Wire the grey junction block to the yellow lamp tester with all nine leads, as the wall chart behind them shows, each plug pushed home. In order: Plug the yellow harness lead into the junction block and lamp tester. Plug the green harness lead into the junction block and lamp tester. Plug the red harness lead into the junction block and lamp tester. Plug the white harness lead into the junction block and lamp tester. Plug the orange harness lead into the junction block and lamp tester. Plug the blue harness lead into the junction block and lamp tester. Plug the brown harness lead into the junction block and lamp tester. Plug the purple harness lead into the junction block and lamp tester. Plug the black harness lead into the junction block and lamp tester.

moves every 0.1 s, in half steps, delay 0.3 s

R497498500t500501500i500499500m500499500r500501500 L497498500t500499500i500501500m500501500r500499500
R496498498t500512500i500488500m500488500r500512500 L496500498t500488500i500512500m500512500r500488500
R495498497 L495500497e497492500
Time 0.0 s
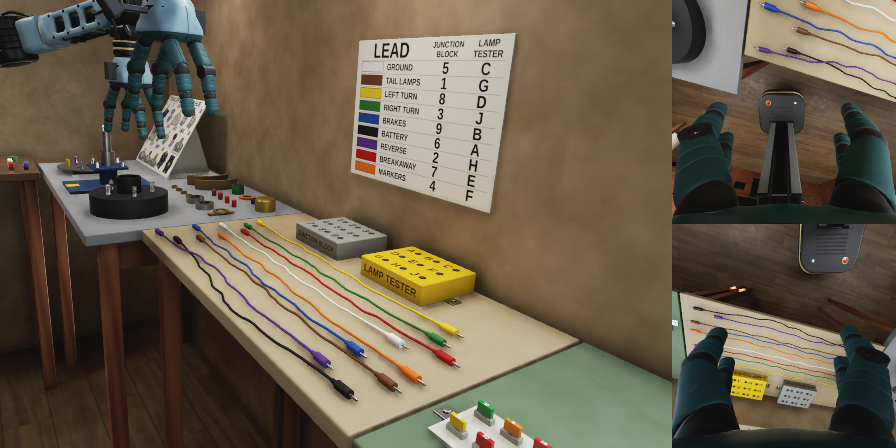C515 R445512428500600500423500564112t519434631i519566631m481566631r481434631e431473354 L402530503500600500577500436112t519566631i519434631m481434631r481566631e331492526

Rt500511500i500489500m500489500r500511500 Lt500489500i500511500m500511500r500489500e497490500
Rt500510499i500490499m500490499r500510499 Lt500489500i500511500m500511500r500489500
Rt500511500i500490500m500490500r500510500 Lt500489500i500511500m500511500r500489500
Rt500511500i500489500m500489500r500511500 Lt500489500i500511500m500511500r500489500
Rt500512500i500489500m500489500r500511500 Lt500489500i500511500m500511500r500489500
Rt500512500i500489500m500489500r500511500 Lt500489500i500511500m500511500r500489500
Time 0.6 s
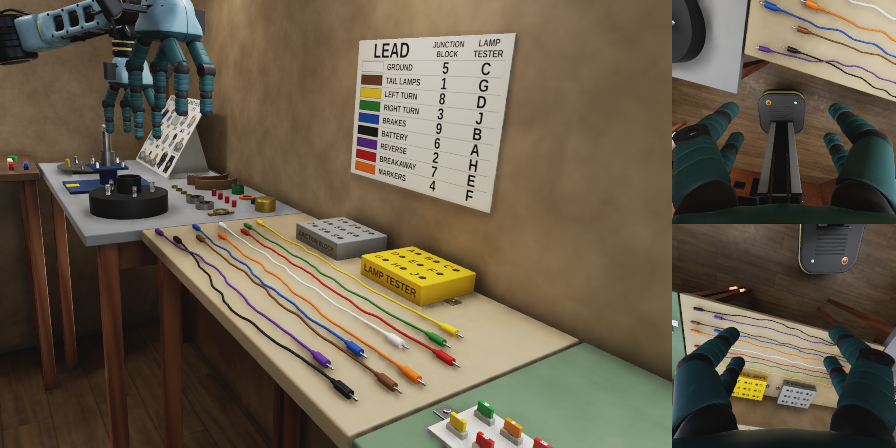C515 R445511427500600500423500564088t519448631i519553632m481553632r481447632e430473354 L402530503500600500577500436089t519552631i519447631m481447631r481553631e330491526

Rt500512500i500489500m500489500r500511500 Lt500489500i500511500m500511500r500489500
Rt500512500i500489500m500489500r500511500 Lt500488500i500511500m500511500r500489500
R494498499t500512500i500488500m500488500r500512500 L494498499t500488500i500512500m500512500r500488500
R493498498t500512500i500488500m500488500r500512500 L493498498t500487500i500512500m500512500r500488500
Rt500513500i500487500m500487500r500513500 Lt500487500i500513500m500513500r500487500
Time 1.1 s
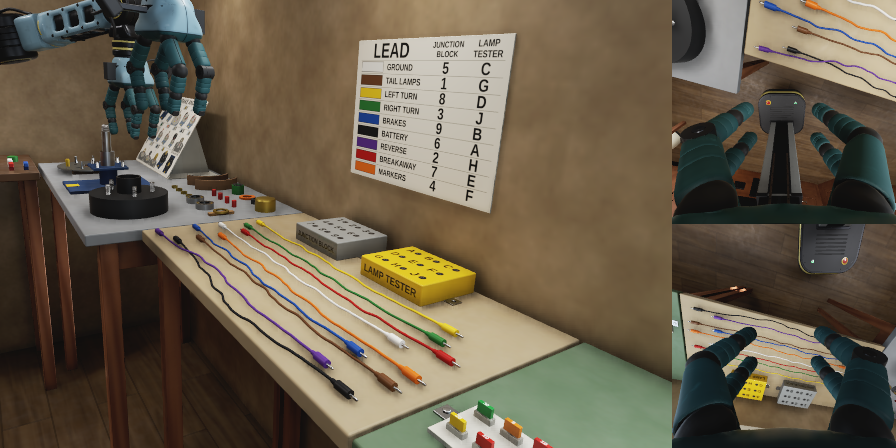C515 R445511427500600500423500564055t519466631i519537631m481537631r481463631e431473354 L402530503500600500577500436056t519535631i519463632m481463632r481537632e330491526

Rt500506500i500487500m500487500r500513500 L494498499t500494499i500513499m500513499r500487499
Rt500505500i500494500m500494500r500506500 Lt500494499i500506499m500506499r500494499
Ri500494500m500494500r500506500 Lt500497500i500506500m500506500r500494500
Rt500505499i500495498m500495498r500505498 Lt500495499i500505498m500505498r500495498
Rt500508496i500488495m500488495r500512495 Lt500488495i500517493m500517493r500483493
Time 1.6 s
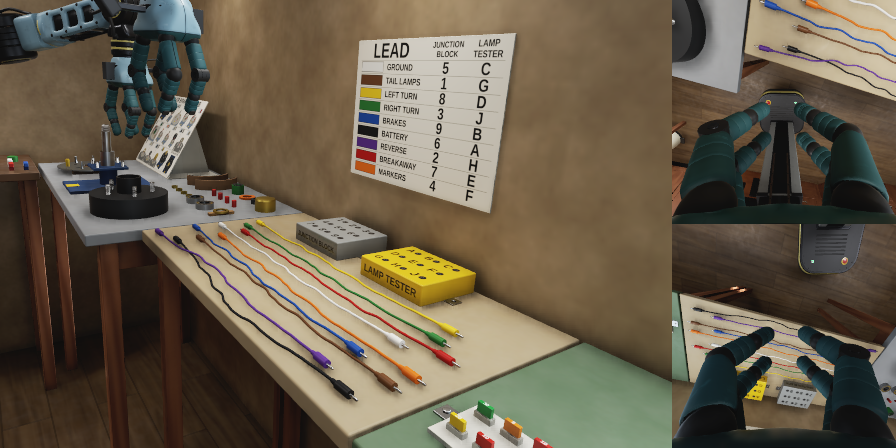C515 R444511427500600500423500564021t519484631i519520632m481520632r481480632e430473354 L401530503500600500577500436021t519517631i519480632m481480632r481520632e330490526

Rt500500499i500498500m500498500r500502500 Lt500496499i500506498m500506498r500494498 B501499500
Rt500497501i500501501m500501501r500499501 Lt500503502i500498502m500498502r500502502 B505495497
Lt500507503 B511488491
Rt500498501 B519479486
B527471481
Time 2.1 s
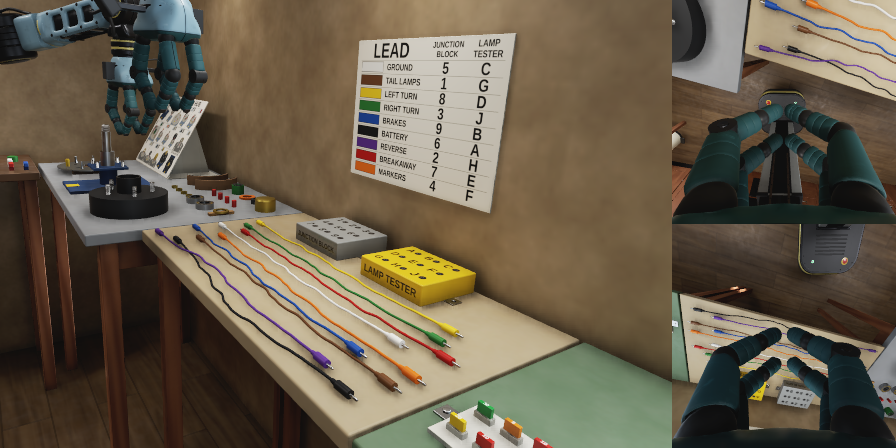C515 R444511427500600500423500564003t519490629i519510629m481510629r481490629e431473354 L401530503500600500577500436000t519507628i519493628m481493627r481507627e330490526

Li500499500m500499500r500501500 B533464477
B537459473
B540455471
R495498497 B543453469
B544452468
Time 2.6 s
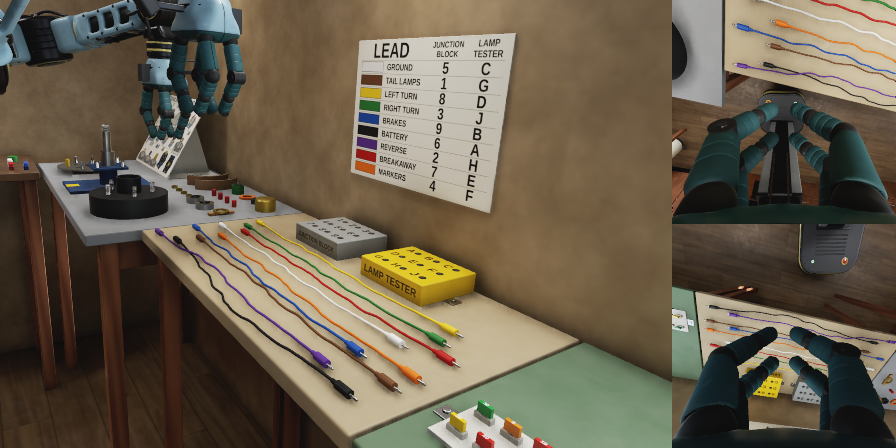C515 R461511421500600500427500568012t519486631i519514631m481514631r481486631e444473349 L423530500500600500573500432012t519514631i519486631m481486631r481514631e354491526

B543452469
B540455471
B537459473
B533464476
B527470481
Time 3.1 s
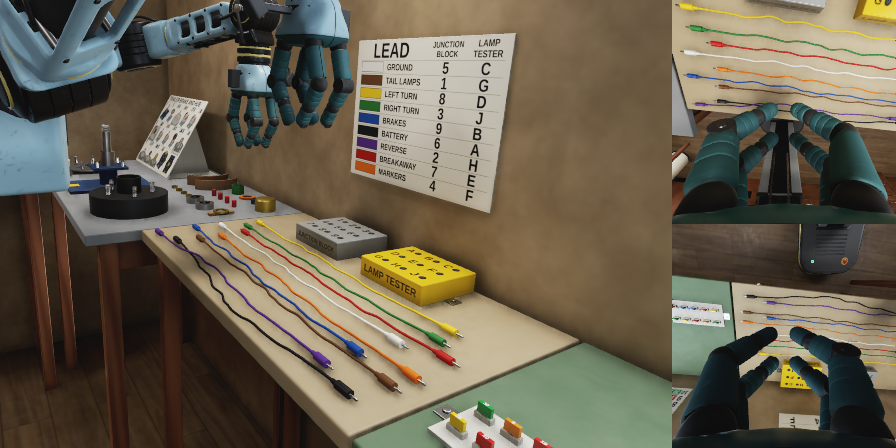C515 R496511406500600500435500576012t519486631i519514631m481514631r481486631e469473336 L467530488500600500565500424012t519514631i519486631m481486631r481514631e401490523

B520478486
B513487491
B505495496
hold
hold
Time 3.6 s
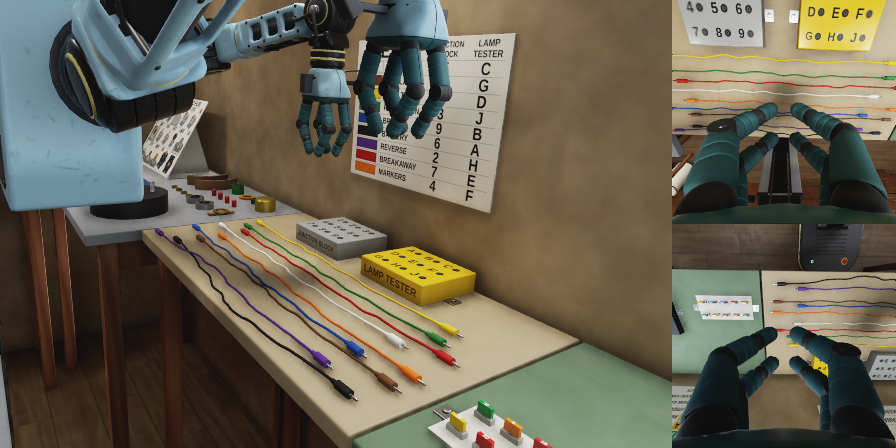C515 R519512392499600500442499581012t519486631i519514631m481514631r481486631e486473325 L498530476499600500558501419012t519514631i519486631m481486631r481514631e433490517

hold
hold
hold
hold
hold
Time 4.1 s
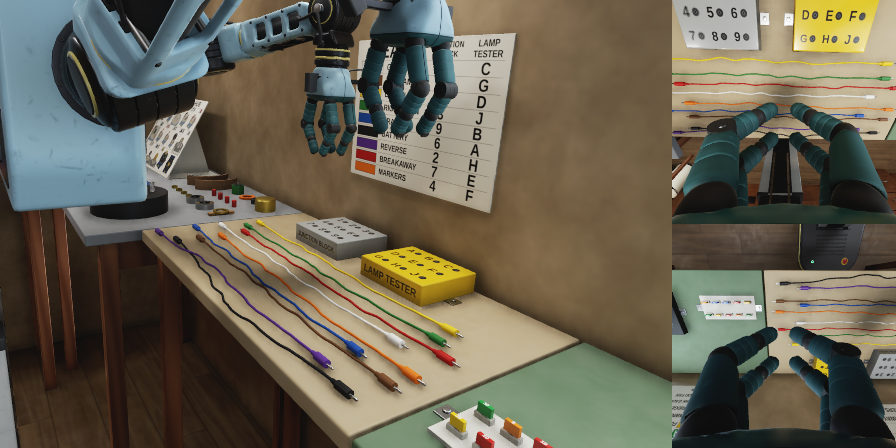C515 R519511391500600500442500582012t519486631i519514631m481514631r481486631e488473324 L498529476500600500558500418012t519514631i519486631m481486631r481514631e436490517

hold
hold
hold
hold
R497494500 L497494500
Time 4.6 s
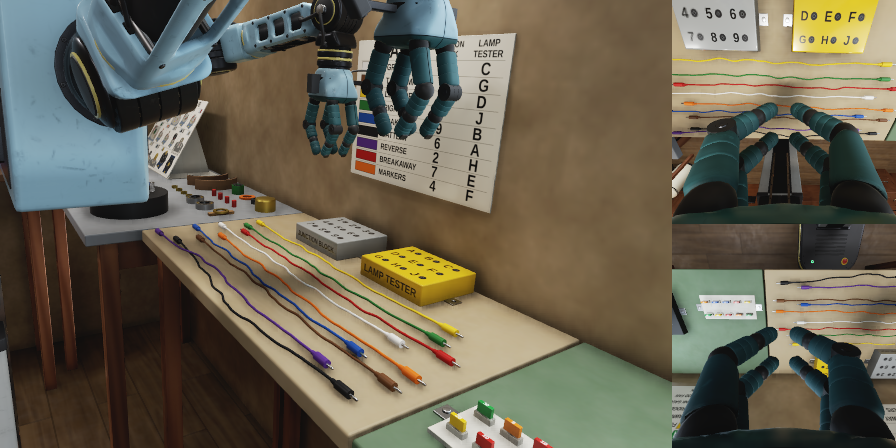C515 R520511391500600500442500582012t519486631i519514631m481514631r481486631e488473324 L499530476500600500558500418012t519514631i519486631m481486631r481514631e436490516

R496480501e501480502 L496480501e502482499
R496462501e501462502 L496462501e502464499
R496446501e501446502 L496446501e502448499
R496438501e500440503 L496440501e502442499
R497440500e500442503 L497442500e502444499
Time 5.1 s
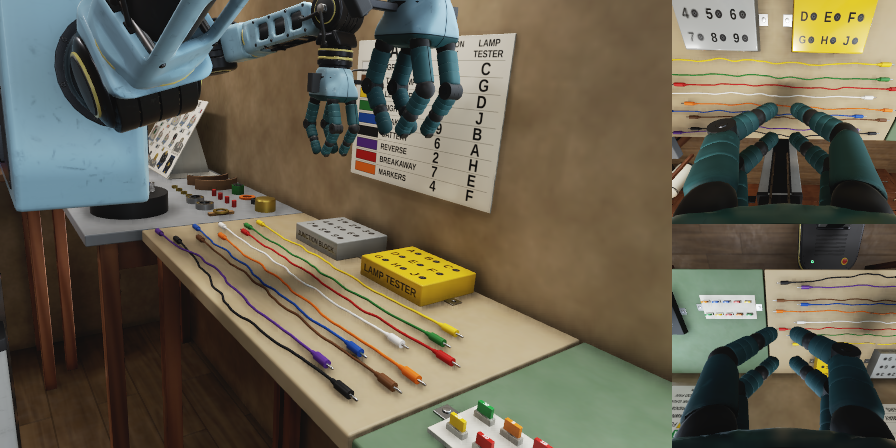C515 R520511391500600500442500582012t519486631i519514631m481514631r481486631e488473324 L499529476500600500558500418012t519514631i519486631m481486631r481514631e436490516

R497454500e503452500 L497454500e502452499
R497472500 L497472500
hold
hold
hold
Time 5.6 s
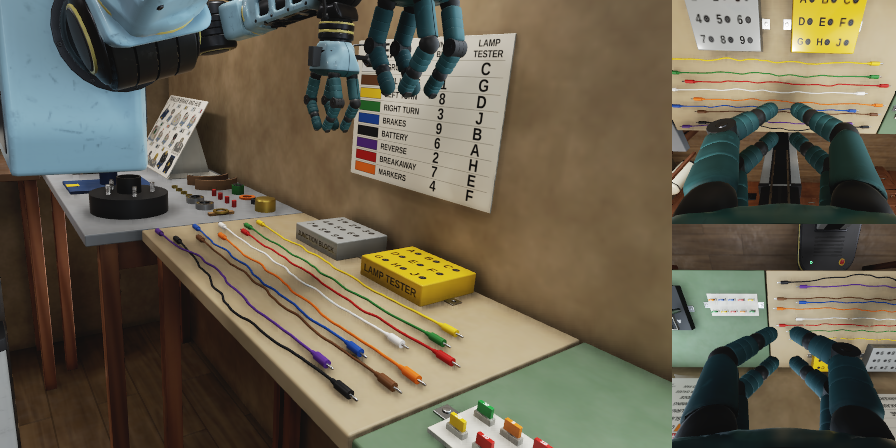C515 R520501391500600500442500582012t519486631i519514631m481514631r481486631e488462324 L499519476500600500558500418012t519514631i519486631m481486631r481514631e436479516

hold
R497498500
R502502496503498500500 L496498501
R510510490506494501500e501518492
R519518485510490502500e503530487
R526530481513484503500e504544483
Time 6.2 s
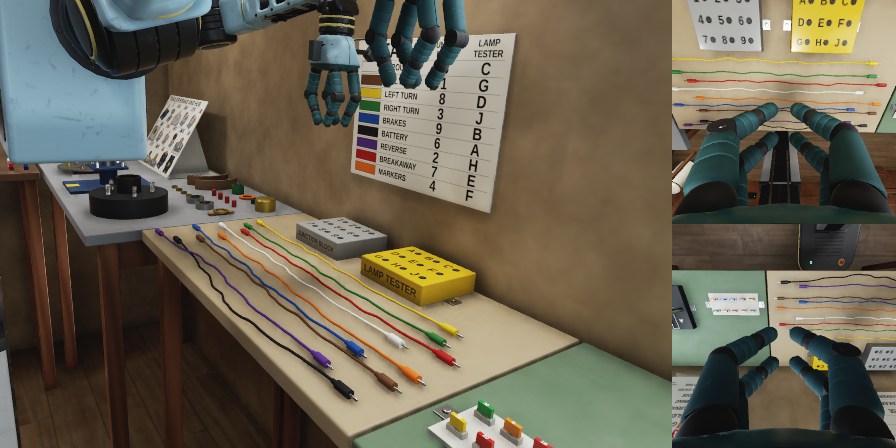C515 R520498391500600500442500582012t519486631i519514631m481514631r481486631e488460324 L499517476500600500558500418012t519514631i519486631m481486631r481514631e436477516

R534542482514476504500e512558483
R537556488517468504500e520574486
R538568500517458504500e528582493
R538580515518448503500e541592505
R535590536514436501500e552594522
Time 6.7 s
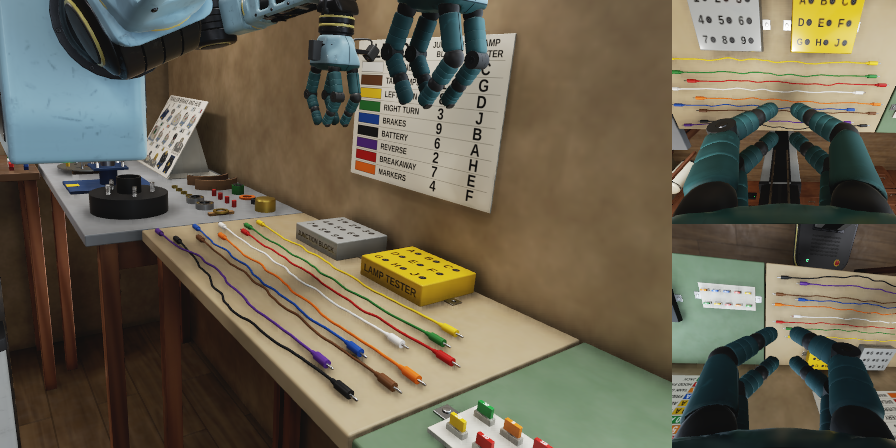C515 R526504388497600508434492575012t519486631i519514631m481514631r481486631e489467321 L499516476500600500558500418012t519514631i519486631m481486631r481514631e436477516

R530594558512426498500e563592539
R524594576505416493500e571578558 Le500498497
R519586590501408489500e574560571 Le500498497
R514576599493402482500e577536584
R514562599484398477500e575512591
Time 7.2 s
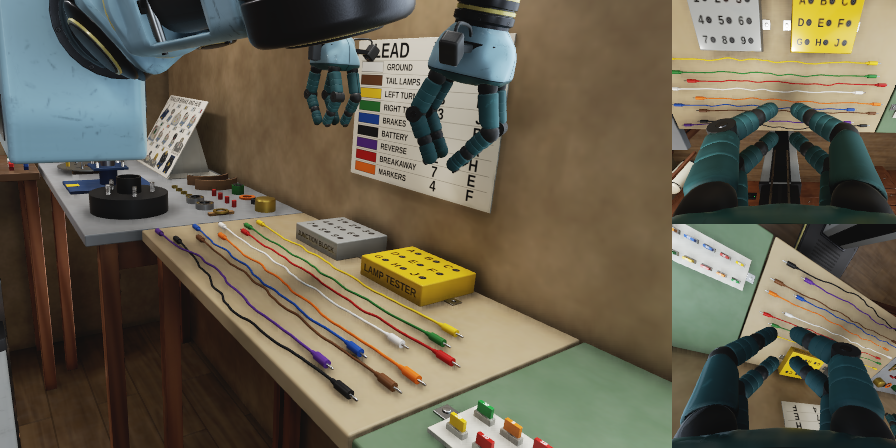C515 R533521394489598516411483542012t519486631i519514631m481514631r481486631e497485323 L499516476500600500558500418012t519514631i519486631m481486631r481514631e436477516

R516548593477400472500e570488598
R519536580472404469500e560474596
R525522565468412467500e547460588 Le502502499
R529510548466420468500e535454577
R532500533465432469500e526448569
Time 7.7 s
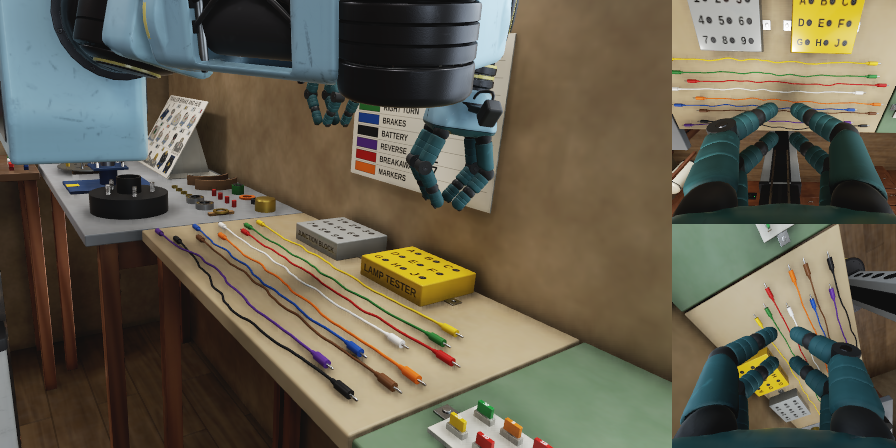C515 R537535412493600502403494478012t519486631i519514631m481514631r481486631e511492339 L499517476500600500558500418012t519514631i519486631m481486631r481514631e436477516

R532494520467444473500e517452556
R529490513473458476500e511458545
R521490506480472482500e506468529
R513492503488484489500
R506494501493492495500
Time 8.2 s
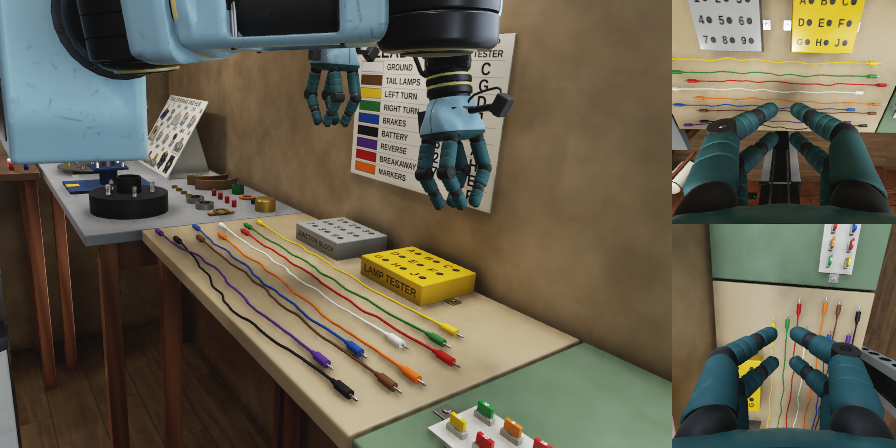C515 R544537420517597482425501434012t519486631i519514631m481514631r481486631e518484354 L499517476500600500558500418012t519514631i519486631m481486631r481514631e436477516

hold
hold
R496498501
hold
hold
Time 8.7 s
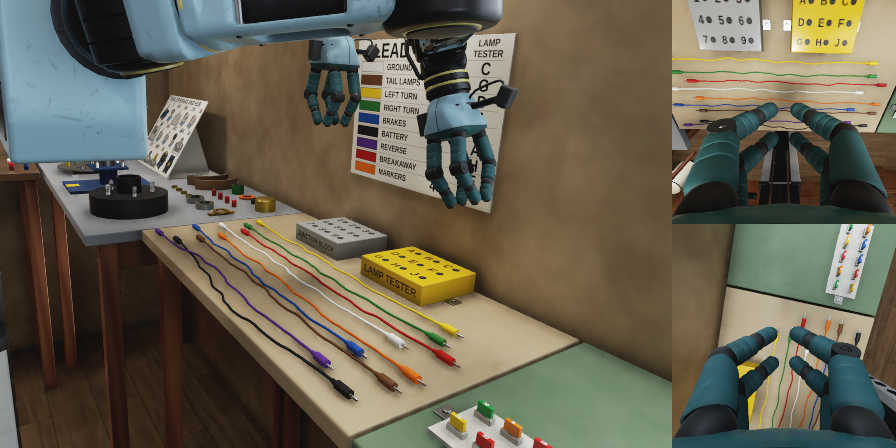C515 R547536420525594477432500427012t519486631i519514631m481514631r481486631e519480358 L499517476500600500558500418012t519514631i519486631m481486631r481514631e436477516

R496502501497500497500 L490506510504496499500
R497506503496500495500 L485514523509492498500
R498514504492500491500 L473528546516486495500
R498520507490500488500 L464540566523478494500
R498524507487500485500 L455550581529474492500
R496528508485500484500 L451556589532470492500
R499530508483500483500 L451558592534468491500
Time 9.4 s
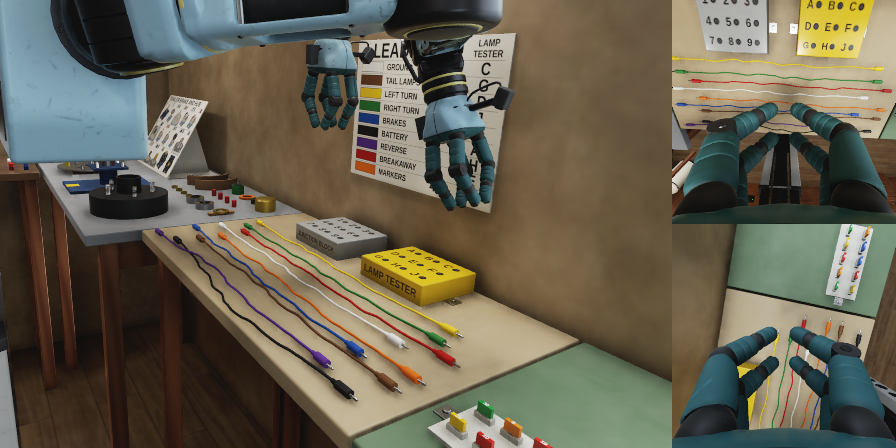C515 R547537420527593475432500427012t519486631i519514631m481514631r481486631e519480359 L498519479501600504561503421012t519514631i519486631m481486631r481514631e434477519

R499532508483500483500 L450560593535468492500
R501532507484500480500 L450560593535468492500
R499532506485500481500 L450560593535468492500
R499532506483500483500 L450560593535468492500
R499532508483500483500 L450560593536468491500
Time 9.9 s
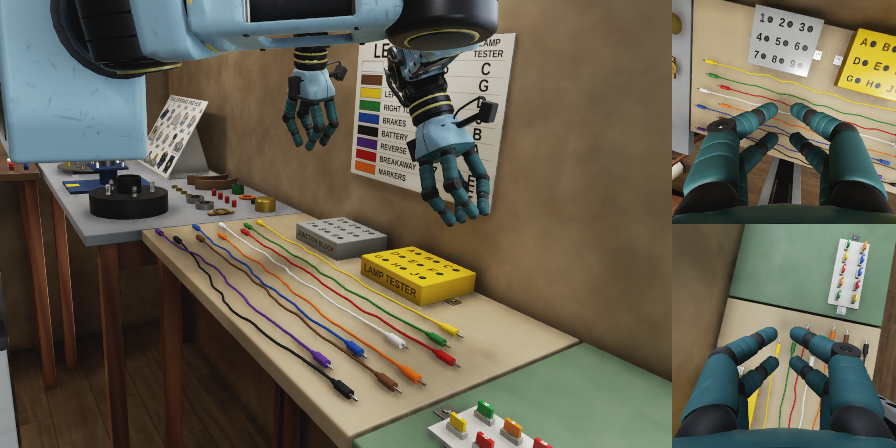C515 R548543422536587465432500427012t519486631i519514631m481514631r481486631e521481366 L489530497504597526576514436012t519514631i519486631m481486631r481514631e425479527

R501532507482498481500 L448562592536468491500
R499532508485498481500 L450560590536468491500
R499530506485500481500 L453556588536468491500
R498528507485500481500 L456550582535468492500
R498526504483500483500 L459544573535468492500
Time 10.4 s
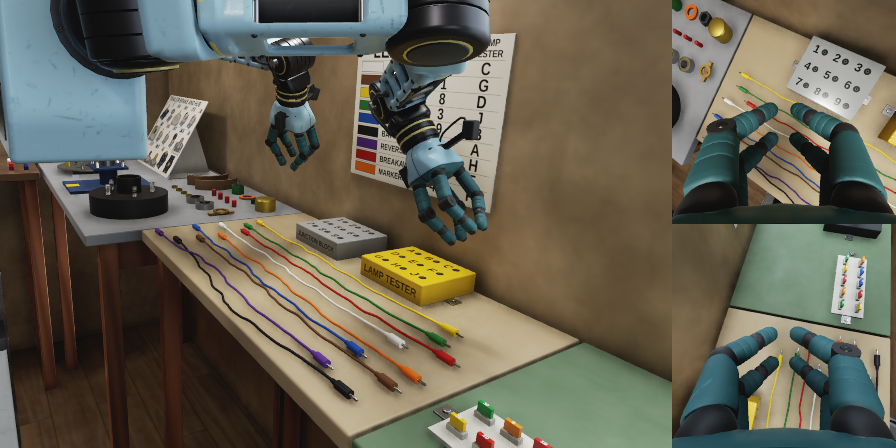C515 R548549423546577456432500427012t519486631i519514631m481514631r481486631e522484374 L479542516501587549589522459012t519514631i519486631m481486631r481514631e417483533

R498524507483498483500 L462538567536468491500
R498524504483500483500 L464534563536468491500
R497522505485500481500 L465532562536468491500e512514495
R498524504485500481500 L467530561536468491500e519508492
R498522507483498483500e489520553 L467530561536468491500e516514492
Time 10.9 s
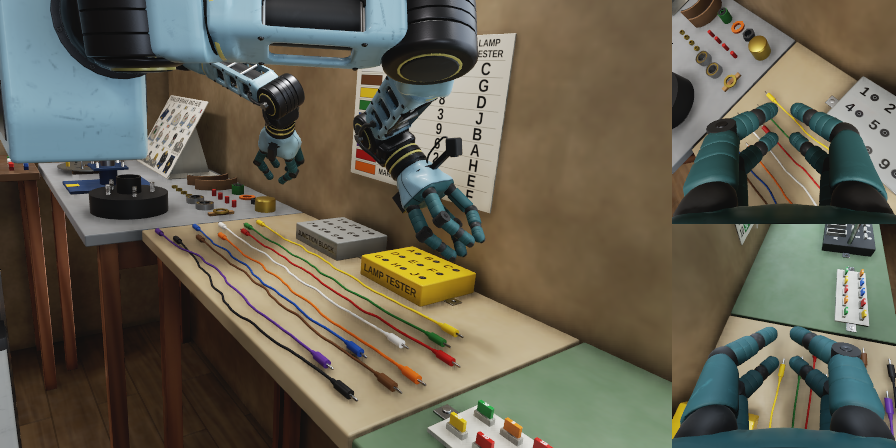C515 R549554424555566449432500427012t519486631i519514631m481514631r481486631e521487383 L471551531493575566596523483012t519514631i519486631m481486631r481514631e413488535

R499522506483498483500e488520551 L467530561536468491500e518522490
R498524507483500483500 L467532561536470491500
R497528505485500481500 L467536558536470491500
R497534505485500481500 L469540551534470491500
R497546503485498481500 L476550540534470491500
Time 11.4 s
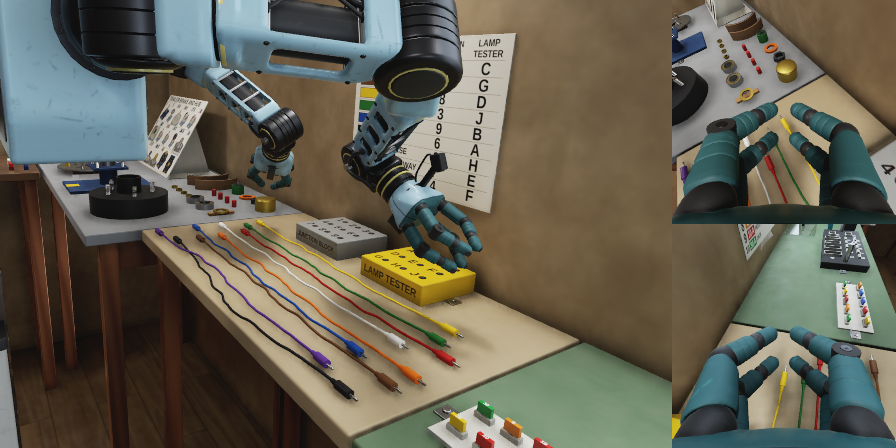C515 R549559425563551441432500427012t519486631i519514631m481514631r481486631e520491392 L464558546479556580598517513012t519514631i519486631m481486631r481514631e415491534

R496554501485498484500 L480558529532472492500
R496552501489498486500 L487554519528476493500
R496542501492500491500 L492542509519484495500
R497526500495500494500 L494526502512490495500
hold
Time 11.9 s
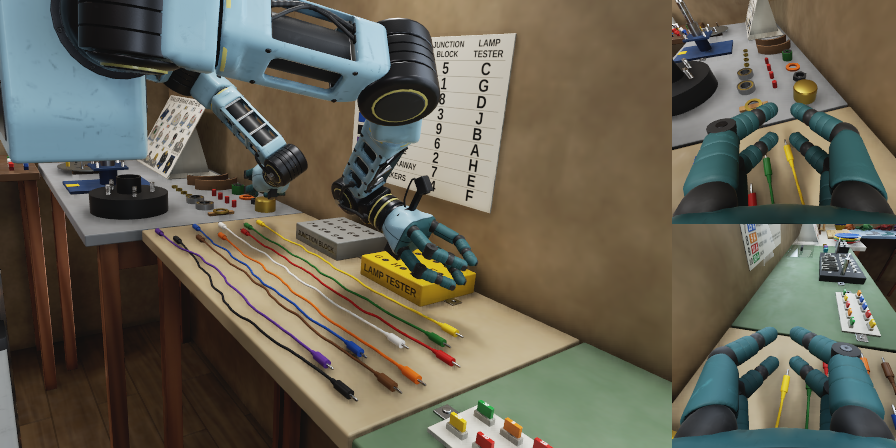C515 R549567427568536436432500427012t519486631i519514631m481514631r481486631e516499401 L458567556464537586593506536012t519514631i519486631m481486631r481514631e420500530

hold
hold
hold
hold
hold
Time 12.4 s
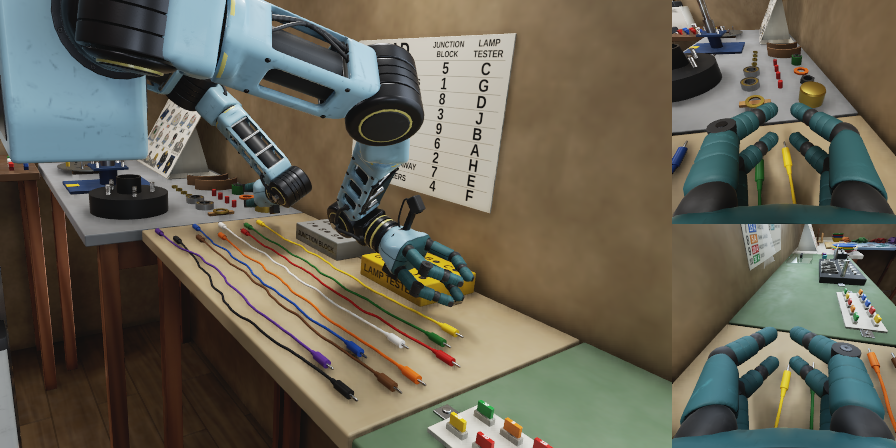C515 R549572427570530435432500427012t519486631i519514631m481514631r481486631e513505405 L457572557458531586590500544012t519514631i519486631m481486631r481514631e423506527

R500500497 L500498497
L502498499
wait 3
R499508496500502500500t500499500i500502500m500502500r500498500 L499508498t500501500i500498500m500498500r500502500
R499518496500504500500 L500518500
R499534493500508500500 L500534503
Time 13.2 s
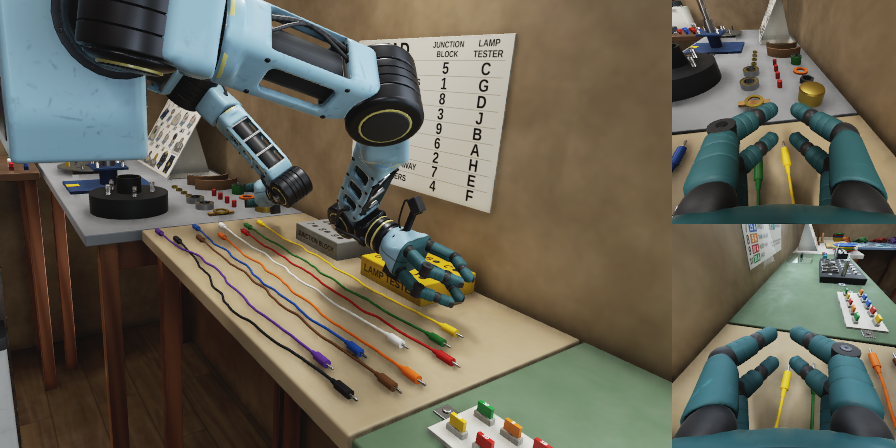C515 R549572427570530435432500427012t519486631i519514631m481514631r481486631e513505405 L457572557458531586590500544012t519514631i519486631m481486631r481514631e423506526

R499544493500508500500t500499500 L501544504t500501500
R499546493500508500500 L500546503500502500500
R497544497 L500544500
R497534497 L499534498
R499522498 L499522498
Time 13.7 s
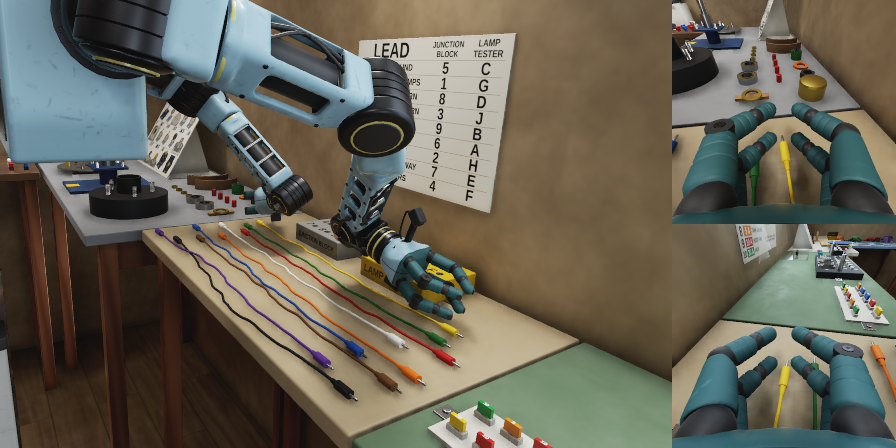C515 R549577426567530432429500429015t519485631i519515631m481515631r481485631e512508406 L457577558458530586590500544015t519515631i519484631m481484631r481516631e424509525

R499512498 L499512498
hold
hold
Rt500505500i500495500m500495500r500505500 Lt500495500i500505500m500505500r500495500
hold
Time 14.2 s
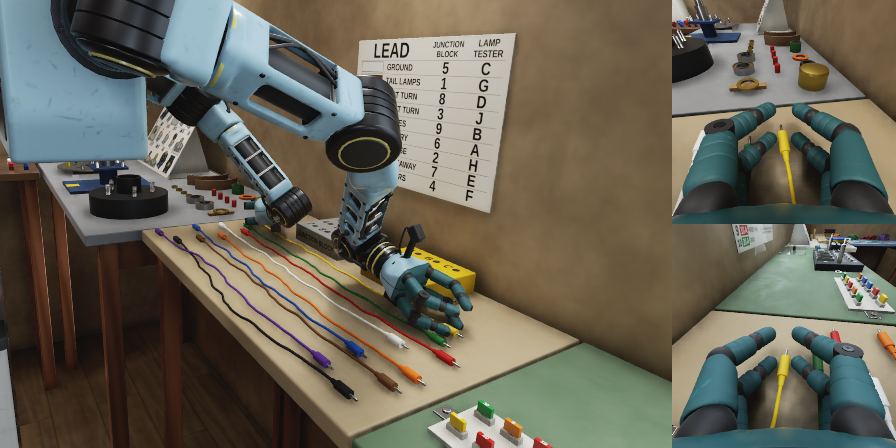C515 R549584426566530431428500431015t519484631i519516631m481516631r481484631e508514408 L458583558459530586590500543015t519516631i519484631m481484631r481516631e426514522

Ri500495500m500495500r500505500 Lt500495500i500505500r500495500
Rt500505500i500495500m500499500r500501500 Lt500495500i500505500m500504500r500495500
Rt500505500i500495500 Lt500495500i500505500m500499500r500500499
Rt500505500i500495500 Lt500495500i500505500
Ri500497500m500498499r500502499 Lt500496500i500505500r500500499
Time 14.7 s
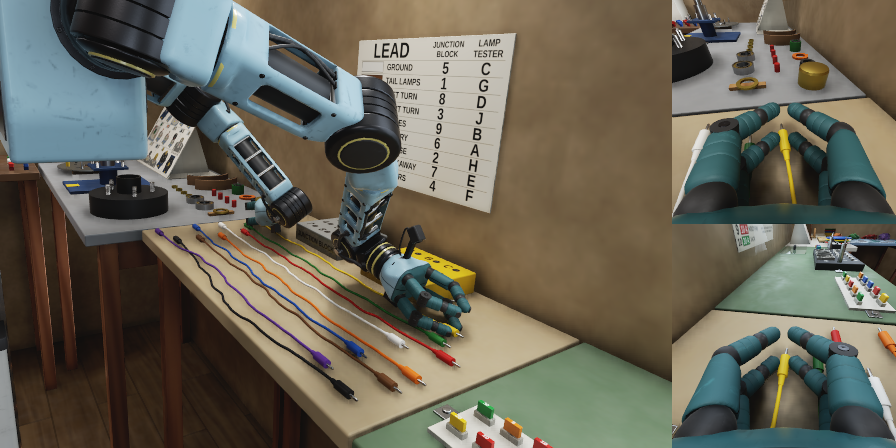C515 R549584426566530431428500431006t519489631i519511631m481513632r481487632e508514408 L458584558459531586590500543006t519511631i519489631m481488631r481513631e426514521

R505498496500496500500t500502499i500496498m500493498r500507498 L502500496t500498498i500504498m500506498r500492498
R511498494500492500500t500505497i500491495m500488495r500512495 L506498492500502500500t500495497i500509495m500511496r500487496
R519496492502486499500 L514498489500504500500t500498498i500504497m500506498r500493498
R522498492502482499500t500501499i500497498m500494498r500505498 L517498486502506499500i500503498m500506498
R522498492500480500500m500495498r500505498 L518500488502508499500
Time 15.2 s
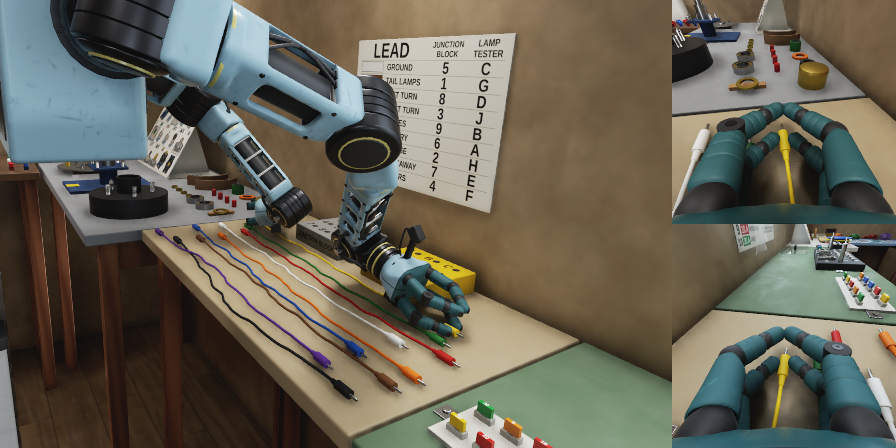C515 R550584426567530432429500430000t519494631i519507631m481512631r481488631e508514408 L458584558459531586590500543000t519506631i519493631m481488631r481512631e426514521

R515500493500480500500 L512500490
R509500495t500499500i500500499m500497499r500503499 L508500494500506500500t500501500i500500499m500504499r500497499
R503500497500492500500t500495500i500505500m500501499r500499499 Lt500505500i500496500m500500499r500501499
Rt500492501i500508501m500503500r500497500 Lt500508501i500492501m500497500r500504500
R499500498m500503500r500497500 Lt500507501r500504500
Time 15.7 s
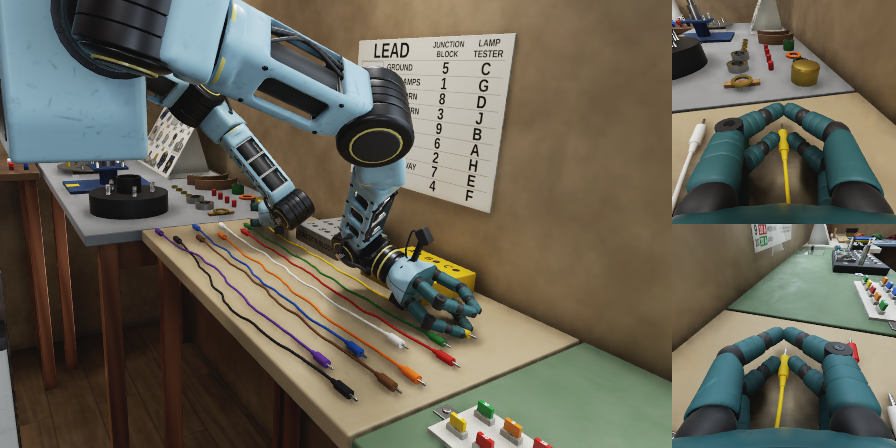C515 R554584425574530441438500422000t519493630i519507630m481512631r481489631e511511405 L461584556462530587592500540000t519506630i519493630m481488631r481511631e427514520

Ri500505501m500503500r500497500 Lm500497500
Rm500501500 Lt500502500
Rr500499500 Lm500499500
hold
R493500504 L501500492
R486502509 L503500485
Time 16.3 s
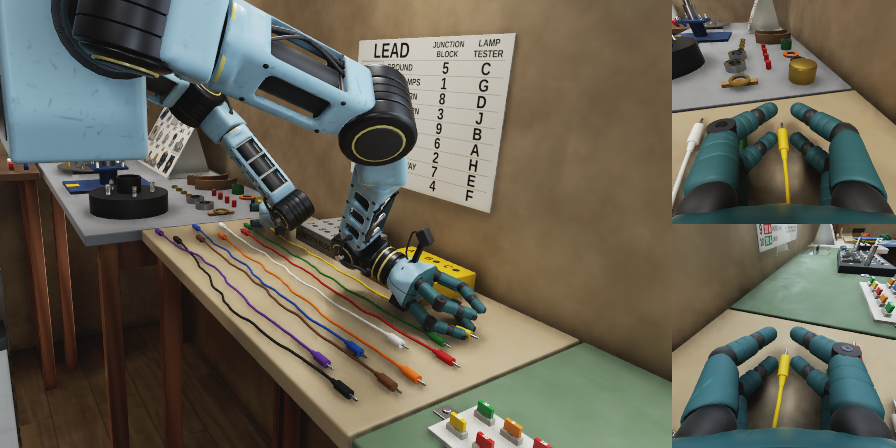C515 R554584425576530442439500420013t519485631i519514631m481515631r481485631e512510404 L462584556464531588592500538013t519515631i519485631m481485631r481515631e428514520

R479502512 L507502476
R476502515 L507502474
R482504512 L506504479
R488504507 L504504486
R493504504 L501504492
L501504494m500501500
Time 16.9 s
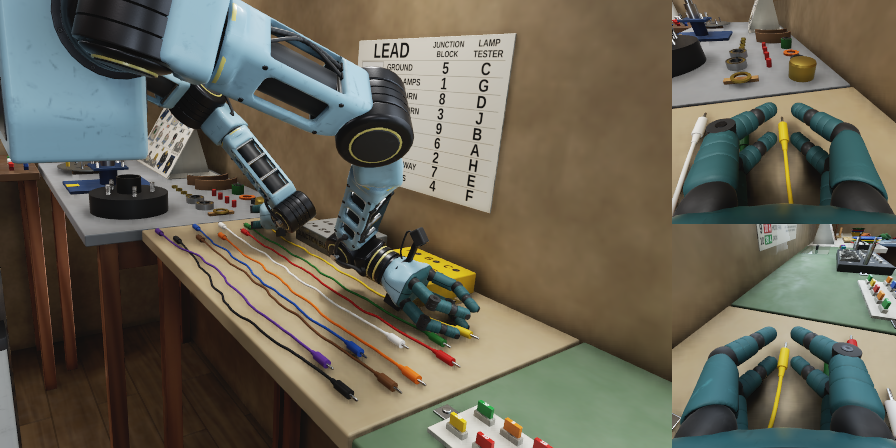C515 R552584426576531442439500420013t519485631i519515631m481515631r481485631e511511406 L463584553464531588592500538013t519515631i519485631m481484631r481515631e429515518

Rr500501500
hold
hold
R497500503 L500500497
R495498504r500501500 L500498497r500499500
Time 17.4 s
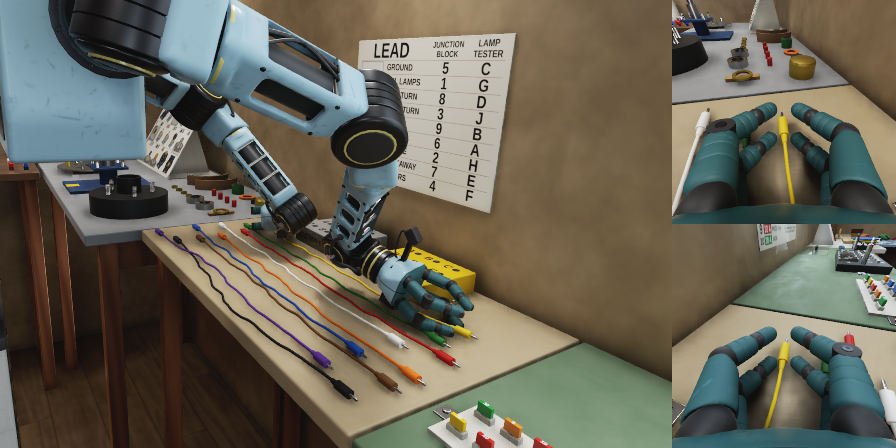C515 R551584427576530442439500421013t519485631i519515631m481515631r481484631e510512407 L463584552463530588592500538013t519515631i519485631m481485631r481515631e429515517

hold
R497500503 L499500498
R497500500
hold
Rt500506500i500495500m500495500r500505500 Lt500495500i500505500m500506500r500495500
hold
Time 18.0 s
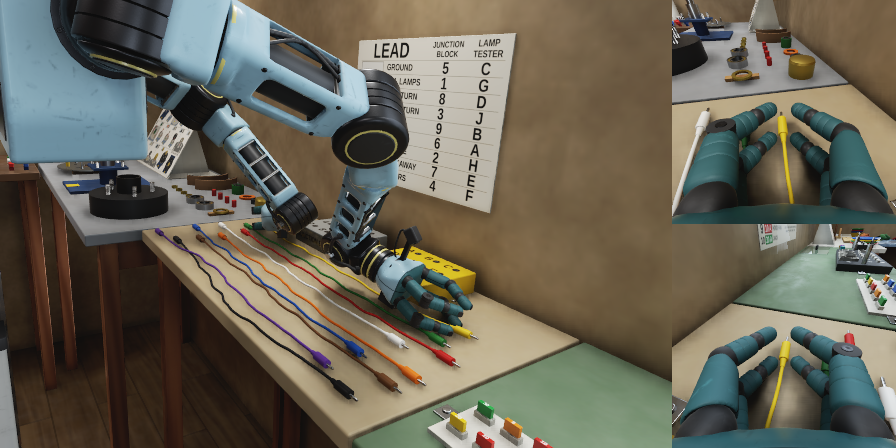C515 R550584428576530442439500421013t519485631i519515631m481515631r481485631e510512407 L464584551463530588592500538013t519515631i519485631m481485631r481515631e429515517

Rt500506500i500495500m500495500 Lt500495500i500506500r500494500
Rt500506500i500495500m500495500r500506500 Lt500495500i500506500m500506500r500494500
Rt500505500i500495500m500494500r500506500 Lt500495500i500506500m500506500r500494500
Ri500495500r500506500 Lt500495500i500505500m500507500r500496500
Rt500502498i500497498m500495497r500505497 Lt500496499i500506498m500508497r500492497
Rt500508497i500490496m500488495r500512495 Lt500493497i500512495m500514494r500486494
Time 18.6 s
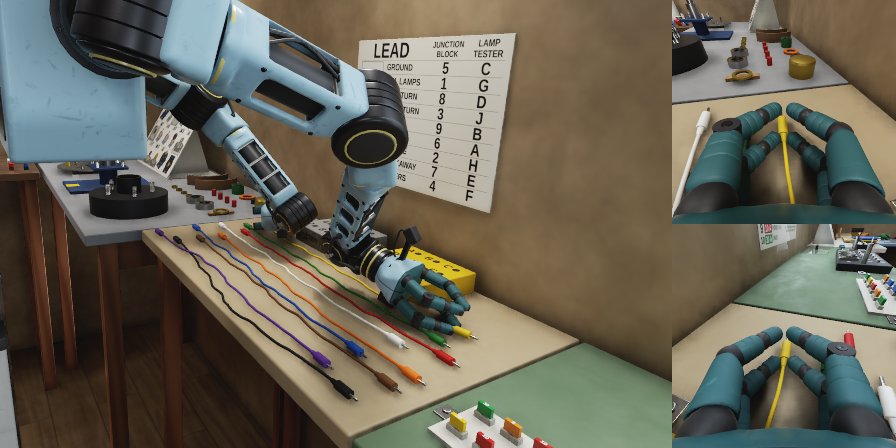C515 R550584428576530442439500420002t519492631i519509631m481511631r481489632e510512407 L463584551463531588592500538002t519509631i519491631m481489632r481511632e429515517

Rt500509496i500488495m500487494r500513494 Lt500492496i500512494m500514493r500485493
hold
Lr500486494
Ri500489495
hold
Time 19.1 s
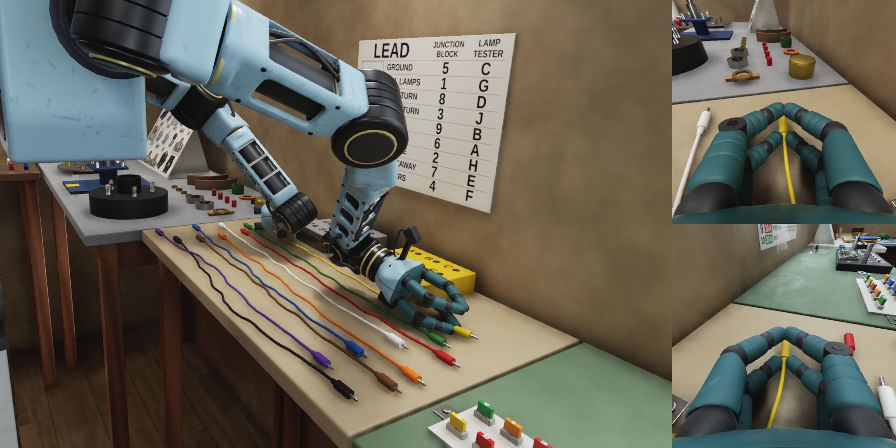C515 R550584428576530442439500420000t519495631i519507631m481509631r481491632e510512407 L464584551463531588592500538000t519506631i519494632m481491632r481509632e429515517

R500498500501500502500t500511494i500483491m500482491r500518491 L499498498499498498500t500489495i500517492m500519491r500480491
R498490501504500502500t500515492i500477487m500476487r500524487 L500490497497498497500t500485492i500523487m500525486r500474486
R498478507507504502500r500525487 L503478495495496494500m500526486
R498464510511506504500t500515492i500477487 L505464493491494489500i500523486m500526485
R496456514519510508500r500524487 L508456491487490485500
R494454515526514510500 L507454489482486478500
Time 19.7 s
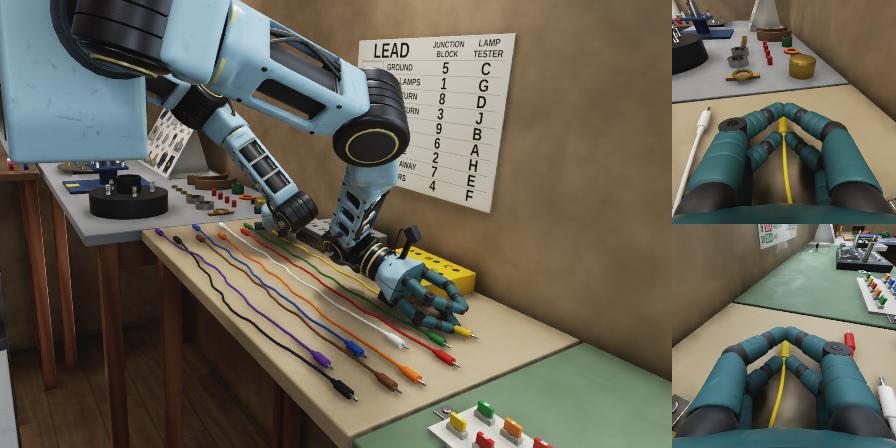C515 R550584428576532443439500421000t519496631i519506631m481508631r481491632e510511407 L464584551463532587592500539000t519505631i519495631m481492632r481508632e429515518

R494454518533518512500 L510456487478484474500
R495458519536522512500 L510458487476482471500
R495460519538522515500 L511460488475480469500
R495462519538522515500 L511460488475478469500
R494460521541522515500 L510462487473478468500
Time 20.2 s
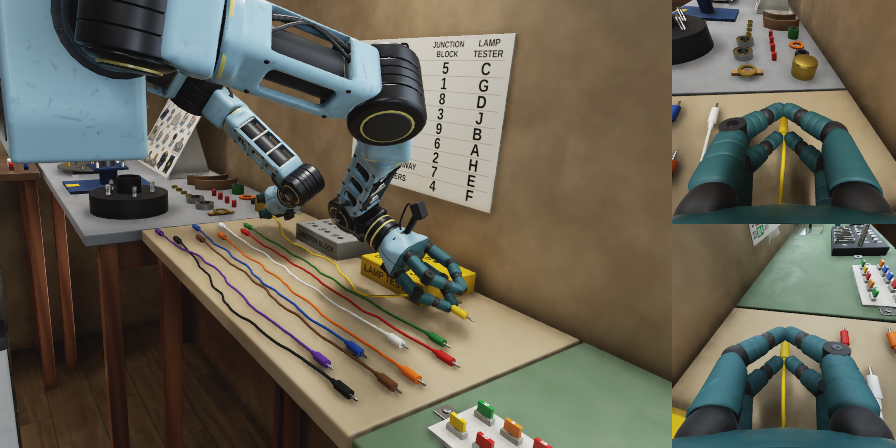C515 R549576431568545443433509427000t519496631i519506631m481508631r481492632e514504403 L466576549462546580588492546000t519505631i519495631m481492632r481508632e427508523

R495460519541524515500 L510460487473478468500
R495460519541524515500 L510460487475478466500
R495462519538524515500 L510460487475480466500
R495462519538522515500 L510462487473480468500
R494464521540522514500 L510464487472480466500
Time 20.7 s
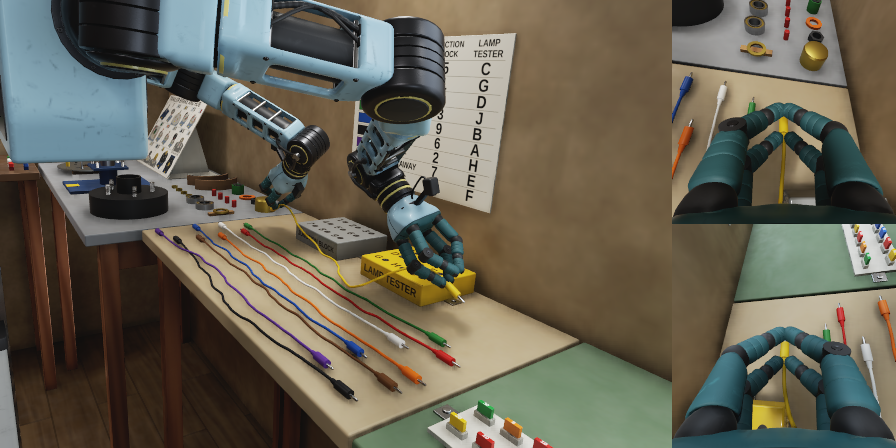C515 R548569436554567449421519442000t519496631i519506631m481508631r481492632e518498396 L468569546464567565578483561000t519505631i519495631m481492632r481508632e421502529

R492468525541522515500 L513468484472480466500
R491472530541522515500 L518472480472478466500
R489478537540522517500 L522478474473478468500
R487484547540522517500 L527484470473478468500
R485488554541522515500 L531488465473480468500
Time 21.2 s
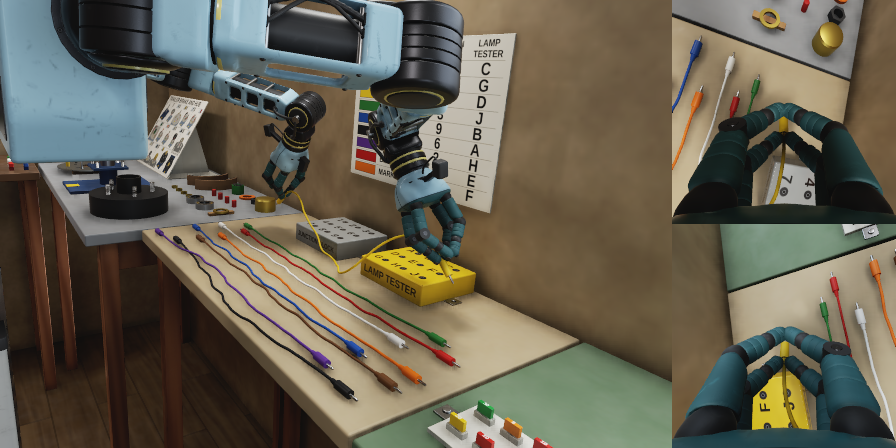C515 R547562441539584462411523461000t519496631i519506631m481508631r481492632e520494389 L471563543474585546564479574000t519505631i519495631m481492632r481508632e413498534

R483490555541524515500 L532490463473480468500
R482492556541524515500 L534492462472480466500
R482492556541522515500 L534492462472480466500
R483492558541522515500 L534492462472480466500
R482492556541522515500 L532492461472480466500
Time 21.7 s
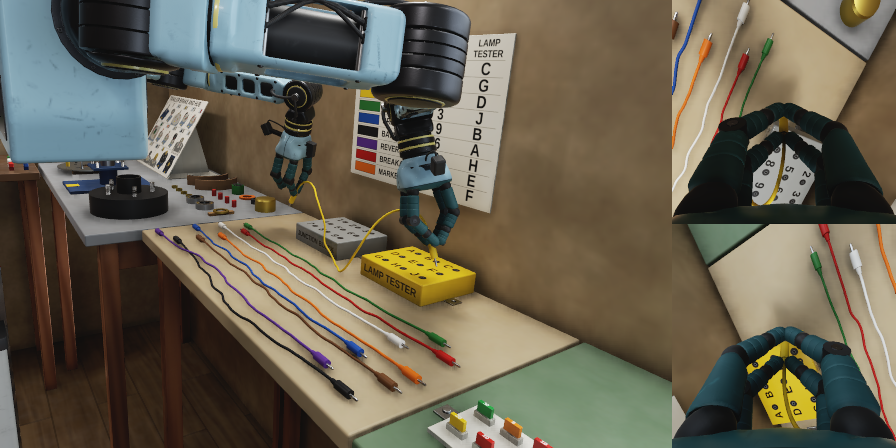C515 R544560451524595482404521482000t519496631i519506631m481508631r481492632e521494386 L477560537490596527547481586000t519505631i519495631m481492632r481508632e408498536

R483494558541522515500 L532492461472480466500
R483496558541522515500 L532496461473480468500
R481502559540522514500 L535502458473480468500
R479510563537520514500 L537512457475482469500
R480522561533516512500 L537522460478484474500
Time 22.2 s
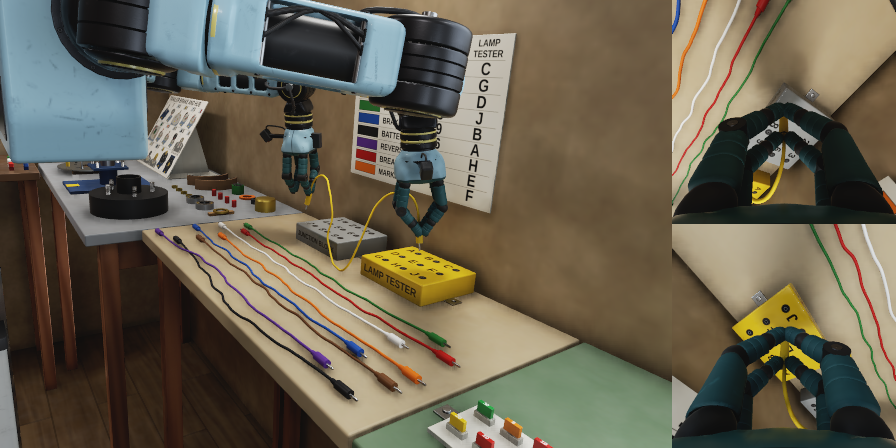C515 R540559464512599506401512502000t519496631i519506631m481508631r481492632e521497385 L485559529510599509531489594000t519505631i519495631m481492632r481508632e404501537

R483534552526512510500 L531532465484488480500
R488540536518510506500 L521536475489492486500
R491536520 L511534485
R495526509 L504524492
hold
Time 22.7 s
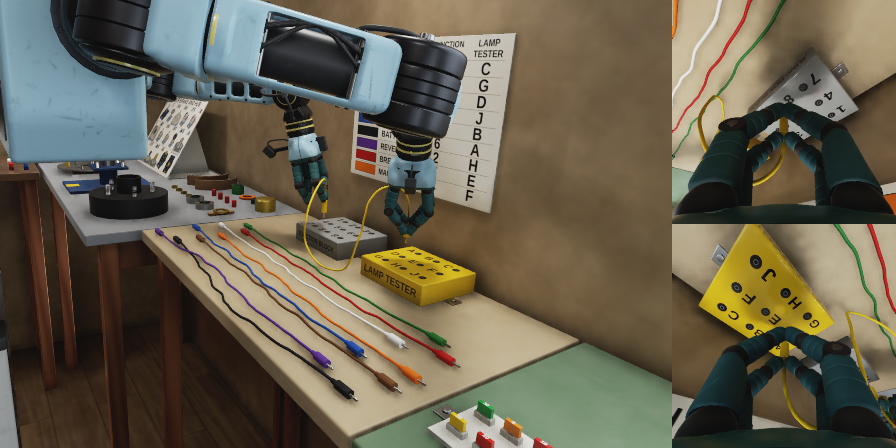C515 R537562476506596527401501516000t519496631i519506631m481508631r481492632e520502386 L493563521527596496519499598000t519505631i519495631m481492632r481508632e402505537

L497506497
hold
hold
hold
hold
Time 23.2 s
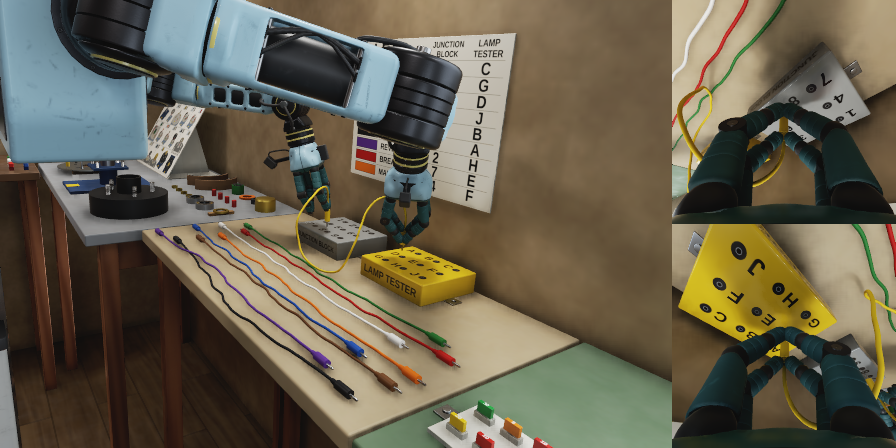C515 R536567478505595530402500518000t519496631i519506631m481508631r481492632e519505387 L494567520530595495517500598000t519505631i519495631m481492632r481508632e402507536

R499502496 L499502498
R499506496 L499504498
R499512496 L500508500
R499514496 L500510500
R499514496 L500512500
R499512496 L499512498
R497512497 L499512498e500498500
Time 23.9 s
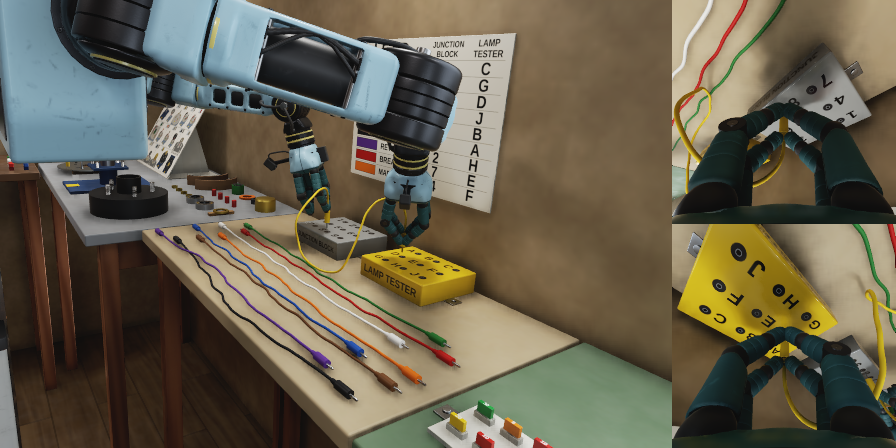C515 R536568478506595530402500518000t519496631i519506631m481508631r481492632e519505387 L494567520530595495518500598000t519505631i519495631m481492632r481508632e402508536

R499510498 L499510498
hold
R499504498
hold
L499502498
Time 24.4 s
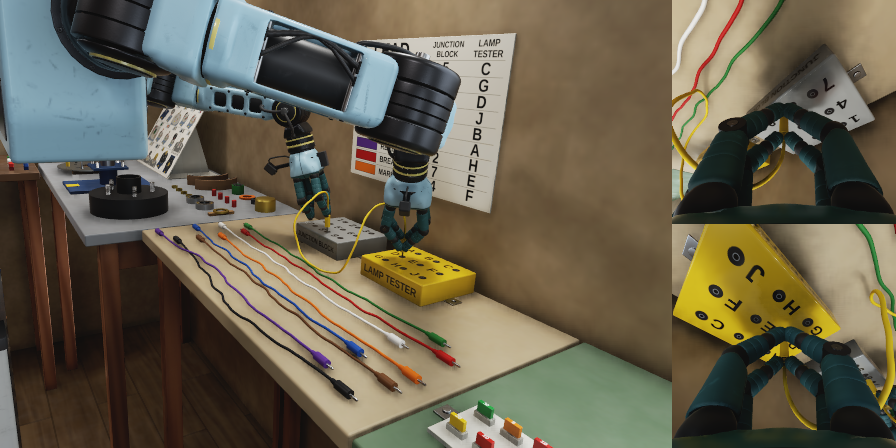C515 R536570478506595530402500518000t519496631i519506631m481508631r481492632e519506387 L494570520530595495518500598000t519505631i519495631m481492632r481508632e402508536

L499502498500500500500
hold
Rt500514493i500479488m500478488r500523488 Lt500487493i500522488m500524487r500476487
R499506498t500512494i500481490m500480490r500520490 L499504498t500488494i500519490m500522489r500479489
R499508498t500511495i500483491m500482491r500518491 L499508498t500489495i500517491m500520490r500480490
R498512501t500510495i500484492m500483492r500517492 L503512497t500490496i500516492m500519491r500482491
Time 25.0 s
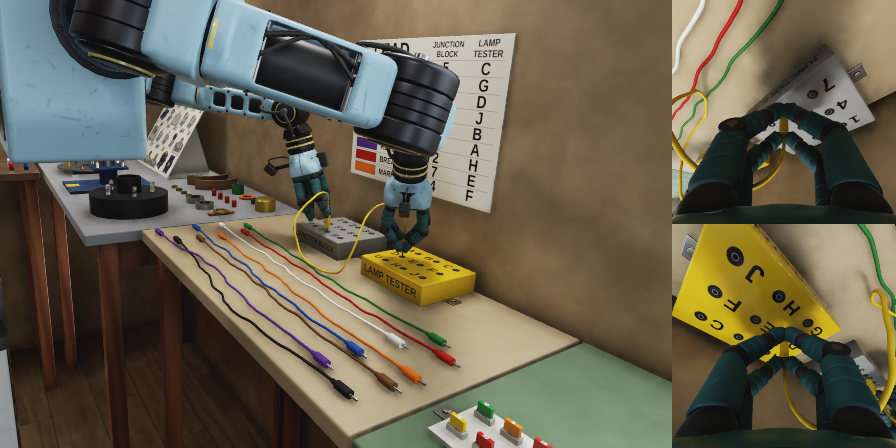C515 R536571478506595530402500518000t519496631i519506631m481508631r481492632e519506387 L494570520530595495517500598000t519505631i519495631m481492632r481508632e402508536

R498516504i500485492m500484492r500516492 L505516496t500491495i500515492m500518491
R499520506t500509496i500486493m500485493r500516493 L505520496t500491496i500515493m500517492r500483492
R498522504r500515493 L503522497i500514493r500484492
R498526501m500486493 L500526500t500492496m500516492
R500528500i500487494m500486494 L500530500r500484493
R500530500t500509496r500514494 L501532502i500513493m500515493r500484493
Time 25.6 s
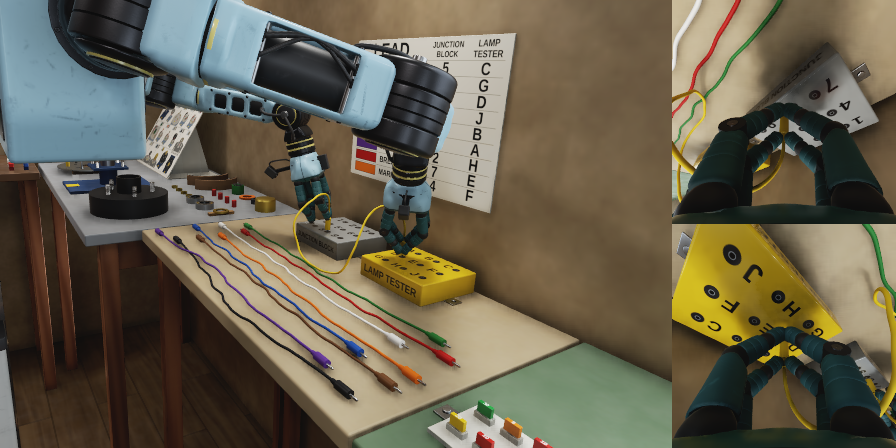C515 R536572478506595531402500518000t519496631i519507631m481508631r481492632e518507387 L495571520531595495518500598000t519505631i519494631m481492632r481508632e403509535

R500532500t500507497i500490495m500489495r500511495 L501532502
Rt500506497i500490496m500490496r500510496 L503528500i500513494r500485494
Ri500491496
Lt500493497i500511495m500513495r500487495
Lt500494498i500510496m500512496r500488496
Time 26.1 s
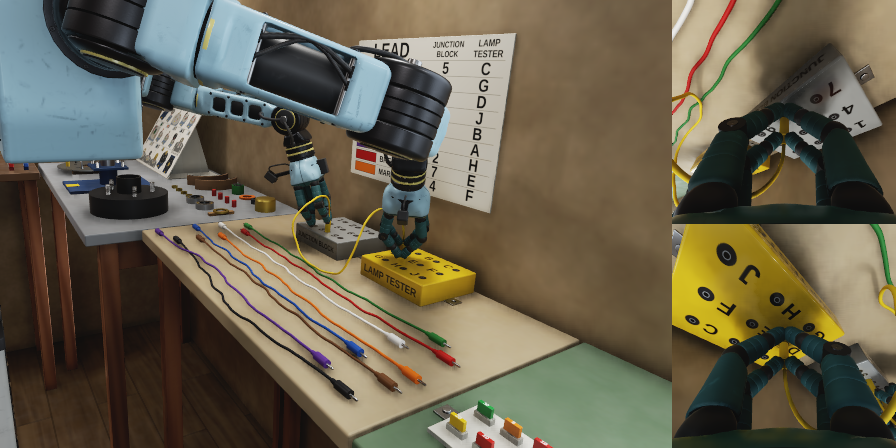C515 R536574479506595532402501518000t519496631i519507631m481508631r481492631e518508388 L495574520532595495517499598000t519505631i519494631m481492632r481508631e403510535

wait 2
R501516502 L500516500
R501510502 L500510500
R501502502 L503502500
R501496502 L503496500t500494497m500511495
R500494500t500502499i500494497m500494498r500507498 L502494499t500498498i500506496m500508496r500492496
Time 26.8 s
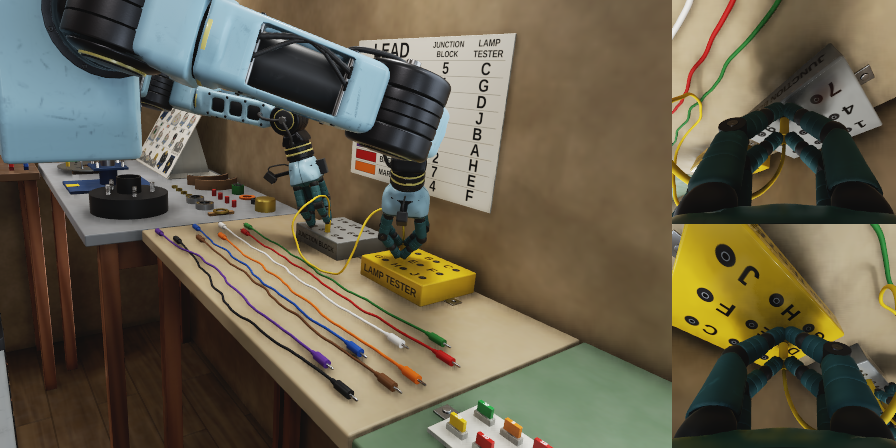C515 R536574478507595532402501518000t519496631i519507632m481508631r481491631e518508388 L495574519532594495517499598000t519505631i519494632m481492632r481509632e403510535

R500494500t500495499i500501498m500500499r500500499 L502494499t500504499i500498498m500500498r500500498
R499492498t500491500i500506500m500505500r500495500 L499492498t500508500i500493499m500496499r500505499
R497488497t500492500i500507500r500495500 L496488498i500492500m500495499r500505499
R497478490m500504500r500495500 L489478499r500505500
R494468479r500497500 L480468501r500503500
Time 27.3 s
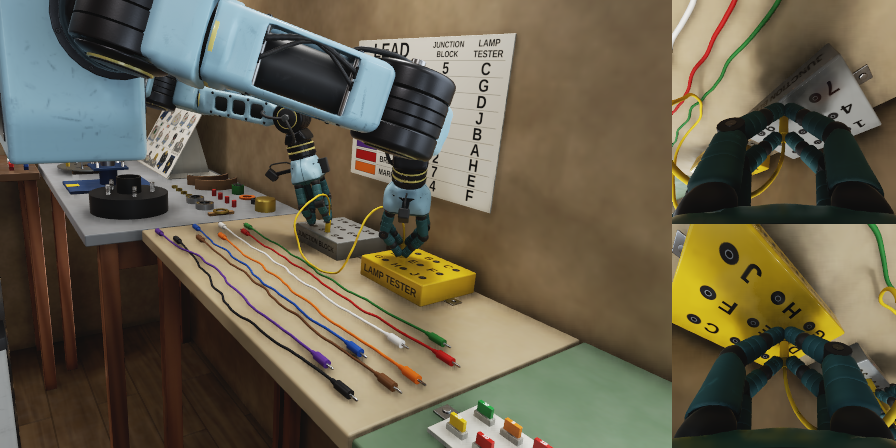C515 R536573479506595530402500518000t519493631i519508631m481510631r481491631e518508388 L495573520530595495518500598000t519508631i519493631m481490632r481509631e403510535

R490454469m500501500r500499500e510474468 L468454503t500501500m500499500r500501500
R490444459 L460444505
R490440456 L455440506
R490444456 L457444507
R495458463494498499500 L465458508501502504500
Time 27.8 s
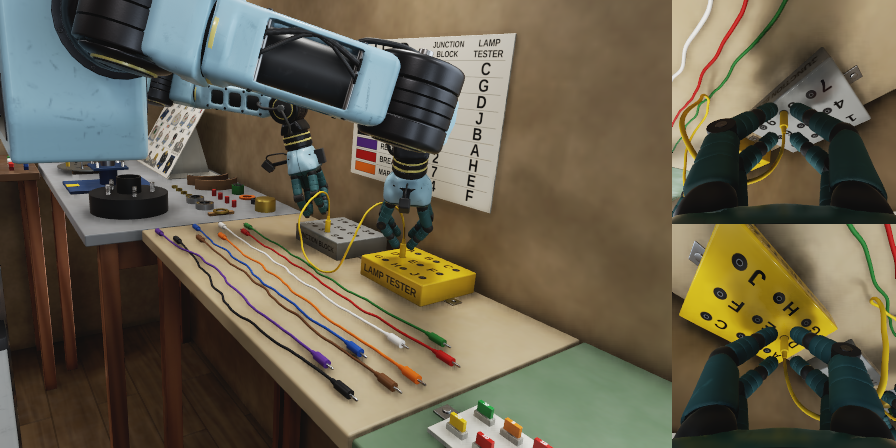C515 R535567476506595530402500518012t519486631i519514631m481514631r481486631e519505385 L492567520530595495517500598012t519514631i519486631m481486631r481514631e401507536

R499474467489494499500 L472474510506504511500
R502486465479490496500 L474486516512510518500
R504490458469488494500 L471490524519514526500
R505490449462486492500 L464490529524516532500
R506490444457484491500 L460490530526518535500
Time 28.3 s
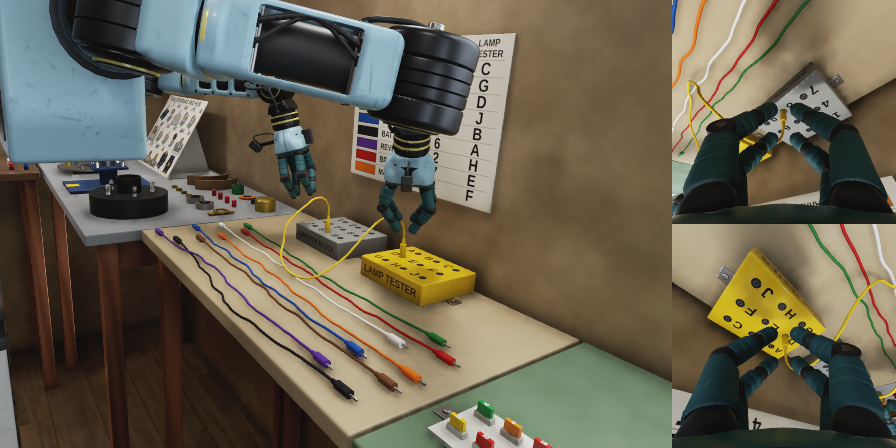C515 R535559468506596527401502516012t519486631i519514631m481514631r481486631e521500377 L485558522528596496519498598012t519514631i519486631m481486631r481514631e394503539

R506488441454482491500 L459490531526518538500
R506488438453482490500 L457490533527520540500
R506488438453482490500 L458490534527520540500
R506490438453482490500 L457490533529520538500
R507490440453482490500 L457490533529520538500
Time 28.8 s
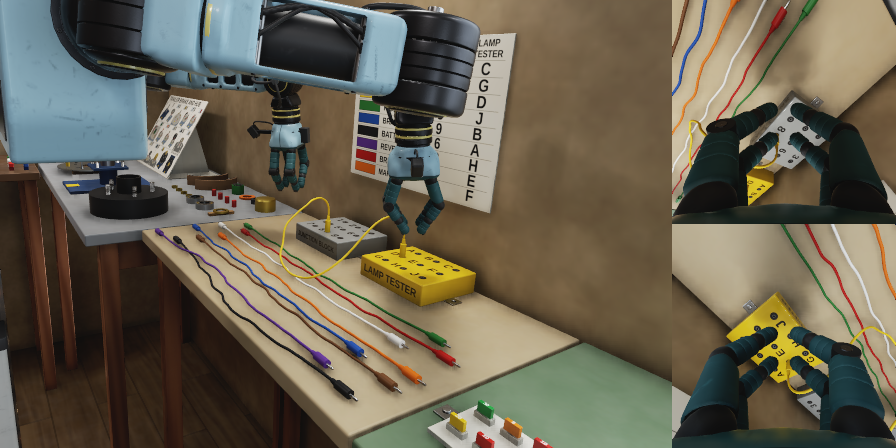C515 R536557457510599502401510504012t519486631i519514631m481514631r481486631e521496380 L477557528506599509531489594012t519514631i519486631m481486631r481514631e398500539

R505490439453482490500 L457490533529520538500
R504492442453482490500 L459492531529520538500
R504498442453484490500 L460496530529520538500e532484492
R505506447453482490500e495486532 L463506528527520540500e532478492
R502514452453482490500e493482539 L468516524527520540500e538468490
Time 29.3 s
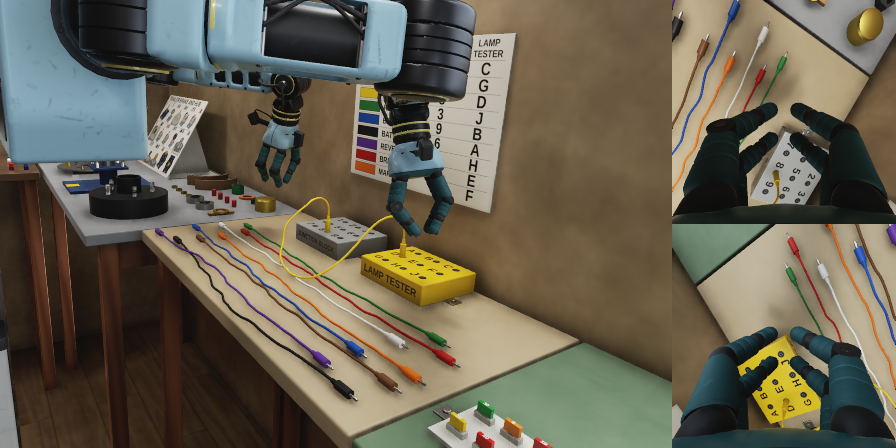C515 R538555445519595473402516488012t519486631i519514631m481514631r481486631e521493383 L468555536483594529548482586012t519514631i519486631m481486631r481514631e403497538

R503524456453482490500e494480546 L471524521529520538500e549470484
R501528460454482491500e489486553 L471528521529520538500e552472481
R501532460456484490500e486492555 L471530521529520538500e552484478
R501532460456482490500e486494558 L472532520528520537500e545500479
R502534462456482490500 L471534518528520537500
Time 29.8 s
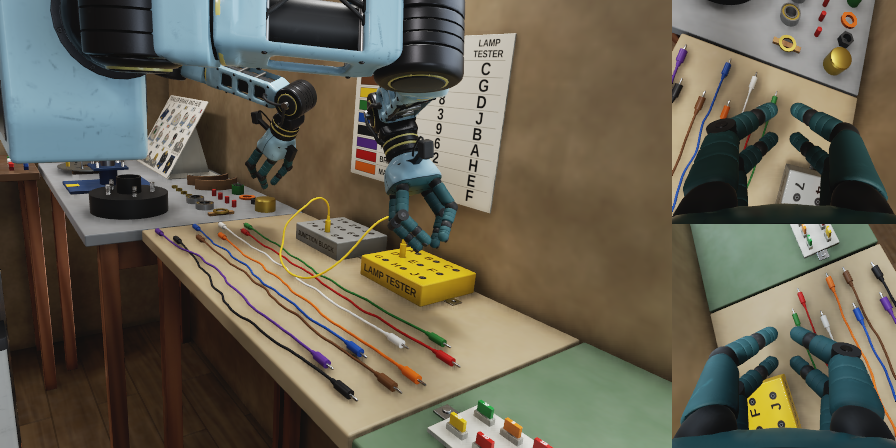C515 R539557435530580448406516470012t519486631i519514631m481514631r481486631e521490389 L461557541465580549564482575012t519514631i519486631m481486631r481514631e409493536

R502534462456482490500 L473536517528520537500
R501538463456482490500 L474538516528520537500
R501544466456482490500 L476544515528520537500
R500554472456482490500 L479554509526520535500
R498562478458484490500 L484560505525518534500
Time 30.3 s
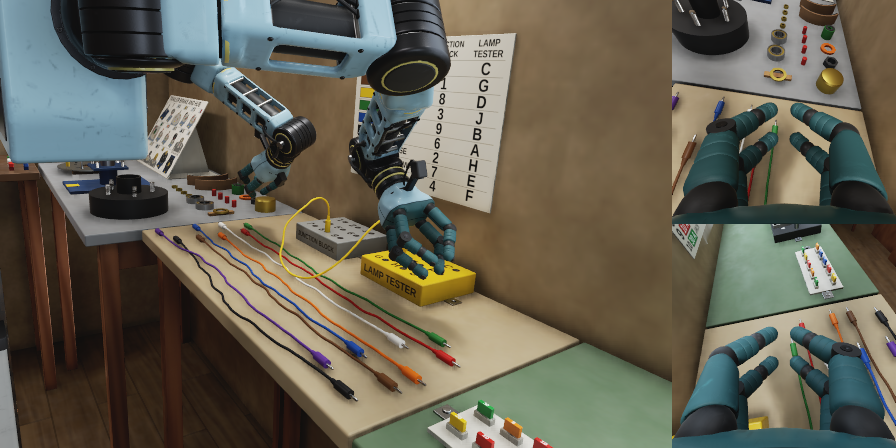C515 R540564427542559431411510455012t519486631i519514631m481514631r481486631e518490399 L456564546455558568578488562012t519514631i519486631m481486631r481514631e417493532

R499556486467486491500 L490556500520516528500
R497546490476490493500 L494544499515512521500
R498528494 L496528498
R496514495494496499500
hold
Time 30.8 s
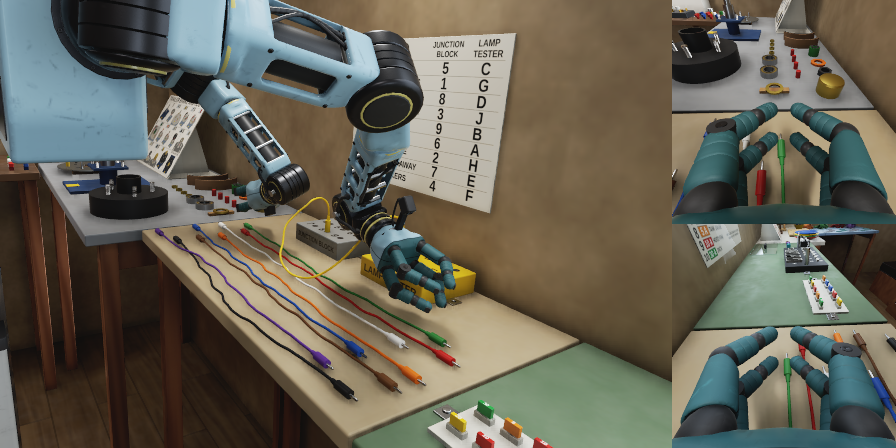C515 R541574422553534422417502444012t519486631i519514631m481514631r481486631e513501408 L452574548453535581586498551012t519514631i519486631m481486631r481514631e426502526

hold
hold
R499504496 L499502498497494497500
R501510492 L499506498493490495500
R501522489 L499516498491486495500
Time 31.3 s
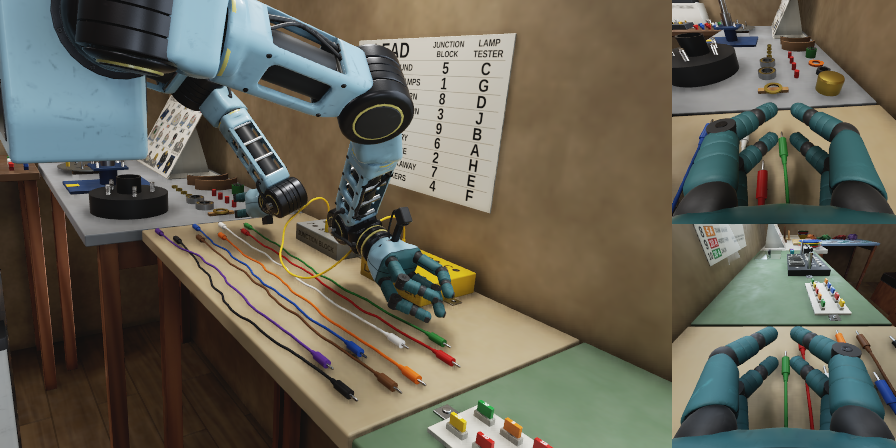C515 R541576421555531422418500442012t519486631i519514631m481514631r481486631e510505410 L452576548453531583587500549012t519514631i519486631m481486631r481514631e428505523

R503532487 L499524498491484495500
R501536492 L502528499
R499532496 L506526501
R498522501 L513520503
R498514507500500500500 L518512503
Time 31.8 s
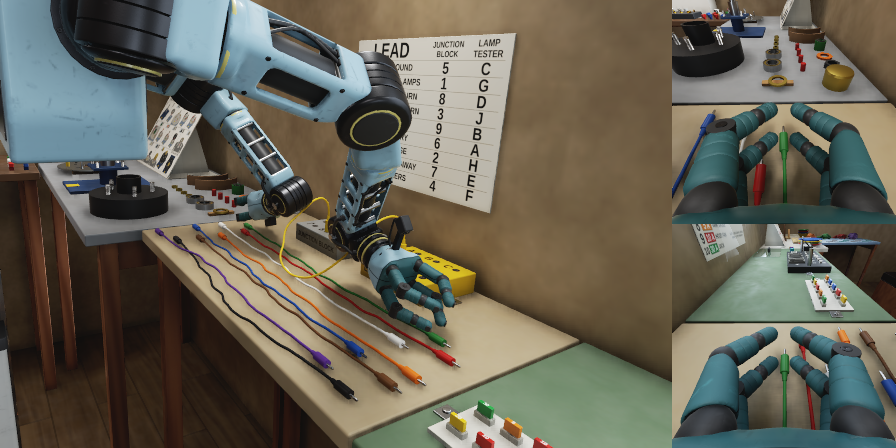C515 R541580420555531422418500442012t519486631i519514631m481514631r481486631e510507410 L452579548448536578583500556012t519514631i519486631m481486631r481514631e427507523

R496506511 L520508502
R495504512 L520508499
R495502509 L517508499
R495502507 L514508499
hold
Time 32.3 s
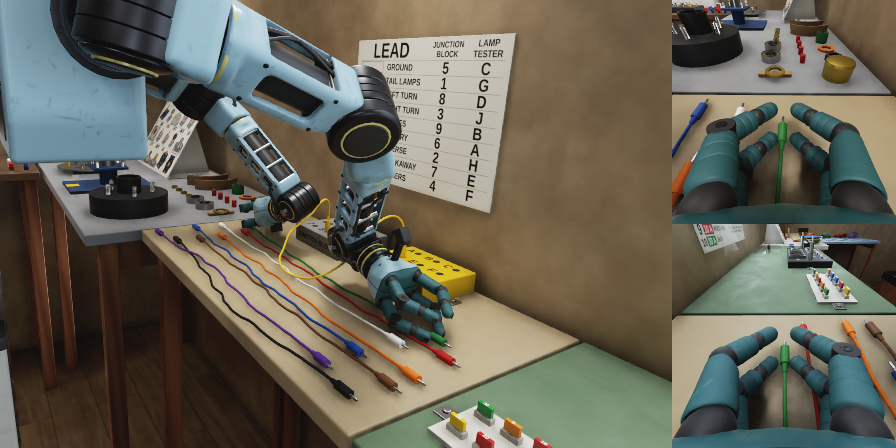C515 R541584421555531422418500443012t519486631i519514631m481514631r481486631e507511412 L455583549447537576582501557012t519514631i519486631m481485631r481514631e430510520

hold
L502500499
Lm500501500
hold
hold
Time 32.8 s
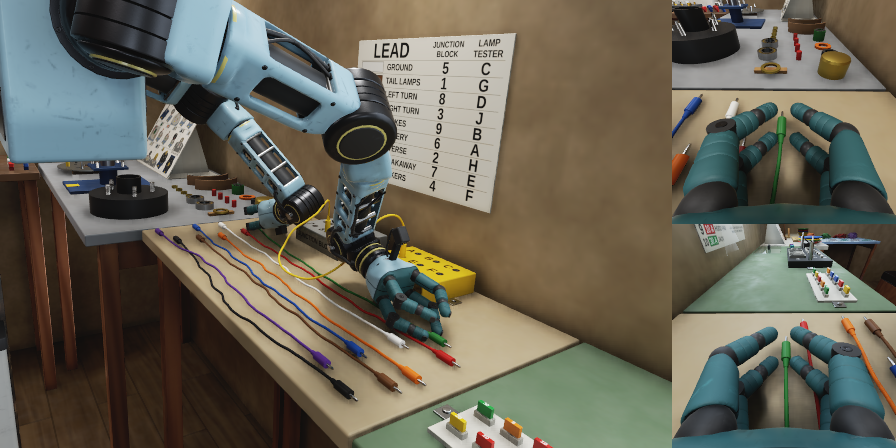C515 R541584422555530422418500443012t519486631i519514631m481514631r481486631e506512413 L458584549447537576582500557012t519514631i519486631m481485631r481514631e431512517

Rm500499500
Lm500502500r500500501
L499500498
Rm500499499
hold
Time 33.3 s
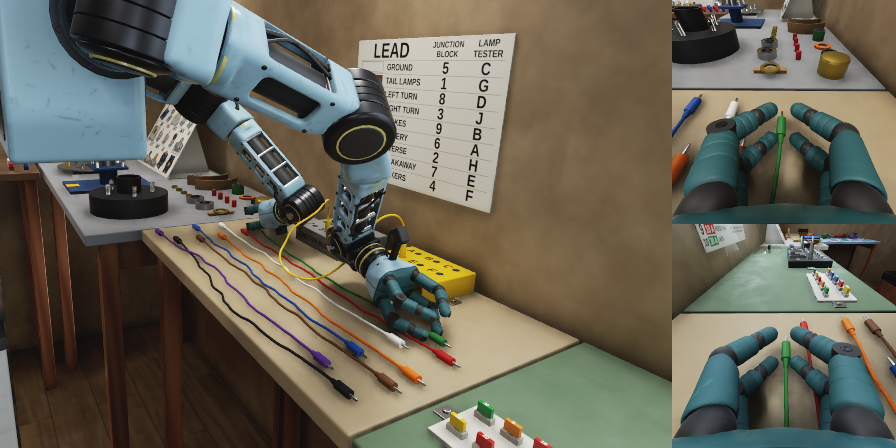C515 R541584422555530422418500443012t519486631i519514631m481514631r481486631e506512413 L458584549447537576582500557012t519514631i519486631m481485631r481514631e431512517

Lm500502499
hold
Lm500501499
Rr500501500
Lm500499500r500501500
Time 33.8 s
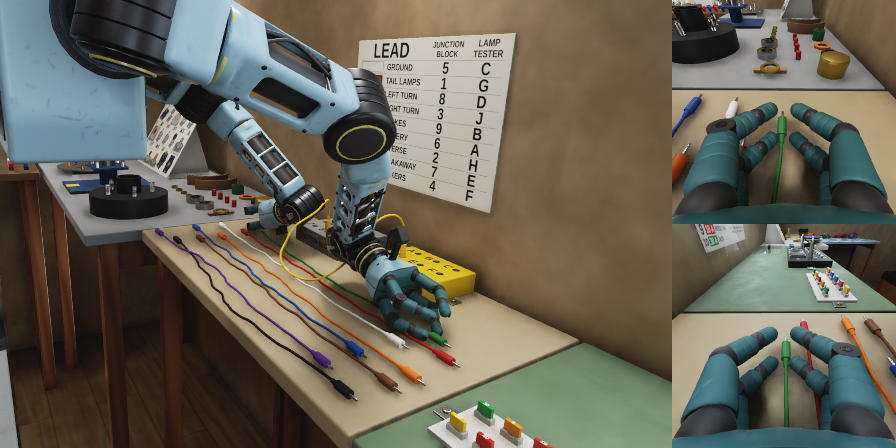C515 R541584422555530422418500443012t519486631i519514631m481514631r481486631e506512413 L458584549447537576582500557012t519514631i519486631m481486631r481514631e431512517

R497500500 L497498497
R496498498m500500501 L496498495
L498498494
R496500498m500501501 L498500494r500500499
L497500497
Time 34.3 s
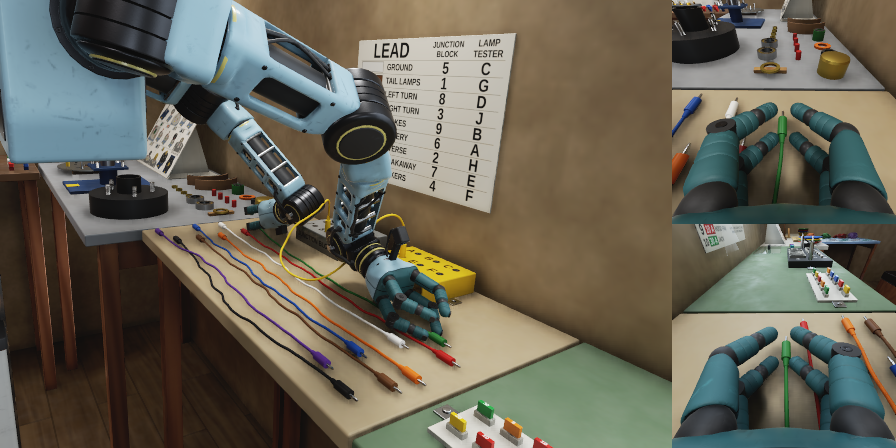C515 R541584422555530422418500443012t519486631i519514631m481513631r481486631e506512413 L458584549447537576582500557012t519514631i519486631m481487631r481514631e431512517

hold
Rt500505500i500495500m500495500r500506500 Lt500495500i500505500m500504500r500495500
Lr500496500
Rt500505500i500495500m500494500 L499500498t500495500i500505500r500496500
Rt500505500i500495500m500494500r500507500 Lt500495500i500505500m500504500r500495500
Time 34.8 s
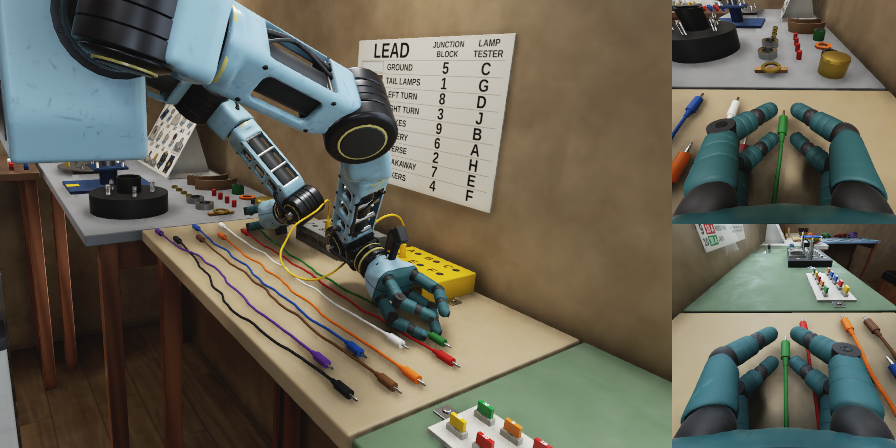C515 R540584422555531422418500442012t519486631i519514631m481513631r481486631e507511413 L458584548447537576582500557012t519514631i519486631m481486631r481515631e431512517

Rt500505500i500495500m500499499r500502499 Lt500495500i500505500m500504500r500495500
Rt500501499i500498499m500497498r500504498 Li500505500m500504500r500495500
R500502497t500504498i500493497m500490496r500510496 Lt500499499i500502499m500502499r500497499
Rt500506497i500489495m500486495r500514494 Lt500494497i500509496m500508496r500490496
Rt500507497 Lt500492496i500511494m500511495r500487494
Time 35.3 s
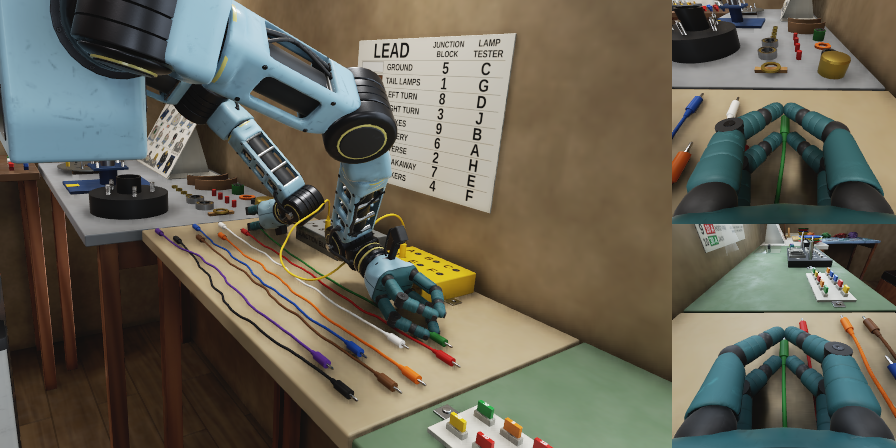C515 R540584422555531422418500442000t519494631i519508632m481510632r481490632e506511413 L458584548447537576582500557000t519506631i519492631m481491631r481511632e431512517

Lt500492497i500511495
Lr500488495
hold
hold
R499494498503502500500t500510496i500485493m500482491r500520491 L500494497499500498500t500490495i500516492m500516493r500483492
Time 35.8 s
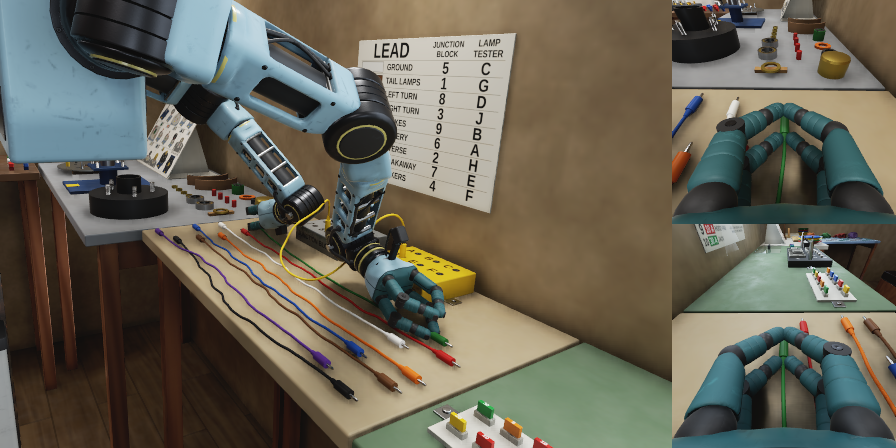C515 R540584422555530422418500443000t519494630i519506631m481508632r481490632e506512413 L458584548447537576582500557000t519505631i519494631m481492631r481510631e431512517

R498486501506502501500t500514493i500479488m500476487r500526487 L505484496496498495500t500486493i500522488m500522489r500477488
R500470503510504502500m500476486r500526486 L511470494494496489500t500486492i500523487m500522488r500476487
R499456506515506503500 L515454493491492486500
R501442507524510504500 L518442490486490480500
R501436507531512506500 L521436488483488473500t500486493
R502430509538516508500 L524432488479484468500
R502428509540518508500 L525430490476482465500
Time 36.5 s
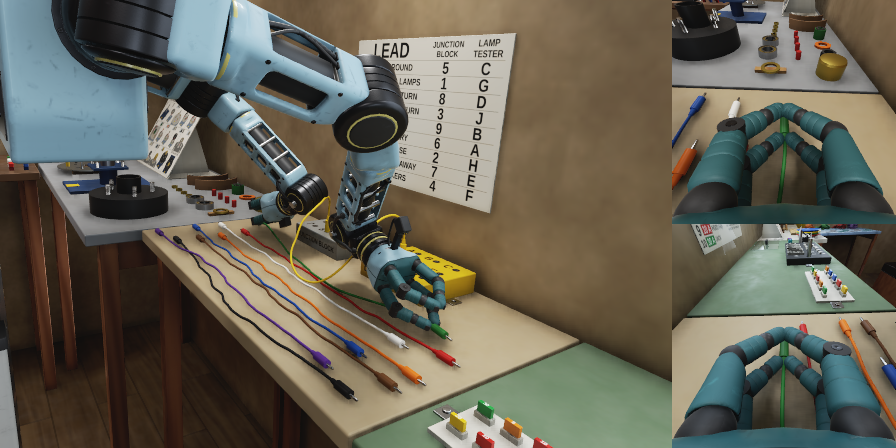C515 R540580423553536423417502444000t519495630i519506631m481508632r481491632e509507411 L460580547448543574581498559000t519504630i519494631m481493631r481509631e431508519

R502426509542518510500 L527428488475482463500
R502426509544518510500 L527428488475482463500
R502428509544518510500 L527428488477482462500
R502428509544518510500 L527428488477482462500
R502428509543518509500 L527428488477482462500
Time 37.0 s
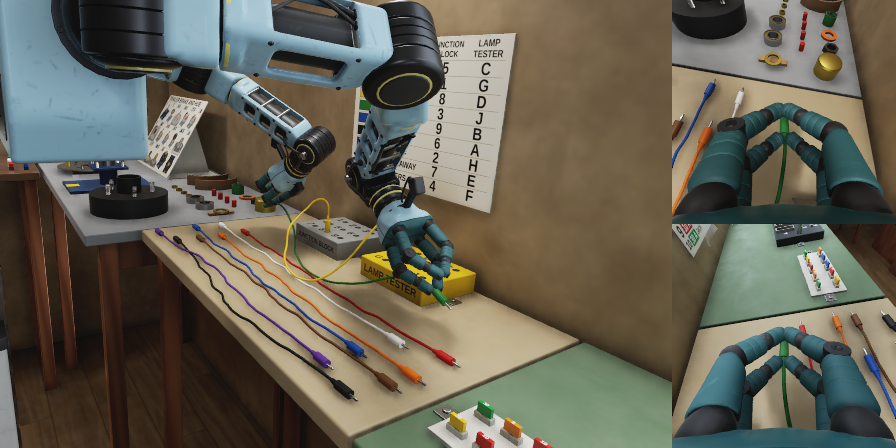C515 R541567425542558430411511455000t519495630i519506631m481508632r481491632e517494401 L465567545453564560573490568000t519504630i519494631m481493631r481509631e425498527

R502428509543518509500 L527430488474482462500
R502432512544518510500 L530434486474482462500
R501440514544518510500 L536442484474482462500
R502454519544518510500 L548456479474482462500
R502468524544518510500 L557468474475482463500
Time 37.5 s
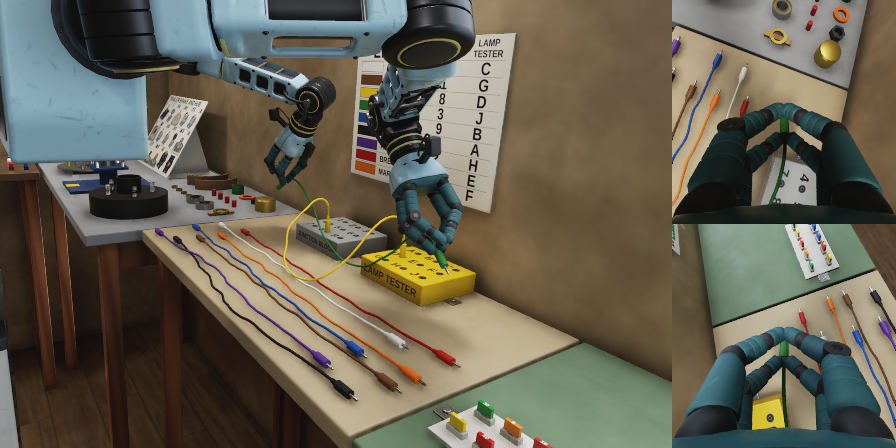C515 R541553428530580448406516470000t519495630i519506631m481508632r481491632e521483386 L471553542466584543560484578000t519504630i519494631m481493631r481509631e417490533

R501480530544518510500 L566480470477482462500
R501486533544518510500 L571486467475482461500
R499490534544518510500 L572490464475482461500
R499490534544518510500 L573492466475484461500
R499492534546518509500 L573492463475484461500
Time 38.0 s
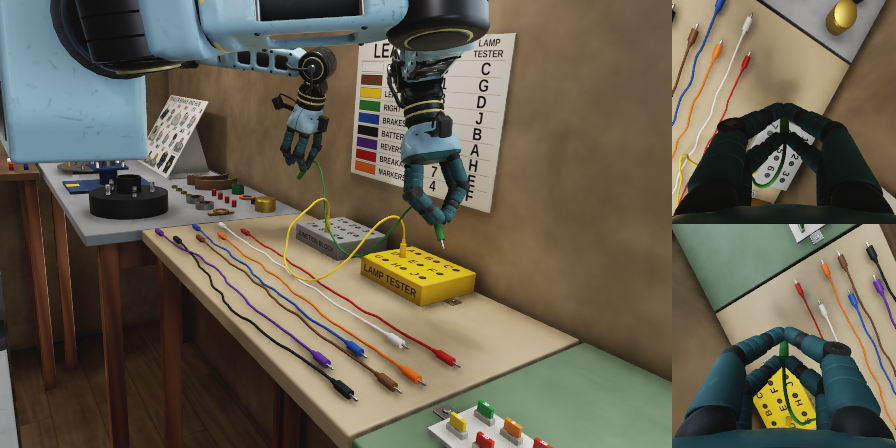C515 R541546433519594472402516487000t519495630i519506631m481508632r481491632e521480374 L483546537486596524545484588000t519504630i519494631m481493631r481509631e414488534

R501492536546518509500 L575494465475484461500
R501492536546518509500 L575494465475482461500
R499496537543516509500e496512470 L575496465475482461500
R499502537540516508500e496510473 L576504464477484462500
R499508537538514508500 L576510464479486465500
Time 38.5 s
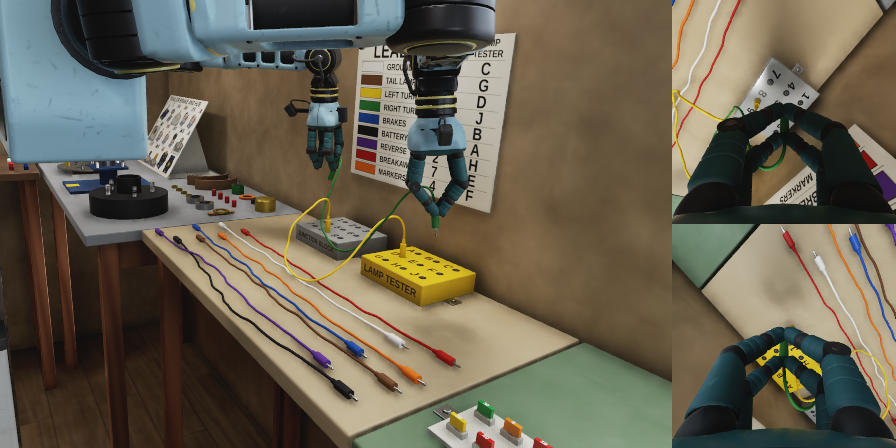C515 R541545441510599500401510504000t519495630i519506631m481508632r481491632e521482367 L498545530510599508531490594000t519504630i519494631m481493631r481509631e416490533

R499522534532512507500 L569524467483488473500
R498536530525508505500 L558536470487490477500
R499550521517506502500 L539552478
R497560513 L523560487495496491500
R497564505506502501500 L508566494498498494500
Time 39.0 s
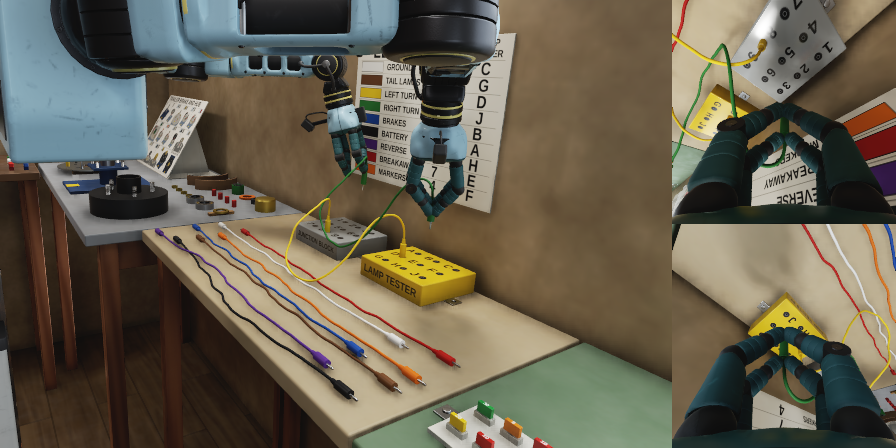C515 R542546449506597524401502515000t519495630i519506631m481508632r481491632e520485362 L514547523531595496520498598000t519504630i519494631m481493631r481509631e419494531

R496564501 L500566497
R496562498 L499564498
R497558500 L497560497
R497548500 L497548497
R497536500 L497534500
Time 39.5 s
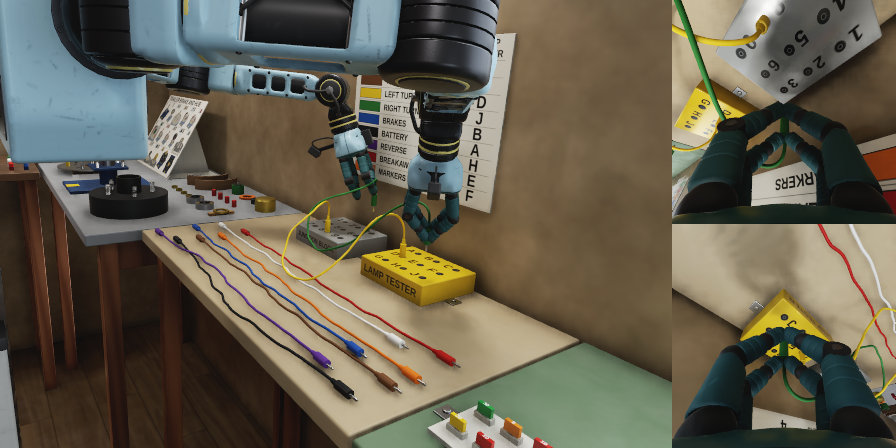C515 R542558452505595530402500518000t519495630i519506631m481508632r481491632e520490362 L519559522536593493517500599000t519504630i519494631m481493631r481509631e422500529

L496520501
hold
R496502498
hold
hold
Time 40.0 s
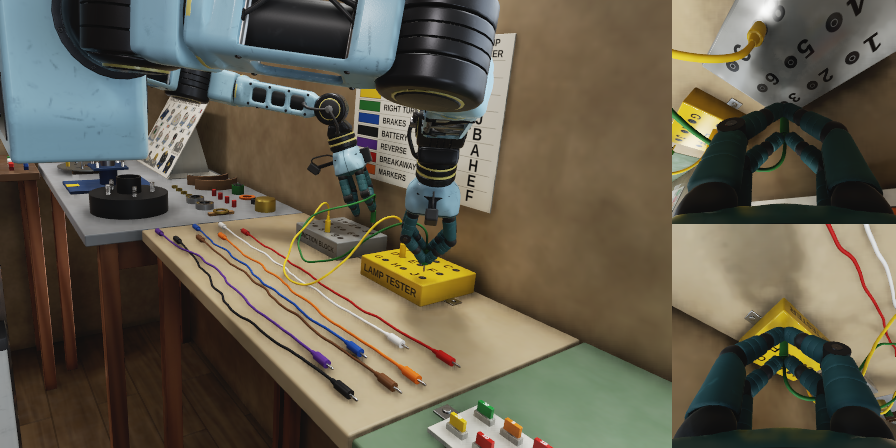C515 R542566452505595530402500517000t519495630i519506631m481508632r481491632e520493363 L519567521537593494517500599000t519504630i519494631m481493631r481509631e422504528

hold
hold
hold
hold
R496498501
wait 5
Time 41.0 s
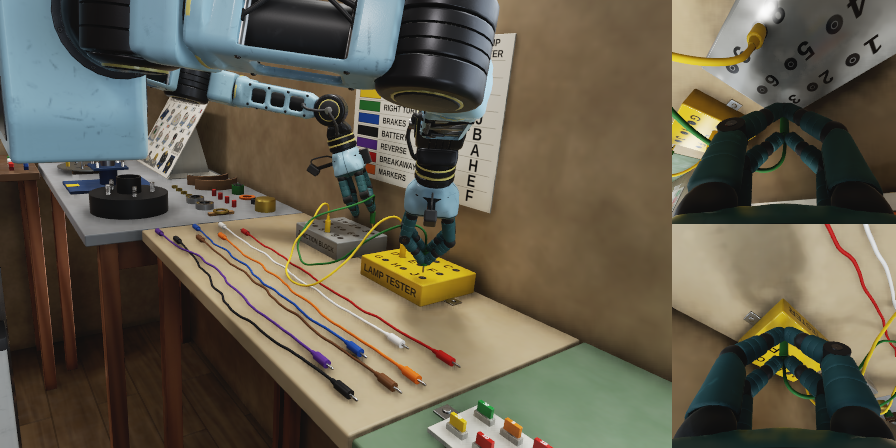C515 R541567452505595530402500517000t519495630i519506631m481508632r481491632e520494363 L519567521537593494517500599000t519504630i519494631m481493631r481509631e422505528

hold
R499502498 L496502498
R497506497 L496506498
R497510497 L494510499
R497510497 L497512500
R497512497 L497512500
R496512498 L497512500
R497510500 L497510500
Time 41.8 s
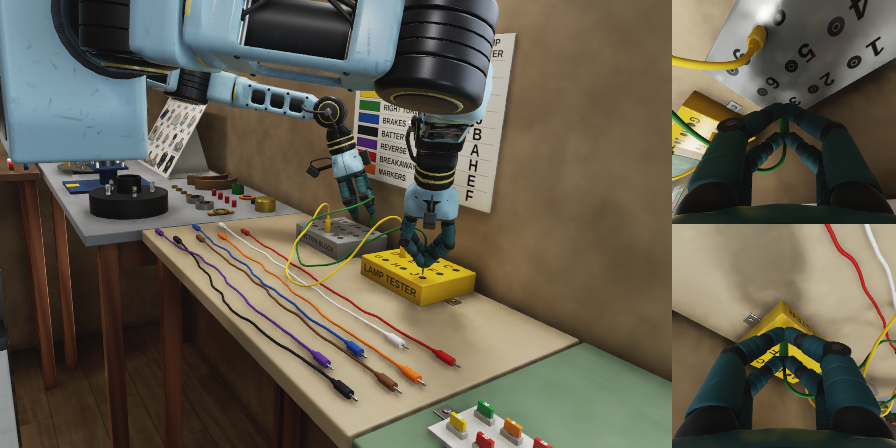C515 R541568451505595530402500518000t519495630i519506631m481508632r481491632e520494363 L518568521537593494517500599000t519504630i519494631m481493631r481509631e422505528

R497510500 L497510500
hold
hold
hold
hold
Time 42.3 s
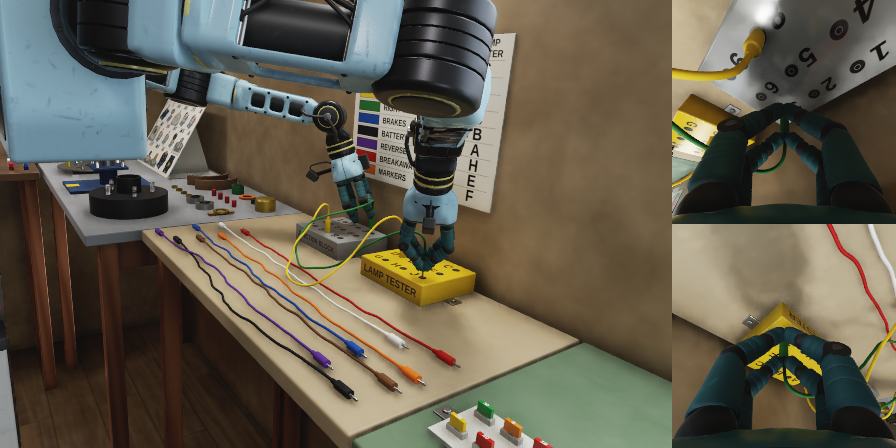C515 R541569451506595531402500517000t519495630i519506631m481508632r481492632e520495363 L518570521537593494517500599000t519504630i519494631m481493631r481509631e422506527

R499502498
R499498498
R500496500
R500496503
R500498503
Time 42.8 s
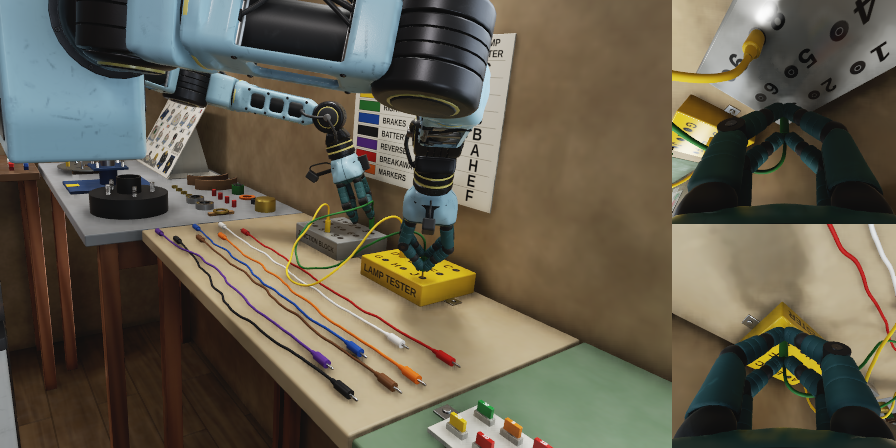C515 R541569451506595531402500517000t519495630i519506631m481508631r481492632e520495363 L518571521537593494517500599000t519504630i519494631m481493631r481509631e422506527

R498504501
R497506500
R497508500
hold
hold
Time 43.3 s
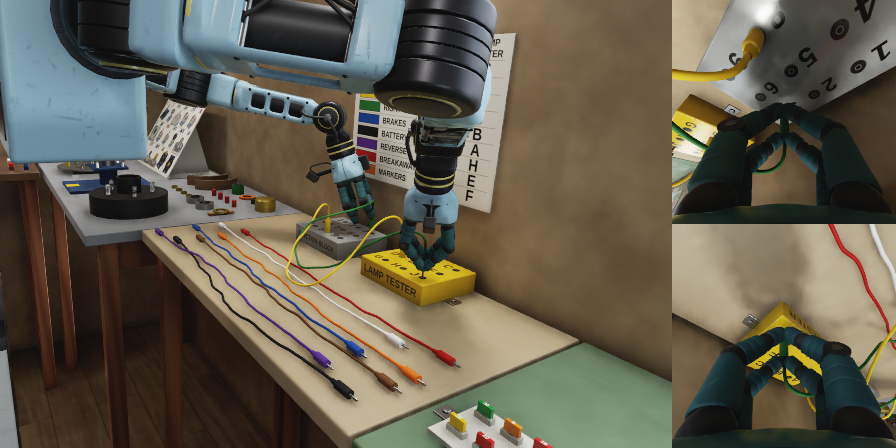C515 R541570452505595530402500517000t519495630i519506631m481508631r481492632e520495364 L518571521537593494517500599000t519504630i519494631m481493631r481509631e422506527

hold
R499506498t500512494i500480489m500477488r500523488 L497504500t500487493i500521488m500520489r500479488
R498510501t500510495i500483491m500480490r500521490 L499508498t500489494i500518490m500518490r500481490
R498512501t500509496i500485492m500482491r500519491 L502512499t500490495i500516492m500516492r500483492
R500516503t500508496i500486493m500483492r500518491 L504516499t500491496i500515493m500515493r500484493
R500518503i500487493m500484492r500517492 L506520501i500514493m500514493r500485493
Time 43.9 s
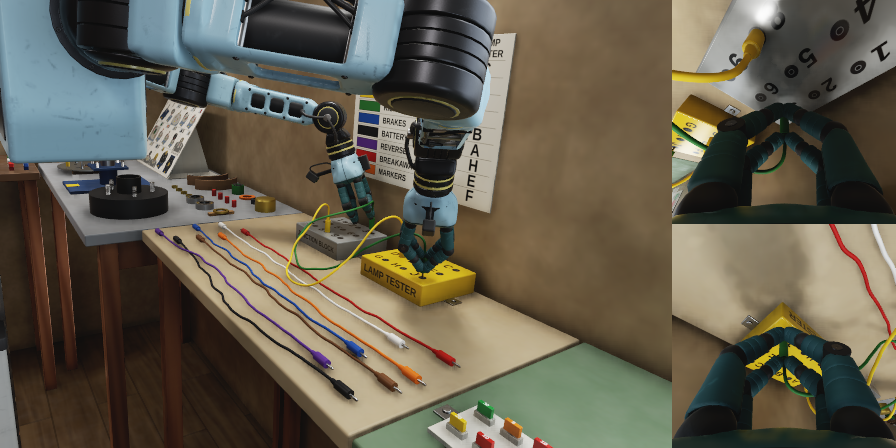C515 R541570452506595531402500518000t519495630i519506631m481508632r481491632e520495364 L518571521537593494517500599000t519504630i519494631m481493631r481509631e422506527

R498520501t500507497i500488494m500484493 L504520499t500492496m500513493r500486493
R498526501m500485493r500516493 L501526502i500513494m500513494r500486494
R500530500r500515493 L500528500r500487494
R500530500 L500530500t500493497i500511495m500511496r500489496
R500534500t500504498i500493497m500490496r500511496 L501532502t500495498i500509496m500508497r500491497
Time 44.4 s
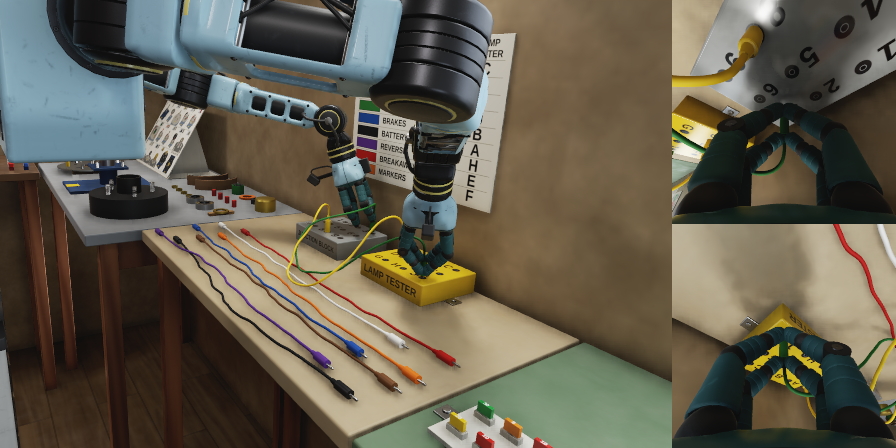C515 R541572452506595531402500518000t519495630i519506631m481508632r481491632e520496365 L519573521538592494517500599000t519505631i519494631m481492630r481509631e423507526

Rm500490496
Rr500511496 L503524500
Rt500505498
hold
hold
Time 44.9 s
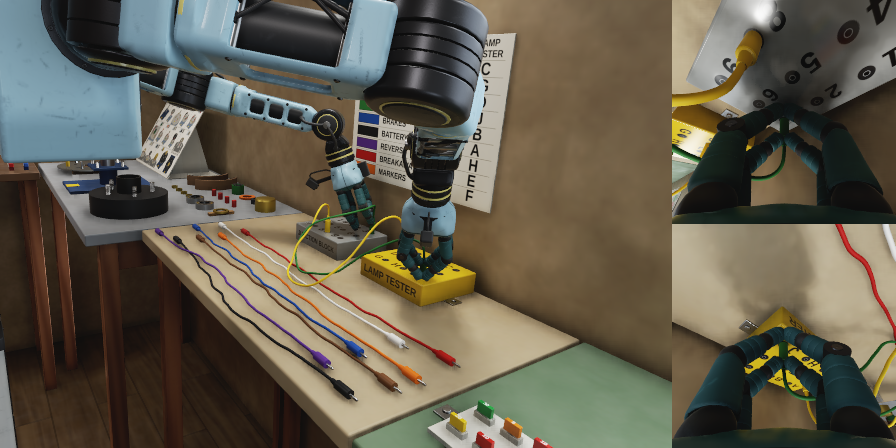C515 R541574452507594532402501518000t519494631i519506631m481508631r481491631e520497365 L519574521539592494517500599000t519505631i519494631m481492630r481508630e424508525

R503516503 L503516500
R503508503 L503508500
R501502504e503488510 L503500500
R500496503e504488507 L503494500r500491497e507488499
R500494503t500502499i500496498m500493497r500507497 L503494500t500498498i500505497m500505498r500495498
R500492503t500496500i500503499m500501499r500500499 L502492499t500504500i500498499m500499500r500501500
R498492501t500492500i500507500m500505499r500495499 L500490500t500508500i500493500m500495500r500505500
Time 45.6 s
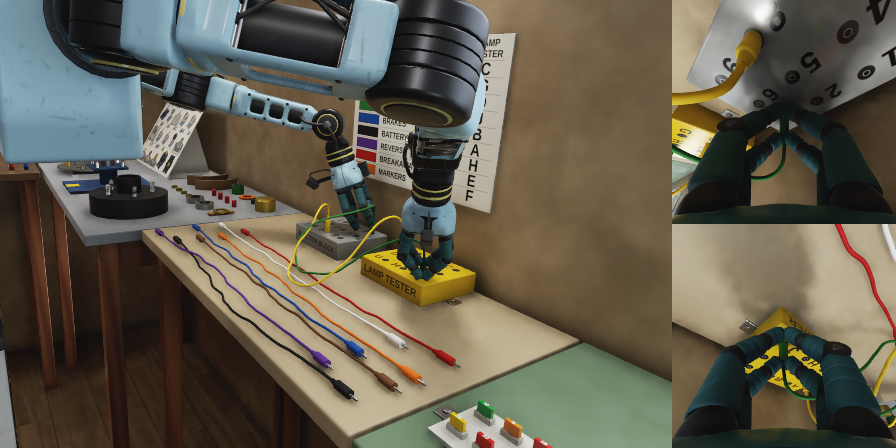C515 R541574452506595532402501518000t519494631i519506631m481508631r481491631e520497365 L519574521538592494517500599000t519505631i519494631m481492630r481509631e423508526

R499488498i500507500m500506499 L497486500i500493500m500494500r500505500
R495478491r500495500 L490478500m500495500r500505500
R492468481r500498500 L480468501t500502500m500497500r500502500
R489454470m500501500 L467454504m500499500
R490442462 L458442506
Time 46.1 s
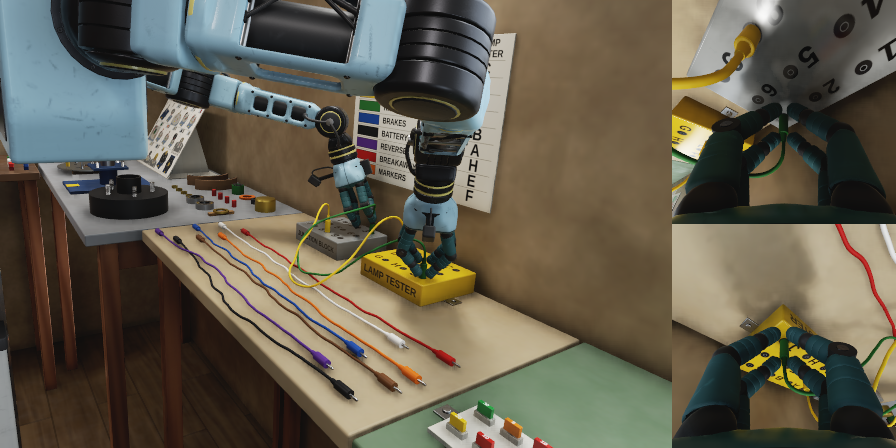C515 R542573452505595530402500518005t519489631i519510630m481511631r481489631e521495365 L519573522537593494517500599004t519510631i519490631m481489631r481511631e424507526

R490438456 L454440507m500501500
R491442458 L455444506
R492458465494498499500 L461458506502504506500
R496476473487496497500 L464474506506506511500
R500486474478492495500 L458484509511510520500
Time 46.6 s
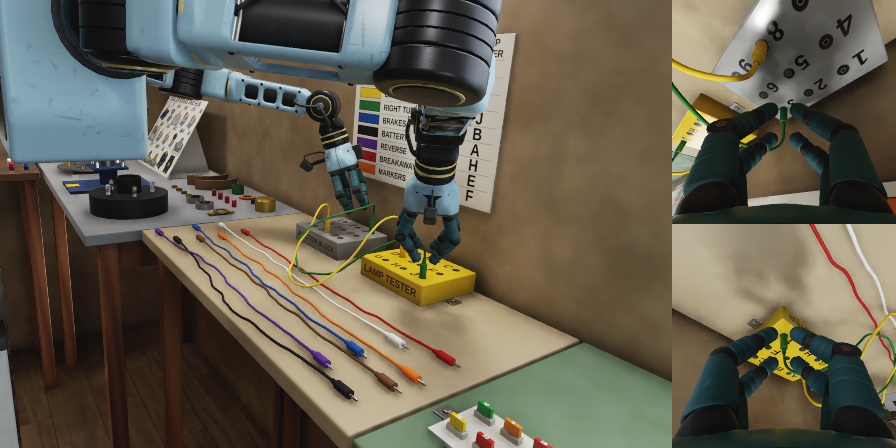C515 R541563447506595531402500518012t519486631i519514631m481515631r481486631e519492358 L514564522537593494517500599011t519514631i519486631m481485631r481514631e417503531

R500490469469488494500 L449488513517512527500
R501490463461484493500 L439490514522514533500
R499490457457484491500 L432488515526516538500
R499490454454482491500 L427488516526518541500
R499488454454482491500 L427488516527518542500
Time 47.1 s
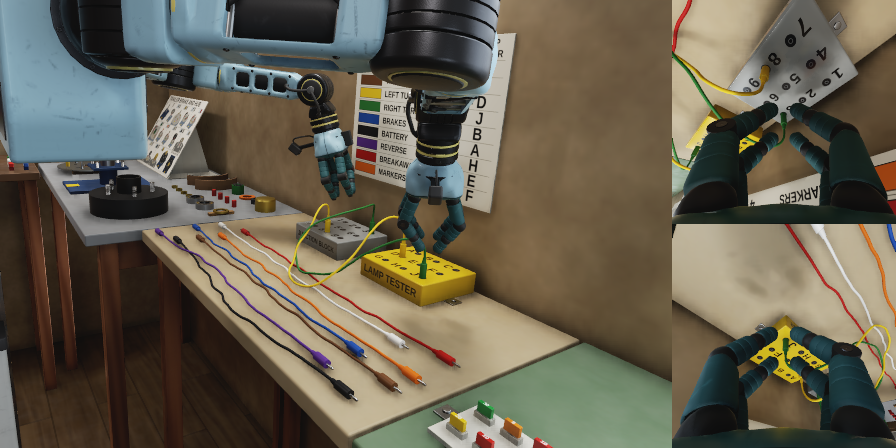C515 R540558440507597522401504514012t519486631i519514631m481515631r481486631e518489355 L506558524529596497521496598011t519514631i519486631m481486631r481514631e413499534

R499488454453482490500 L426490517527518542500
R500488456453482490500 L427490516527518542500
R499490454453482490500e506480536 L427488516527518542500
R499490454453482490500 L427490516527518542500
R500492456453482490500 L427492516527516542500
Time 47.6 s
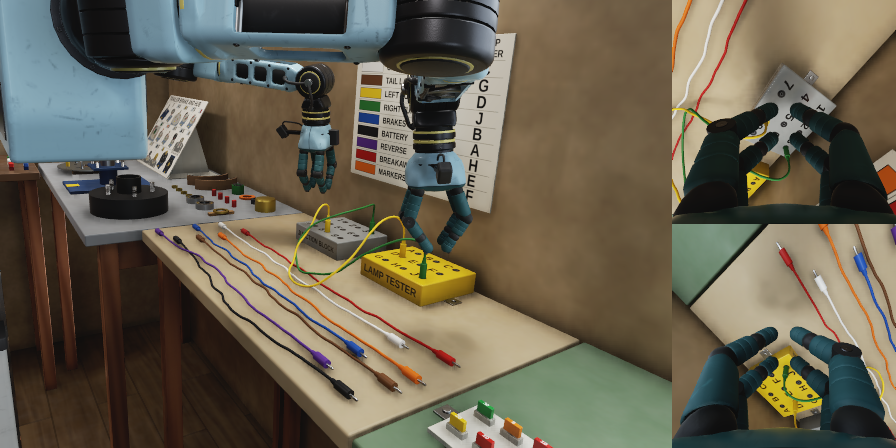C515 R541556431512599493401512499012t519486631i519514631m481515631r481486631e520486360 L491556527504599513535487593011t519514631i519486631m481486631r481514631e414494534

R499496457453484490500 L429496514527516542500
R498506460453484490500 L435506512527518542500
R499516464454482488500 L442514508529518541500e531488485
R497524468456482490500e504508536 L447524507529518541500e539478478
R497530471456482490500e503514557 L449528508529518541500e545476473
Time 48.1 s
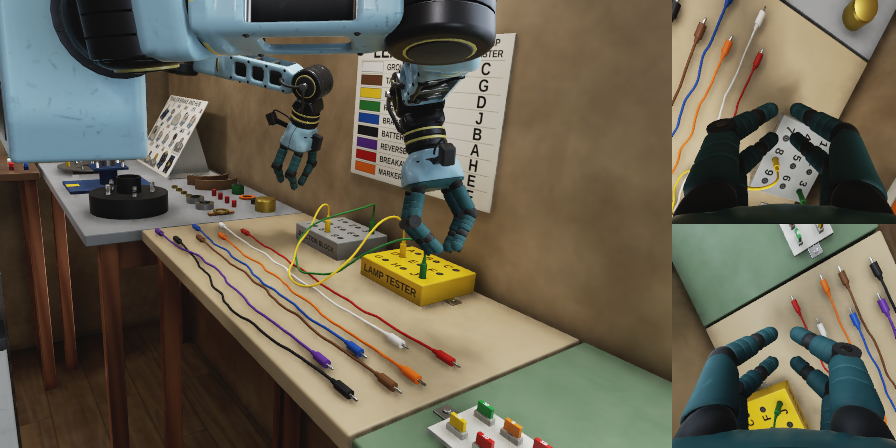C515 R541554421521591465403516483012t519486631i519514631m481515631r481486631e521483367 L477555531479593531550483585011t519514631i519486631m481486631r481514631e415491534

R497532471453482490500 L449532508527518542500e544486472
R496534473453482490500 L452532508527518542500
R496534473454482488500 L452534508527516542500
R496534473456482490500 L452534508527516540500
R496538473456482490500 L453538505527518540500
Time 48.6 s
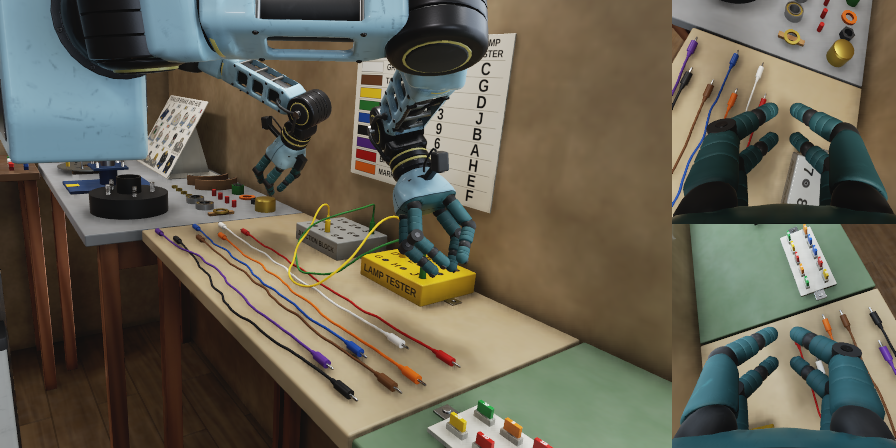C515 R542558415532577444407515468012t519486631i519514631m481515631r481486631e522485377 L467558533462578549564483575011t519514631i519486631m481486631r481514631e421487530

R495544475456482490500 L456544503527518540500
R495556481457482491500 L464554501526518538500
R496562485460484492500 L473560499525516537500
R496558493468486493500 L482556497520514530500
R496546495476490493500 L489546496515510521500
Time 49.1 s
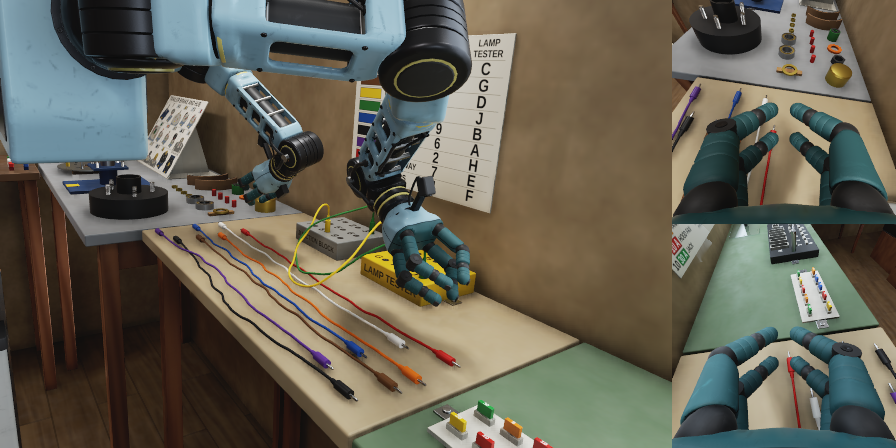C515 R542566408546551427413508451012t519486631i519514631m481515631r481486631e521492388 L456566535449552569577492563011t519514631i519486631m481486631r481514631e429493525

R496528498486492496500 L492528496
R496514498493496498500
L496504498501502502500
hold
hold
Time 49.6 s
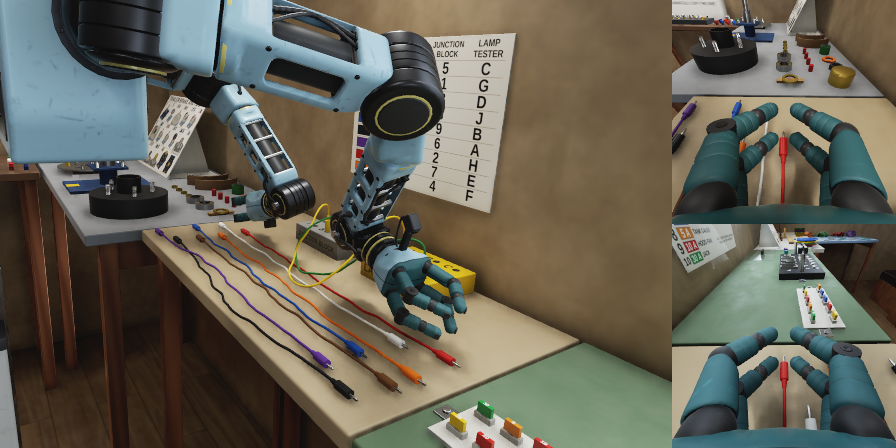C515 R542575407554532422418501443012t519486631i519514631m481515631r481486631e517502398 L453575535447532578583499556011t519514631i519486631m481486631r481514631e435504517

hold
R500508500 L500508500
R500520500 L500518500
R500534500 L500532500
R497540500500498500500 L502540499500498500500
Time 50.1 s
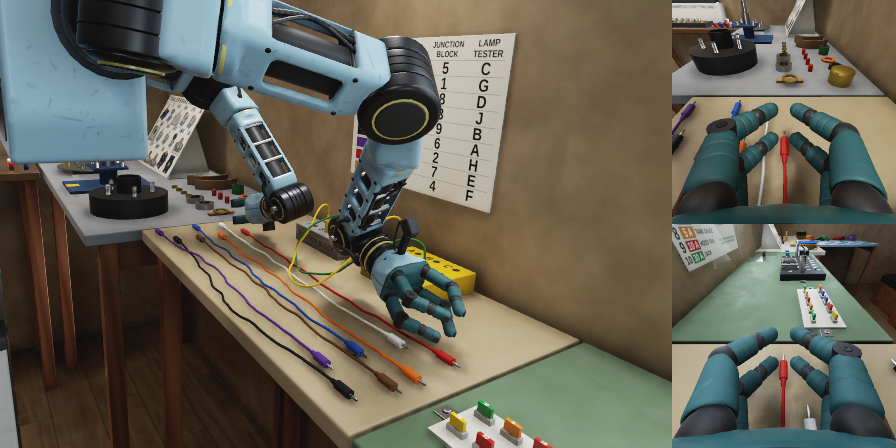C515 R542577407555531422418500442012t519486631i519514631m481515631r481486631e516503398 L453576535447531579583500555011t519514631i519486631m481486631r481514631e435504517

R493534504 L505536496
R487524506 L509526492
R485514507 L510516490
R485506507 L510508490
hold
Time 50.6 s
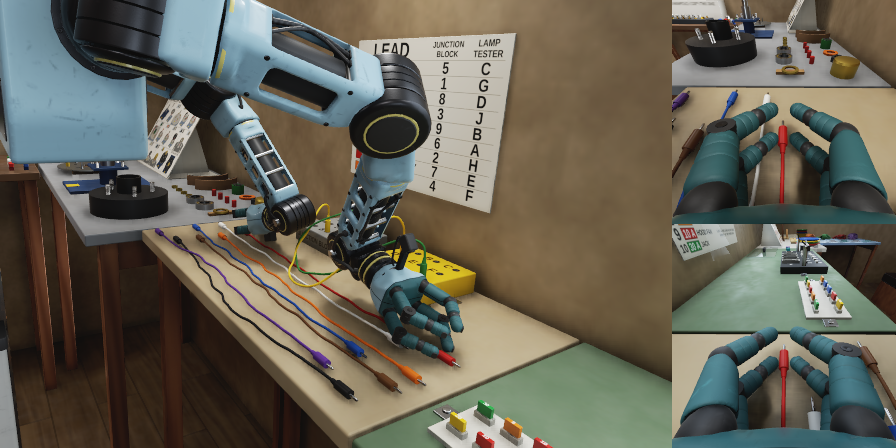C515 R541583407555530422419500442012t519486631i519514631m481515631r481486631e515507400 L454583535446530579583500556011t519514631i519486631m481486631r481514631e436509514

hold
L500500497
Rt500504500i500496500m500496500r500504500 Lt500496500i500504500m500504500r500495500
hold
Rt500504500i500496500r500504500 Lt500496500i500504500m500505500r500495500
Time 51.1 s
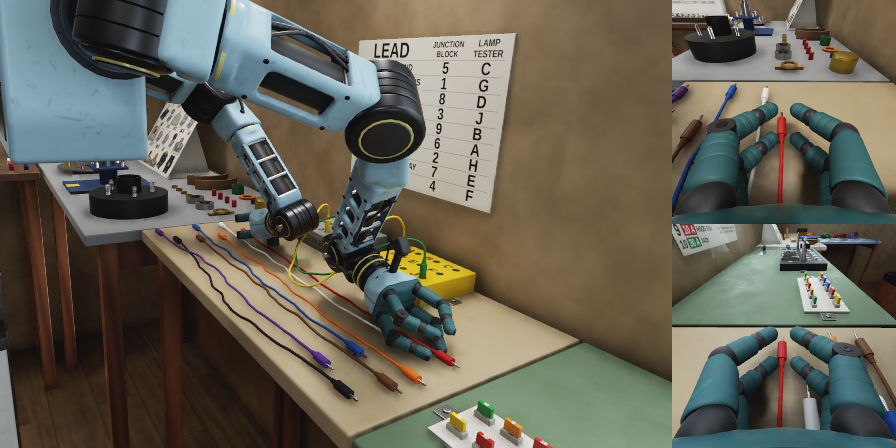C515 R540584408555530423419500442012t519486631i519514631m481515631r481486631e514509402 L455584534446531579583500556011t519514631i519486631m481486631r481514631e437511511

Rt500504500i500496500m500496500r500505500 Lt500496500i500504500m500505500r500494500
Rt500504500i500496500m500496500r500505500 Lt500496500i500504500m500505500r500494500
Rt500504500i500496500m500496500r500505500 Lt500496500i500504500m500503500r500494499
Rt500504500i500496500m500501500r500500499 Lt500499500i500501500m500502499r500497499
Rt500501499i500497498m500496498r500505497 Lt500496499i500506498m500508497r500491496
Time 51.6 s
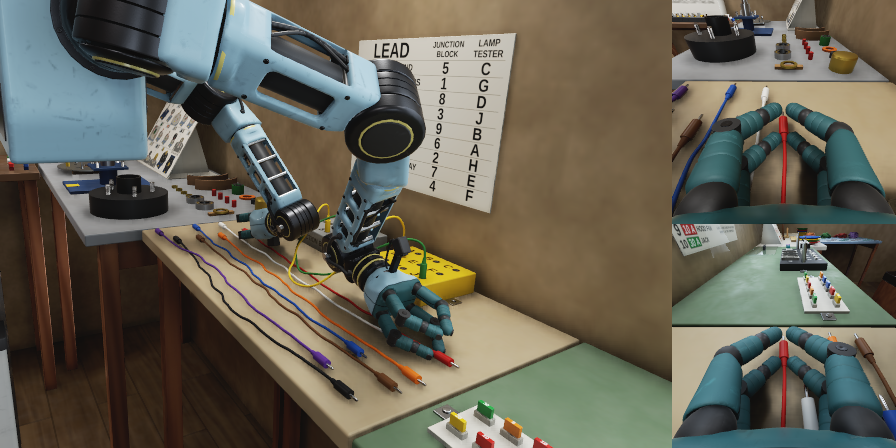C515 R540584408555531423419500442002t519492631i519509631m481511631r481489631e514509402 L455584534446531579583500556001t519508631i519491631m481490631r481511632e437511511

Rt500504497i500492496m500491496r500510495 Lt500494497i500510495m500513494r500486494
Rt500501499i500496498m500495498r500506498 Lm500513495
Rt500503499i500494498m500492498r500508498 Lt500494497
Rt500505498i500492496m500490496r500511496 Li500509496
hold
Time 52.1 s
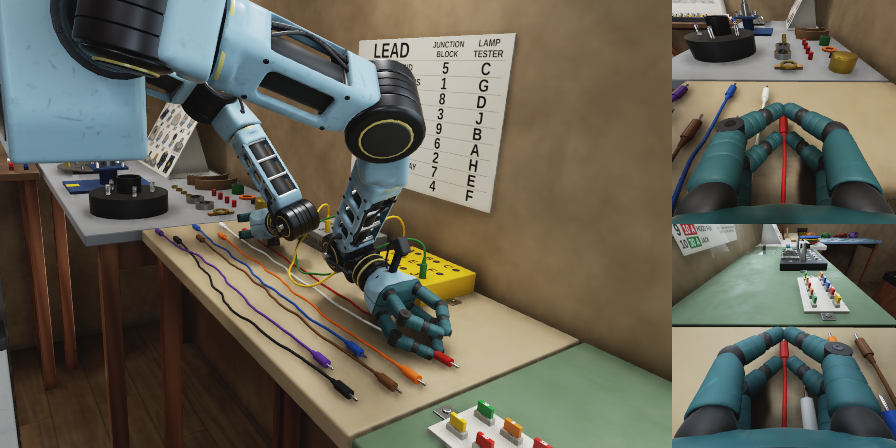C515 R540584408555531423419500442000t519494630i519506630m481510631r481491631e514509402 L455584534446531579583500556000t519506631i519494631m481491631r481509632e437511511

Ri500492496
hold
Rt500507497i500490495m500487494r500513494 Lt500493497i500511495m500514494r500484493
R498494501503502500500t500511495i500483491m500481490r500519490 L497494500499500498500t500489494i500518490m500521489r500478488
R499484506504502502500t500513493i500480489m500478488r500522488 L500486500496498495500t500487493i500521488m500523487r500475486
R499468511510504502500m500478488 L503470500495496491500t500487493m500524487r500475486
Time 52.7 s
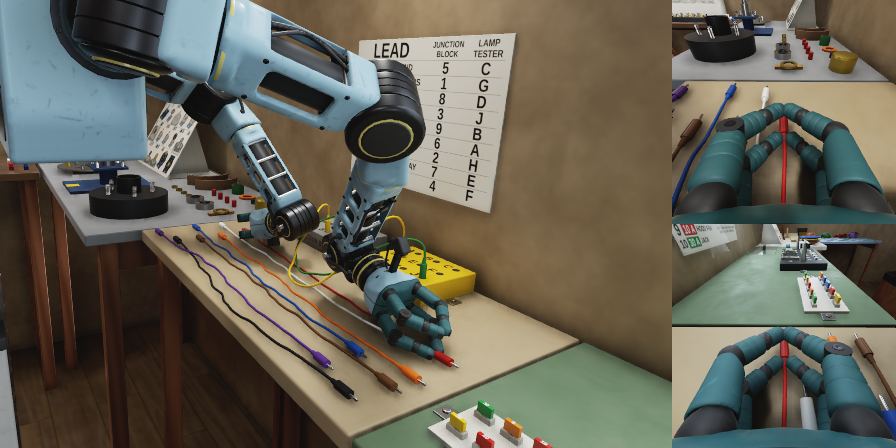C515 R539584408555531423419500442000t519494630i519506630m481510631r481492631e514509402 L455584534446531579583500556000t519505630i519494630m481492632r481509632e437511511

R500454516515506503500r500522488 L506456501491494486500
R502444519524510504500 L508442501486490480500
R502436522531514506500t500512494 L508436501483488473500
R502432524538516508500 L511432501479484468500m500523487
R503430526540516508500 L511430501476482465500
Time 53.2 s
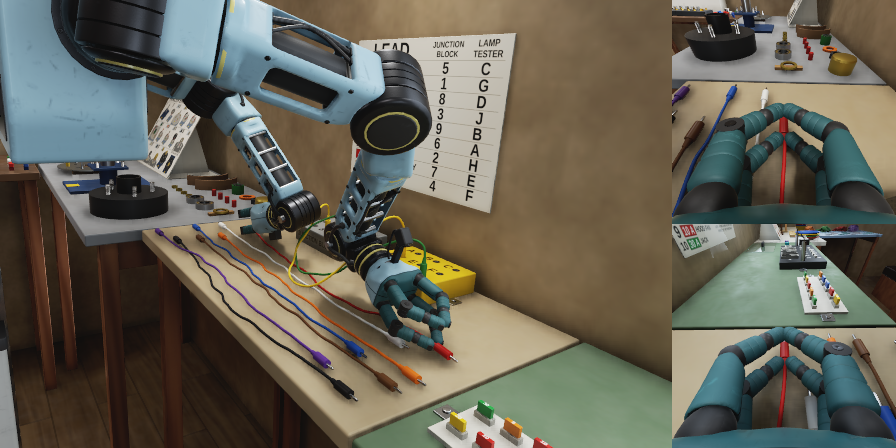C515 R540581410554535423418502443000t519495630i519506630m481509631r481493631e515505400 L456581534447535577582498557000t519505630i519494630m481492631r481509632e436507514

R503428526543518509500 L511428501476482465500
R503426526543518509500 L511428501475482463500
R503426526543518509500 L511428501475482463500
R503428526543518509500 L511426501477482462500
R503428526544518510500 L510428502477482462500
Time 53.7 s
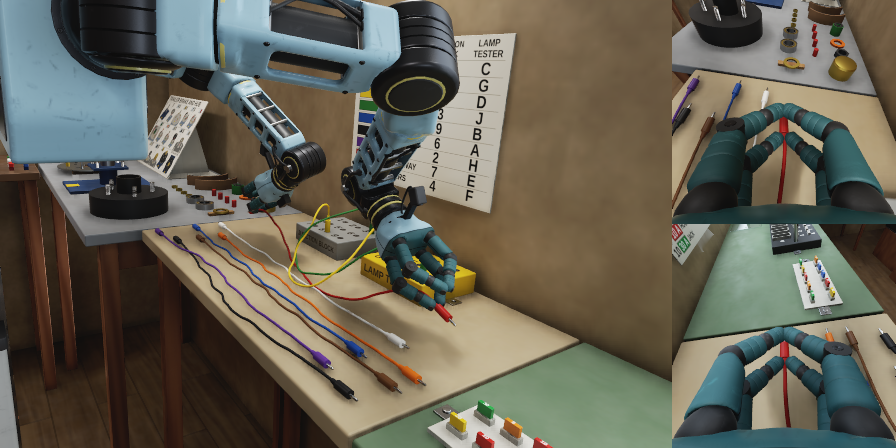C515 R540568415544556430412510453000t519495630i519506630m481509631r481493631e520493391 L459568534449556565574490566000t519505630i519494630m481492631r481509632e429494524

R503430526544518510500 L510428502475482463500
R503434529544518510500 L511434501475482463500
R502440534543518509500 L516442500475482463500
R503454544543518509500 L521454501475482463500
R503468554544516510500e499488486 L527468498474482462500
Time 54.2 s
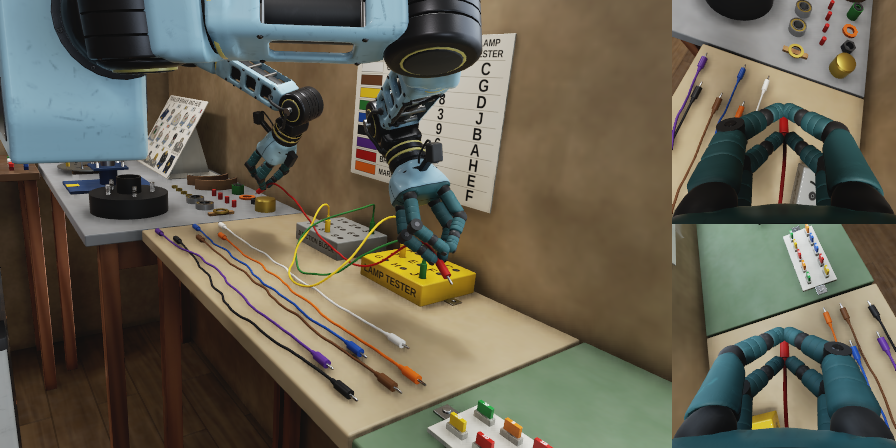C515 R541556420533576444407516467000t519495630i519506630m481509631r481493631e522485379 L461556534459576551564484575000t519505630i519494630m481492631r481509632e416484533

R505480563544516510500 L533478499474482462500
R505486569544516510500 L536486496474482462500
R503490573544518510500 L537490495475482461500
R503490573544518510500 L537492495475482461500
R503492573546518509500 L537492495477482462500
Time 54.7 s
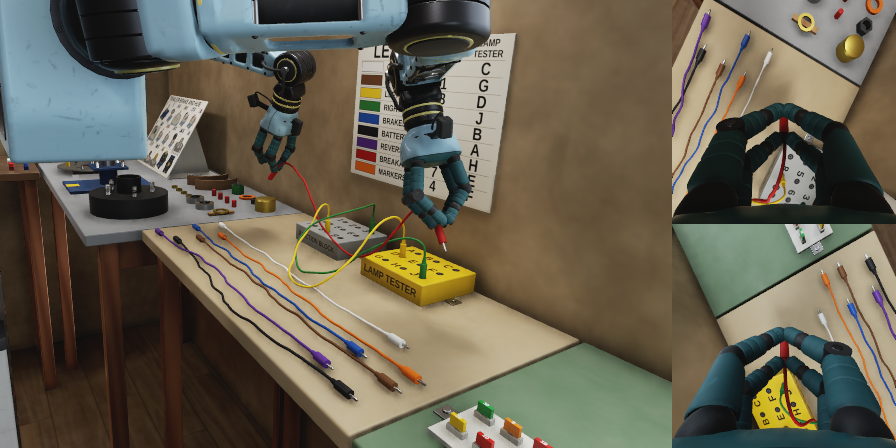C515 R541546431520593469402516485000t519495630i519506630m481509631r481493631e521481373 L467546533478593530548484586000t519505630i519494630m481492631r481509632e406481537

R503492573546518509500 L537492495474482462500
R503494573546518509500 L537492495474482462500
R503496573544516510500 L537494495475482463500
R502502576543516509500 L539502494478484464500
R504510577539514507500 L541510493479484465500
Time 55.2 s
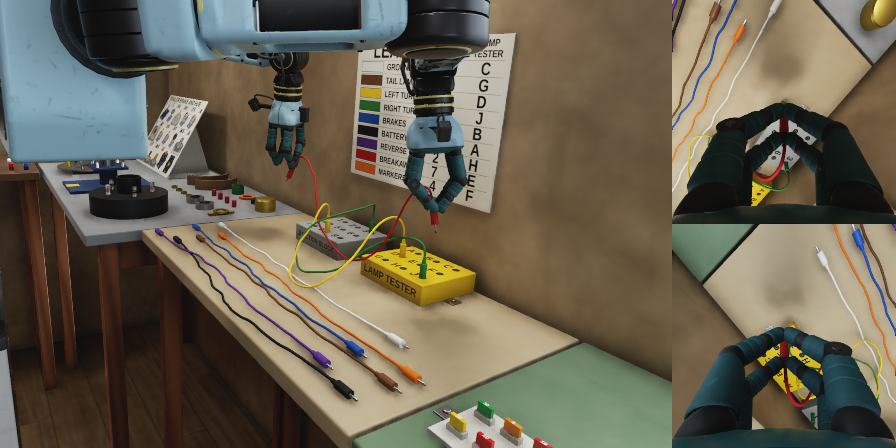C515 R542545446511599496401511502000t519495630i519506630m481509631r481493631e521483373 L475545532501599512533488594000t519505630i519494630m481492631r481508632e399483539

R503524573533512506500 L538524492482488471500
R501538561527510504500 L532536495487490477500
R501552543518506503500 L522550495490494485500e503520500
R499562524511504501500 L512560495
R498566510 L505564496
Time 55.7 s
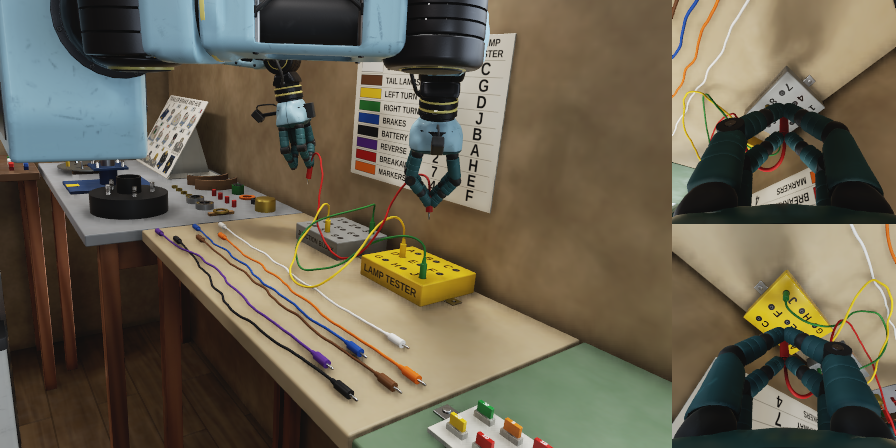C515 R543545462506597522401503514000t519495630i519506630m481509631r481493631e522487375 L484546531524597498520497598000t519505630i519494630m481492631r481508632e395487540

R497566503 L500564497
R497564500 L497562497
R497560497 L497558497
R497548497 L497548497
R497536497 L499534498
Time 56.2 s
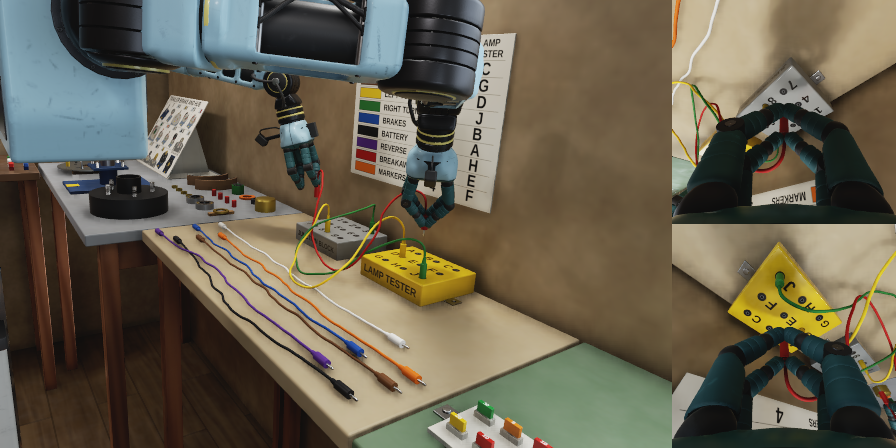C515 R543557468505595530402500518000t519495630i519506630m481509631r481493631e522493378 L487557530530595495517500598000t519505630i519494630m481492631r481508632e396491540

R499520498 L499518498
L497508497
hold
hold
hold
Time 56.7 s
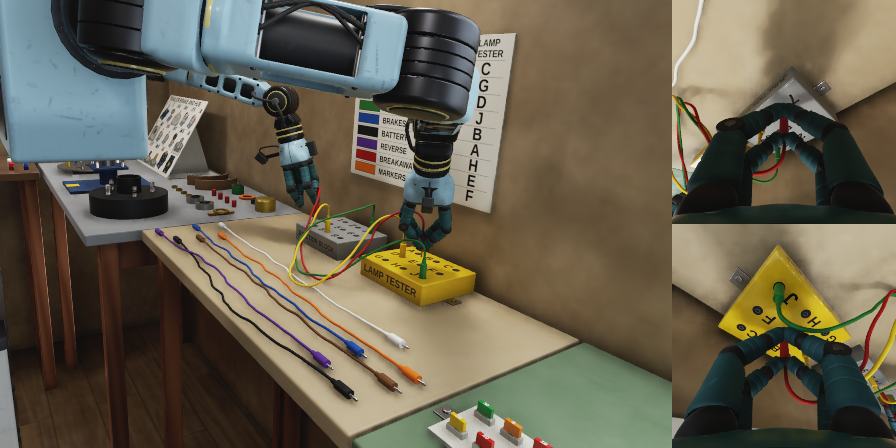C515 R543566468506595530402500517000t519495630i519506630m481509631r481493631e521497379 L487566530530595495517500598000t519505630i519494630m481492631r481508632e397494540

R497502497 L497504500
R497506497 L496506498
R497510497 L496510498
R497512497 L496512498
R497514497 L497512500
R497514497 L499512498
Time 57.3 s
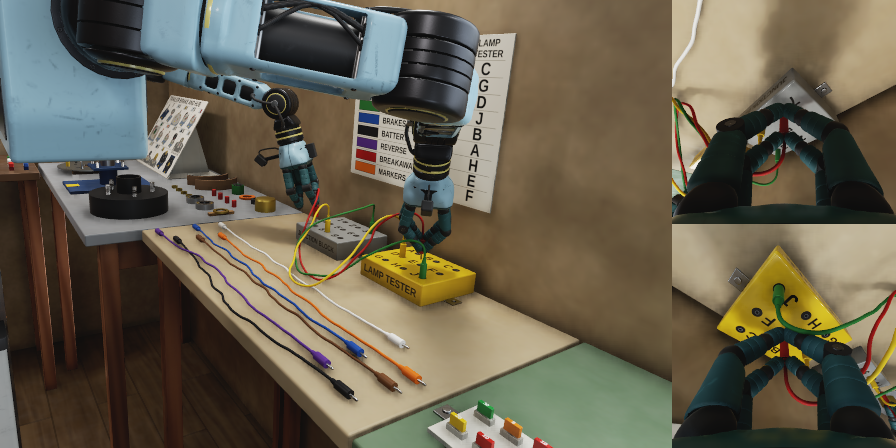C515 R543567468506595530402500517000t519495630i519506630m481509631r481493631e521497379 L487567530530595495517500598000t519505630i519494630m481492631r481508632e397495540

R497512497 L499510498
R497510497 L499510498
hold
hold
hold
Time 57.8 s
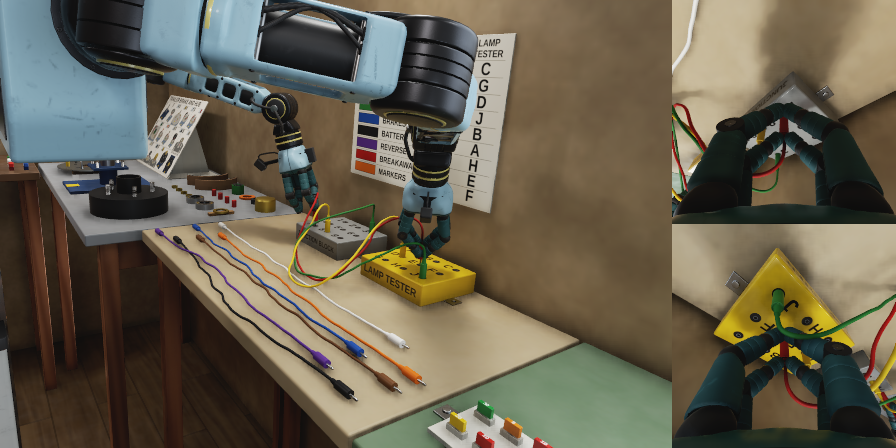C515 R543570468506595530402500518000t519495630i519506630m481509631r481493631e521499379 L487570530530595495518500598000t519505630i519494630m481492631r481508632e397496539

R500502500
hold
hold
hold
R499504498t500511494i500482490m500480489r500520489 L499506498t500488494i500519490m500522488r500477488
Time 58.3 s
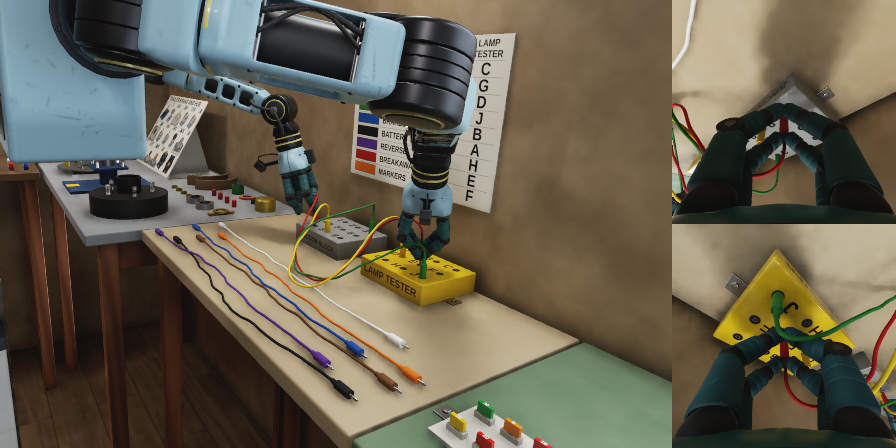C515 R543570468506595530402500518000t519495630i519506630m481509631r481493631e521499379 L487570530530595495517500598000t519505630i519494630m481492631r481508632e397496539

R500508500t500509496i500484492m500482491r500518491 L499510498t500490495i500517491m500519490r500479489
R500512503t500508496i500486493m500484492r500516492e500498513 L502514499t500491496i500515493m500518491r500481491
R501516504t500507497i500487494m500485493r500514493 L503516497t500492497i500514494m500516492r500483492
R501520504t500507497i500488494m500486494 L506518498t500493497i500513494m500515493
R500520503i500489495m500487494r500513494 L503522497i500512494r500484493
R498524501t500506497 L502526499m500514493r500485493
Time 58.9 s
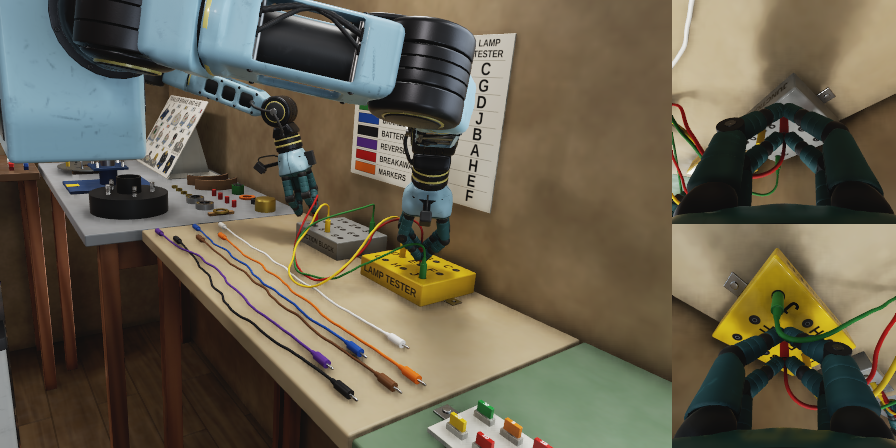C515 R543571468506595530402500517000t519495630i519506630m481509631r481493631e521499379 L487571530531595495517500598000t519505630i519494630m481492631r481508632e397497539

R500528500i500490495m500488495r500512495 L500530500i500511494
R500530500 L500532500t500493497m500514494
R500532500t500505498i500492496m500490496r500510496 L500534500t500496498i500507497m500510496r500490496
Rt500504499i500493497m500491497r500509497
Ri500494497m500492497r500508497
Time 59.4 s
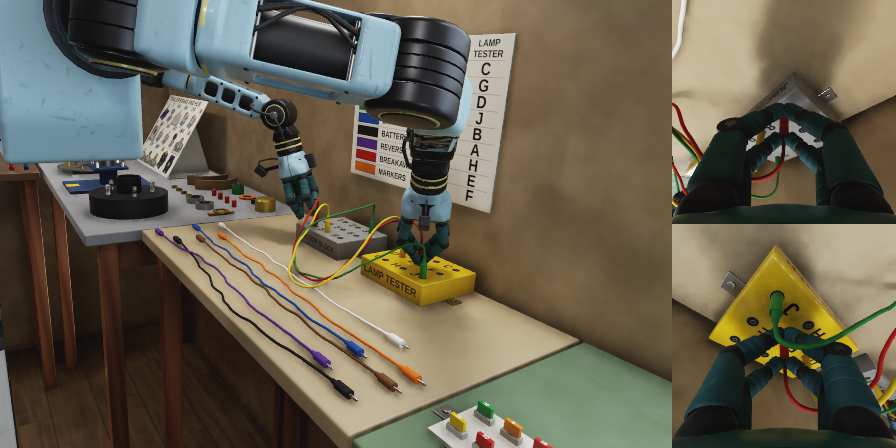C515 R543573468506595532402501518000t519495630i519506630m481509630r481492630e521499381 L488573530532595495517499598000t519505630i519494631m481492631r481508631e398498539

hold
Rt500504498 L503524500
R501522502i500493497
hold
Lm500510497
R501516502 L503516500
R501508502 L503510500
R501502502 L503502500
R501496502 L502496499
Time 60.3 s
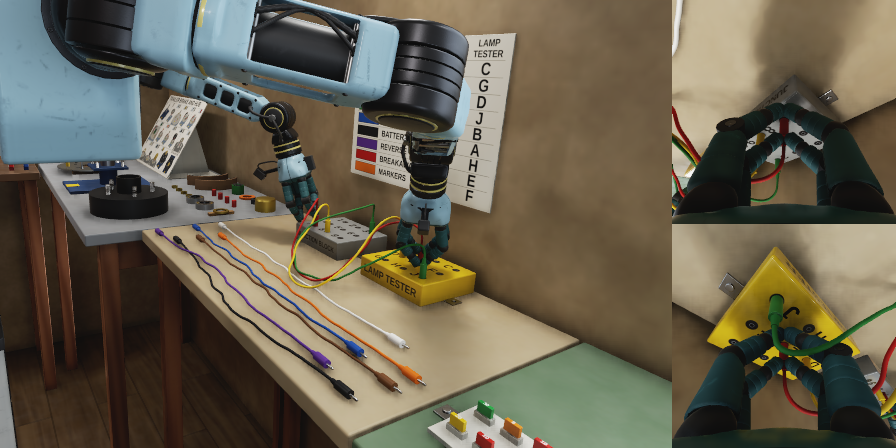C515 R543574468507594532402501518000t519494630i519506630m481508630r481492630e521500381 L488574530533594495517499599000t519506630i519494631m481492631r481508631e398499539

R501494502t500501499i500497498m500496498r500505498 L502496499t500499499i500504498m500506498r500493498e507490499
R500494500t500496500i500503500m500501500r500499500 L502494499t500504500i500497499m500500499r500500499
R497492500t500492501i500507501m500504501r500495501 L500492497t500508501i500493501m500496500r500505500
R497488497i500507501m500504501r500494501 L499490498i500493501m500495500r500506500
R497478490m500504501r500495501 L492480499i500494501m500495500r500506500
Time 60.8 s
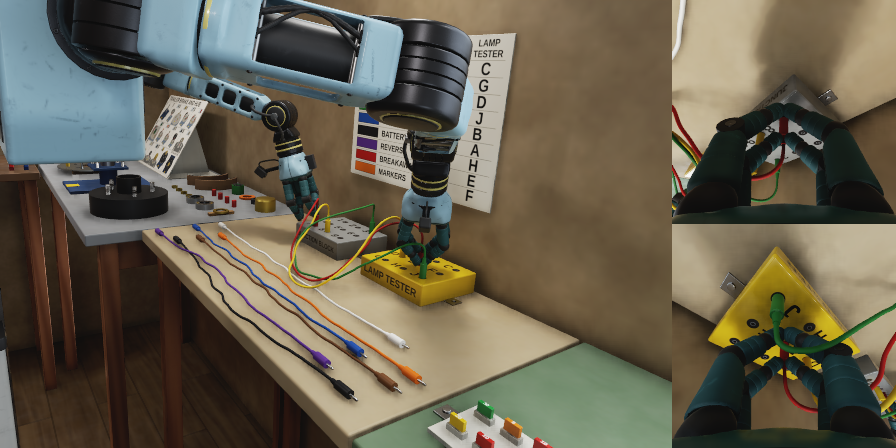C515 R543573468506595531402500518000t519494630i519507630m481509630r481492630e521500381 L488573530531595495517500598000t519506631i519494631m481491631r481508631e398498539

R495468481m500502500r500497500 L480468501t500502500m500497500r500503500
R492454468r500499500 L468452503m500499500r500501500
R490444459 L458442506
R489440455 L455440506
R489442458 L455444506
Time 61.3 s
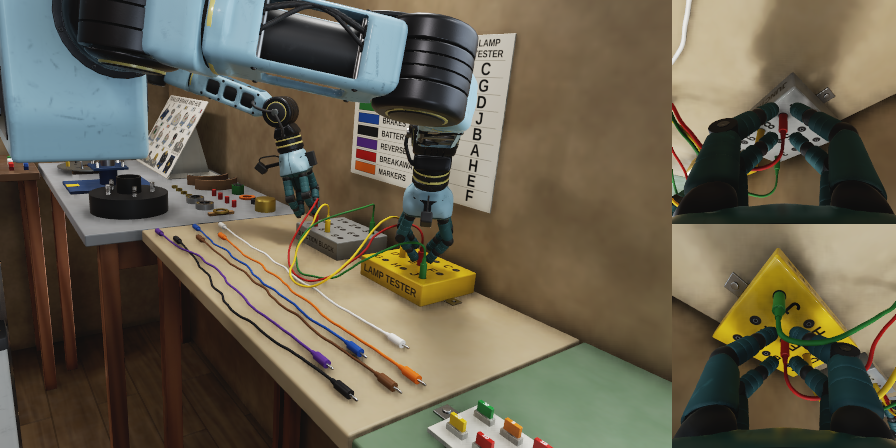C515 R543571467506595530402500518011t519486631i519514631m481514631r481486631e521498379 L487571530530595495518500598011t519514631i519487631m481485631r481515631e397496539

R491458464494498499500 L465458505501502504500
R492474471489496499500 L471474506506504511500
R489486470479492496500 L469486507511508520500
R486490465469488494500 L465490511517512527500
R481490458461484493500 L458492511521516532500
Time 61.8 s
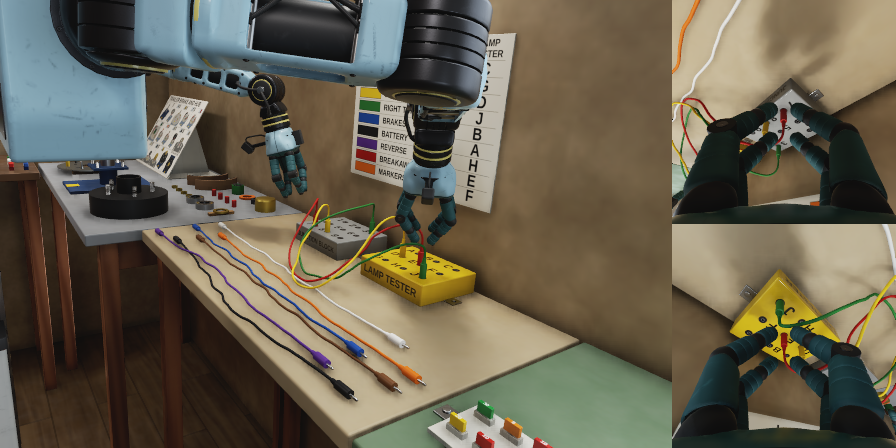C515 R541560460506595530402501518012t519486631i519514631m481514631r481486631e521493369 L479560532530595495517500598012t519514631i519486631m481485631r481515631e387492541

R479490452457482491500 L453490512524516535500
R477488449454482491500 L450488512525518539500
R477488449453482490500 L449488513526518541500
R478488448453482490500 L449488513526518541500e530480496
R478490448453482490500 L449490513526518541500e530482496
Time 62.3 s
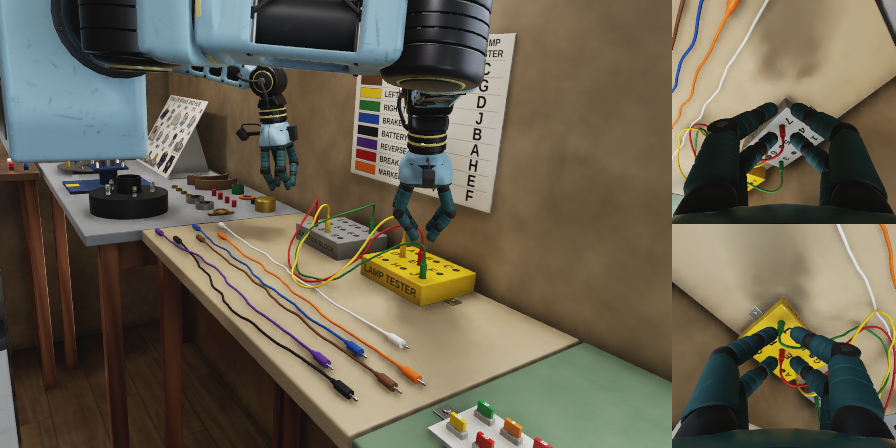C515 R539558453508599514401506510012t519486631i519514631m481514631r481486631e522490371 L473558534516599502525494597012t519514631i519486631m481485631r481515631e389489541

R478490448453482490500 L449488513527518540500e532484495
R478490448453482490500 L449490513527518540500e533482493
R478492448453484490500 L450492512527516540500e533488493
R478496451453484490500 L453496512526516541500
R479506455453484490500 L456506510526518541500
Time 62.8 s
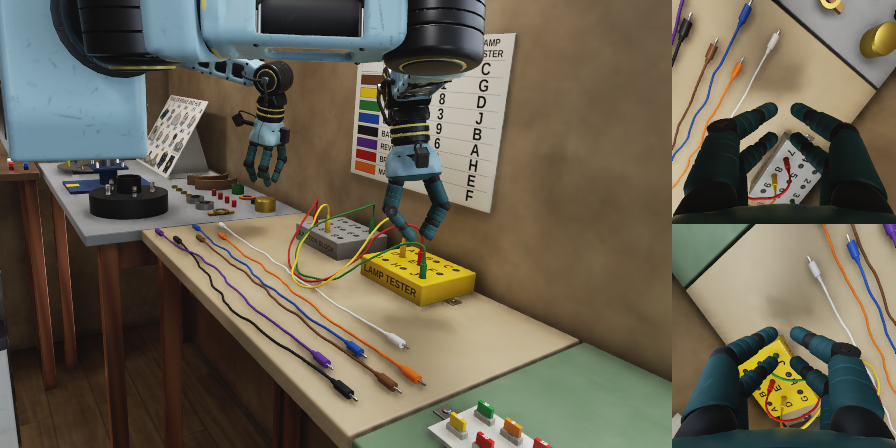C515 R535556443515598485401514494012t519486631i519514631m481514631r481486631e522486376 L462556537491598519539486591012t519514631i519486631m481485631r481515631e394486540

R480514460453482490500 L459514510526518541500
R481524464454482491500e493504558 L462524508526518541500
R481530467454482491500e489502566 L467528507526518538500
R480532470454482491500e486502571 L467532504526518538500
R482532468454482491500e485514570 L467534504526518538500
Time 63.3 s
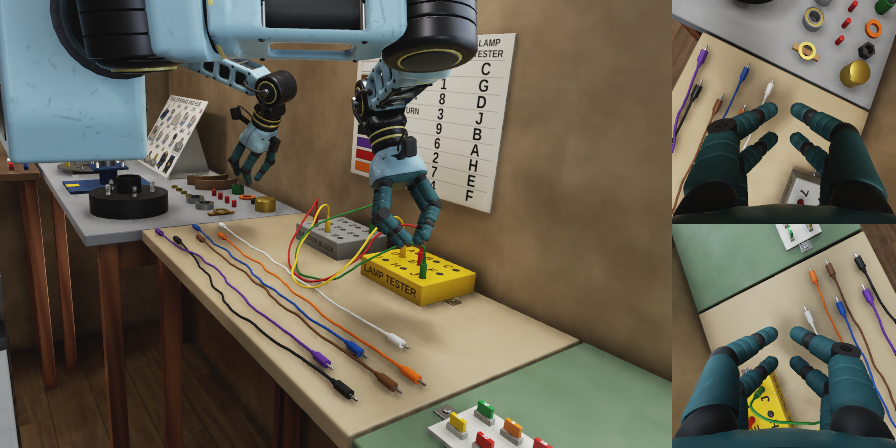C515 R531555432526585455404517476012t519486631i519514631m481514631r481486631e521485383 L452555540467586540555484582012t519514631i519486631m481485631r481515631e400485539

R482534468456482490500e484524565 L467534504526518538500
R482536468456482490500 L467536504525518539500
R482540468456482490500 L470538504525518539500
R483544470456482490500 L471544503526518538500
R485554476456484490500 L476554502525516537500
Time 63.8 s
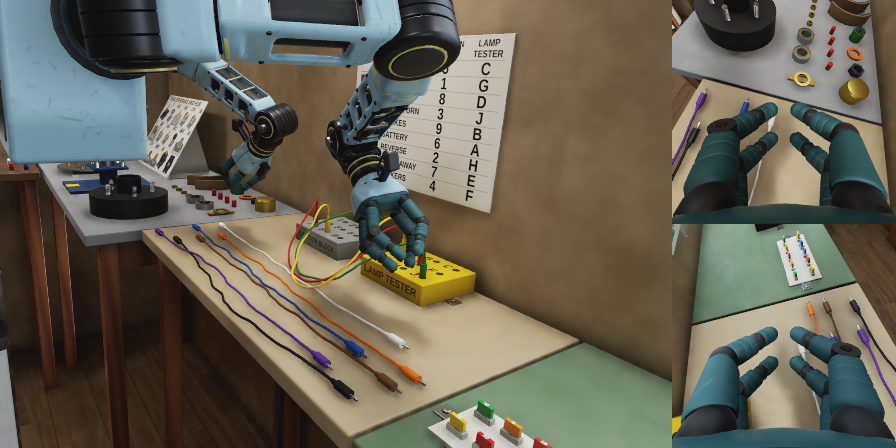C515 R528561425538566435409513459012t519486631i519514631m481514631r481486631e519486396 L445561542452566558569487571012t519514631i519486631m481485631r481515631e409488536

R486562483460484492500 L482562500524516535500
R490558490468486493500 L490558498518514529500
R492546494476490493500 L495546497514512520500
R495528497486494496500 L496528495509508511500
L497514497504504505500
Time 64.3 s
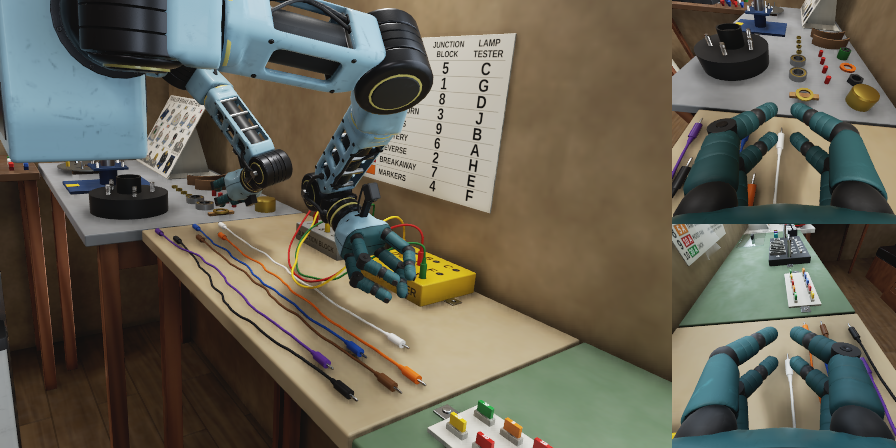C515 R526570419550540423415504447012t519486631i519514631m481514631r481486631e514497407 L439571544445541573579496561012t519514631i519486631m481485631r481515631e419497531

L497504497
hold
hold
hold
hold
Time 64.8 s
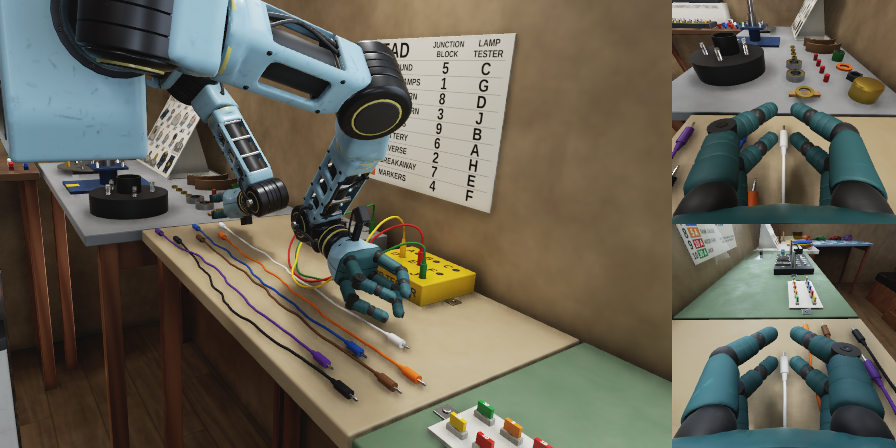C515 R525576419555530422418500443012t519486631i519514631m481514631r481486631e510504412 L439576543446531578582500557012t519514631i519486631m481485631r481515631e424503527

R500500497
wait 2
R499510498500498500500 L499508498
R497522500 L500520500
R496534501 L500534500
R494542499 L500540500
R497536500 L499536498
R499526498 L499526498500502500500
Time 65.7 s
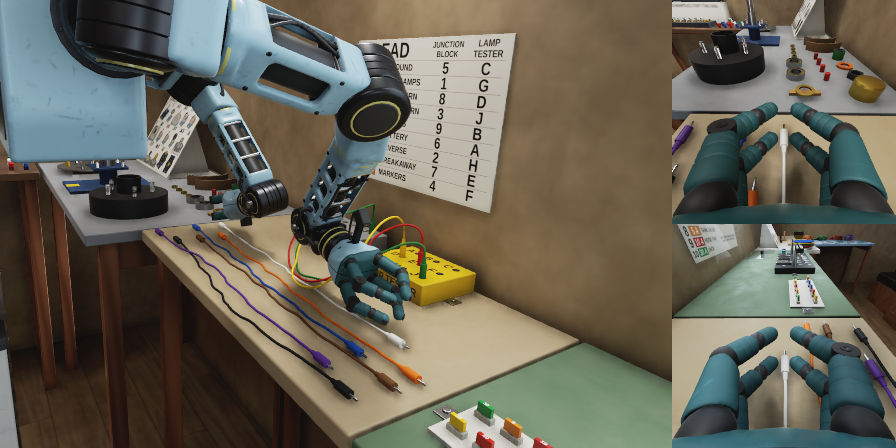C515 R525578419555530422418500442012t519486631i519514631m481514631r481486631e509505412 L439578543446531578582500557012t519514631i519486631m481485631r481515631e424504526

R499514498
hold
hold
Rt500505500i500495500m500495500r500505500 L499500498t500495500i500506500m500506500r500495500
hold
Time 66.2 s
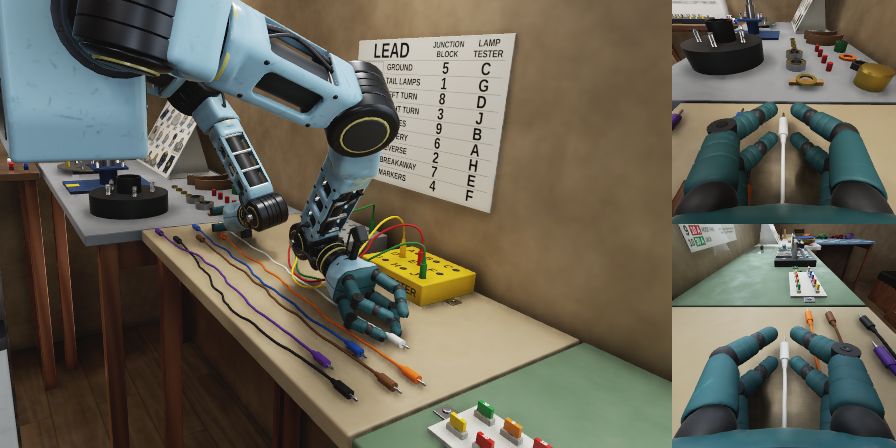C515 R525584419555530422418500442012t519486631i519514631m481514631r481486631e507510413 L439584544446531578582500557012t519514631i519486631m481485631r481515631e425509524

Rt500506500i500495500r500506500 Lt500495500r500495500
Rt500506500i500494500m500494500r500507500 Lt500495500i500506500m500506500r500495500
Rt500505500i500495500m500494500r500507499 Lt500495500i500505500m500507500r500495500
Rt500502500i500497500m500498500r500503499 Lt500499499i500502499m500504498r500497499
Rt500503498i500495497m500494497r500508496 Lt500497498i500506497m500508496r500493497
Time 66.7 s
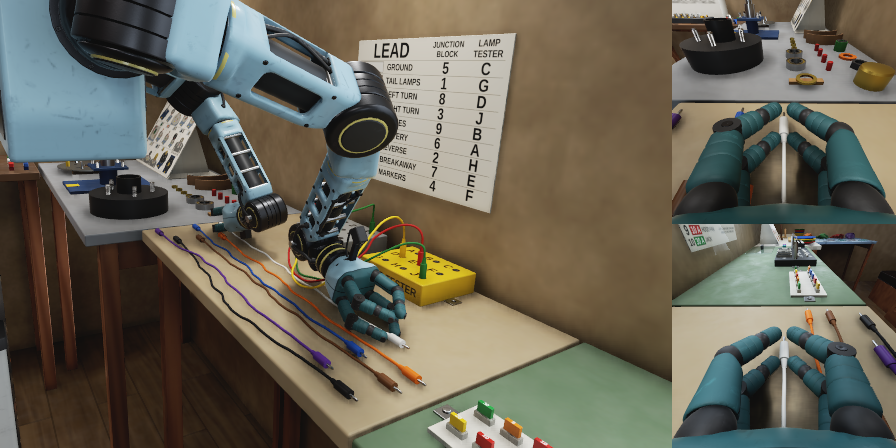C515 R525584419556530422419500442003t519491631i519510631m481511631r481488632e507510414 L439584544446531578582500557003t519510631i519491631m481489632r481511631e425509524

Rr500507496 Lt500498498i500504497m500506496r500494497
Lt500494498i500510496m500512495r500489495
Ri500496498 Lt500494498i500510496m500512495r500488495
Li500510496
Rr500506498 Lm500512495
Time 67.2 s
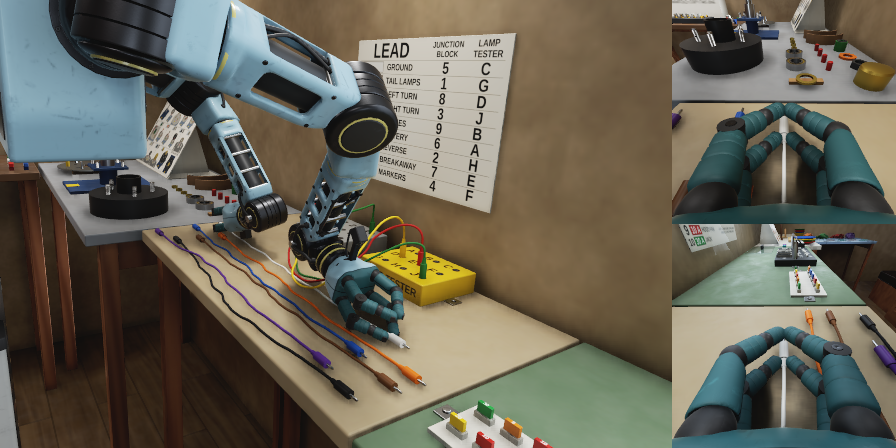C515 R525584419556530422419500442000t519494631i519507631m481510632r481490632e507510414 L439584544446531578582500557000t519507631i519494631m481491632r481510632e425509524

R499500498
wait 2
Rt500502499
hold
Rt500500499i500499499m500496498r500504498
Rt500495500i500503500m500500499r500500499
Rt500492500i500507500m500504499r500497499
Rm500505500r500496500
Rr500496500
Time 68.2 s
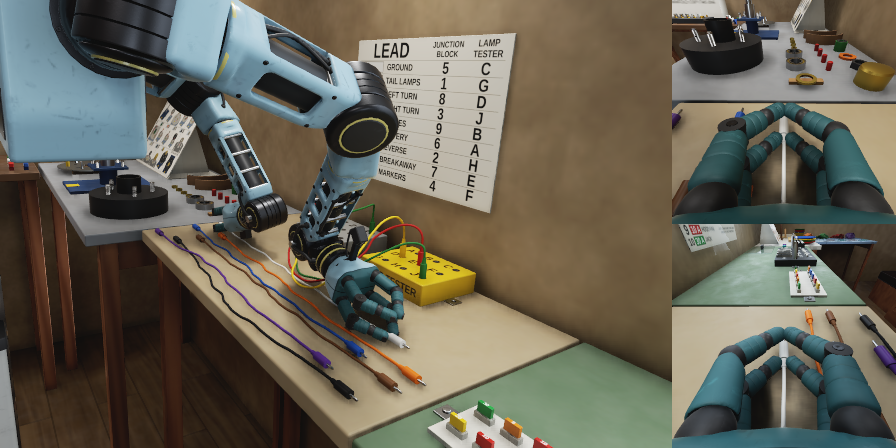C515 R525584419555530422419500442000t519494631i519507631m481509631r481490631e507510413 L439584544446531578582500557000t519506631i519495631m481491632r481509631e425509524

Rm500504501r500496501
hold
Rm500503501r500497501
hold
hold
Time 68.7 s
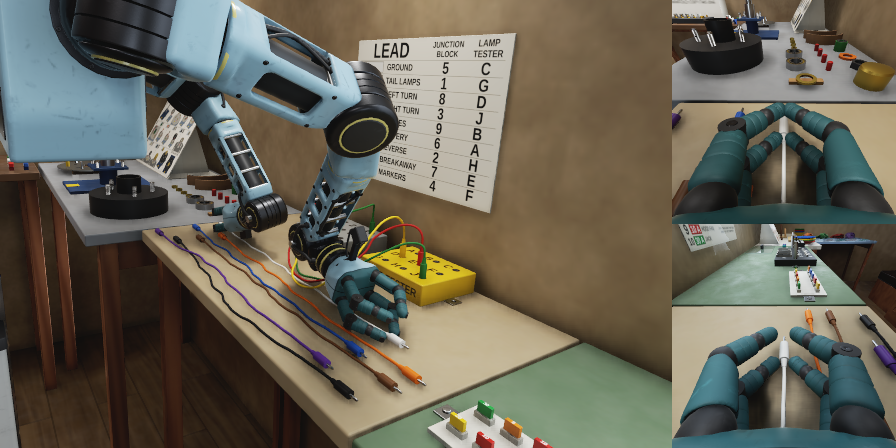C515 R525584419555530422419500442012t519486631i519514631m481513631r481486631e507510413 L439584544446531578582500557000t519506631i519495631m481491632r481509631e425509524

hold
R499498498m500502500
R499500498r500498500
R500502500t500504500i500496500m500496500r500504500
Rr500505500
Rt500504500m500495500
R499502498t500504500i500496500m500494499r500506499
Rt500504500i500496500m500494499r500507499 Lt500494497
Rt500504500i500496500m500494499
Rt500504501i500496501m500497500r500504500
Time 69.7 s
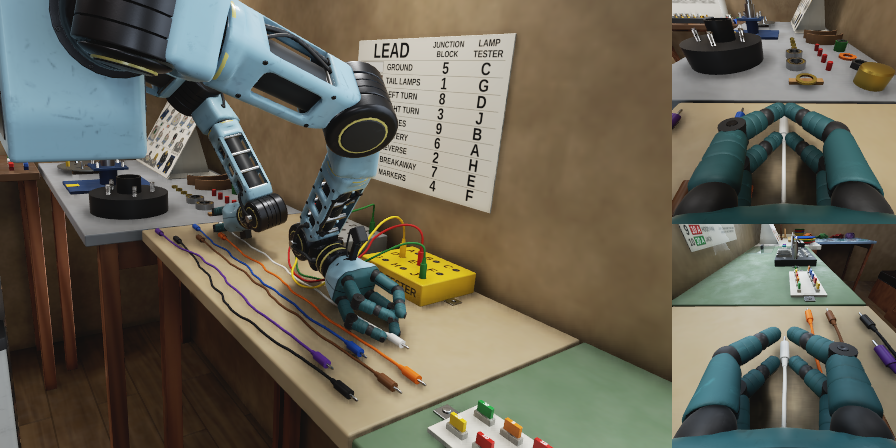C515 R525584419555530422419500442005t519490631i519510631m481513632r481488632e506510414 L439584544446531578582500557000t519506631i519495631m481491632r481509631e425509524

Rt500501499i500498499m500496498r500504498
Rt500503498i500493497m500491496r500509496
Rt500502498i500495497m500493497r500507497
Rt500502499i500497498m500495498r500506497
Rt500505498i500492496m500490496r500511495
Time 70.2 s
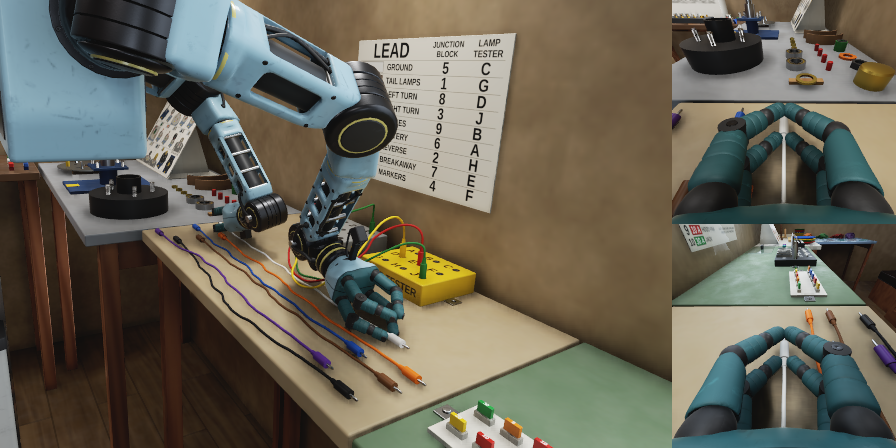C515 R525584419555530422419500442000t519494631i519507631m481510632r481490632e506510414 L439584544446531578582500557000t519506630i519495631m481491632r481509631e425509524

Rt500506498i500491496m500489496r500512495
hold
hold
R500494500503500500500t500506497i500489495m500487494r500514494 L503494497499498498500t500493497i500512494m500514494r500487494
R503486503504500502500t500511495i500482491m500480490r500521490 L505484496497498497500t500488494i500518490m500521489r500480490
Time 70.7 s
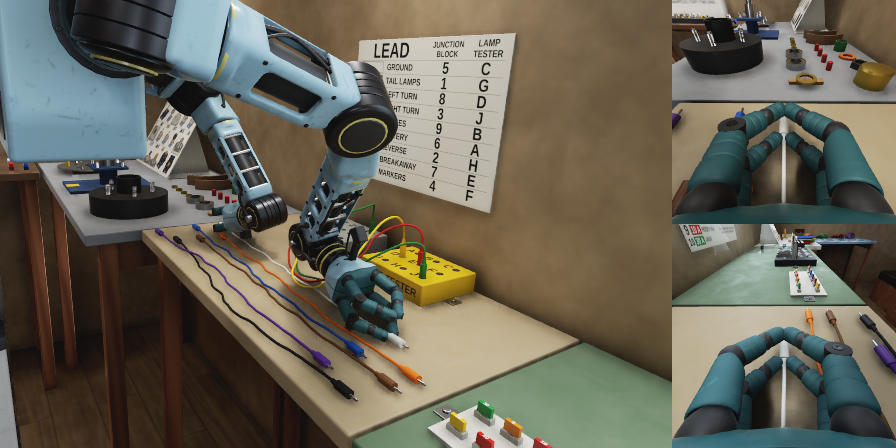C515 R525584419555530422419500442000t519494630i519506630m481509631r481491631e506510414 L439584544446531578582500557000t519506630i519495631m481491632r481509631e425509524

R507470505510504502500t500513493i500480489m500477488r500523488 L512468495495496491500t500486493i500521488m500524487r500477488
R509456508517506504500r500523487 L516454495491494486500
R513444513525510505500t500513493i500480488m500477487r500523487 L521444494486492480500r500477487
R517436514532512507500 L525436493481490474500
R518430516538516508500 L528432493477486469500
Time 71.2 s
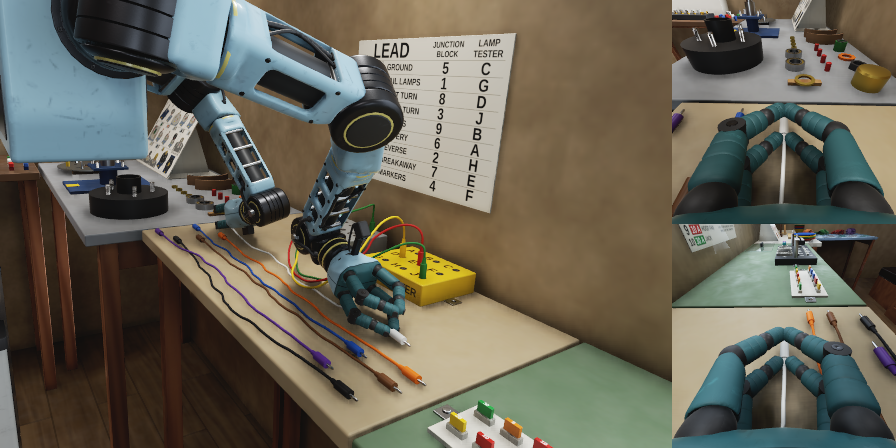C515 R526582420554533423418501443000t519495630i519506630m481509631r481492631e508508413 L440582543446534577582499558000t519505630i519495631m481492631r481509631e425507525

R520428518540518508500 L529428494475484466500
R521428516543518509500 L529428494475484463500
R521428516543518509500 L531426493475484463500i500521488
R521426516544518510500 L529428492475484463500
R520426518544518510500 L529426494474484465500
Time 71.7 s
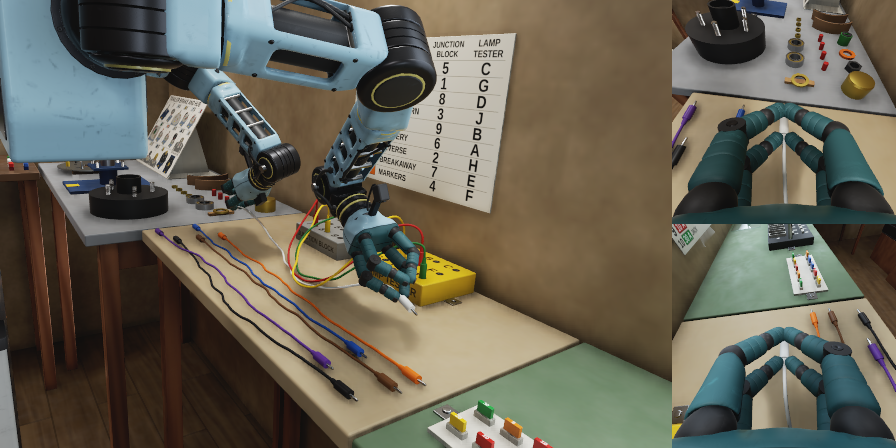C515 R529570424545554429413509452000t519495630i519505630m481508631r481492631e515494405 L446569542449554567576492565000t519505630i519495631m481492631r481508631e419496531

R521426516544518510500 L529428494474484465500
R520428518544518510500 L529430494472484463500
R524434519543518509500 L534434491474484462500
R525442524543518509500 L541442490474484462500
R531456531544518510500 L551456487474484465500
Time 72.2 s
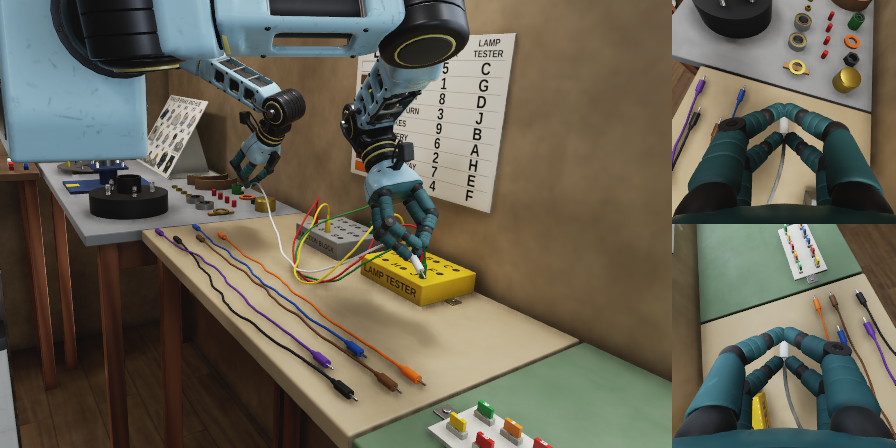C515 R533556428533576444407515467000t519495630i519505630m481508631r481492631e520483390 L452556541459577550565487574000t519505630i519495631m481492631r481508631e408486537

R535470539544518510500 L561468483474484465500
R540480545544518510500 L570480481472484463500
R541488550546518509500 L576486479474484462500
R543490553546518509500 L578490478474484462500
R542490554546518509500 L579492477474484462500
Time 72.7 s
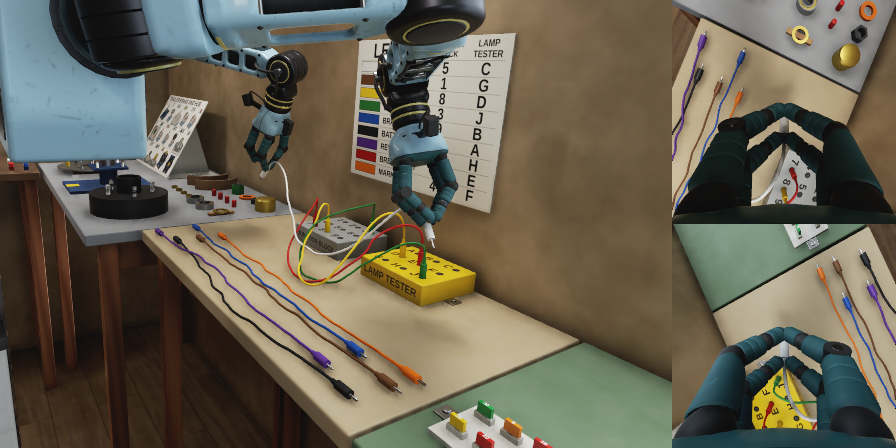C515 R538547435521592467403516484000t519495630i519505630m481508631r481492631e521478379 L462547538476592530553486584000t519505630i519495631m481492631r481508631e402483538

R543492553546518509500 L578492475474484462500
R543494553546518509500 L579492477474484462500
R543494553546518509500 L578494475474484462500e513512497
R542496554545516507500 L581498475474486462500e515510496
R543502555542516507500 L581504475475486463500e519516495
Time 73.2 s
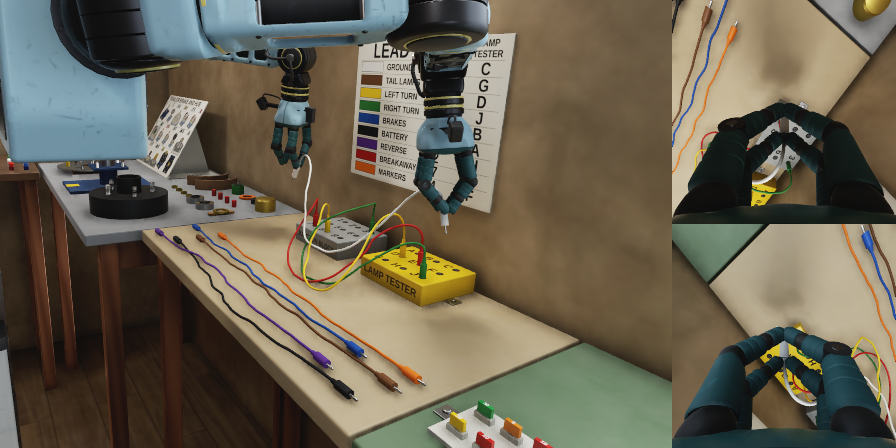C515 R547545446511599494401511501000t519495630i519505630m481508631r481492631e521481375 L479545533499599512540490591000t519505630i519495631m481492631r481508631e403484538

R542512554538514505500 L581512475478488467500
R536524550531512506500 L572524477483490473500
R530538543524510504500 L562538481488492479500
R520552530517506502500 L541552484491494486500
R510562515 L522562489495496491500
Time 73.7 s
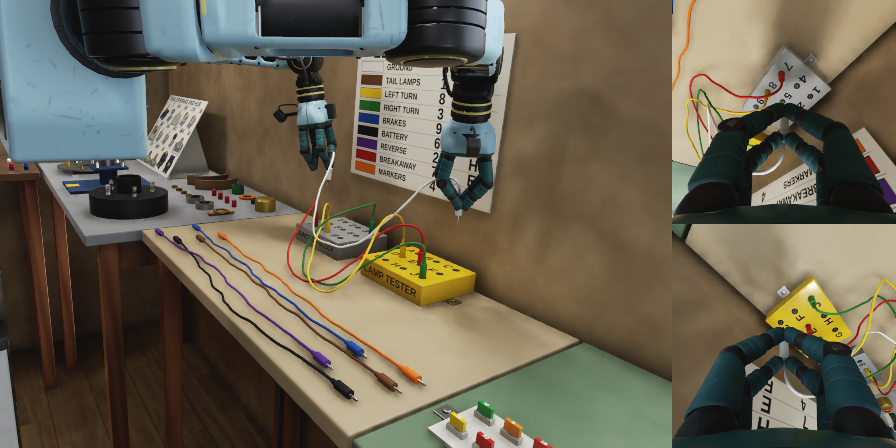C515 R556545458506598521401503514000t519495630i519505630m481508631r481492631e522485375 L496545529522598496529497596000t519505630i519495631m481492631r481508631e407487537

R502566506 L509566495
R498568501 L500568497
R497564500 L497564497
R496560498 L497558500
R496548498 L497548497
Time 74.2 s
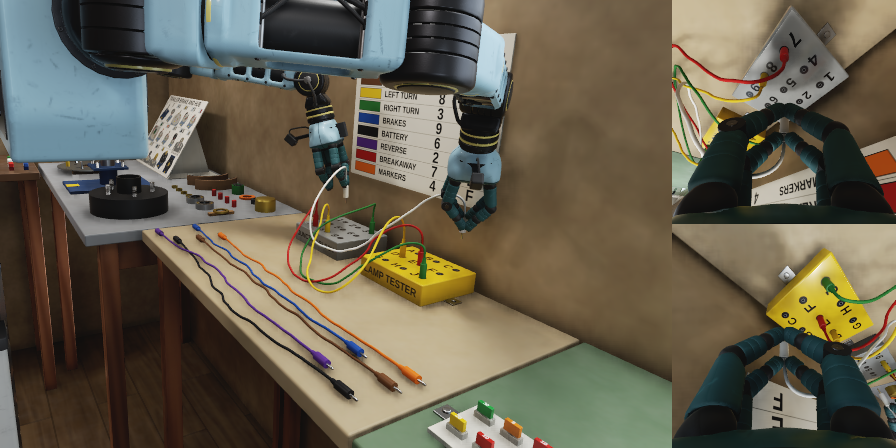C515 R559556463505595530402500517000t519495630i519505630m481508631r481492631e522491379 L503556526529595492526500597000t519505630i519495631m481492631r481508631e411493536

R496534498 L496534498
R496520498 L496520498
hold
hold
hold
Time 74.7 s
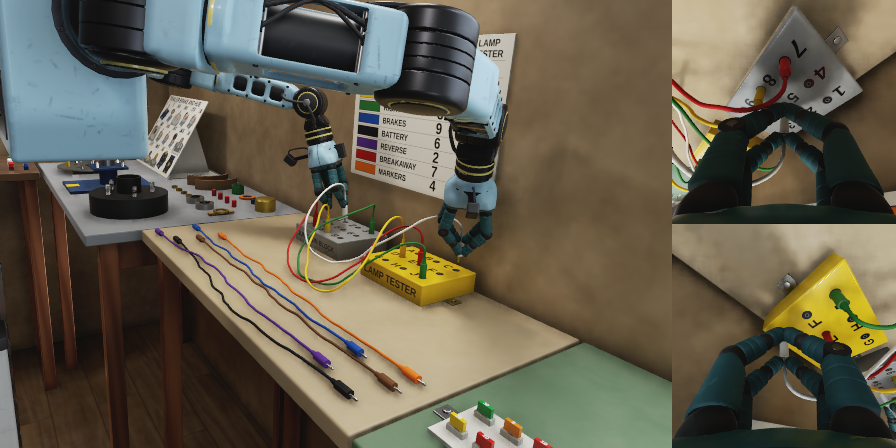C515 R559566463506595530401500517000t519495630i519505630m481508631r481492631e521496380 L503566526530595492526500597000t519505630i519495631m481492631r481508631e412497535

hold
R497502500 L499504498
R497506500 L496508498
R496508501e500500513 L496512498
R496510501 L496512498
R497510500 L496514498
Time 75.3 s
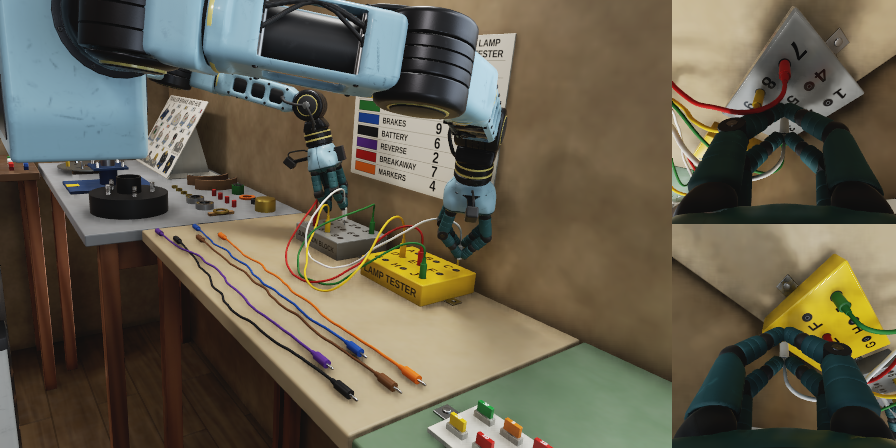C515 R559567463506595530402501517000t519495630i519505630m481508631r481492631e521496380 L503567526530595492526500597000t519505630i519495631m481492631r481508631e412498535

R497512500 L496512498
R499512498 L497510500
L499508498
R497506500 L499506498
R497504500
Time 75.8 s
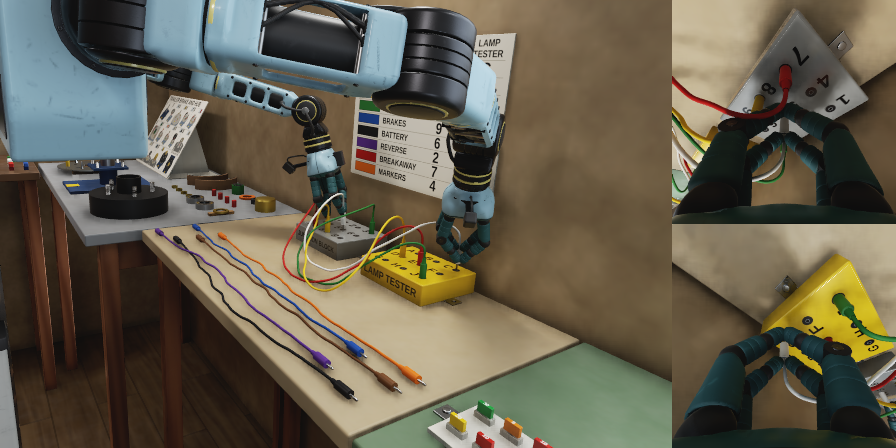C515 R559570464506595530402500517000t519495630i519505630m481508631r481492631e521497381 L503570526530595492526500597000t519505630i519495631m481492631r481508631e412499534

hold
hold
hold
R499506498t500511495i500483491m500480490r500520490 L499506498t500489495i500518490m500521489r500480490
R497508500t500509495i500485492m500482491r500518491 L499510498t500490495i500516491m500519490r500482491
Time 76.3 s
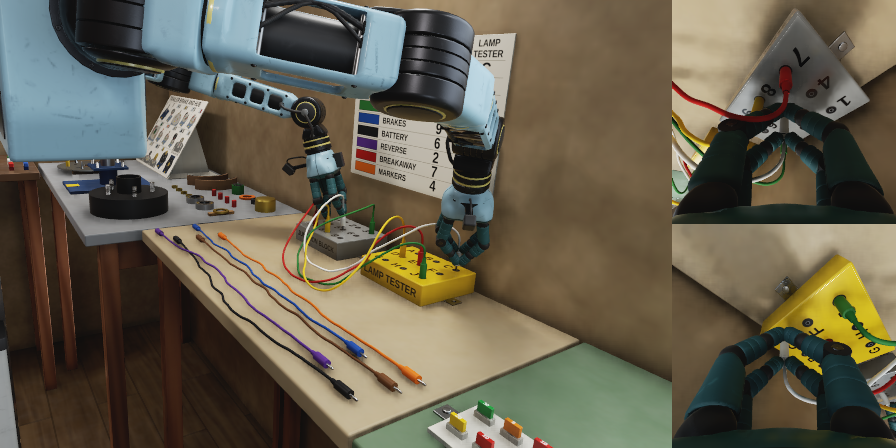C515 R559571463506595530402501517000t519495630i519505630m481508631r481492631e521497381 L503571526530595492526500597000t519505630i519495631m481492631r481508631e412500534

R498512501t500508496i500486493m500484492r500517492 L502514499t500491496i500515492m500517491r500484492
R498516504i500487494m500485493r500516493 L504516499t500492496i500514493m500516492r500485493
R501520504t500507497i500488494m500486493r500515493 L506518498t500492497i500513494m500515493
R500520503i500489495m500486494r500514494 L504522499t500493497i500512494r500486494
R498524501m500487494 L502526499m500514494
R500528500t500507497r500513494 L500530500r500487494
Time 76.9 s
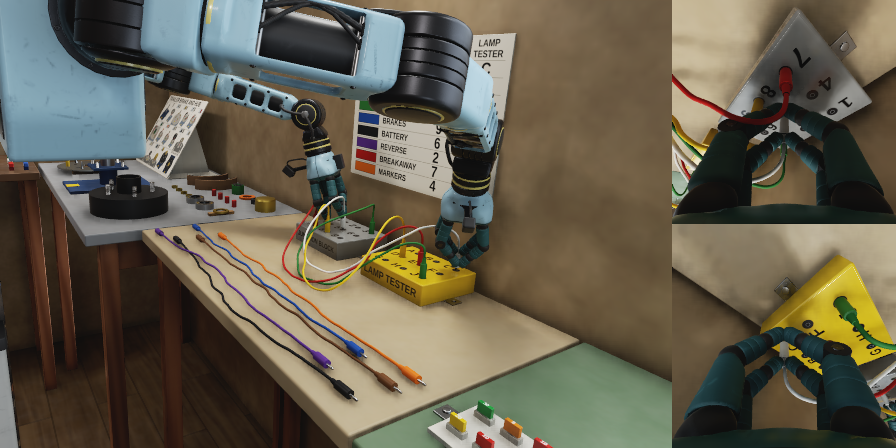C515 R559572464506595530402501517000t519495630i519506630m481509631r481492631e521498382 L503572526530595492526500597000t519506630i519495631m481492631r481509631e412500534

R501530502i500489495 L500532500i500511494
R501532502t500505498i500491496m500489496r500511496 L501532502t500493497m500513494
Rt500504499i500493497m500491497r500509497 Lt500495498i500508496m500510496r500490496
L501526502t500496498r500491497
R501524502t500504498 Lm500509497
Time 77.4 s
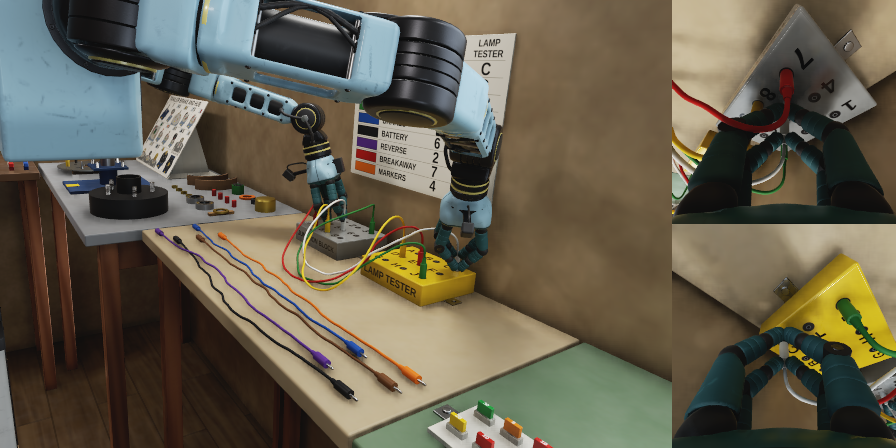C515 R559574464506595531402501517000t519495630i519506630m481509631r481492631e520499383 L504574526531595492526500597000t519506631i519495631m481492631r481509631e413502533

hold
Lr500490497
Lt500495498
hold
R501516502 L501518502
R501510502 L501510502
R501502502 L503504500
R501496502i500493497 L503498500i500508497
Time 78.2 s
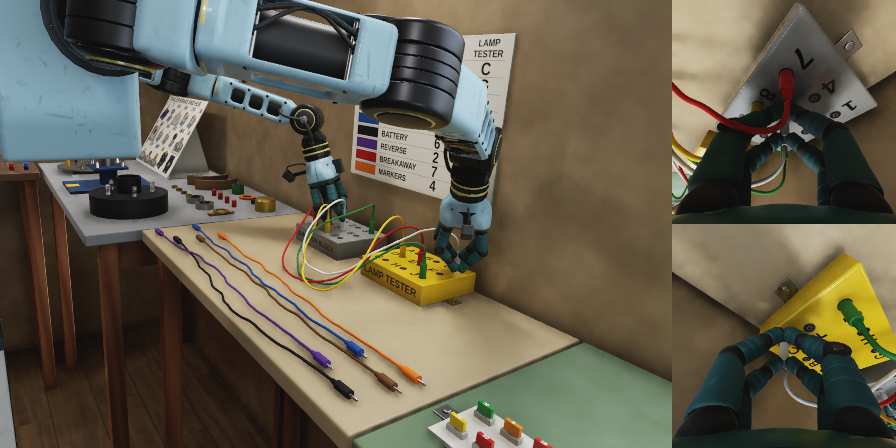C515 R559574464507594532402501518000t519494630i519506631m481509631r481492631e520500383 L503574526532594492526499597000t519506630i519494631m481492631r481509630e413502533

R500494500t500502499i500497498m500494498r500506498 L501496502t500498499i500504498m500506498r500494498
R498494501t500496500i500503500m500500499r500499499 L500494500t500504500i500497499m500500499r500500499
R497492500t500493501i500507501m500504500r500495500 L499492498t500507501i500492500m500495500r500504500
R497488497t500493501i500507501m500504500r500494500 L497490500t500507500r500505500
R497478490m500504500 L490480500m500495500r500505501
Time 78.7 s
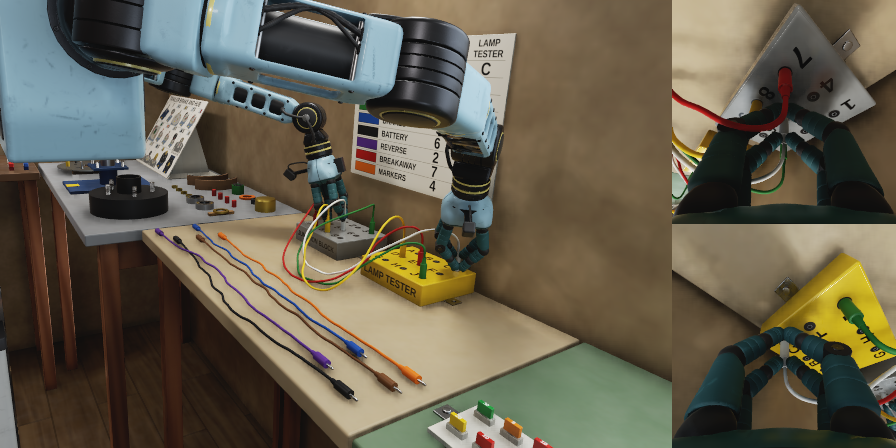C515 R559573464506595530401501517000t519494631i519506631m481510631r481491631e521499383 L504573526530595492526500597000t519507631i519494631m481491631r481509631e413501533

R494468479i500503500m500502500r500498500 L480468504t500502500m500498500r500502500
R490454469 L468454505
R488444460 L459442507
R489438458 L456438510
R490442456 L458444509
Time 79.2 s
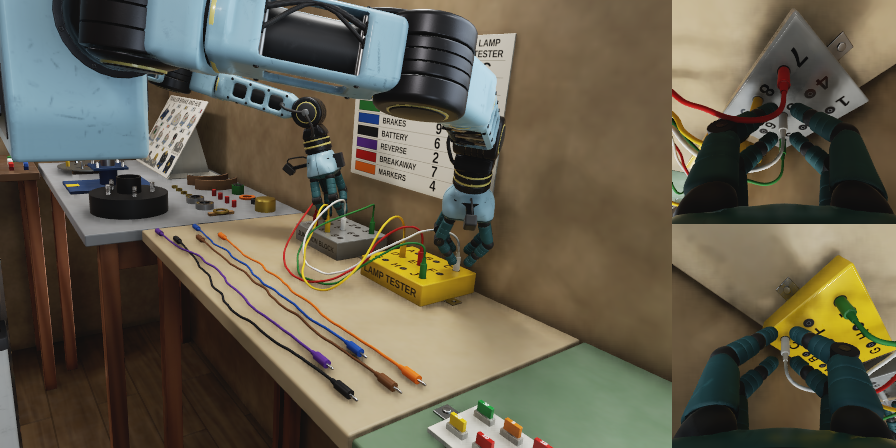C515 R559570463506595530402501517011t519486631i519514631m481514631r481486631e521497381 L502570527530595492526500597011t519514631i519486631m481486631r481514631e412500534

R490458462496498501500 L464458506502502506500
R486474465489496499500 L467474501506504511500
R480486460479492496500 L462486498512508518500
R474490449469488494500 L455490496516512526500
R466490440461484493500 L445490493521514532500e516472497
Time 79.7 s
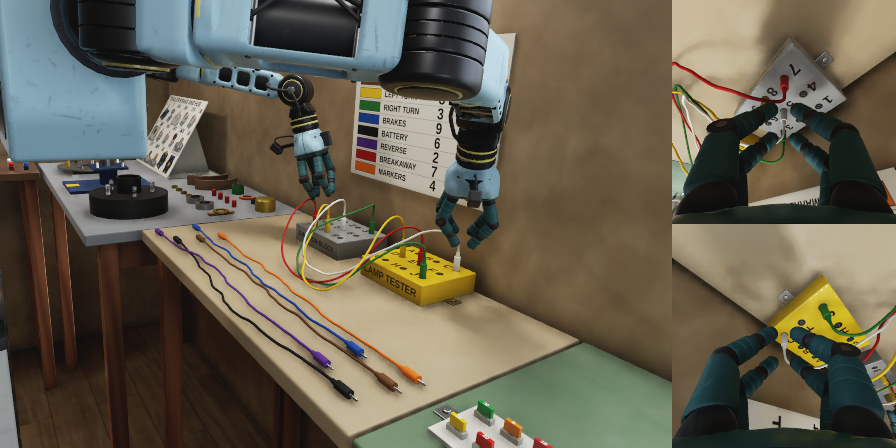C515 R557559455506595529401501517012t519486631i519514631m481514631r481486631e522492371 L495559528529595493526499597012t519514631i519486631m481486631r481514631e403495538

R463490432457484491500e500470503 L440488493525514537500
R460488429454484491500e500472503 L437488492528516537500
R460488426453482490500e500476503 L435488494527516540500
R460488426451482491500e498476501 L435490494527516540500
R460490426451482491500 L434490492527516540500
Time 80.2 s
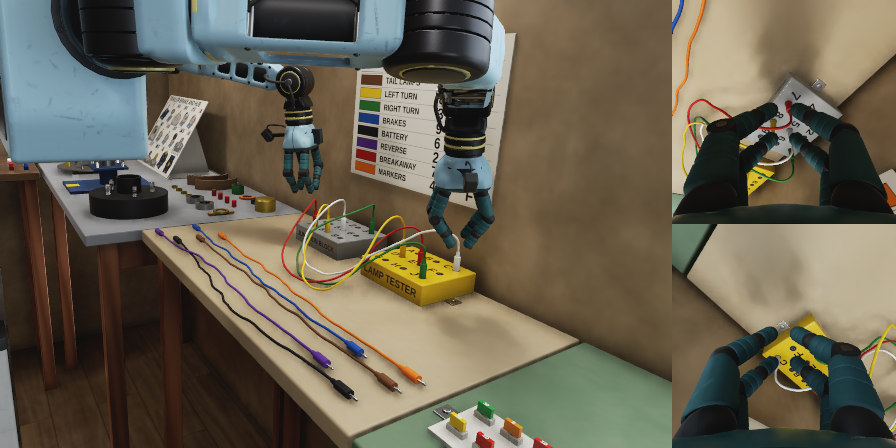C515 R552557444509599508401509507012t519486631i519514631m481514631r481486631e521488368 L485557528511599504535493594012t519514631i519486631m481486631r481514631e404490538

R460490429454482491500 L434490492527516540500
R459490428454482491500 L435490494527514540500
R460494429453482490500 L435492494527514540500
R461498431451484491500 L440496493527516540500
R464506437451484491500 L442506493527516540500
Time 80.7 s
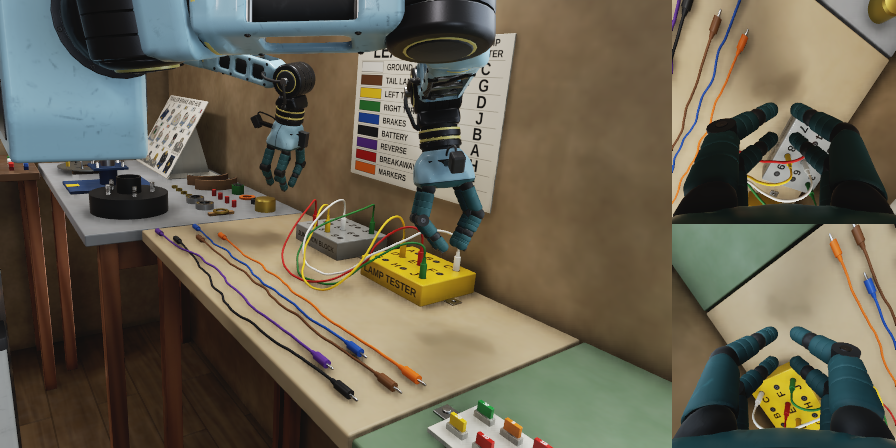C515 R544555429517596479402516491012t519486631i519514631m481514631r481486631e521483367 L472555527486597522547487587012t519514631i519486631m481486631r481514631e407486537

R463516442451484491500 L448516491527516540500
R465524448453482490500 L453524490529516538500e552504475
R468530451454482491500 L456530490529516538500e558500470
R468534454454482491500 L457532491528516537500e560506466
R469534453454482491500 L457534491526516538500e557516466
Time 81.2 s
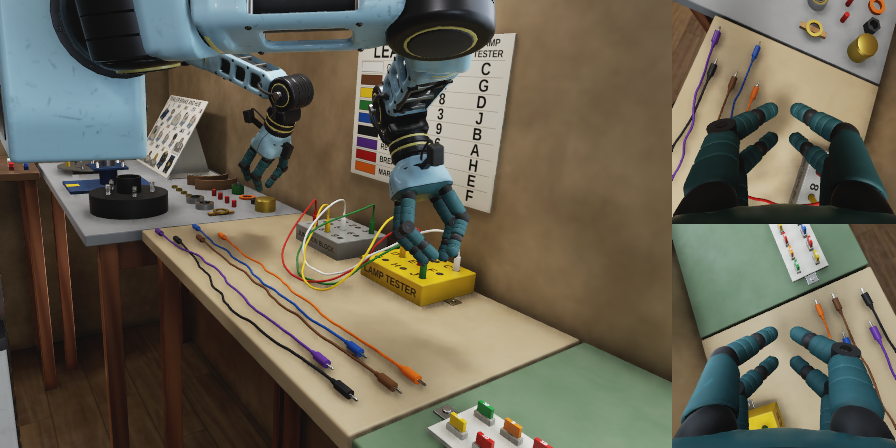C515 R538556415528584453405517474012t519486631i519514631m481514631r481486631e521482369 L460556526466584541560486579012t519514631i519486631m481486631r481514631e412485535

R468534454454482491500 L456534490526516538500e555516463
R468534454454482491500 L456536490526516538500
R469538456456482490500 L458540490528514537500
R471542459456482490500 L462544492528514537500e556540452
R476554468456484490500 L470554491526514535500
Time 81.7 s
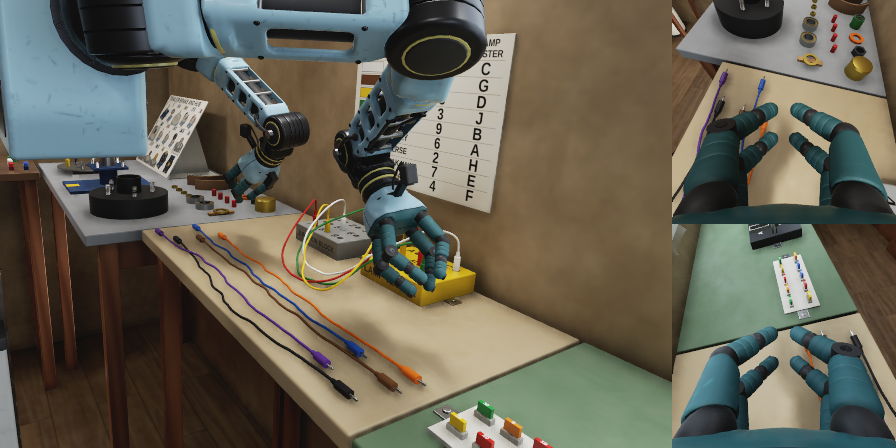C515 R532562405540563434410512458012t519486631i519514631m481514631r481486631e522485378 L451562524452564560572490569012t519514631i519486631m481486631r481514631e423486529

R481562474458484490500 L478560492522514533500
R486558483467488494500 L486556493519512526500
R490546490478490495500 L492546494514510520500
R492528494486494496500 L493528495
R495514497493496498500
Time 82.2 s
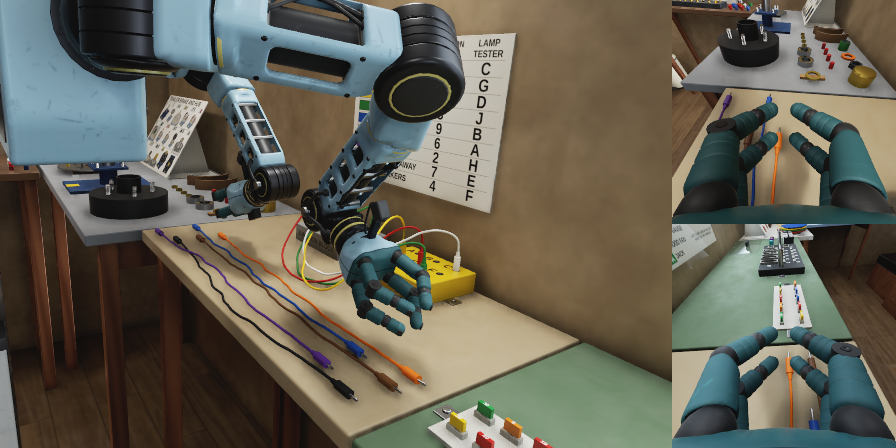C515 R528572398552538423416503445012t519486631i519514631m481514631r481486631e520496389 L445572523445538574580497560012t519514631i519486631m481486631r481514631e434495520

L496504498501502502500
hold
hold
hold
R497506500 L494506505
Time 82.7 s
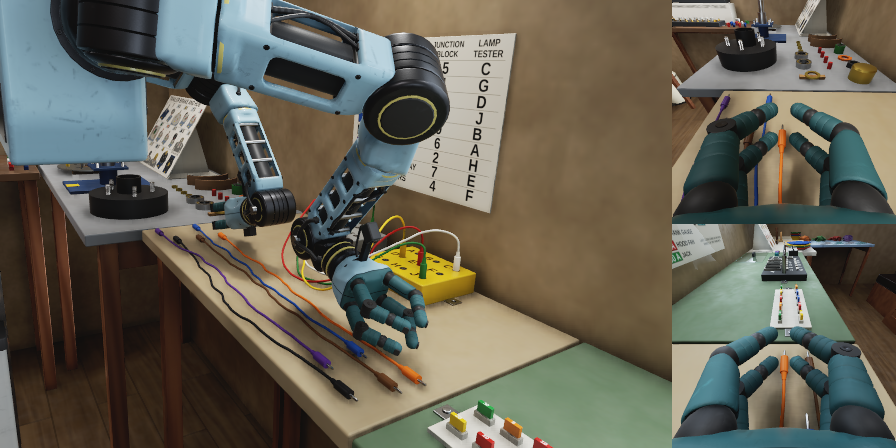C515 R527576397555530422418500442012t519486631i519514631m481514631r481486631e518502394 L444576523445531578582500557012t519514631i519486631m481486631r481514631e437502515

R497514500500502500500 L489512509
R497524500 L485524513
R498532501 L485532513
R498530501 L489534509
R497526500 L497532503
R497518500 L505524496
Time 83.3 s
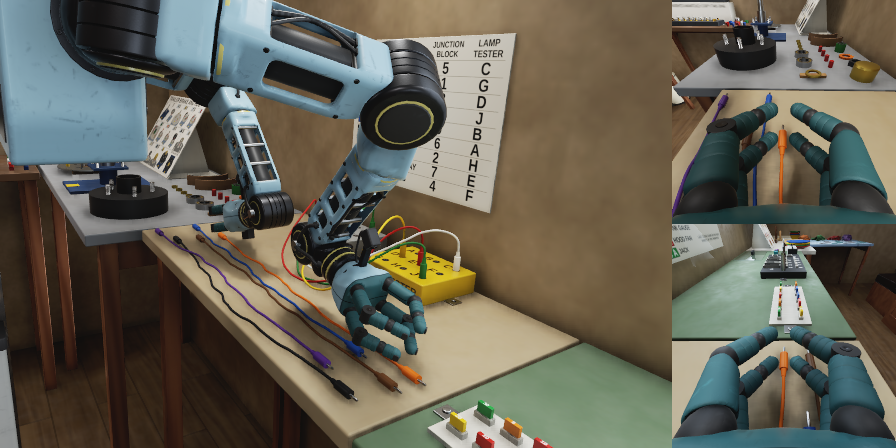C515 R527579397554530422418500443012t519486631i519514631m481514631r481486631e518504395 L443579524445531578582500557012t519514631i519486631m481486631r481514631e437503515

R497514500 L509514492
R497510500 L510508490
L508504491
R499504498
hold
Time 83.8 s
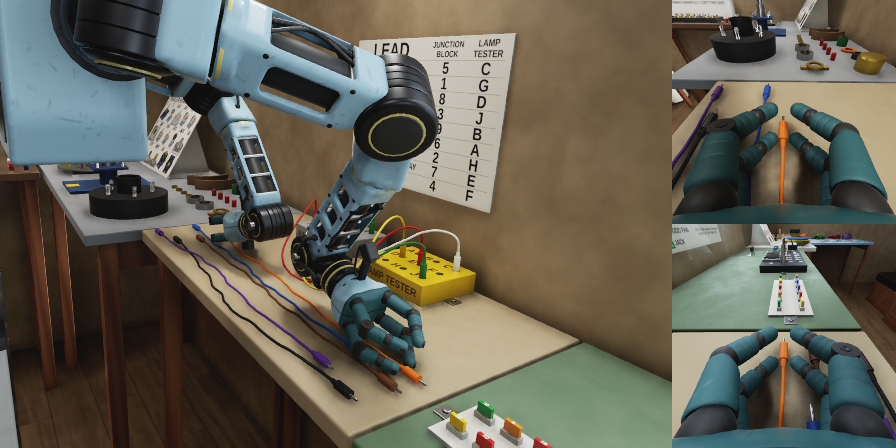C515 R527584397554530422418500443012t519486631i519514631m481514631r481486631e516508396 L443584524445531578582500557012t519514631i519486631m481486631r481514631e437507513

hold
Rt500506500i500495500m500495500r500505500 Lt500495500i500505500m500505500r500496500
hold
Rt500506500i500495500 Lt500495500m500506500r500496500
Rt500506500i500495500m500494500r500506500 Lt500495500i500505500m500507499r500495500
Ri500495500m500493500r500507500 Lt500495500i500505500m500507499r500495500
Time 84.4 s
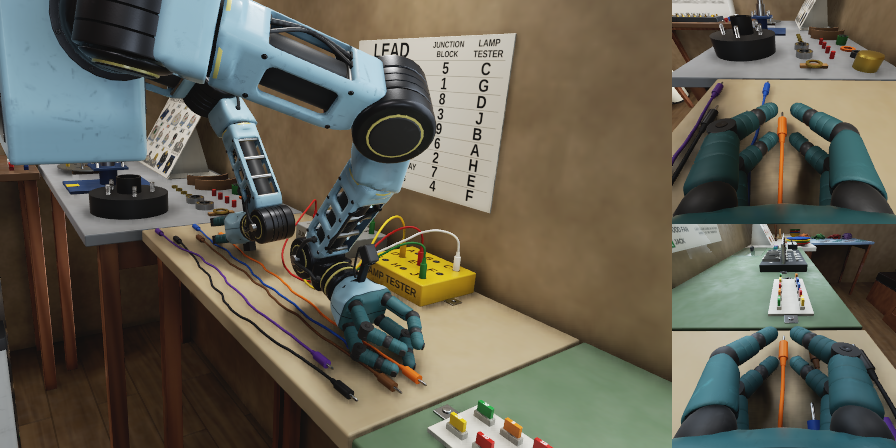C515 R527584397554530422418500443010t519487632i519513631m481514631r481486631e516508396 L444584523445531578582500557010t519513631i519487631m481486631r481514631e438508512

Ri500495500m500493499r500507499 Li500505500m500507499r500495500
R499502498t500503498i500496498m500495497r500505497 Lt500498499i500503498m500506497r500496498
Rt500504497i500494497m500494496r500507496 Lt500493497i500510496m500513495r500490496
Ri500495497 Lt500492497i500511495m500515494r500488495
Rt500506497i500492496m500491496r500510496 Lt500493497
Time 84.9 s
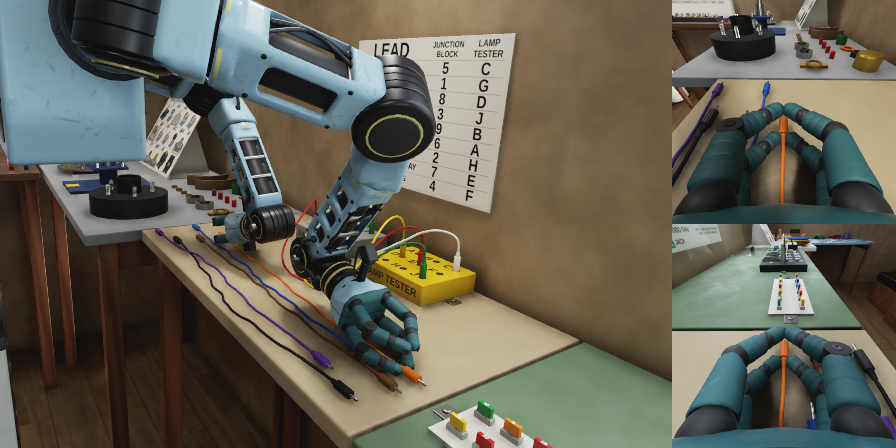C515 R527584397554530422418500443000t519494632i519508632m481510633r481490633e516508397 L444584523445531578582500557000t519506632i519493632m481489632r481509632e438508512

Rt500508497i500489495m500488495r500513495
hold
hold
hold
R498494501503502500500t500511495i500484492m500484492r500518491 L501494502500500497500t500490495i500516492m500519491r500483492
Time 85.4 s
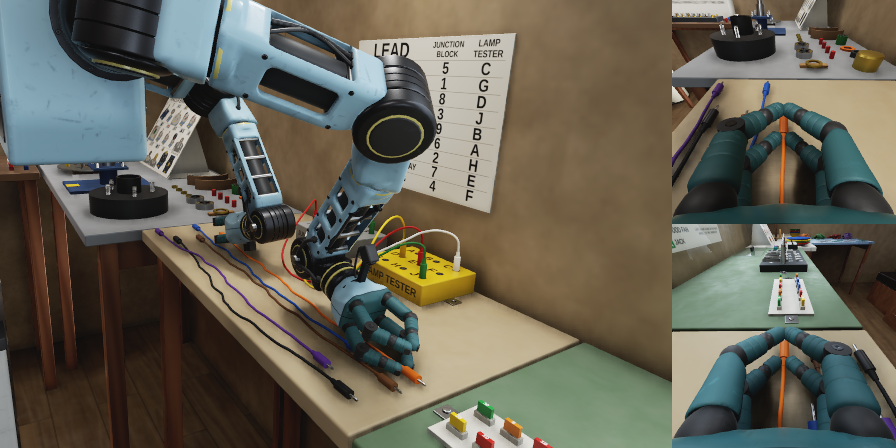C515 R527584397555530422418500443000t519495631i519507631m481508631r481490632e516508396 L444584523445531578582500557000t519505631i519493631m481491632r481508632e438508512

R501486504505502503500t500515492i500478488m500478488r500524487 L504486502498500494500t500486492i500522487m500525486r500477487
R505468512511504504500i500477487m500477488r500524487 L508468504494496489500i500523487m500525486
R507452518517506504500 L512454505490494485500m500525486r500477487
R508440522525510505500e520434468 L516440507485490479500t500486493r500477487
R510432525533512509500 L520432509480488472500
R514426527539514510500 L523426509476486468500
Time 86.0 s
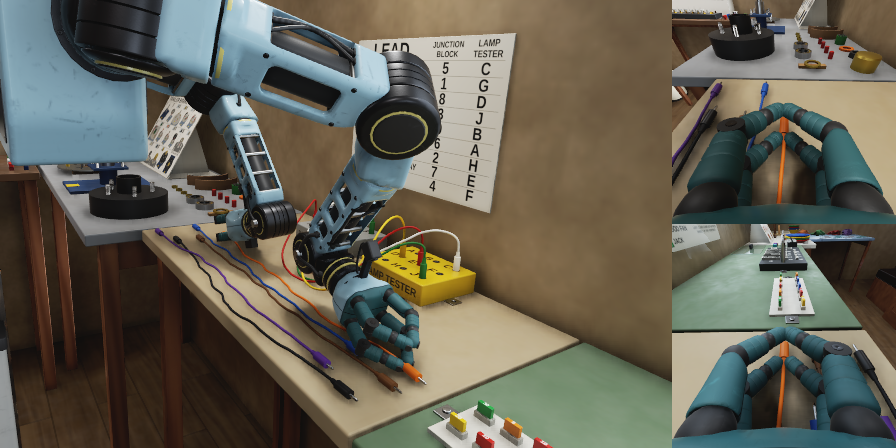C515 R528583398553533422417501444000t519496631i519507631m481508631r481491631e517506395 L445583524446533577582499557000t519504630i519494631m481492632r481508631e437506513

R516424529543516511500 L524424511474484465500
R516422529546516512500 L524424511472482463500
R514422527546516512500 L523422512473482460500
R516422529547518510500 L523422512473482460500
R516424529547518510500 L523424512473484460500
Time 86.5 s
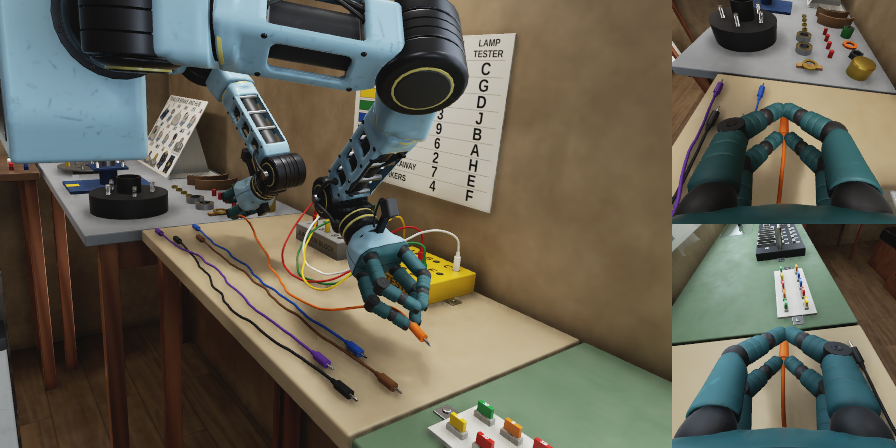C515 R530570403545553428413507451000t519496631i519507631m481508631r481491631e521492386 L449570525448553567576492564000t519504630i519494631m481492632r481508631e431491523

R516424529546518512500 L523424512473484460500
R517428530546516512500 L526428513473484460500
R518436537546516512500 L533436515473482460500
R521448548546516512500 L540448514471482462500
R525464559547516510500 L550464516471482462500
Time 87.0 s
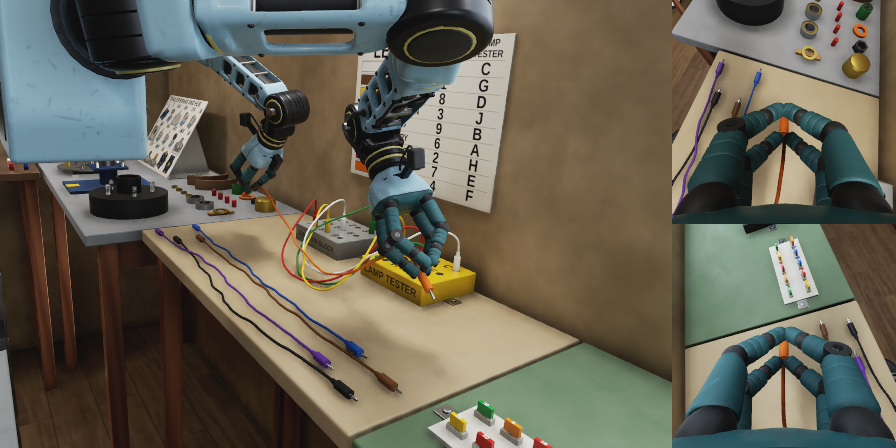C515 R533555410531577445407513466000t519496631i519507631m481508631r481491631e521482370 L455555527460577549565486575000t519504630i519494631m481492632r481508631e416479532

R529476570547516510500 L558478517473484460500
R530486574547516510500 L564486518473484460500
R531490578547516510500 L566490518473484460500
R531492578547516510500e502506506 L566490518473484460500
R531492578549516512500e503506510 L566492518471484459500
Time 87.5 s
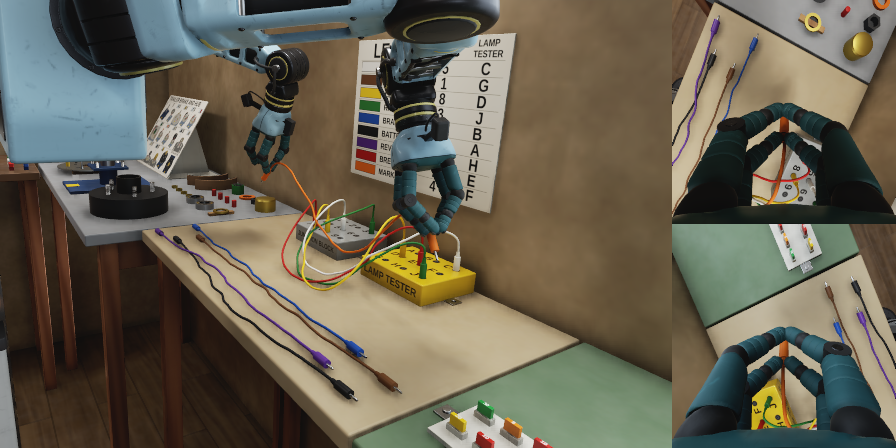C515 R537546420519593470403514481000t519496631i519507631m481508631r481491631e520479362 L464546530478593528551486585000t519504630i519494631m481492632r481508631e405476537

R531492578549516512500 L566494518471482459500
R531494578547516510500 L568494517474482459500
R530500581546516509500 L569500518475484461500
R530508581543514509500 L570506515476486465500
R529520577538512508500 L564520515480488470500
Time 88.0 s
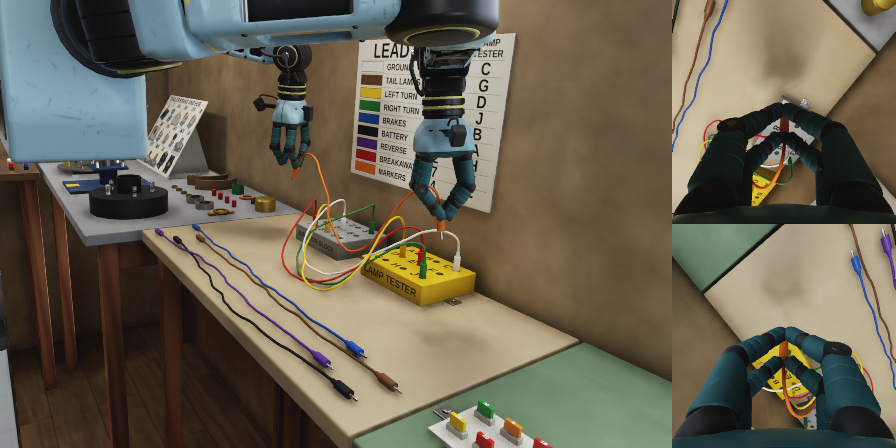C515 R543545437509600499400509496000t519496631i519507631m481508631r481491631e520481363 L478545533502600508538491592000t519504630i519494631m481492632r481508631e401479538

R525534568529510507500 L557534513484490474500
R516550549519506505500 L540550508489492480500
R510562531513504503500 L524562504
R501568514 L510568500e519528498
R498570504 L503570497e519524495
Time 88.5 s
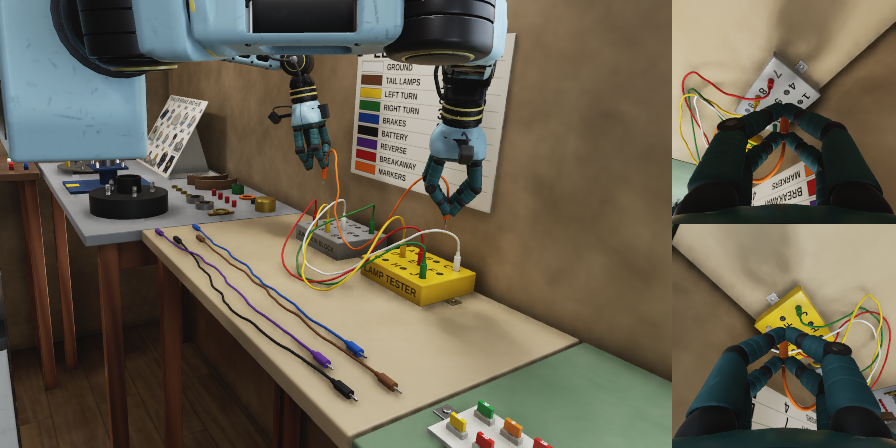C515 R549547453503597525400502507000t519496631i519507631m481508631r481491631e521485368 L492547536525597494528498596000t519504630i519494631m481492632r481508631e402484538

R497570500 L500568497
R496564498 L497562497
R497552500 L499550498
R497538500 L497538500
hold
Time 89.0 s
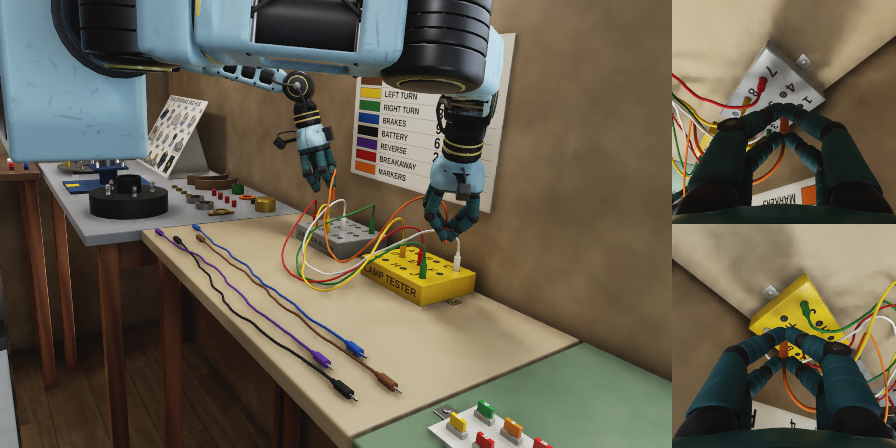C515 R551559458502595530400500509000t519496631i519507631m481508631r481491631e522491371 L496559537529595492526500597000t519504630i519494631m481492632r481508631e405489538

R497510497 L496510498
hold
hold
hold
R497502500 L497502497
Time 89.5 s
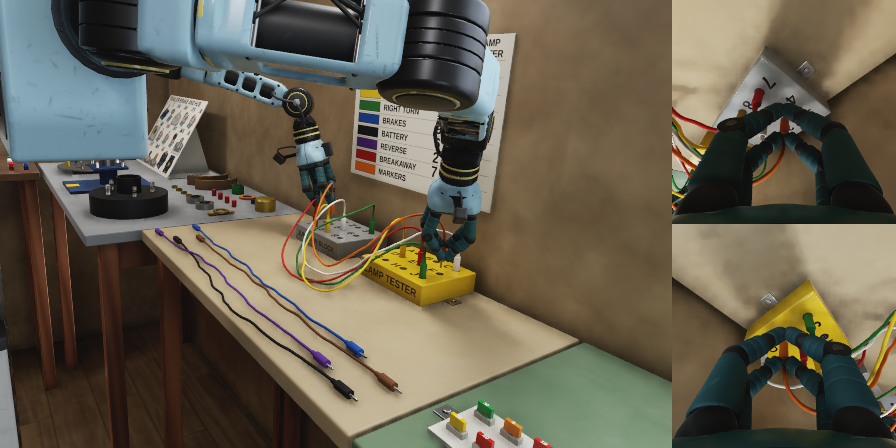C515 R551567458502595530400500509000t519496631i519507631m481508631r481491631e521494372 L496567537530595492526500597000t519504630i519494631m481492632r481508631e406492537

R497506500 L497506497
R496508498 L496510495
R497510497 L495510497
R497510497 L496510498
R499512498 L496510498
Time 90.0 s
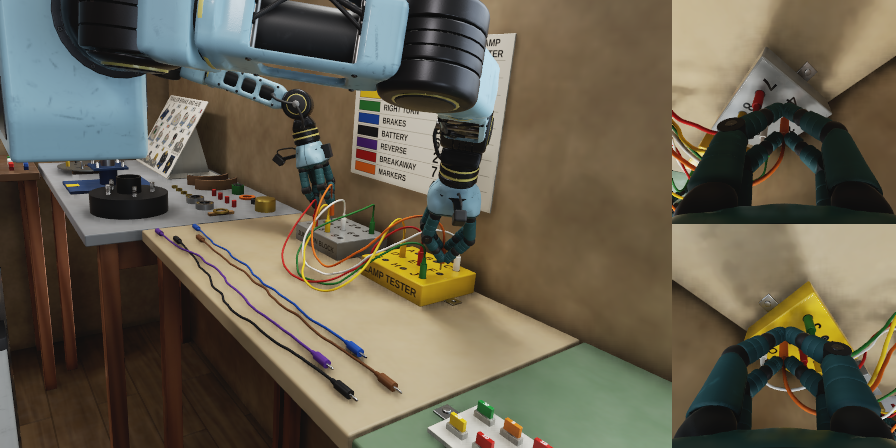C515 R551568458502595530400500509000t519496631i519507631m481508631r481491631e521494372 L496568537530595492526500597000t519504630i519494631m481492632r481508631e406493537

R497510500 L499510498
R497508500 L499510498
hold
R499504498
hold
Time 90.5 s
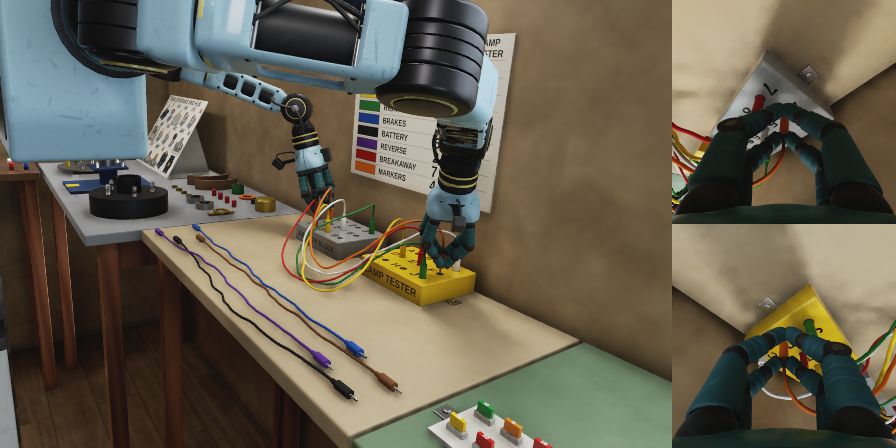C515 R551570457502595530400500509000t519496631i519507631m481508631r481491631e521495372 L496570536530595492526500597000t519504630i519494631m481492632r481508631e406494537

hold
R497502500
Lm500525486
Rt500513493i500479488m500479488r500522488 Lt500487493i500521488m500523487r500478488
R499504498t500512494i500481490m500481490r500520490 L499506498t500489494i500518490m500521489r500481490
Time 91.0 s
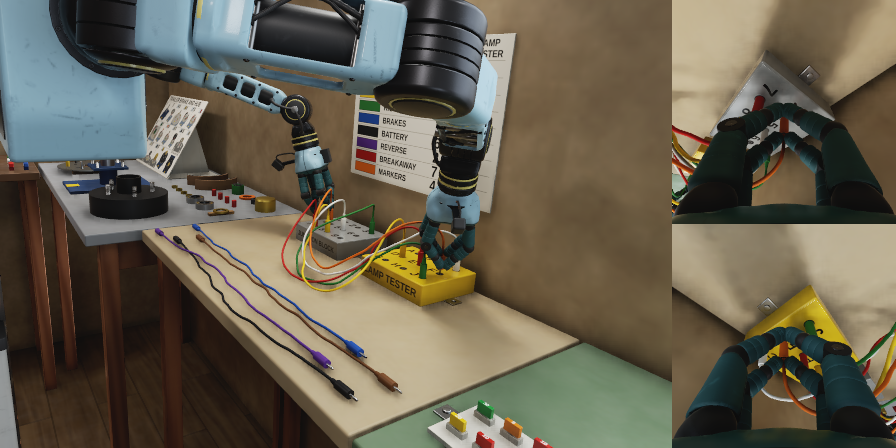C515 R551570457503595530400500509000t519496631i519507631m481508631r481491631e521496373 L496570536530595492526500597000t519504630i519494631m481492632r481508631e406494537

R500508500t500511495i500483492m500483492r500518492 L499508498t500490495i500517491m500519490r500483491
R500512503t500510495i500484492m500484492r500517492 L502512499t500491495i500515492m500518491r500484492
R498514504t500509496i500485493m500485493r500516493 L504516499t500491496i500514493m500517492r500485493
R499518506i500486493m500486494r500515493 L506520501t500492496m500516492r500485493
R500520503t500508496 L504520499i500513494r500486494
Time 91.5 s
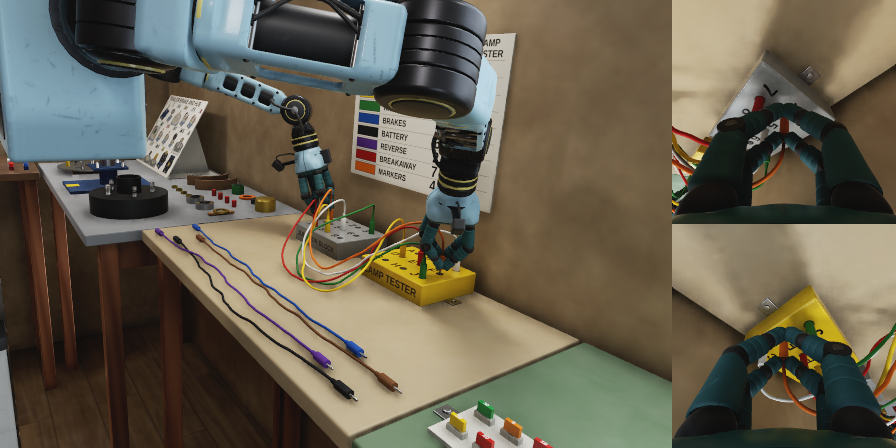C515 R551571457503595531400500509000t519496631i519507631m481508631r481491631e521496373 L496571536530595492526500597000t519505630i519494631m481492632r481508631e406494537

R498524501i500487494m500487494r500514494 L502524499m500515493
R500528500 L500530500t500492497
R500530500 L500532500i500512494r500486494
R501530502m500487494 L500534500t500494497i500510495m500512495r500488495
Rr500513494 Lt500494498i500509496m500511496r500489496
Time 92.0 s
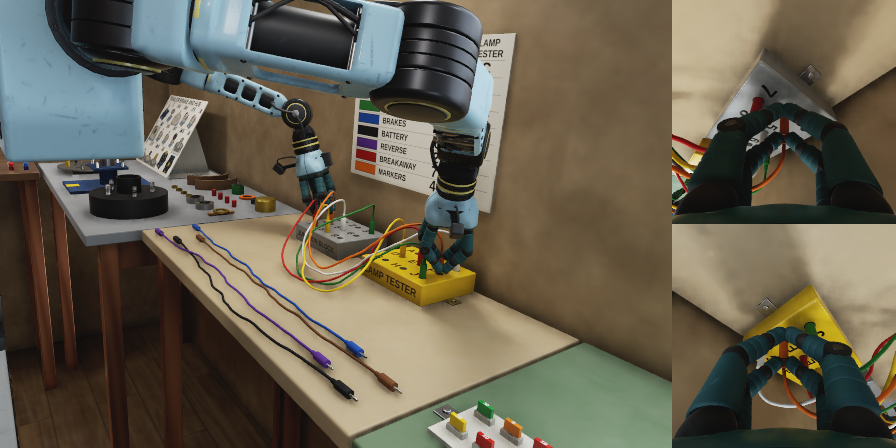C515 R550572458503595531400500509000t519496631i519507631m481508631r481491631e521497374 L496572536531595493526499597000t519505631i519494631m481492631r481509631e408495537

Lt500495498r500490496
R501524502496500501500t500506498i500491496m500491497r500510497 Lm500510496
Rr500510497
hold
Rt500506497
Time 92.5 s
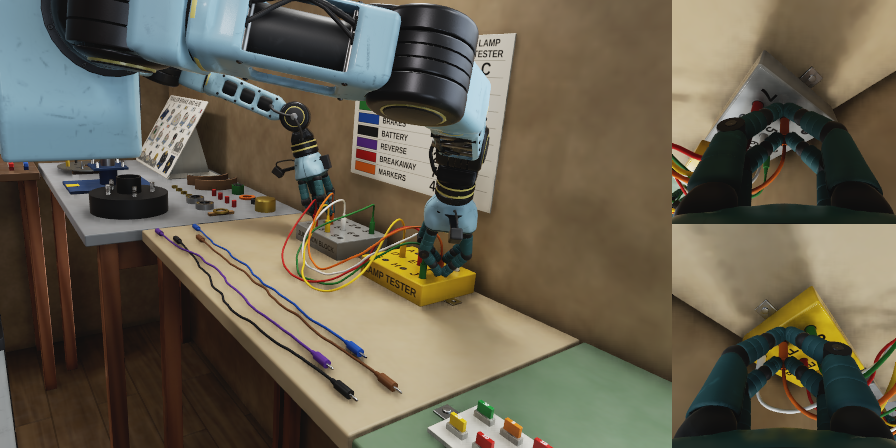C515 R550574458504595532400501509000t519496631i519507631m481508630r481491631e521498374 L496574536532594493525499597000t519505631i519494631m481492631r481509631e408496536

R501522502
R501516502 L503516500
R501508502 L503508500
R501502502 L503502500
R501496502 L503496500i500509496
R500494500t500502498i500494497m500494498r500507498 L501494502t500498498i500505497m500507497r500493498
R500494500t500495499i500501499m500500499r500500499 L500492500t500504499i500498499m500500499r500500499
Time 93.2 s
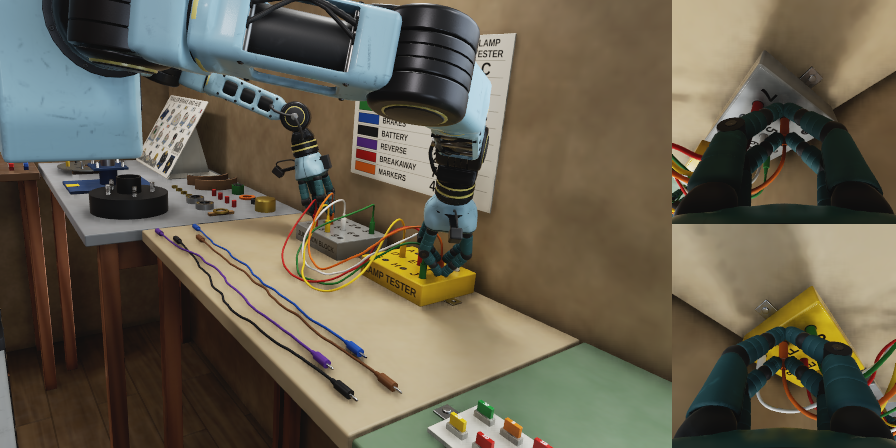C515 R550574458504595532400501509000t519496631i519507631m481508631r481491631e521498374 L496574536532595493526499597000t519505631i519494631m481492631r481509631e408496536

R497492500t500491500i500506500m500504500r500496500 L499490498t500508500i500493500m500495500r500504500
R497488497t500492500i500507500m500505500r500495500 L496488498t500508500i500493500m500495499r500505500
R497478490r500495500 L490478500m500495500r500505501
R495468481i500503500r500497500e500480482 L481468502m500498500r500503500
R493454469r500499500e499474467 L470454504r500501500
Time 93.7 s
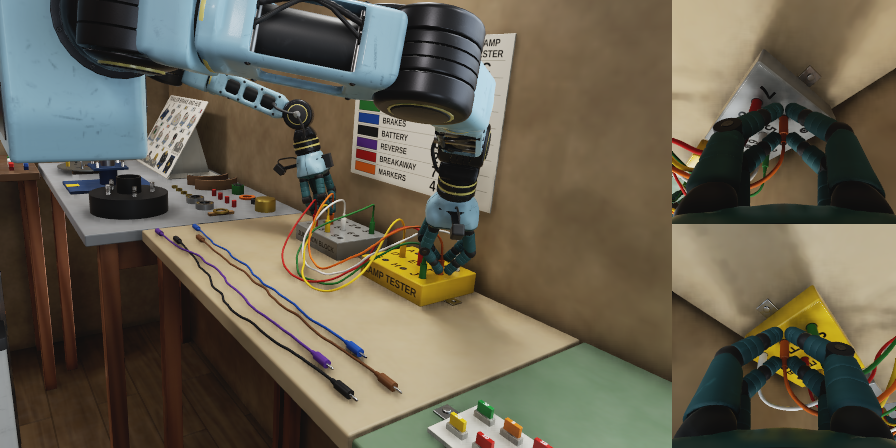C515 R551573458503595530400500509004t519490631i519510631m481511631r481489631e521497374 L497573537530595492526500597004t519510631i519490631m481489631r481511631e407495537

R493444459e498472460 L459444507
R493440457 L456440510
R493442457 L456444510
R491458464494498499500 L461458506501502504500
R486474470489496499500 L463476502506504511500
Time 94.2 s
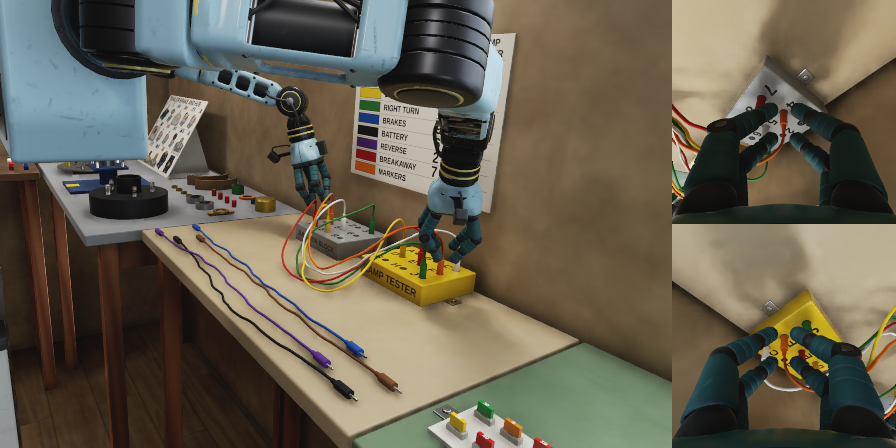C515 R550565453503595530400501509012t519486631i519514631m481514631r481486631e521493368 L492565538530595493525499597012t519514631i519486631m481486631r481514631e402492538

R476486471479492496500 L456486500512508518500
R465490467471488493500 L445490499517512527500
R456490459461486490500 L432490499521514532500
R452490454457486489500 L426488498524514535500e502474499
R449490451454486488500 L421488498526516538500e506472498
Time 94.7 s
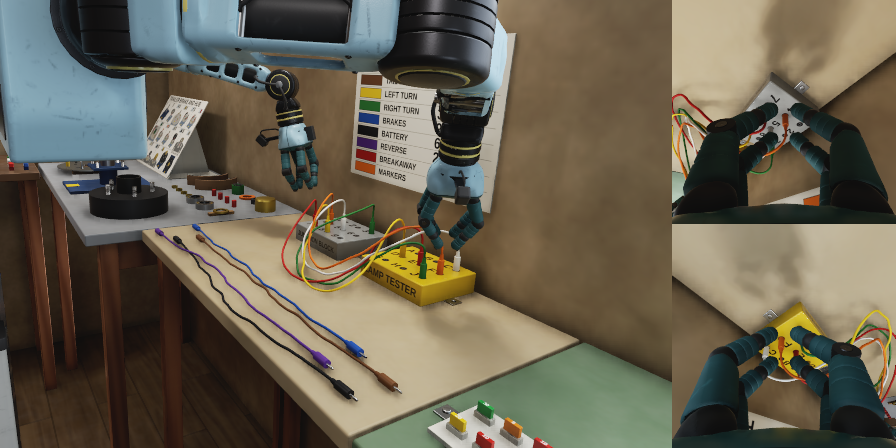C515 R548558446504597524400503506012t519486631i519514631m481515631r481486631e520489362 L484558539524597496528497596012t519514631i519486631m481486631r481514631e396488540

R449488451454484488500 L422488497527516540500
R449490451454484488500 L421490498527516540500
R449490451454484488500 L421490495527516540500
R449490451454484488500 L419490496527516540500
R448490449453484490500 L419490496527516540500
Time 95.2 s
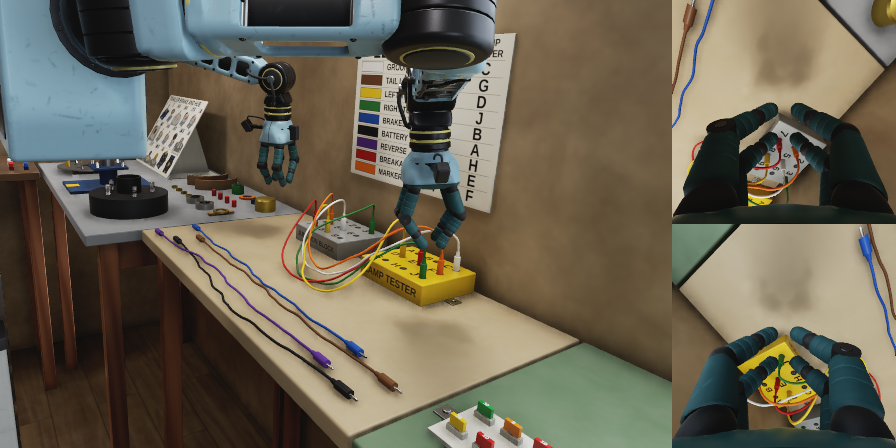C515 R539556437511599497401511494012t519486631i519514631m481515631r481486631e521485364 L469556539501599511540490591012t519514631i519486631m481486631r481514631e394483540

R449494451453484490500e503484544 L422494497527516540500
R449498454453484490500 L424498495527516540500
R453506458454484488500 L431508495527516540500
R456516461454484488500 L437516495527514540500
R458524465454484488500 L441524494527514540500
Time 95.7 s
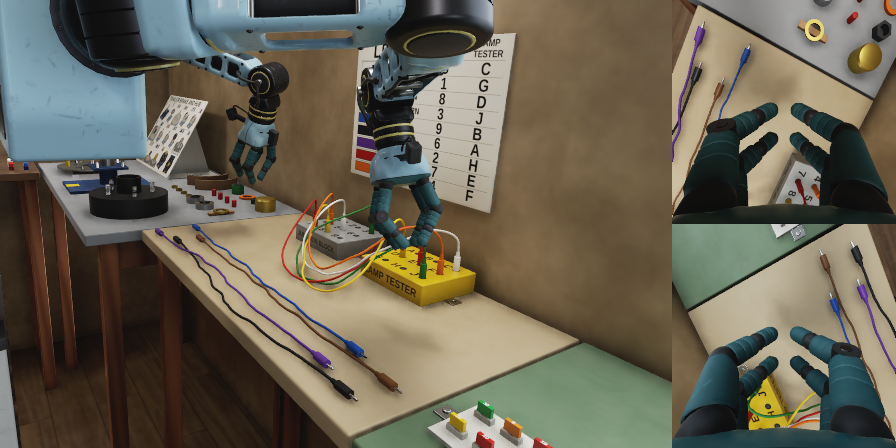C515 R530555427520594471403514481012t519486631i519514631m481515631r481486631e521482369 L454555539480594528551486585012t519514631i519486631m481486631r481514631e394481540

R461530468454484488500 L445530493527516540500
R461532468454484488500 L445532493527516540500e552514488
R460534470454484488500 L447534492527516540500e554520487
R460534470454484488500e484526585 L447534492528516537500e557522484
R460536470454484488500e480522592 L448536493528516537500
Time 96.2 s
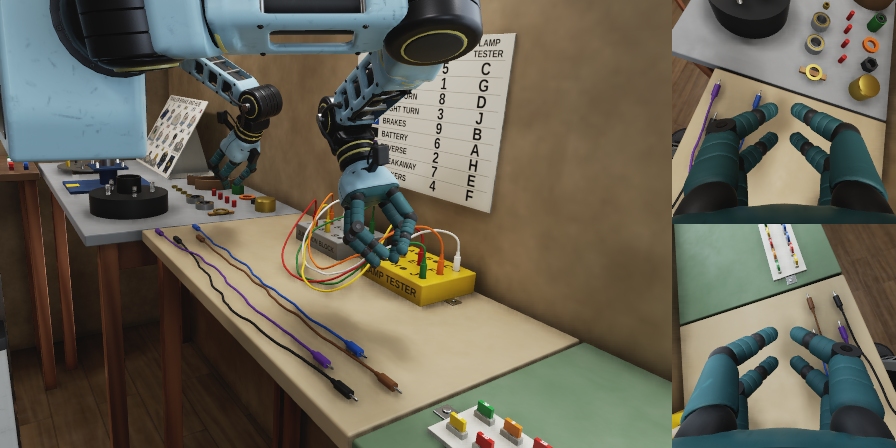C515 R521558419533577445408514464012t519486631i519514631m481515631r481486631e521482381 L440558538459577549565487575012t519514631i519486631m481486631r481514631e399481539

R462540469456486487500e475526593 L451538494528516537500
R464546472457486489500e467540589 L454544494528516537500
R469554478458486490500e460552590 L462554492525514537500
R475560485461486490500e455560584 L472560492522514533500
R482556491468488493500e458562565 L482558491519512526500
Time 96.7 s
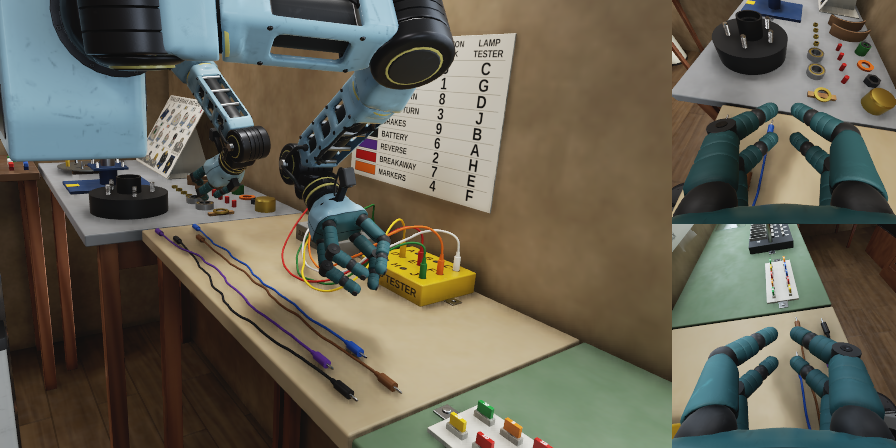C515 R514565412545553428413508451012t519486631i519514631m481515631r481486631e518488398 L430565538448553567576492565012t519514631i519486631m481486631r481514631e410486536

R488546495476490493500 L489546493514510520500
R492528496 L493528495509506511500
L496514495
hold
hold
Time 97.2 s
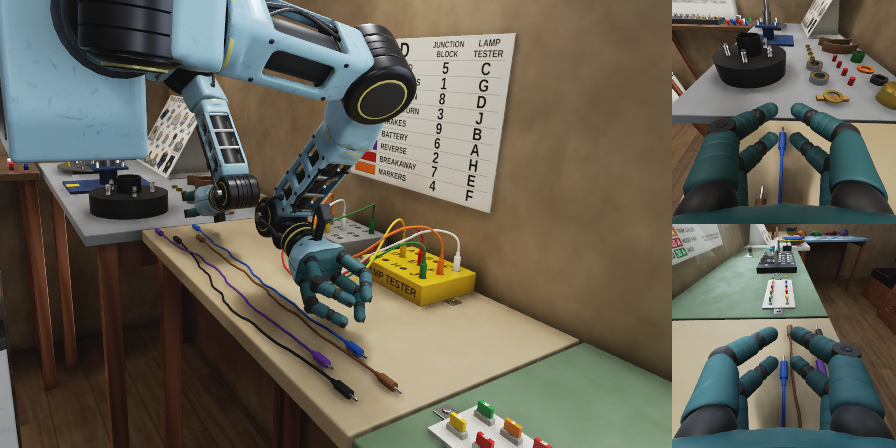C515 R510575410554532422418500443012t519486631i519514631m481515631r481486631e510499412 L425575537445532577582500558012t519514631i519486631m481486631r481514631e421498530

hold
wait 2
R503506497 L499508498500502500500
R506516498500502500500 L499520498
R506528498 L499530498500504500500
R507536499500502500500 L499534498
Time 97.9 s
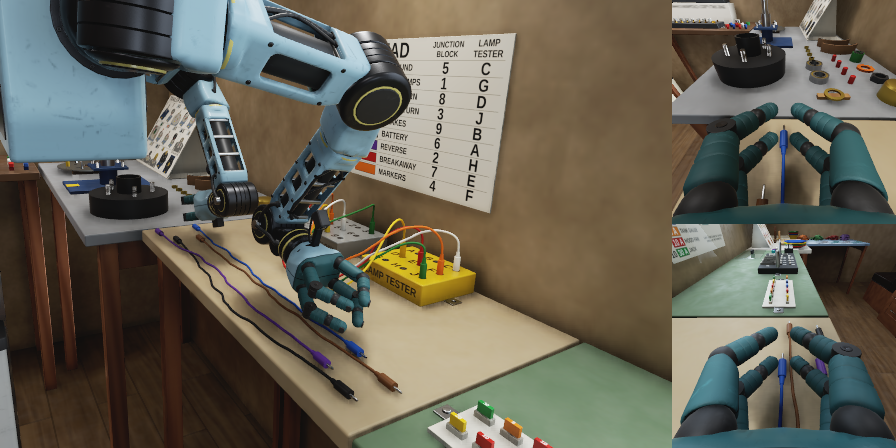C515 R510576410555531422418500442012t519486631i519514631m481515631r481486631e509501414 L425577537446531578582500557012t519514631i519486631m481486631r481514631e422500529

R508532504 L499530498
R510524510 L499522498
R508516516 L499514498
R508512519 L499508498
R505508519 L499506498
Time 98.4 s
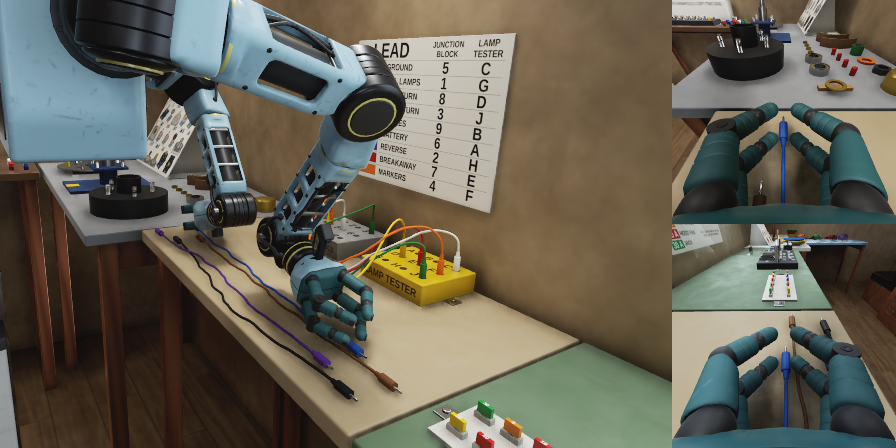C515 R512582410554530421418500443012t519486631i519514631m481515631r481486631e508505414 L425582537447531579583500556012t519514631i519486631m481486631r481514631e423504527

R504506515
R502504509
hold
Rm500499499
R500502500
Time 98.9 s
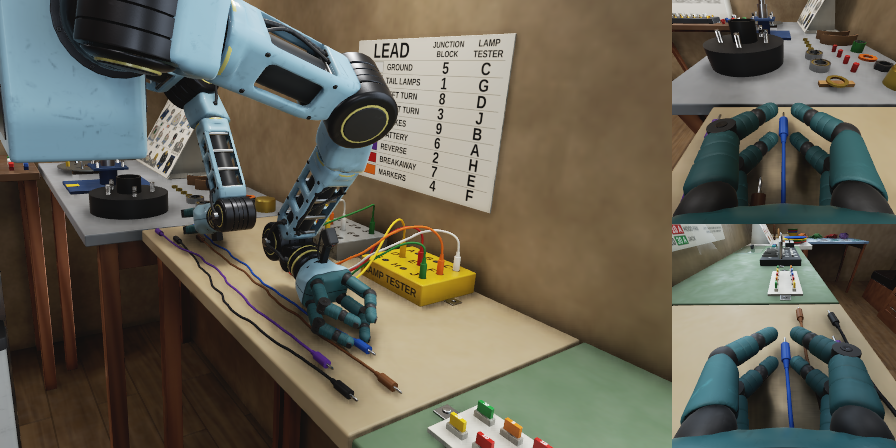C515 R513584414554530421417500444012t519486631i519514631m481515631r481486631e506507416 L425584537447531579583500556012t519514631i519486631m481486631r481514631e423506526

hold
hold
hold
hold
Rm500498500 L500500497
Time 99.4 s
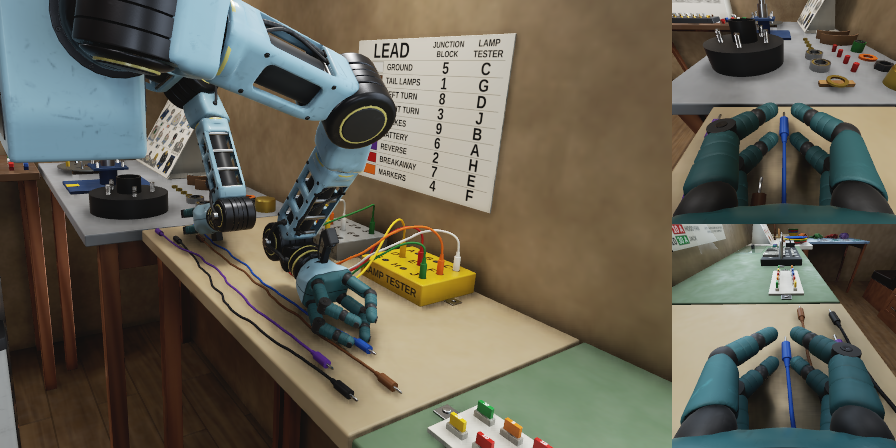C515 R513584414554530421418500443012t519486631i519514631m481515631r481486631e505507416 L425584537447531579583500556012t519514631i519486631m481486631r481514631e423506526

hold
Rr500499500
hold
Lr500499500
hold
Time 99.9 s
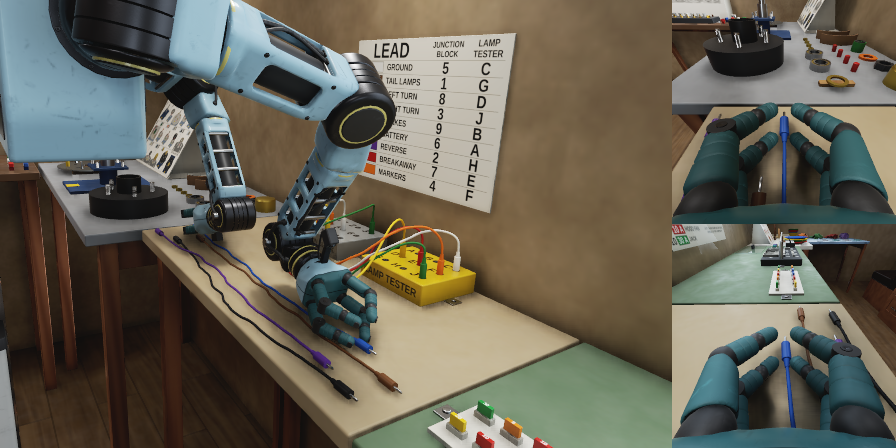C515 R513584414554530421418500443012t519486631i519514631m481514631r481487631e505507416 L425584537447531579583500556012t519514631i519486631m481486631r481514631e423506526

hold
R497500500 L502498499
R496498498
R496500498r500499500
L500500497
Rr500499501
Rt500504500i500495500m500494500r500504500 Lt500496500i500504500m500505500r500495500
R499502498m500495500 L499500498
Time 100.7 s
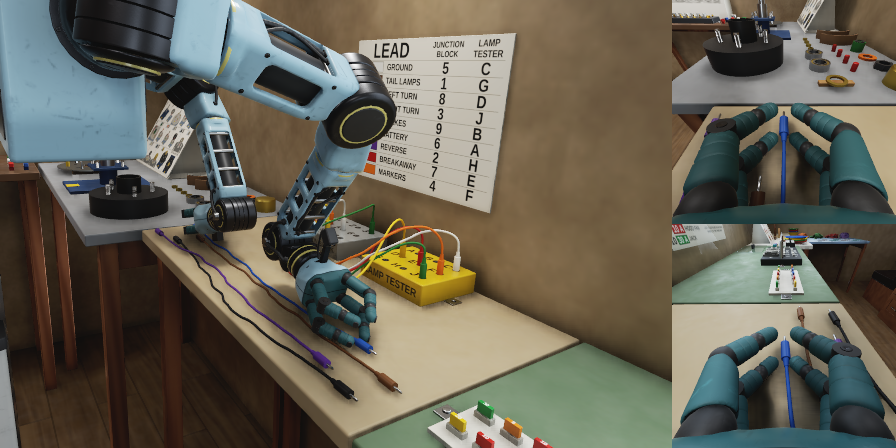C515 R513584414554530422418500443012t519486631i519514631m481513631r481486631e505507416 L425584537447531579583500556012t519514631i519486631m481486631r481514631e423506526

R499502498t500504500i500495500m500495500r500506500 Lt500496500i500504500m500505500r500495500
Rt500504500i500495500m500495500r500506500 Lt500496500i500504500m500506499r500494499
Rt500504500i500495500m500494499r500506499 Lt500496500i500504500m500506499r500494499
Rt500504500i500495500m500497499r500507499 Lt500496500i500504500m500501499r500499499
Rt500501500i500498499m500496498r500505498 Lt500496500i500504500
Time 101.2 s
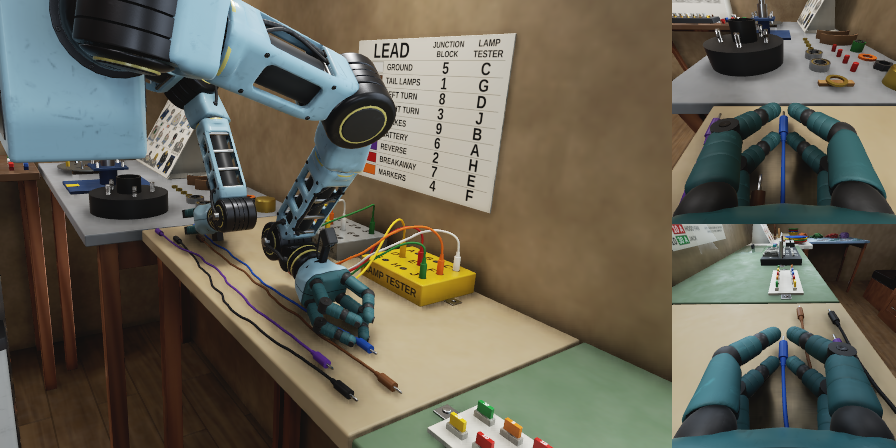C515 R513584414554530422418500443004t519490631i519510631m481510631r481487632e505507416 L425584536447531579583500556005t519511631i519490631m481489632r481510631e424506526

Rt500503498i500494497m500492496r500510496 Lt500496500i500505500m500501499r500500499
Rt500502498i500496497m500494497r500508496 Lt500495500i500505500
Rt500504498i500493497m500491497r500511496 Lt500495500i500506500m500501500
Rt500506497i500490495m500488495r500514494 Lt500498499i500504498m500502499r500499499
Rt500506498i500490496 Lt500495497i500509495m500507497r500494497
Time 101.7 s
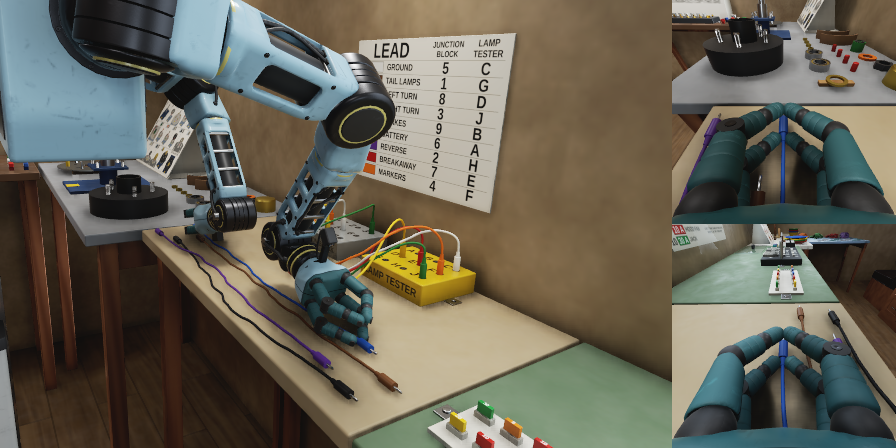C515 R513584415554530422418500443000t519493631i519507631m481508632r481489632e505507416 L425584537447531579583500556000t519507631i519493631m481489631r481509631e423506526

Ri500491496 Lt500496497i500508496m500506498r500495498
Lt500495497m500506498r500494498
Lt500494497i500510495m500508497r500492497
Lt500497498i500506497m500505498r500495498
Lt500504499i500498498m500500499r500501499
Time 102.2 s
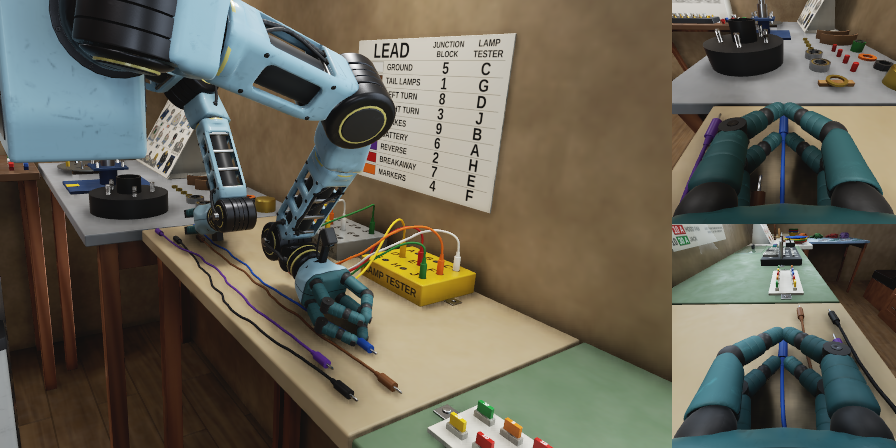C515 R513584414554530422418500443000t519493630i519505630m481507631r481489632e505507416 L425584537447531579583500556000t519506632i519494632m481490631r481509630e423506526

Lt500508500i500493499m500496500r500505500
Li500492499
Li500494500m500495500r500505501
Lt500502500m500495501r500504501
Lr500504501
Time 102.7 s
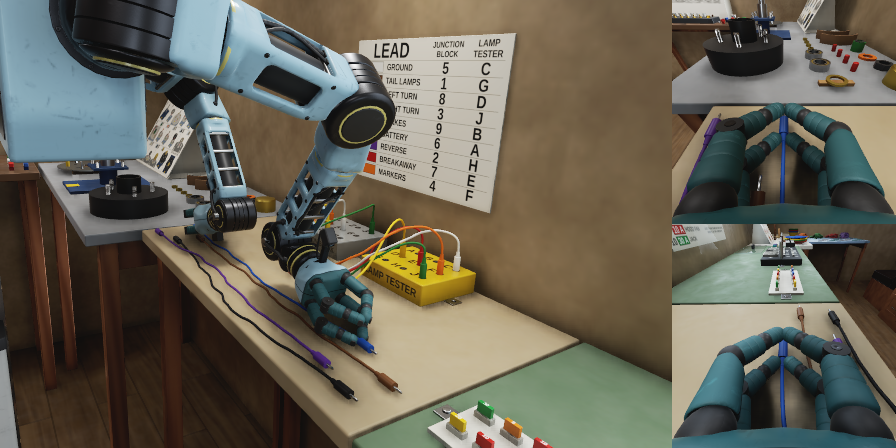C515 R513584414554530422418500443000t519494630i519505630m481507631r481489632e505507416 L425584537447531579583500556001t519509631i519492631m481490631r481510630e423506526

hold
Lm500497501r500503501
Lr500502501
hold
Lm500498501r500501501
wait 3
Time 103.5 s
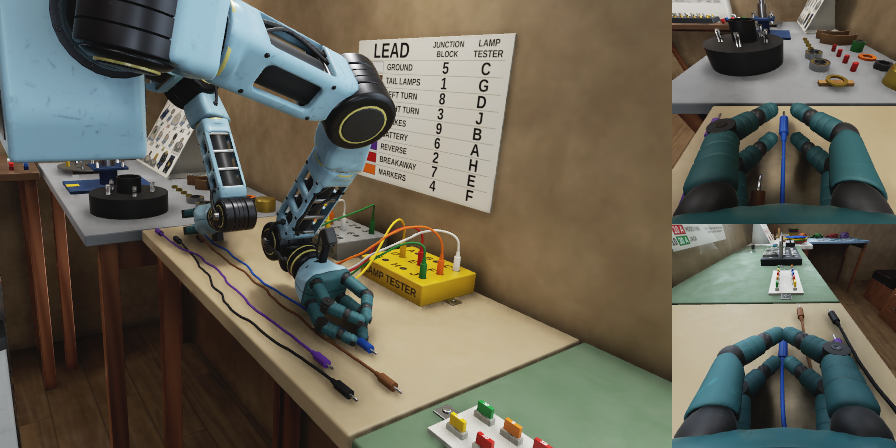C515 R513584414554530422418500443000t519494630i519505630m481507631r481489632e505507416 L425584536447531579583500556011t519514631i519486631m481485631r481515632e424506526

L499498498m500499500r500500501
Lr500500501
L499500498t500495500i500504500m500505500r500494500
Lr500493499
L500502497t500495500m500506500r500492499
Lt500495500i500504500m500506500r500492499
Lt500495500i500504500m500506499
Li500504500m500504499r500498499
Lt500496500i500504500m500502499r500498499
Lt500494500i500505500
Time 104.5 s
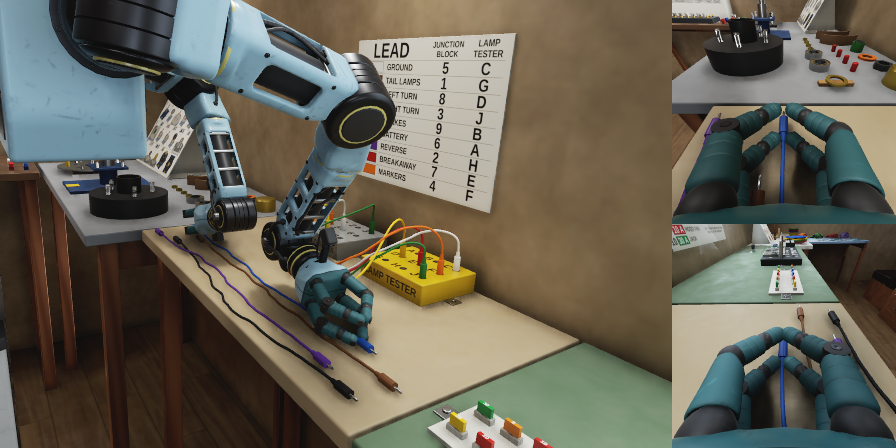C515 R513584414554530422418500443000t519494630i519505630m481507631r481489632e505507416 L425584536447531579583500556002t519508631i519490631m481489632r481510632e424506526

Li500506500
Li500507499
Lt500496498i500505498m500503499r500496499
Lt500492496i500510495m500509496r500491496
Lt500490495i500514493m500513495r500487494
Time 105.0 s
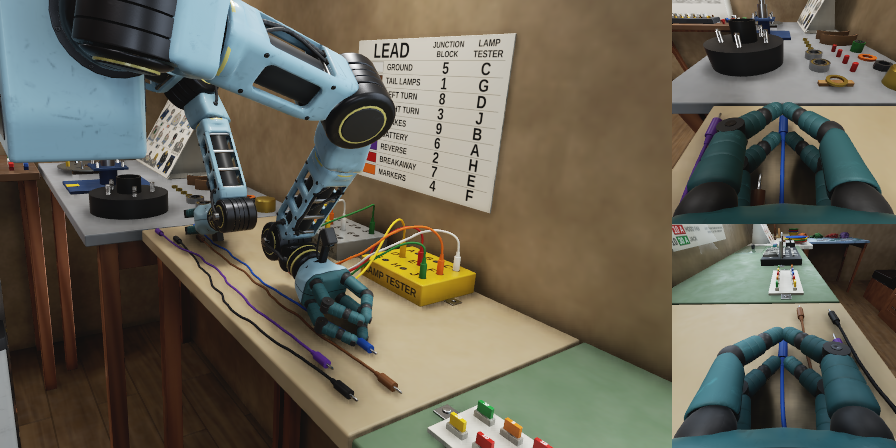C515 R513584414554530422418500443000t519494630i519505630m481507631r481489632e505507416 L425584536447531579583500556000t519504633i519492633m481489632r481509632e424506526

Lt500490495r500487494
hold
Lm500512495
hold
hold
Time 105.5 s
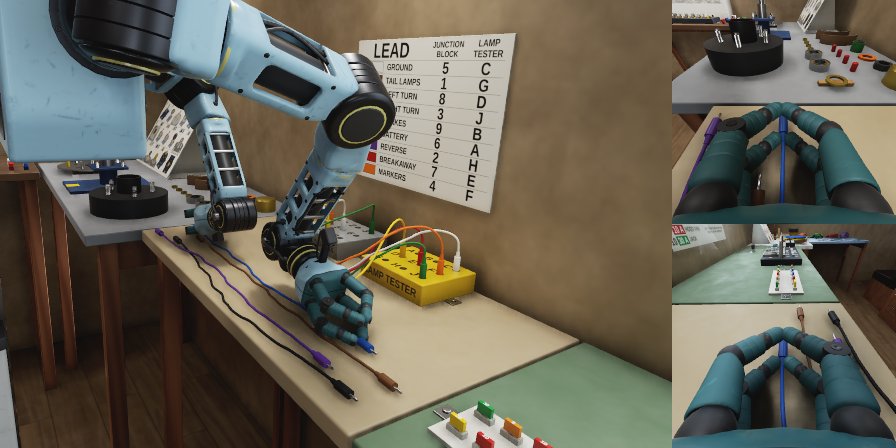C515 R513584414554530422418500443000t519494630i519505630m481507631r481489632e505507416 L425584536447531579583500556000t519503632i519492633m481490632r481508632e424506526

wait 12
R500494500503502500500 L503494497499500498500
R503486503504502502500t500509496i500485493m500483492r500520491 L507486496496498495500t500487493i500520490m500518492r500482491
R508470509510504502500t500513493i500480488m500477487r500525487 L513470494495496491500t500483490i500526485m500524487r500476487
R511456514515506503500t500514493i500479488r500525487 L519454492491492486500
R517444517525510505500m500477487 L525442490488488479500t500483491
R519436520531512506500m500477487 L531434487484486471500t500483491
R522430523538516508500 L534430488481484467500
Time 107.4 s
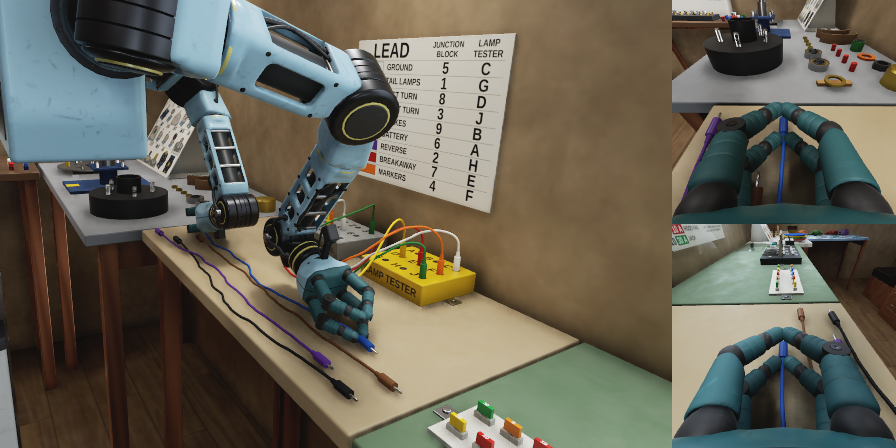C515 R513583415553532422417501444000t519494630i519505630m481507631r481490632e507505416 L427583536447533578583499556000t519503632i519492632m481491631r481508632e423504527

R523428525540516508500 L537428488478482464500
R523426525543518509500 L537428488477480462500
R523426525543518509500 L537428488478480461500
R523426525546518509500 L537428488478478461500
R523428525546518509500 L535428486477480462500
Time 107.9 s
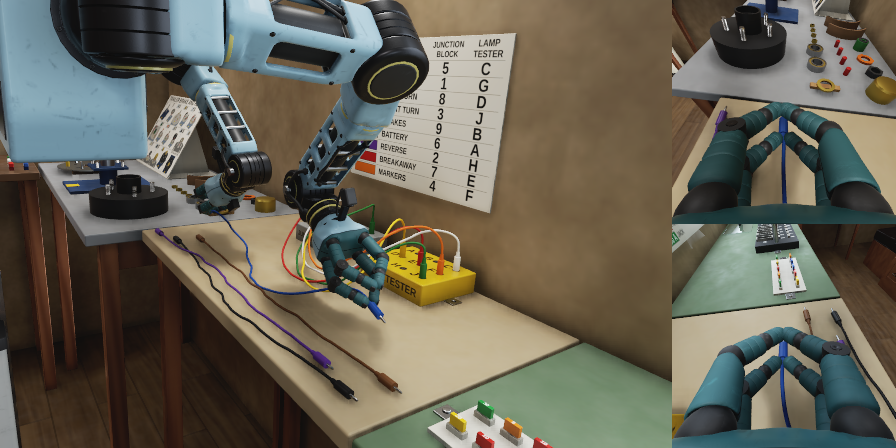C515 R517572419546549426413507451000t519494630i519505630m481506631r481490632e514491408 L432572534448549570577492563000t519502632i519492632m481491631r481507631e417492533

R523428525546518509500 L535428486475480461500
R523430525543518509500 L537428488475480461500
R527434530543518509500 L543434486477480459500
R529442536543518509500 L550442482478480461500
R535456546544516510500 L563458476477480462500
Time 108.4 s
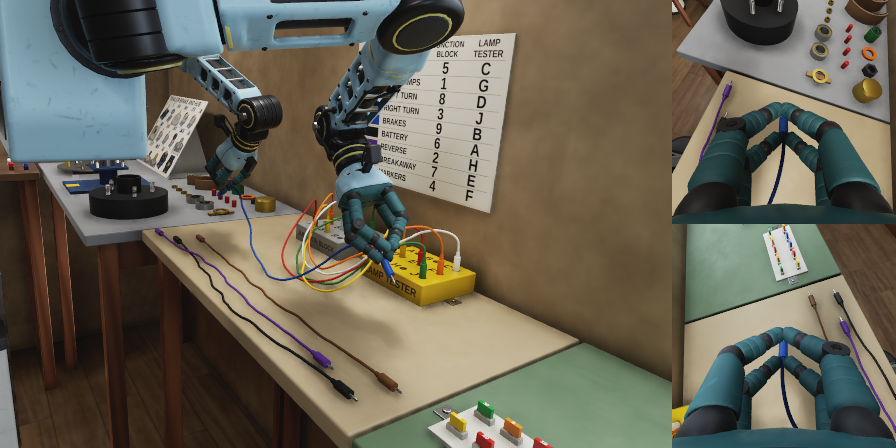C515 R522557426532575442407515467000t519494630i519505630m481506631r481490632e519478393 L441557531457574551562483576000t519502632i519492632m481491631r481507631e405483538

R541470557546516509500 L575470472475480461500
R546482566546518509500 L586480469475480461500e510492497
R550488570546518509500 L590486465475480461500
R550490573546518509500 L595490464477480459500
R550490573546516509500 L596492463476480458500
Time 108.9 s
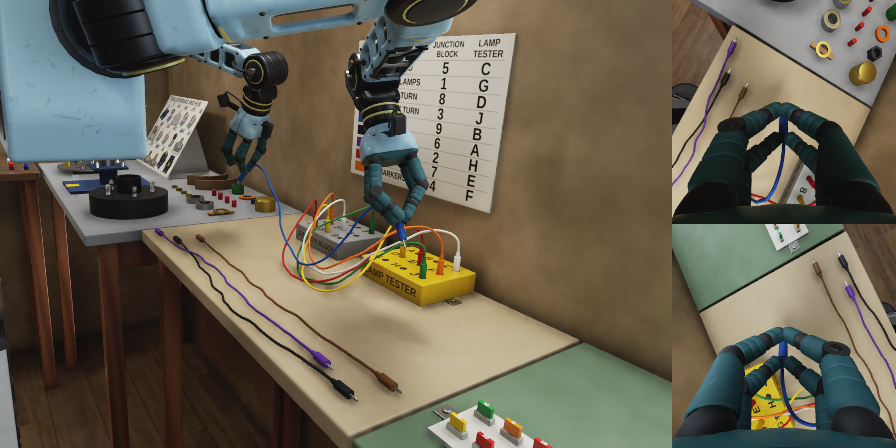C515 R528547434521591464403516483000t519494630i519505630m481506631r481490632e520473381 L452547527474591533546482587000t519502632i519492632m481491631r481507631e398479539

R548492572546516509500 L596492463476480458500
R548494572548518508500 L593492462476480458500
R550496573546518506500e504520507 L593496462477480459500
R548496574545516507500e502520509 L593498462477480459500
R547502573542514507500e503524523 L595504464478482464500
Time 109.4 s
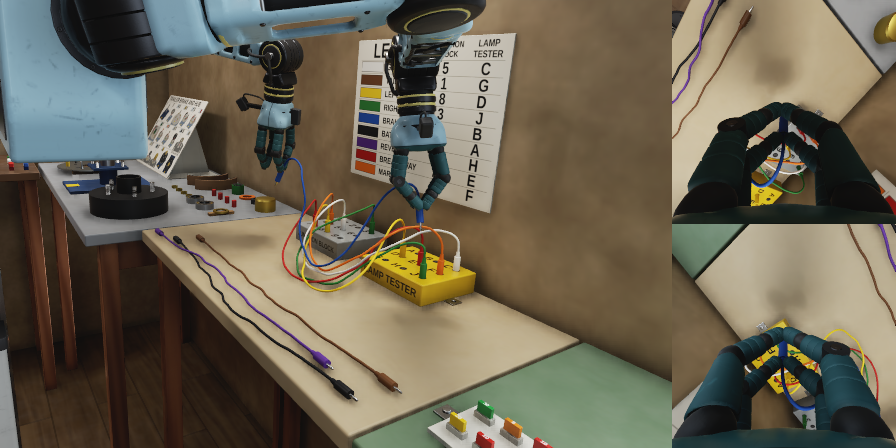C515 R536545448512599489401512498000t519494630i519505630m481506631r481490632e520476379 L470545521494598517530485594000t519502632i519492632m481491631r481507631e402479538

R546510571536514506500 L592510464481484467500
R540524565529512504500 L583524468486488473500
R533536556523508502500 L568536473488490479500
R520550538517506502500 L548550479493494485500
R511560522 L527560486
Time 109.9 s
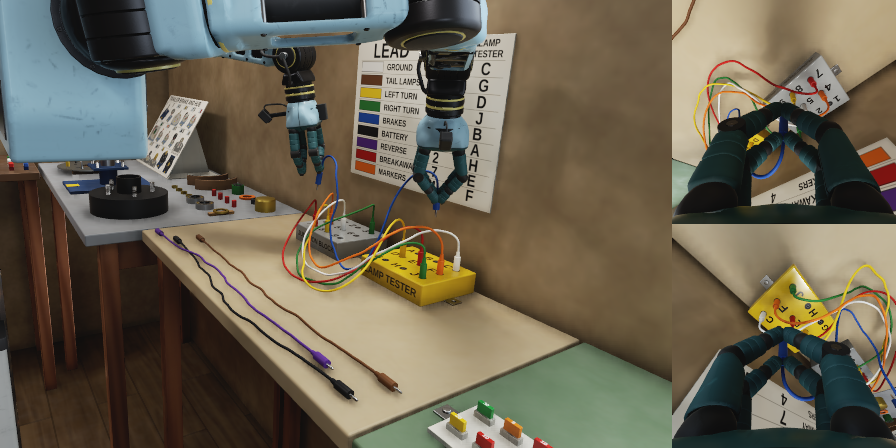C515 R546544464506598517401504512000t519494630i519505630m481506631r481490632e521480382 L489545514519598503514495599000t519502632i519492632m481491631r481507631e408482537

R503566510 L511564491498498494500
R498568504 L502566496
R497568500 L499566498r500476487
R497562500 L499560498e511524494
R497550497 L499550498e511518494
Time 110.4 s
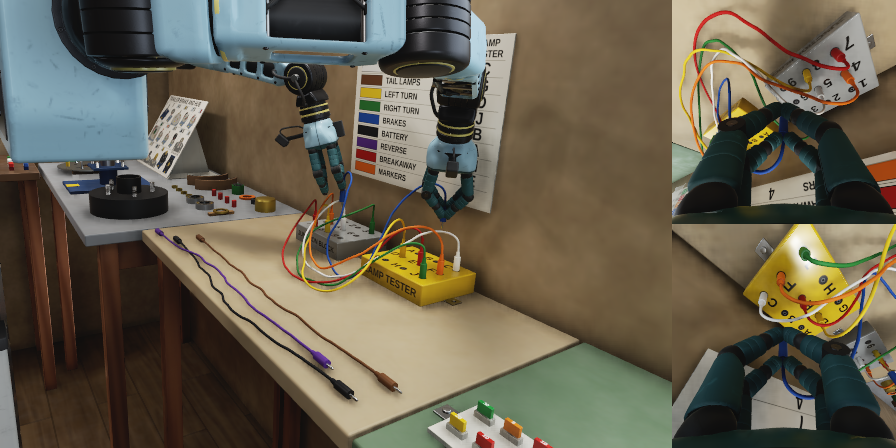C515 R552554473505595530402500517000t519494630i519505630m481506631r481490632e521487387 L502554509530595498508500600000t519502632i519492632m481491631r481507631e413488535

R497538497 L496536498
L496522498
Rt500512494i500481489m500479488r500523488
R497502500t500513494i500479488m500477487r500525487
L497500500
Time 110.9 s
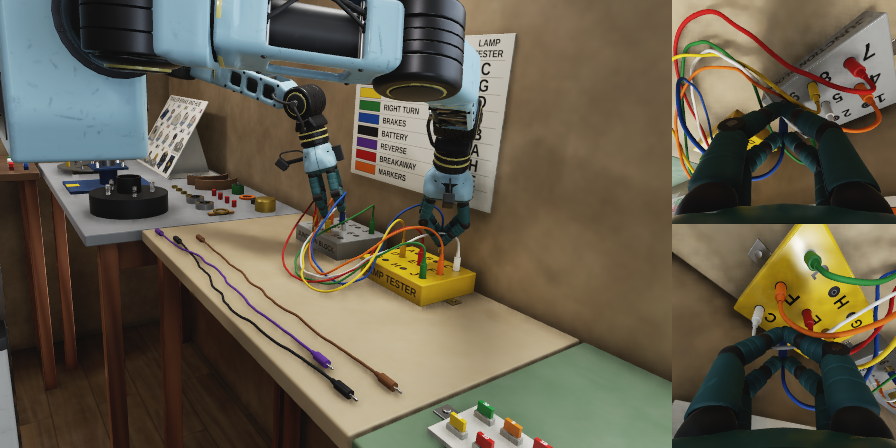C515 R552566474505595530402500517000t519494630i519505630m481506631r481490632e520493389 L502565509530595497508500600000t519502632i519492632m481491631r481507631e415493534

hold
Rt500513493
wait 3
R496496498 L497498500
hold
hold
R497498500
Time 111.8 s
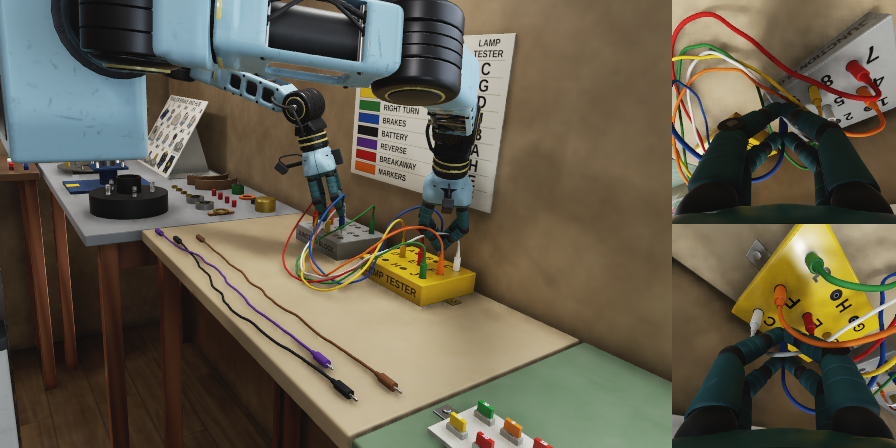C515 R552567474505595530402500517000t519495630i519505630m481507631r481490632e520493389 L502567509531595497508500600000t519502632i519492632m481491631r481507631e415493534

hold
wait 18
R496502498 L494502499
R494506499 L494506499
R493510498 L494512499
R494512499 L494514499
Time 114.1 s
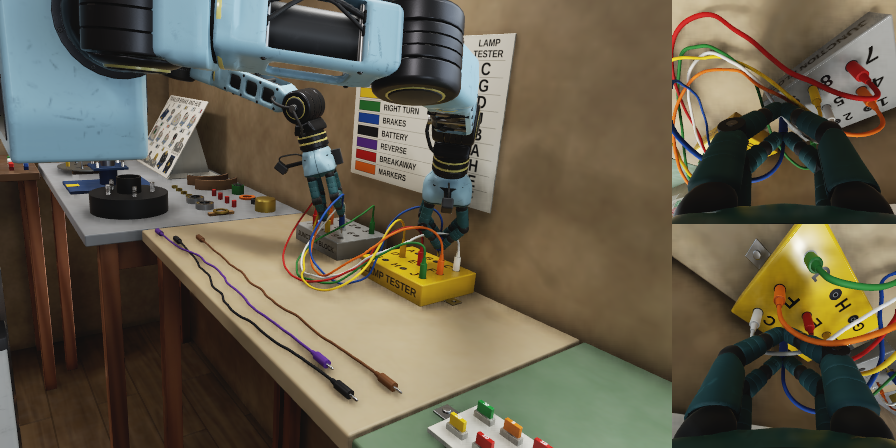C515 R552567474505595530402500517000t519495630i519505630m481507631r481490632e520493389 L502567509531595497508500600000t519502632i519492632m481491631r481507631e414493534

R496512498 L494514499
R496512498 L497514500
R497510497 L497512500
R497508497 L497510500
R499506498
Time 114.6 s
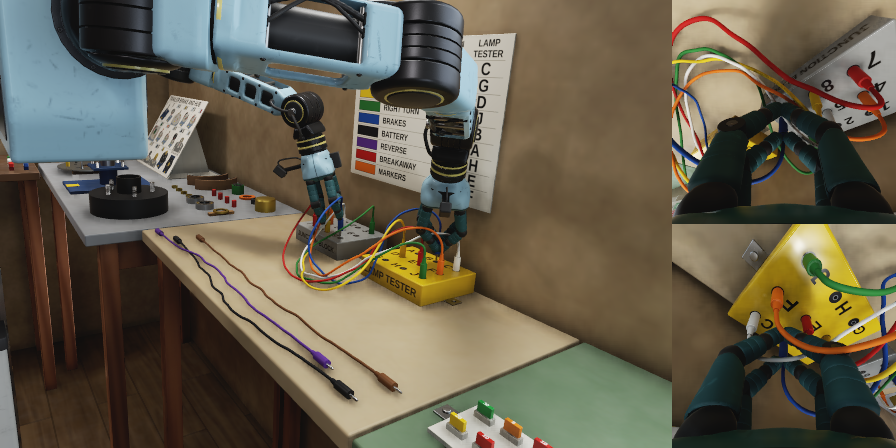C515 R551569474505595530402500517000t519495630i519505630m481507631r481490632e520494389 L501569509531595497508500600000t519502632i519492632m481491631r481507631e414494534

hold
hold
hold
hold
hold
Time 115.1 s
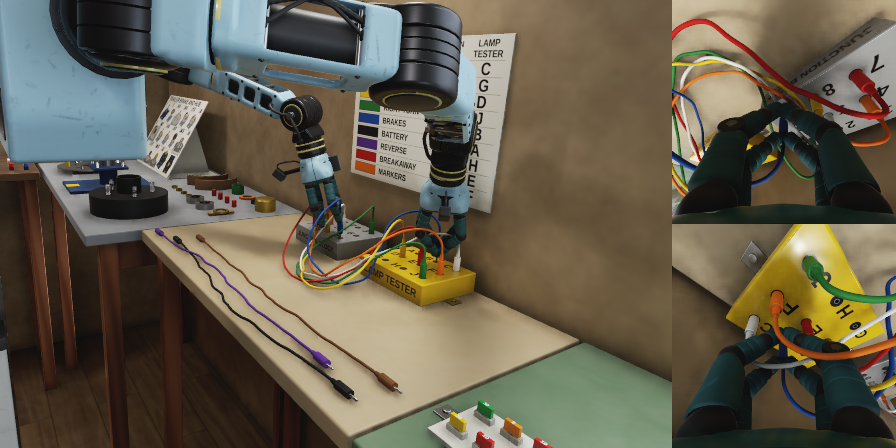C515 R551570474506595530402500517000t519495630i519505630m481507631r481490632e520495389 L501570509531595497508500600000t519502632i519492632m481491631r481507631e414495534

hold
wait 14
R497506500 L499506498
R497508500t500511495i500482490m500480489r500522489 L502510499t500485492i500523487m500521489r500479489
R498512501t500509495i500484491m500482490r500520490 L503512497t500487493i500521489m500519491r500481490
R503516503t500508496i500486493m500483492r500518491 L506516498t500488494i500520490m500517492r500483492
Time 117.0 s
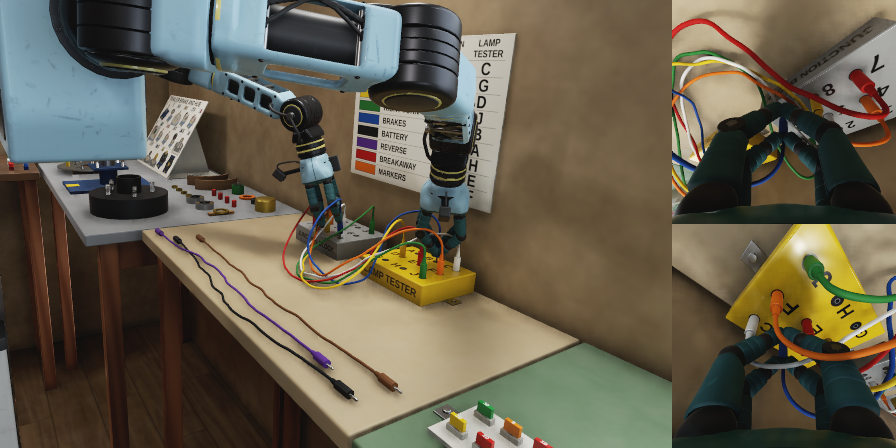C515 R551570474506595530402500517000t519495630i519505630m481506631r481490632e520495389 L501570509531595497508500600000t519502632i519492632m481491631r481507631e414495534

R503520503i500487493m500484492r500517492 L506520498i500519490m500516492r500484492
R500522503t500508497i500488494m500485493 L504522499t500489494i500518491m500515492r500485492
R498526501t500507497m500486493r500516493 L502528499t500489495i500517492m500515493r500485493
R500528500i500488494r500515493 L500532500m500514494r500486494
R501530502i500489495m500486494 L501532502t500490495i500516492r500487494
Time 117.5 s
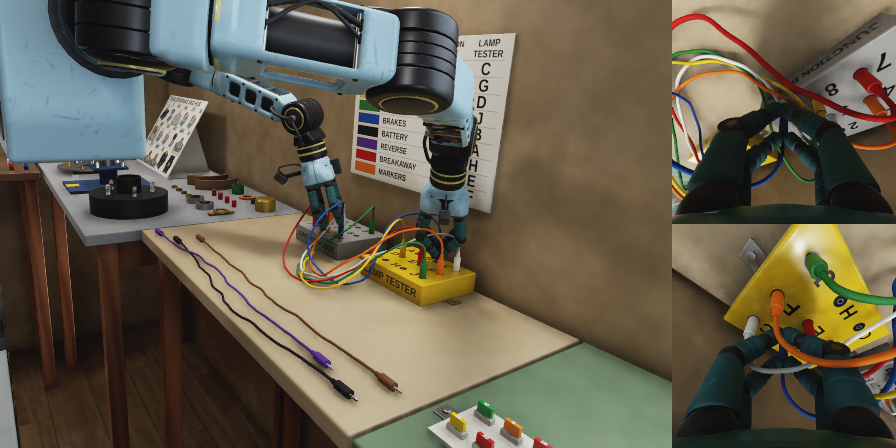C515 R552572474506595531402500518000t519494630i519505630m481507631r481490632e520496390 L502572509531595498508500600000t519502632i519492632m481491631r481507631e415496533

R501532502t500507497 L503534500t500492496i500512494m500509496r500491496
Rt500505498i500491496m500488495r500512495 Lr500491497
Rt500504498i500493496m500490496r500511496 L503530500m500509497
hold
hold
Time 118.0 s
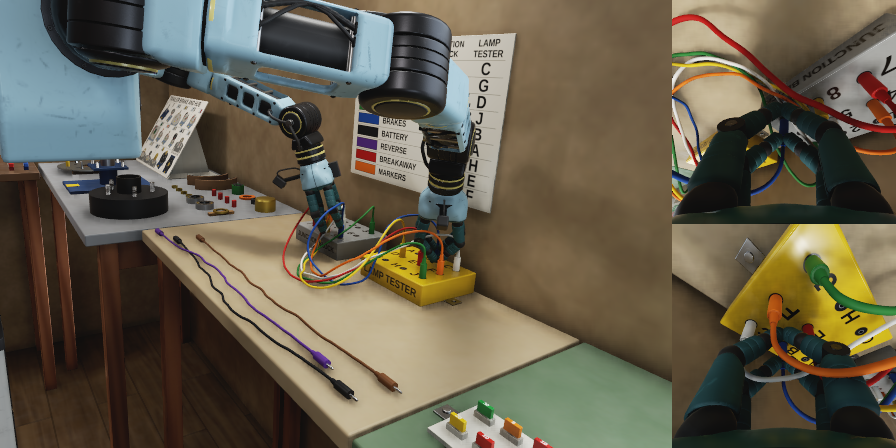C515 R551574474506595532402501518000t519494630i519505631m481507631r481490631e519498391 L501574509533595498508500600000t518503632i519492633m481492631r481507630e416497533

R503516500i500492497 L503516500499502506500
R503508500 L503510500
R503502500 L503502500
R501496502i500493497 L503496500i500513495
R501494502t500502499i500496498m500494498r500507498 L503494500t500497498i500509496m500506498r500494498
R501494502t500496500i500503499m500501499r500501499 Lt500505499i500501498m500500499r500501499
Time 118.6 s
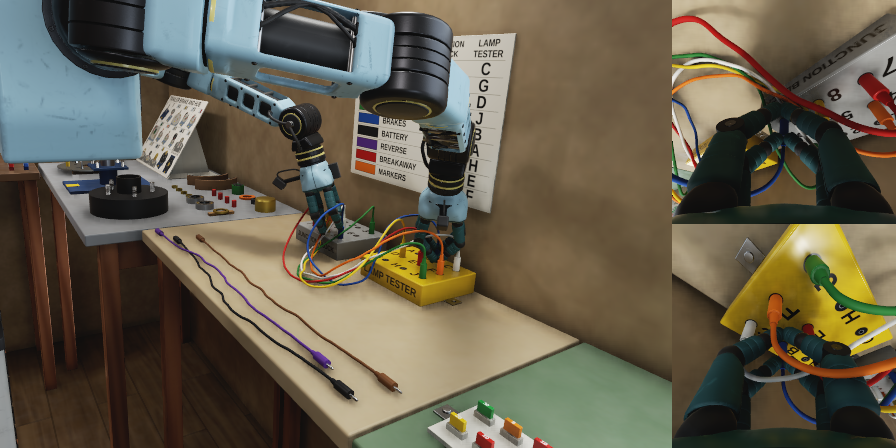C515 R551574474506595531402501517000t519494630i519505631m481507631r481490631e520498391 L501574509532595498508500600000t518502632i519491632m481491631r481508631e416497533

R500492500t500493501i500508500m500506500r500496500 L502492499t500511500i500495499m500496500r500506500
R497488497m500506500r500496500 L499488498t500511500m500495500r500506500
R495478491i500506501m500506500r500495500 L492478499t500510500m500495500r500506500
R493468482t500497501m500503500r500498500 L480468501t500508500m500498500r500505500
R492452471t500498500m500501500 L468454503r500503500
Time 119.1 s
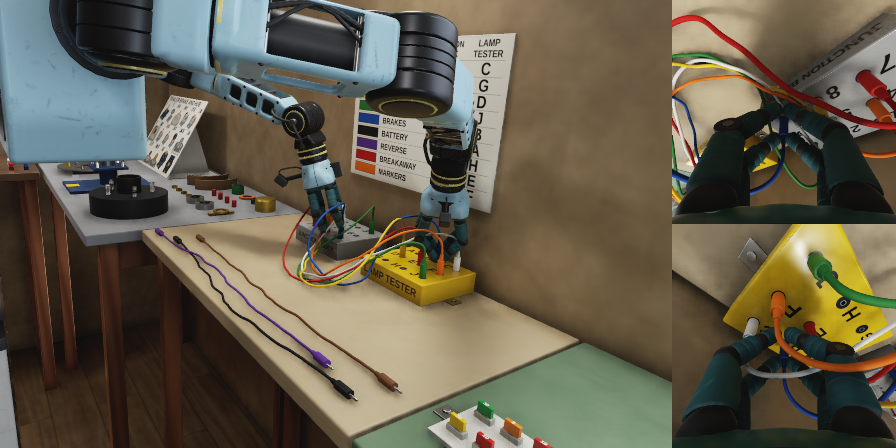C515 R552573474505595530402500517004t519489631i519509630m481511631r481489631e520497391 L502573509531595497509500600002t519508631i519490631m481489631r481510631e416497533

R490442459t500499500i500501500 L458442503t500504500r500501500
R489440455 L454438504t500501500r500499500
R489444455 L456442503t500497500e461468516
R488458460494498499500 L461458503502502506500
R485474460489496499500 L464474504506504511500t500497500
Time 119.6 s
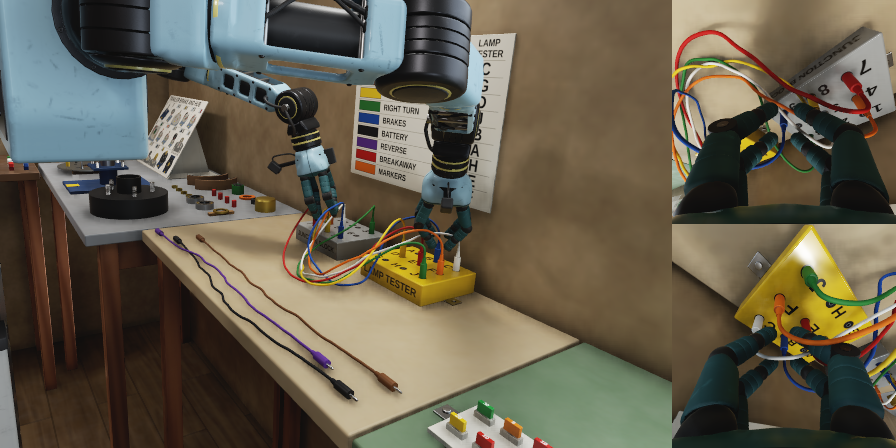C515 R551565470506595530402501518012t519485631i519514631m481515631r481486631e521492385 L497565509531595498509500600015t519518631i519486632m481486631r481515631e411493535

R481486451479492496500 L457486504511510520500
R472490438469488494500 L445490506514514527500t500499500
R465488423462484492500 L435490506519516533500
R460488414457482491500 L428490507522518539500
R459488409454482491500e497468490 L425488507523520541500
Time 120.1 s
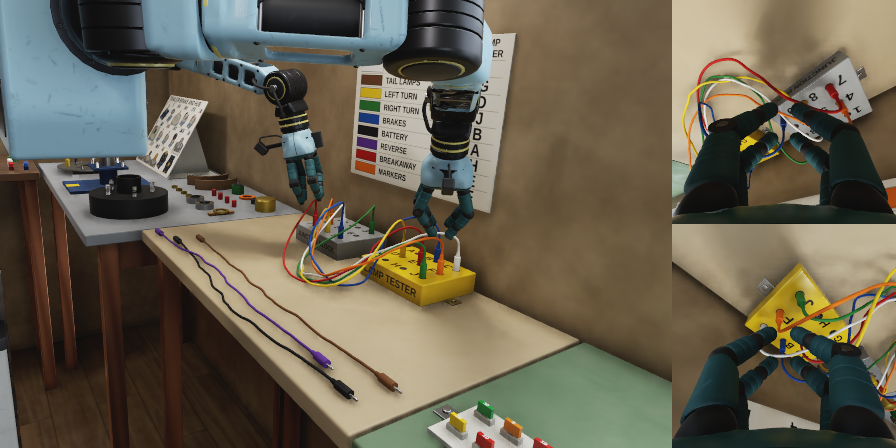C515 R548558461507597524401503515013t519485631i519514631m481515631r481486631e522487377 L489558510525597500512497599012t519515631i519486632m481486631r481514631e406488538

R459490409453482490500 L427488508524520542500
R459490409451482491500 L425488510524520542500
R459490409451482491500 L424490508524520542500
R459490409451482491500 L424490508524520542500e524480488
R458490408451484491500 L423490507524520542500e524482488
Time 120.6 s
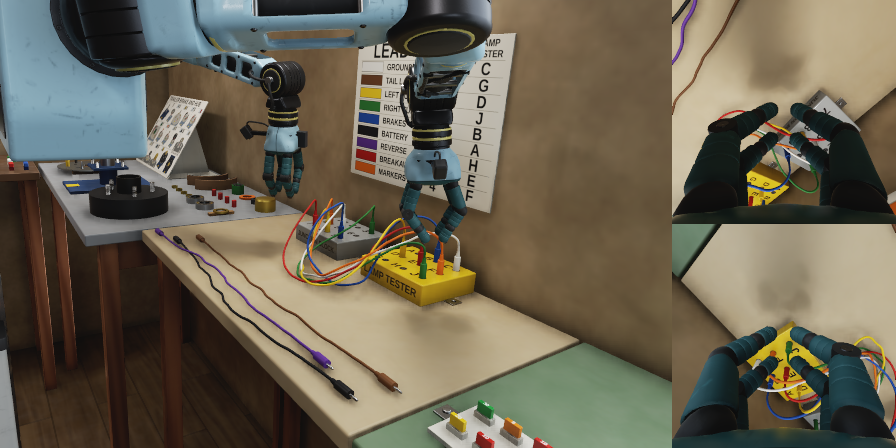C515 R541556444512599497401512501013t519485631i519514631m481515631r481486631e521481373 L475557512501599513526488596011t519514631i519486632m481486631r481514631e407484537

R459492409453484490500 L425492507526520541500e524482488
R460496414453484490500 L428496507526520541500
R463506420451482491500 L433506506524518542500
R463516427452482492500 L439516504524518542500
R467524434452482492500 L443524503524520542500
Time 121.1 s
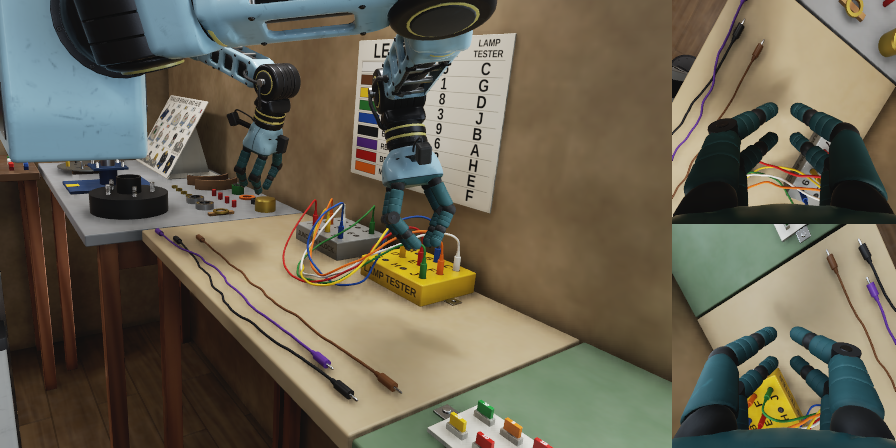C515 R534554425521592468403517484013t519485631i519514631m481515631r481486631e521477371 L459555514477592530544482588011t519514631i519486632m481486631r481514631e409480536

R466530437453482490500 L447530502524520542500
R466534440453482490500e503514552 L448532503526520541500
R466534440453482490500 L450534502526520541500
R467534441454482491500 L449534501525520539500e553530467
R467536441454484491500 L449536501523520541500e558518460
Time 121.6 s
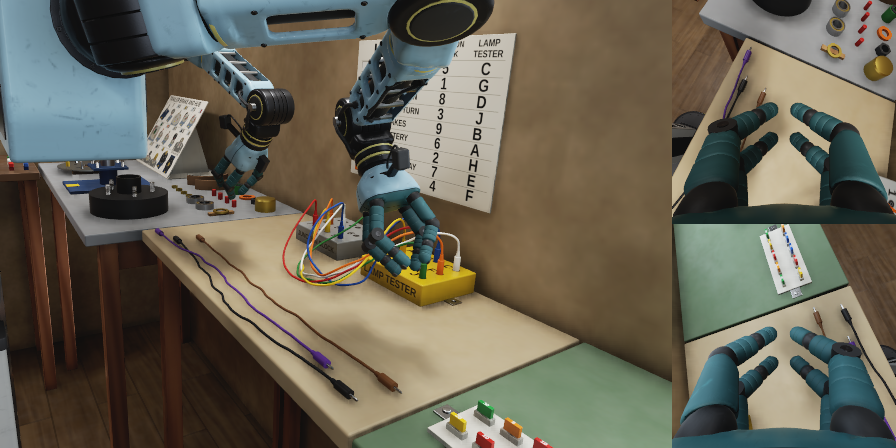C515 R528558410533577444407516467013t519485631i519514631m481515631r481486631e521478374 L447558515458576549560483578011t519514631i519486632m481486631r481514631e417482533

R469538443454484491500 L452538501523520541500e560528456
R473544448456482490500 L456542500525518539500
R474554456456482490500 L463554499523518538500
R479562468460484492500 L473560499521518535500
R484558480468488493500 L482558497516516529500
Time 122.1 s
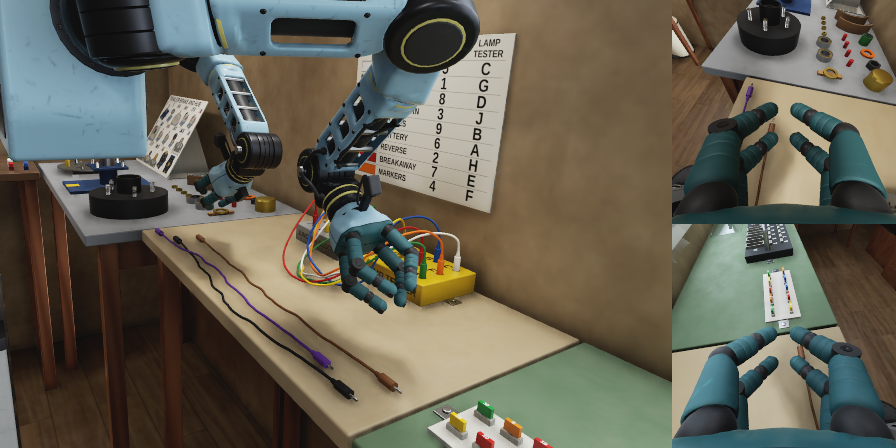C515 R522565398545553428413509452013t519485631i519514631m481515631r481486631e521483385 L437565516447553566574490567011t519514631i519486632m481486631r481514631e427486526

R487546487476490493500 L487546497512512521500
R492528494 L492528496
R495514497493496498500
hold
hold
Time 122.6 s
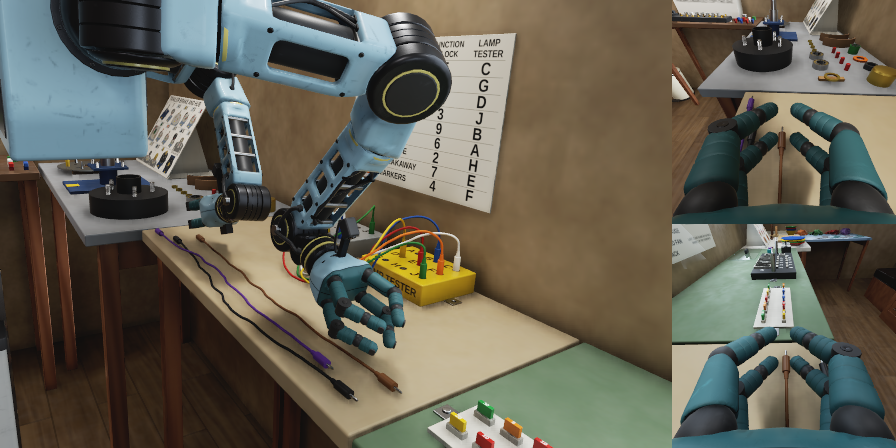C515 R519575393554532422418501443013t519485631i519514631m481515631r481486631e518497397 L433575516445532577581499558011t519514631i519486632m481486631r481514631e436499517

L499500498500500500500
hold
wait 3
R499508498500502500500 L497510503
R500520497 L497522503500502500500
R500534497 L496536501
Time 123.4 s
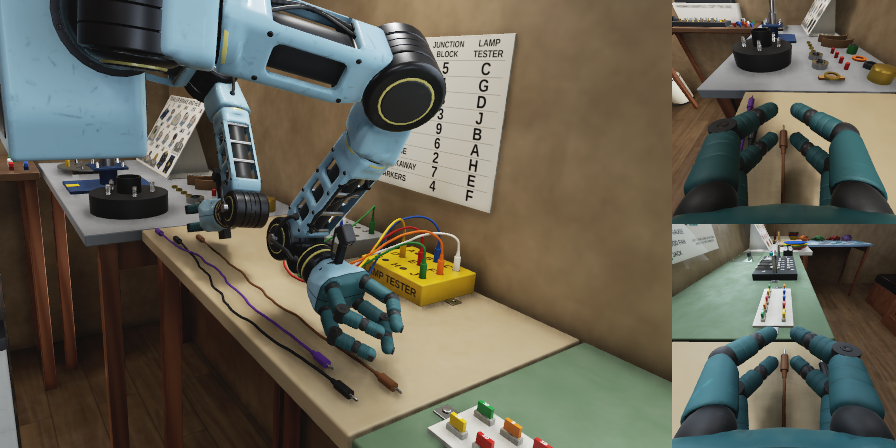C515 R519576393555530422419500442013t519485631i519514631m481515631r481486631e517499399 L433576516445531578582500557011t519514631i519486632m481486631r481514631e437501515

R500540497500502500500 L497542500
R499536498 L497536500
R499526498 L497526500
R497514500 L497516500
hold
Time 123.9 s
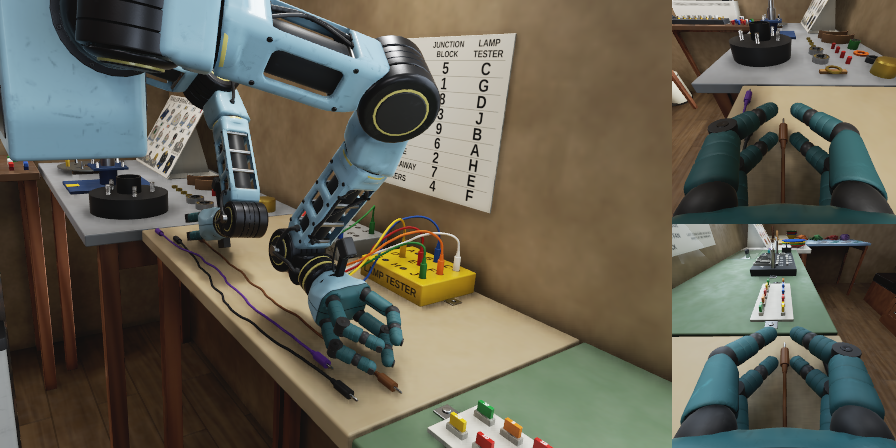C515 R519582392554530422418500443013t519485631i519514631m481515631r481486631e516503400 L433582516446531578582500557011t519514631i519486632m481486631r481514631e437505514

R497502500
Rt500506500i500495500m500494500r500505500 Lt500495500i500506499m500505500r500495500
hold
Rt500506500i500495500r500506500 Lt500495500i500506500m500505500
Rt500506500i500495500m500493499r500506500 Lt500495500i500505500m500506500r500494500
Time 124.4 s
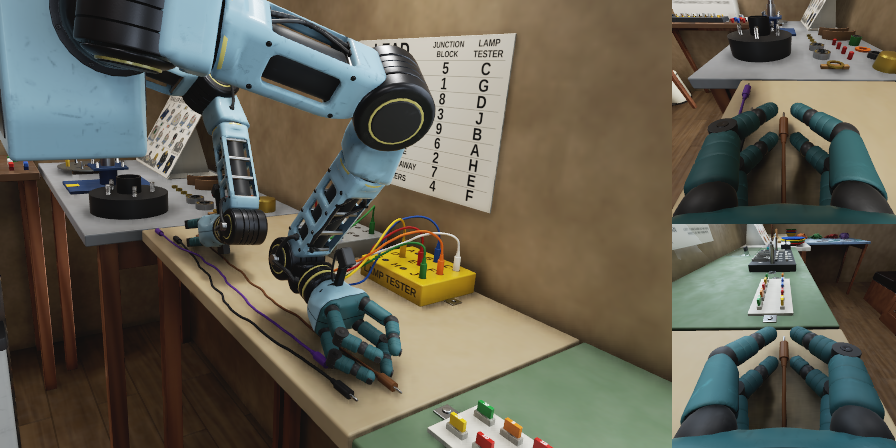C515 R519584392554530421418500443012t519486631i519514631m481514631r481486631e515505400 L432584516446530578582500557011t519514631i519486632m481486631r481514631e437507513

Rt500505500i500495500m500493499r500506500 Lt500495500i500504500m500507499r500494500
Rt500501500i500499500m500497499r500502499 Li500504500m500507499r500494500
Rt500503497i500495497m500492496r500507496 Lt500499499i500502499m500505498r500497498
Rt500502498i500496498m500493497r500506497 Lt500497498i500506497m500508497r500494497
Rt500505497i500492496m500488495r500510495
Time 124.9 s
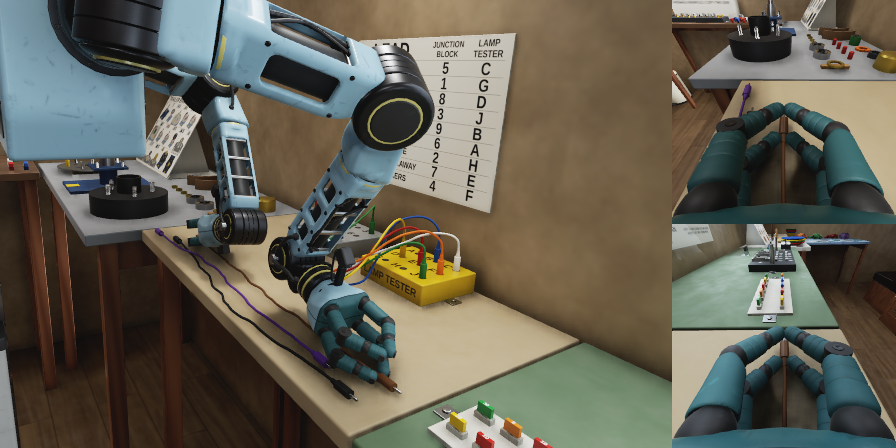C515 R519584392554530422418500443000t519494632i519508632m481510632r481491632e515505400 L432584516446531578582500557000t519507631i519493631m481489632r481510632e437507513

Rt500504499i500494498m500490497r500508497
Rt500506498i500491496m500487495r500511495 Lm500507497
hold
hold
L500500500500500500500
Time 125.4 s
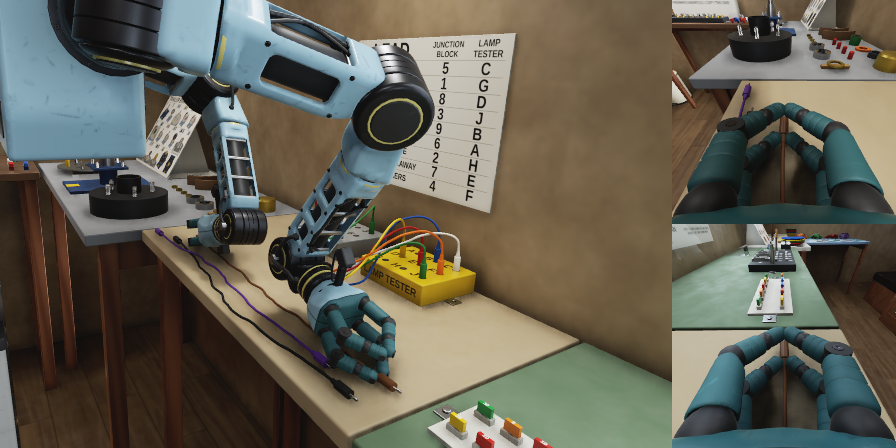C515 R519584392554530421418500443000t519494630i519507630m481510632r481491631e515505400 L432584516446531578582500557000t519506631i519494631m481490632r481509631e437507513

hold
hold
hold
Lm500507497
hold
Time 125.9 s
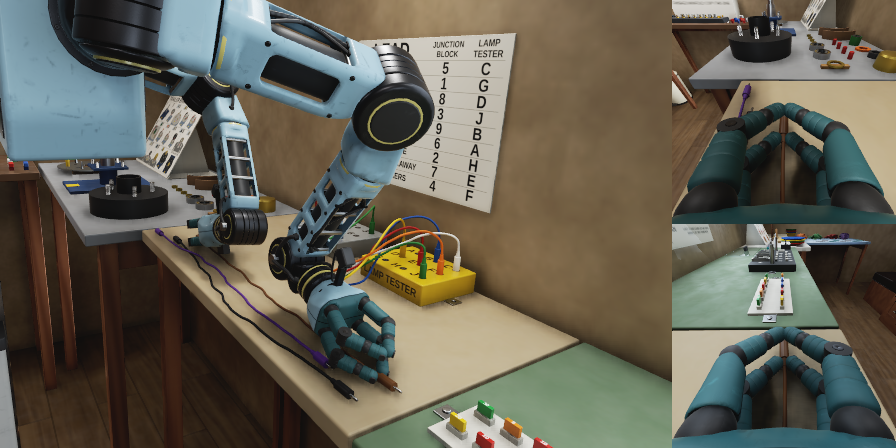C515 R519584392554530421418500443000t519495631i519507631m481510632r481491631e515505400 L432584516446530578582501557000t519506631i519494631m481490632r481509631e437507512

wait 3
Lt500498499i500503498m500506497r500496498
Lt500502500i500498500m500501499r500500499
Lt500506500i500494500m500497499r500504500
Lt500507500i500493500m500496499r500505500
Lr500505500
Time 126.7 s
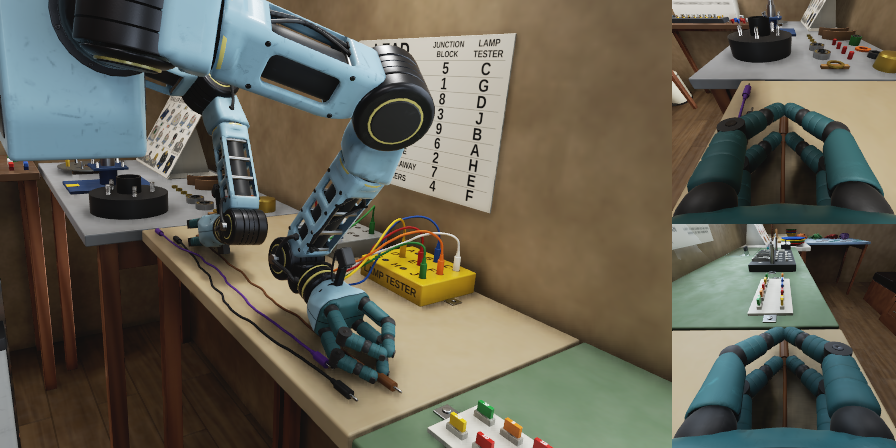C515 R519584392554530421418500443000t519495631i519507631m481509632r481491631e515505400 L432584516446530578582501557000t519506631i519494631m481490632r481509631e437507512

Lm500496500
Lr500504500
Lm500499500
hold
Lm500501500
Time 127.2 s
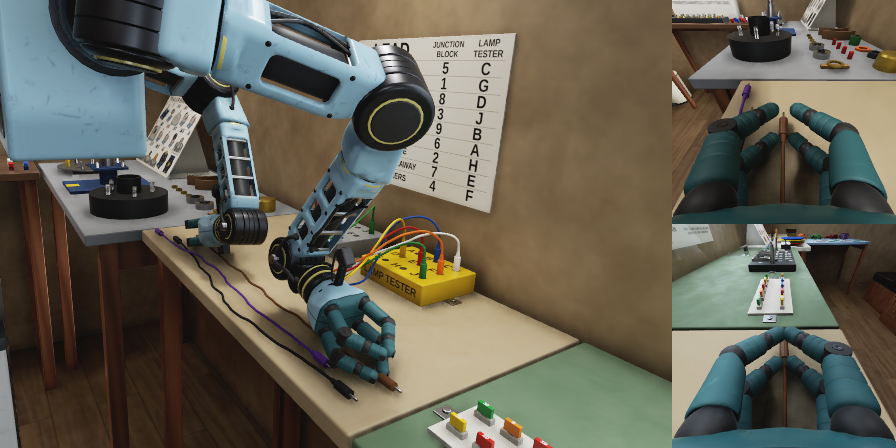C515 R519584392554530421418500443000t519495631i519507631m481509632r481491631e515505400 L433584516446530578582501557011t519514631i519487631m481486631r481514631e437507512

Lm500501501r500501501
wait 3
L499498498r500500501
L497498497
L497500497r500499500
L497502497
Lt500496500i500504500m500506499r500493499
hold
Lt500496500i500504500m500506499
Lt500496500i500504500m500505500r500493499
Lt500496500i500504500m500500501r500498499
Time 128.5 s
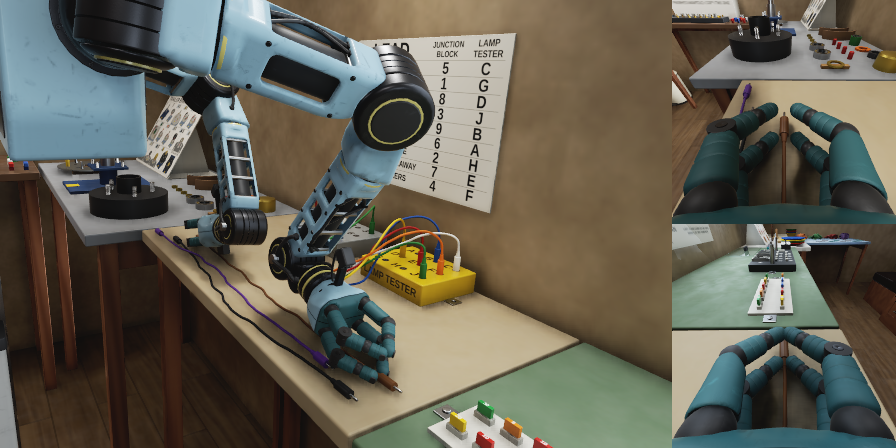C515 R519584392554530421418500443000t519495631i519507631m481509632r481491631e515505400 L432584516446530578582500557010t519513631i519487631m481487632r481515632e437507512

Lt500496500i500504500m500499500
Lt500495500i500504500
Lt500495500i500505500
Lt500495500i500506500
Lt500495500r500499500
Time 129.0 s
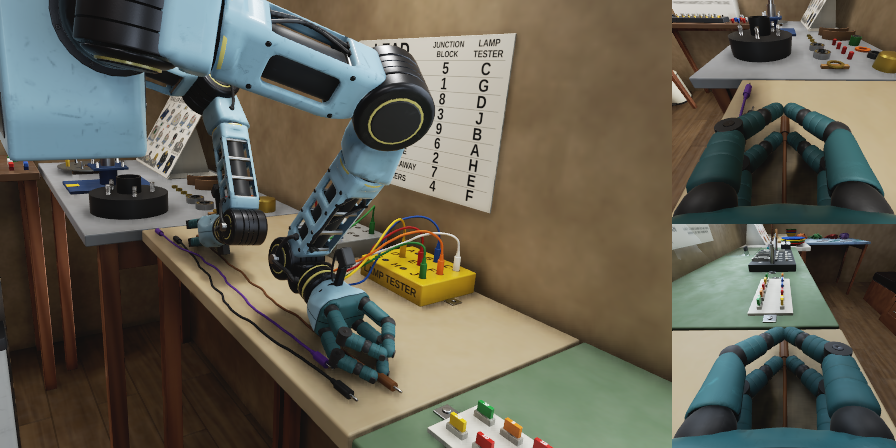C515 R519584392554530421418500443000t519495631i519507631m481509632r481491631e515505400 L433584516446530578582500557000t519507631i519492631m481491632r481511632e437507512

Lt500496498i500507497m500505498r500495498
Lt500495497i500507496m500506498r500494498
Lt500494497i500509496m500507498r500492498
Lt500492496i500511494m500509497r500490496
Lt500491496i500514494m500511496r500488495
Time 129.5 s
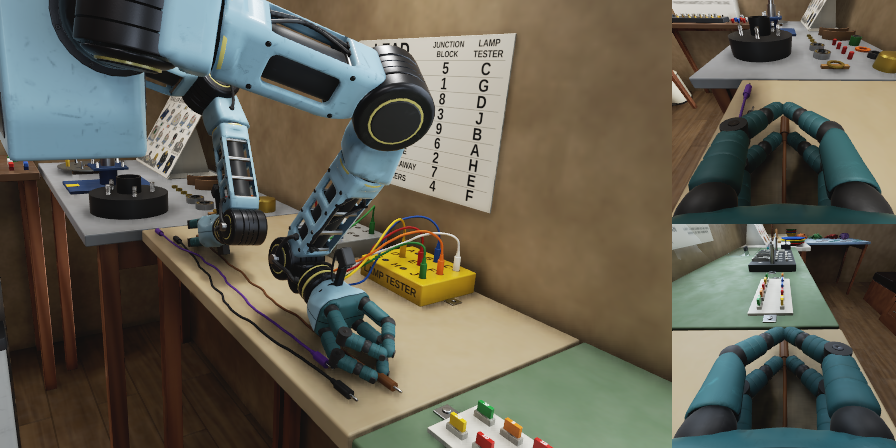C515 R519584392554530421418500443000t519495631i519507631m481509632r481491631e515505400 L432584516446530578582500557000t519505633i519493633m481491631r481511631e437507512

Lt500495497i500509495m500507497r500491496
Lt500504499i500500498m500499499r500498499
Lt500509499i500494499m500494500r500503500
Li500493499m500493500
Lt500506500m500494500r500504500
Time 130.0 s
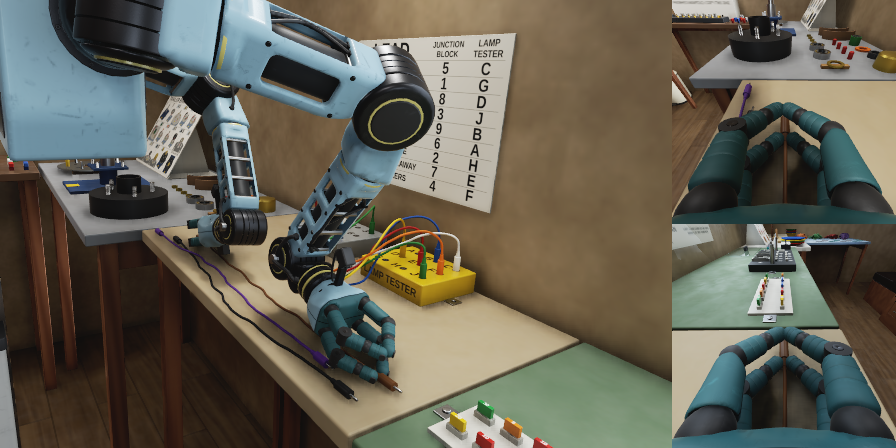C515 R519584392554530421418500443000t519495631i519507631m481509632r481491631e515505400 L433584516446530578582500557000t519504632i519493632m481493631r481511631e437507512

Lm500495500r500504500
Lr500504500
Lr500504500
hold
Lm500499501r500503501
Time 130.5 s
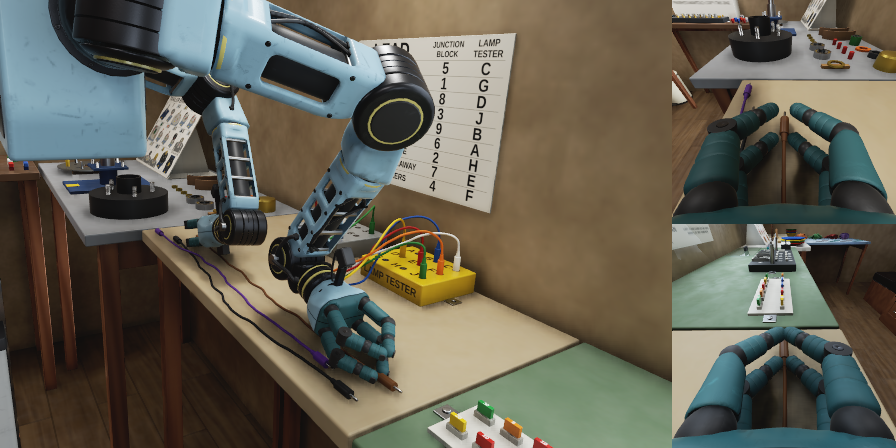C515 R519584392554530421418500443000t519495631i519507631m481509632r481491631e515505400 L432584516446530578582500557010t519513631i519487631m481486631r481512631e437507512

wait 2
Lm500500501
L498498501
L498500501
Lt500495500i500504500m500506500r500497501
Lr500495500
L499502498t500495500i500504500m500507499r500495500
Lt500495500i500504500m500507499r500494499
Lt500495500i500504500m500506499r500494499
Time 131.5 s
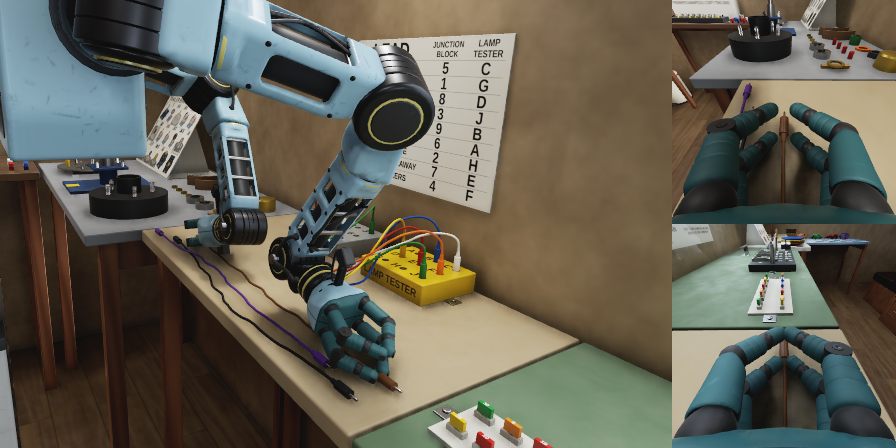C515 R519584392554530421418500443000t519495631i519507631m481509632r481491631e515505400 L432584516446531578582501557008t519512631i519487631m481486632r481515631e437507512

Li500504500m500505500r500493499
L497502500499500498500i500504500m500501500r500498499
Lt500498499i500503499m500505498r500494498
Lt500493497i500509496m500511495r500488495
Li500510495m500512494r500486494
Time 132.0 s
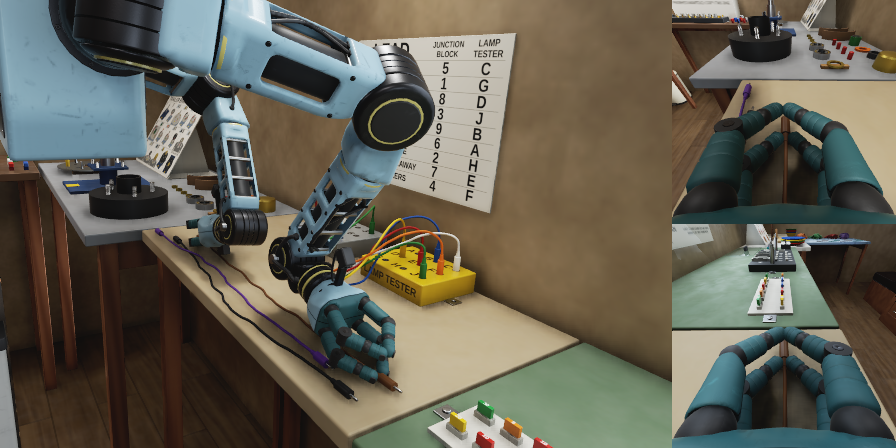C515 R519584392554530421418500443000t519495631i519507631m481509632r481491631e515505400 L433584516446530579582500557000t519506631i519492631m481492632r481512632e437507512

Lt500493497
Lm500511495r500487495
hold
R500500500t500507497i500489495m500486493r500514494 L499500498t500492496i500512494m500513494r500485494
R500494503503502500500t500512494i500482491m500479489r500520490 L500494500499500498500t500487493i500519490m500520489r500478489
R501486507506502501500t500513493i500479489m500476487r500523488 L504486502497498497500t500486492i500521488m500523487r500475487
R501470514510504502500i500479488r500523487 L512470505494496492500
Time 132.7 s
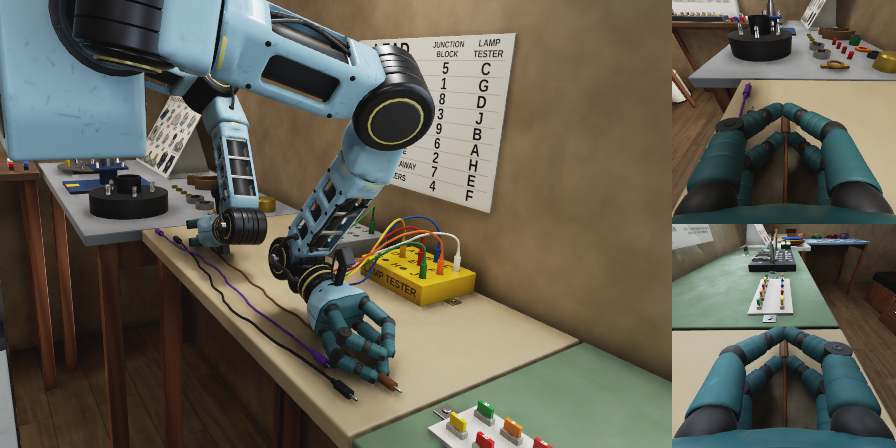C515 R519584392554530421418500443000t519495631i519507631m481509632r481491631e515505400 L432584516446531578582500557000t519505631i519493631m481494631r481511632e437507512

R501456520515506503500t500513493m500476487 L518456509490494488500t500486493i500521488
R502442527524510504500 L523444512486492480500
R504436530531512506500 L527436514481488474500
R506430536538514508500 L531432516479486468500
R506428539542516510500 L535428518476484465500
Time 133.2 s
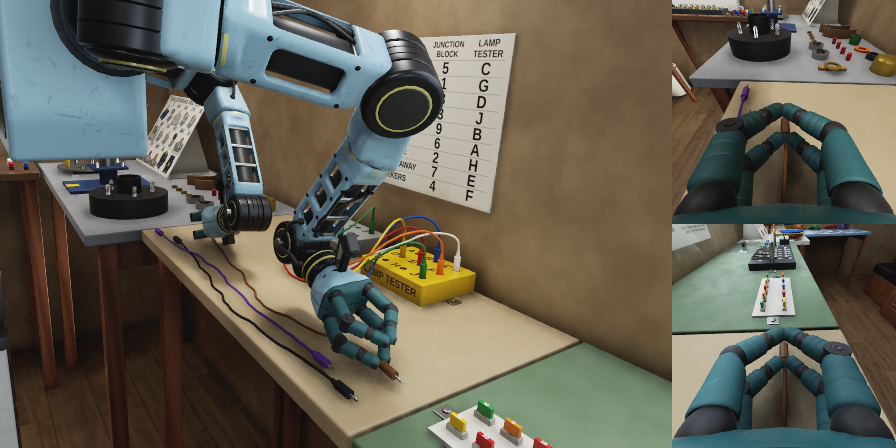C515 R519580395552536422416502445000t519496630i519506630m481509632r481492631e517501399 L435580517446537576581498558000t519504630i519493631m481494631r481510631e436503515

R506426539543518509500 L535426518475484463500
R506426539545518507500 L535426518474484465500
R505426537545518507500 L534426519474484465500
R505426537546518509500 L534426519474484462500
R505426537544518510500 L534428519474484462500
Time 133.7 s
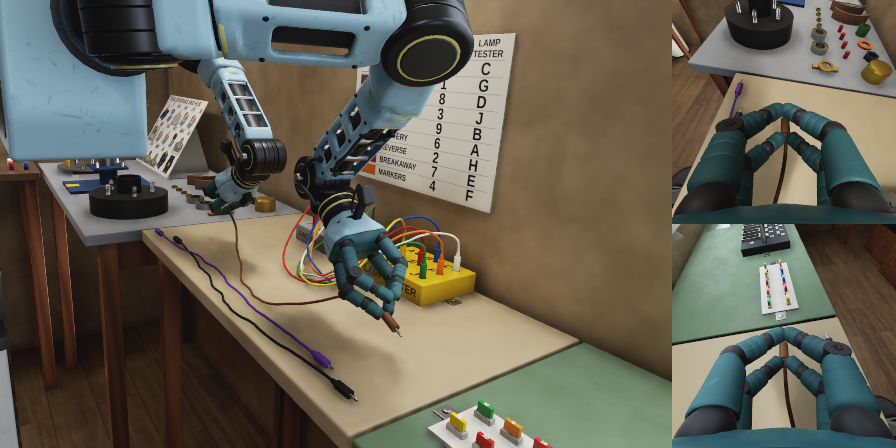C515 R520568402542557429411510455000t519496630i519506630m481509632r481492631e521487388 L441568520450557565575491566000t519504630i519493631m481494631r481510631e428487526

R506428539544518510500 L535428521474484462500
R507434543543518509500 L541434521474484462500
R507444553546518509500 L547444523474484462500
R509458568546518509500 L560458526474484462500
R509470580546516509500 L572470531474484462500
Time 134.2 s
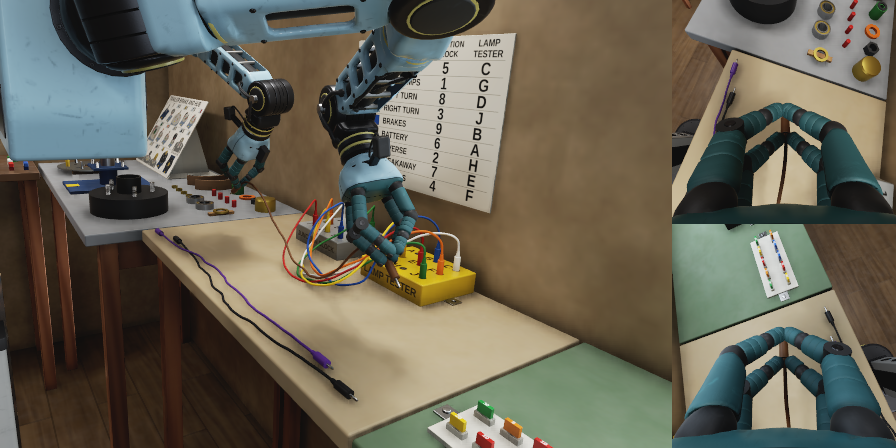C515 R521552411529581448405516472000t519496630i519506630m481509632r481492631e521476373 L449553524463581545562486577000t519504630i519493631m481494631r481510631e412476534

R511480592546516509500 L582480534474484462500
R510486598546518509500e501498514 L588486534474484462500
R511490599546518509500 L590490535474484462500
R510492600546518509500 L590492535474484462500
R510494600546516509500 L590492535473484460500
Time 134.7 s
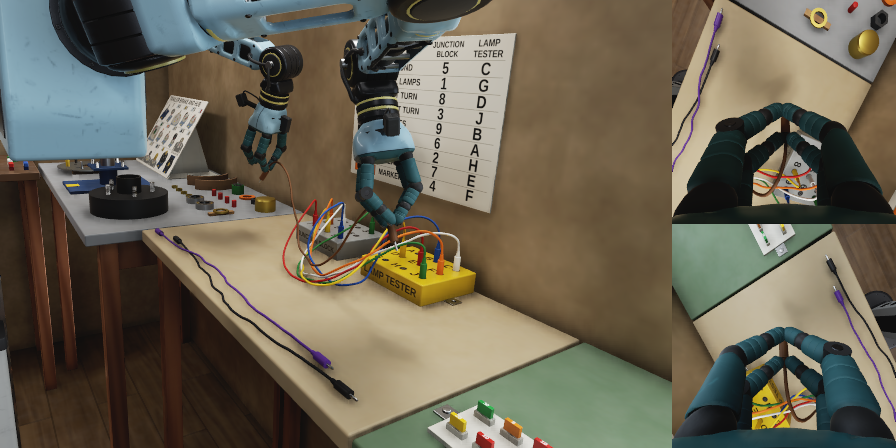C515 R523546426518595473402515488000t519496630i519506630m481509632r481492631e520474367 L463546529482595526550486586000t519504630i519493631m481494631r481510631e403474537

R510494600547518510500 L591494532474484459500e510516500
R510494600546516509500 L591496532475484461500
R510498600546516509500 L591498532477486462500
R509504599542516507500 L589504530478486467500
R509514596536514506500 L587512530480488470500
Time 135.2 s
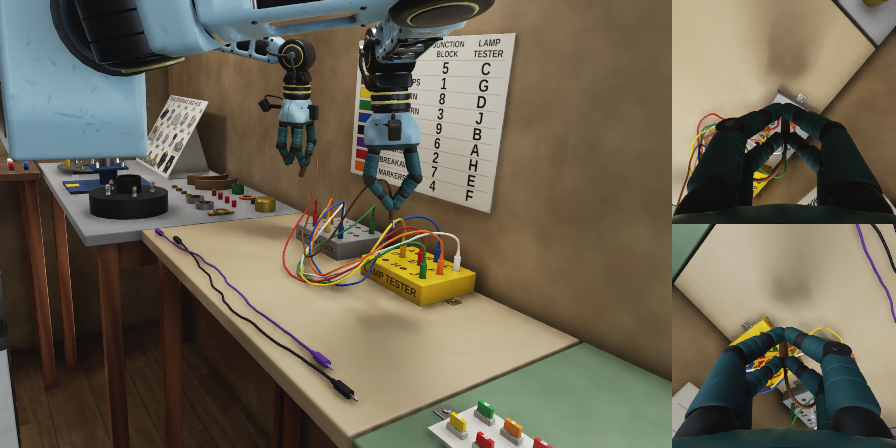C515 R525544447510600501401510505000t519496630i519506630m481509632r481492631e520475371 L482545536505600506536492593000t519504630i519493631m481494631r481510631e403477537

R507526585529510504500 L576526526485490476500
R506538570524508504500 L561538520489492480500
R502550547 L541550513
R499560527 L524560504496498493500
R496566511e501526523 L510566500
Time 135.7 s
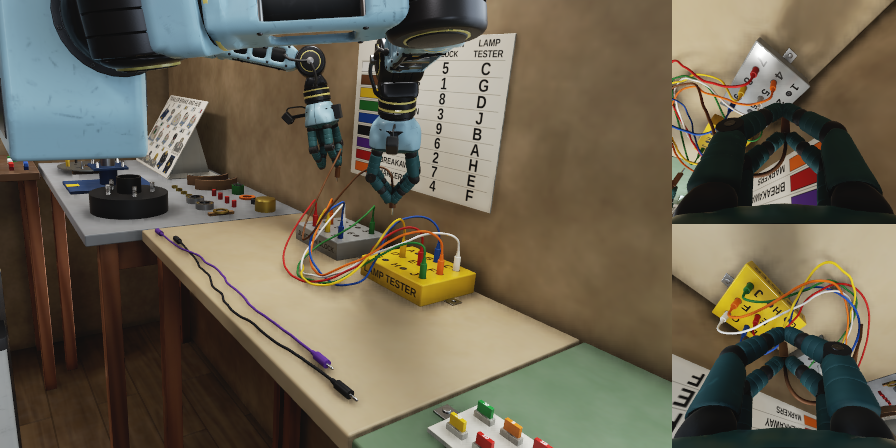C515 R527546467506597525401502516000t519496630i519506630m481509632r481492631e521480377 L500546542525597494528499596000t519504630i519493631m481494631r481510631e409482536

R497568503 L502568496500500497500
R497566500 L500564497
R497562497 L497560497
R497550497 L497548497
R497536497 L497536497
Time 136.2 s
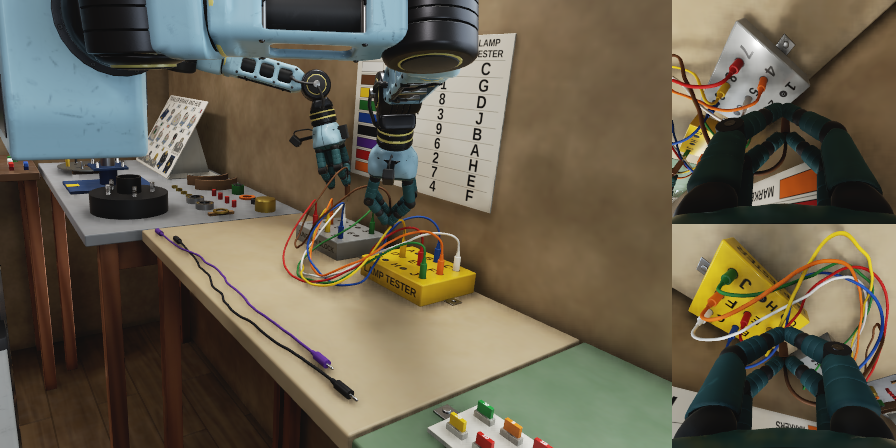C515 R528558472505595529402500517000t519496630i519506630m481509632r481492631e521485382 L504558543529595492526500597000t519504630i519493631m481494631r481510631e414489534

R497522497t500511494i500483490m500480489r500520489
Ri500482490m500479488
hold
Rt500512494m500478488r500521489 L497500500
Ri500481490
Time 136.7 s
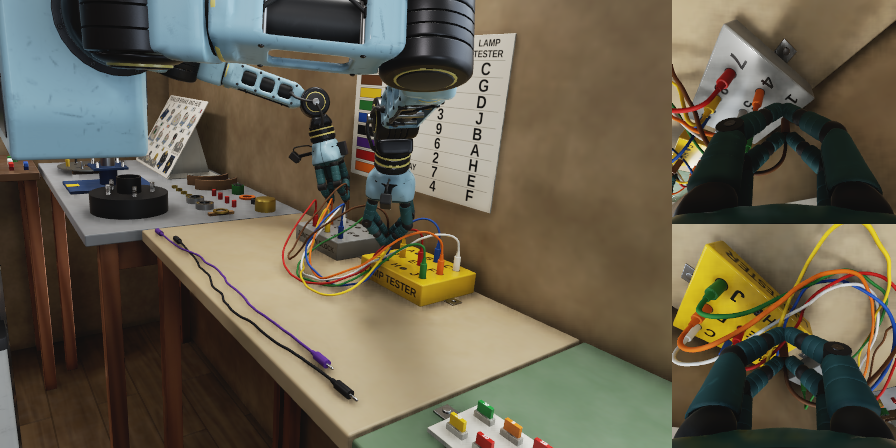C515 R527567472506595529402500517000t519495630i519506630m481509632r481492631e521489383 L505567543530595492526500597000t519504630i519493631m481494631r481510631e415493534

Ri500481489r500522488
Rt500513493i500480489m500477487
Ri500480488r500523487 L497500497
R497502500 L496502495
R497506500 L496506495
R497510500 L496508495
R497510500 L496510495
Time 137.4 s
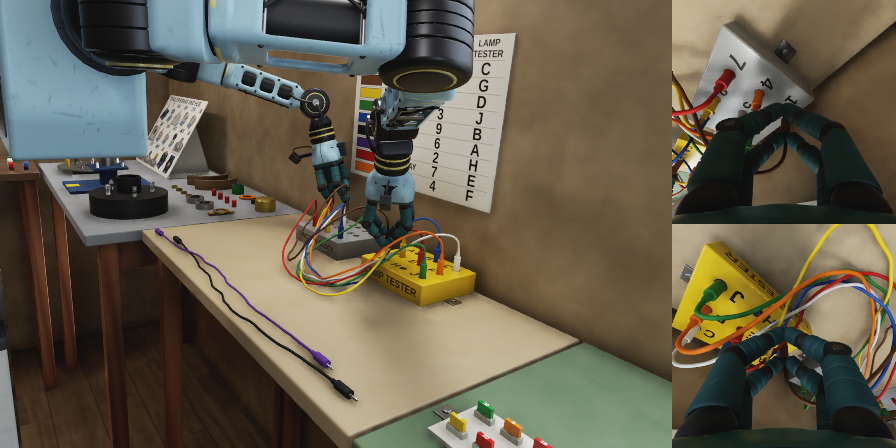C515 R527567472506595530402500517000t519495630i519506630m481509631r481492631e521490383 L504567543530595492526500597000t519504630i519493631m481494631r481510631e415493533

R497512500 L496512495
R499512498 L497512497
R499512498 L497510497
R499510498 L497508497
hold
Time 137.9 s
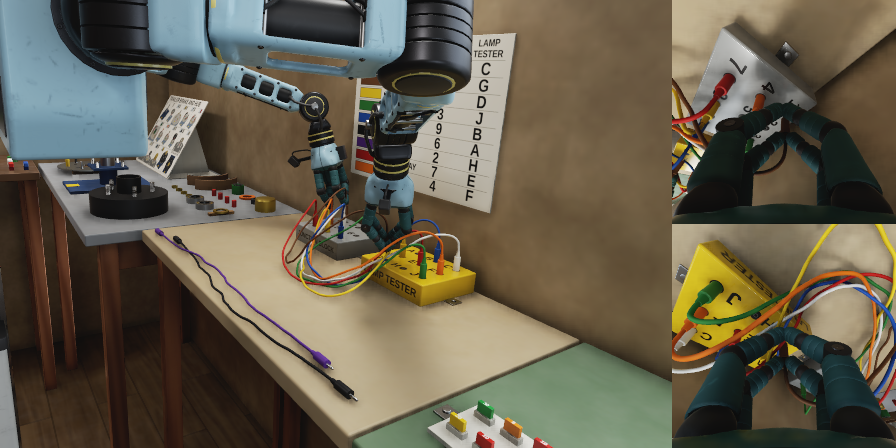C515 R527569472506595530402500517000t519495630i519506630m481508631r481492631e521490384 L504569542530595492526500597000t519504630i519493631m481494631r481510631e415494533

hold
hold
hold
R500504500t500511495i500483491m500479489r500520490 L500506500t500488494i500519490m500520489r500479489
R500508500t500510495i500485492m500481490r500518491 L502510499t500490495i500517492m500518491r500481491
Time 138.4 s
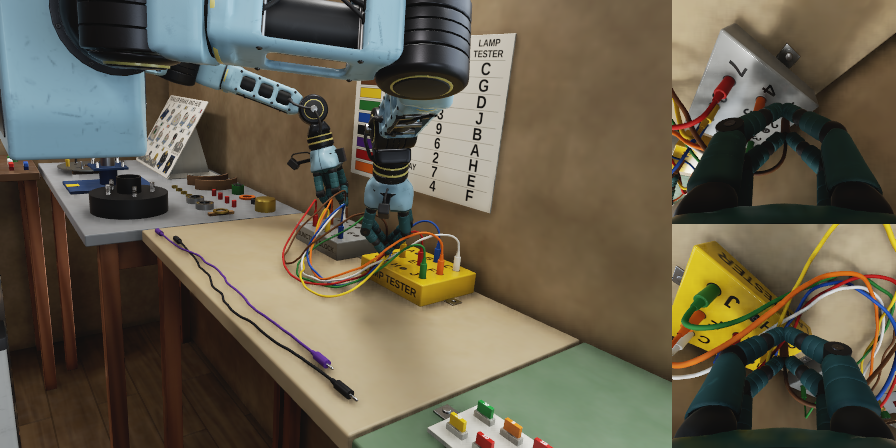C515 R527570472506595530402501517000t519495630i519506630m481508631r481492631e521491384 L504570542530595492526500597000t519504630i519493631m481494631r481510631e415495533

R500512503t500509496i500486493m500483492r500516492 L502512499t500491496i500515493m500517492r500483492
R500516503t500508496i500487494m500484492r500515493 L504516499i500514493m500515492r500484493
R500520503i500488494m500485492 L506520501t500492496i500513493m500515492r500485493
R501520502m500485493r500514493 L504522499i500513494m500514493
R502524499t500507497i500489495m500486494r500513494 L502526499t500492496i500512494r500486494
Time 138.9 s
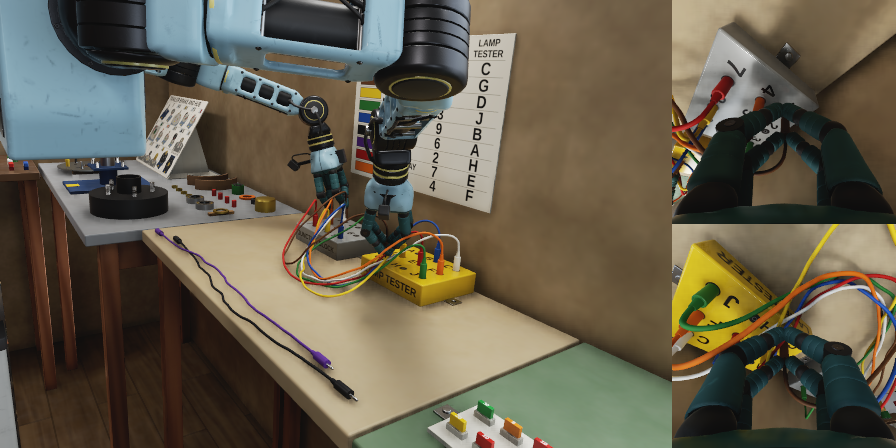C515 R527571473506595530401501517000t519495630i519506630m481509632r481492631e521492384 L504571542530595492526500597000t519504631i519493631m481493631r481510631e416496533

R502528499 L500528500m500513494
R501530502498500501500 L500530500t500493496
R501532502t500505498i500491496m500488495r500511496 L501532502t500493497i500511495m500512495r500487495
Ri500493497m500490496r500509497 Lt500494498i500509496m500510496r500489496
Rt500504498 Lt500495498i500508497m500509497r500491497
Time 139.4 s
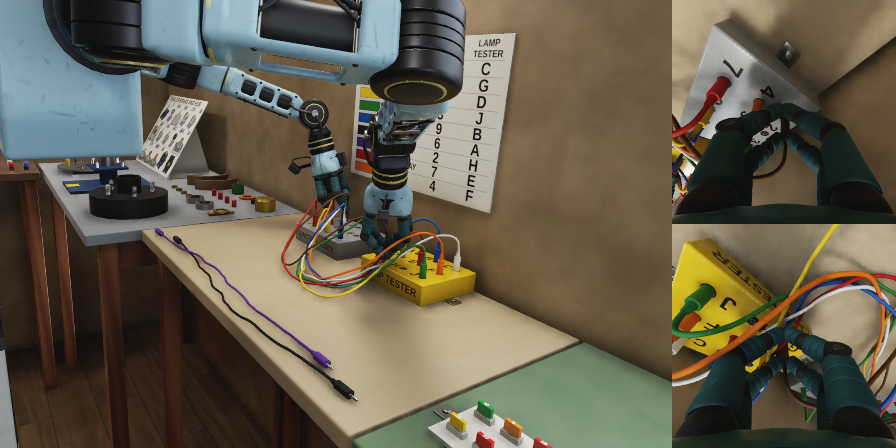C515 R527573473506595531401501517000t519495630i519506631m481509631r481492631e521493385 L505573542531595492526499597000t519504631i519493631m481494631r481510631e417497532

L503524500
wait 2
R503516500 L501516502
R503508500 L501510502
R501502502 L501502502
R501496502 L501496502
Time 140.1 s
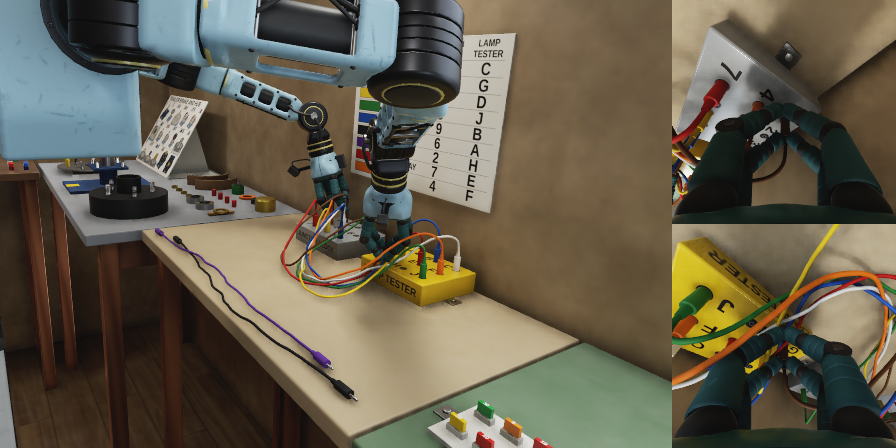C515 R527574473506594532402501517000t519495631i519506631m481509631r481491631e521494385 L505574542532594492526499597000t519504631i519492631m481493631r481510631e417498532

R501494502t500502499i500496498m500494498r500506498 L503494500t500499499i500505498m500506498r500494498
R500492500t500496500i500503499m500500499r500499499 L502494499t500505500i500498499m500499499r500500499
R500490500t500492500i500507500m500504499r500495500 L499492498t500509500i500494500m500494500r500504500
R499488498m500504499r500494500 L497488500t500508500m500494500r500504500
R497478490m500504500 L490478500m500494499r500504500
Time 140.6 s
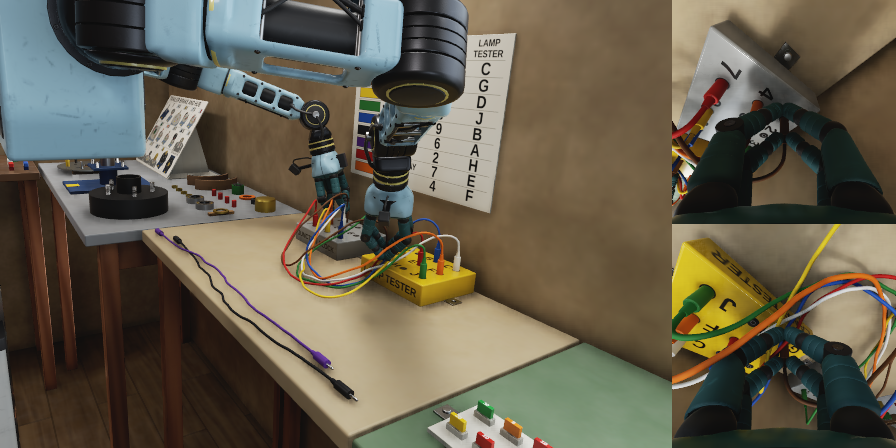C515 R528573473506595530401500517000t519494631i519507631m481510631r481491631e521493385 L505573542530595492526500597000t519505631i519492631m481492631r481510631e417497532

R494468479r500495501 L480466501m500497500r500502500
R492454468m500501501e504472471 L468452505m500499500
R491444461i500501500 L459444507i500499500
R490440456r500499500 L456440510
R490444456r500501500 L455444508
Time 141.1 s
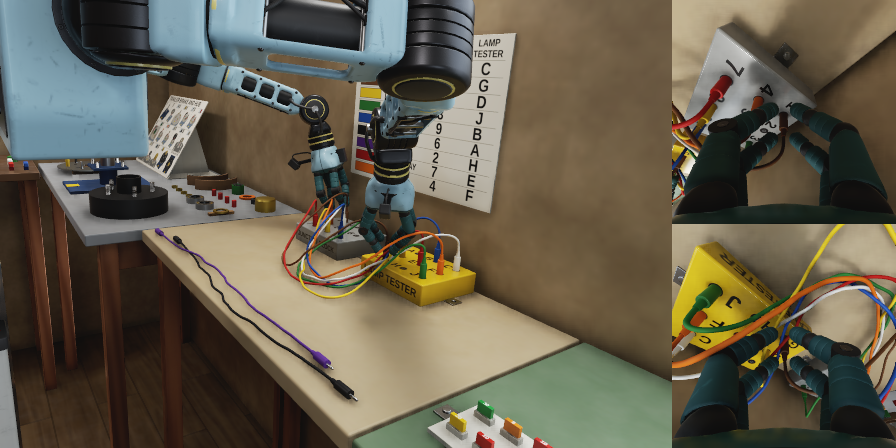C515 R527570472506595530401500517011t519487631i519513631m481514631r481486631e521492383 L504570543530595492526500597011t519514631i519487631m481486631r481514631e415495533

R488458460494498499500 L457458504501502504500
R488476463487496497500 L456474497505504509500
R483486457478492495500r500501500 L441486489511506520500e480472504
R478490445469488494500 L424490482517510527500
R471490433461486493500 L407490478522512533500
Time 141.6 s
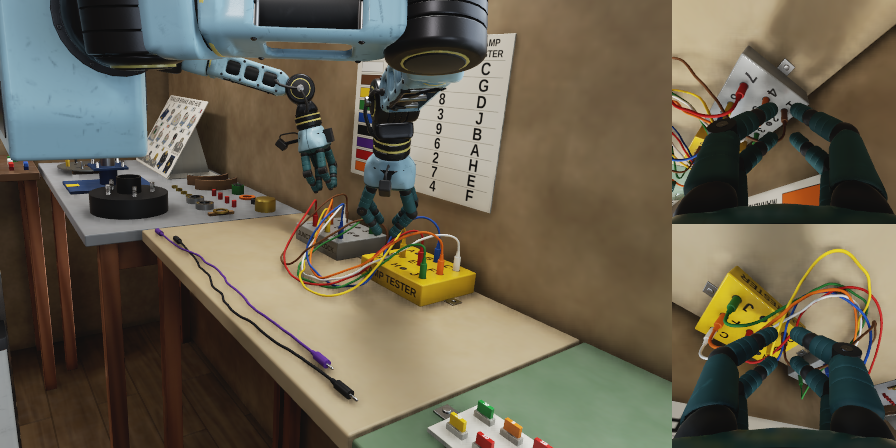C515 R526559464506595530401501517012t519486631i519514631m481514632r481485631e522485374 L496560544530595493526499597012t519514631i519486631m481486631r481514631e406489538

R466490424457484491500 L396488474523514538500
R467488421454482491500 L390488473525514539500
R465490420453482490500 L389490475525514539500
R467490421453482490500 L388490473525514539500
R467490421453482490500e496476524 L389490475526514541500
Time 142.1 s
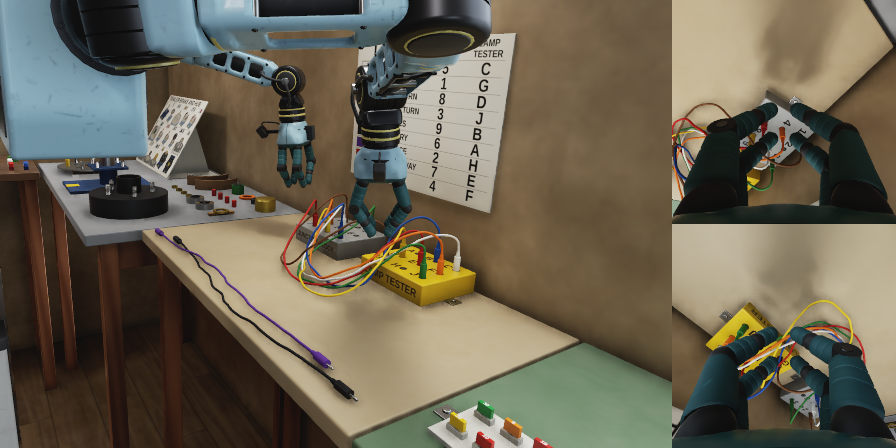C515 R521557451509599508401509507012t519486631i519514631m481514632r481486631e521481373 L479557541510599504534493594012t519514631i519486631m481486631r481514631e399484539

R465490420451482491500e496476524 L389490472526514541500e484480500
R465490420451482491500 L389490472526514541500e489482499
R467494421451482491500 L390492473526514541500e492484499
R466498424453482490500 L393498474526514541500e503492497
R469508430453484490500 L402506475526514541500
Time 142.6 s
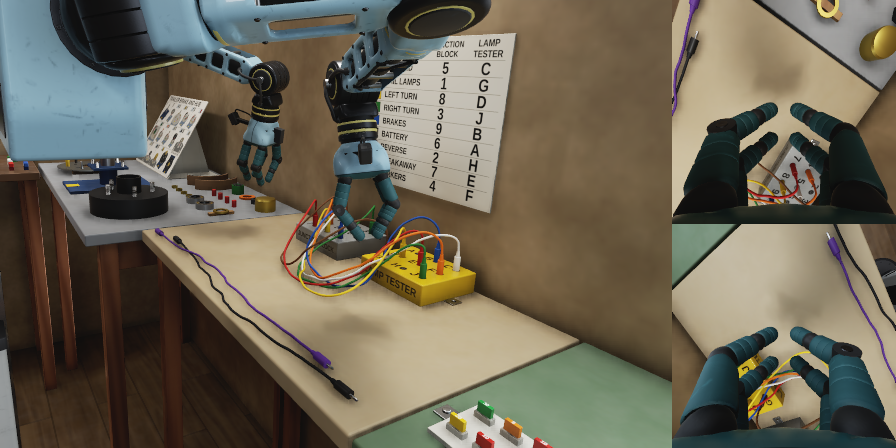C515 R515555435517596479402515491012t519486631i519514631m481514632r481486631e521477376 L457555536486597521545487588012t519514631i519486631m481486631r481514631e393480540

R471516436453484490500 L410516475526514541500
R473524442453482490500 L416524476526514541500
R473530445454482491500 L421530477526514541500
R473532448454482491500 L424532477526514541500
R473534448454482491500 L426534476526514541500
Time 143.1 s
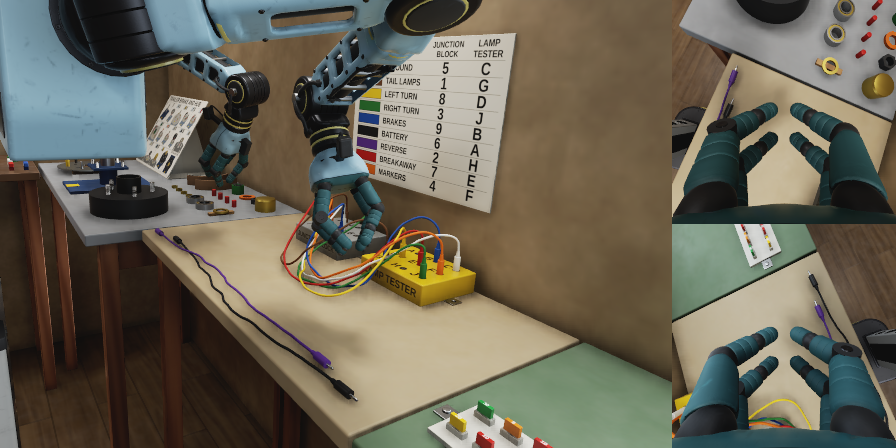C515 R509556420527584453405517474012t519486631i519514631m481514632r481486631e520475382 L436556532464585540557486581012t519514631i519486631m481486631r481514631e392478540

R473534448454482491500 L426534476526514541500
R473536448454482491500 L426536476526514538500
R475540451456482490500 L430538477526514538500e569548480
R476544455456482490500 L434544479525514537500
R480554462458484490500 L446554482523514538500
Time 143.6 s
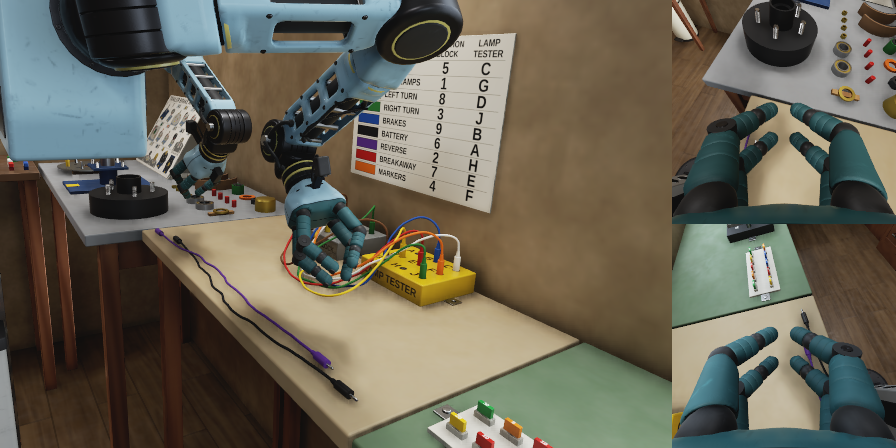C515 R504562410540563433410512458012t519486631i519514631m481514632r481486631e519481395 L421562528448564557568490572012t519514631i519486631m481486631r481514631e402482538

R482562471460484492500 L459562485521512535500
R488558482468486493500 L471556487518510529500
R490546488476490493500 L481546490514508520500
R494528492486494496500 L489528493
hold
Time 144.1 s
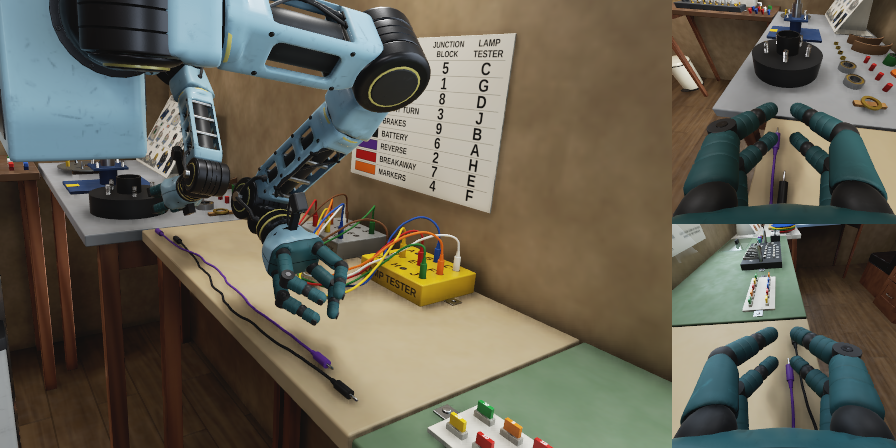C515 R501572402551538423416503445012t519486631i519514631m481514632r481486631e514495408 L410572525441538571576498565012t519514631i519486631m481486631r481514631e415495533

hold
hold
L500500497
hold
hold
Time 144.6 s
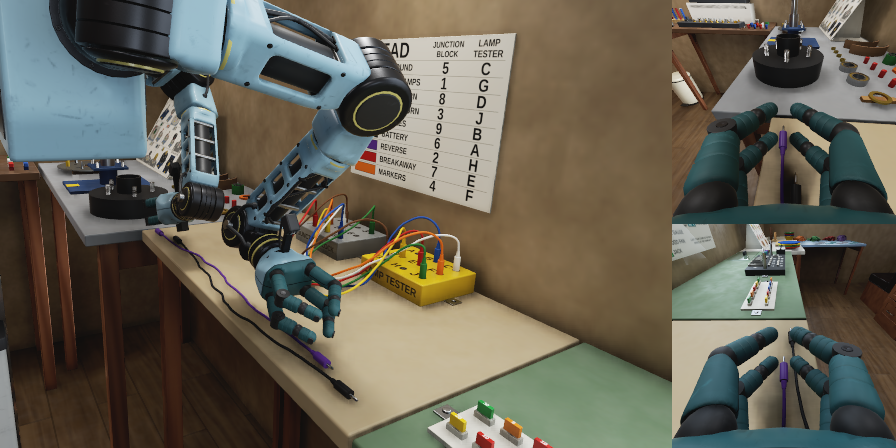C515 R500576401555530422418500442012t519486631i519514631m481514632r481486631e509503412 L408577524441531574578500562012t519514631i519486631m481486631r481514631e420503529

hold
R500502497
hold
R502502499
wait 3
R497506500 L496510498
R496512501 L496520498500502500500
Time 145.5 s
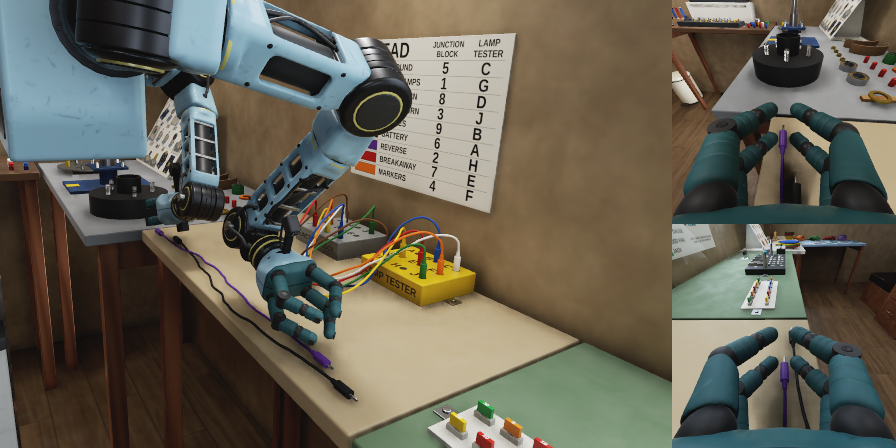C515 R500577401555530422418500442012t519486631i519514631m481514632r481486631e510503412 L408577524441531574578500562012t519514631i519486631m481486631r481514631e420503529

R496524501 L496530498
R497532503 L497534497
R499532506 L497530497
R503528510 L497522497
R506518513 L499514498
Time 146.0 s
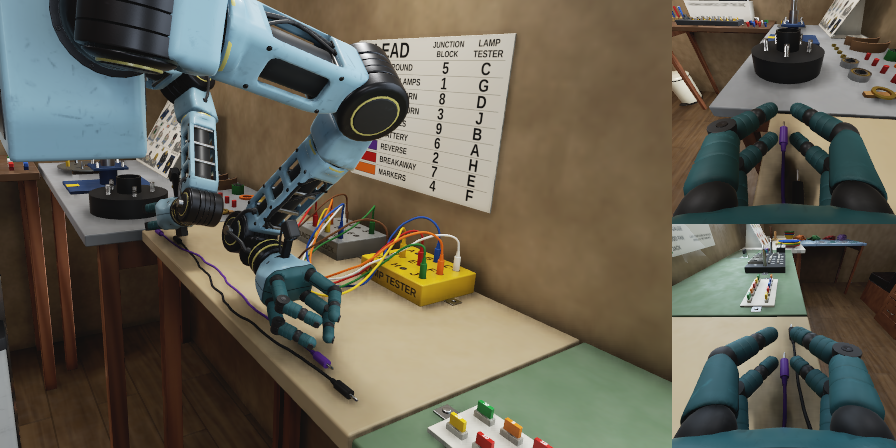C515 R500579401555530422418500442012t519486631i519514631m481514632r481486631e509504413 L408580524441531575579500562012t519514631i519486631m481486631r481514631e421505529

R504512517 L499510498
R504508517 L499508498
R501506514
hold
R500502503
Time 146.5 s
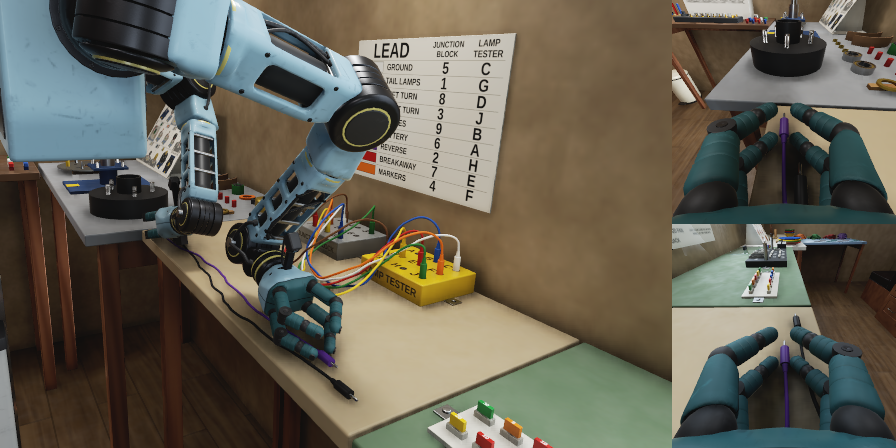C515 R501584404555530422418500443012t519486631i519514631m481514632r481486631e507508414 L408584524441531575579500562012t519514631i519486631m481486631r481514631e421508527

Rm500500499
hold
Rm500499499
Lr500499500
hold
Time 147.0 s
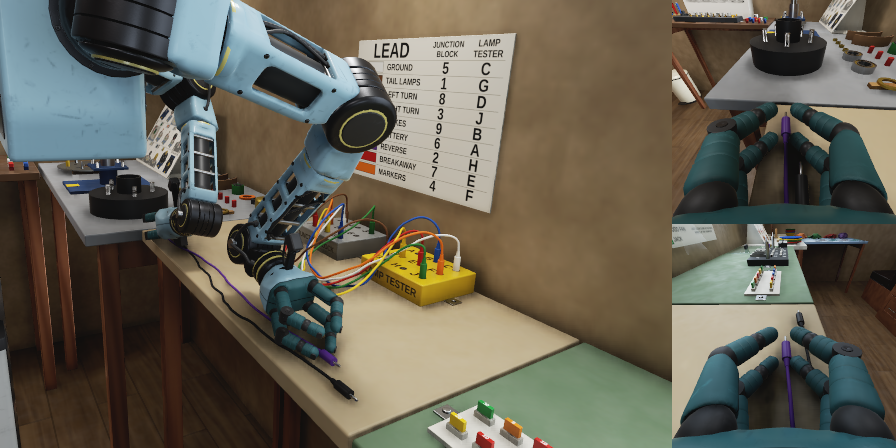C515 R501584405555530422418500442012t519486631i519514631m481515632r481486631e506508415 L407584523441531575579500562012t519514631i519486631m481486631r481514631e421508527

hold
R497498500 L500500500
R496498498 L503498500
Lm500501500
R496500498m500499500 L503500500
L500502500
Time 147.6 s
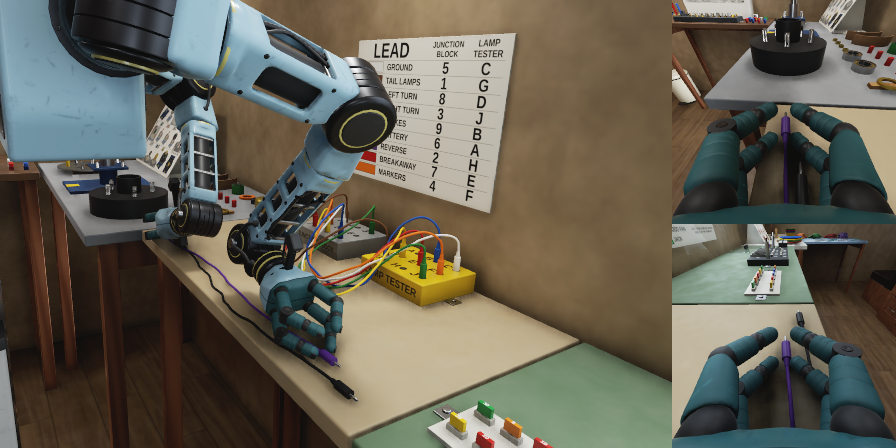C515 R501584405555530422418500442012t519486631i519514631m481514631r481486631e506508415 L408584524441531575579500562012t519514631i519486631m481486631r481514631e421508527

R497502497t500504500i500496500m500496500r500505500 Lt500495500i500506500m500506500r500495500
Rm500496500
Ri500496500m500496500r500505499 Lt500495500r500495500
Rt500504500i500496500m500495500r500506499 Lt500495500i500506500m500507499r500495500
Rt500504500i500496500m500495500r500506499 Lt500495500i500505500m500507499r500495500
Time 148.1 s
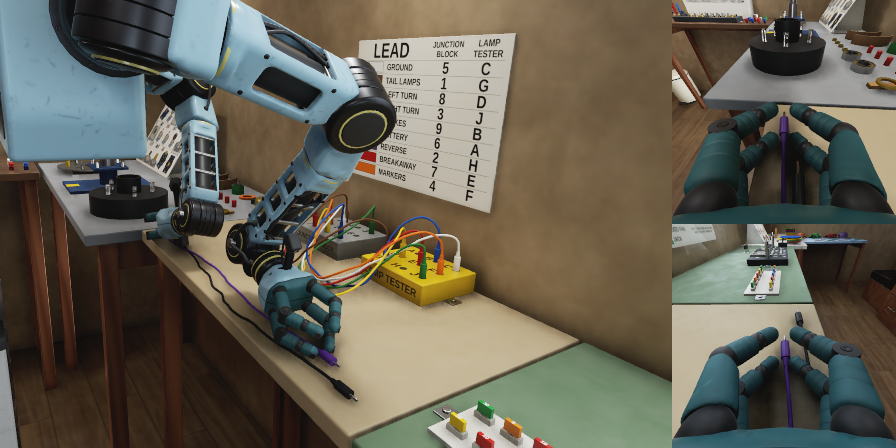C515 R501584405555530422418500442009t519488631i519513631m481512631r481487631e506508415 L408584524441531575579500562008t519512631i519488631m481487632r481512631e422508527

Ri500496500m500499500r500503500 Lt500499500i500503499m500505498r500497499
Rt500504500i500496500r500500499 Lt500497497i500506496m500510495r500493496
Rt500504500i500495500m500500499r500500499 Lt500495497i500509496m500512495r500490496
Rt500505500i500495500 Lt500492497i500511495m500515494r500487495
Rt500505500i500494500 Lt500493498
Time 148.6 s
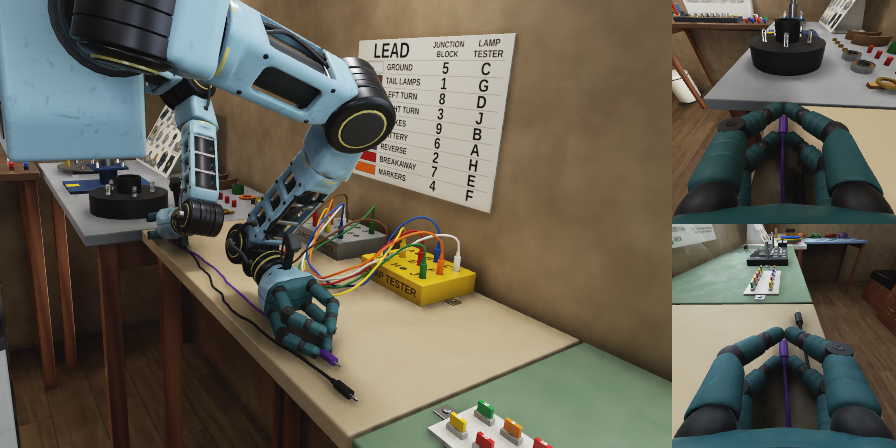C515 R500584405555530422418500442000t519493631i519508631m481510632r481490632e506509415 L408584524441531575579500562000t519507632i519493632m481489633r481509632e422508527

Rt500502499i500496498m500498499r500502499
Rt500505497i500491495m500493497r500507497
Rt500504497i500492496m500494498r500505498
Rm500494498r500506498
Rt500506497i500490495m500492497r500508497
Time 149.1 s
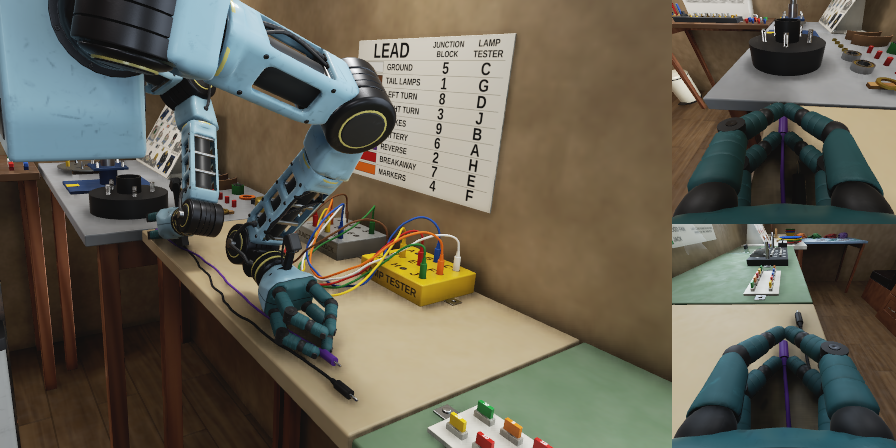C515 R501584405555530422418500442000t519495632i519507633m481510631r481490631e506509415 L408584524441531575579500562000t519506631i519494631m481490632r481508632e422508527

Rt500508496i500487494m500489496r500510496
Rt500508497
hold
Rt500504498i500493496m500493497r500506497
R500500500t500496499i500501498m500500499r500500499
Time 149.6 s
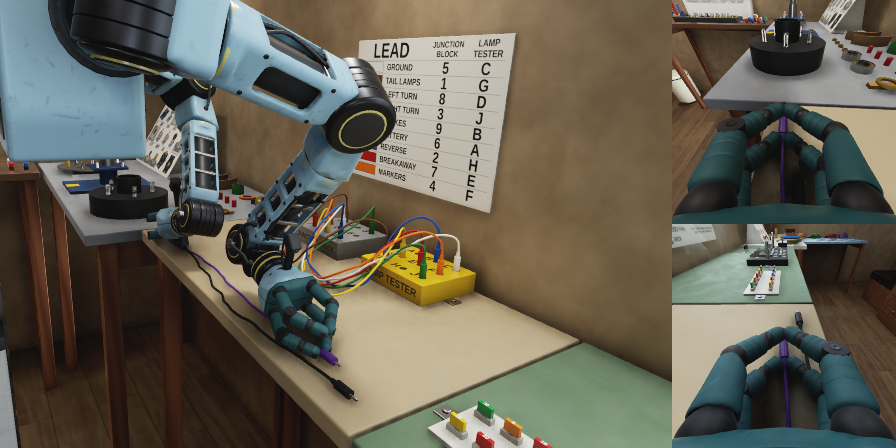C515 R501584405555530422418500442000t519495631i519506632m481509631r481491631e506509415 L408584524441531575579500562000t519506631i519494631m481490632r481508632e422508527

Rt500492499i500507499m500504500r500495500
Rt500492500i500507500m500505501r500495501
Rm500505501r500495501
Rm500505501r500496501
hold
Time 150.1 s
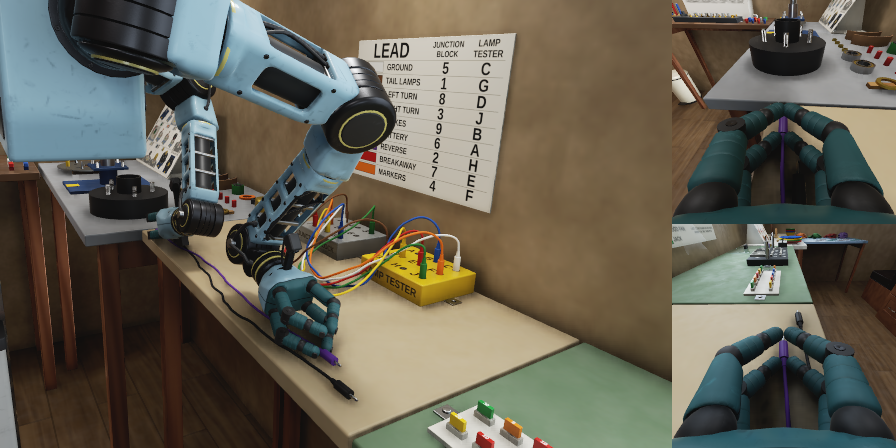C515 R501584405555530422418500442003t519490630i519509631m481511630r481489630e506509415 L408584524441531575579500562000t519506631i519494631m481490632r481508632e422508527

hold
Rm500503500r500498500
hold
hold
Rr500499501
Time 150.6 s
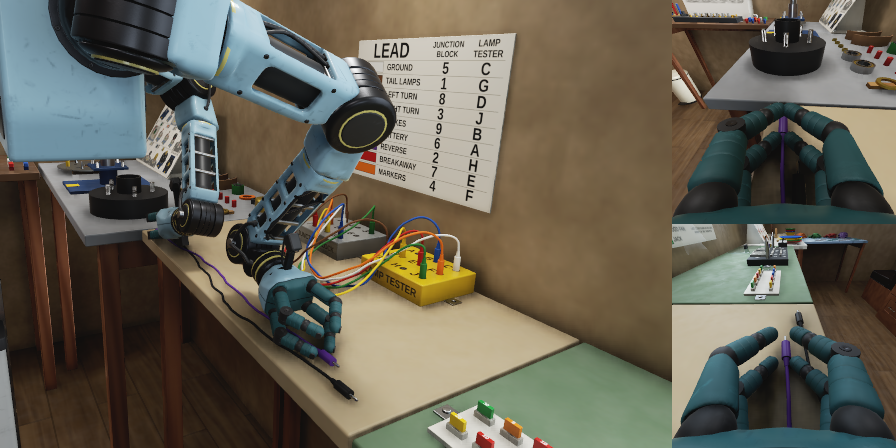C515 R501584405555530422418500442011t519486631i519514631m481514631r481486631e506508415 L408584524441531575579500562000t519506631i519494631m481490632r481508632e422508527

hold
Rm500501501
R496498498
Rm500500501
R496500498
Rm500499500r500501500
Rt500505500i500495500m500494500r500507500
R499502498r500507499
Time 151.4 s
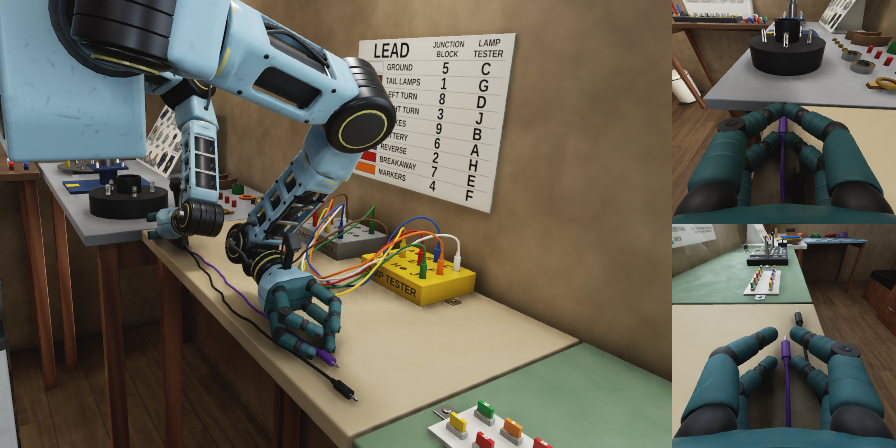C515 R500584405555530422418500442011t519486631i519514631m481516631r481485632e506508415 L408584524441531575579500562000t519506631i519494631m481490632r481508632e422508527

Rt500505500i500495500m500494500r500507499
Rt500505500i500494500m500493499r500507499
Rt500505500i500495500m500493499r500506500
Rt500501499i500498499m500496498r500502499
Rt500505498i500493497m500489496r500508497
Rt500507497i500488495m500485494r500512495
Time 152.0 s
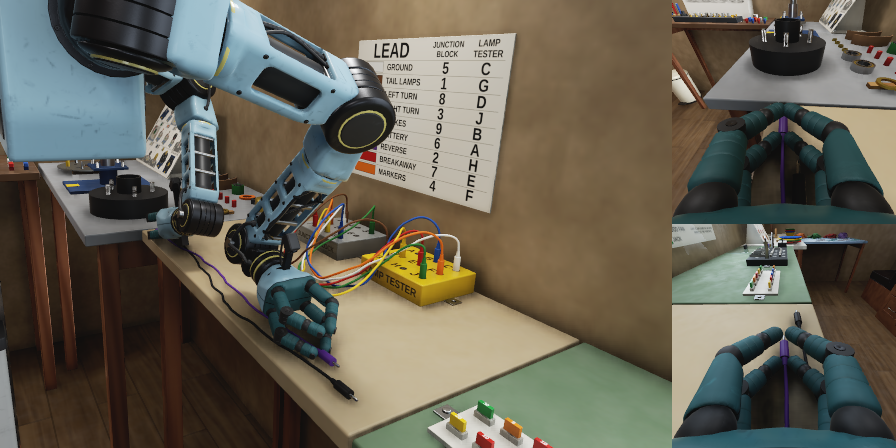C515 R500584405555530422418500442000t519492631i519508631m481511632r481491631e506509415 L408584524441531575579500562000t519506631i519494631m481490632r481508632e422508527

Rr500512495
Ri500489495r500512495
hold
R500500500t500508497i500487494m500484493r500514494 L500500500t500492496i500513494m500516493r500486493
R501494502503500500500t500513494i500481489m500477488r500521489 L503496500t500488494i500520490m500523489r500479489
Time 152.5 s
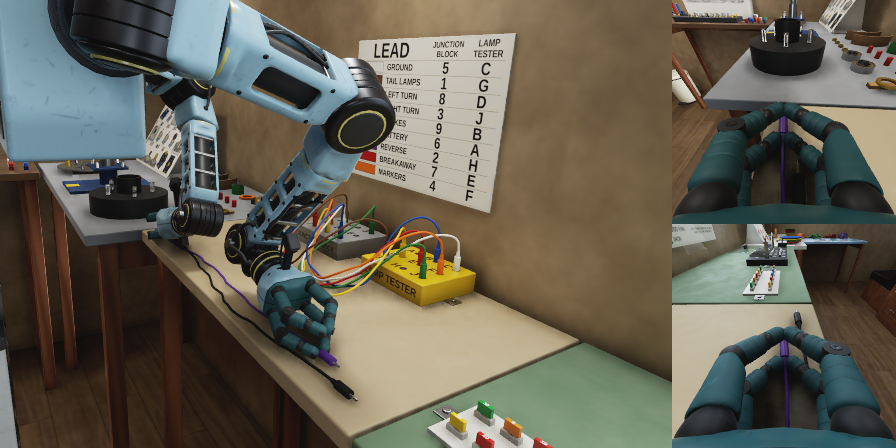C515 R500584405555530422418500442000t519494631i519506631m481510632r481492632e506509415 L408584524441531575579500562000t519506631i519494631m481490632r481508632e422508527

R504488505506500501500t500515492i500478487m500474486r500524487 L508488501499500496500t500486493i500522488m500526486r500476487
R506474508510504502500r500524486 L516472500496498493500t500486493i500522487
R509460511514506501500i500478487 L524458501493494488500i500522487
R511448514521510504500 L533446502489492480500
R515440519529512504500 L539440504485490476500
R518434522535516505500 L545434504483486470500
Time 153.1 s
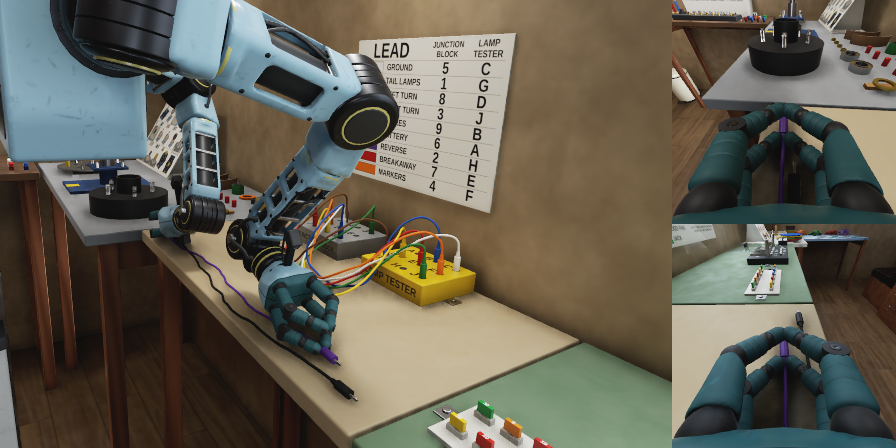C515 R501583406555532423418501443000t519495631i519506631m481509632r481493632e507507415 L409583524442533574579499562000t519505630i519495631m481491632r481507632e421506528

R519432523539518507500 L549432506481484467500
R520430525542518507500 L552430507478484464500
R519430523542518507500 L551430505477484462500
R519430523545520507500 L551430505477484462500
R519428523545520507500 L549430506478484461500
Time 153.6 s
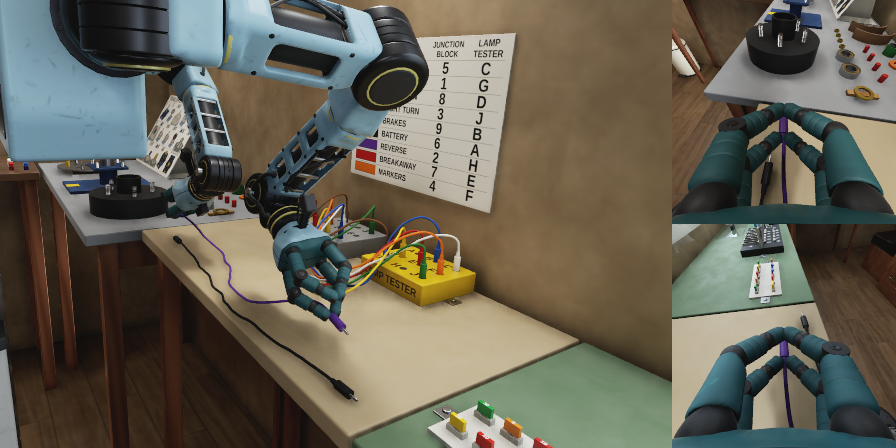C515 R504572410546549427413509451000t519495631i519506631m481509632r481493631e514493407 L417572525443550566573493568000t519505630i519495631m481491632r481507632e415493534

R519430523545520507500 L550428508480484462500
R520430525543518506500 L550430508480484462500
R520434525542518507500 L555432507477484462500e438466507
R523438528542520507500 L560438507477484462500e453472502
R528450537543520509500 L575450506477486462500
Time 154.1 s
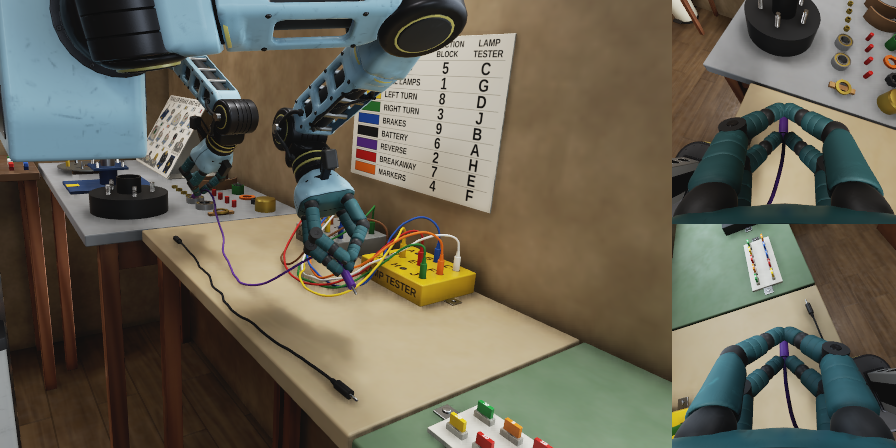C515 R507558415534573440407516467000t519495631i519506631m481509632r481493631e519478391 L428558526453573550562487577000t519505630i519495631m481491632r481507632e400481539

R532464546545520507500 L592462508478484461500
R537476555545520507500 L607476508478484461500
R541484562545518507500 L618484509478484461500
R542490567545518507500e500506474 L623490508477484462500
R542492567545518507500e499506480 L626492508478486461500
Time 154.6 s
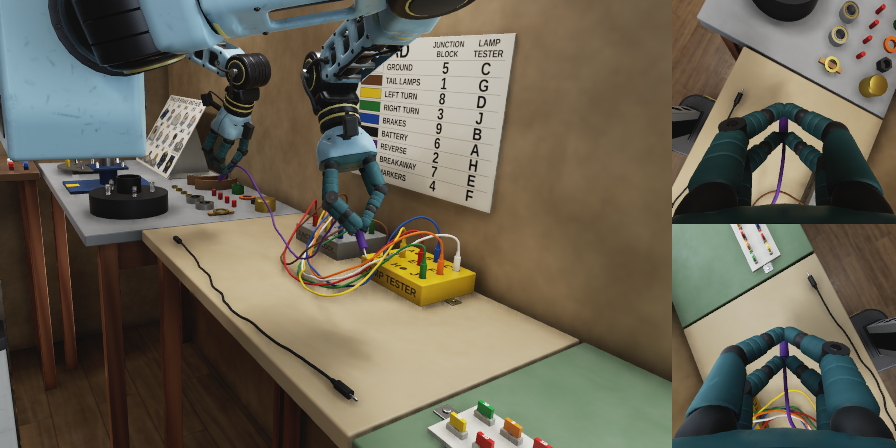C515 R511548422524588459403518483000t519495631i519506631m481509632r481493631e520472375 L440548527469589534551485585000t519505630i519495631m481491632r481507632e391476539

R540492568545520507500 L626492508477484459500
R542492567545520507500 L626492508477484459500
R540492568546520506500 L624494507477484459500
R542494567545518504500 L624494507477484459500e548514489
R540498565542518504500 L622498506480486462500
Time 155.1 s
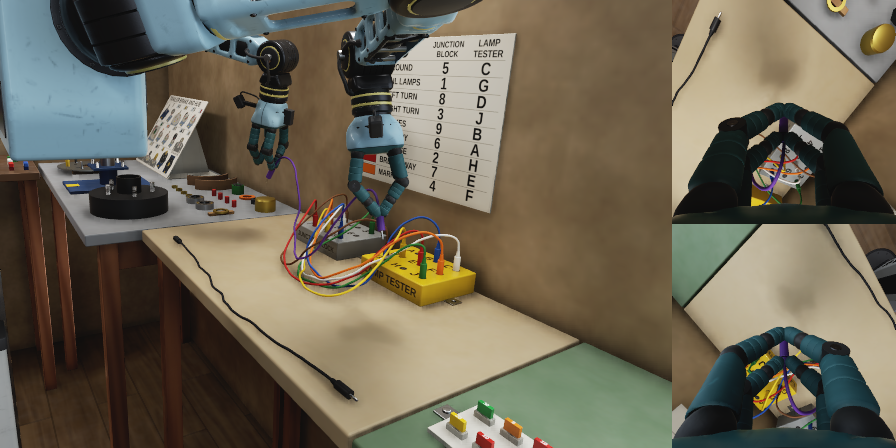C515 R520545437514598487401514503000t519495631i519506631m481509632r481493631e520473370 L467545529492598516535488593000t519505630i519495631m481491632r481507632e398476539

R536502563538516505500 L617502507482488466500
R534508560533514506500 L610508505485488469500
R531514557529510504500 L602516504487490475500
R526524548523508502500 L588526503491492479500
R520534540517506502500 L571536501493494485500
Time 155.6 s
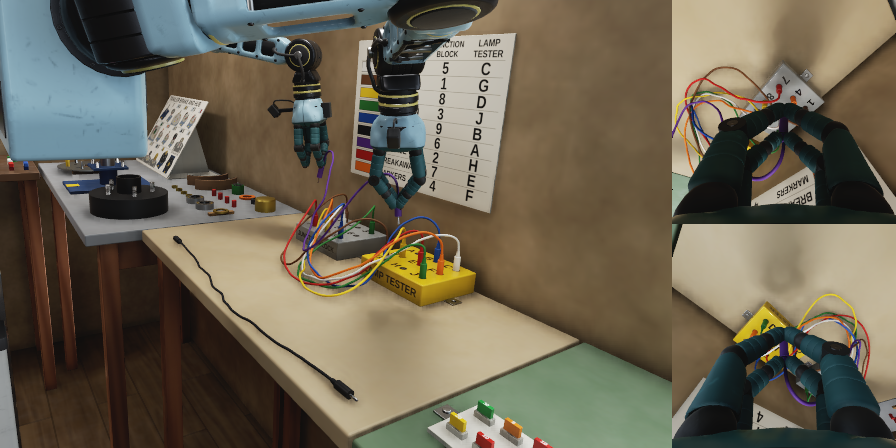C515 R528544451509599514402507519000t519495631i519506631m481509632r481493631e520477368 L492544531516599501523496597000t519505630i519495631m481491632r481507632e408479536

R513548525511504501500 L547550500495496488500
R504558515 L526560500
R499566506 L509566498
R497566503e503524516 L500568497
R497564500e502520519 L497566497
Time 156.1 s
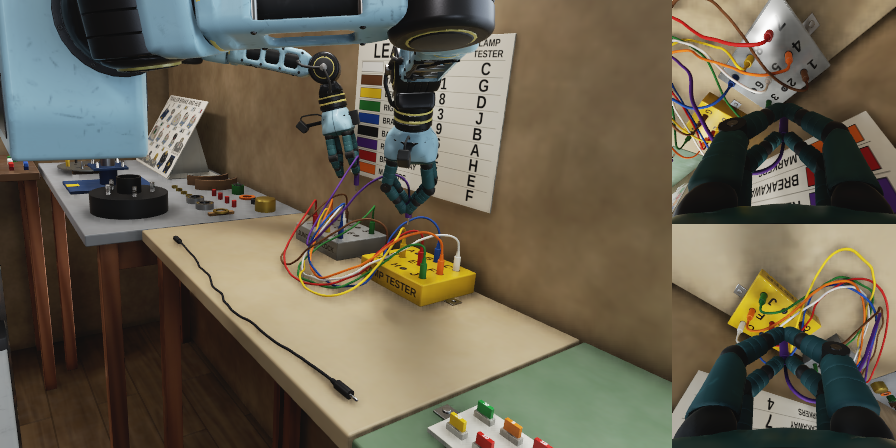C515 R534549461508596528403501525000t519495631i519506631m481509632r481493631e521481371 L510549532529596495518500598000t519505630i519495631m481491632r481507632e418485532

R497558500 L497560497
R497548497 L496548498
R497534497 L497536500
R499520498 L497522500
R497510500
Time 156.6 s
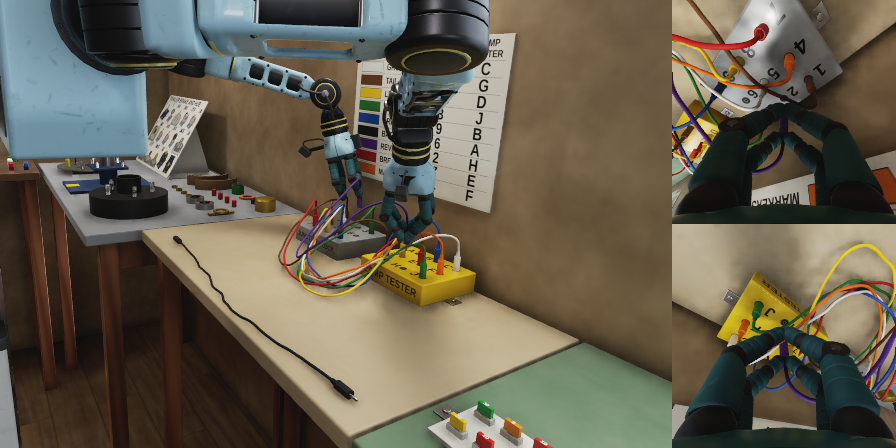C515 R534562462508595529403500525000t519495631i519506631m481509632r481493632e522486373 L512562532530595494517500598000t519505630i519495631m481491632r481507632e420491531

hold
hold
hold
hold
hold
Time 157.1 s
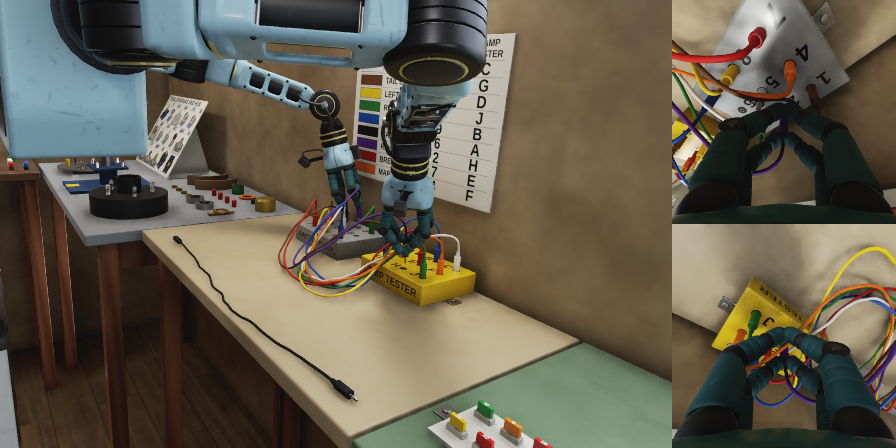C515 R534567462508595529403500525000t519495631i519506631m481509632r481493632e522488374 L511567532530595495517500598000t519505630i519495631m481491632r481507632e421494530

R497498500
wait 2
R496502501 L497502500
R494504499 L497506500
R494508499 L497512500
R494512499 L497514500
R497512500 L497514500
R497512500 L497512500
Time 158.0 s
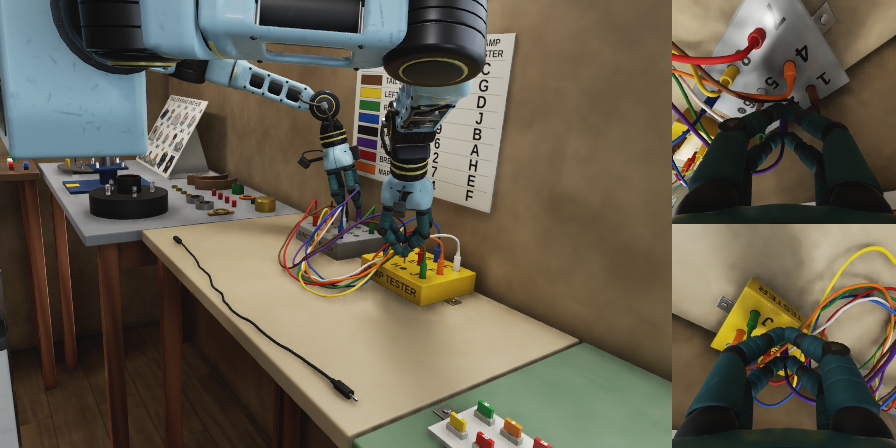C515 R534567462508595529403500526000t519495631i519506631m481509632r481493632e522488374 L511567532530595495517500598000t519505630i519495631m481491632r481507632e421494530

R497512500 L497512500
R497510500 L497510500
hold
L497506500
hold
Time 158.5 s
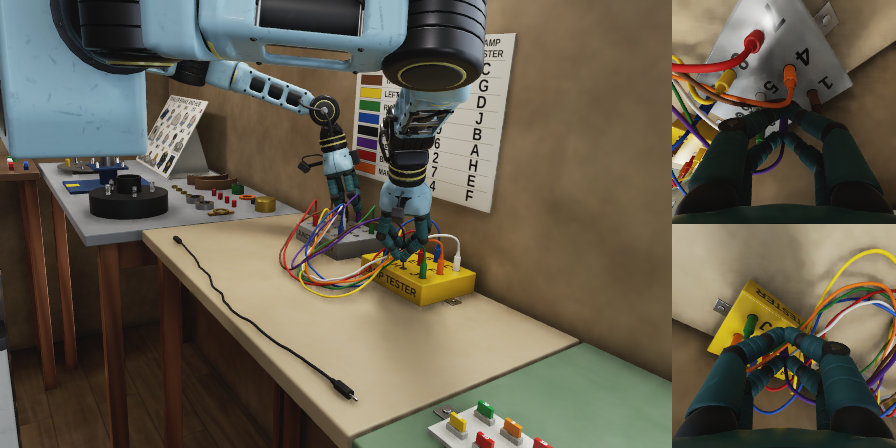C515 R534570462508595529403500525000t519495631i519506631m481509632r481493632e522489375 L511570532530595495517500598000t519505630i519495631m481491632r481507632e421495530

hold
hold
R500504500t500512494i500480489m500478488r500521489 L497506500t500488494i500519489m500523488r500479489
R498508501t500510495i500482491m500480490r500519491 L499510498t500490495i500517491m500521490r500481490
R500512503i500484492m500481491r500517492 L502514499i500516492m500519491r500483492
R501516504t500509496i500485493m500482492r500516492 L503518497t500491496i500515493m500518492r500484492
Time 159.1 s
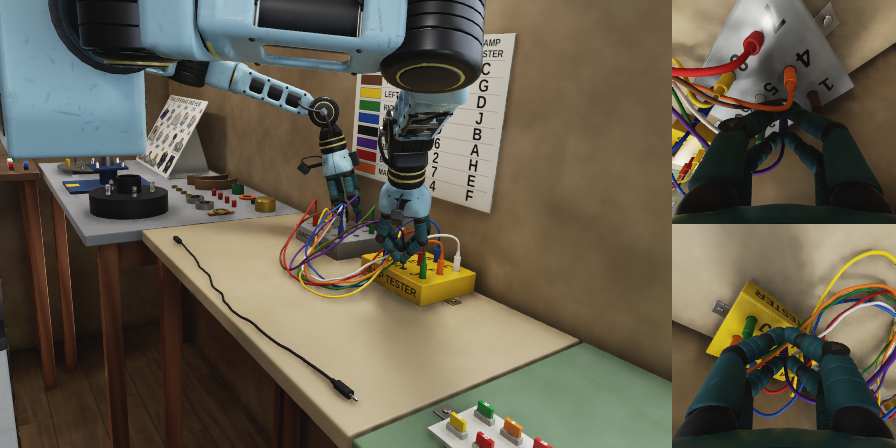C515 R533570462508595529403500526000t519495631i519506631m481509632r481493631e522489375 L511570532530595495517500598000t519505630i519495631m481491632r481507632e421495530

R504520505t500508496i500486493m500483492 L504522499t500492496i500514493m500517492
R503520503m500484492r500515493 L504522499r500485493
R501526502i500487493 L502526499i500513493m500516492r500486493
R500530500m500484493r500514494 L500530500t500493497m500516493
R501532502t500507497i500487494 L500534500i500513494
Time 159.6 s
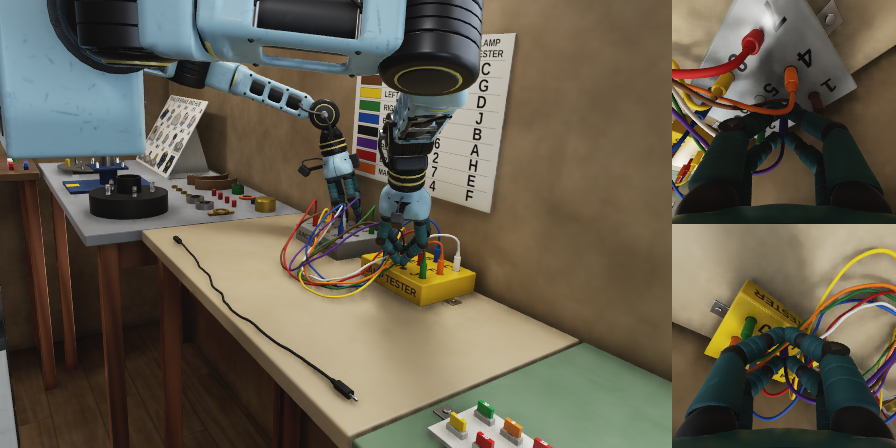C515 R534571463508595530403500525000t519495631i519506631m481509632r481492632e522490376 L512572532531595495517500598000t518505630i519494631m481491632r481508632e422496529

R501534502t500506497i500490495m500487495r500511495 L501534502m500515494r500486494
Rt500505498i500491496m500489496r500510496 L501532502t500495498i500509496m500511496r500489496
hold
Rm500489496
Lr500489496
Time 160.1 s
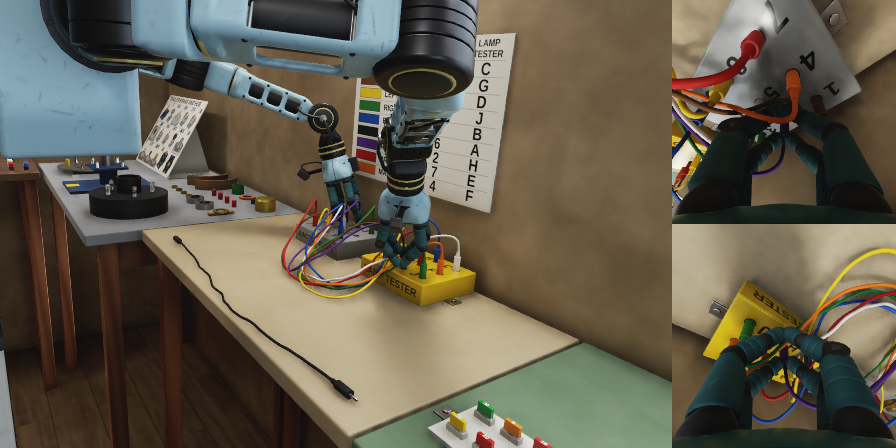C515 R534573463509595531403501526000t519495631i519506631m481509631r481492631e522491376 L512574531532595495517499599000t518505630i519494631m481492631r481508631e423498528

hold
hold
hold
R501514502 L501518502
R501508502 L501510502
R501500502 L501502502
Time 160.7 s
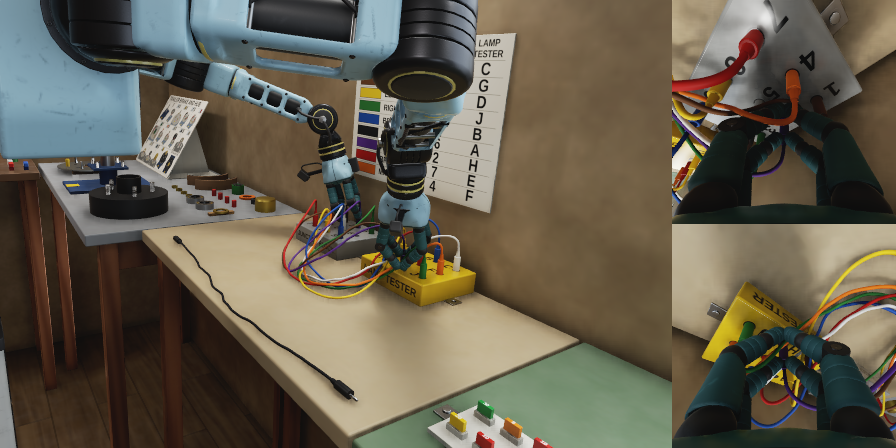C515 R534574463509595531403501526000t519494631i519506631m481508631r481491631e522492377 L512574531532594495517499599000t518506631i519494631m481492631r481509631e423498528

R500494503 L501496502i500509496
R500492503t500502498i500495497m500493497r500507497 L501494502t500498499i500505497m500507497r500493497
R500492503t500496500i500502499m500500499r500500499 L500494500t500504500i500497499m500500498r500500499
R498490501t500492500i500507500m500504499r500495500 L499492498t500508500i500493499m500496499r500505499
R499488498i500508500m500505499r500495500 L496488498t500509501i500492500m500495499r500505500
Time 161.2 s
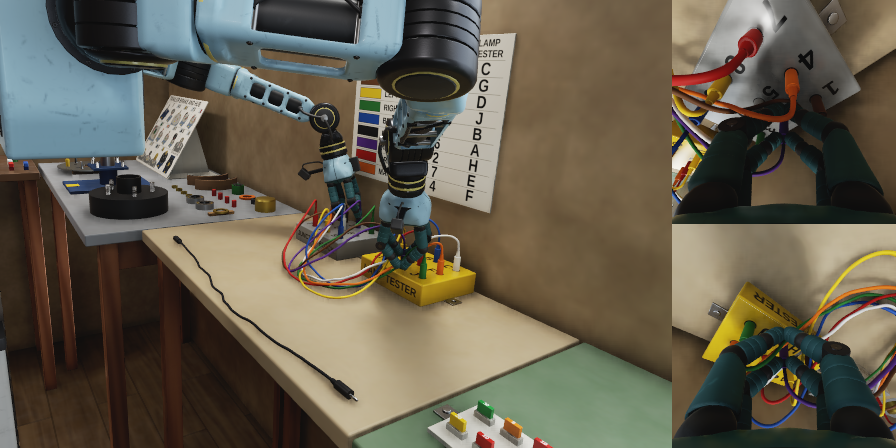C515 R534573463508595530403500526000t519494631i519506631m481509632r481491631e522491376 L512573532531595495517500598000t518506631i519494631m481491632r481509631e423498529

R495478491r500495500 L487478500t500509502i500492501m500495500r500505500
R492470481r500495500 L478468502t500508501i500493501m500497500r500503500
R489454470i500501500m500501500 L468452505t500506501m500499500r500501500
R487444462 L459442507i500498500
R486440457r500500501 L454438507t500501500i500502500m500501500r500499500
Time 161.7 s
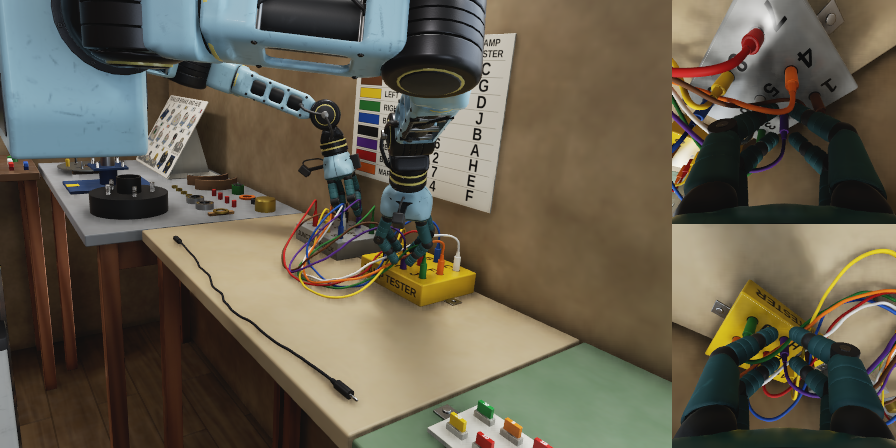C515 R534571462508595529403500526011t519487631i519513631m481514631r481487631e522490376 L512571532530595495517500598010t518513631i519487631m481486631r481514631e422496529

R486444457r500502500 L455442506t500495499i500508498m500506498r500494498
R487458462494498499500r500502500 L457458501502502506500t500497500i500502500m500501500r500499500
R485474463489496499500e496480483 L456474497506504511500t500496499i500504499m500504499r500496499
R482486456479492496500e497478497 L444486489511508520500t500500501i500498500m500498501r500503501
R476490442468488495500 L428490481516512526500m500498501e488470505
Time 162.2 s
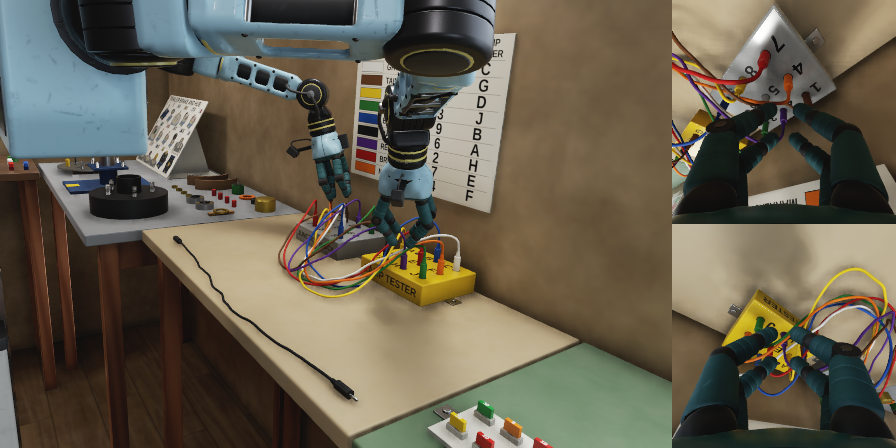C515 R532560455508595529403501526012t519486631i519514631m481514631r481485631e521486366 L504560533531595495517500599012t518515631i519487631m481488630r481512630e413490535

R470490429461484493500 L411490477519516533500i500498501r500503501
R465488423457482494500 L400488476523518538500
R464490418454480494500 L396488474525518539500t500500499
R463490417452480492500 L394488475526518541500
R464490415452480492500 L396490474526516541500
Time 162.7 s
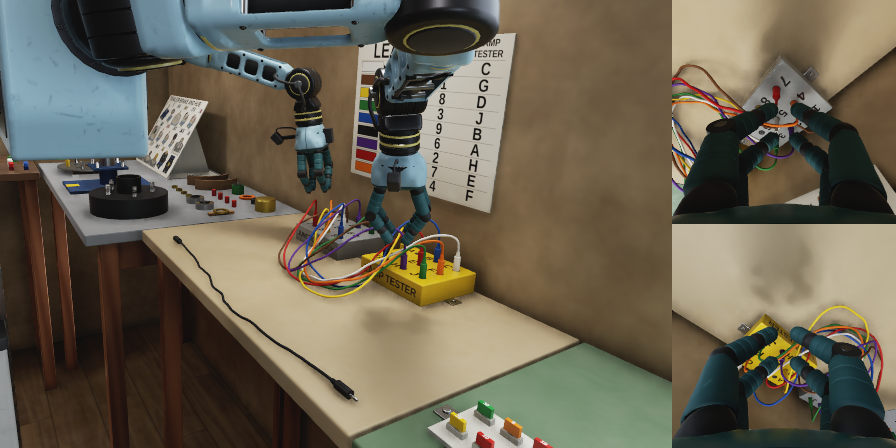C515 R528557444510599513402507518012t519486631i519514631m481514631r481486631e520481363 L491558531516599503525493597012t518514632i519486631m481487631r481514631e408485537

R464490415452480492500 L394492475526518541500
R464490415452480492500 L394490475526518541500
R463492417450480492500 L394490475526518541500
R464494418451480491500 L396494474524516542500e512482493
R464498421451480491500e503488529 L400498473524516542500
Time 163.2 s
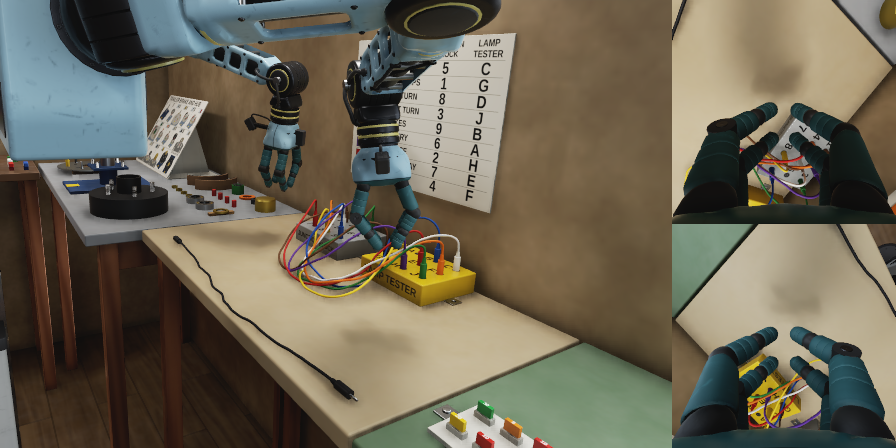C515 R521555427515598485401516501012t519486631i519514631m481514631r481486631e520478363 L470556526491598519539486591012t518514631i519486631m481487631r481514631e405479537

R466506427452482492500e503492542 L407506475526516541500
R468516433452482492500 L414514477526518541500
R471524439452480492500 L421524477526518541500
R472530443452480492500 L424530477526518541500
R473534445452480492500 L427532477526518541500
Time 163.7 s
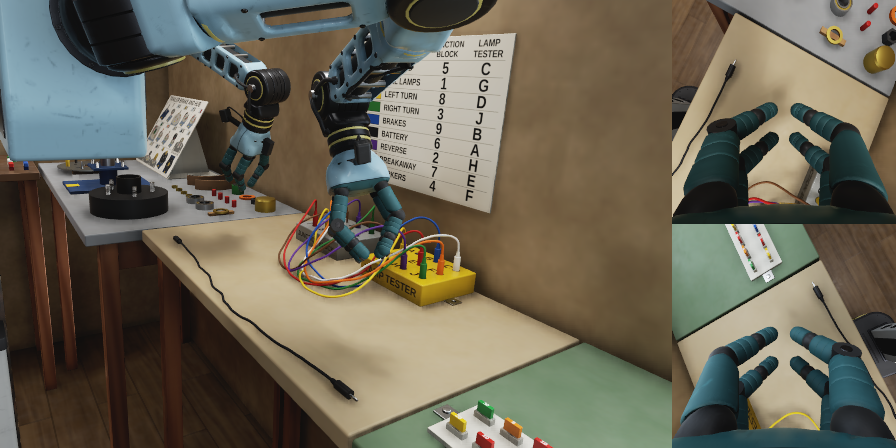C515 R515555411525587458403519482012t519486631i519514631m481514631r481486631e520476366 L450555521469588538553483583012t518514631i519486631m481486631r481514631e406476536

R471534446452482492500 L428534476526518541500
R471534446452480492500 L430534477526518541500
R471534446454480491500 L430536477525518539500
R473538448455480493500 L433540478525516539500
R474544452455482493500 L437544479525516539500
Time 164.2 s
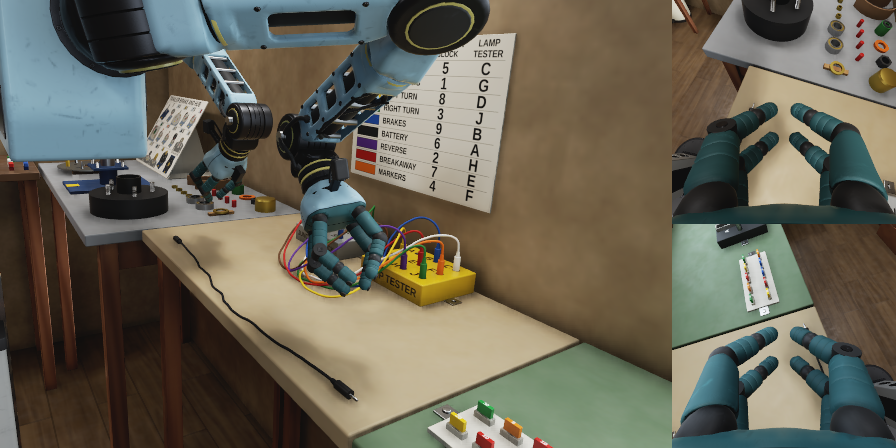C515 R510561399537568436408515463012t519486631i519514631m481514631r481486631e521479378 L435561517453568556568487572012t518514631i519486631m481486631r481514631e416480533

R475554461455482493500 L448554481525516537500
R480562470458482493500 L460560483524516535500
R486556480467484494500 L473556486518514529500
R490546488476488496500 L481546490514510520500
R492528494 L489528493507506512500
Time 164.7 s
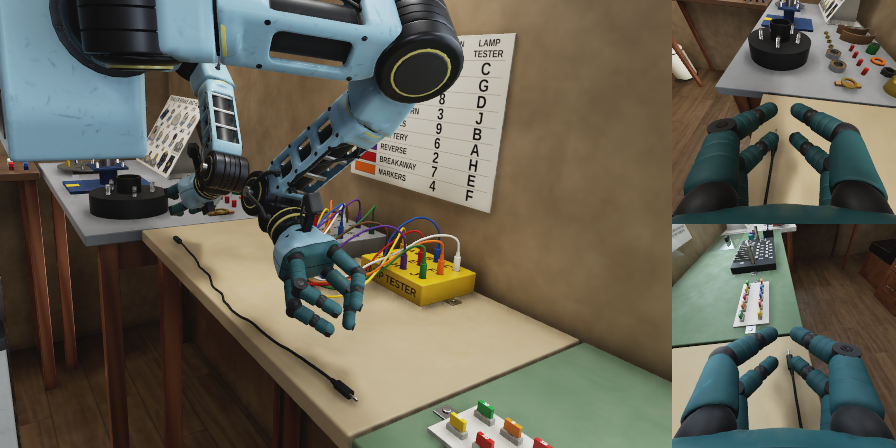C515 R505569389549542424415506448012t519486631i519514631m481514631r481486631e520491393 L423569513445543572578495562012t518514631i519486631m481486631r481514631e428492525

L493514495
L496506498
hold
hold
hold
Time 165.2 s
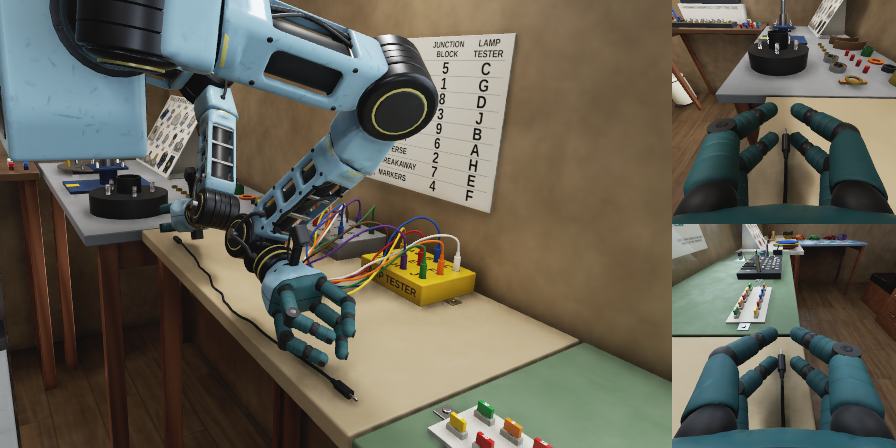C515 R504576387555531422418500442012t519486631i519514631m481514631r481486631e516502401 L420576512445530578582500558012t518514631i519486631m481486631r481514631e434503518

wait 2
R502510499500496500500 L502508499500502500500
R504522502500494500500 L505520496
R506536501500494500500 L507534496500504500500
R504542502500494500500 L506540495
R502538499 L503536497
R500526500 L500528497
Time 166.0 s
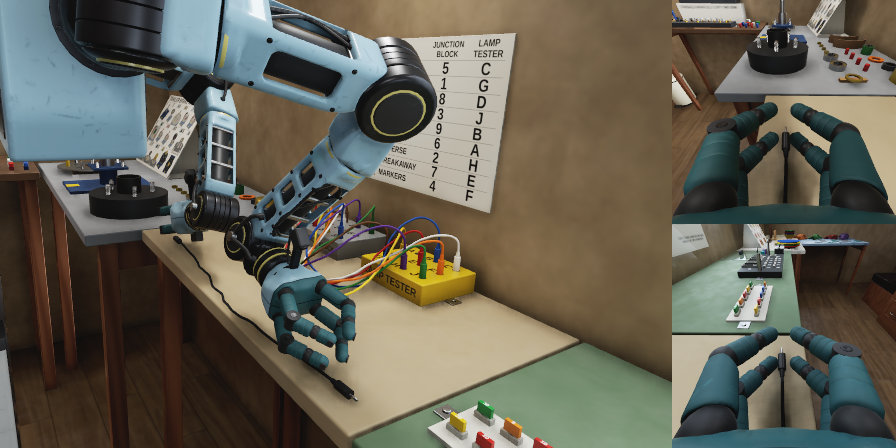C515 R504578387556531423419500441012t519486631i519514631m481514631r481486631e515503401 L420578512446530578582500557012t518514631i519486631m481486631r481514631e434504517

R499516498
hold
hold
Rt500505500i500495500m500496500r500505500 Lt500496501i500506500m500505500r500495500
hold
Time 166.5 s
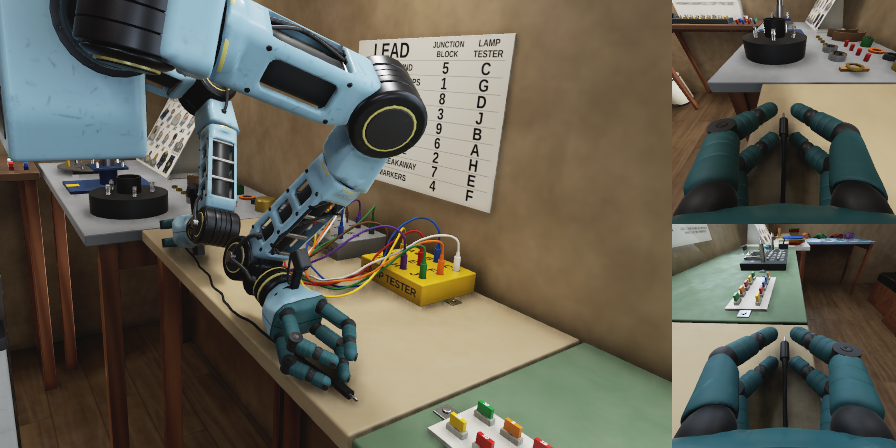C515 R505584387558531424421500439012t519486631i519514631m481514631r481486631e513508403 L421584512446530579583500556012t518514631i519486631m481486631r481514631e435509514

Rm500496500 Lt500495500i500506500m500505500
Rt500505500i500495500m500495500r500506499 Lt500494500i500506500m500506500r500494500
Rt500505500i500495500m500495500r500507499 Lt500494500i500505500m500506500r500494500
Ri500495500m500495500r500507499 Lt500499500i500502499m500503499r500497499
Rm500495500r500507499 Lt500495498i500509497m500510496r500490496
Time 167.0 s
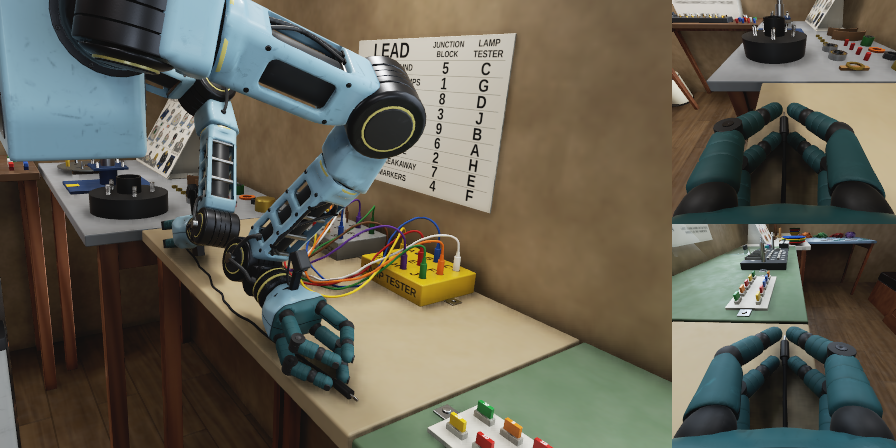C515 R505584387558531425421500439003t519491631i519510631m481511631r481487632e513508403 L421584512447531579583500556002t518510631i519491631m481490632r481511632e435509514

Rt500503498i500496498m500496498r500506497 Lt500492496i500513494m500514494r500486494
Ri500495497m500495497r500507496 Lr500485494
Rt500506497i500491496m500492496r500511495 Lr500486494
Rt500508497i500488495m500489495r500513495
Ri500489495r500513495 Lm500513494
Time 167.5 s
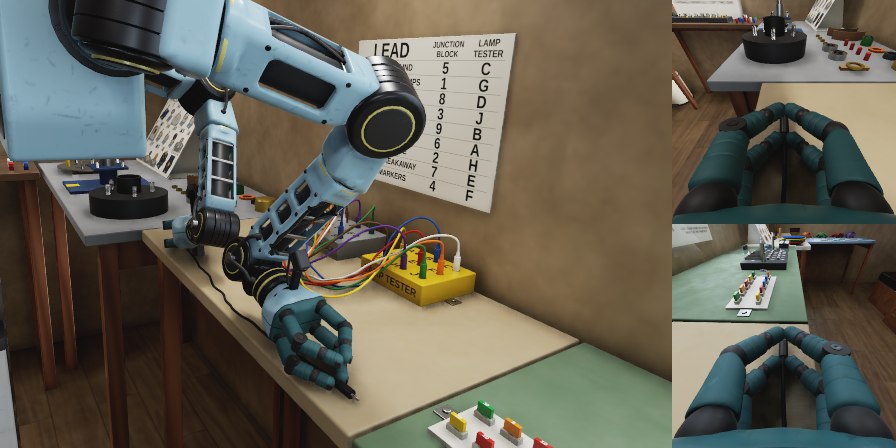C515 R505584387558531425421500439000t519494631i519507632m481509632r481489632e513508403 L421584512447531579583500556000t518507631i519495631m481492632r481510632e435509514

hold
R497500500t500509496i500487494m500487494r500515494 Lt500491496i500514493m500515493r500484493
R500494503t500513493i500480489m500480490r500521489 L501494502499500498500t500487493i500520489m500522488r500477488
R501488507504502502500t500515492i500477487m500477488r500524487 L506486501497500497500t500485492i500523487m500525486r500474486
R505472516510504502500r500524487 L514472501492500494500t500485492i500523486
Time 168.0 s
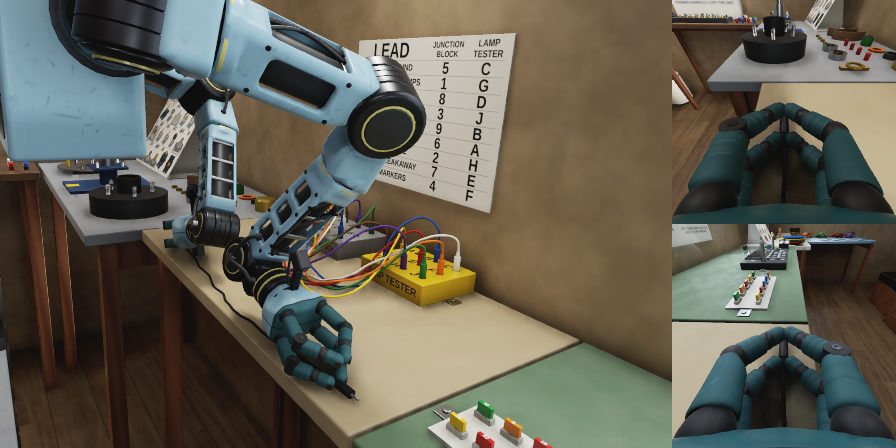C515 R505584387558531425421500439000t519495631i519506631m481508631r481490631e513508403 L421584512447530579583500556000t518506631i519495631m481492632r481510632e435509514

R509460524514506504500 L520460502488500492500
R515448531521508504500 L528448503483500488500
R518440537528512506500 L535440505477500485500
R521432542535514508500 L541434505471500480500
R521430545539516510500 L545430507467500478500
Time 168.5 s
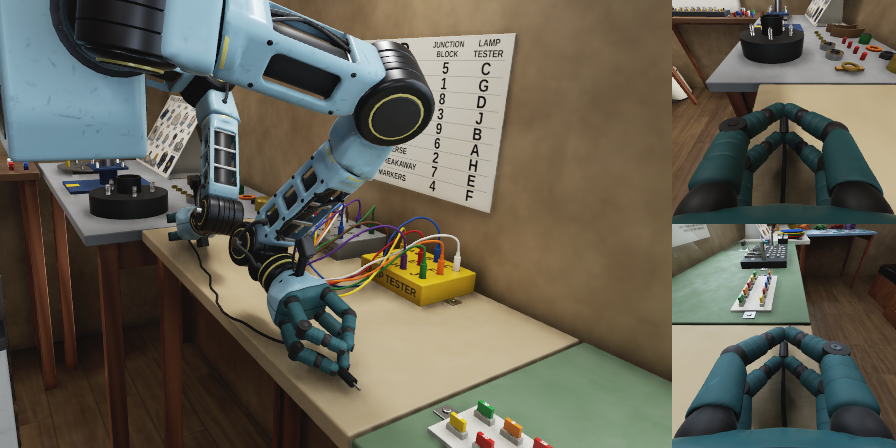C515 R506581390556535425420502440000t519496630i519506631m481507631r481491631e515504402 L423581512448535578583500556000t518505631i519495631m481492632r481509632e434505517

R522428546542518510500 L545428507465500477500
R522428546543518509500 L546428509464500475500
R522428546543518509500 L546428509464500475500
R522428546544518510500 L544428510464498475500
R525428547544518510500 L544428510464498475500
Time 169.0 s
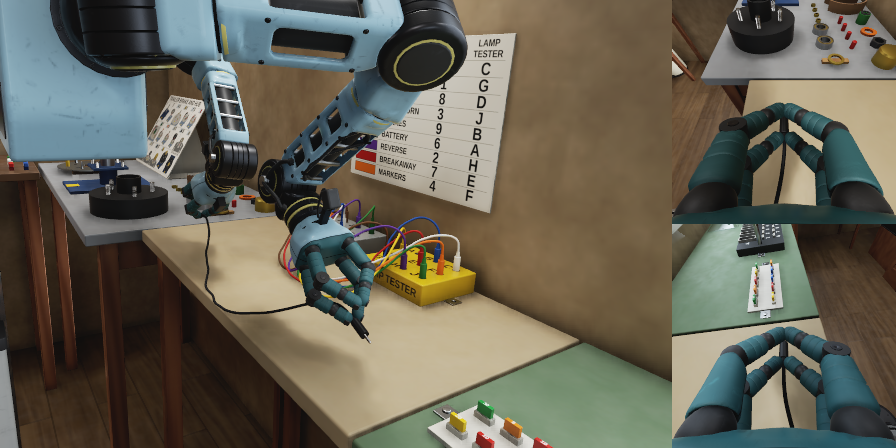C515 R511567399545557432413510451000t519496630i519506631m481507631r481491631e520488392 L433567513455559567583500556000t518505631i519495631m481492632r481509632e428489526

R525428547544518510500 L544430510464500475500e422448528
R526432551543518509500 L549434509464500475500
R527438558543518509500 L556440508464500475500
R533452571543518509500e493480469 L569452508464500475500
R537464586544518510500e497490490 L583464510464500475500
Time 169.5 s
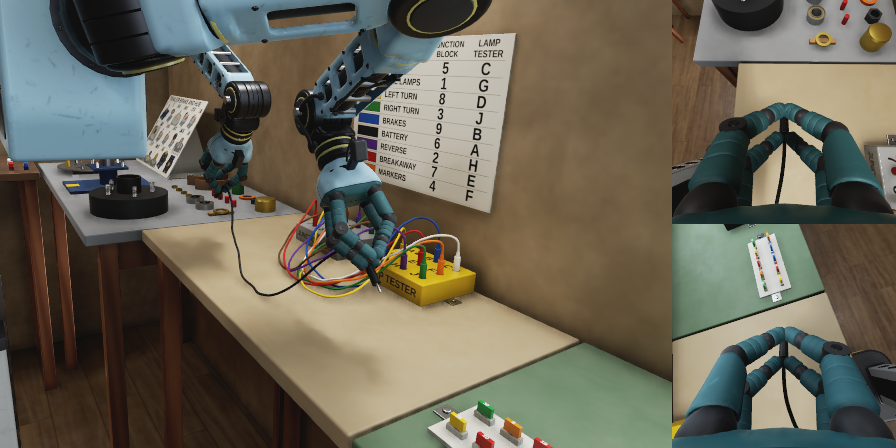C515 R515554409532579448407516467000t519496630i519506631m481507631r481491631e521476375 L442554515467581549583500557000t518505631i519495631m481492632r481509632e412476534

R544476601544518510500e500498510 L596476510466500474500
R546486610544518510500e503506523 L603484509466500474500
R547490614544518510500e504508530 L606490509466500474500
R548492616544518510500 L609492509464500475500
R547492617544518510500 L610492508466500474500
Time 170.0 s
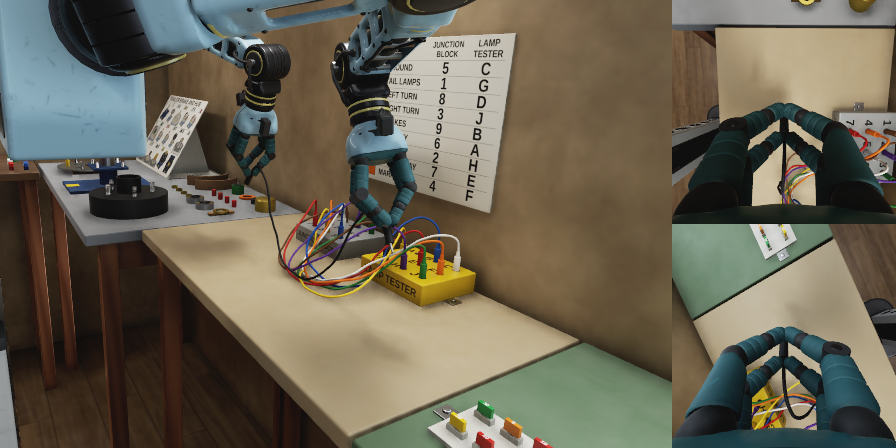C515 R522546426521593470403517485000t519496630i519506631m481507631r481491631e520472369 L458546516481594527582500557000t518505631i519495631m481492632r481509632e404472536

R548492618546518509500 L610494508464498472500
R547494617546518509500 L610496508464498472500
R548496616545518507500 L609496509466498474500
R546500613542516507500 L604500508467500475500
R543504609539514507500 L600504506471500477500
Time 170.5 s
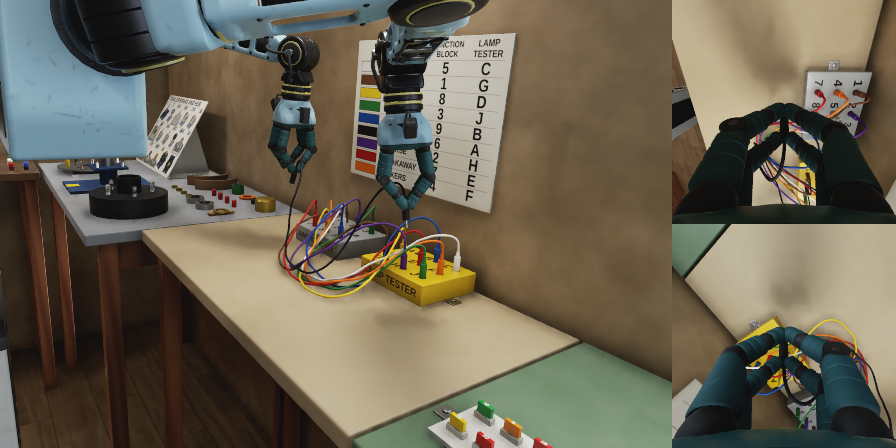C515 R532544450511599497401511502000t519496630i519506631m481507631r481491631e520474376 L481544518498600503582501557000t518505631i519495631m481492632r481509632e408476535

R540510602533512506500 L593510504475500479500
R536516595527510504500 L588516503479500484500
R529526580521508504500 L574528502484498487500
R522536565517506502500 L558538499490498490500
R514550543 L539550497494498492500
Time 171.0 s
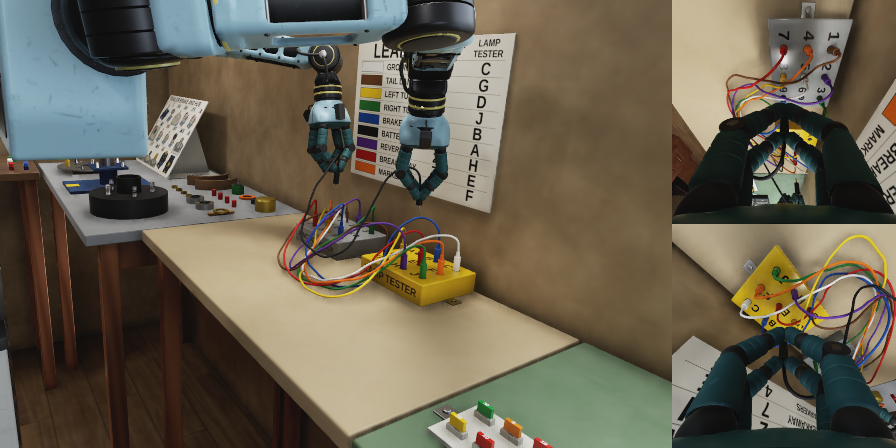C515 R541544473506598521401503514000t519496630i519506631m481507631r481491631e521480386 L502545519512598482582501557000t518505631i519495631m481492632r481509632e417482532

R506560523507502499500 L520560496496500495500
R500566510 L507566496
R497568503 L500566497
R497566500 L499562498
R497560497 L499558498
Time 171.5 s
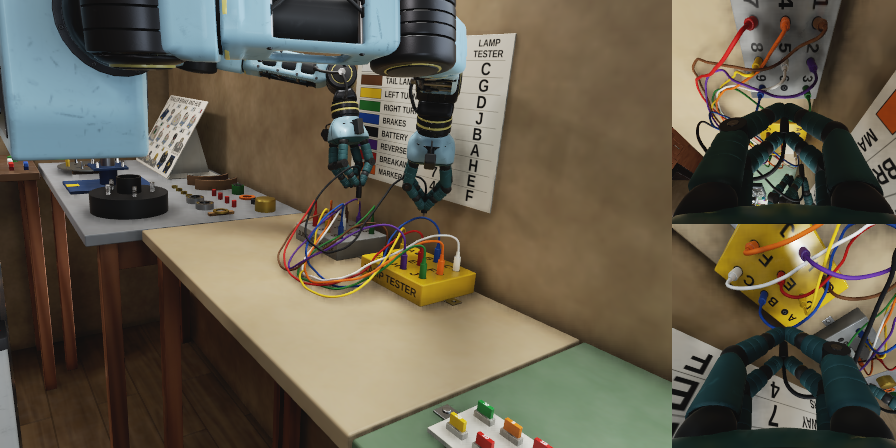C515 R545553484505595529401500517000t519496630i519506631m481507631r481491631e519486395 L512553520517595475582500557000t518505631i519495631m481492632r481508632e426489527

R496548498 L497548497
R496536498 L497536497
hold
R497510500
hold
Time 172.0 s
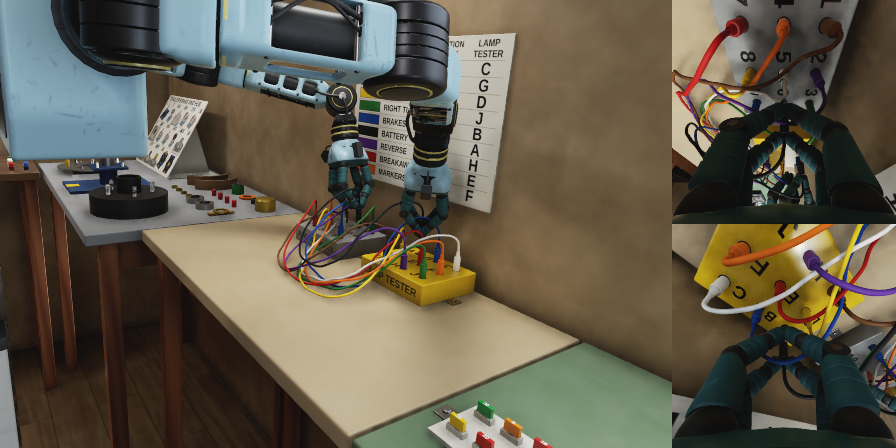C515 R545565484505595530401500517000t519496630i519506631m481507631r481491631e518493397 L513564519518595475582500557000t518505631i519495631m481492632r481508632e428495525

hold
hold
R497502500 L495506504
R497506500 L494510505
R497508500 L492514506
R497510500 L491516505
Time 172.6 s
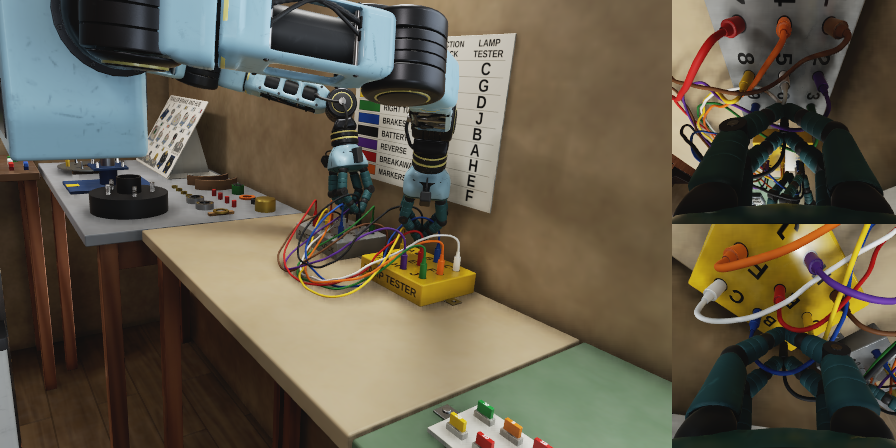C515 R545567484505595530401500517000t519496630i519506631m481507631r481491631e518494397 L513566519518595475582500557000t518505631i519495631m481492632r481508632e428496525

R497512500 L491518505
R496512501 L493518504
R496512501 L493516504
R497510500 L494514502
L495510504
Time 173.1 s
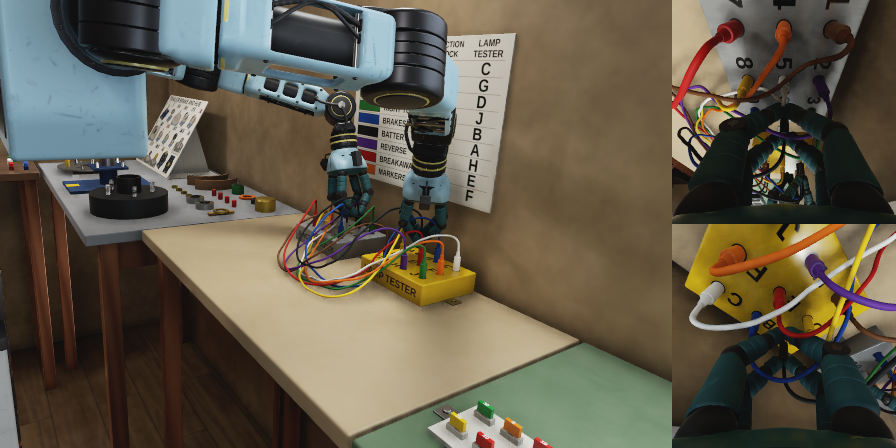C515 R545569484505595530401500517000t519496630i519506631m481507631r481491631e518495398 L512569519518595475582500557000t518506631i519495631m481492632r481508632e428498525

L495508504
hold
hold
R497506503t500513494i500480489m500481490r500521489 L495510504t500487494i500520489m500522488r500478488
R497510503t500511495i500482491m500483492r500519491 L497512503t500488495i500518491m500520490r500480490
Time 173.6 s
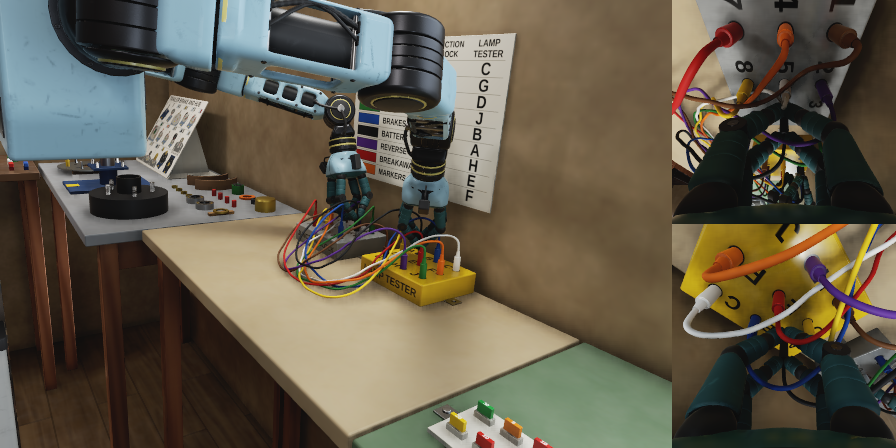C515 R545570484505595530401500517000t519496630i519506631m481507631r481491631e518496398 L512570519518595475582500557000t518506631i519495631m481492632r481508632e428498524

R498514504t500510495i500484491m500484492r500517491 L498516501t500489495i500516492m500519491r500482491
R499516506t500509495i500485492m500485493r500516492 L502520499t500490495m500518491
R499520506t500509496i500485493m500486494r500515493 L502524499t500491496i500515493m500517492r500483492
R499522506i500486493m500487494 L500524497i500514493m500516492r500484493
R500526503t500508496 L499528498
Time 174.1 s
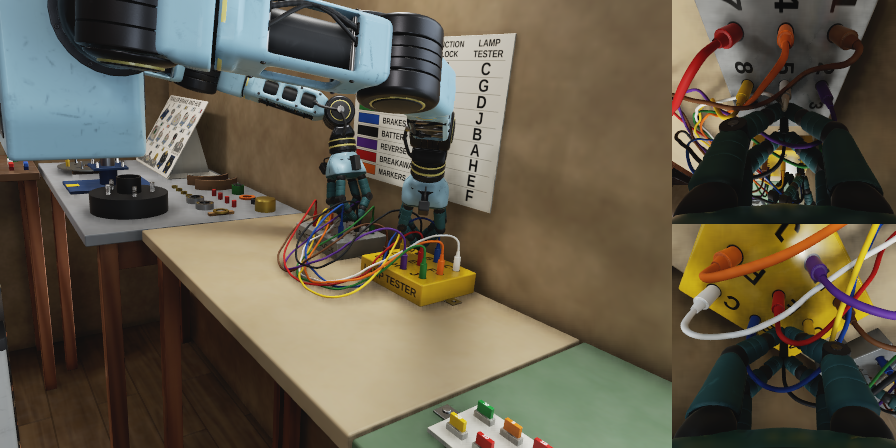C515 R545571484505595530401500517000t519496631i519506631m481507631r481491631e517496398 L512571519518595475582500557000t518506631i519495631m481492632r481509632e429499524

R500528503t500508496i500487494r500514494 L500532500m500515493r500485493
R501532502m500487494 L500534500t500492496
R500532500t500507497i500489495m500489496r500511496 L501530502i500514493
R500532500t500506498i500491496m500491497r500509497 Lt500494498i500510496m500511496r500489496
hold
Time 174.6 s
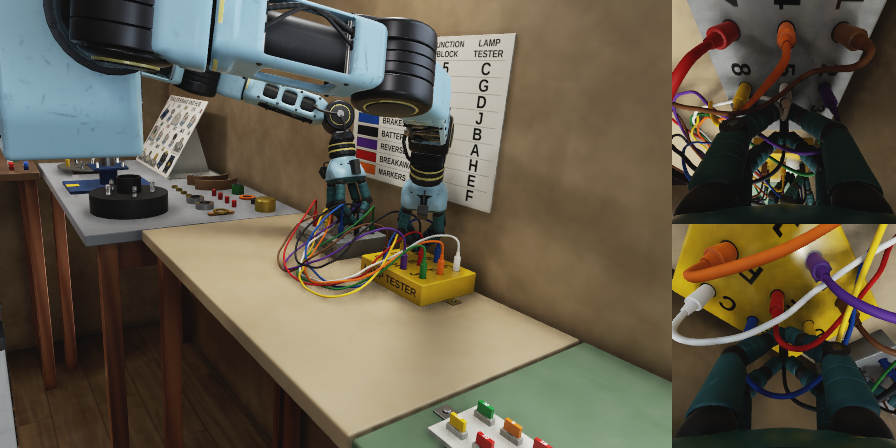C515 R545573485506595531401500517000t519495631i519506631m481508631r481491631e517498400 L512573519519595475582499557000t518506631i519495631m481492632r481509632e430501522

hold
hold
R503516503i500490496 L501520502
R503510503 L501512502
R503502503 L501506502
R503496503 L500498500i500510495
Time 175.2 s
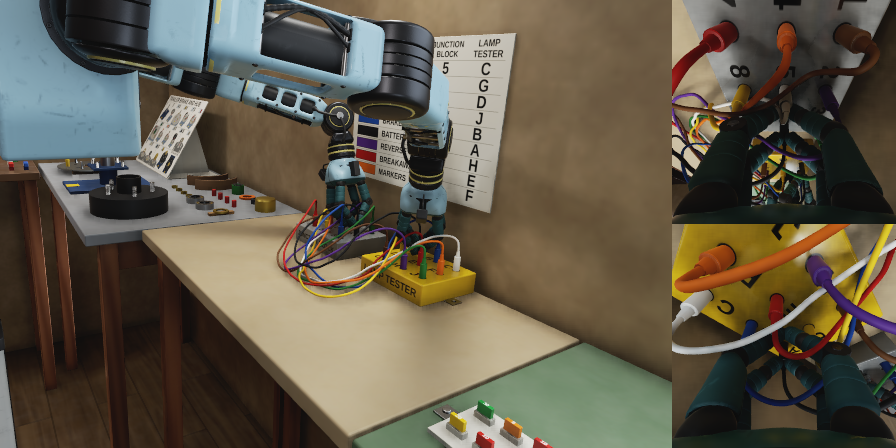C515 R544574484506595532401501517000t519495631i519507631m481508631r481491631e517499400 L512574519519595474582499557000t518506631i519494632m481492631r481509631e430501522

R500494503t500502498i500494497m500494498r500506498 L500496500t500498498i500506497m500507497r500493497
R500494503t500496499i500501498m500501499r500500499 L500496500t500504499i500498498m500500498r500500498
R498492501t500491500i500506500m500505500r500495500 L499494498t500508499i500493499m500495499r500505499
R499488498i500507500m500505500r500495500 L497488500t500508500i500492499m500495499r500506499
R495478491i500508500m500504500r500495500e505480493 L492478506t500507501i500492500m500495500
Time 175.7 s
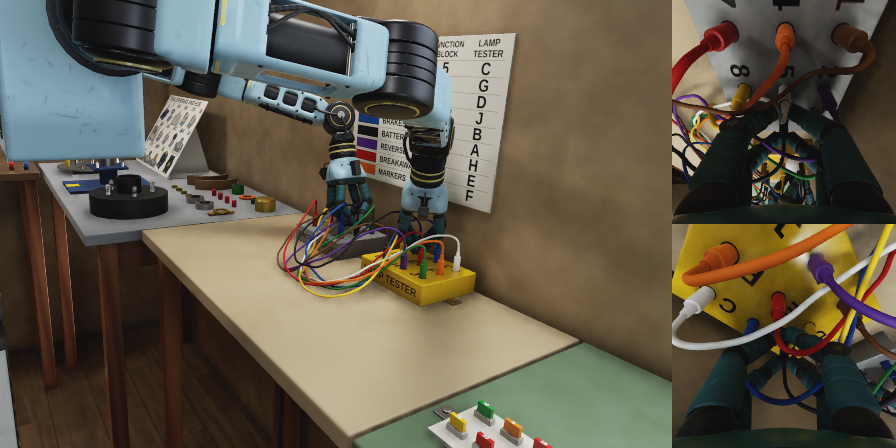C515 R545573485505595530401500517000t519495631i519507632m481509631r481491631e517498399 L512573519518595474582500557000t518506631i519494632m481491632r481508632e429501523

R492466481t500497500i500506500m500503500r500498500 L487466513t500505501i500494500m500497500
R490452469t500497500i500505500m500501500 L479452522m500499500r500501501
R490442459t500499500i500502500 L473440530
R489440455i500499500 L471436534t500499500i500501499m500501500
R489442455t500494500i500505500m500506500r500493500 L469438535t500506500i500495499m500493500r500507500
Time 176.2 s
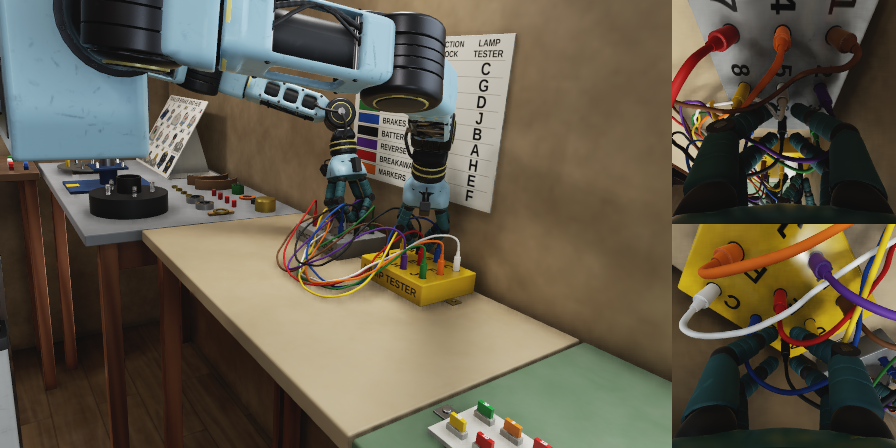C515 R545571484505595530401500517012t519487631i519514631m481514631r481486631e518495398 L512571520518595475582500557014t518515631i519484631m481485631r481514630e428499524

R488448460t500487500i500512500m500514500r500486500 L473444533t500512500i500488498m500487500r500514500
R491452466i500514500m500513500 L476452527i500489499m500487500
R491448464i500509500 L476448527i500494500
R491440458t500497500 L475440533e482470512
R491434451 L471432537e482468512
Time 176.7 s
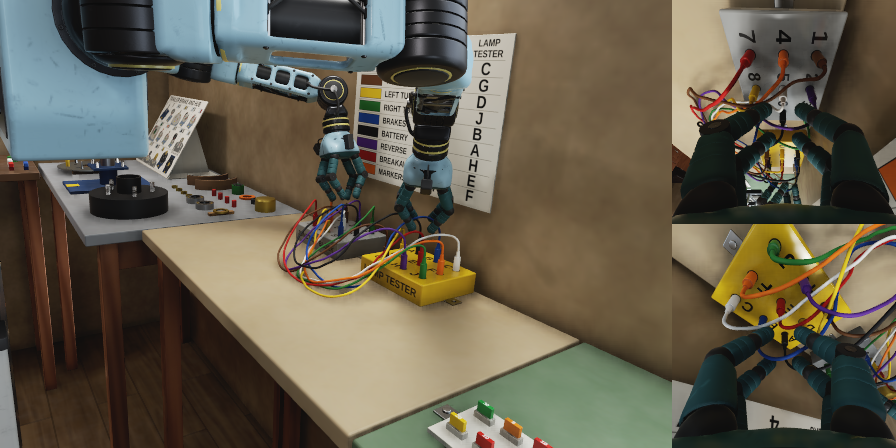C515 R543559476506595530401501517024t519480631i519520631m481519631r481481631e521488387 L507560527518595475582499557027t518521631i519478631m481481631r481519631e422493530

R489430449i500499500 L469430538e480468511
R489438455 L471438534
R491450464 L479450528
R494470477 L486470517
hold
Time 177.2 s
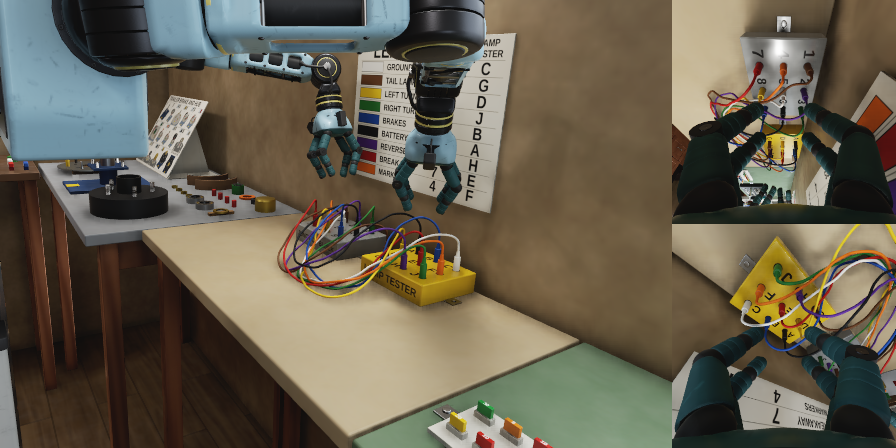C515 R542548468506595530401501517040t519472631i519529631m481528631r481472631e521482377 L503548533518595475582500557040t518528631i519472631m481472631r481528631e417487533

R498494494
hold
hold
hold
hold
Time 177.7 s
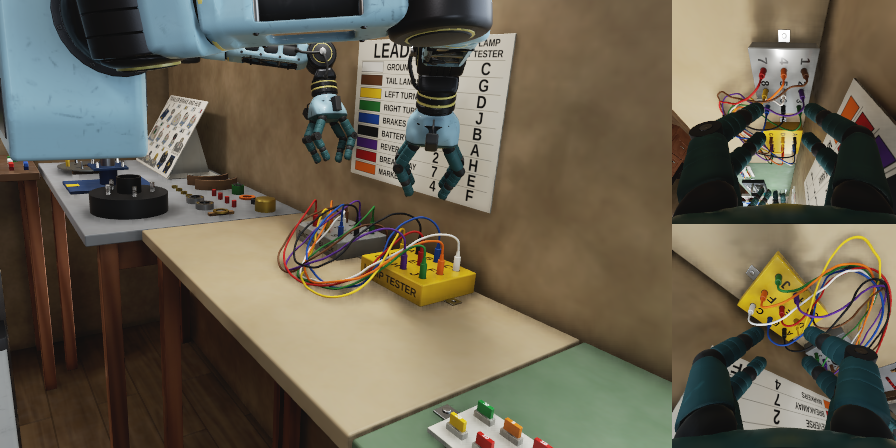C515 R541541463505595530401500517040t519472631i519528631m481528631r481472631e521480372 L500542537518595475582500557040t518528631i519472631m481472631r481528631e415485534

hold
hold
hold
hold
hold
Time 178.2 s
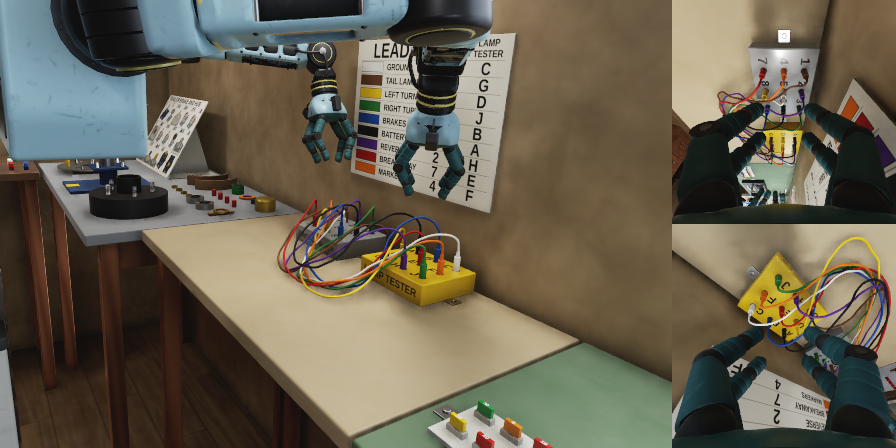C515 R541541463505595530401500517040t519472631i519528631m481528631r481472631e521480372 L500542537518595475582500557040t518528631i519472631m481472631r481528631e415485534

hold
hold
hold
hold
hold
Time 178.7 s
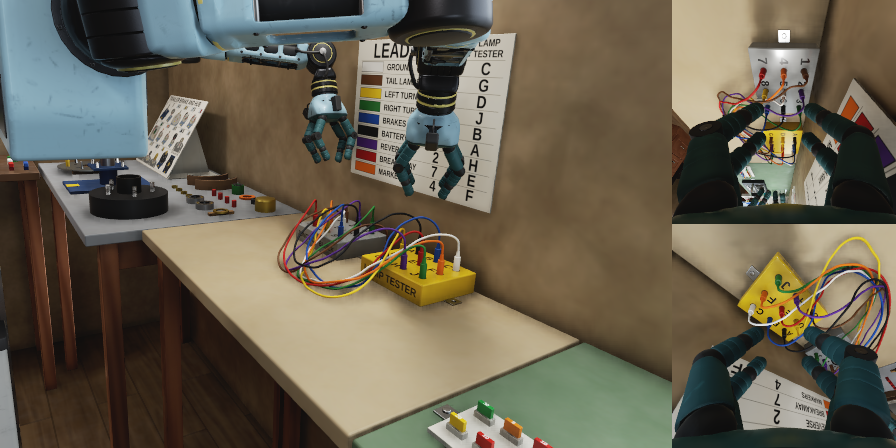C515 R541541463505595530401500517040t519472631i519528631m481528631r481472631e521480372 L500542537518595475582500557040t518528631i519472631m481472631r481528631e415485534

done
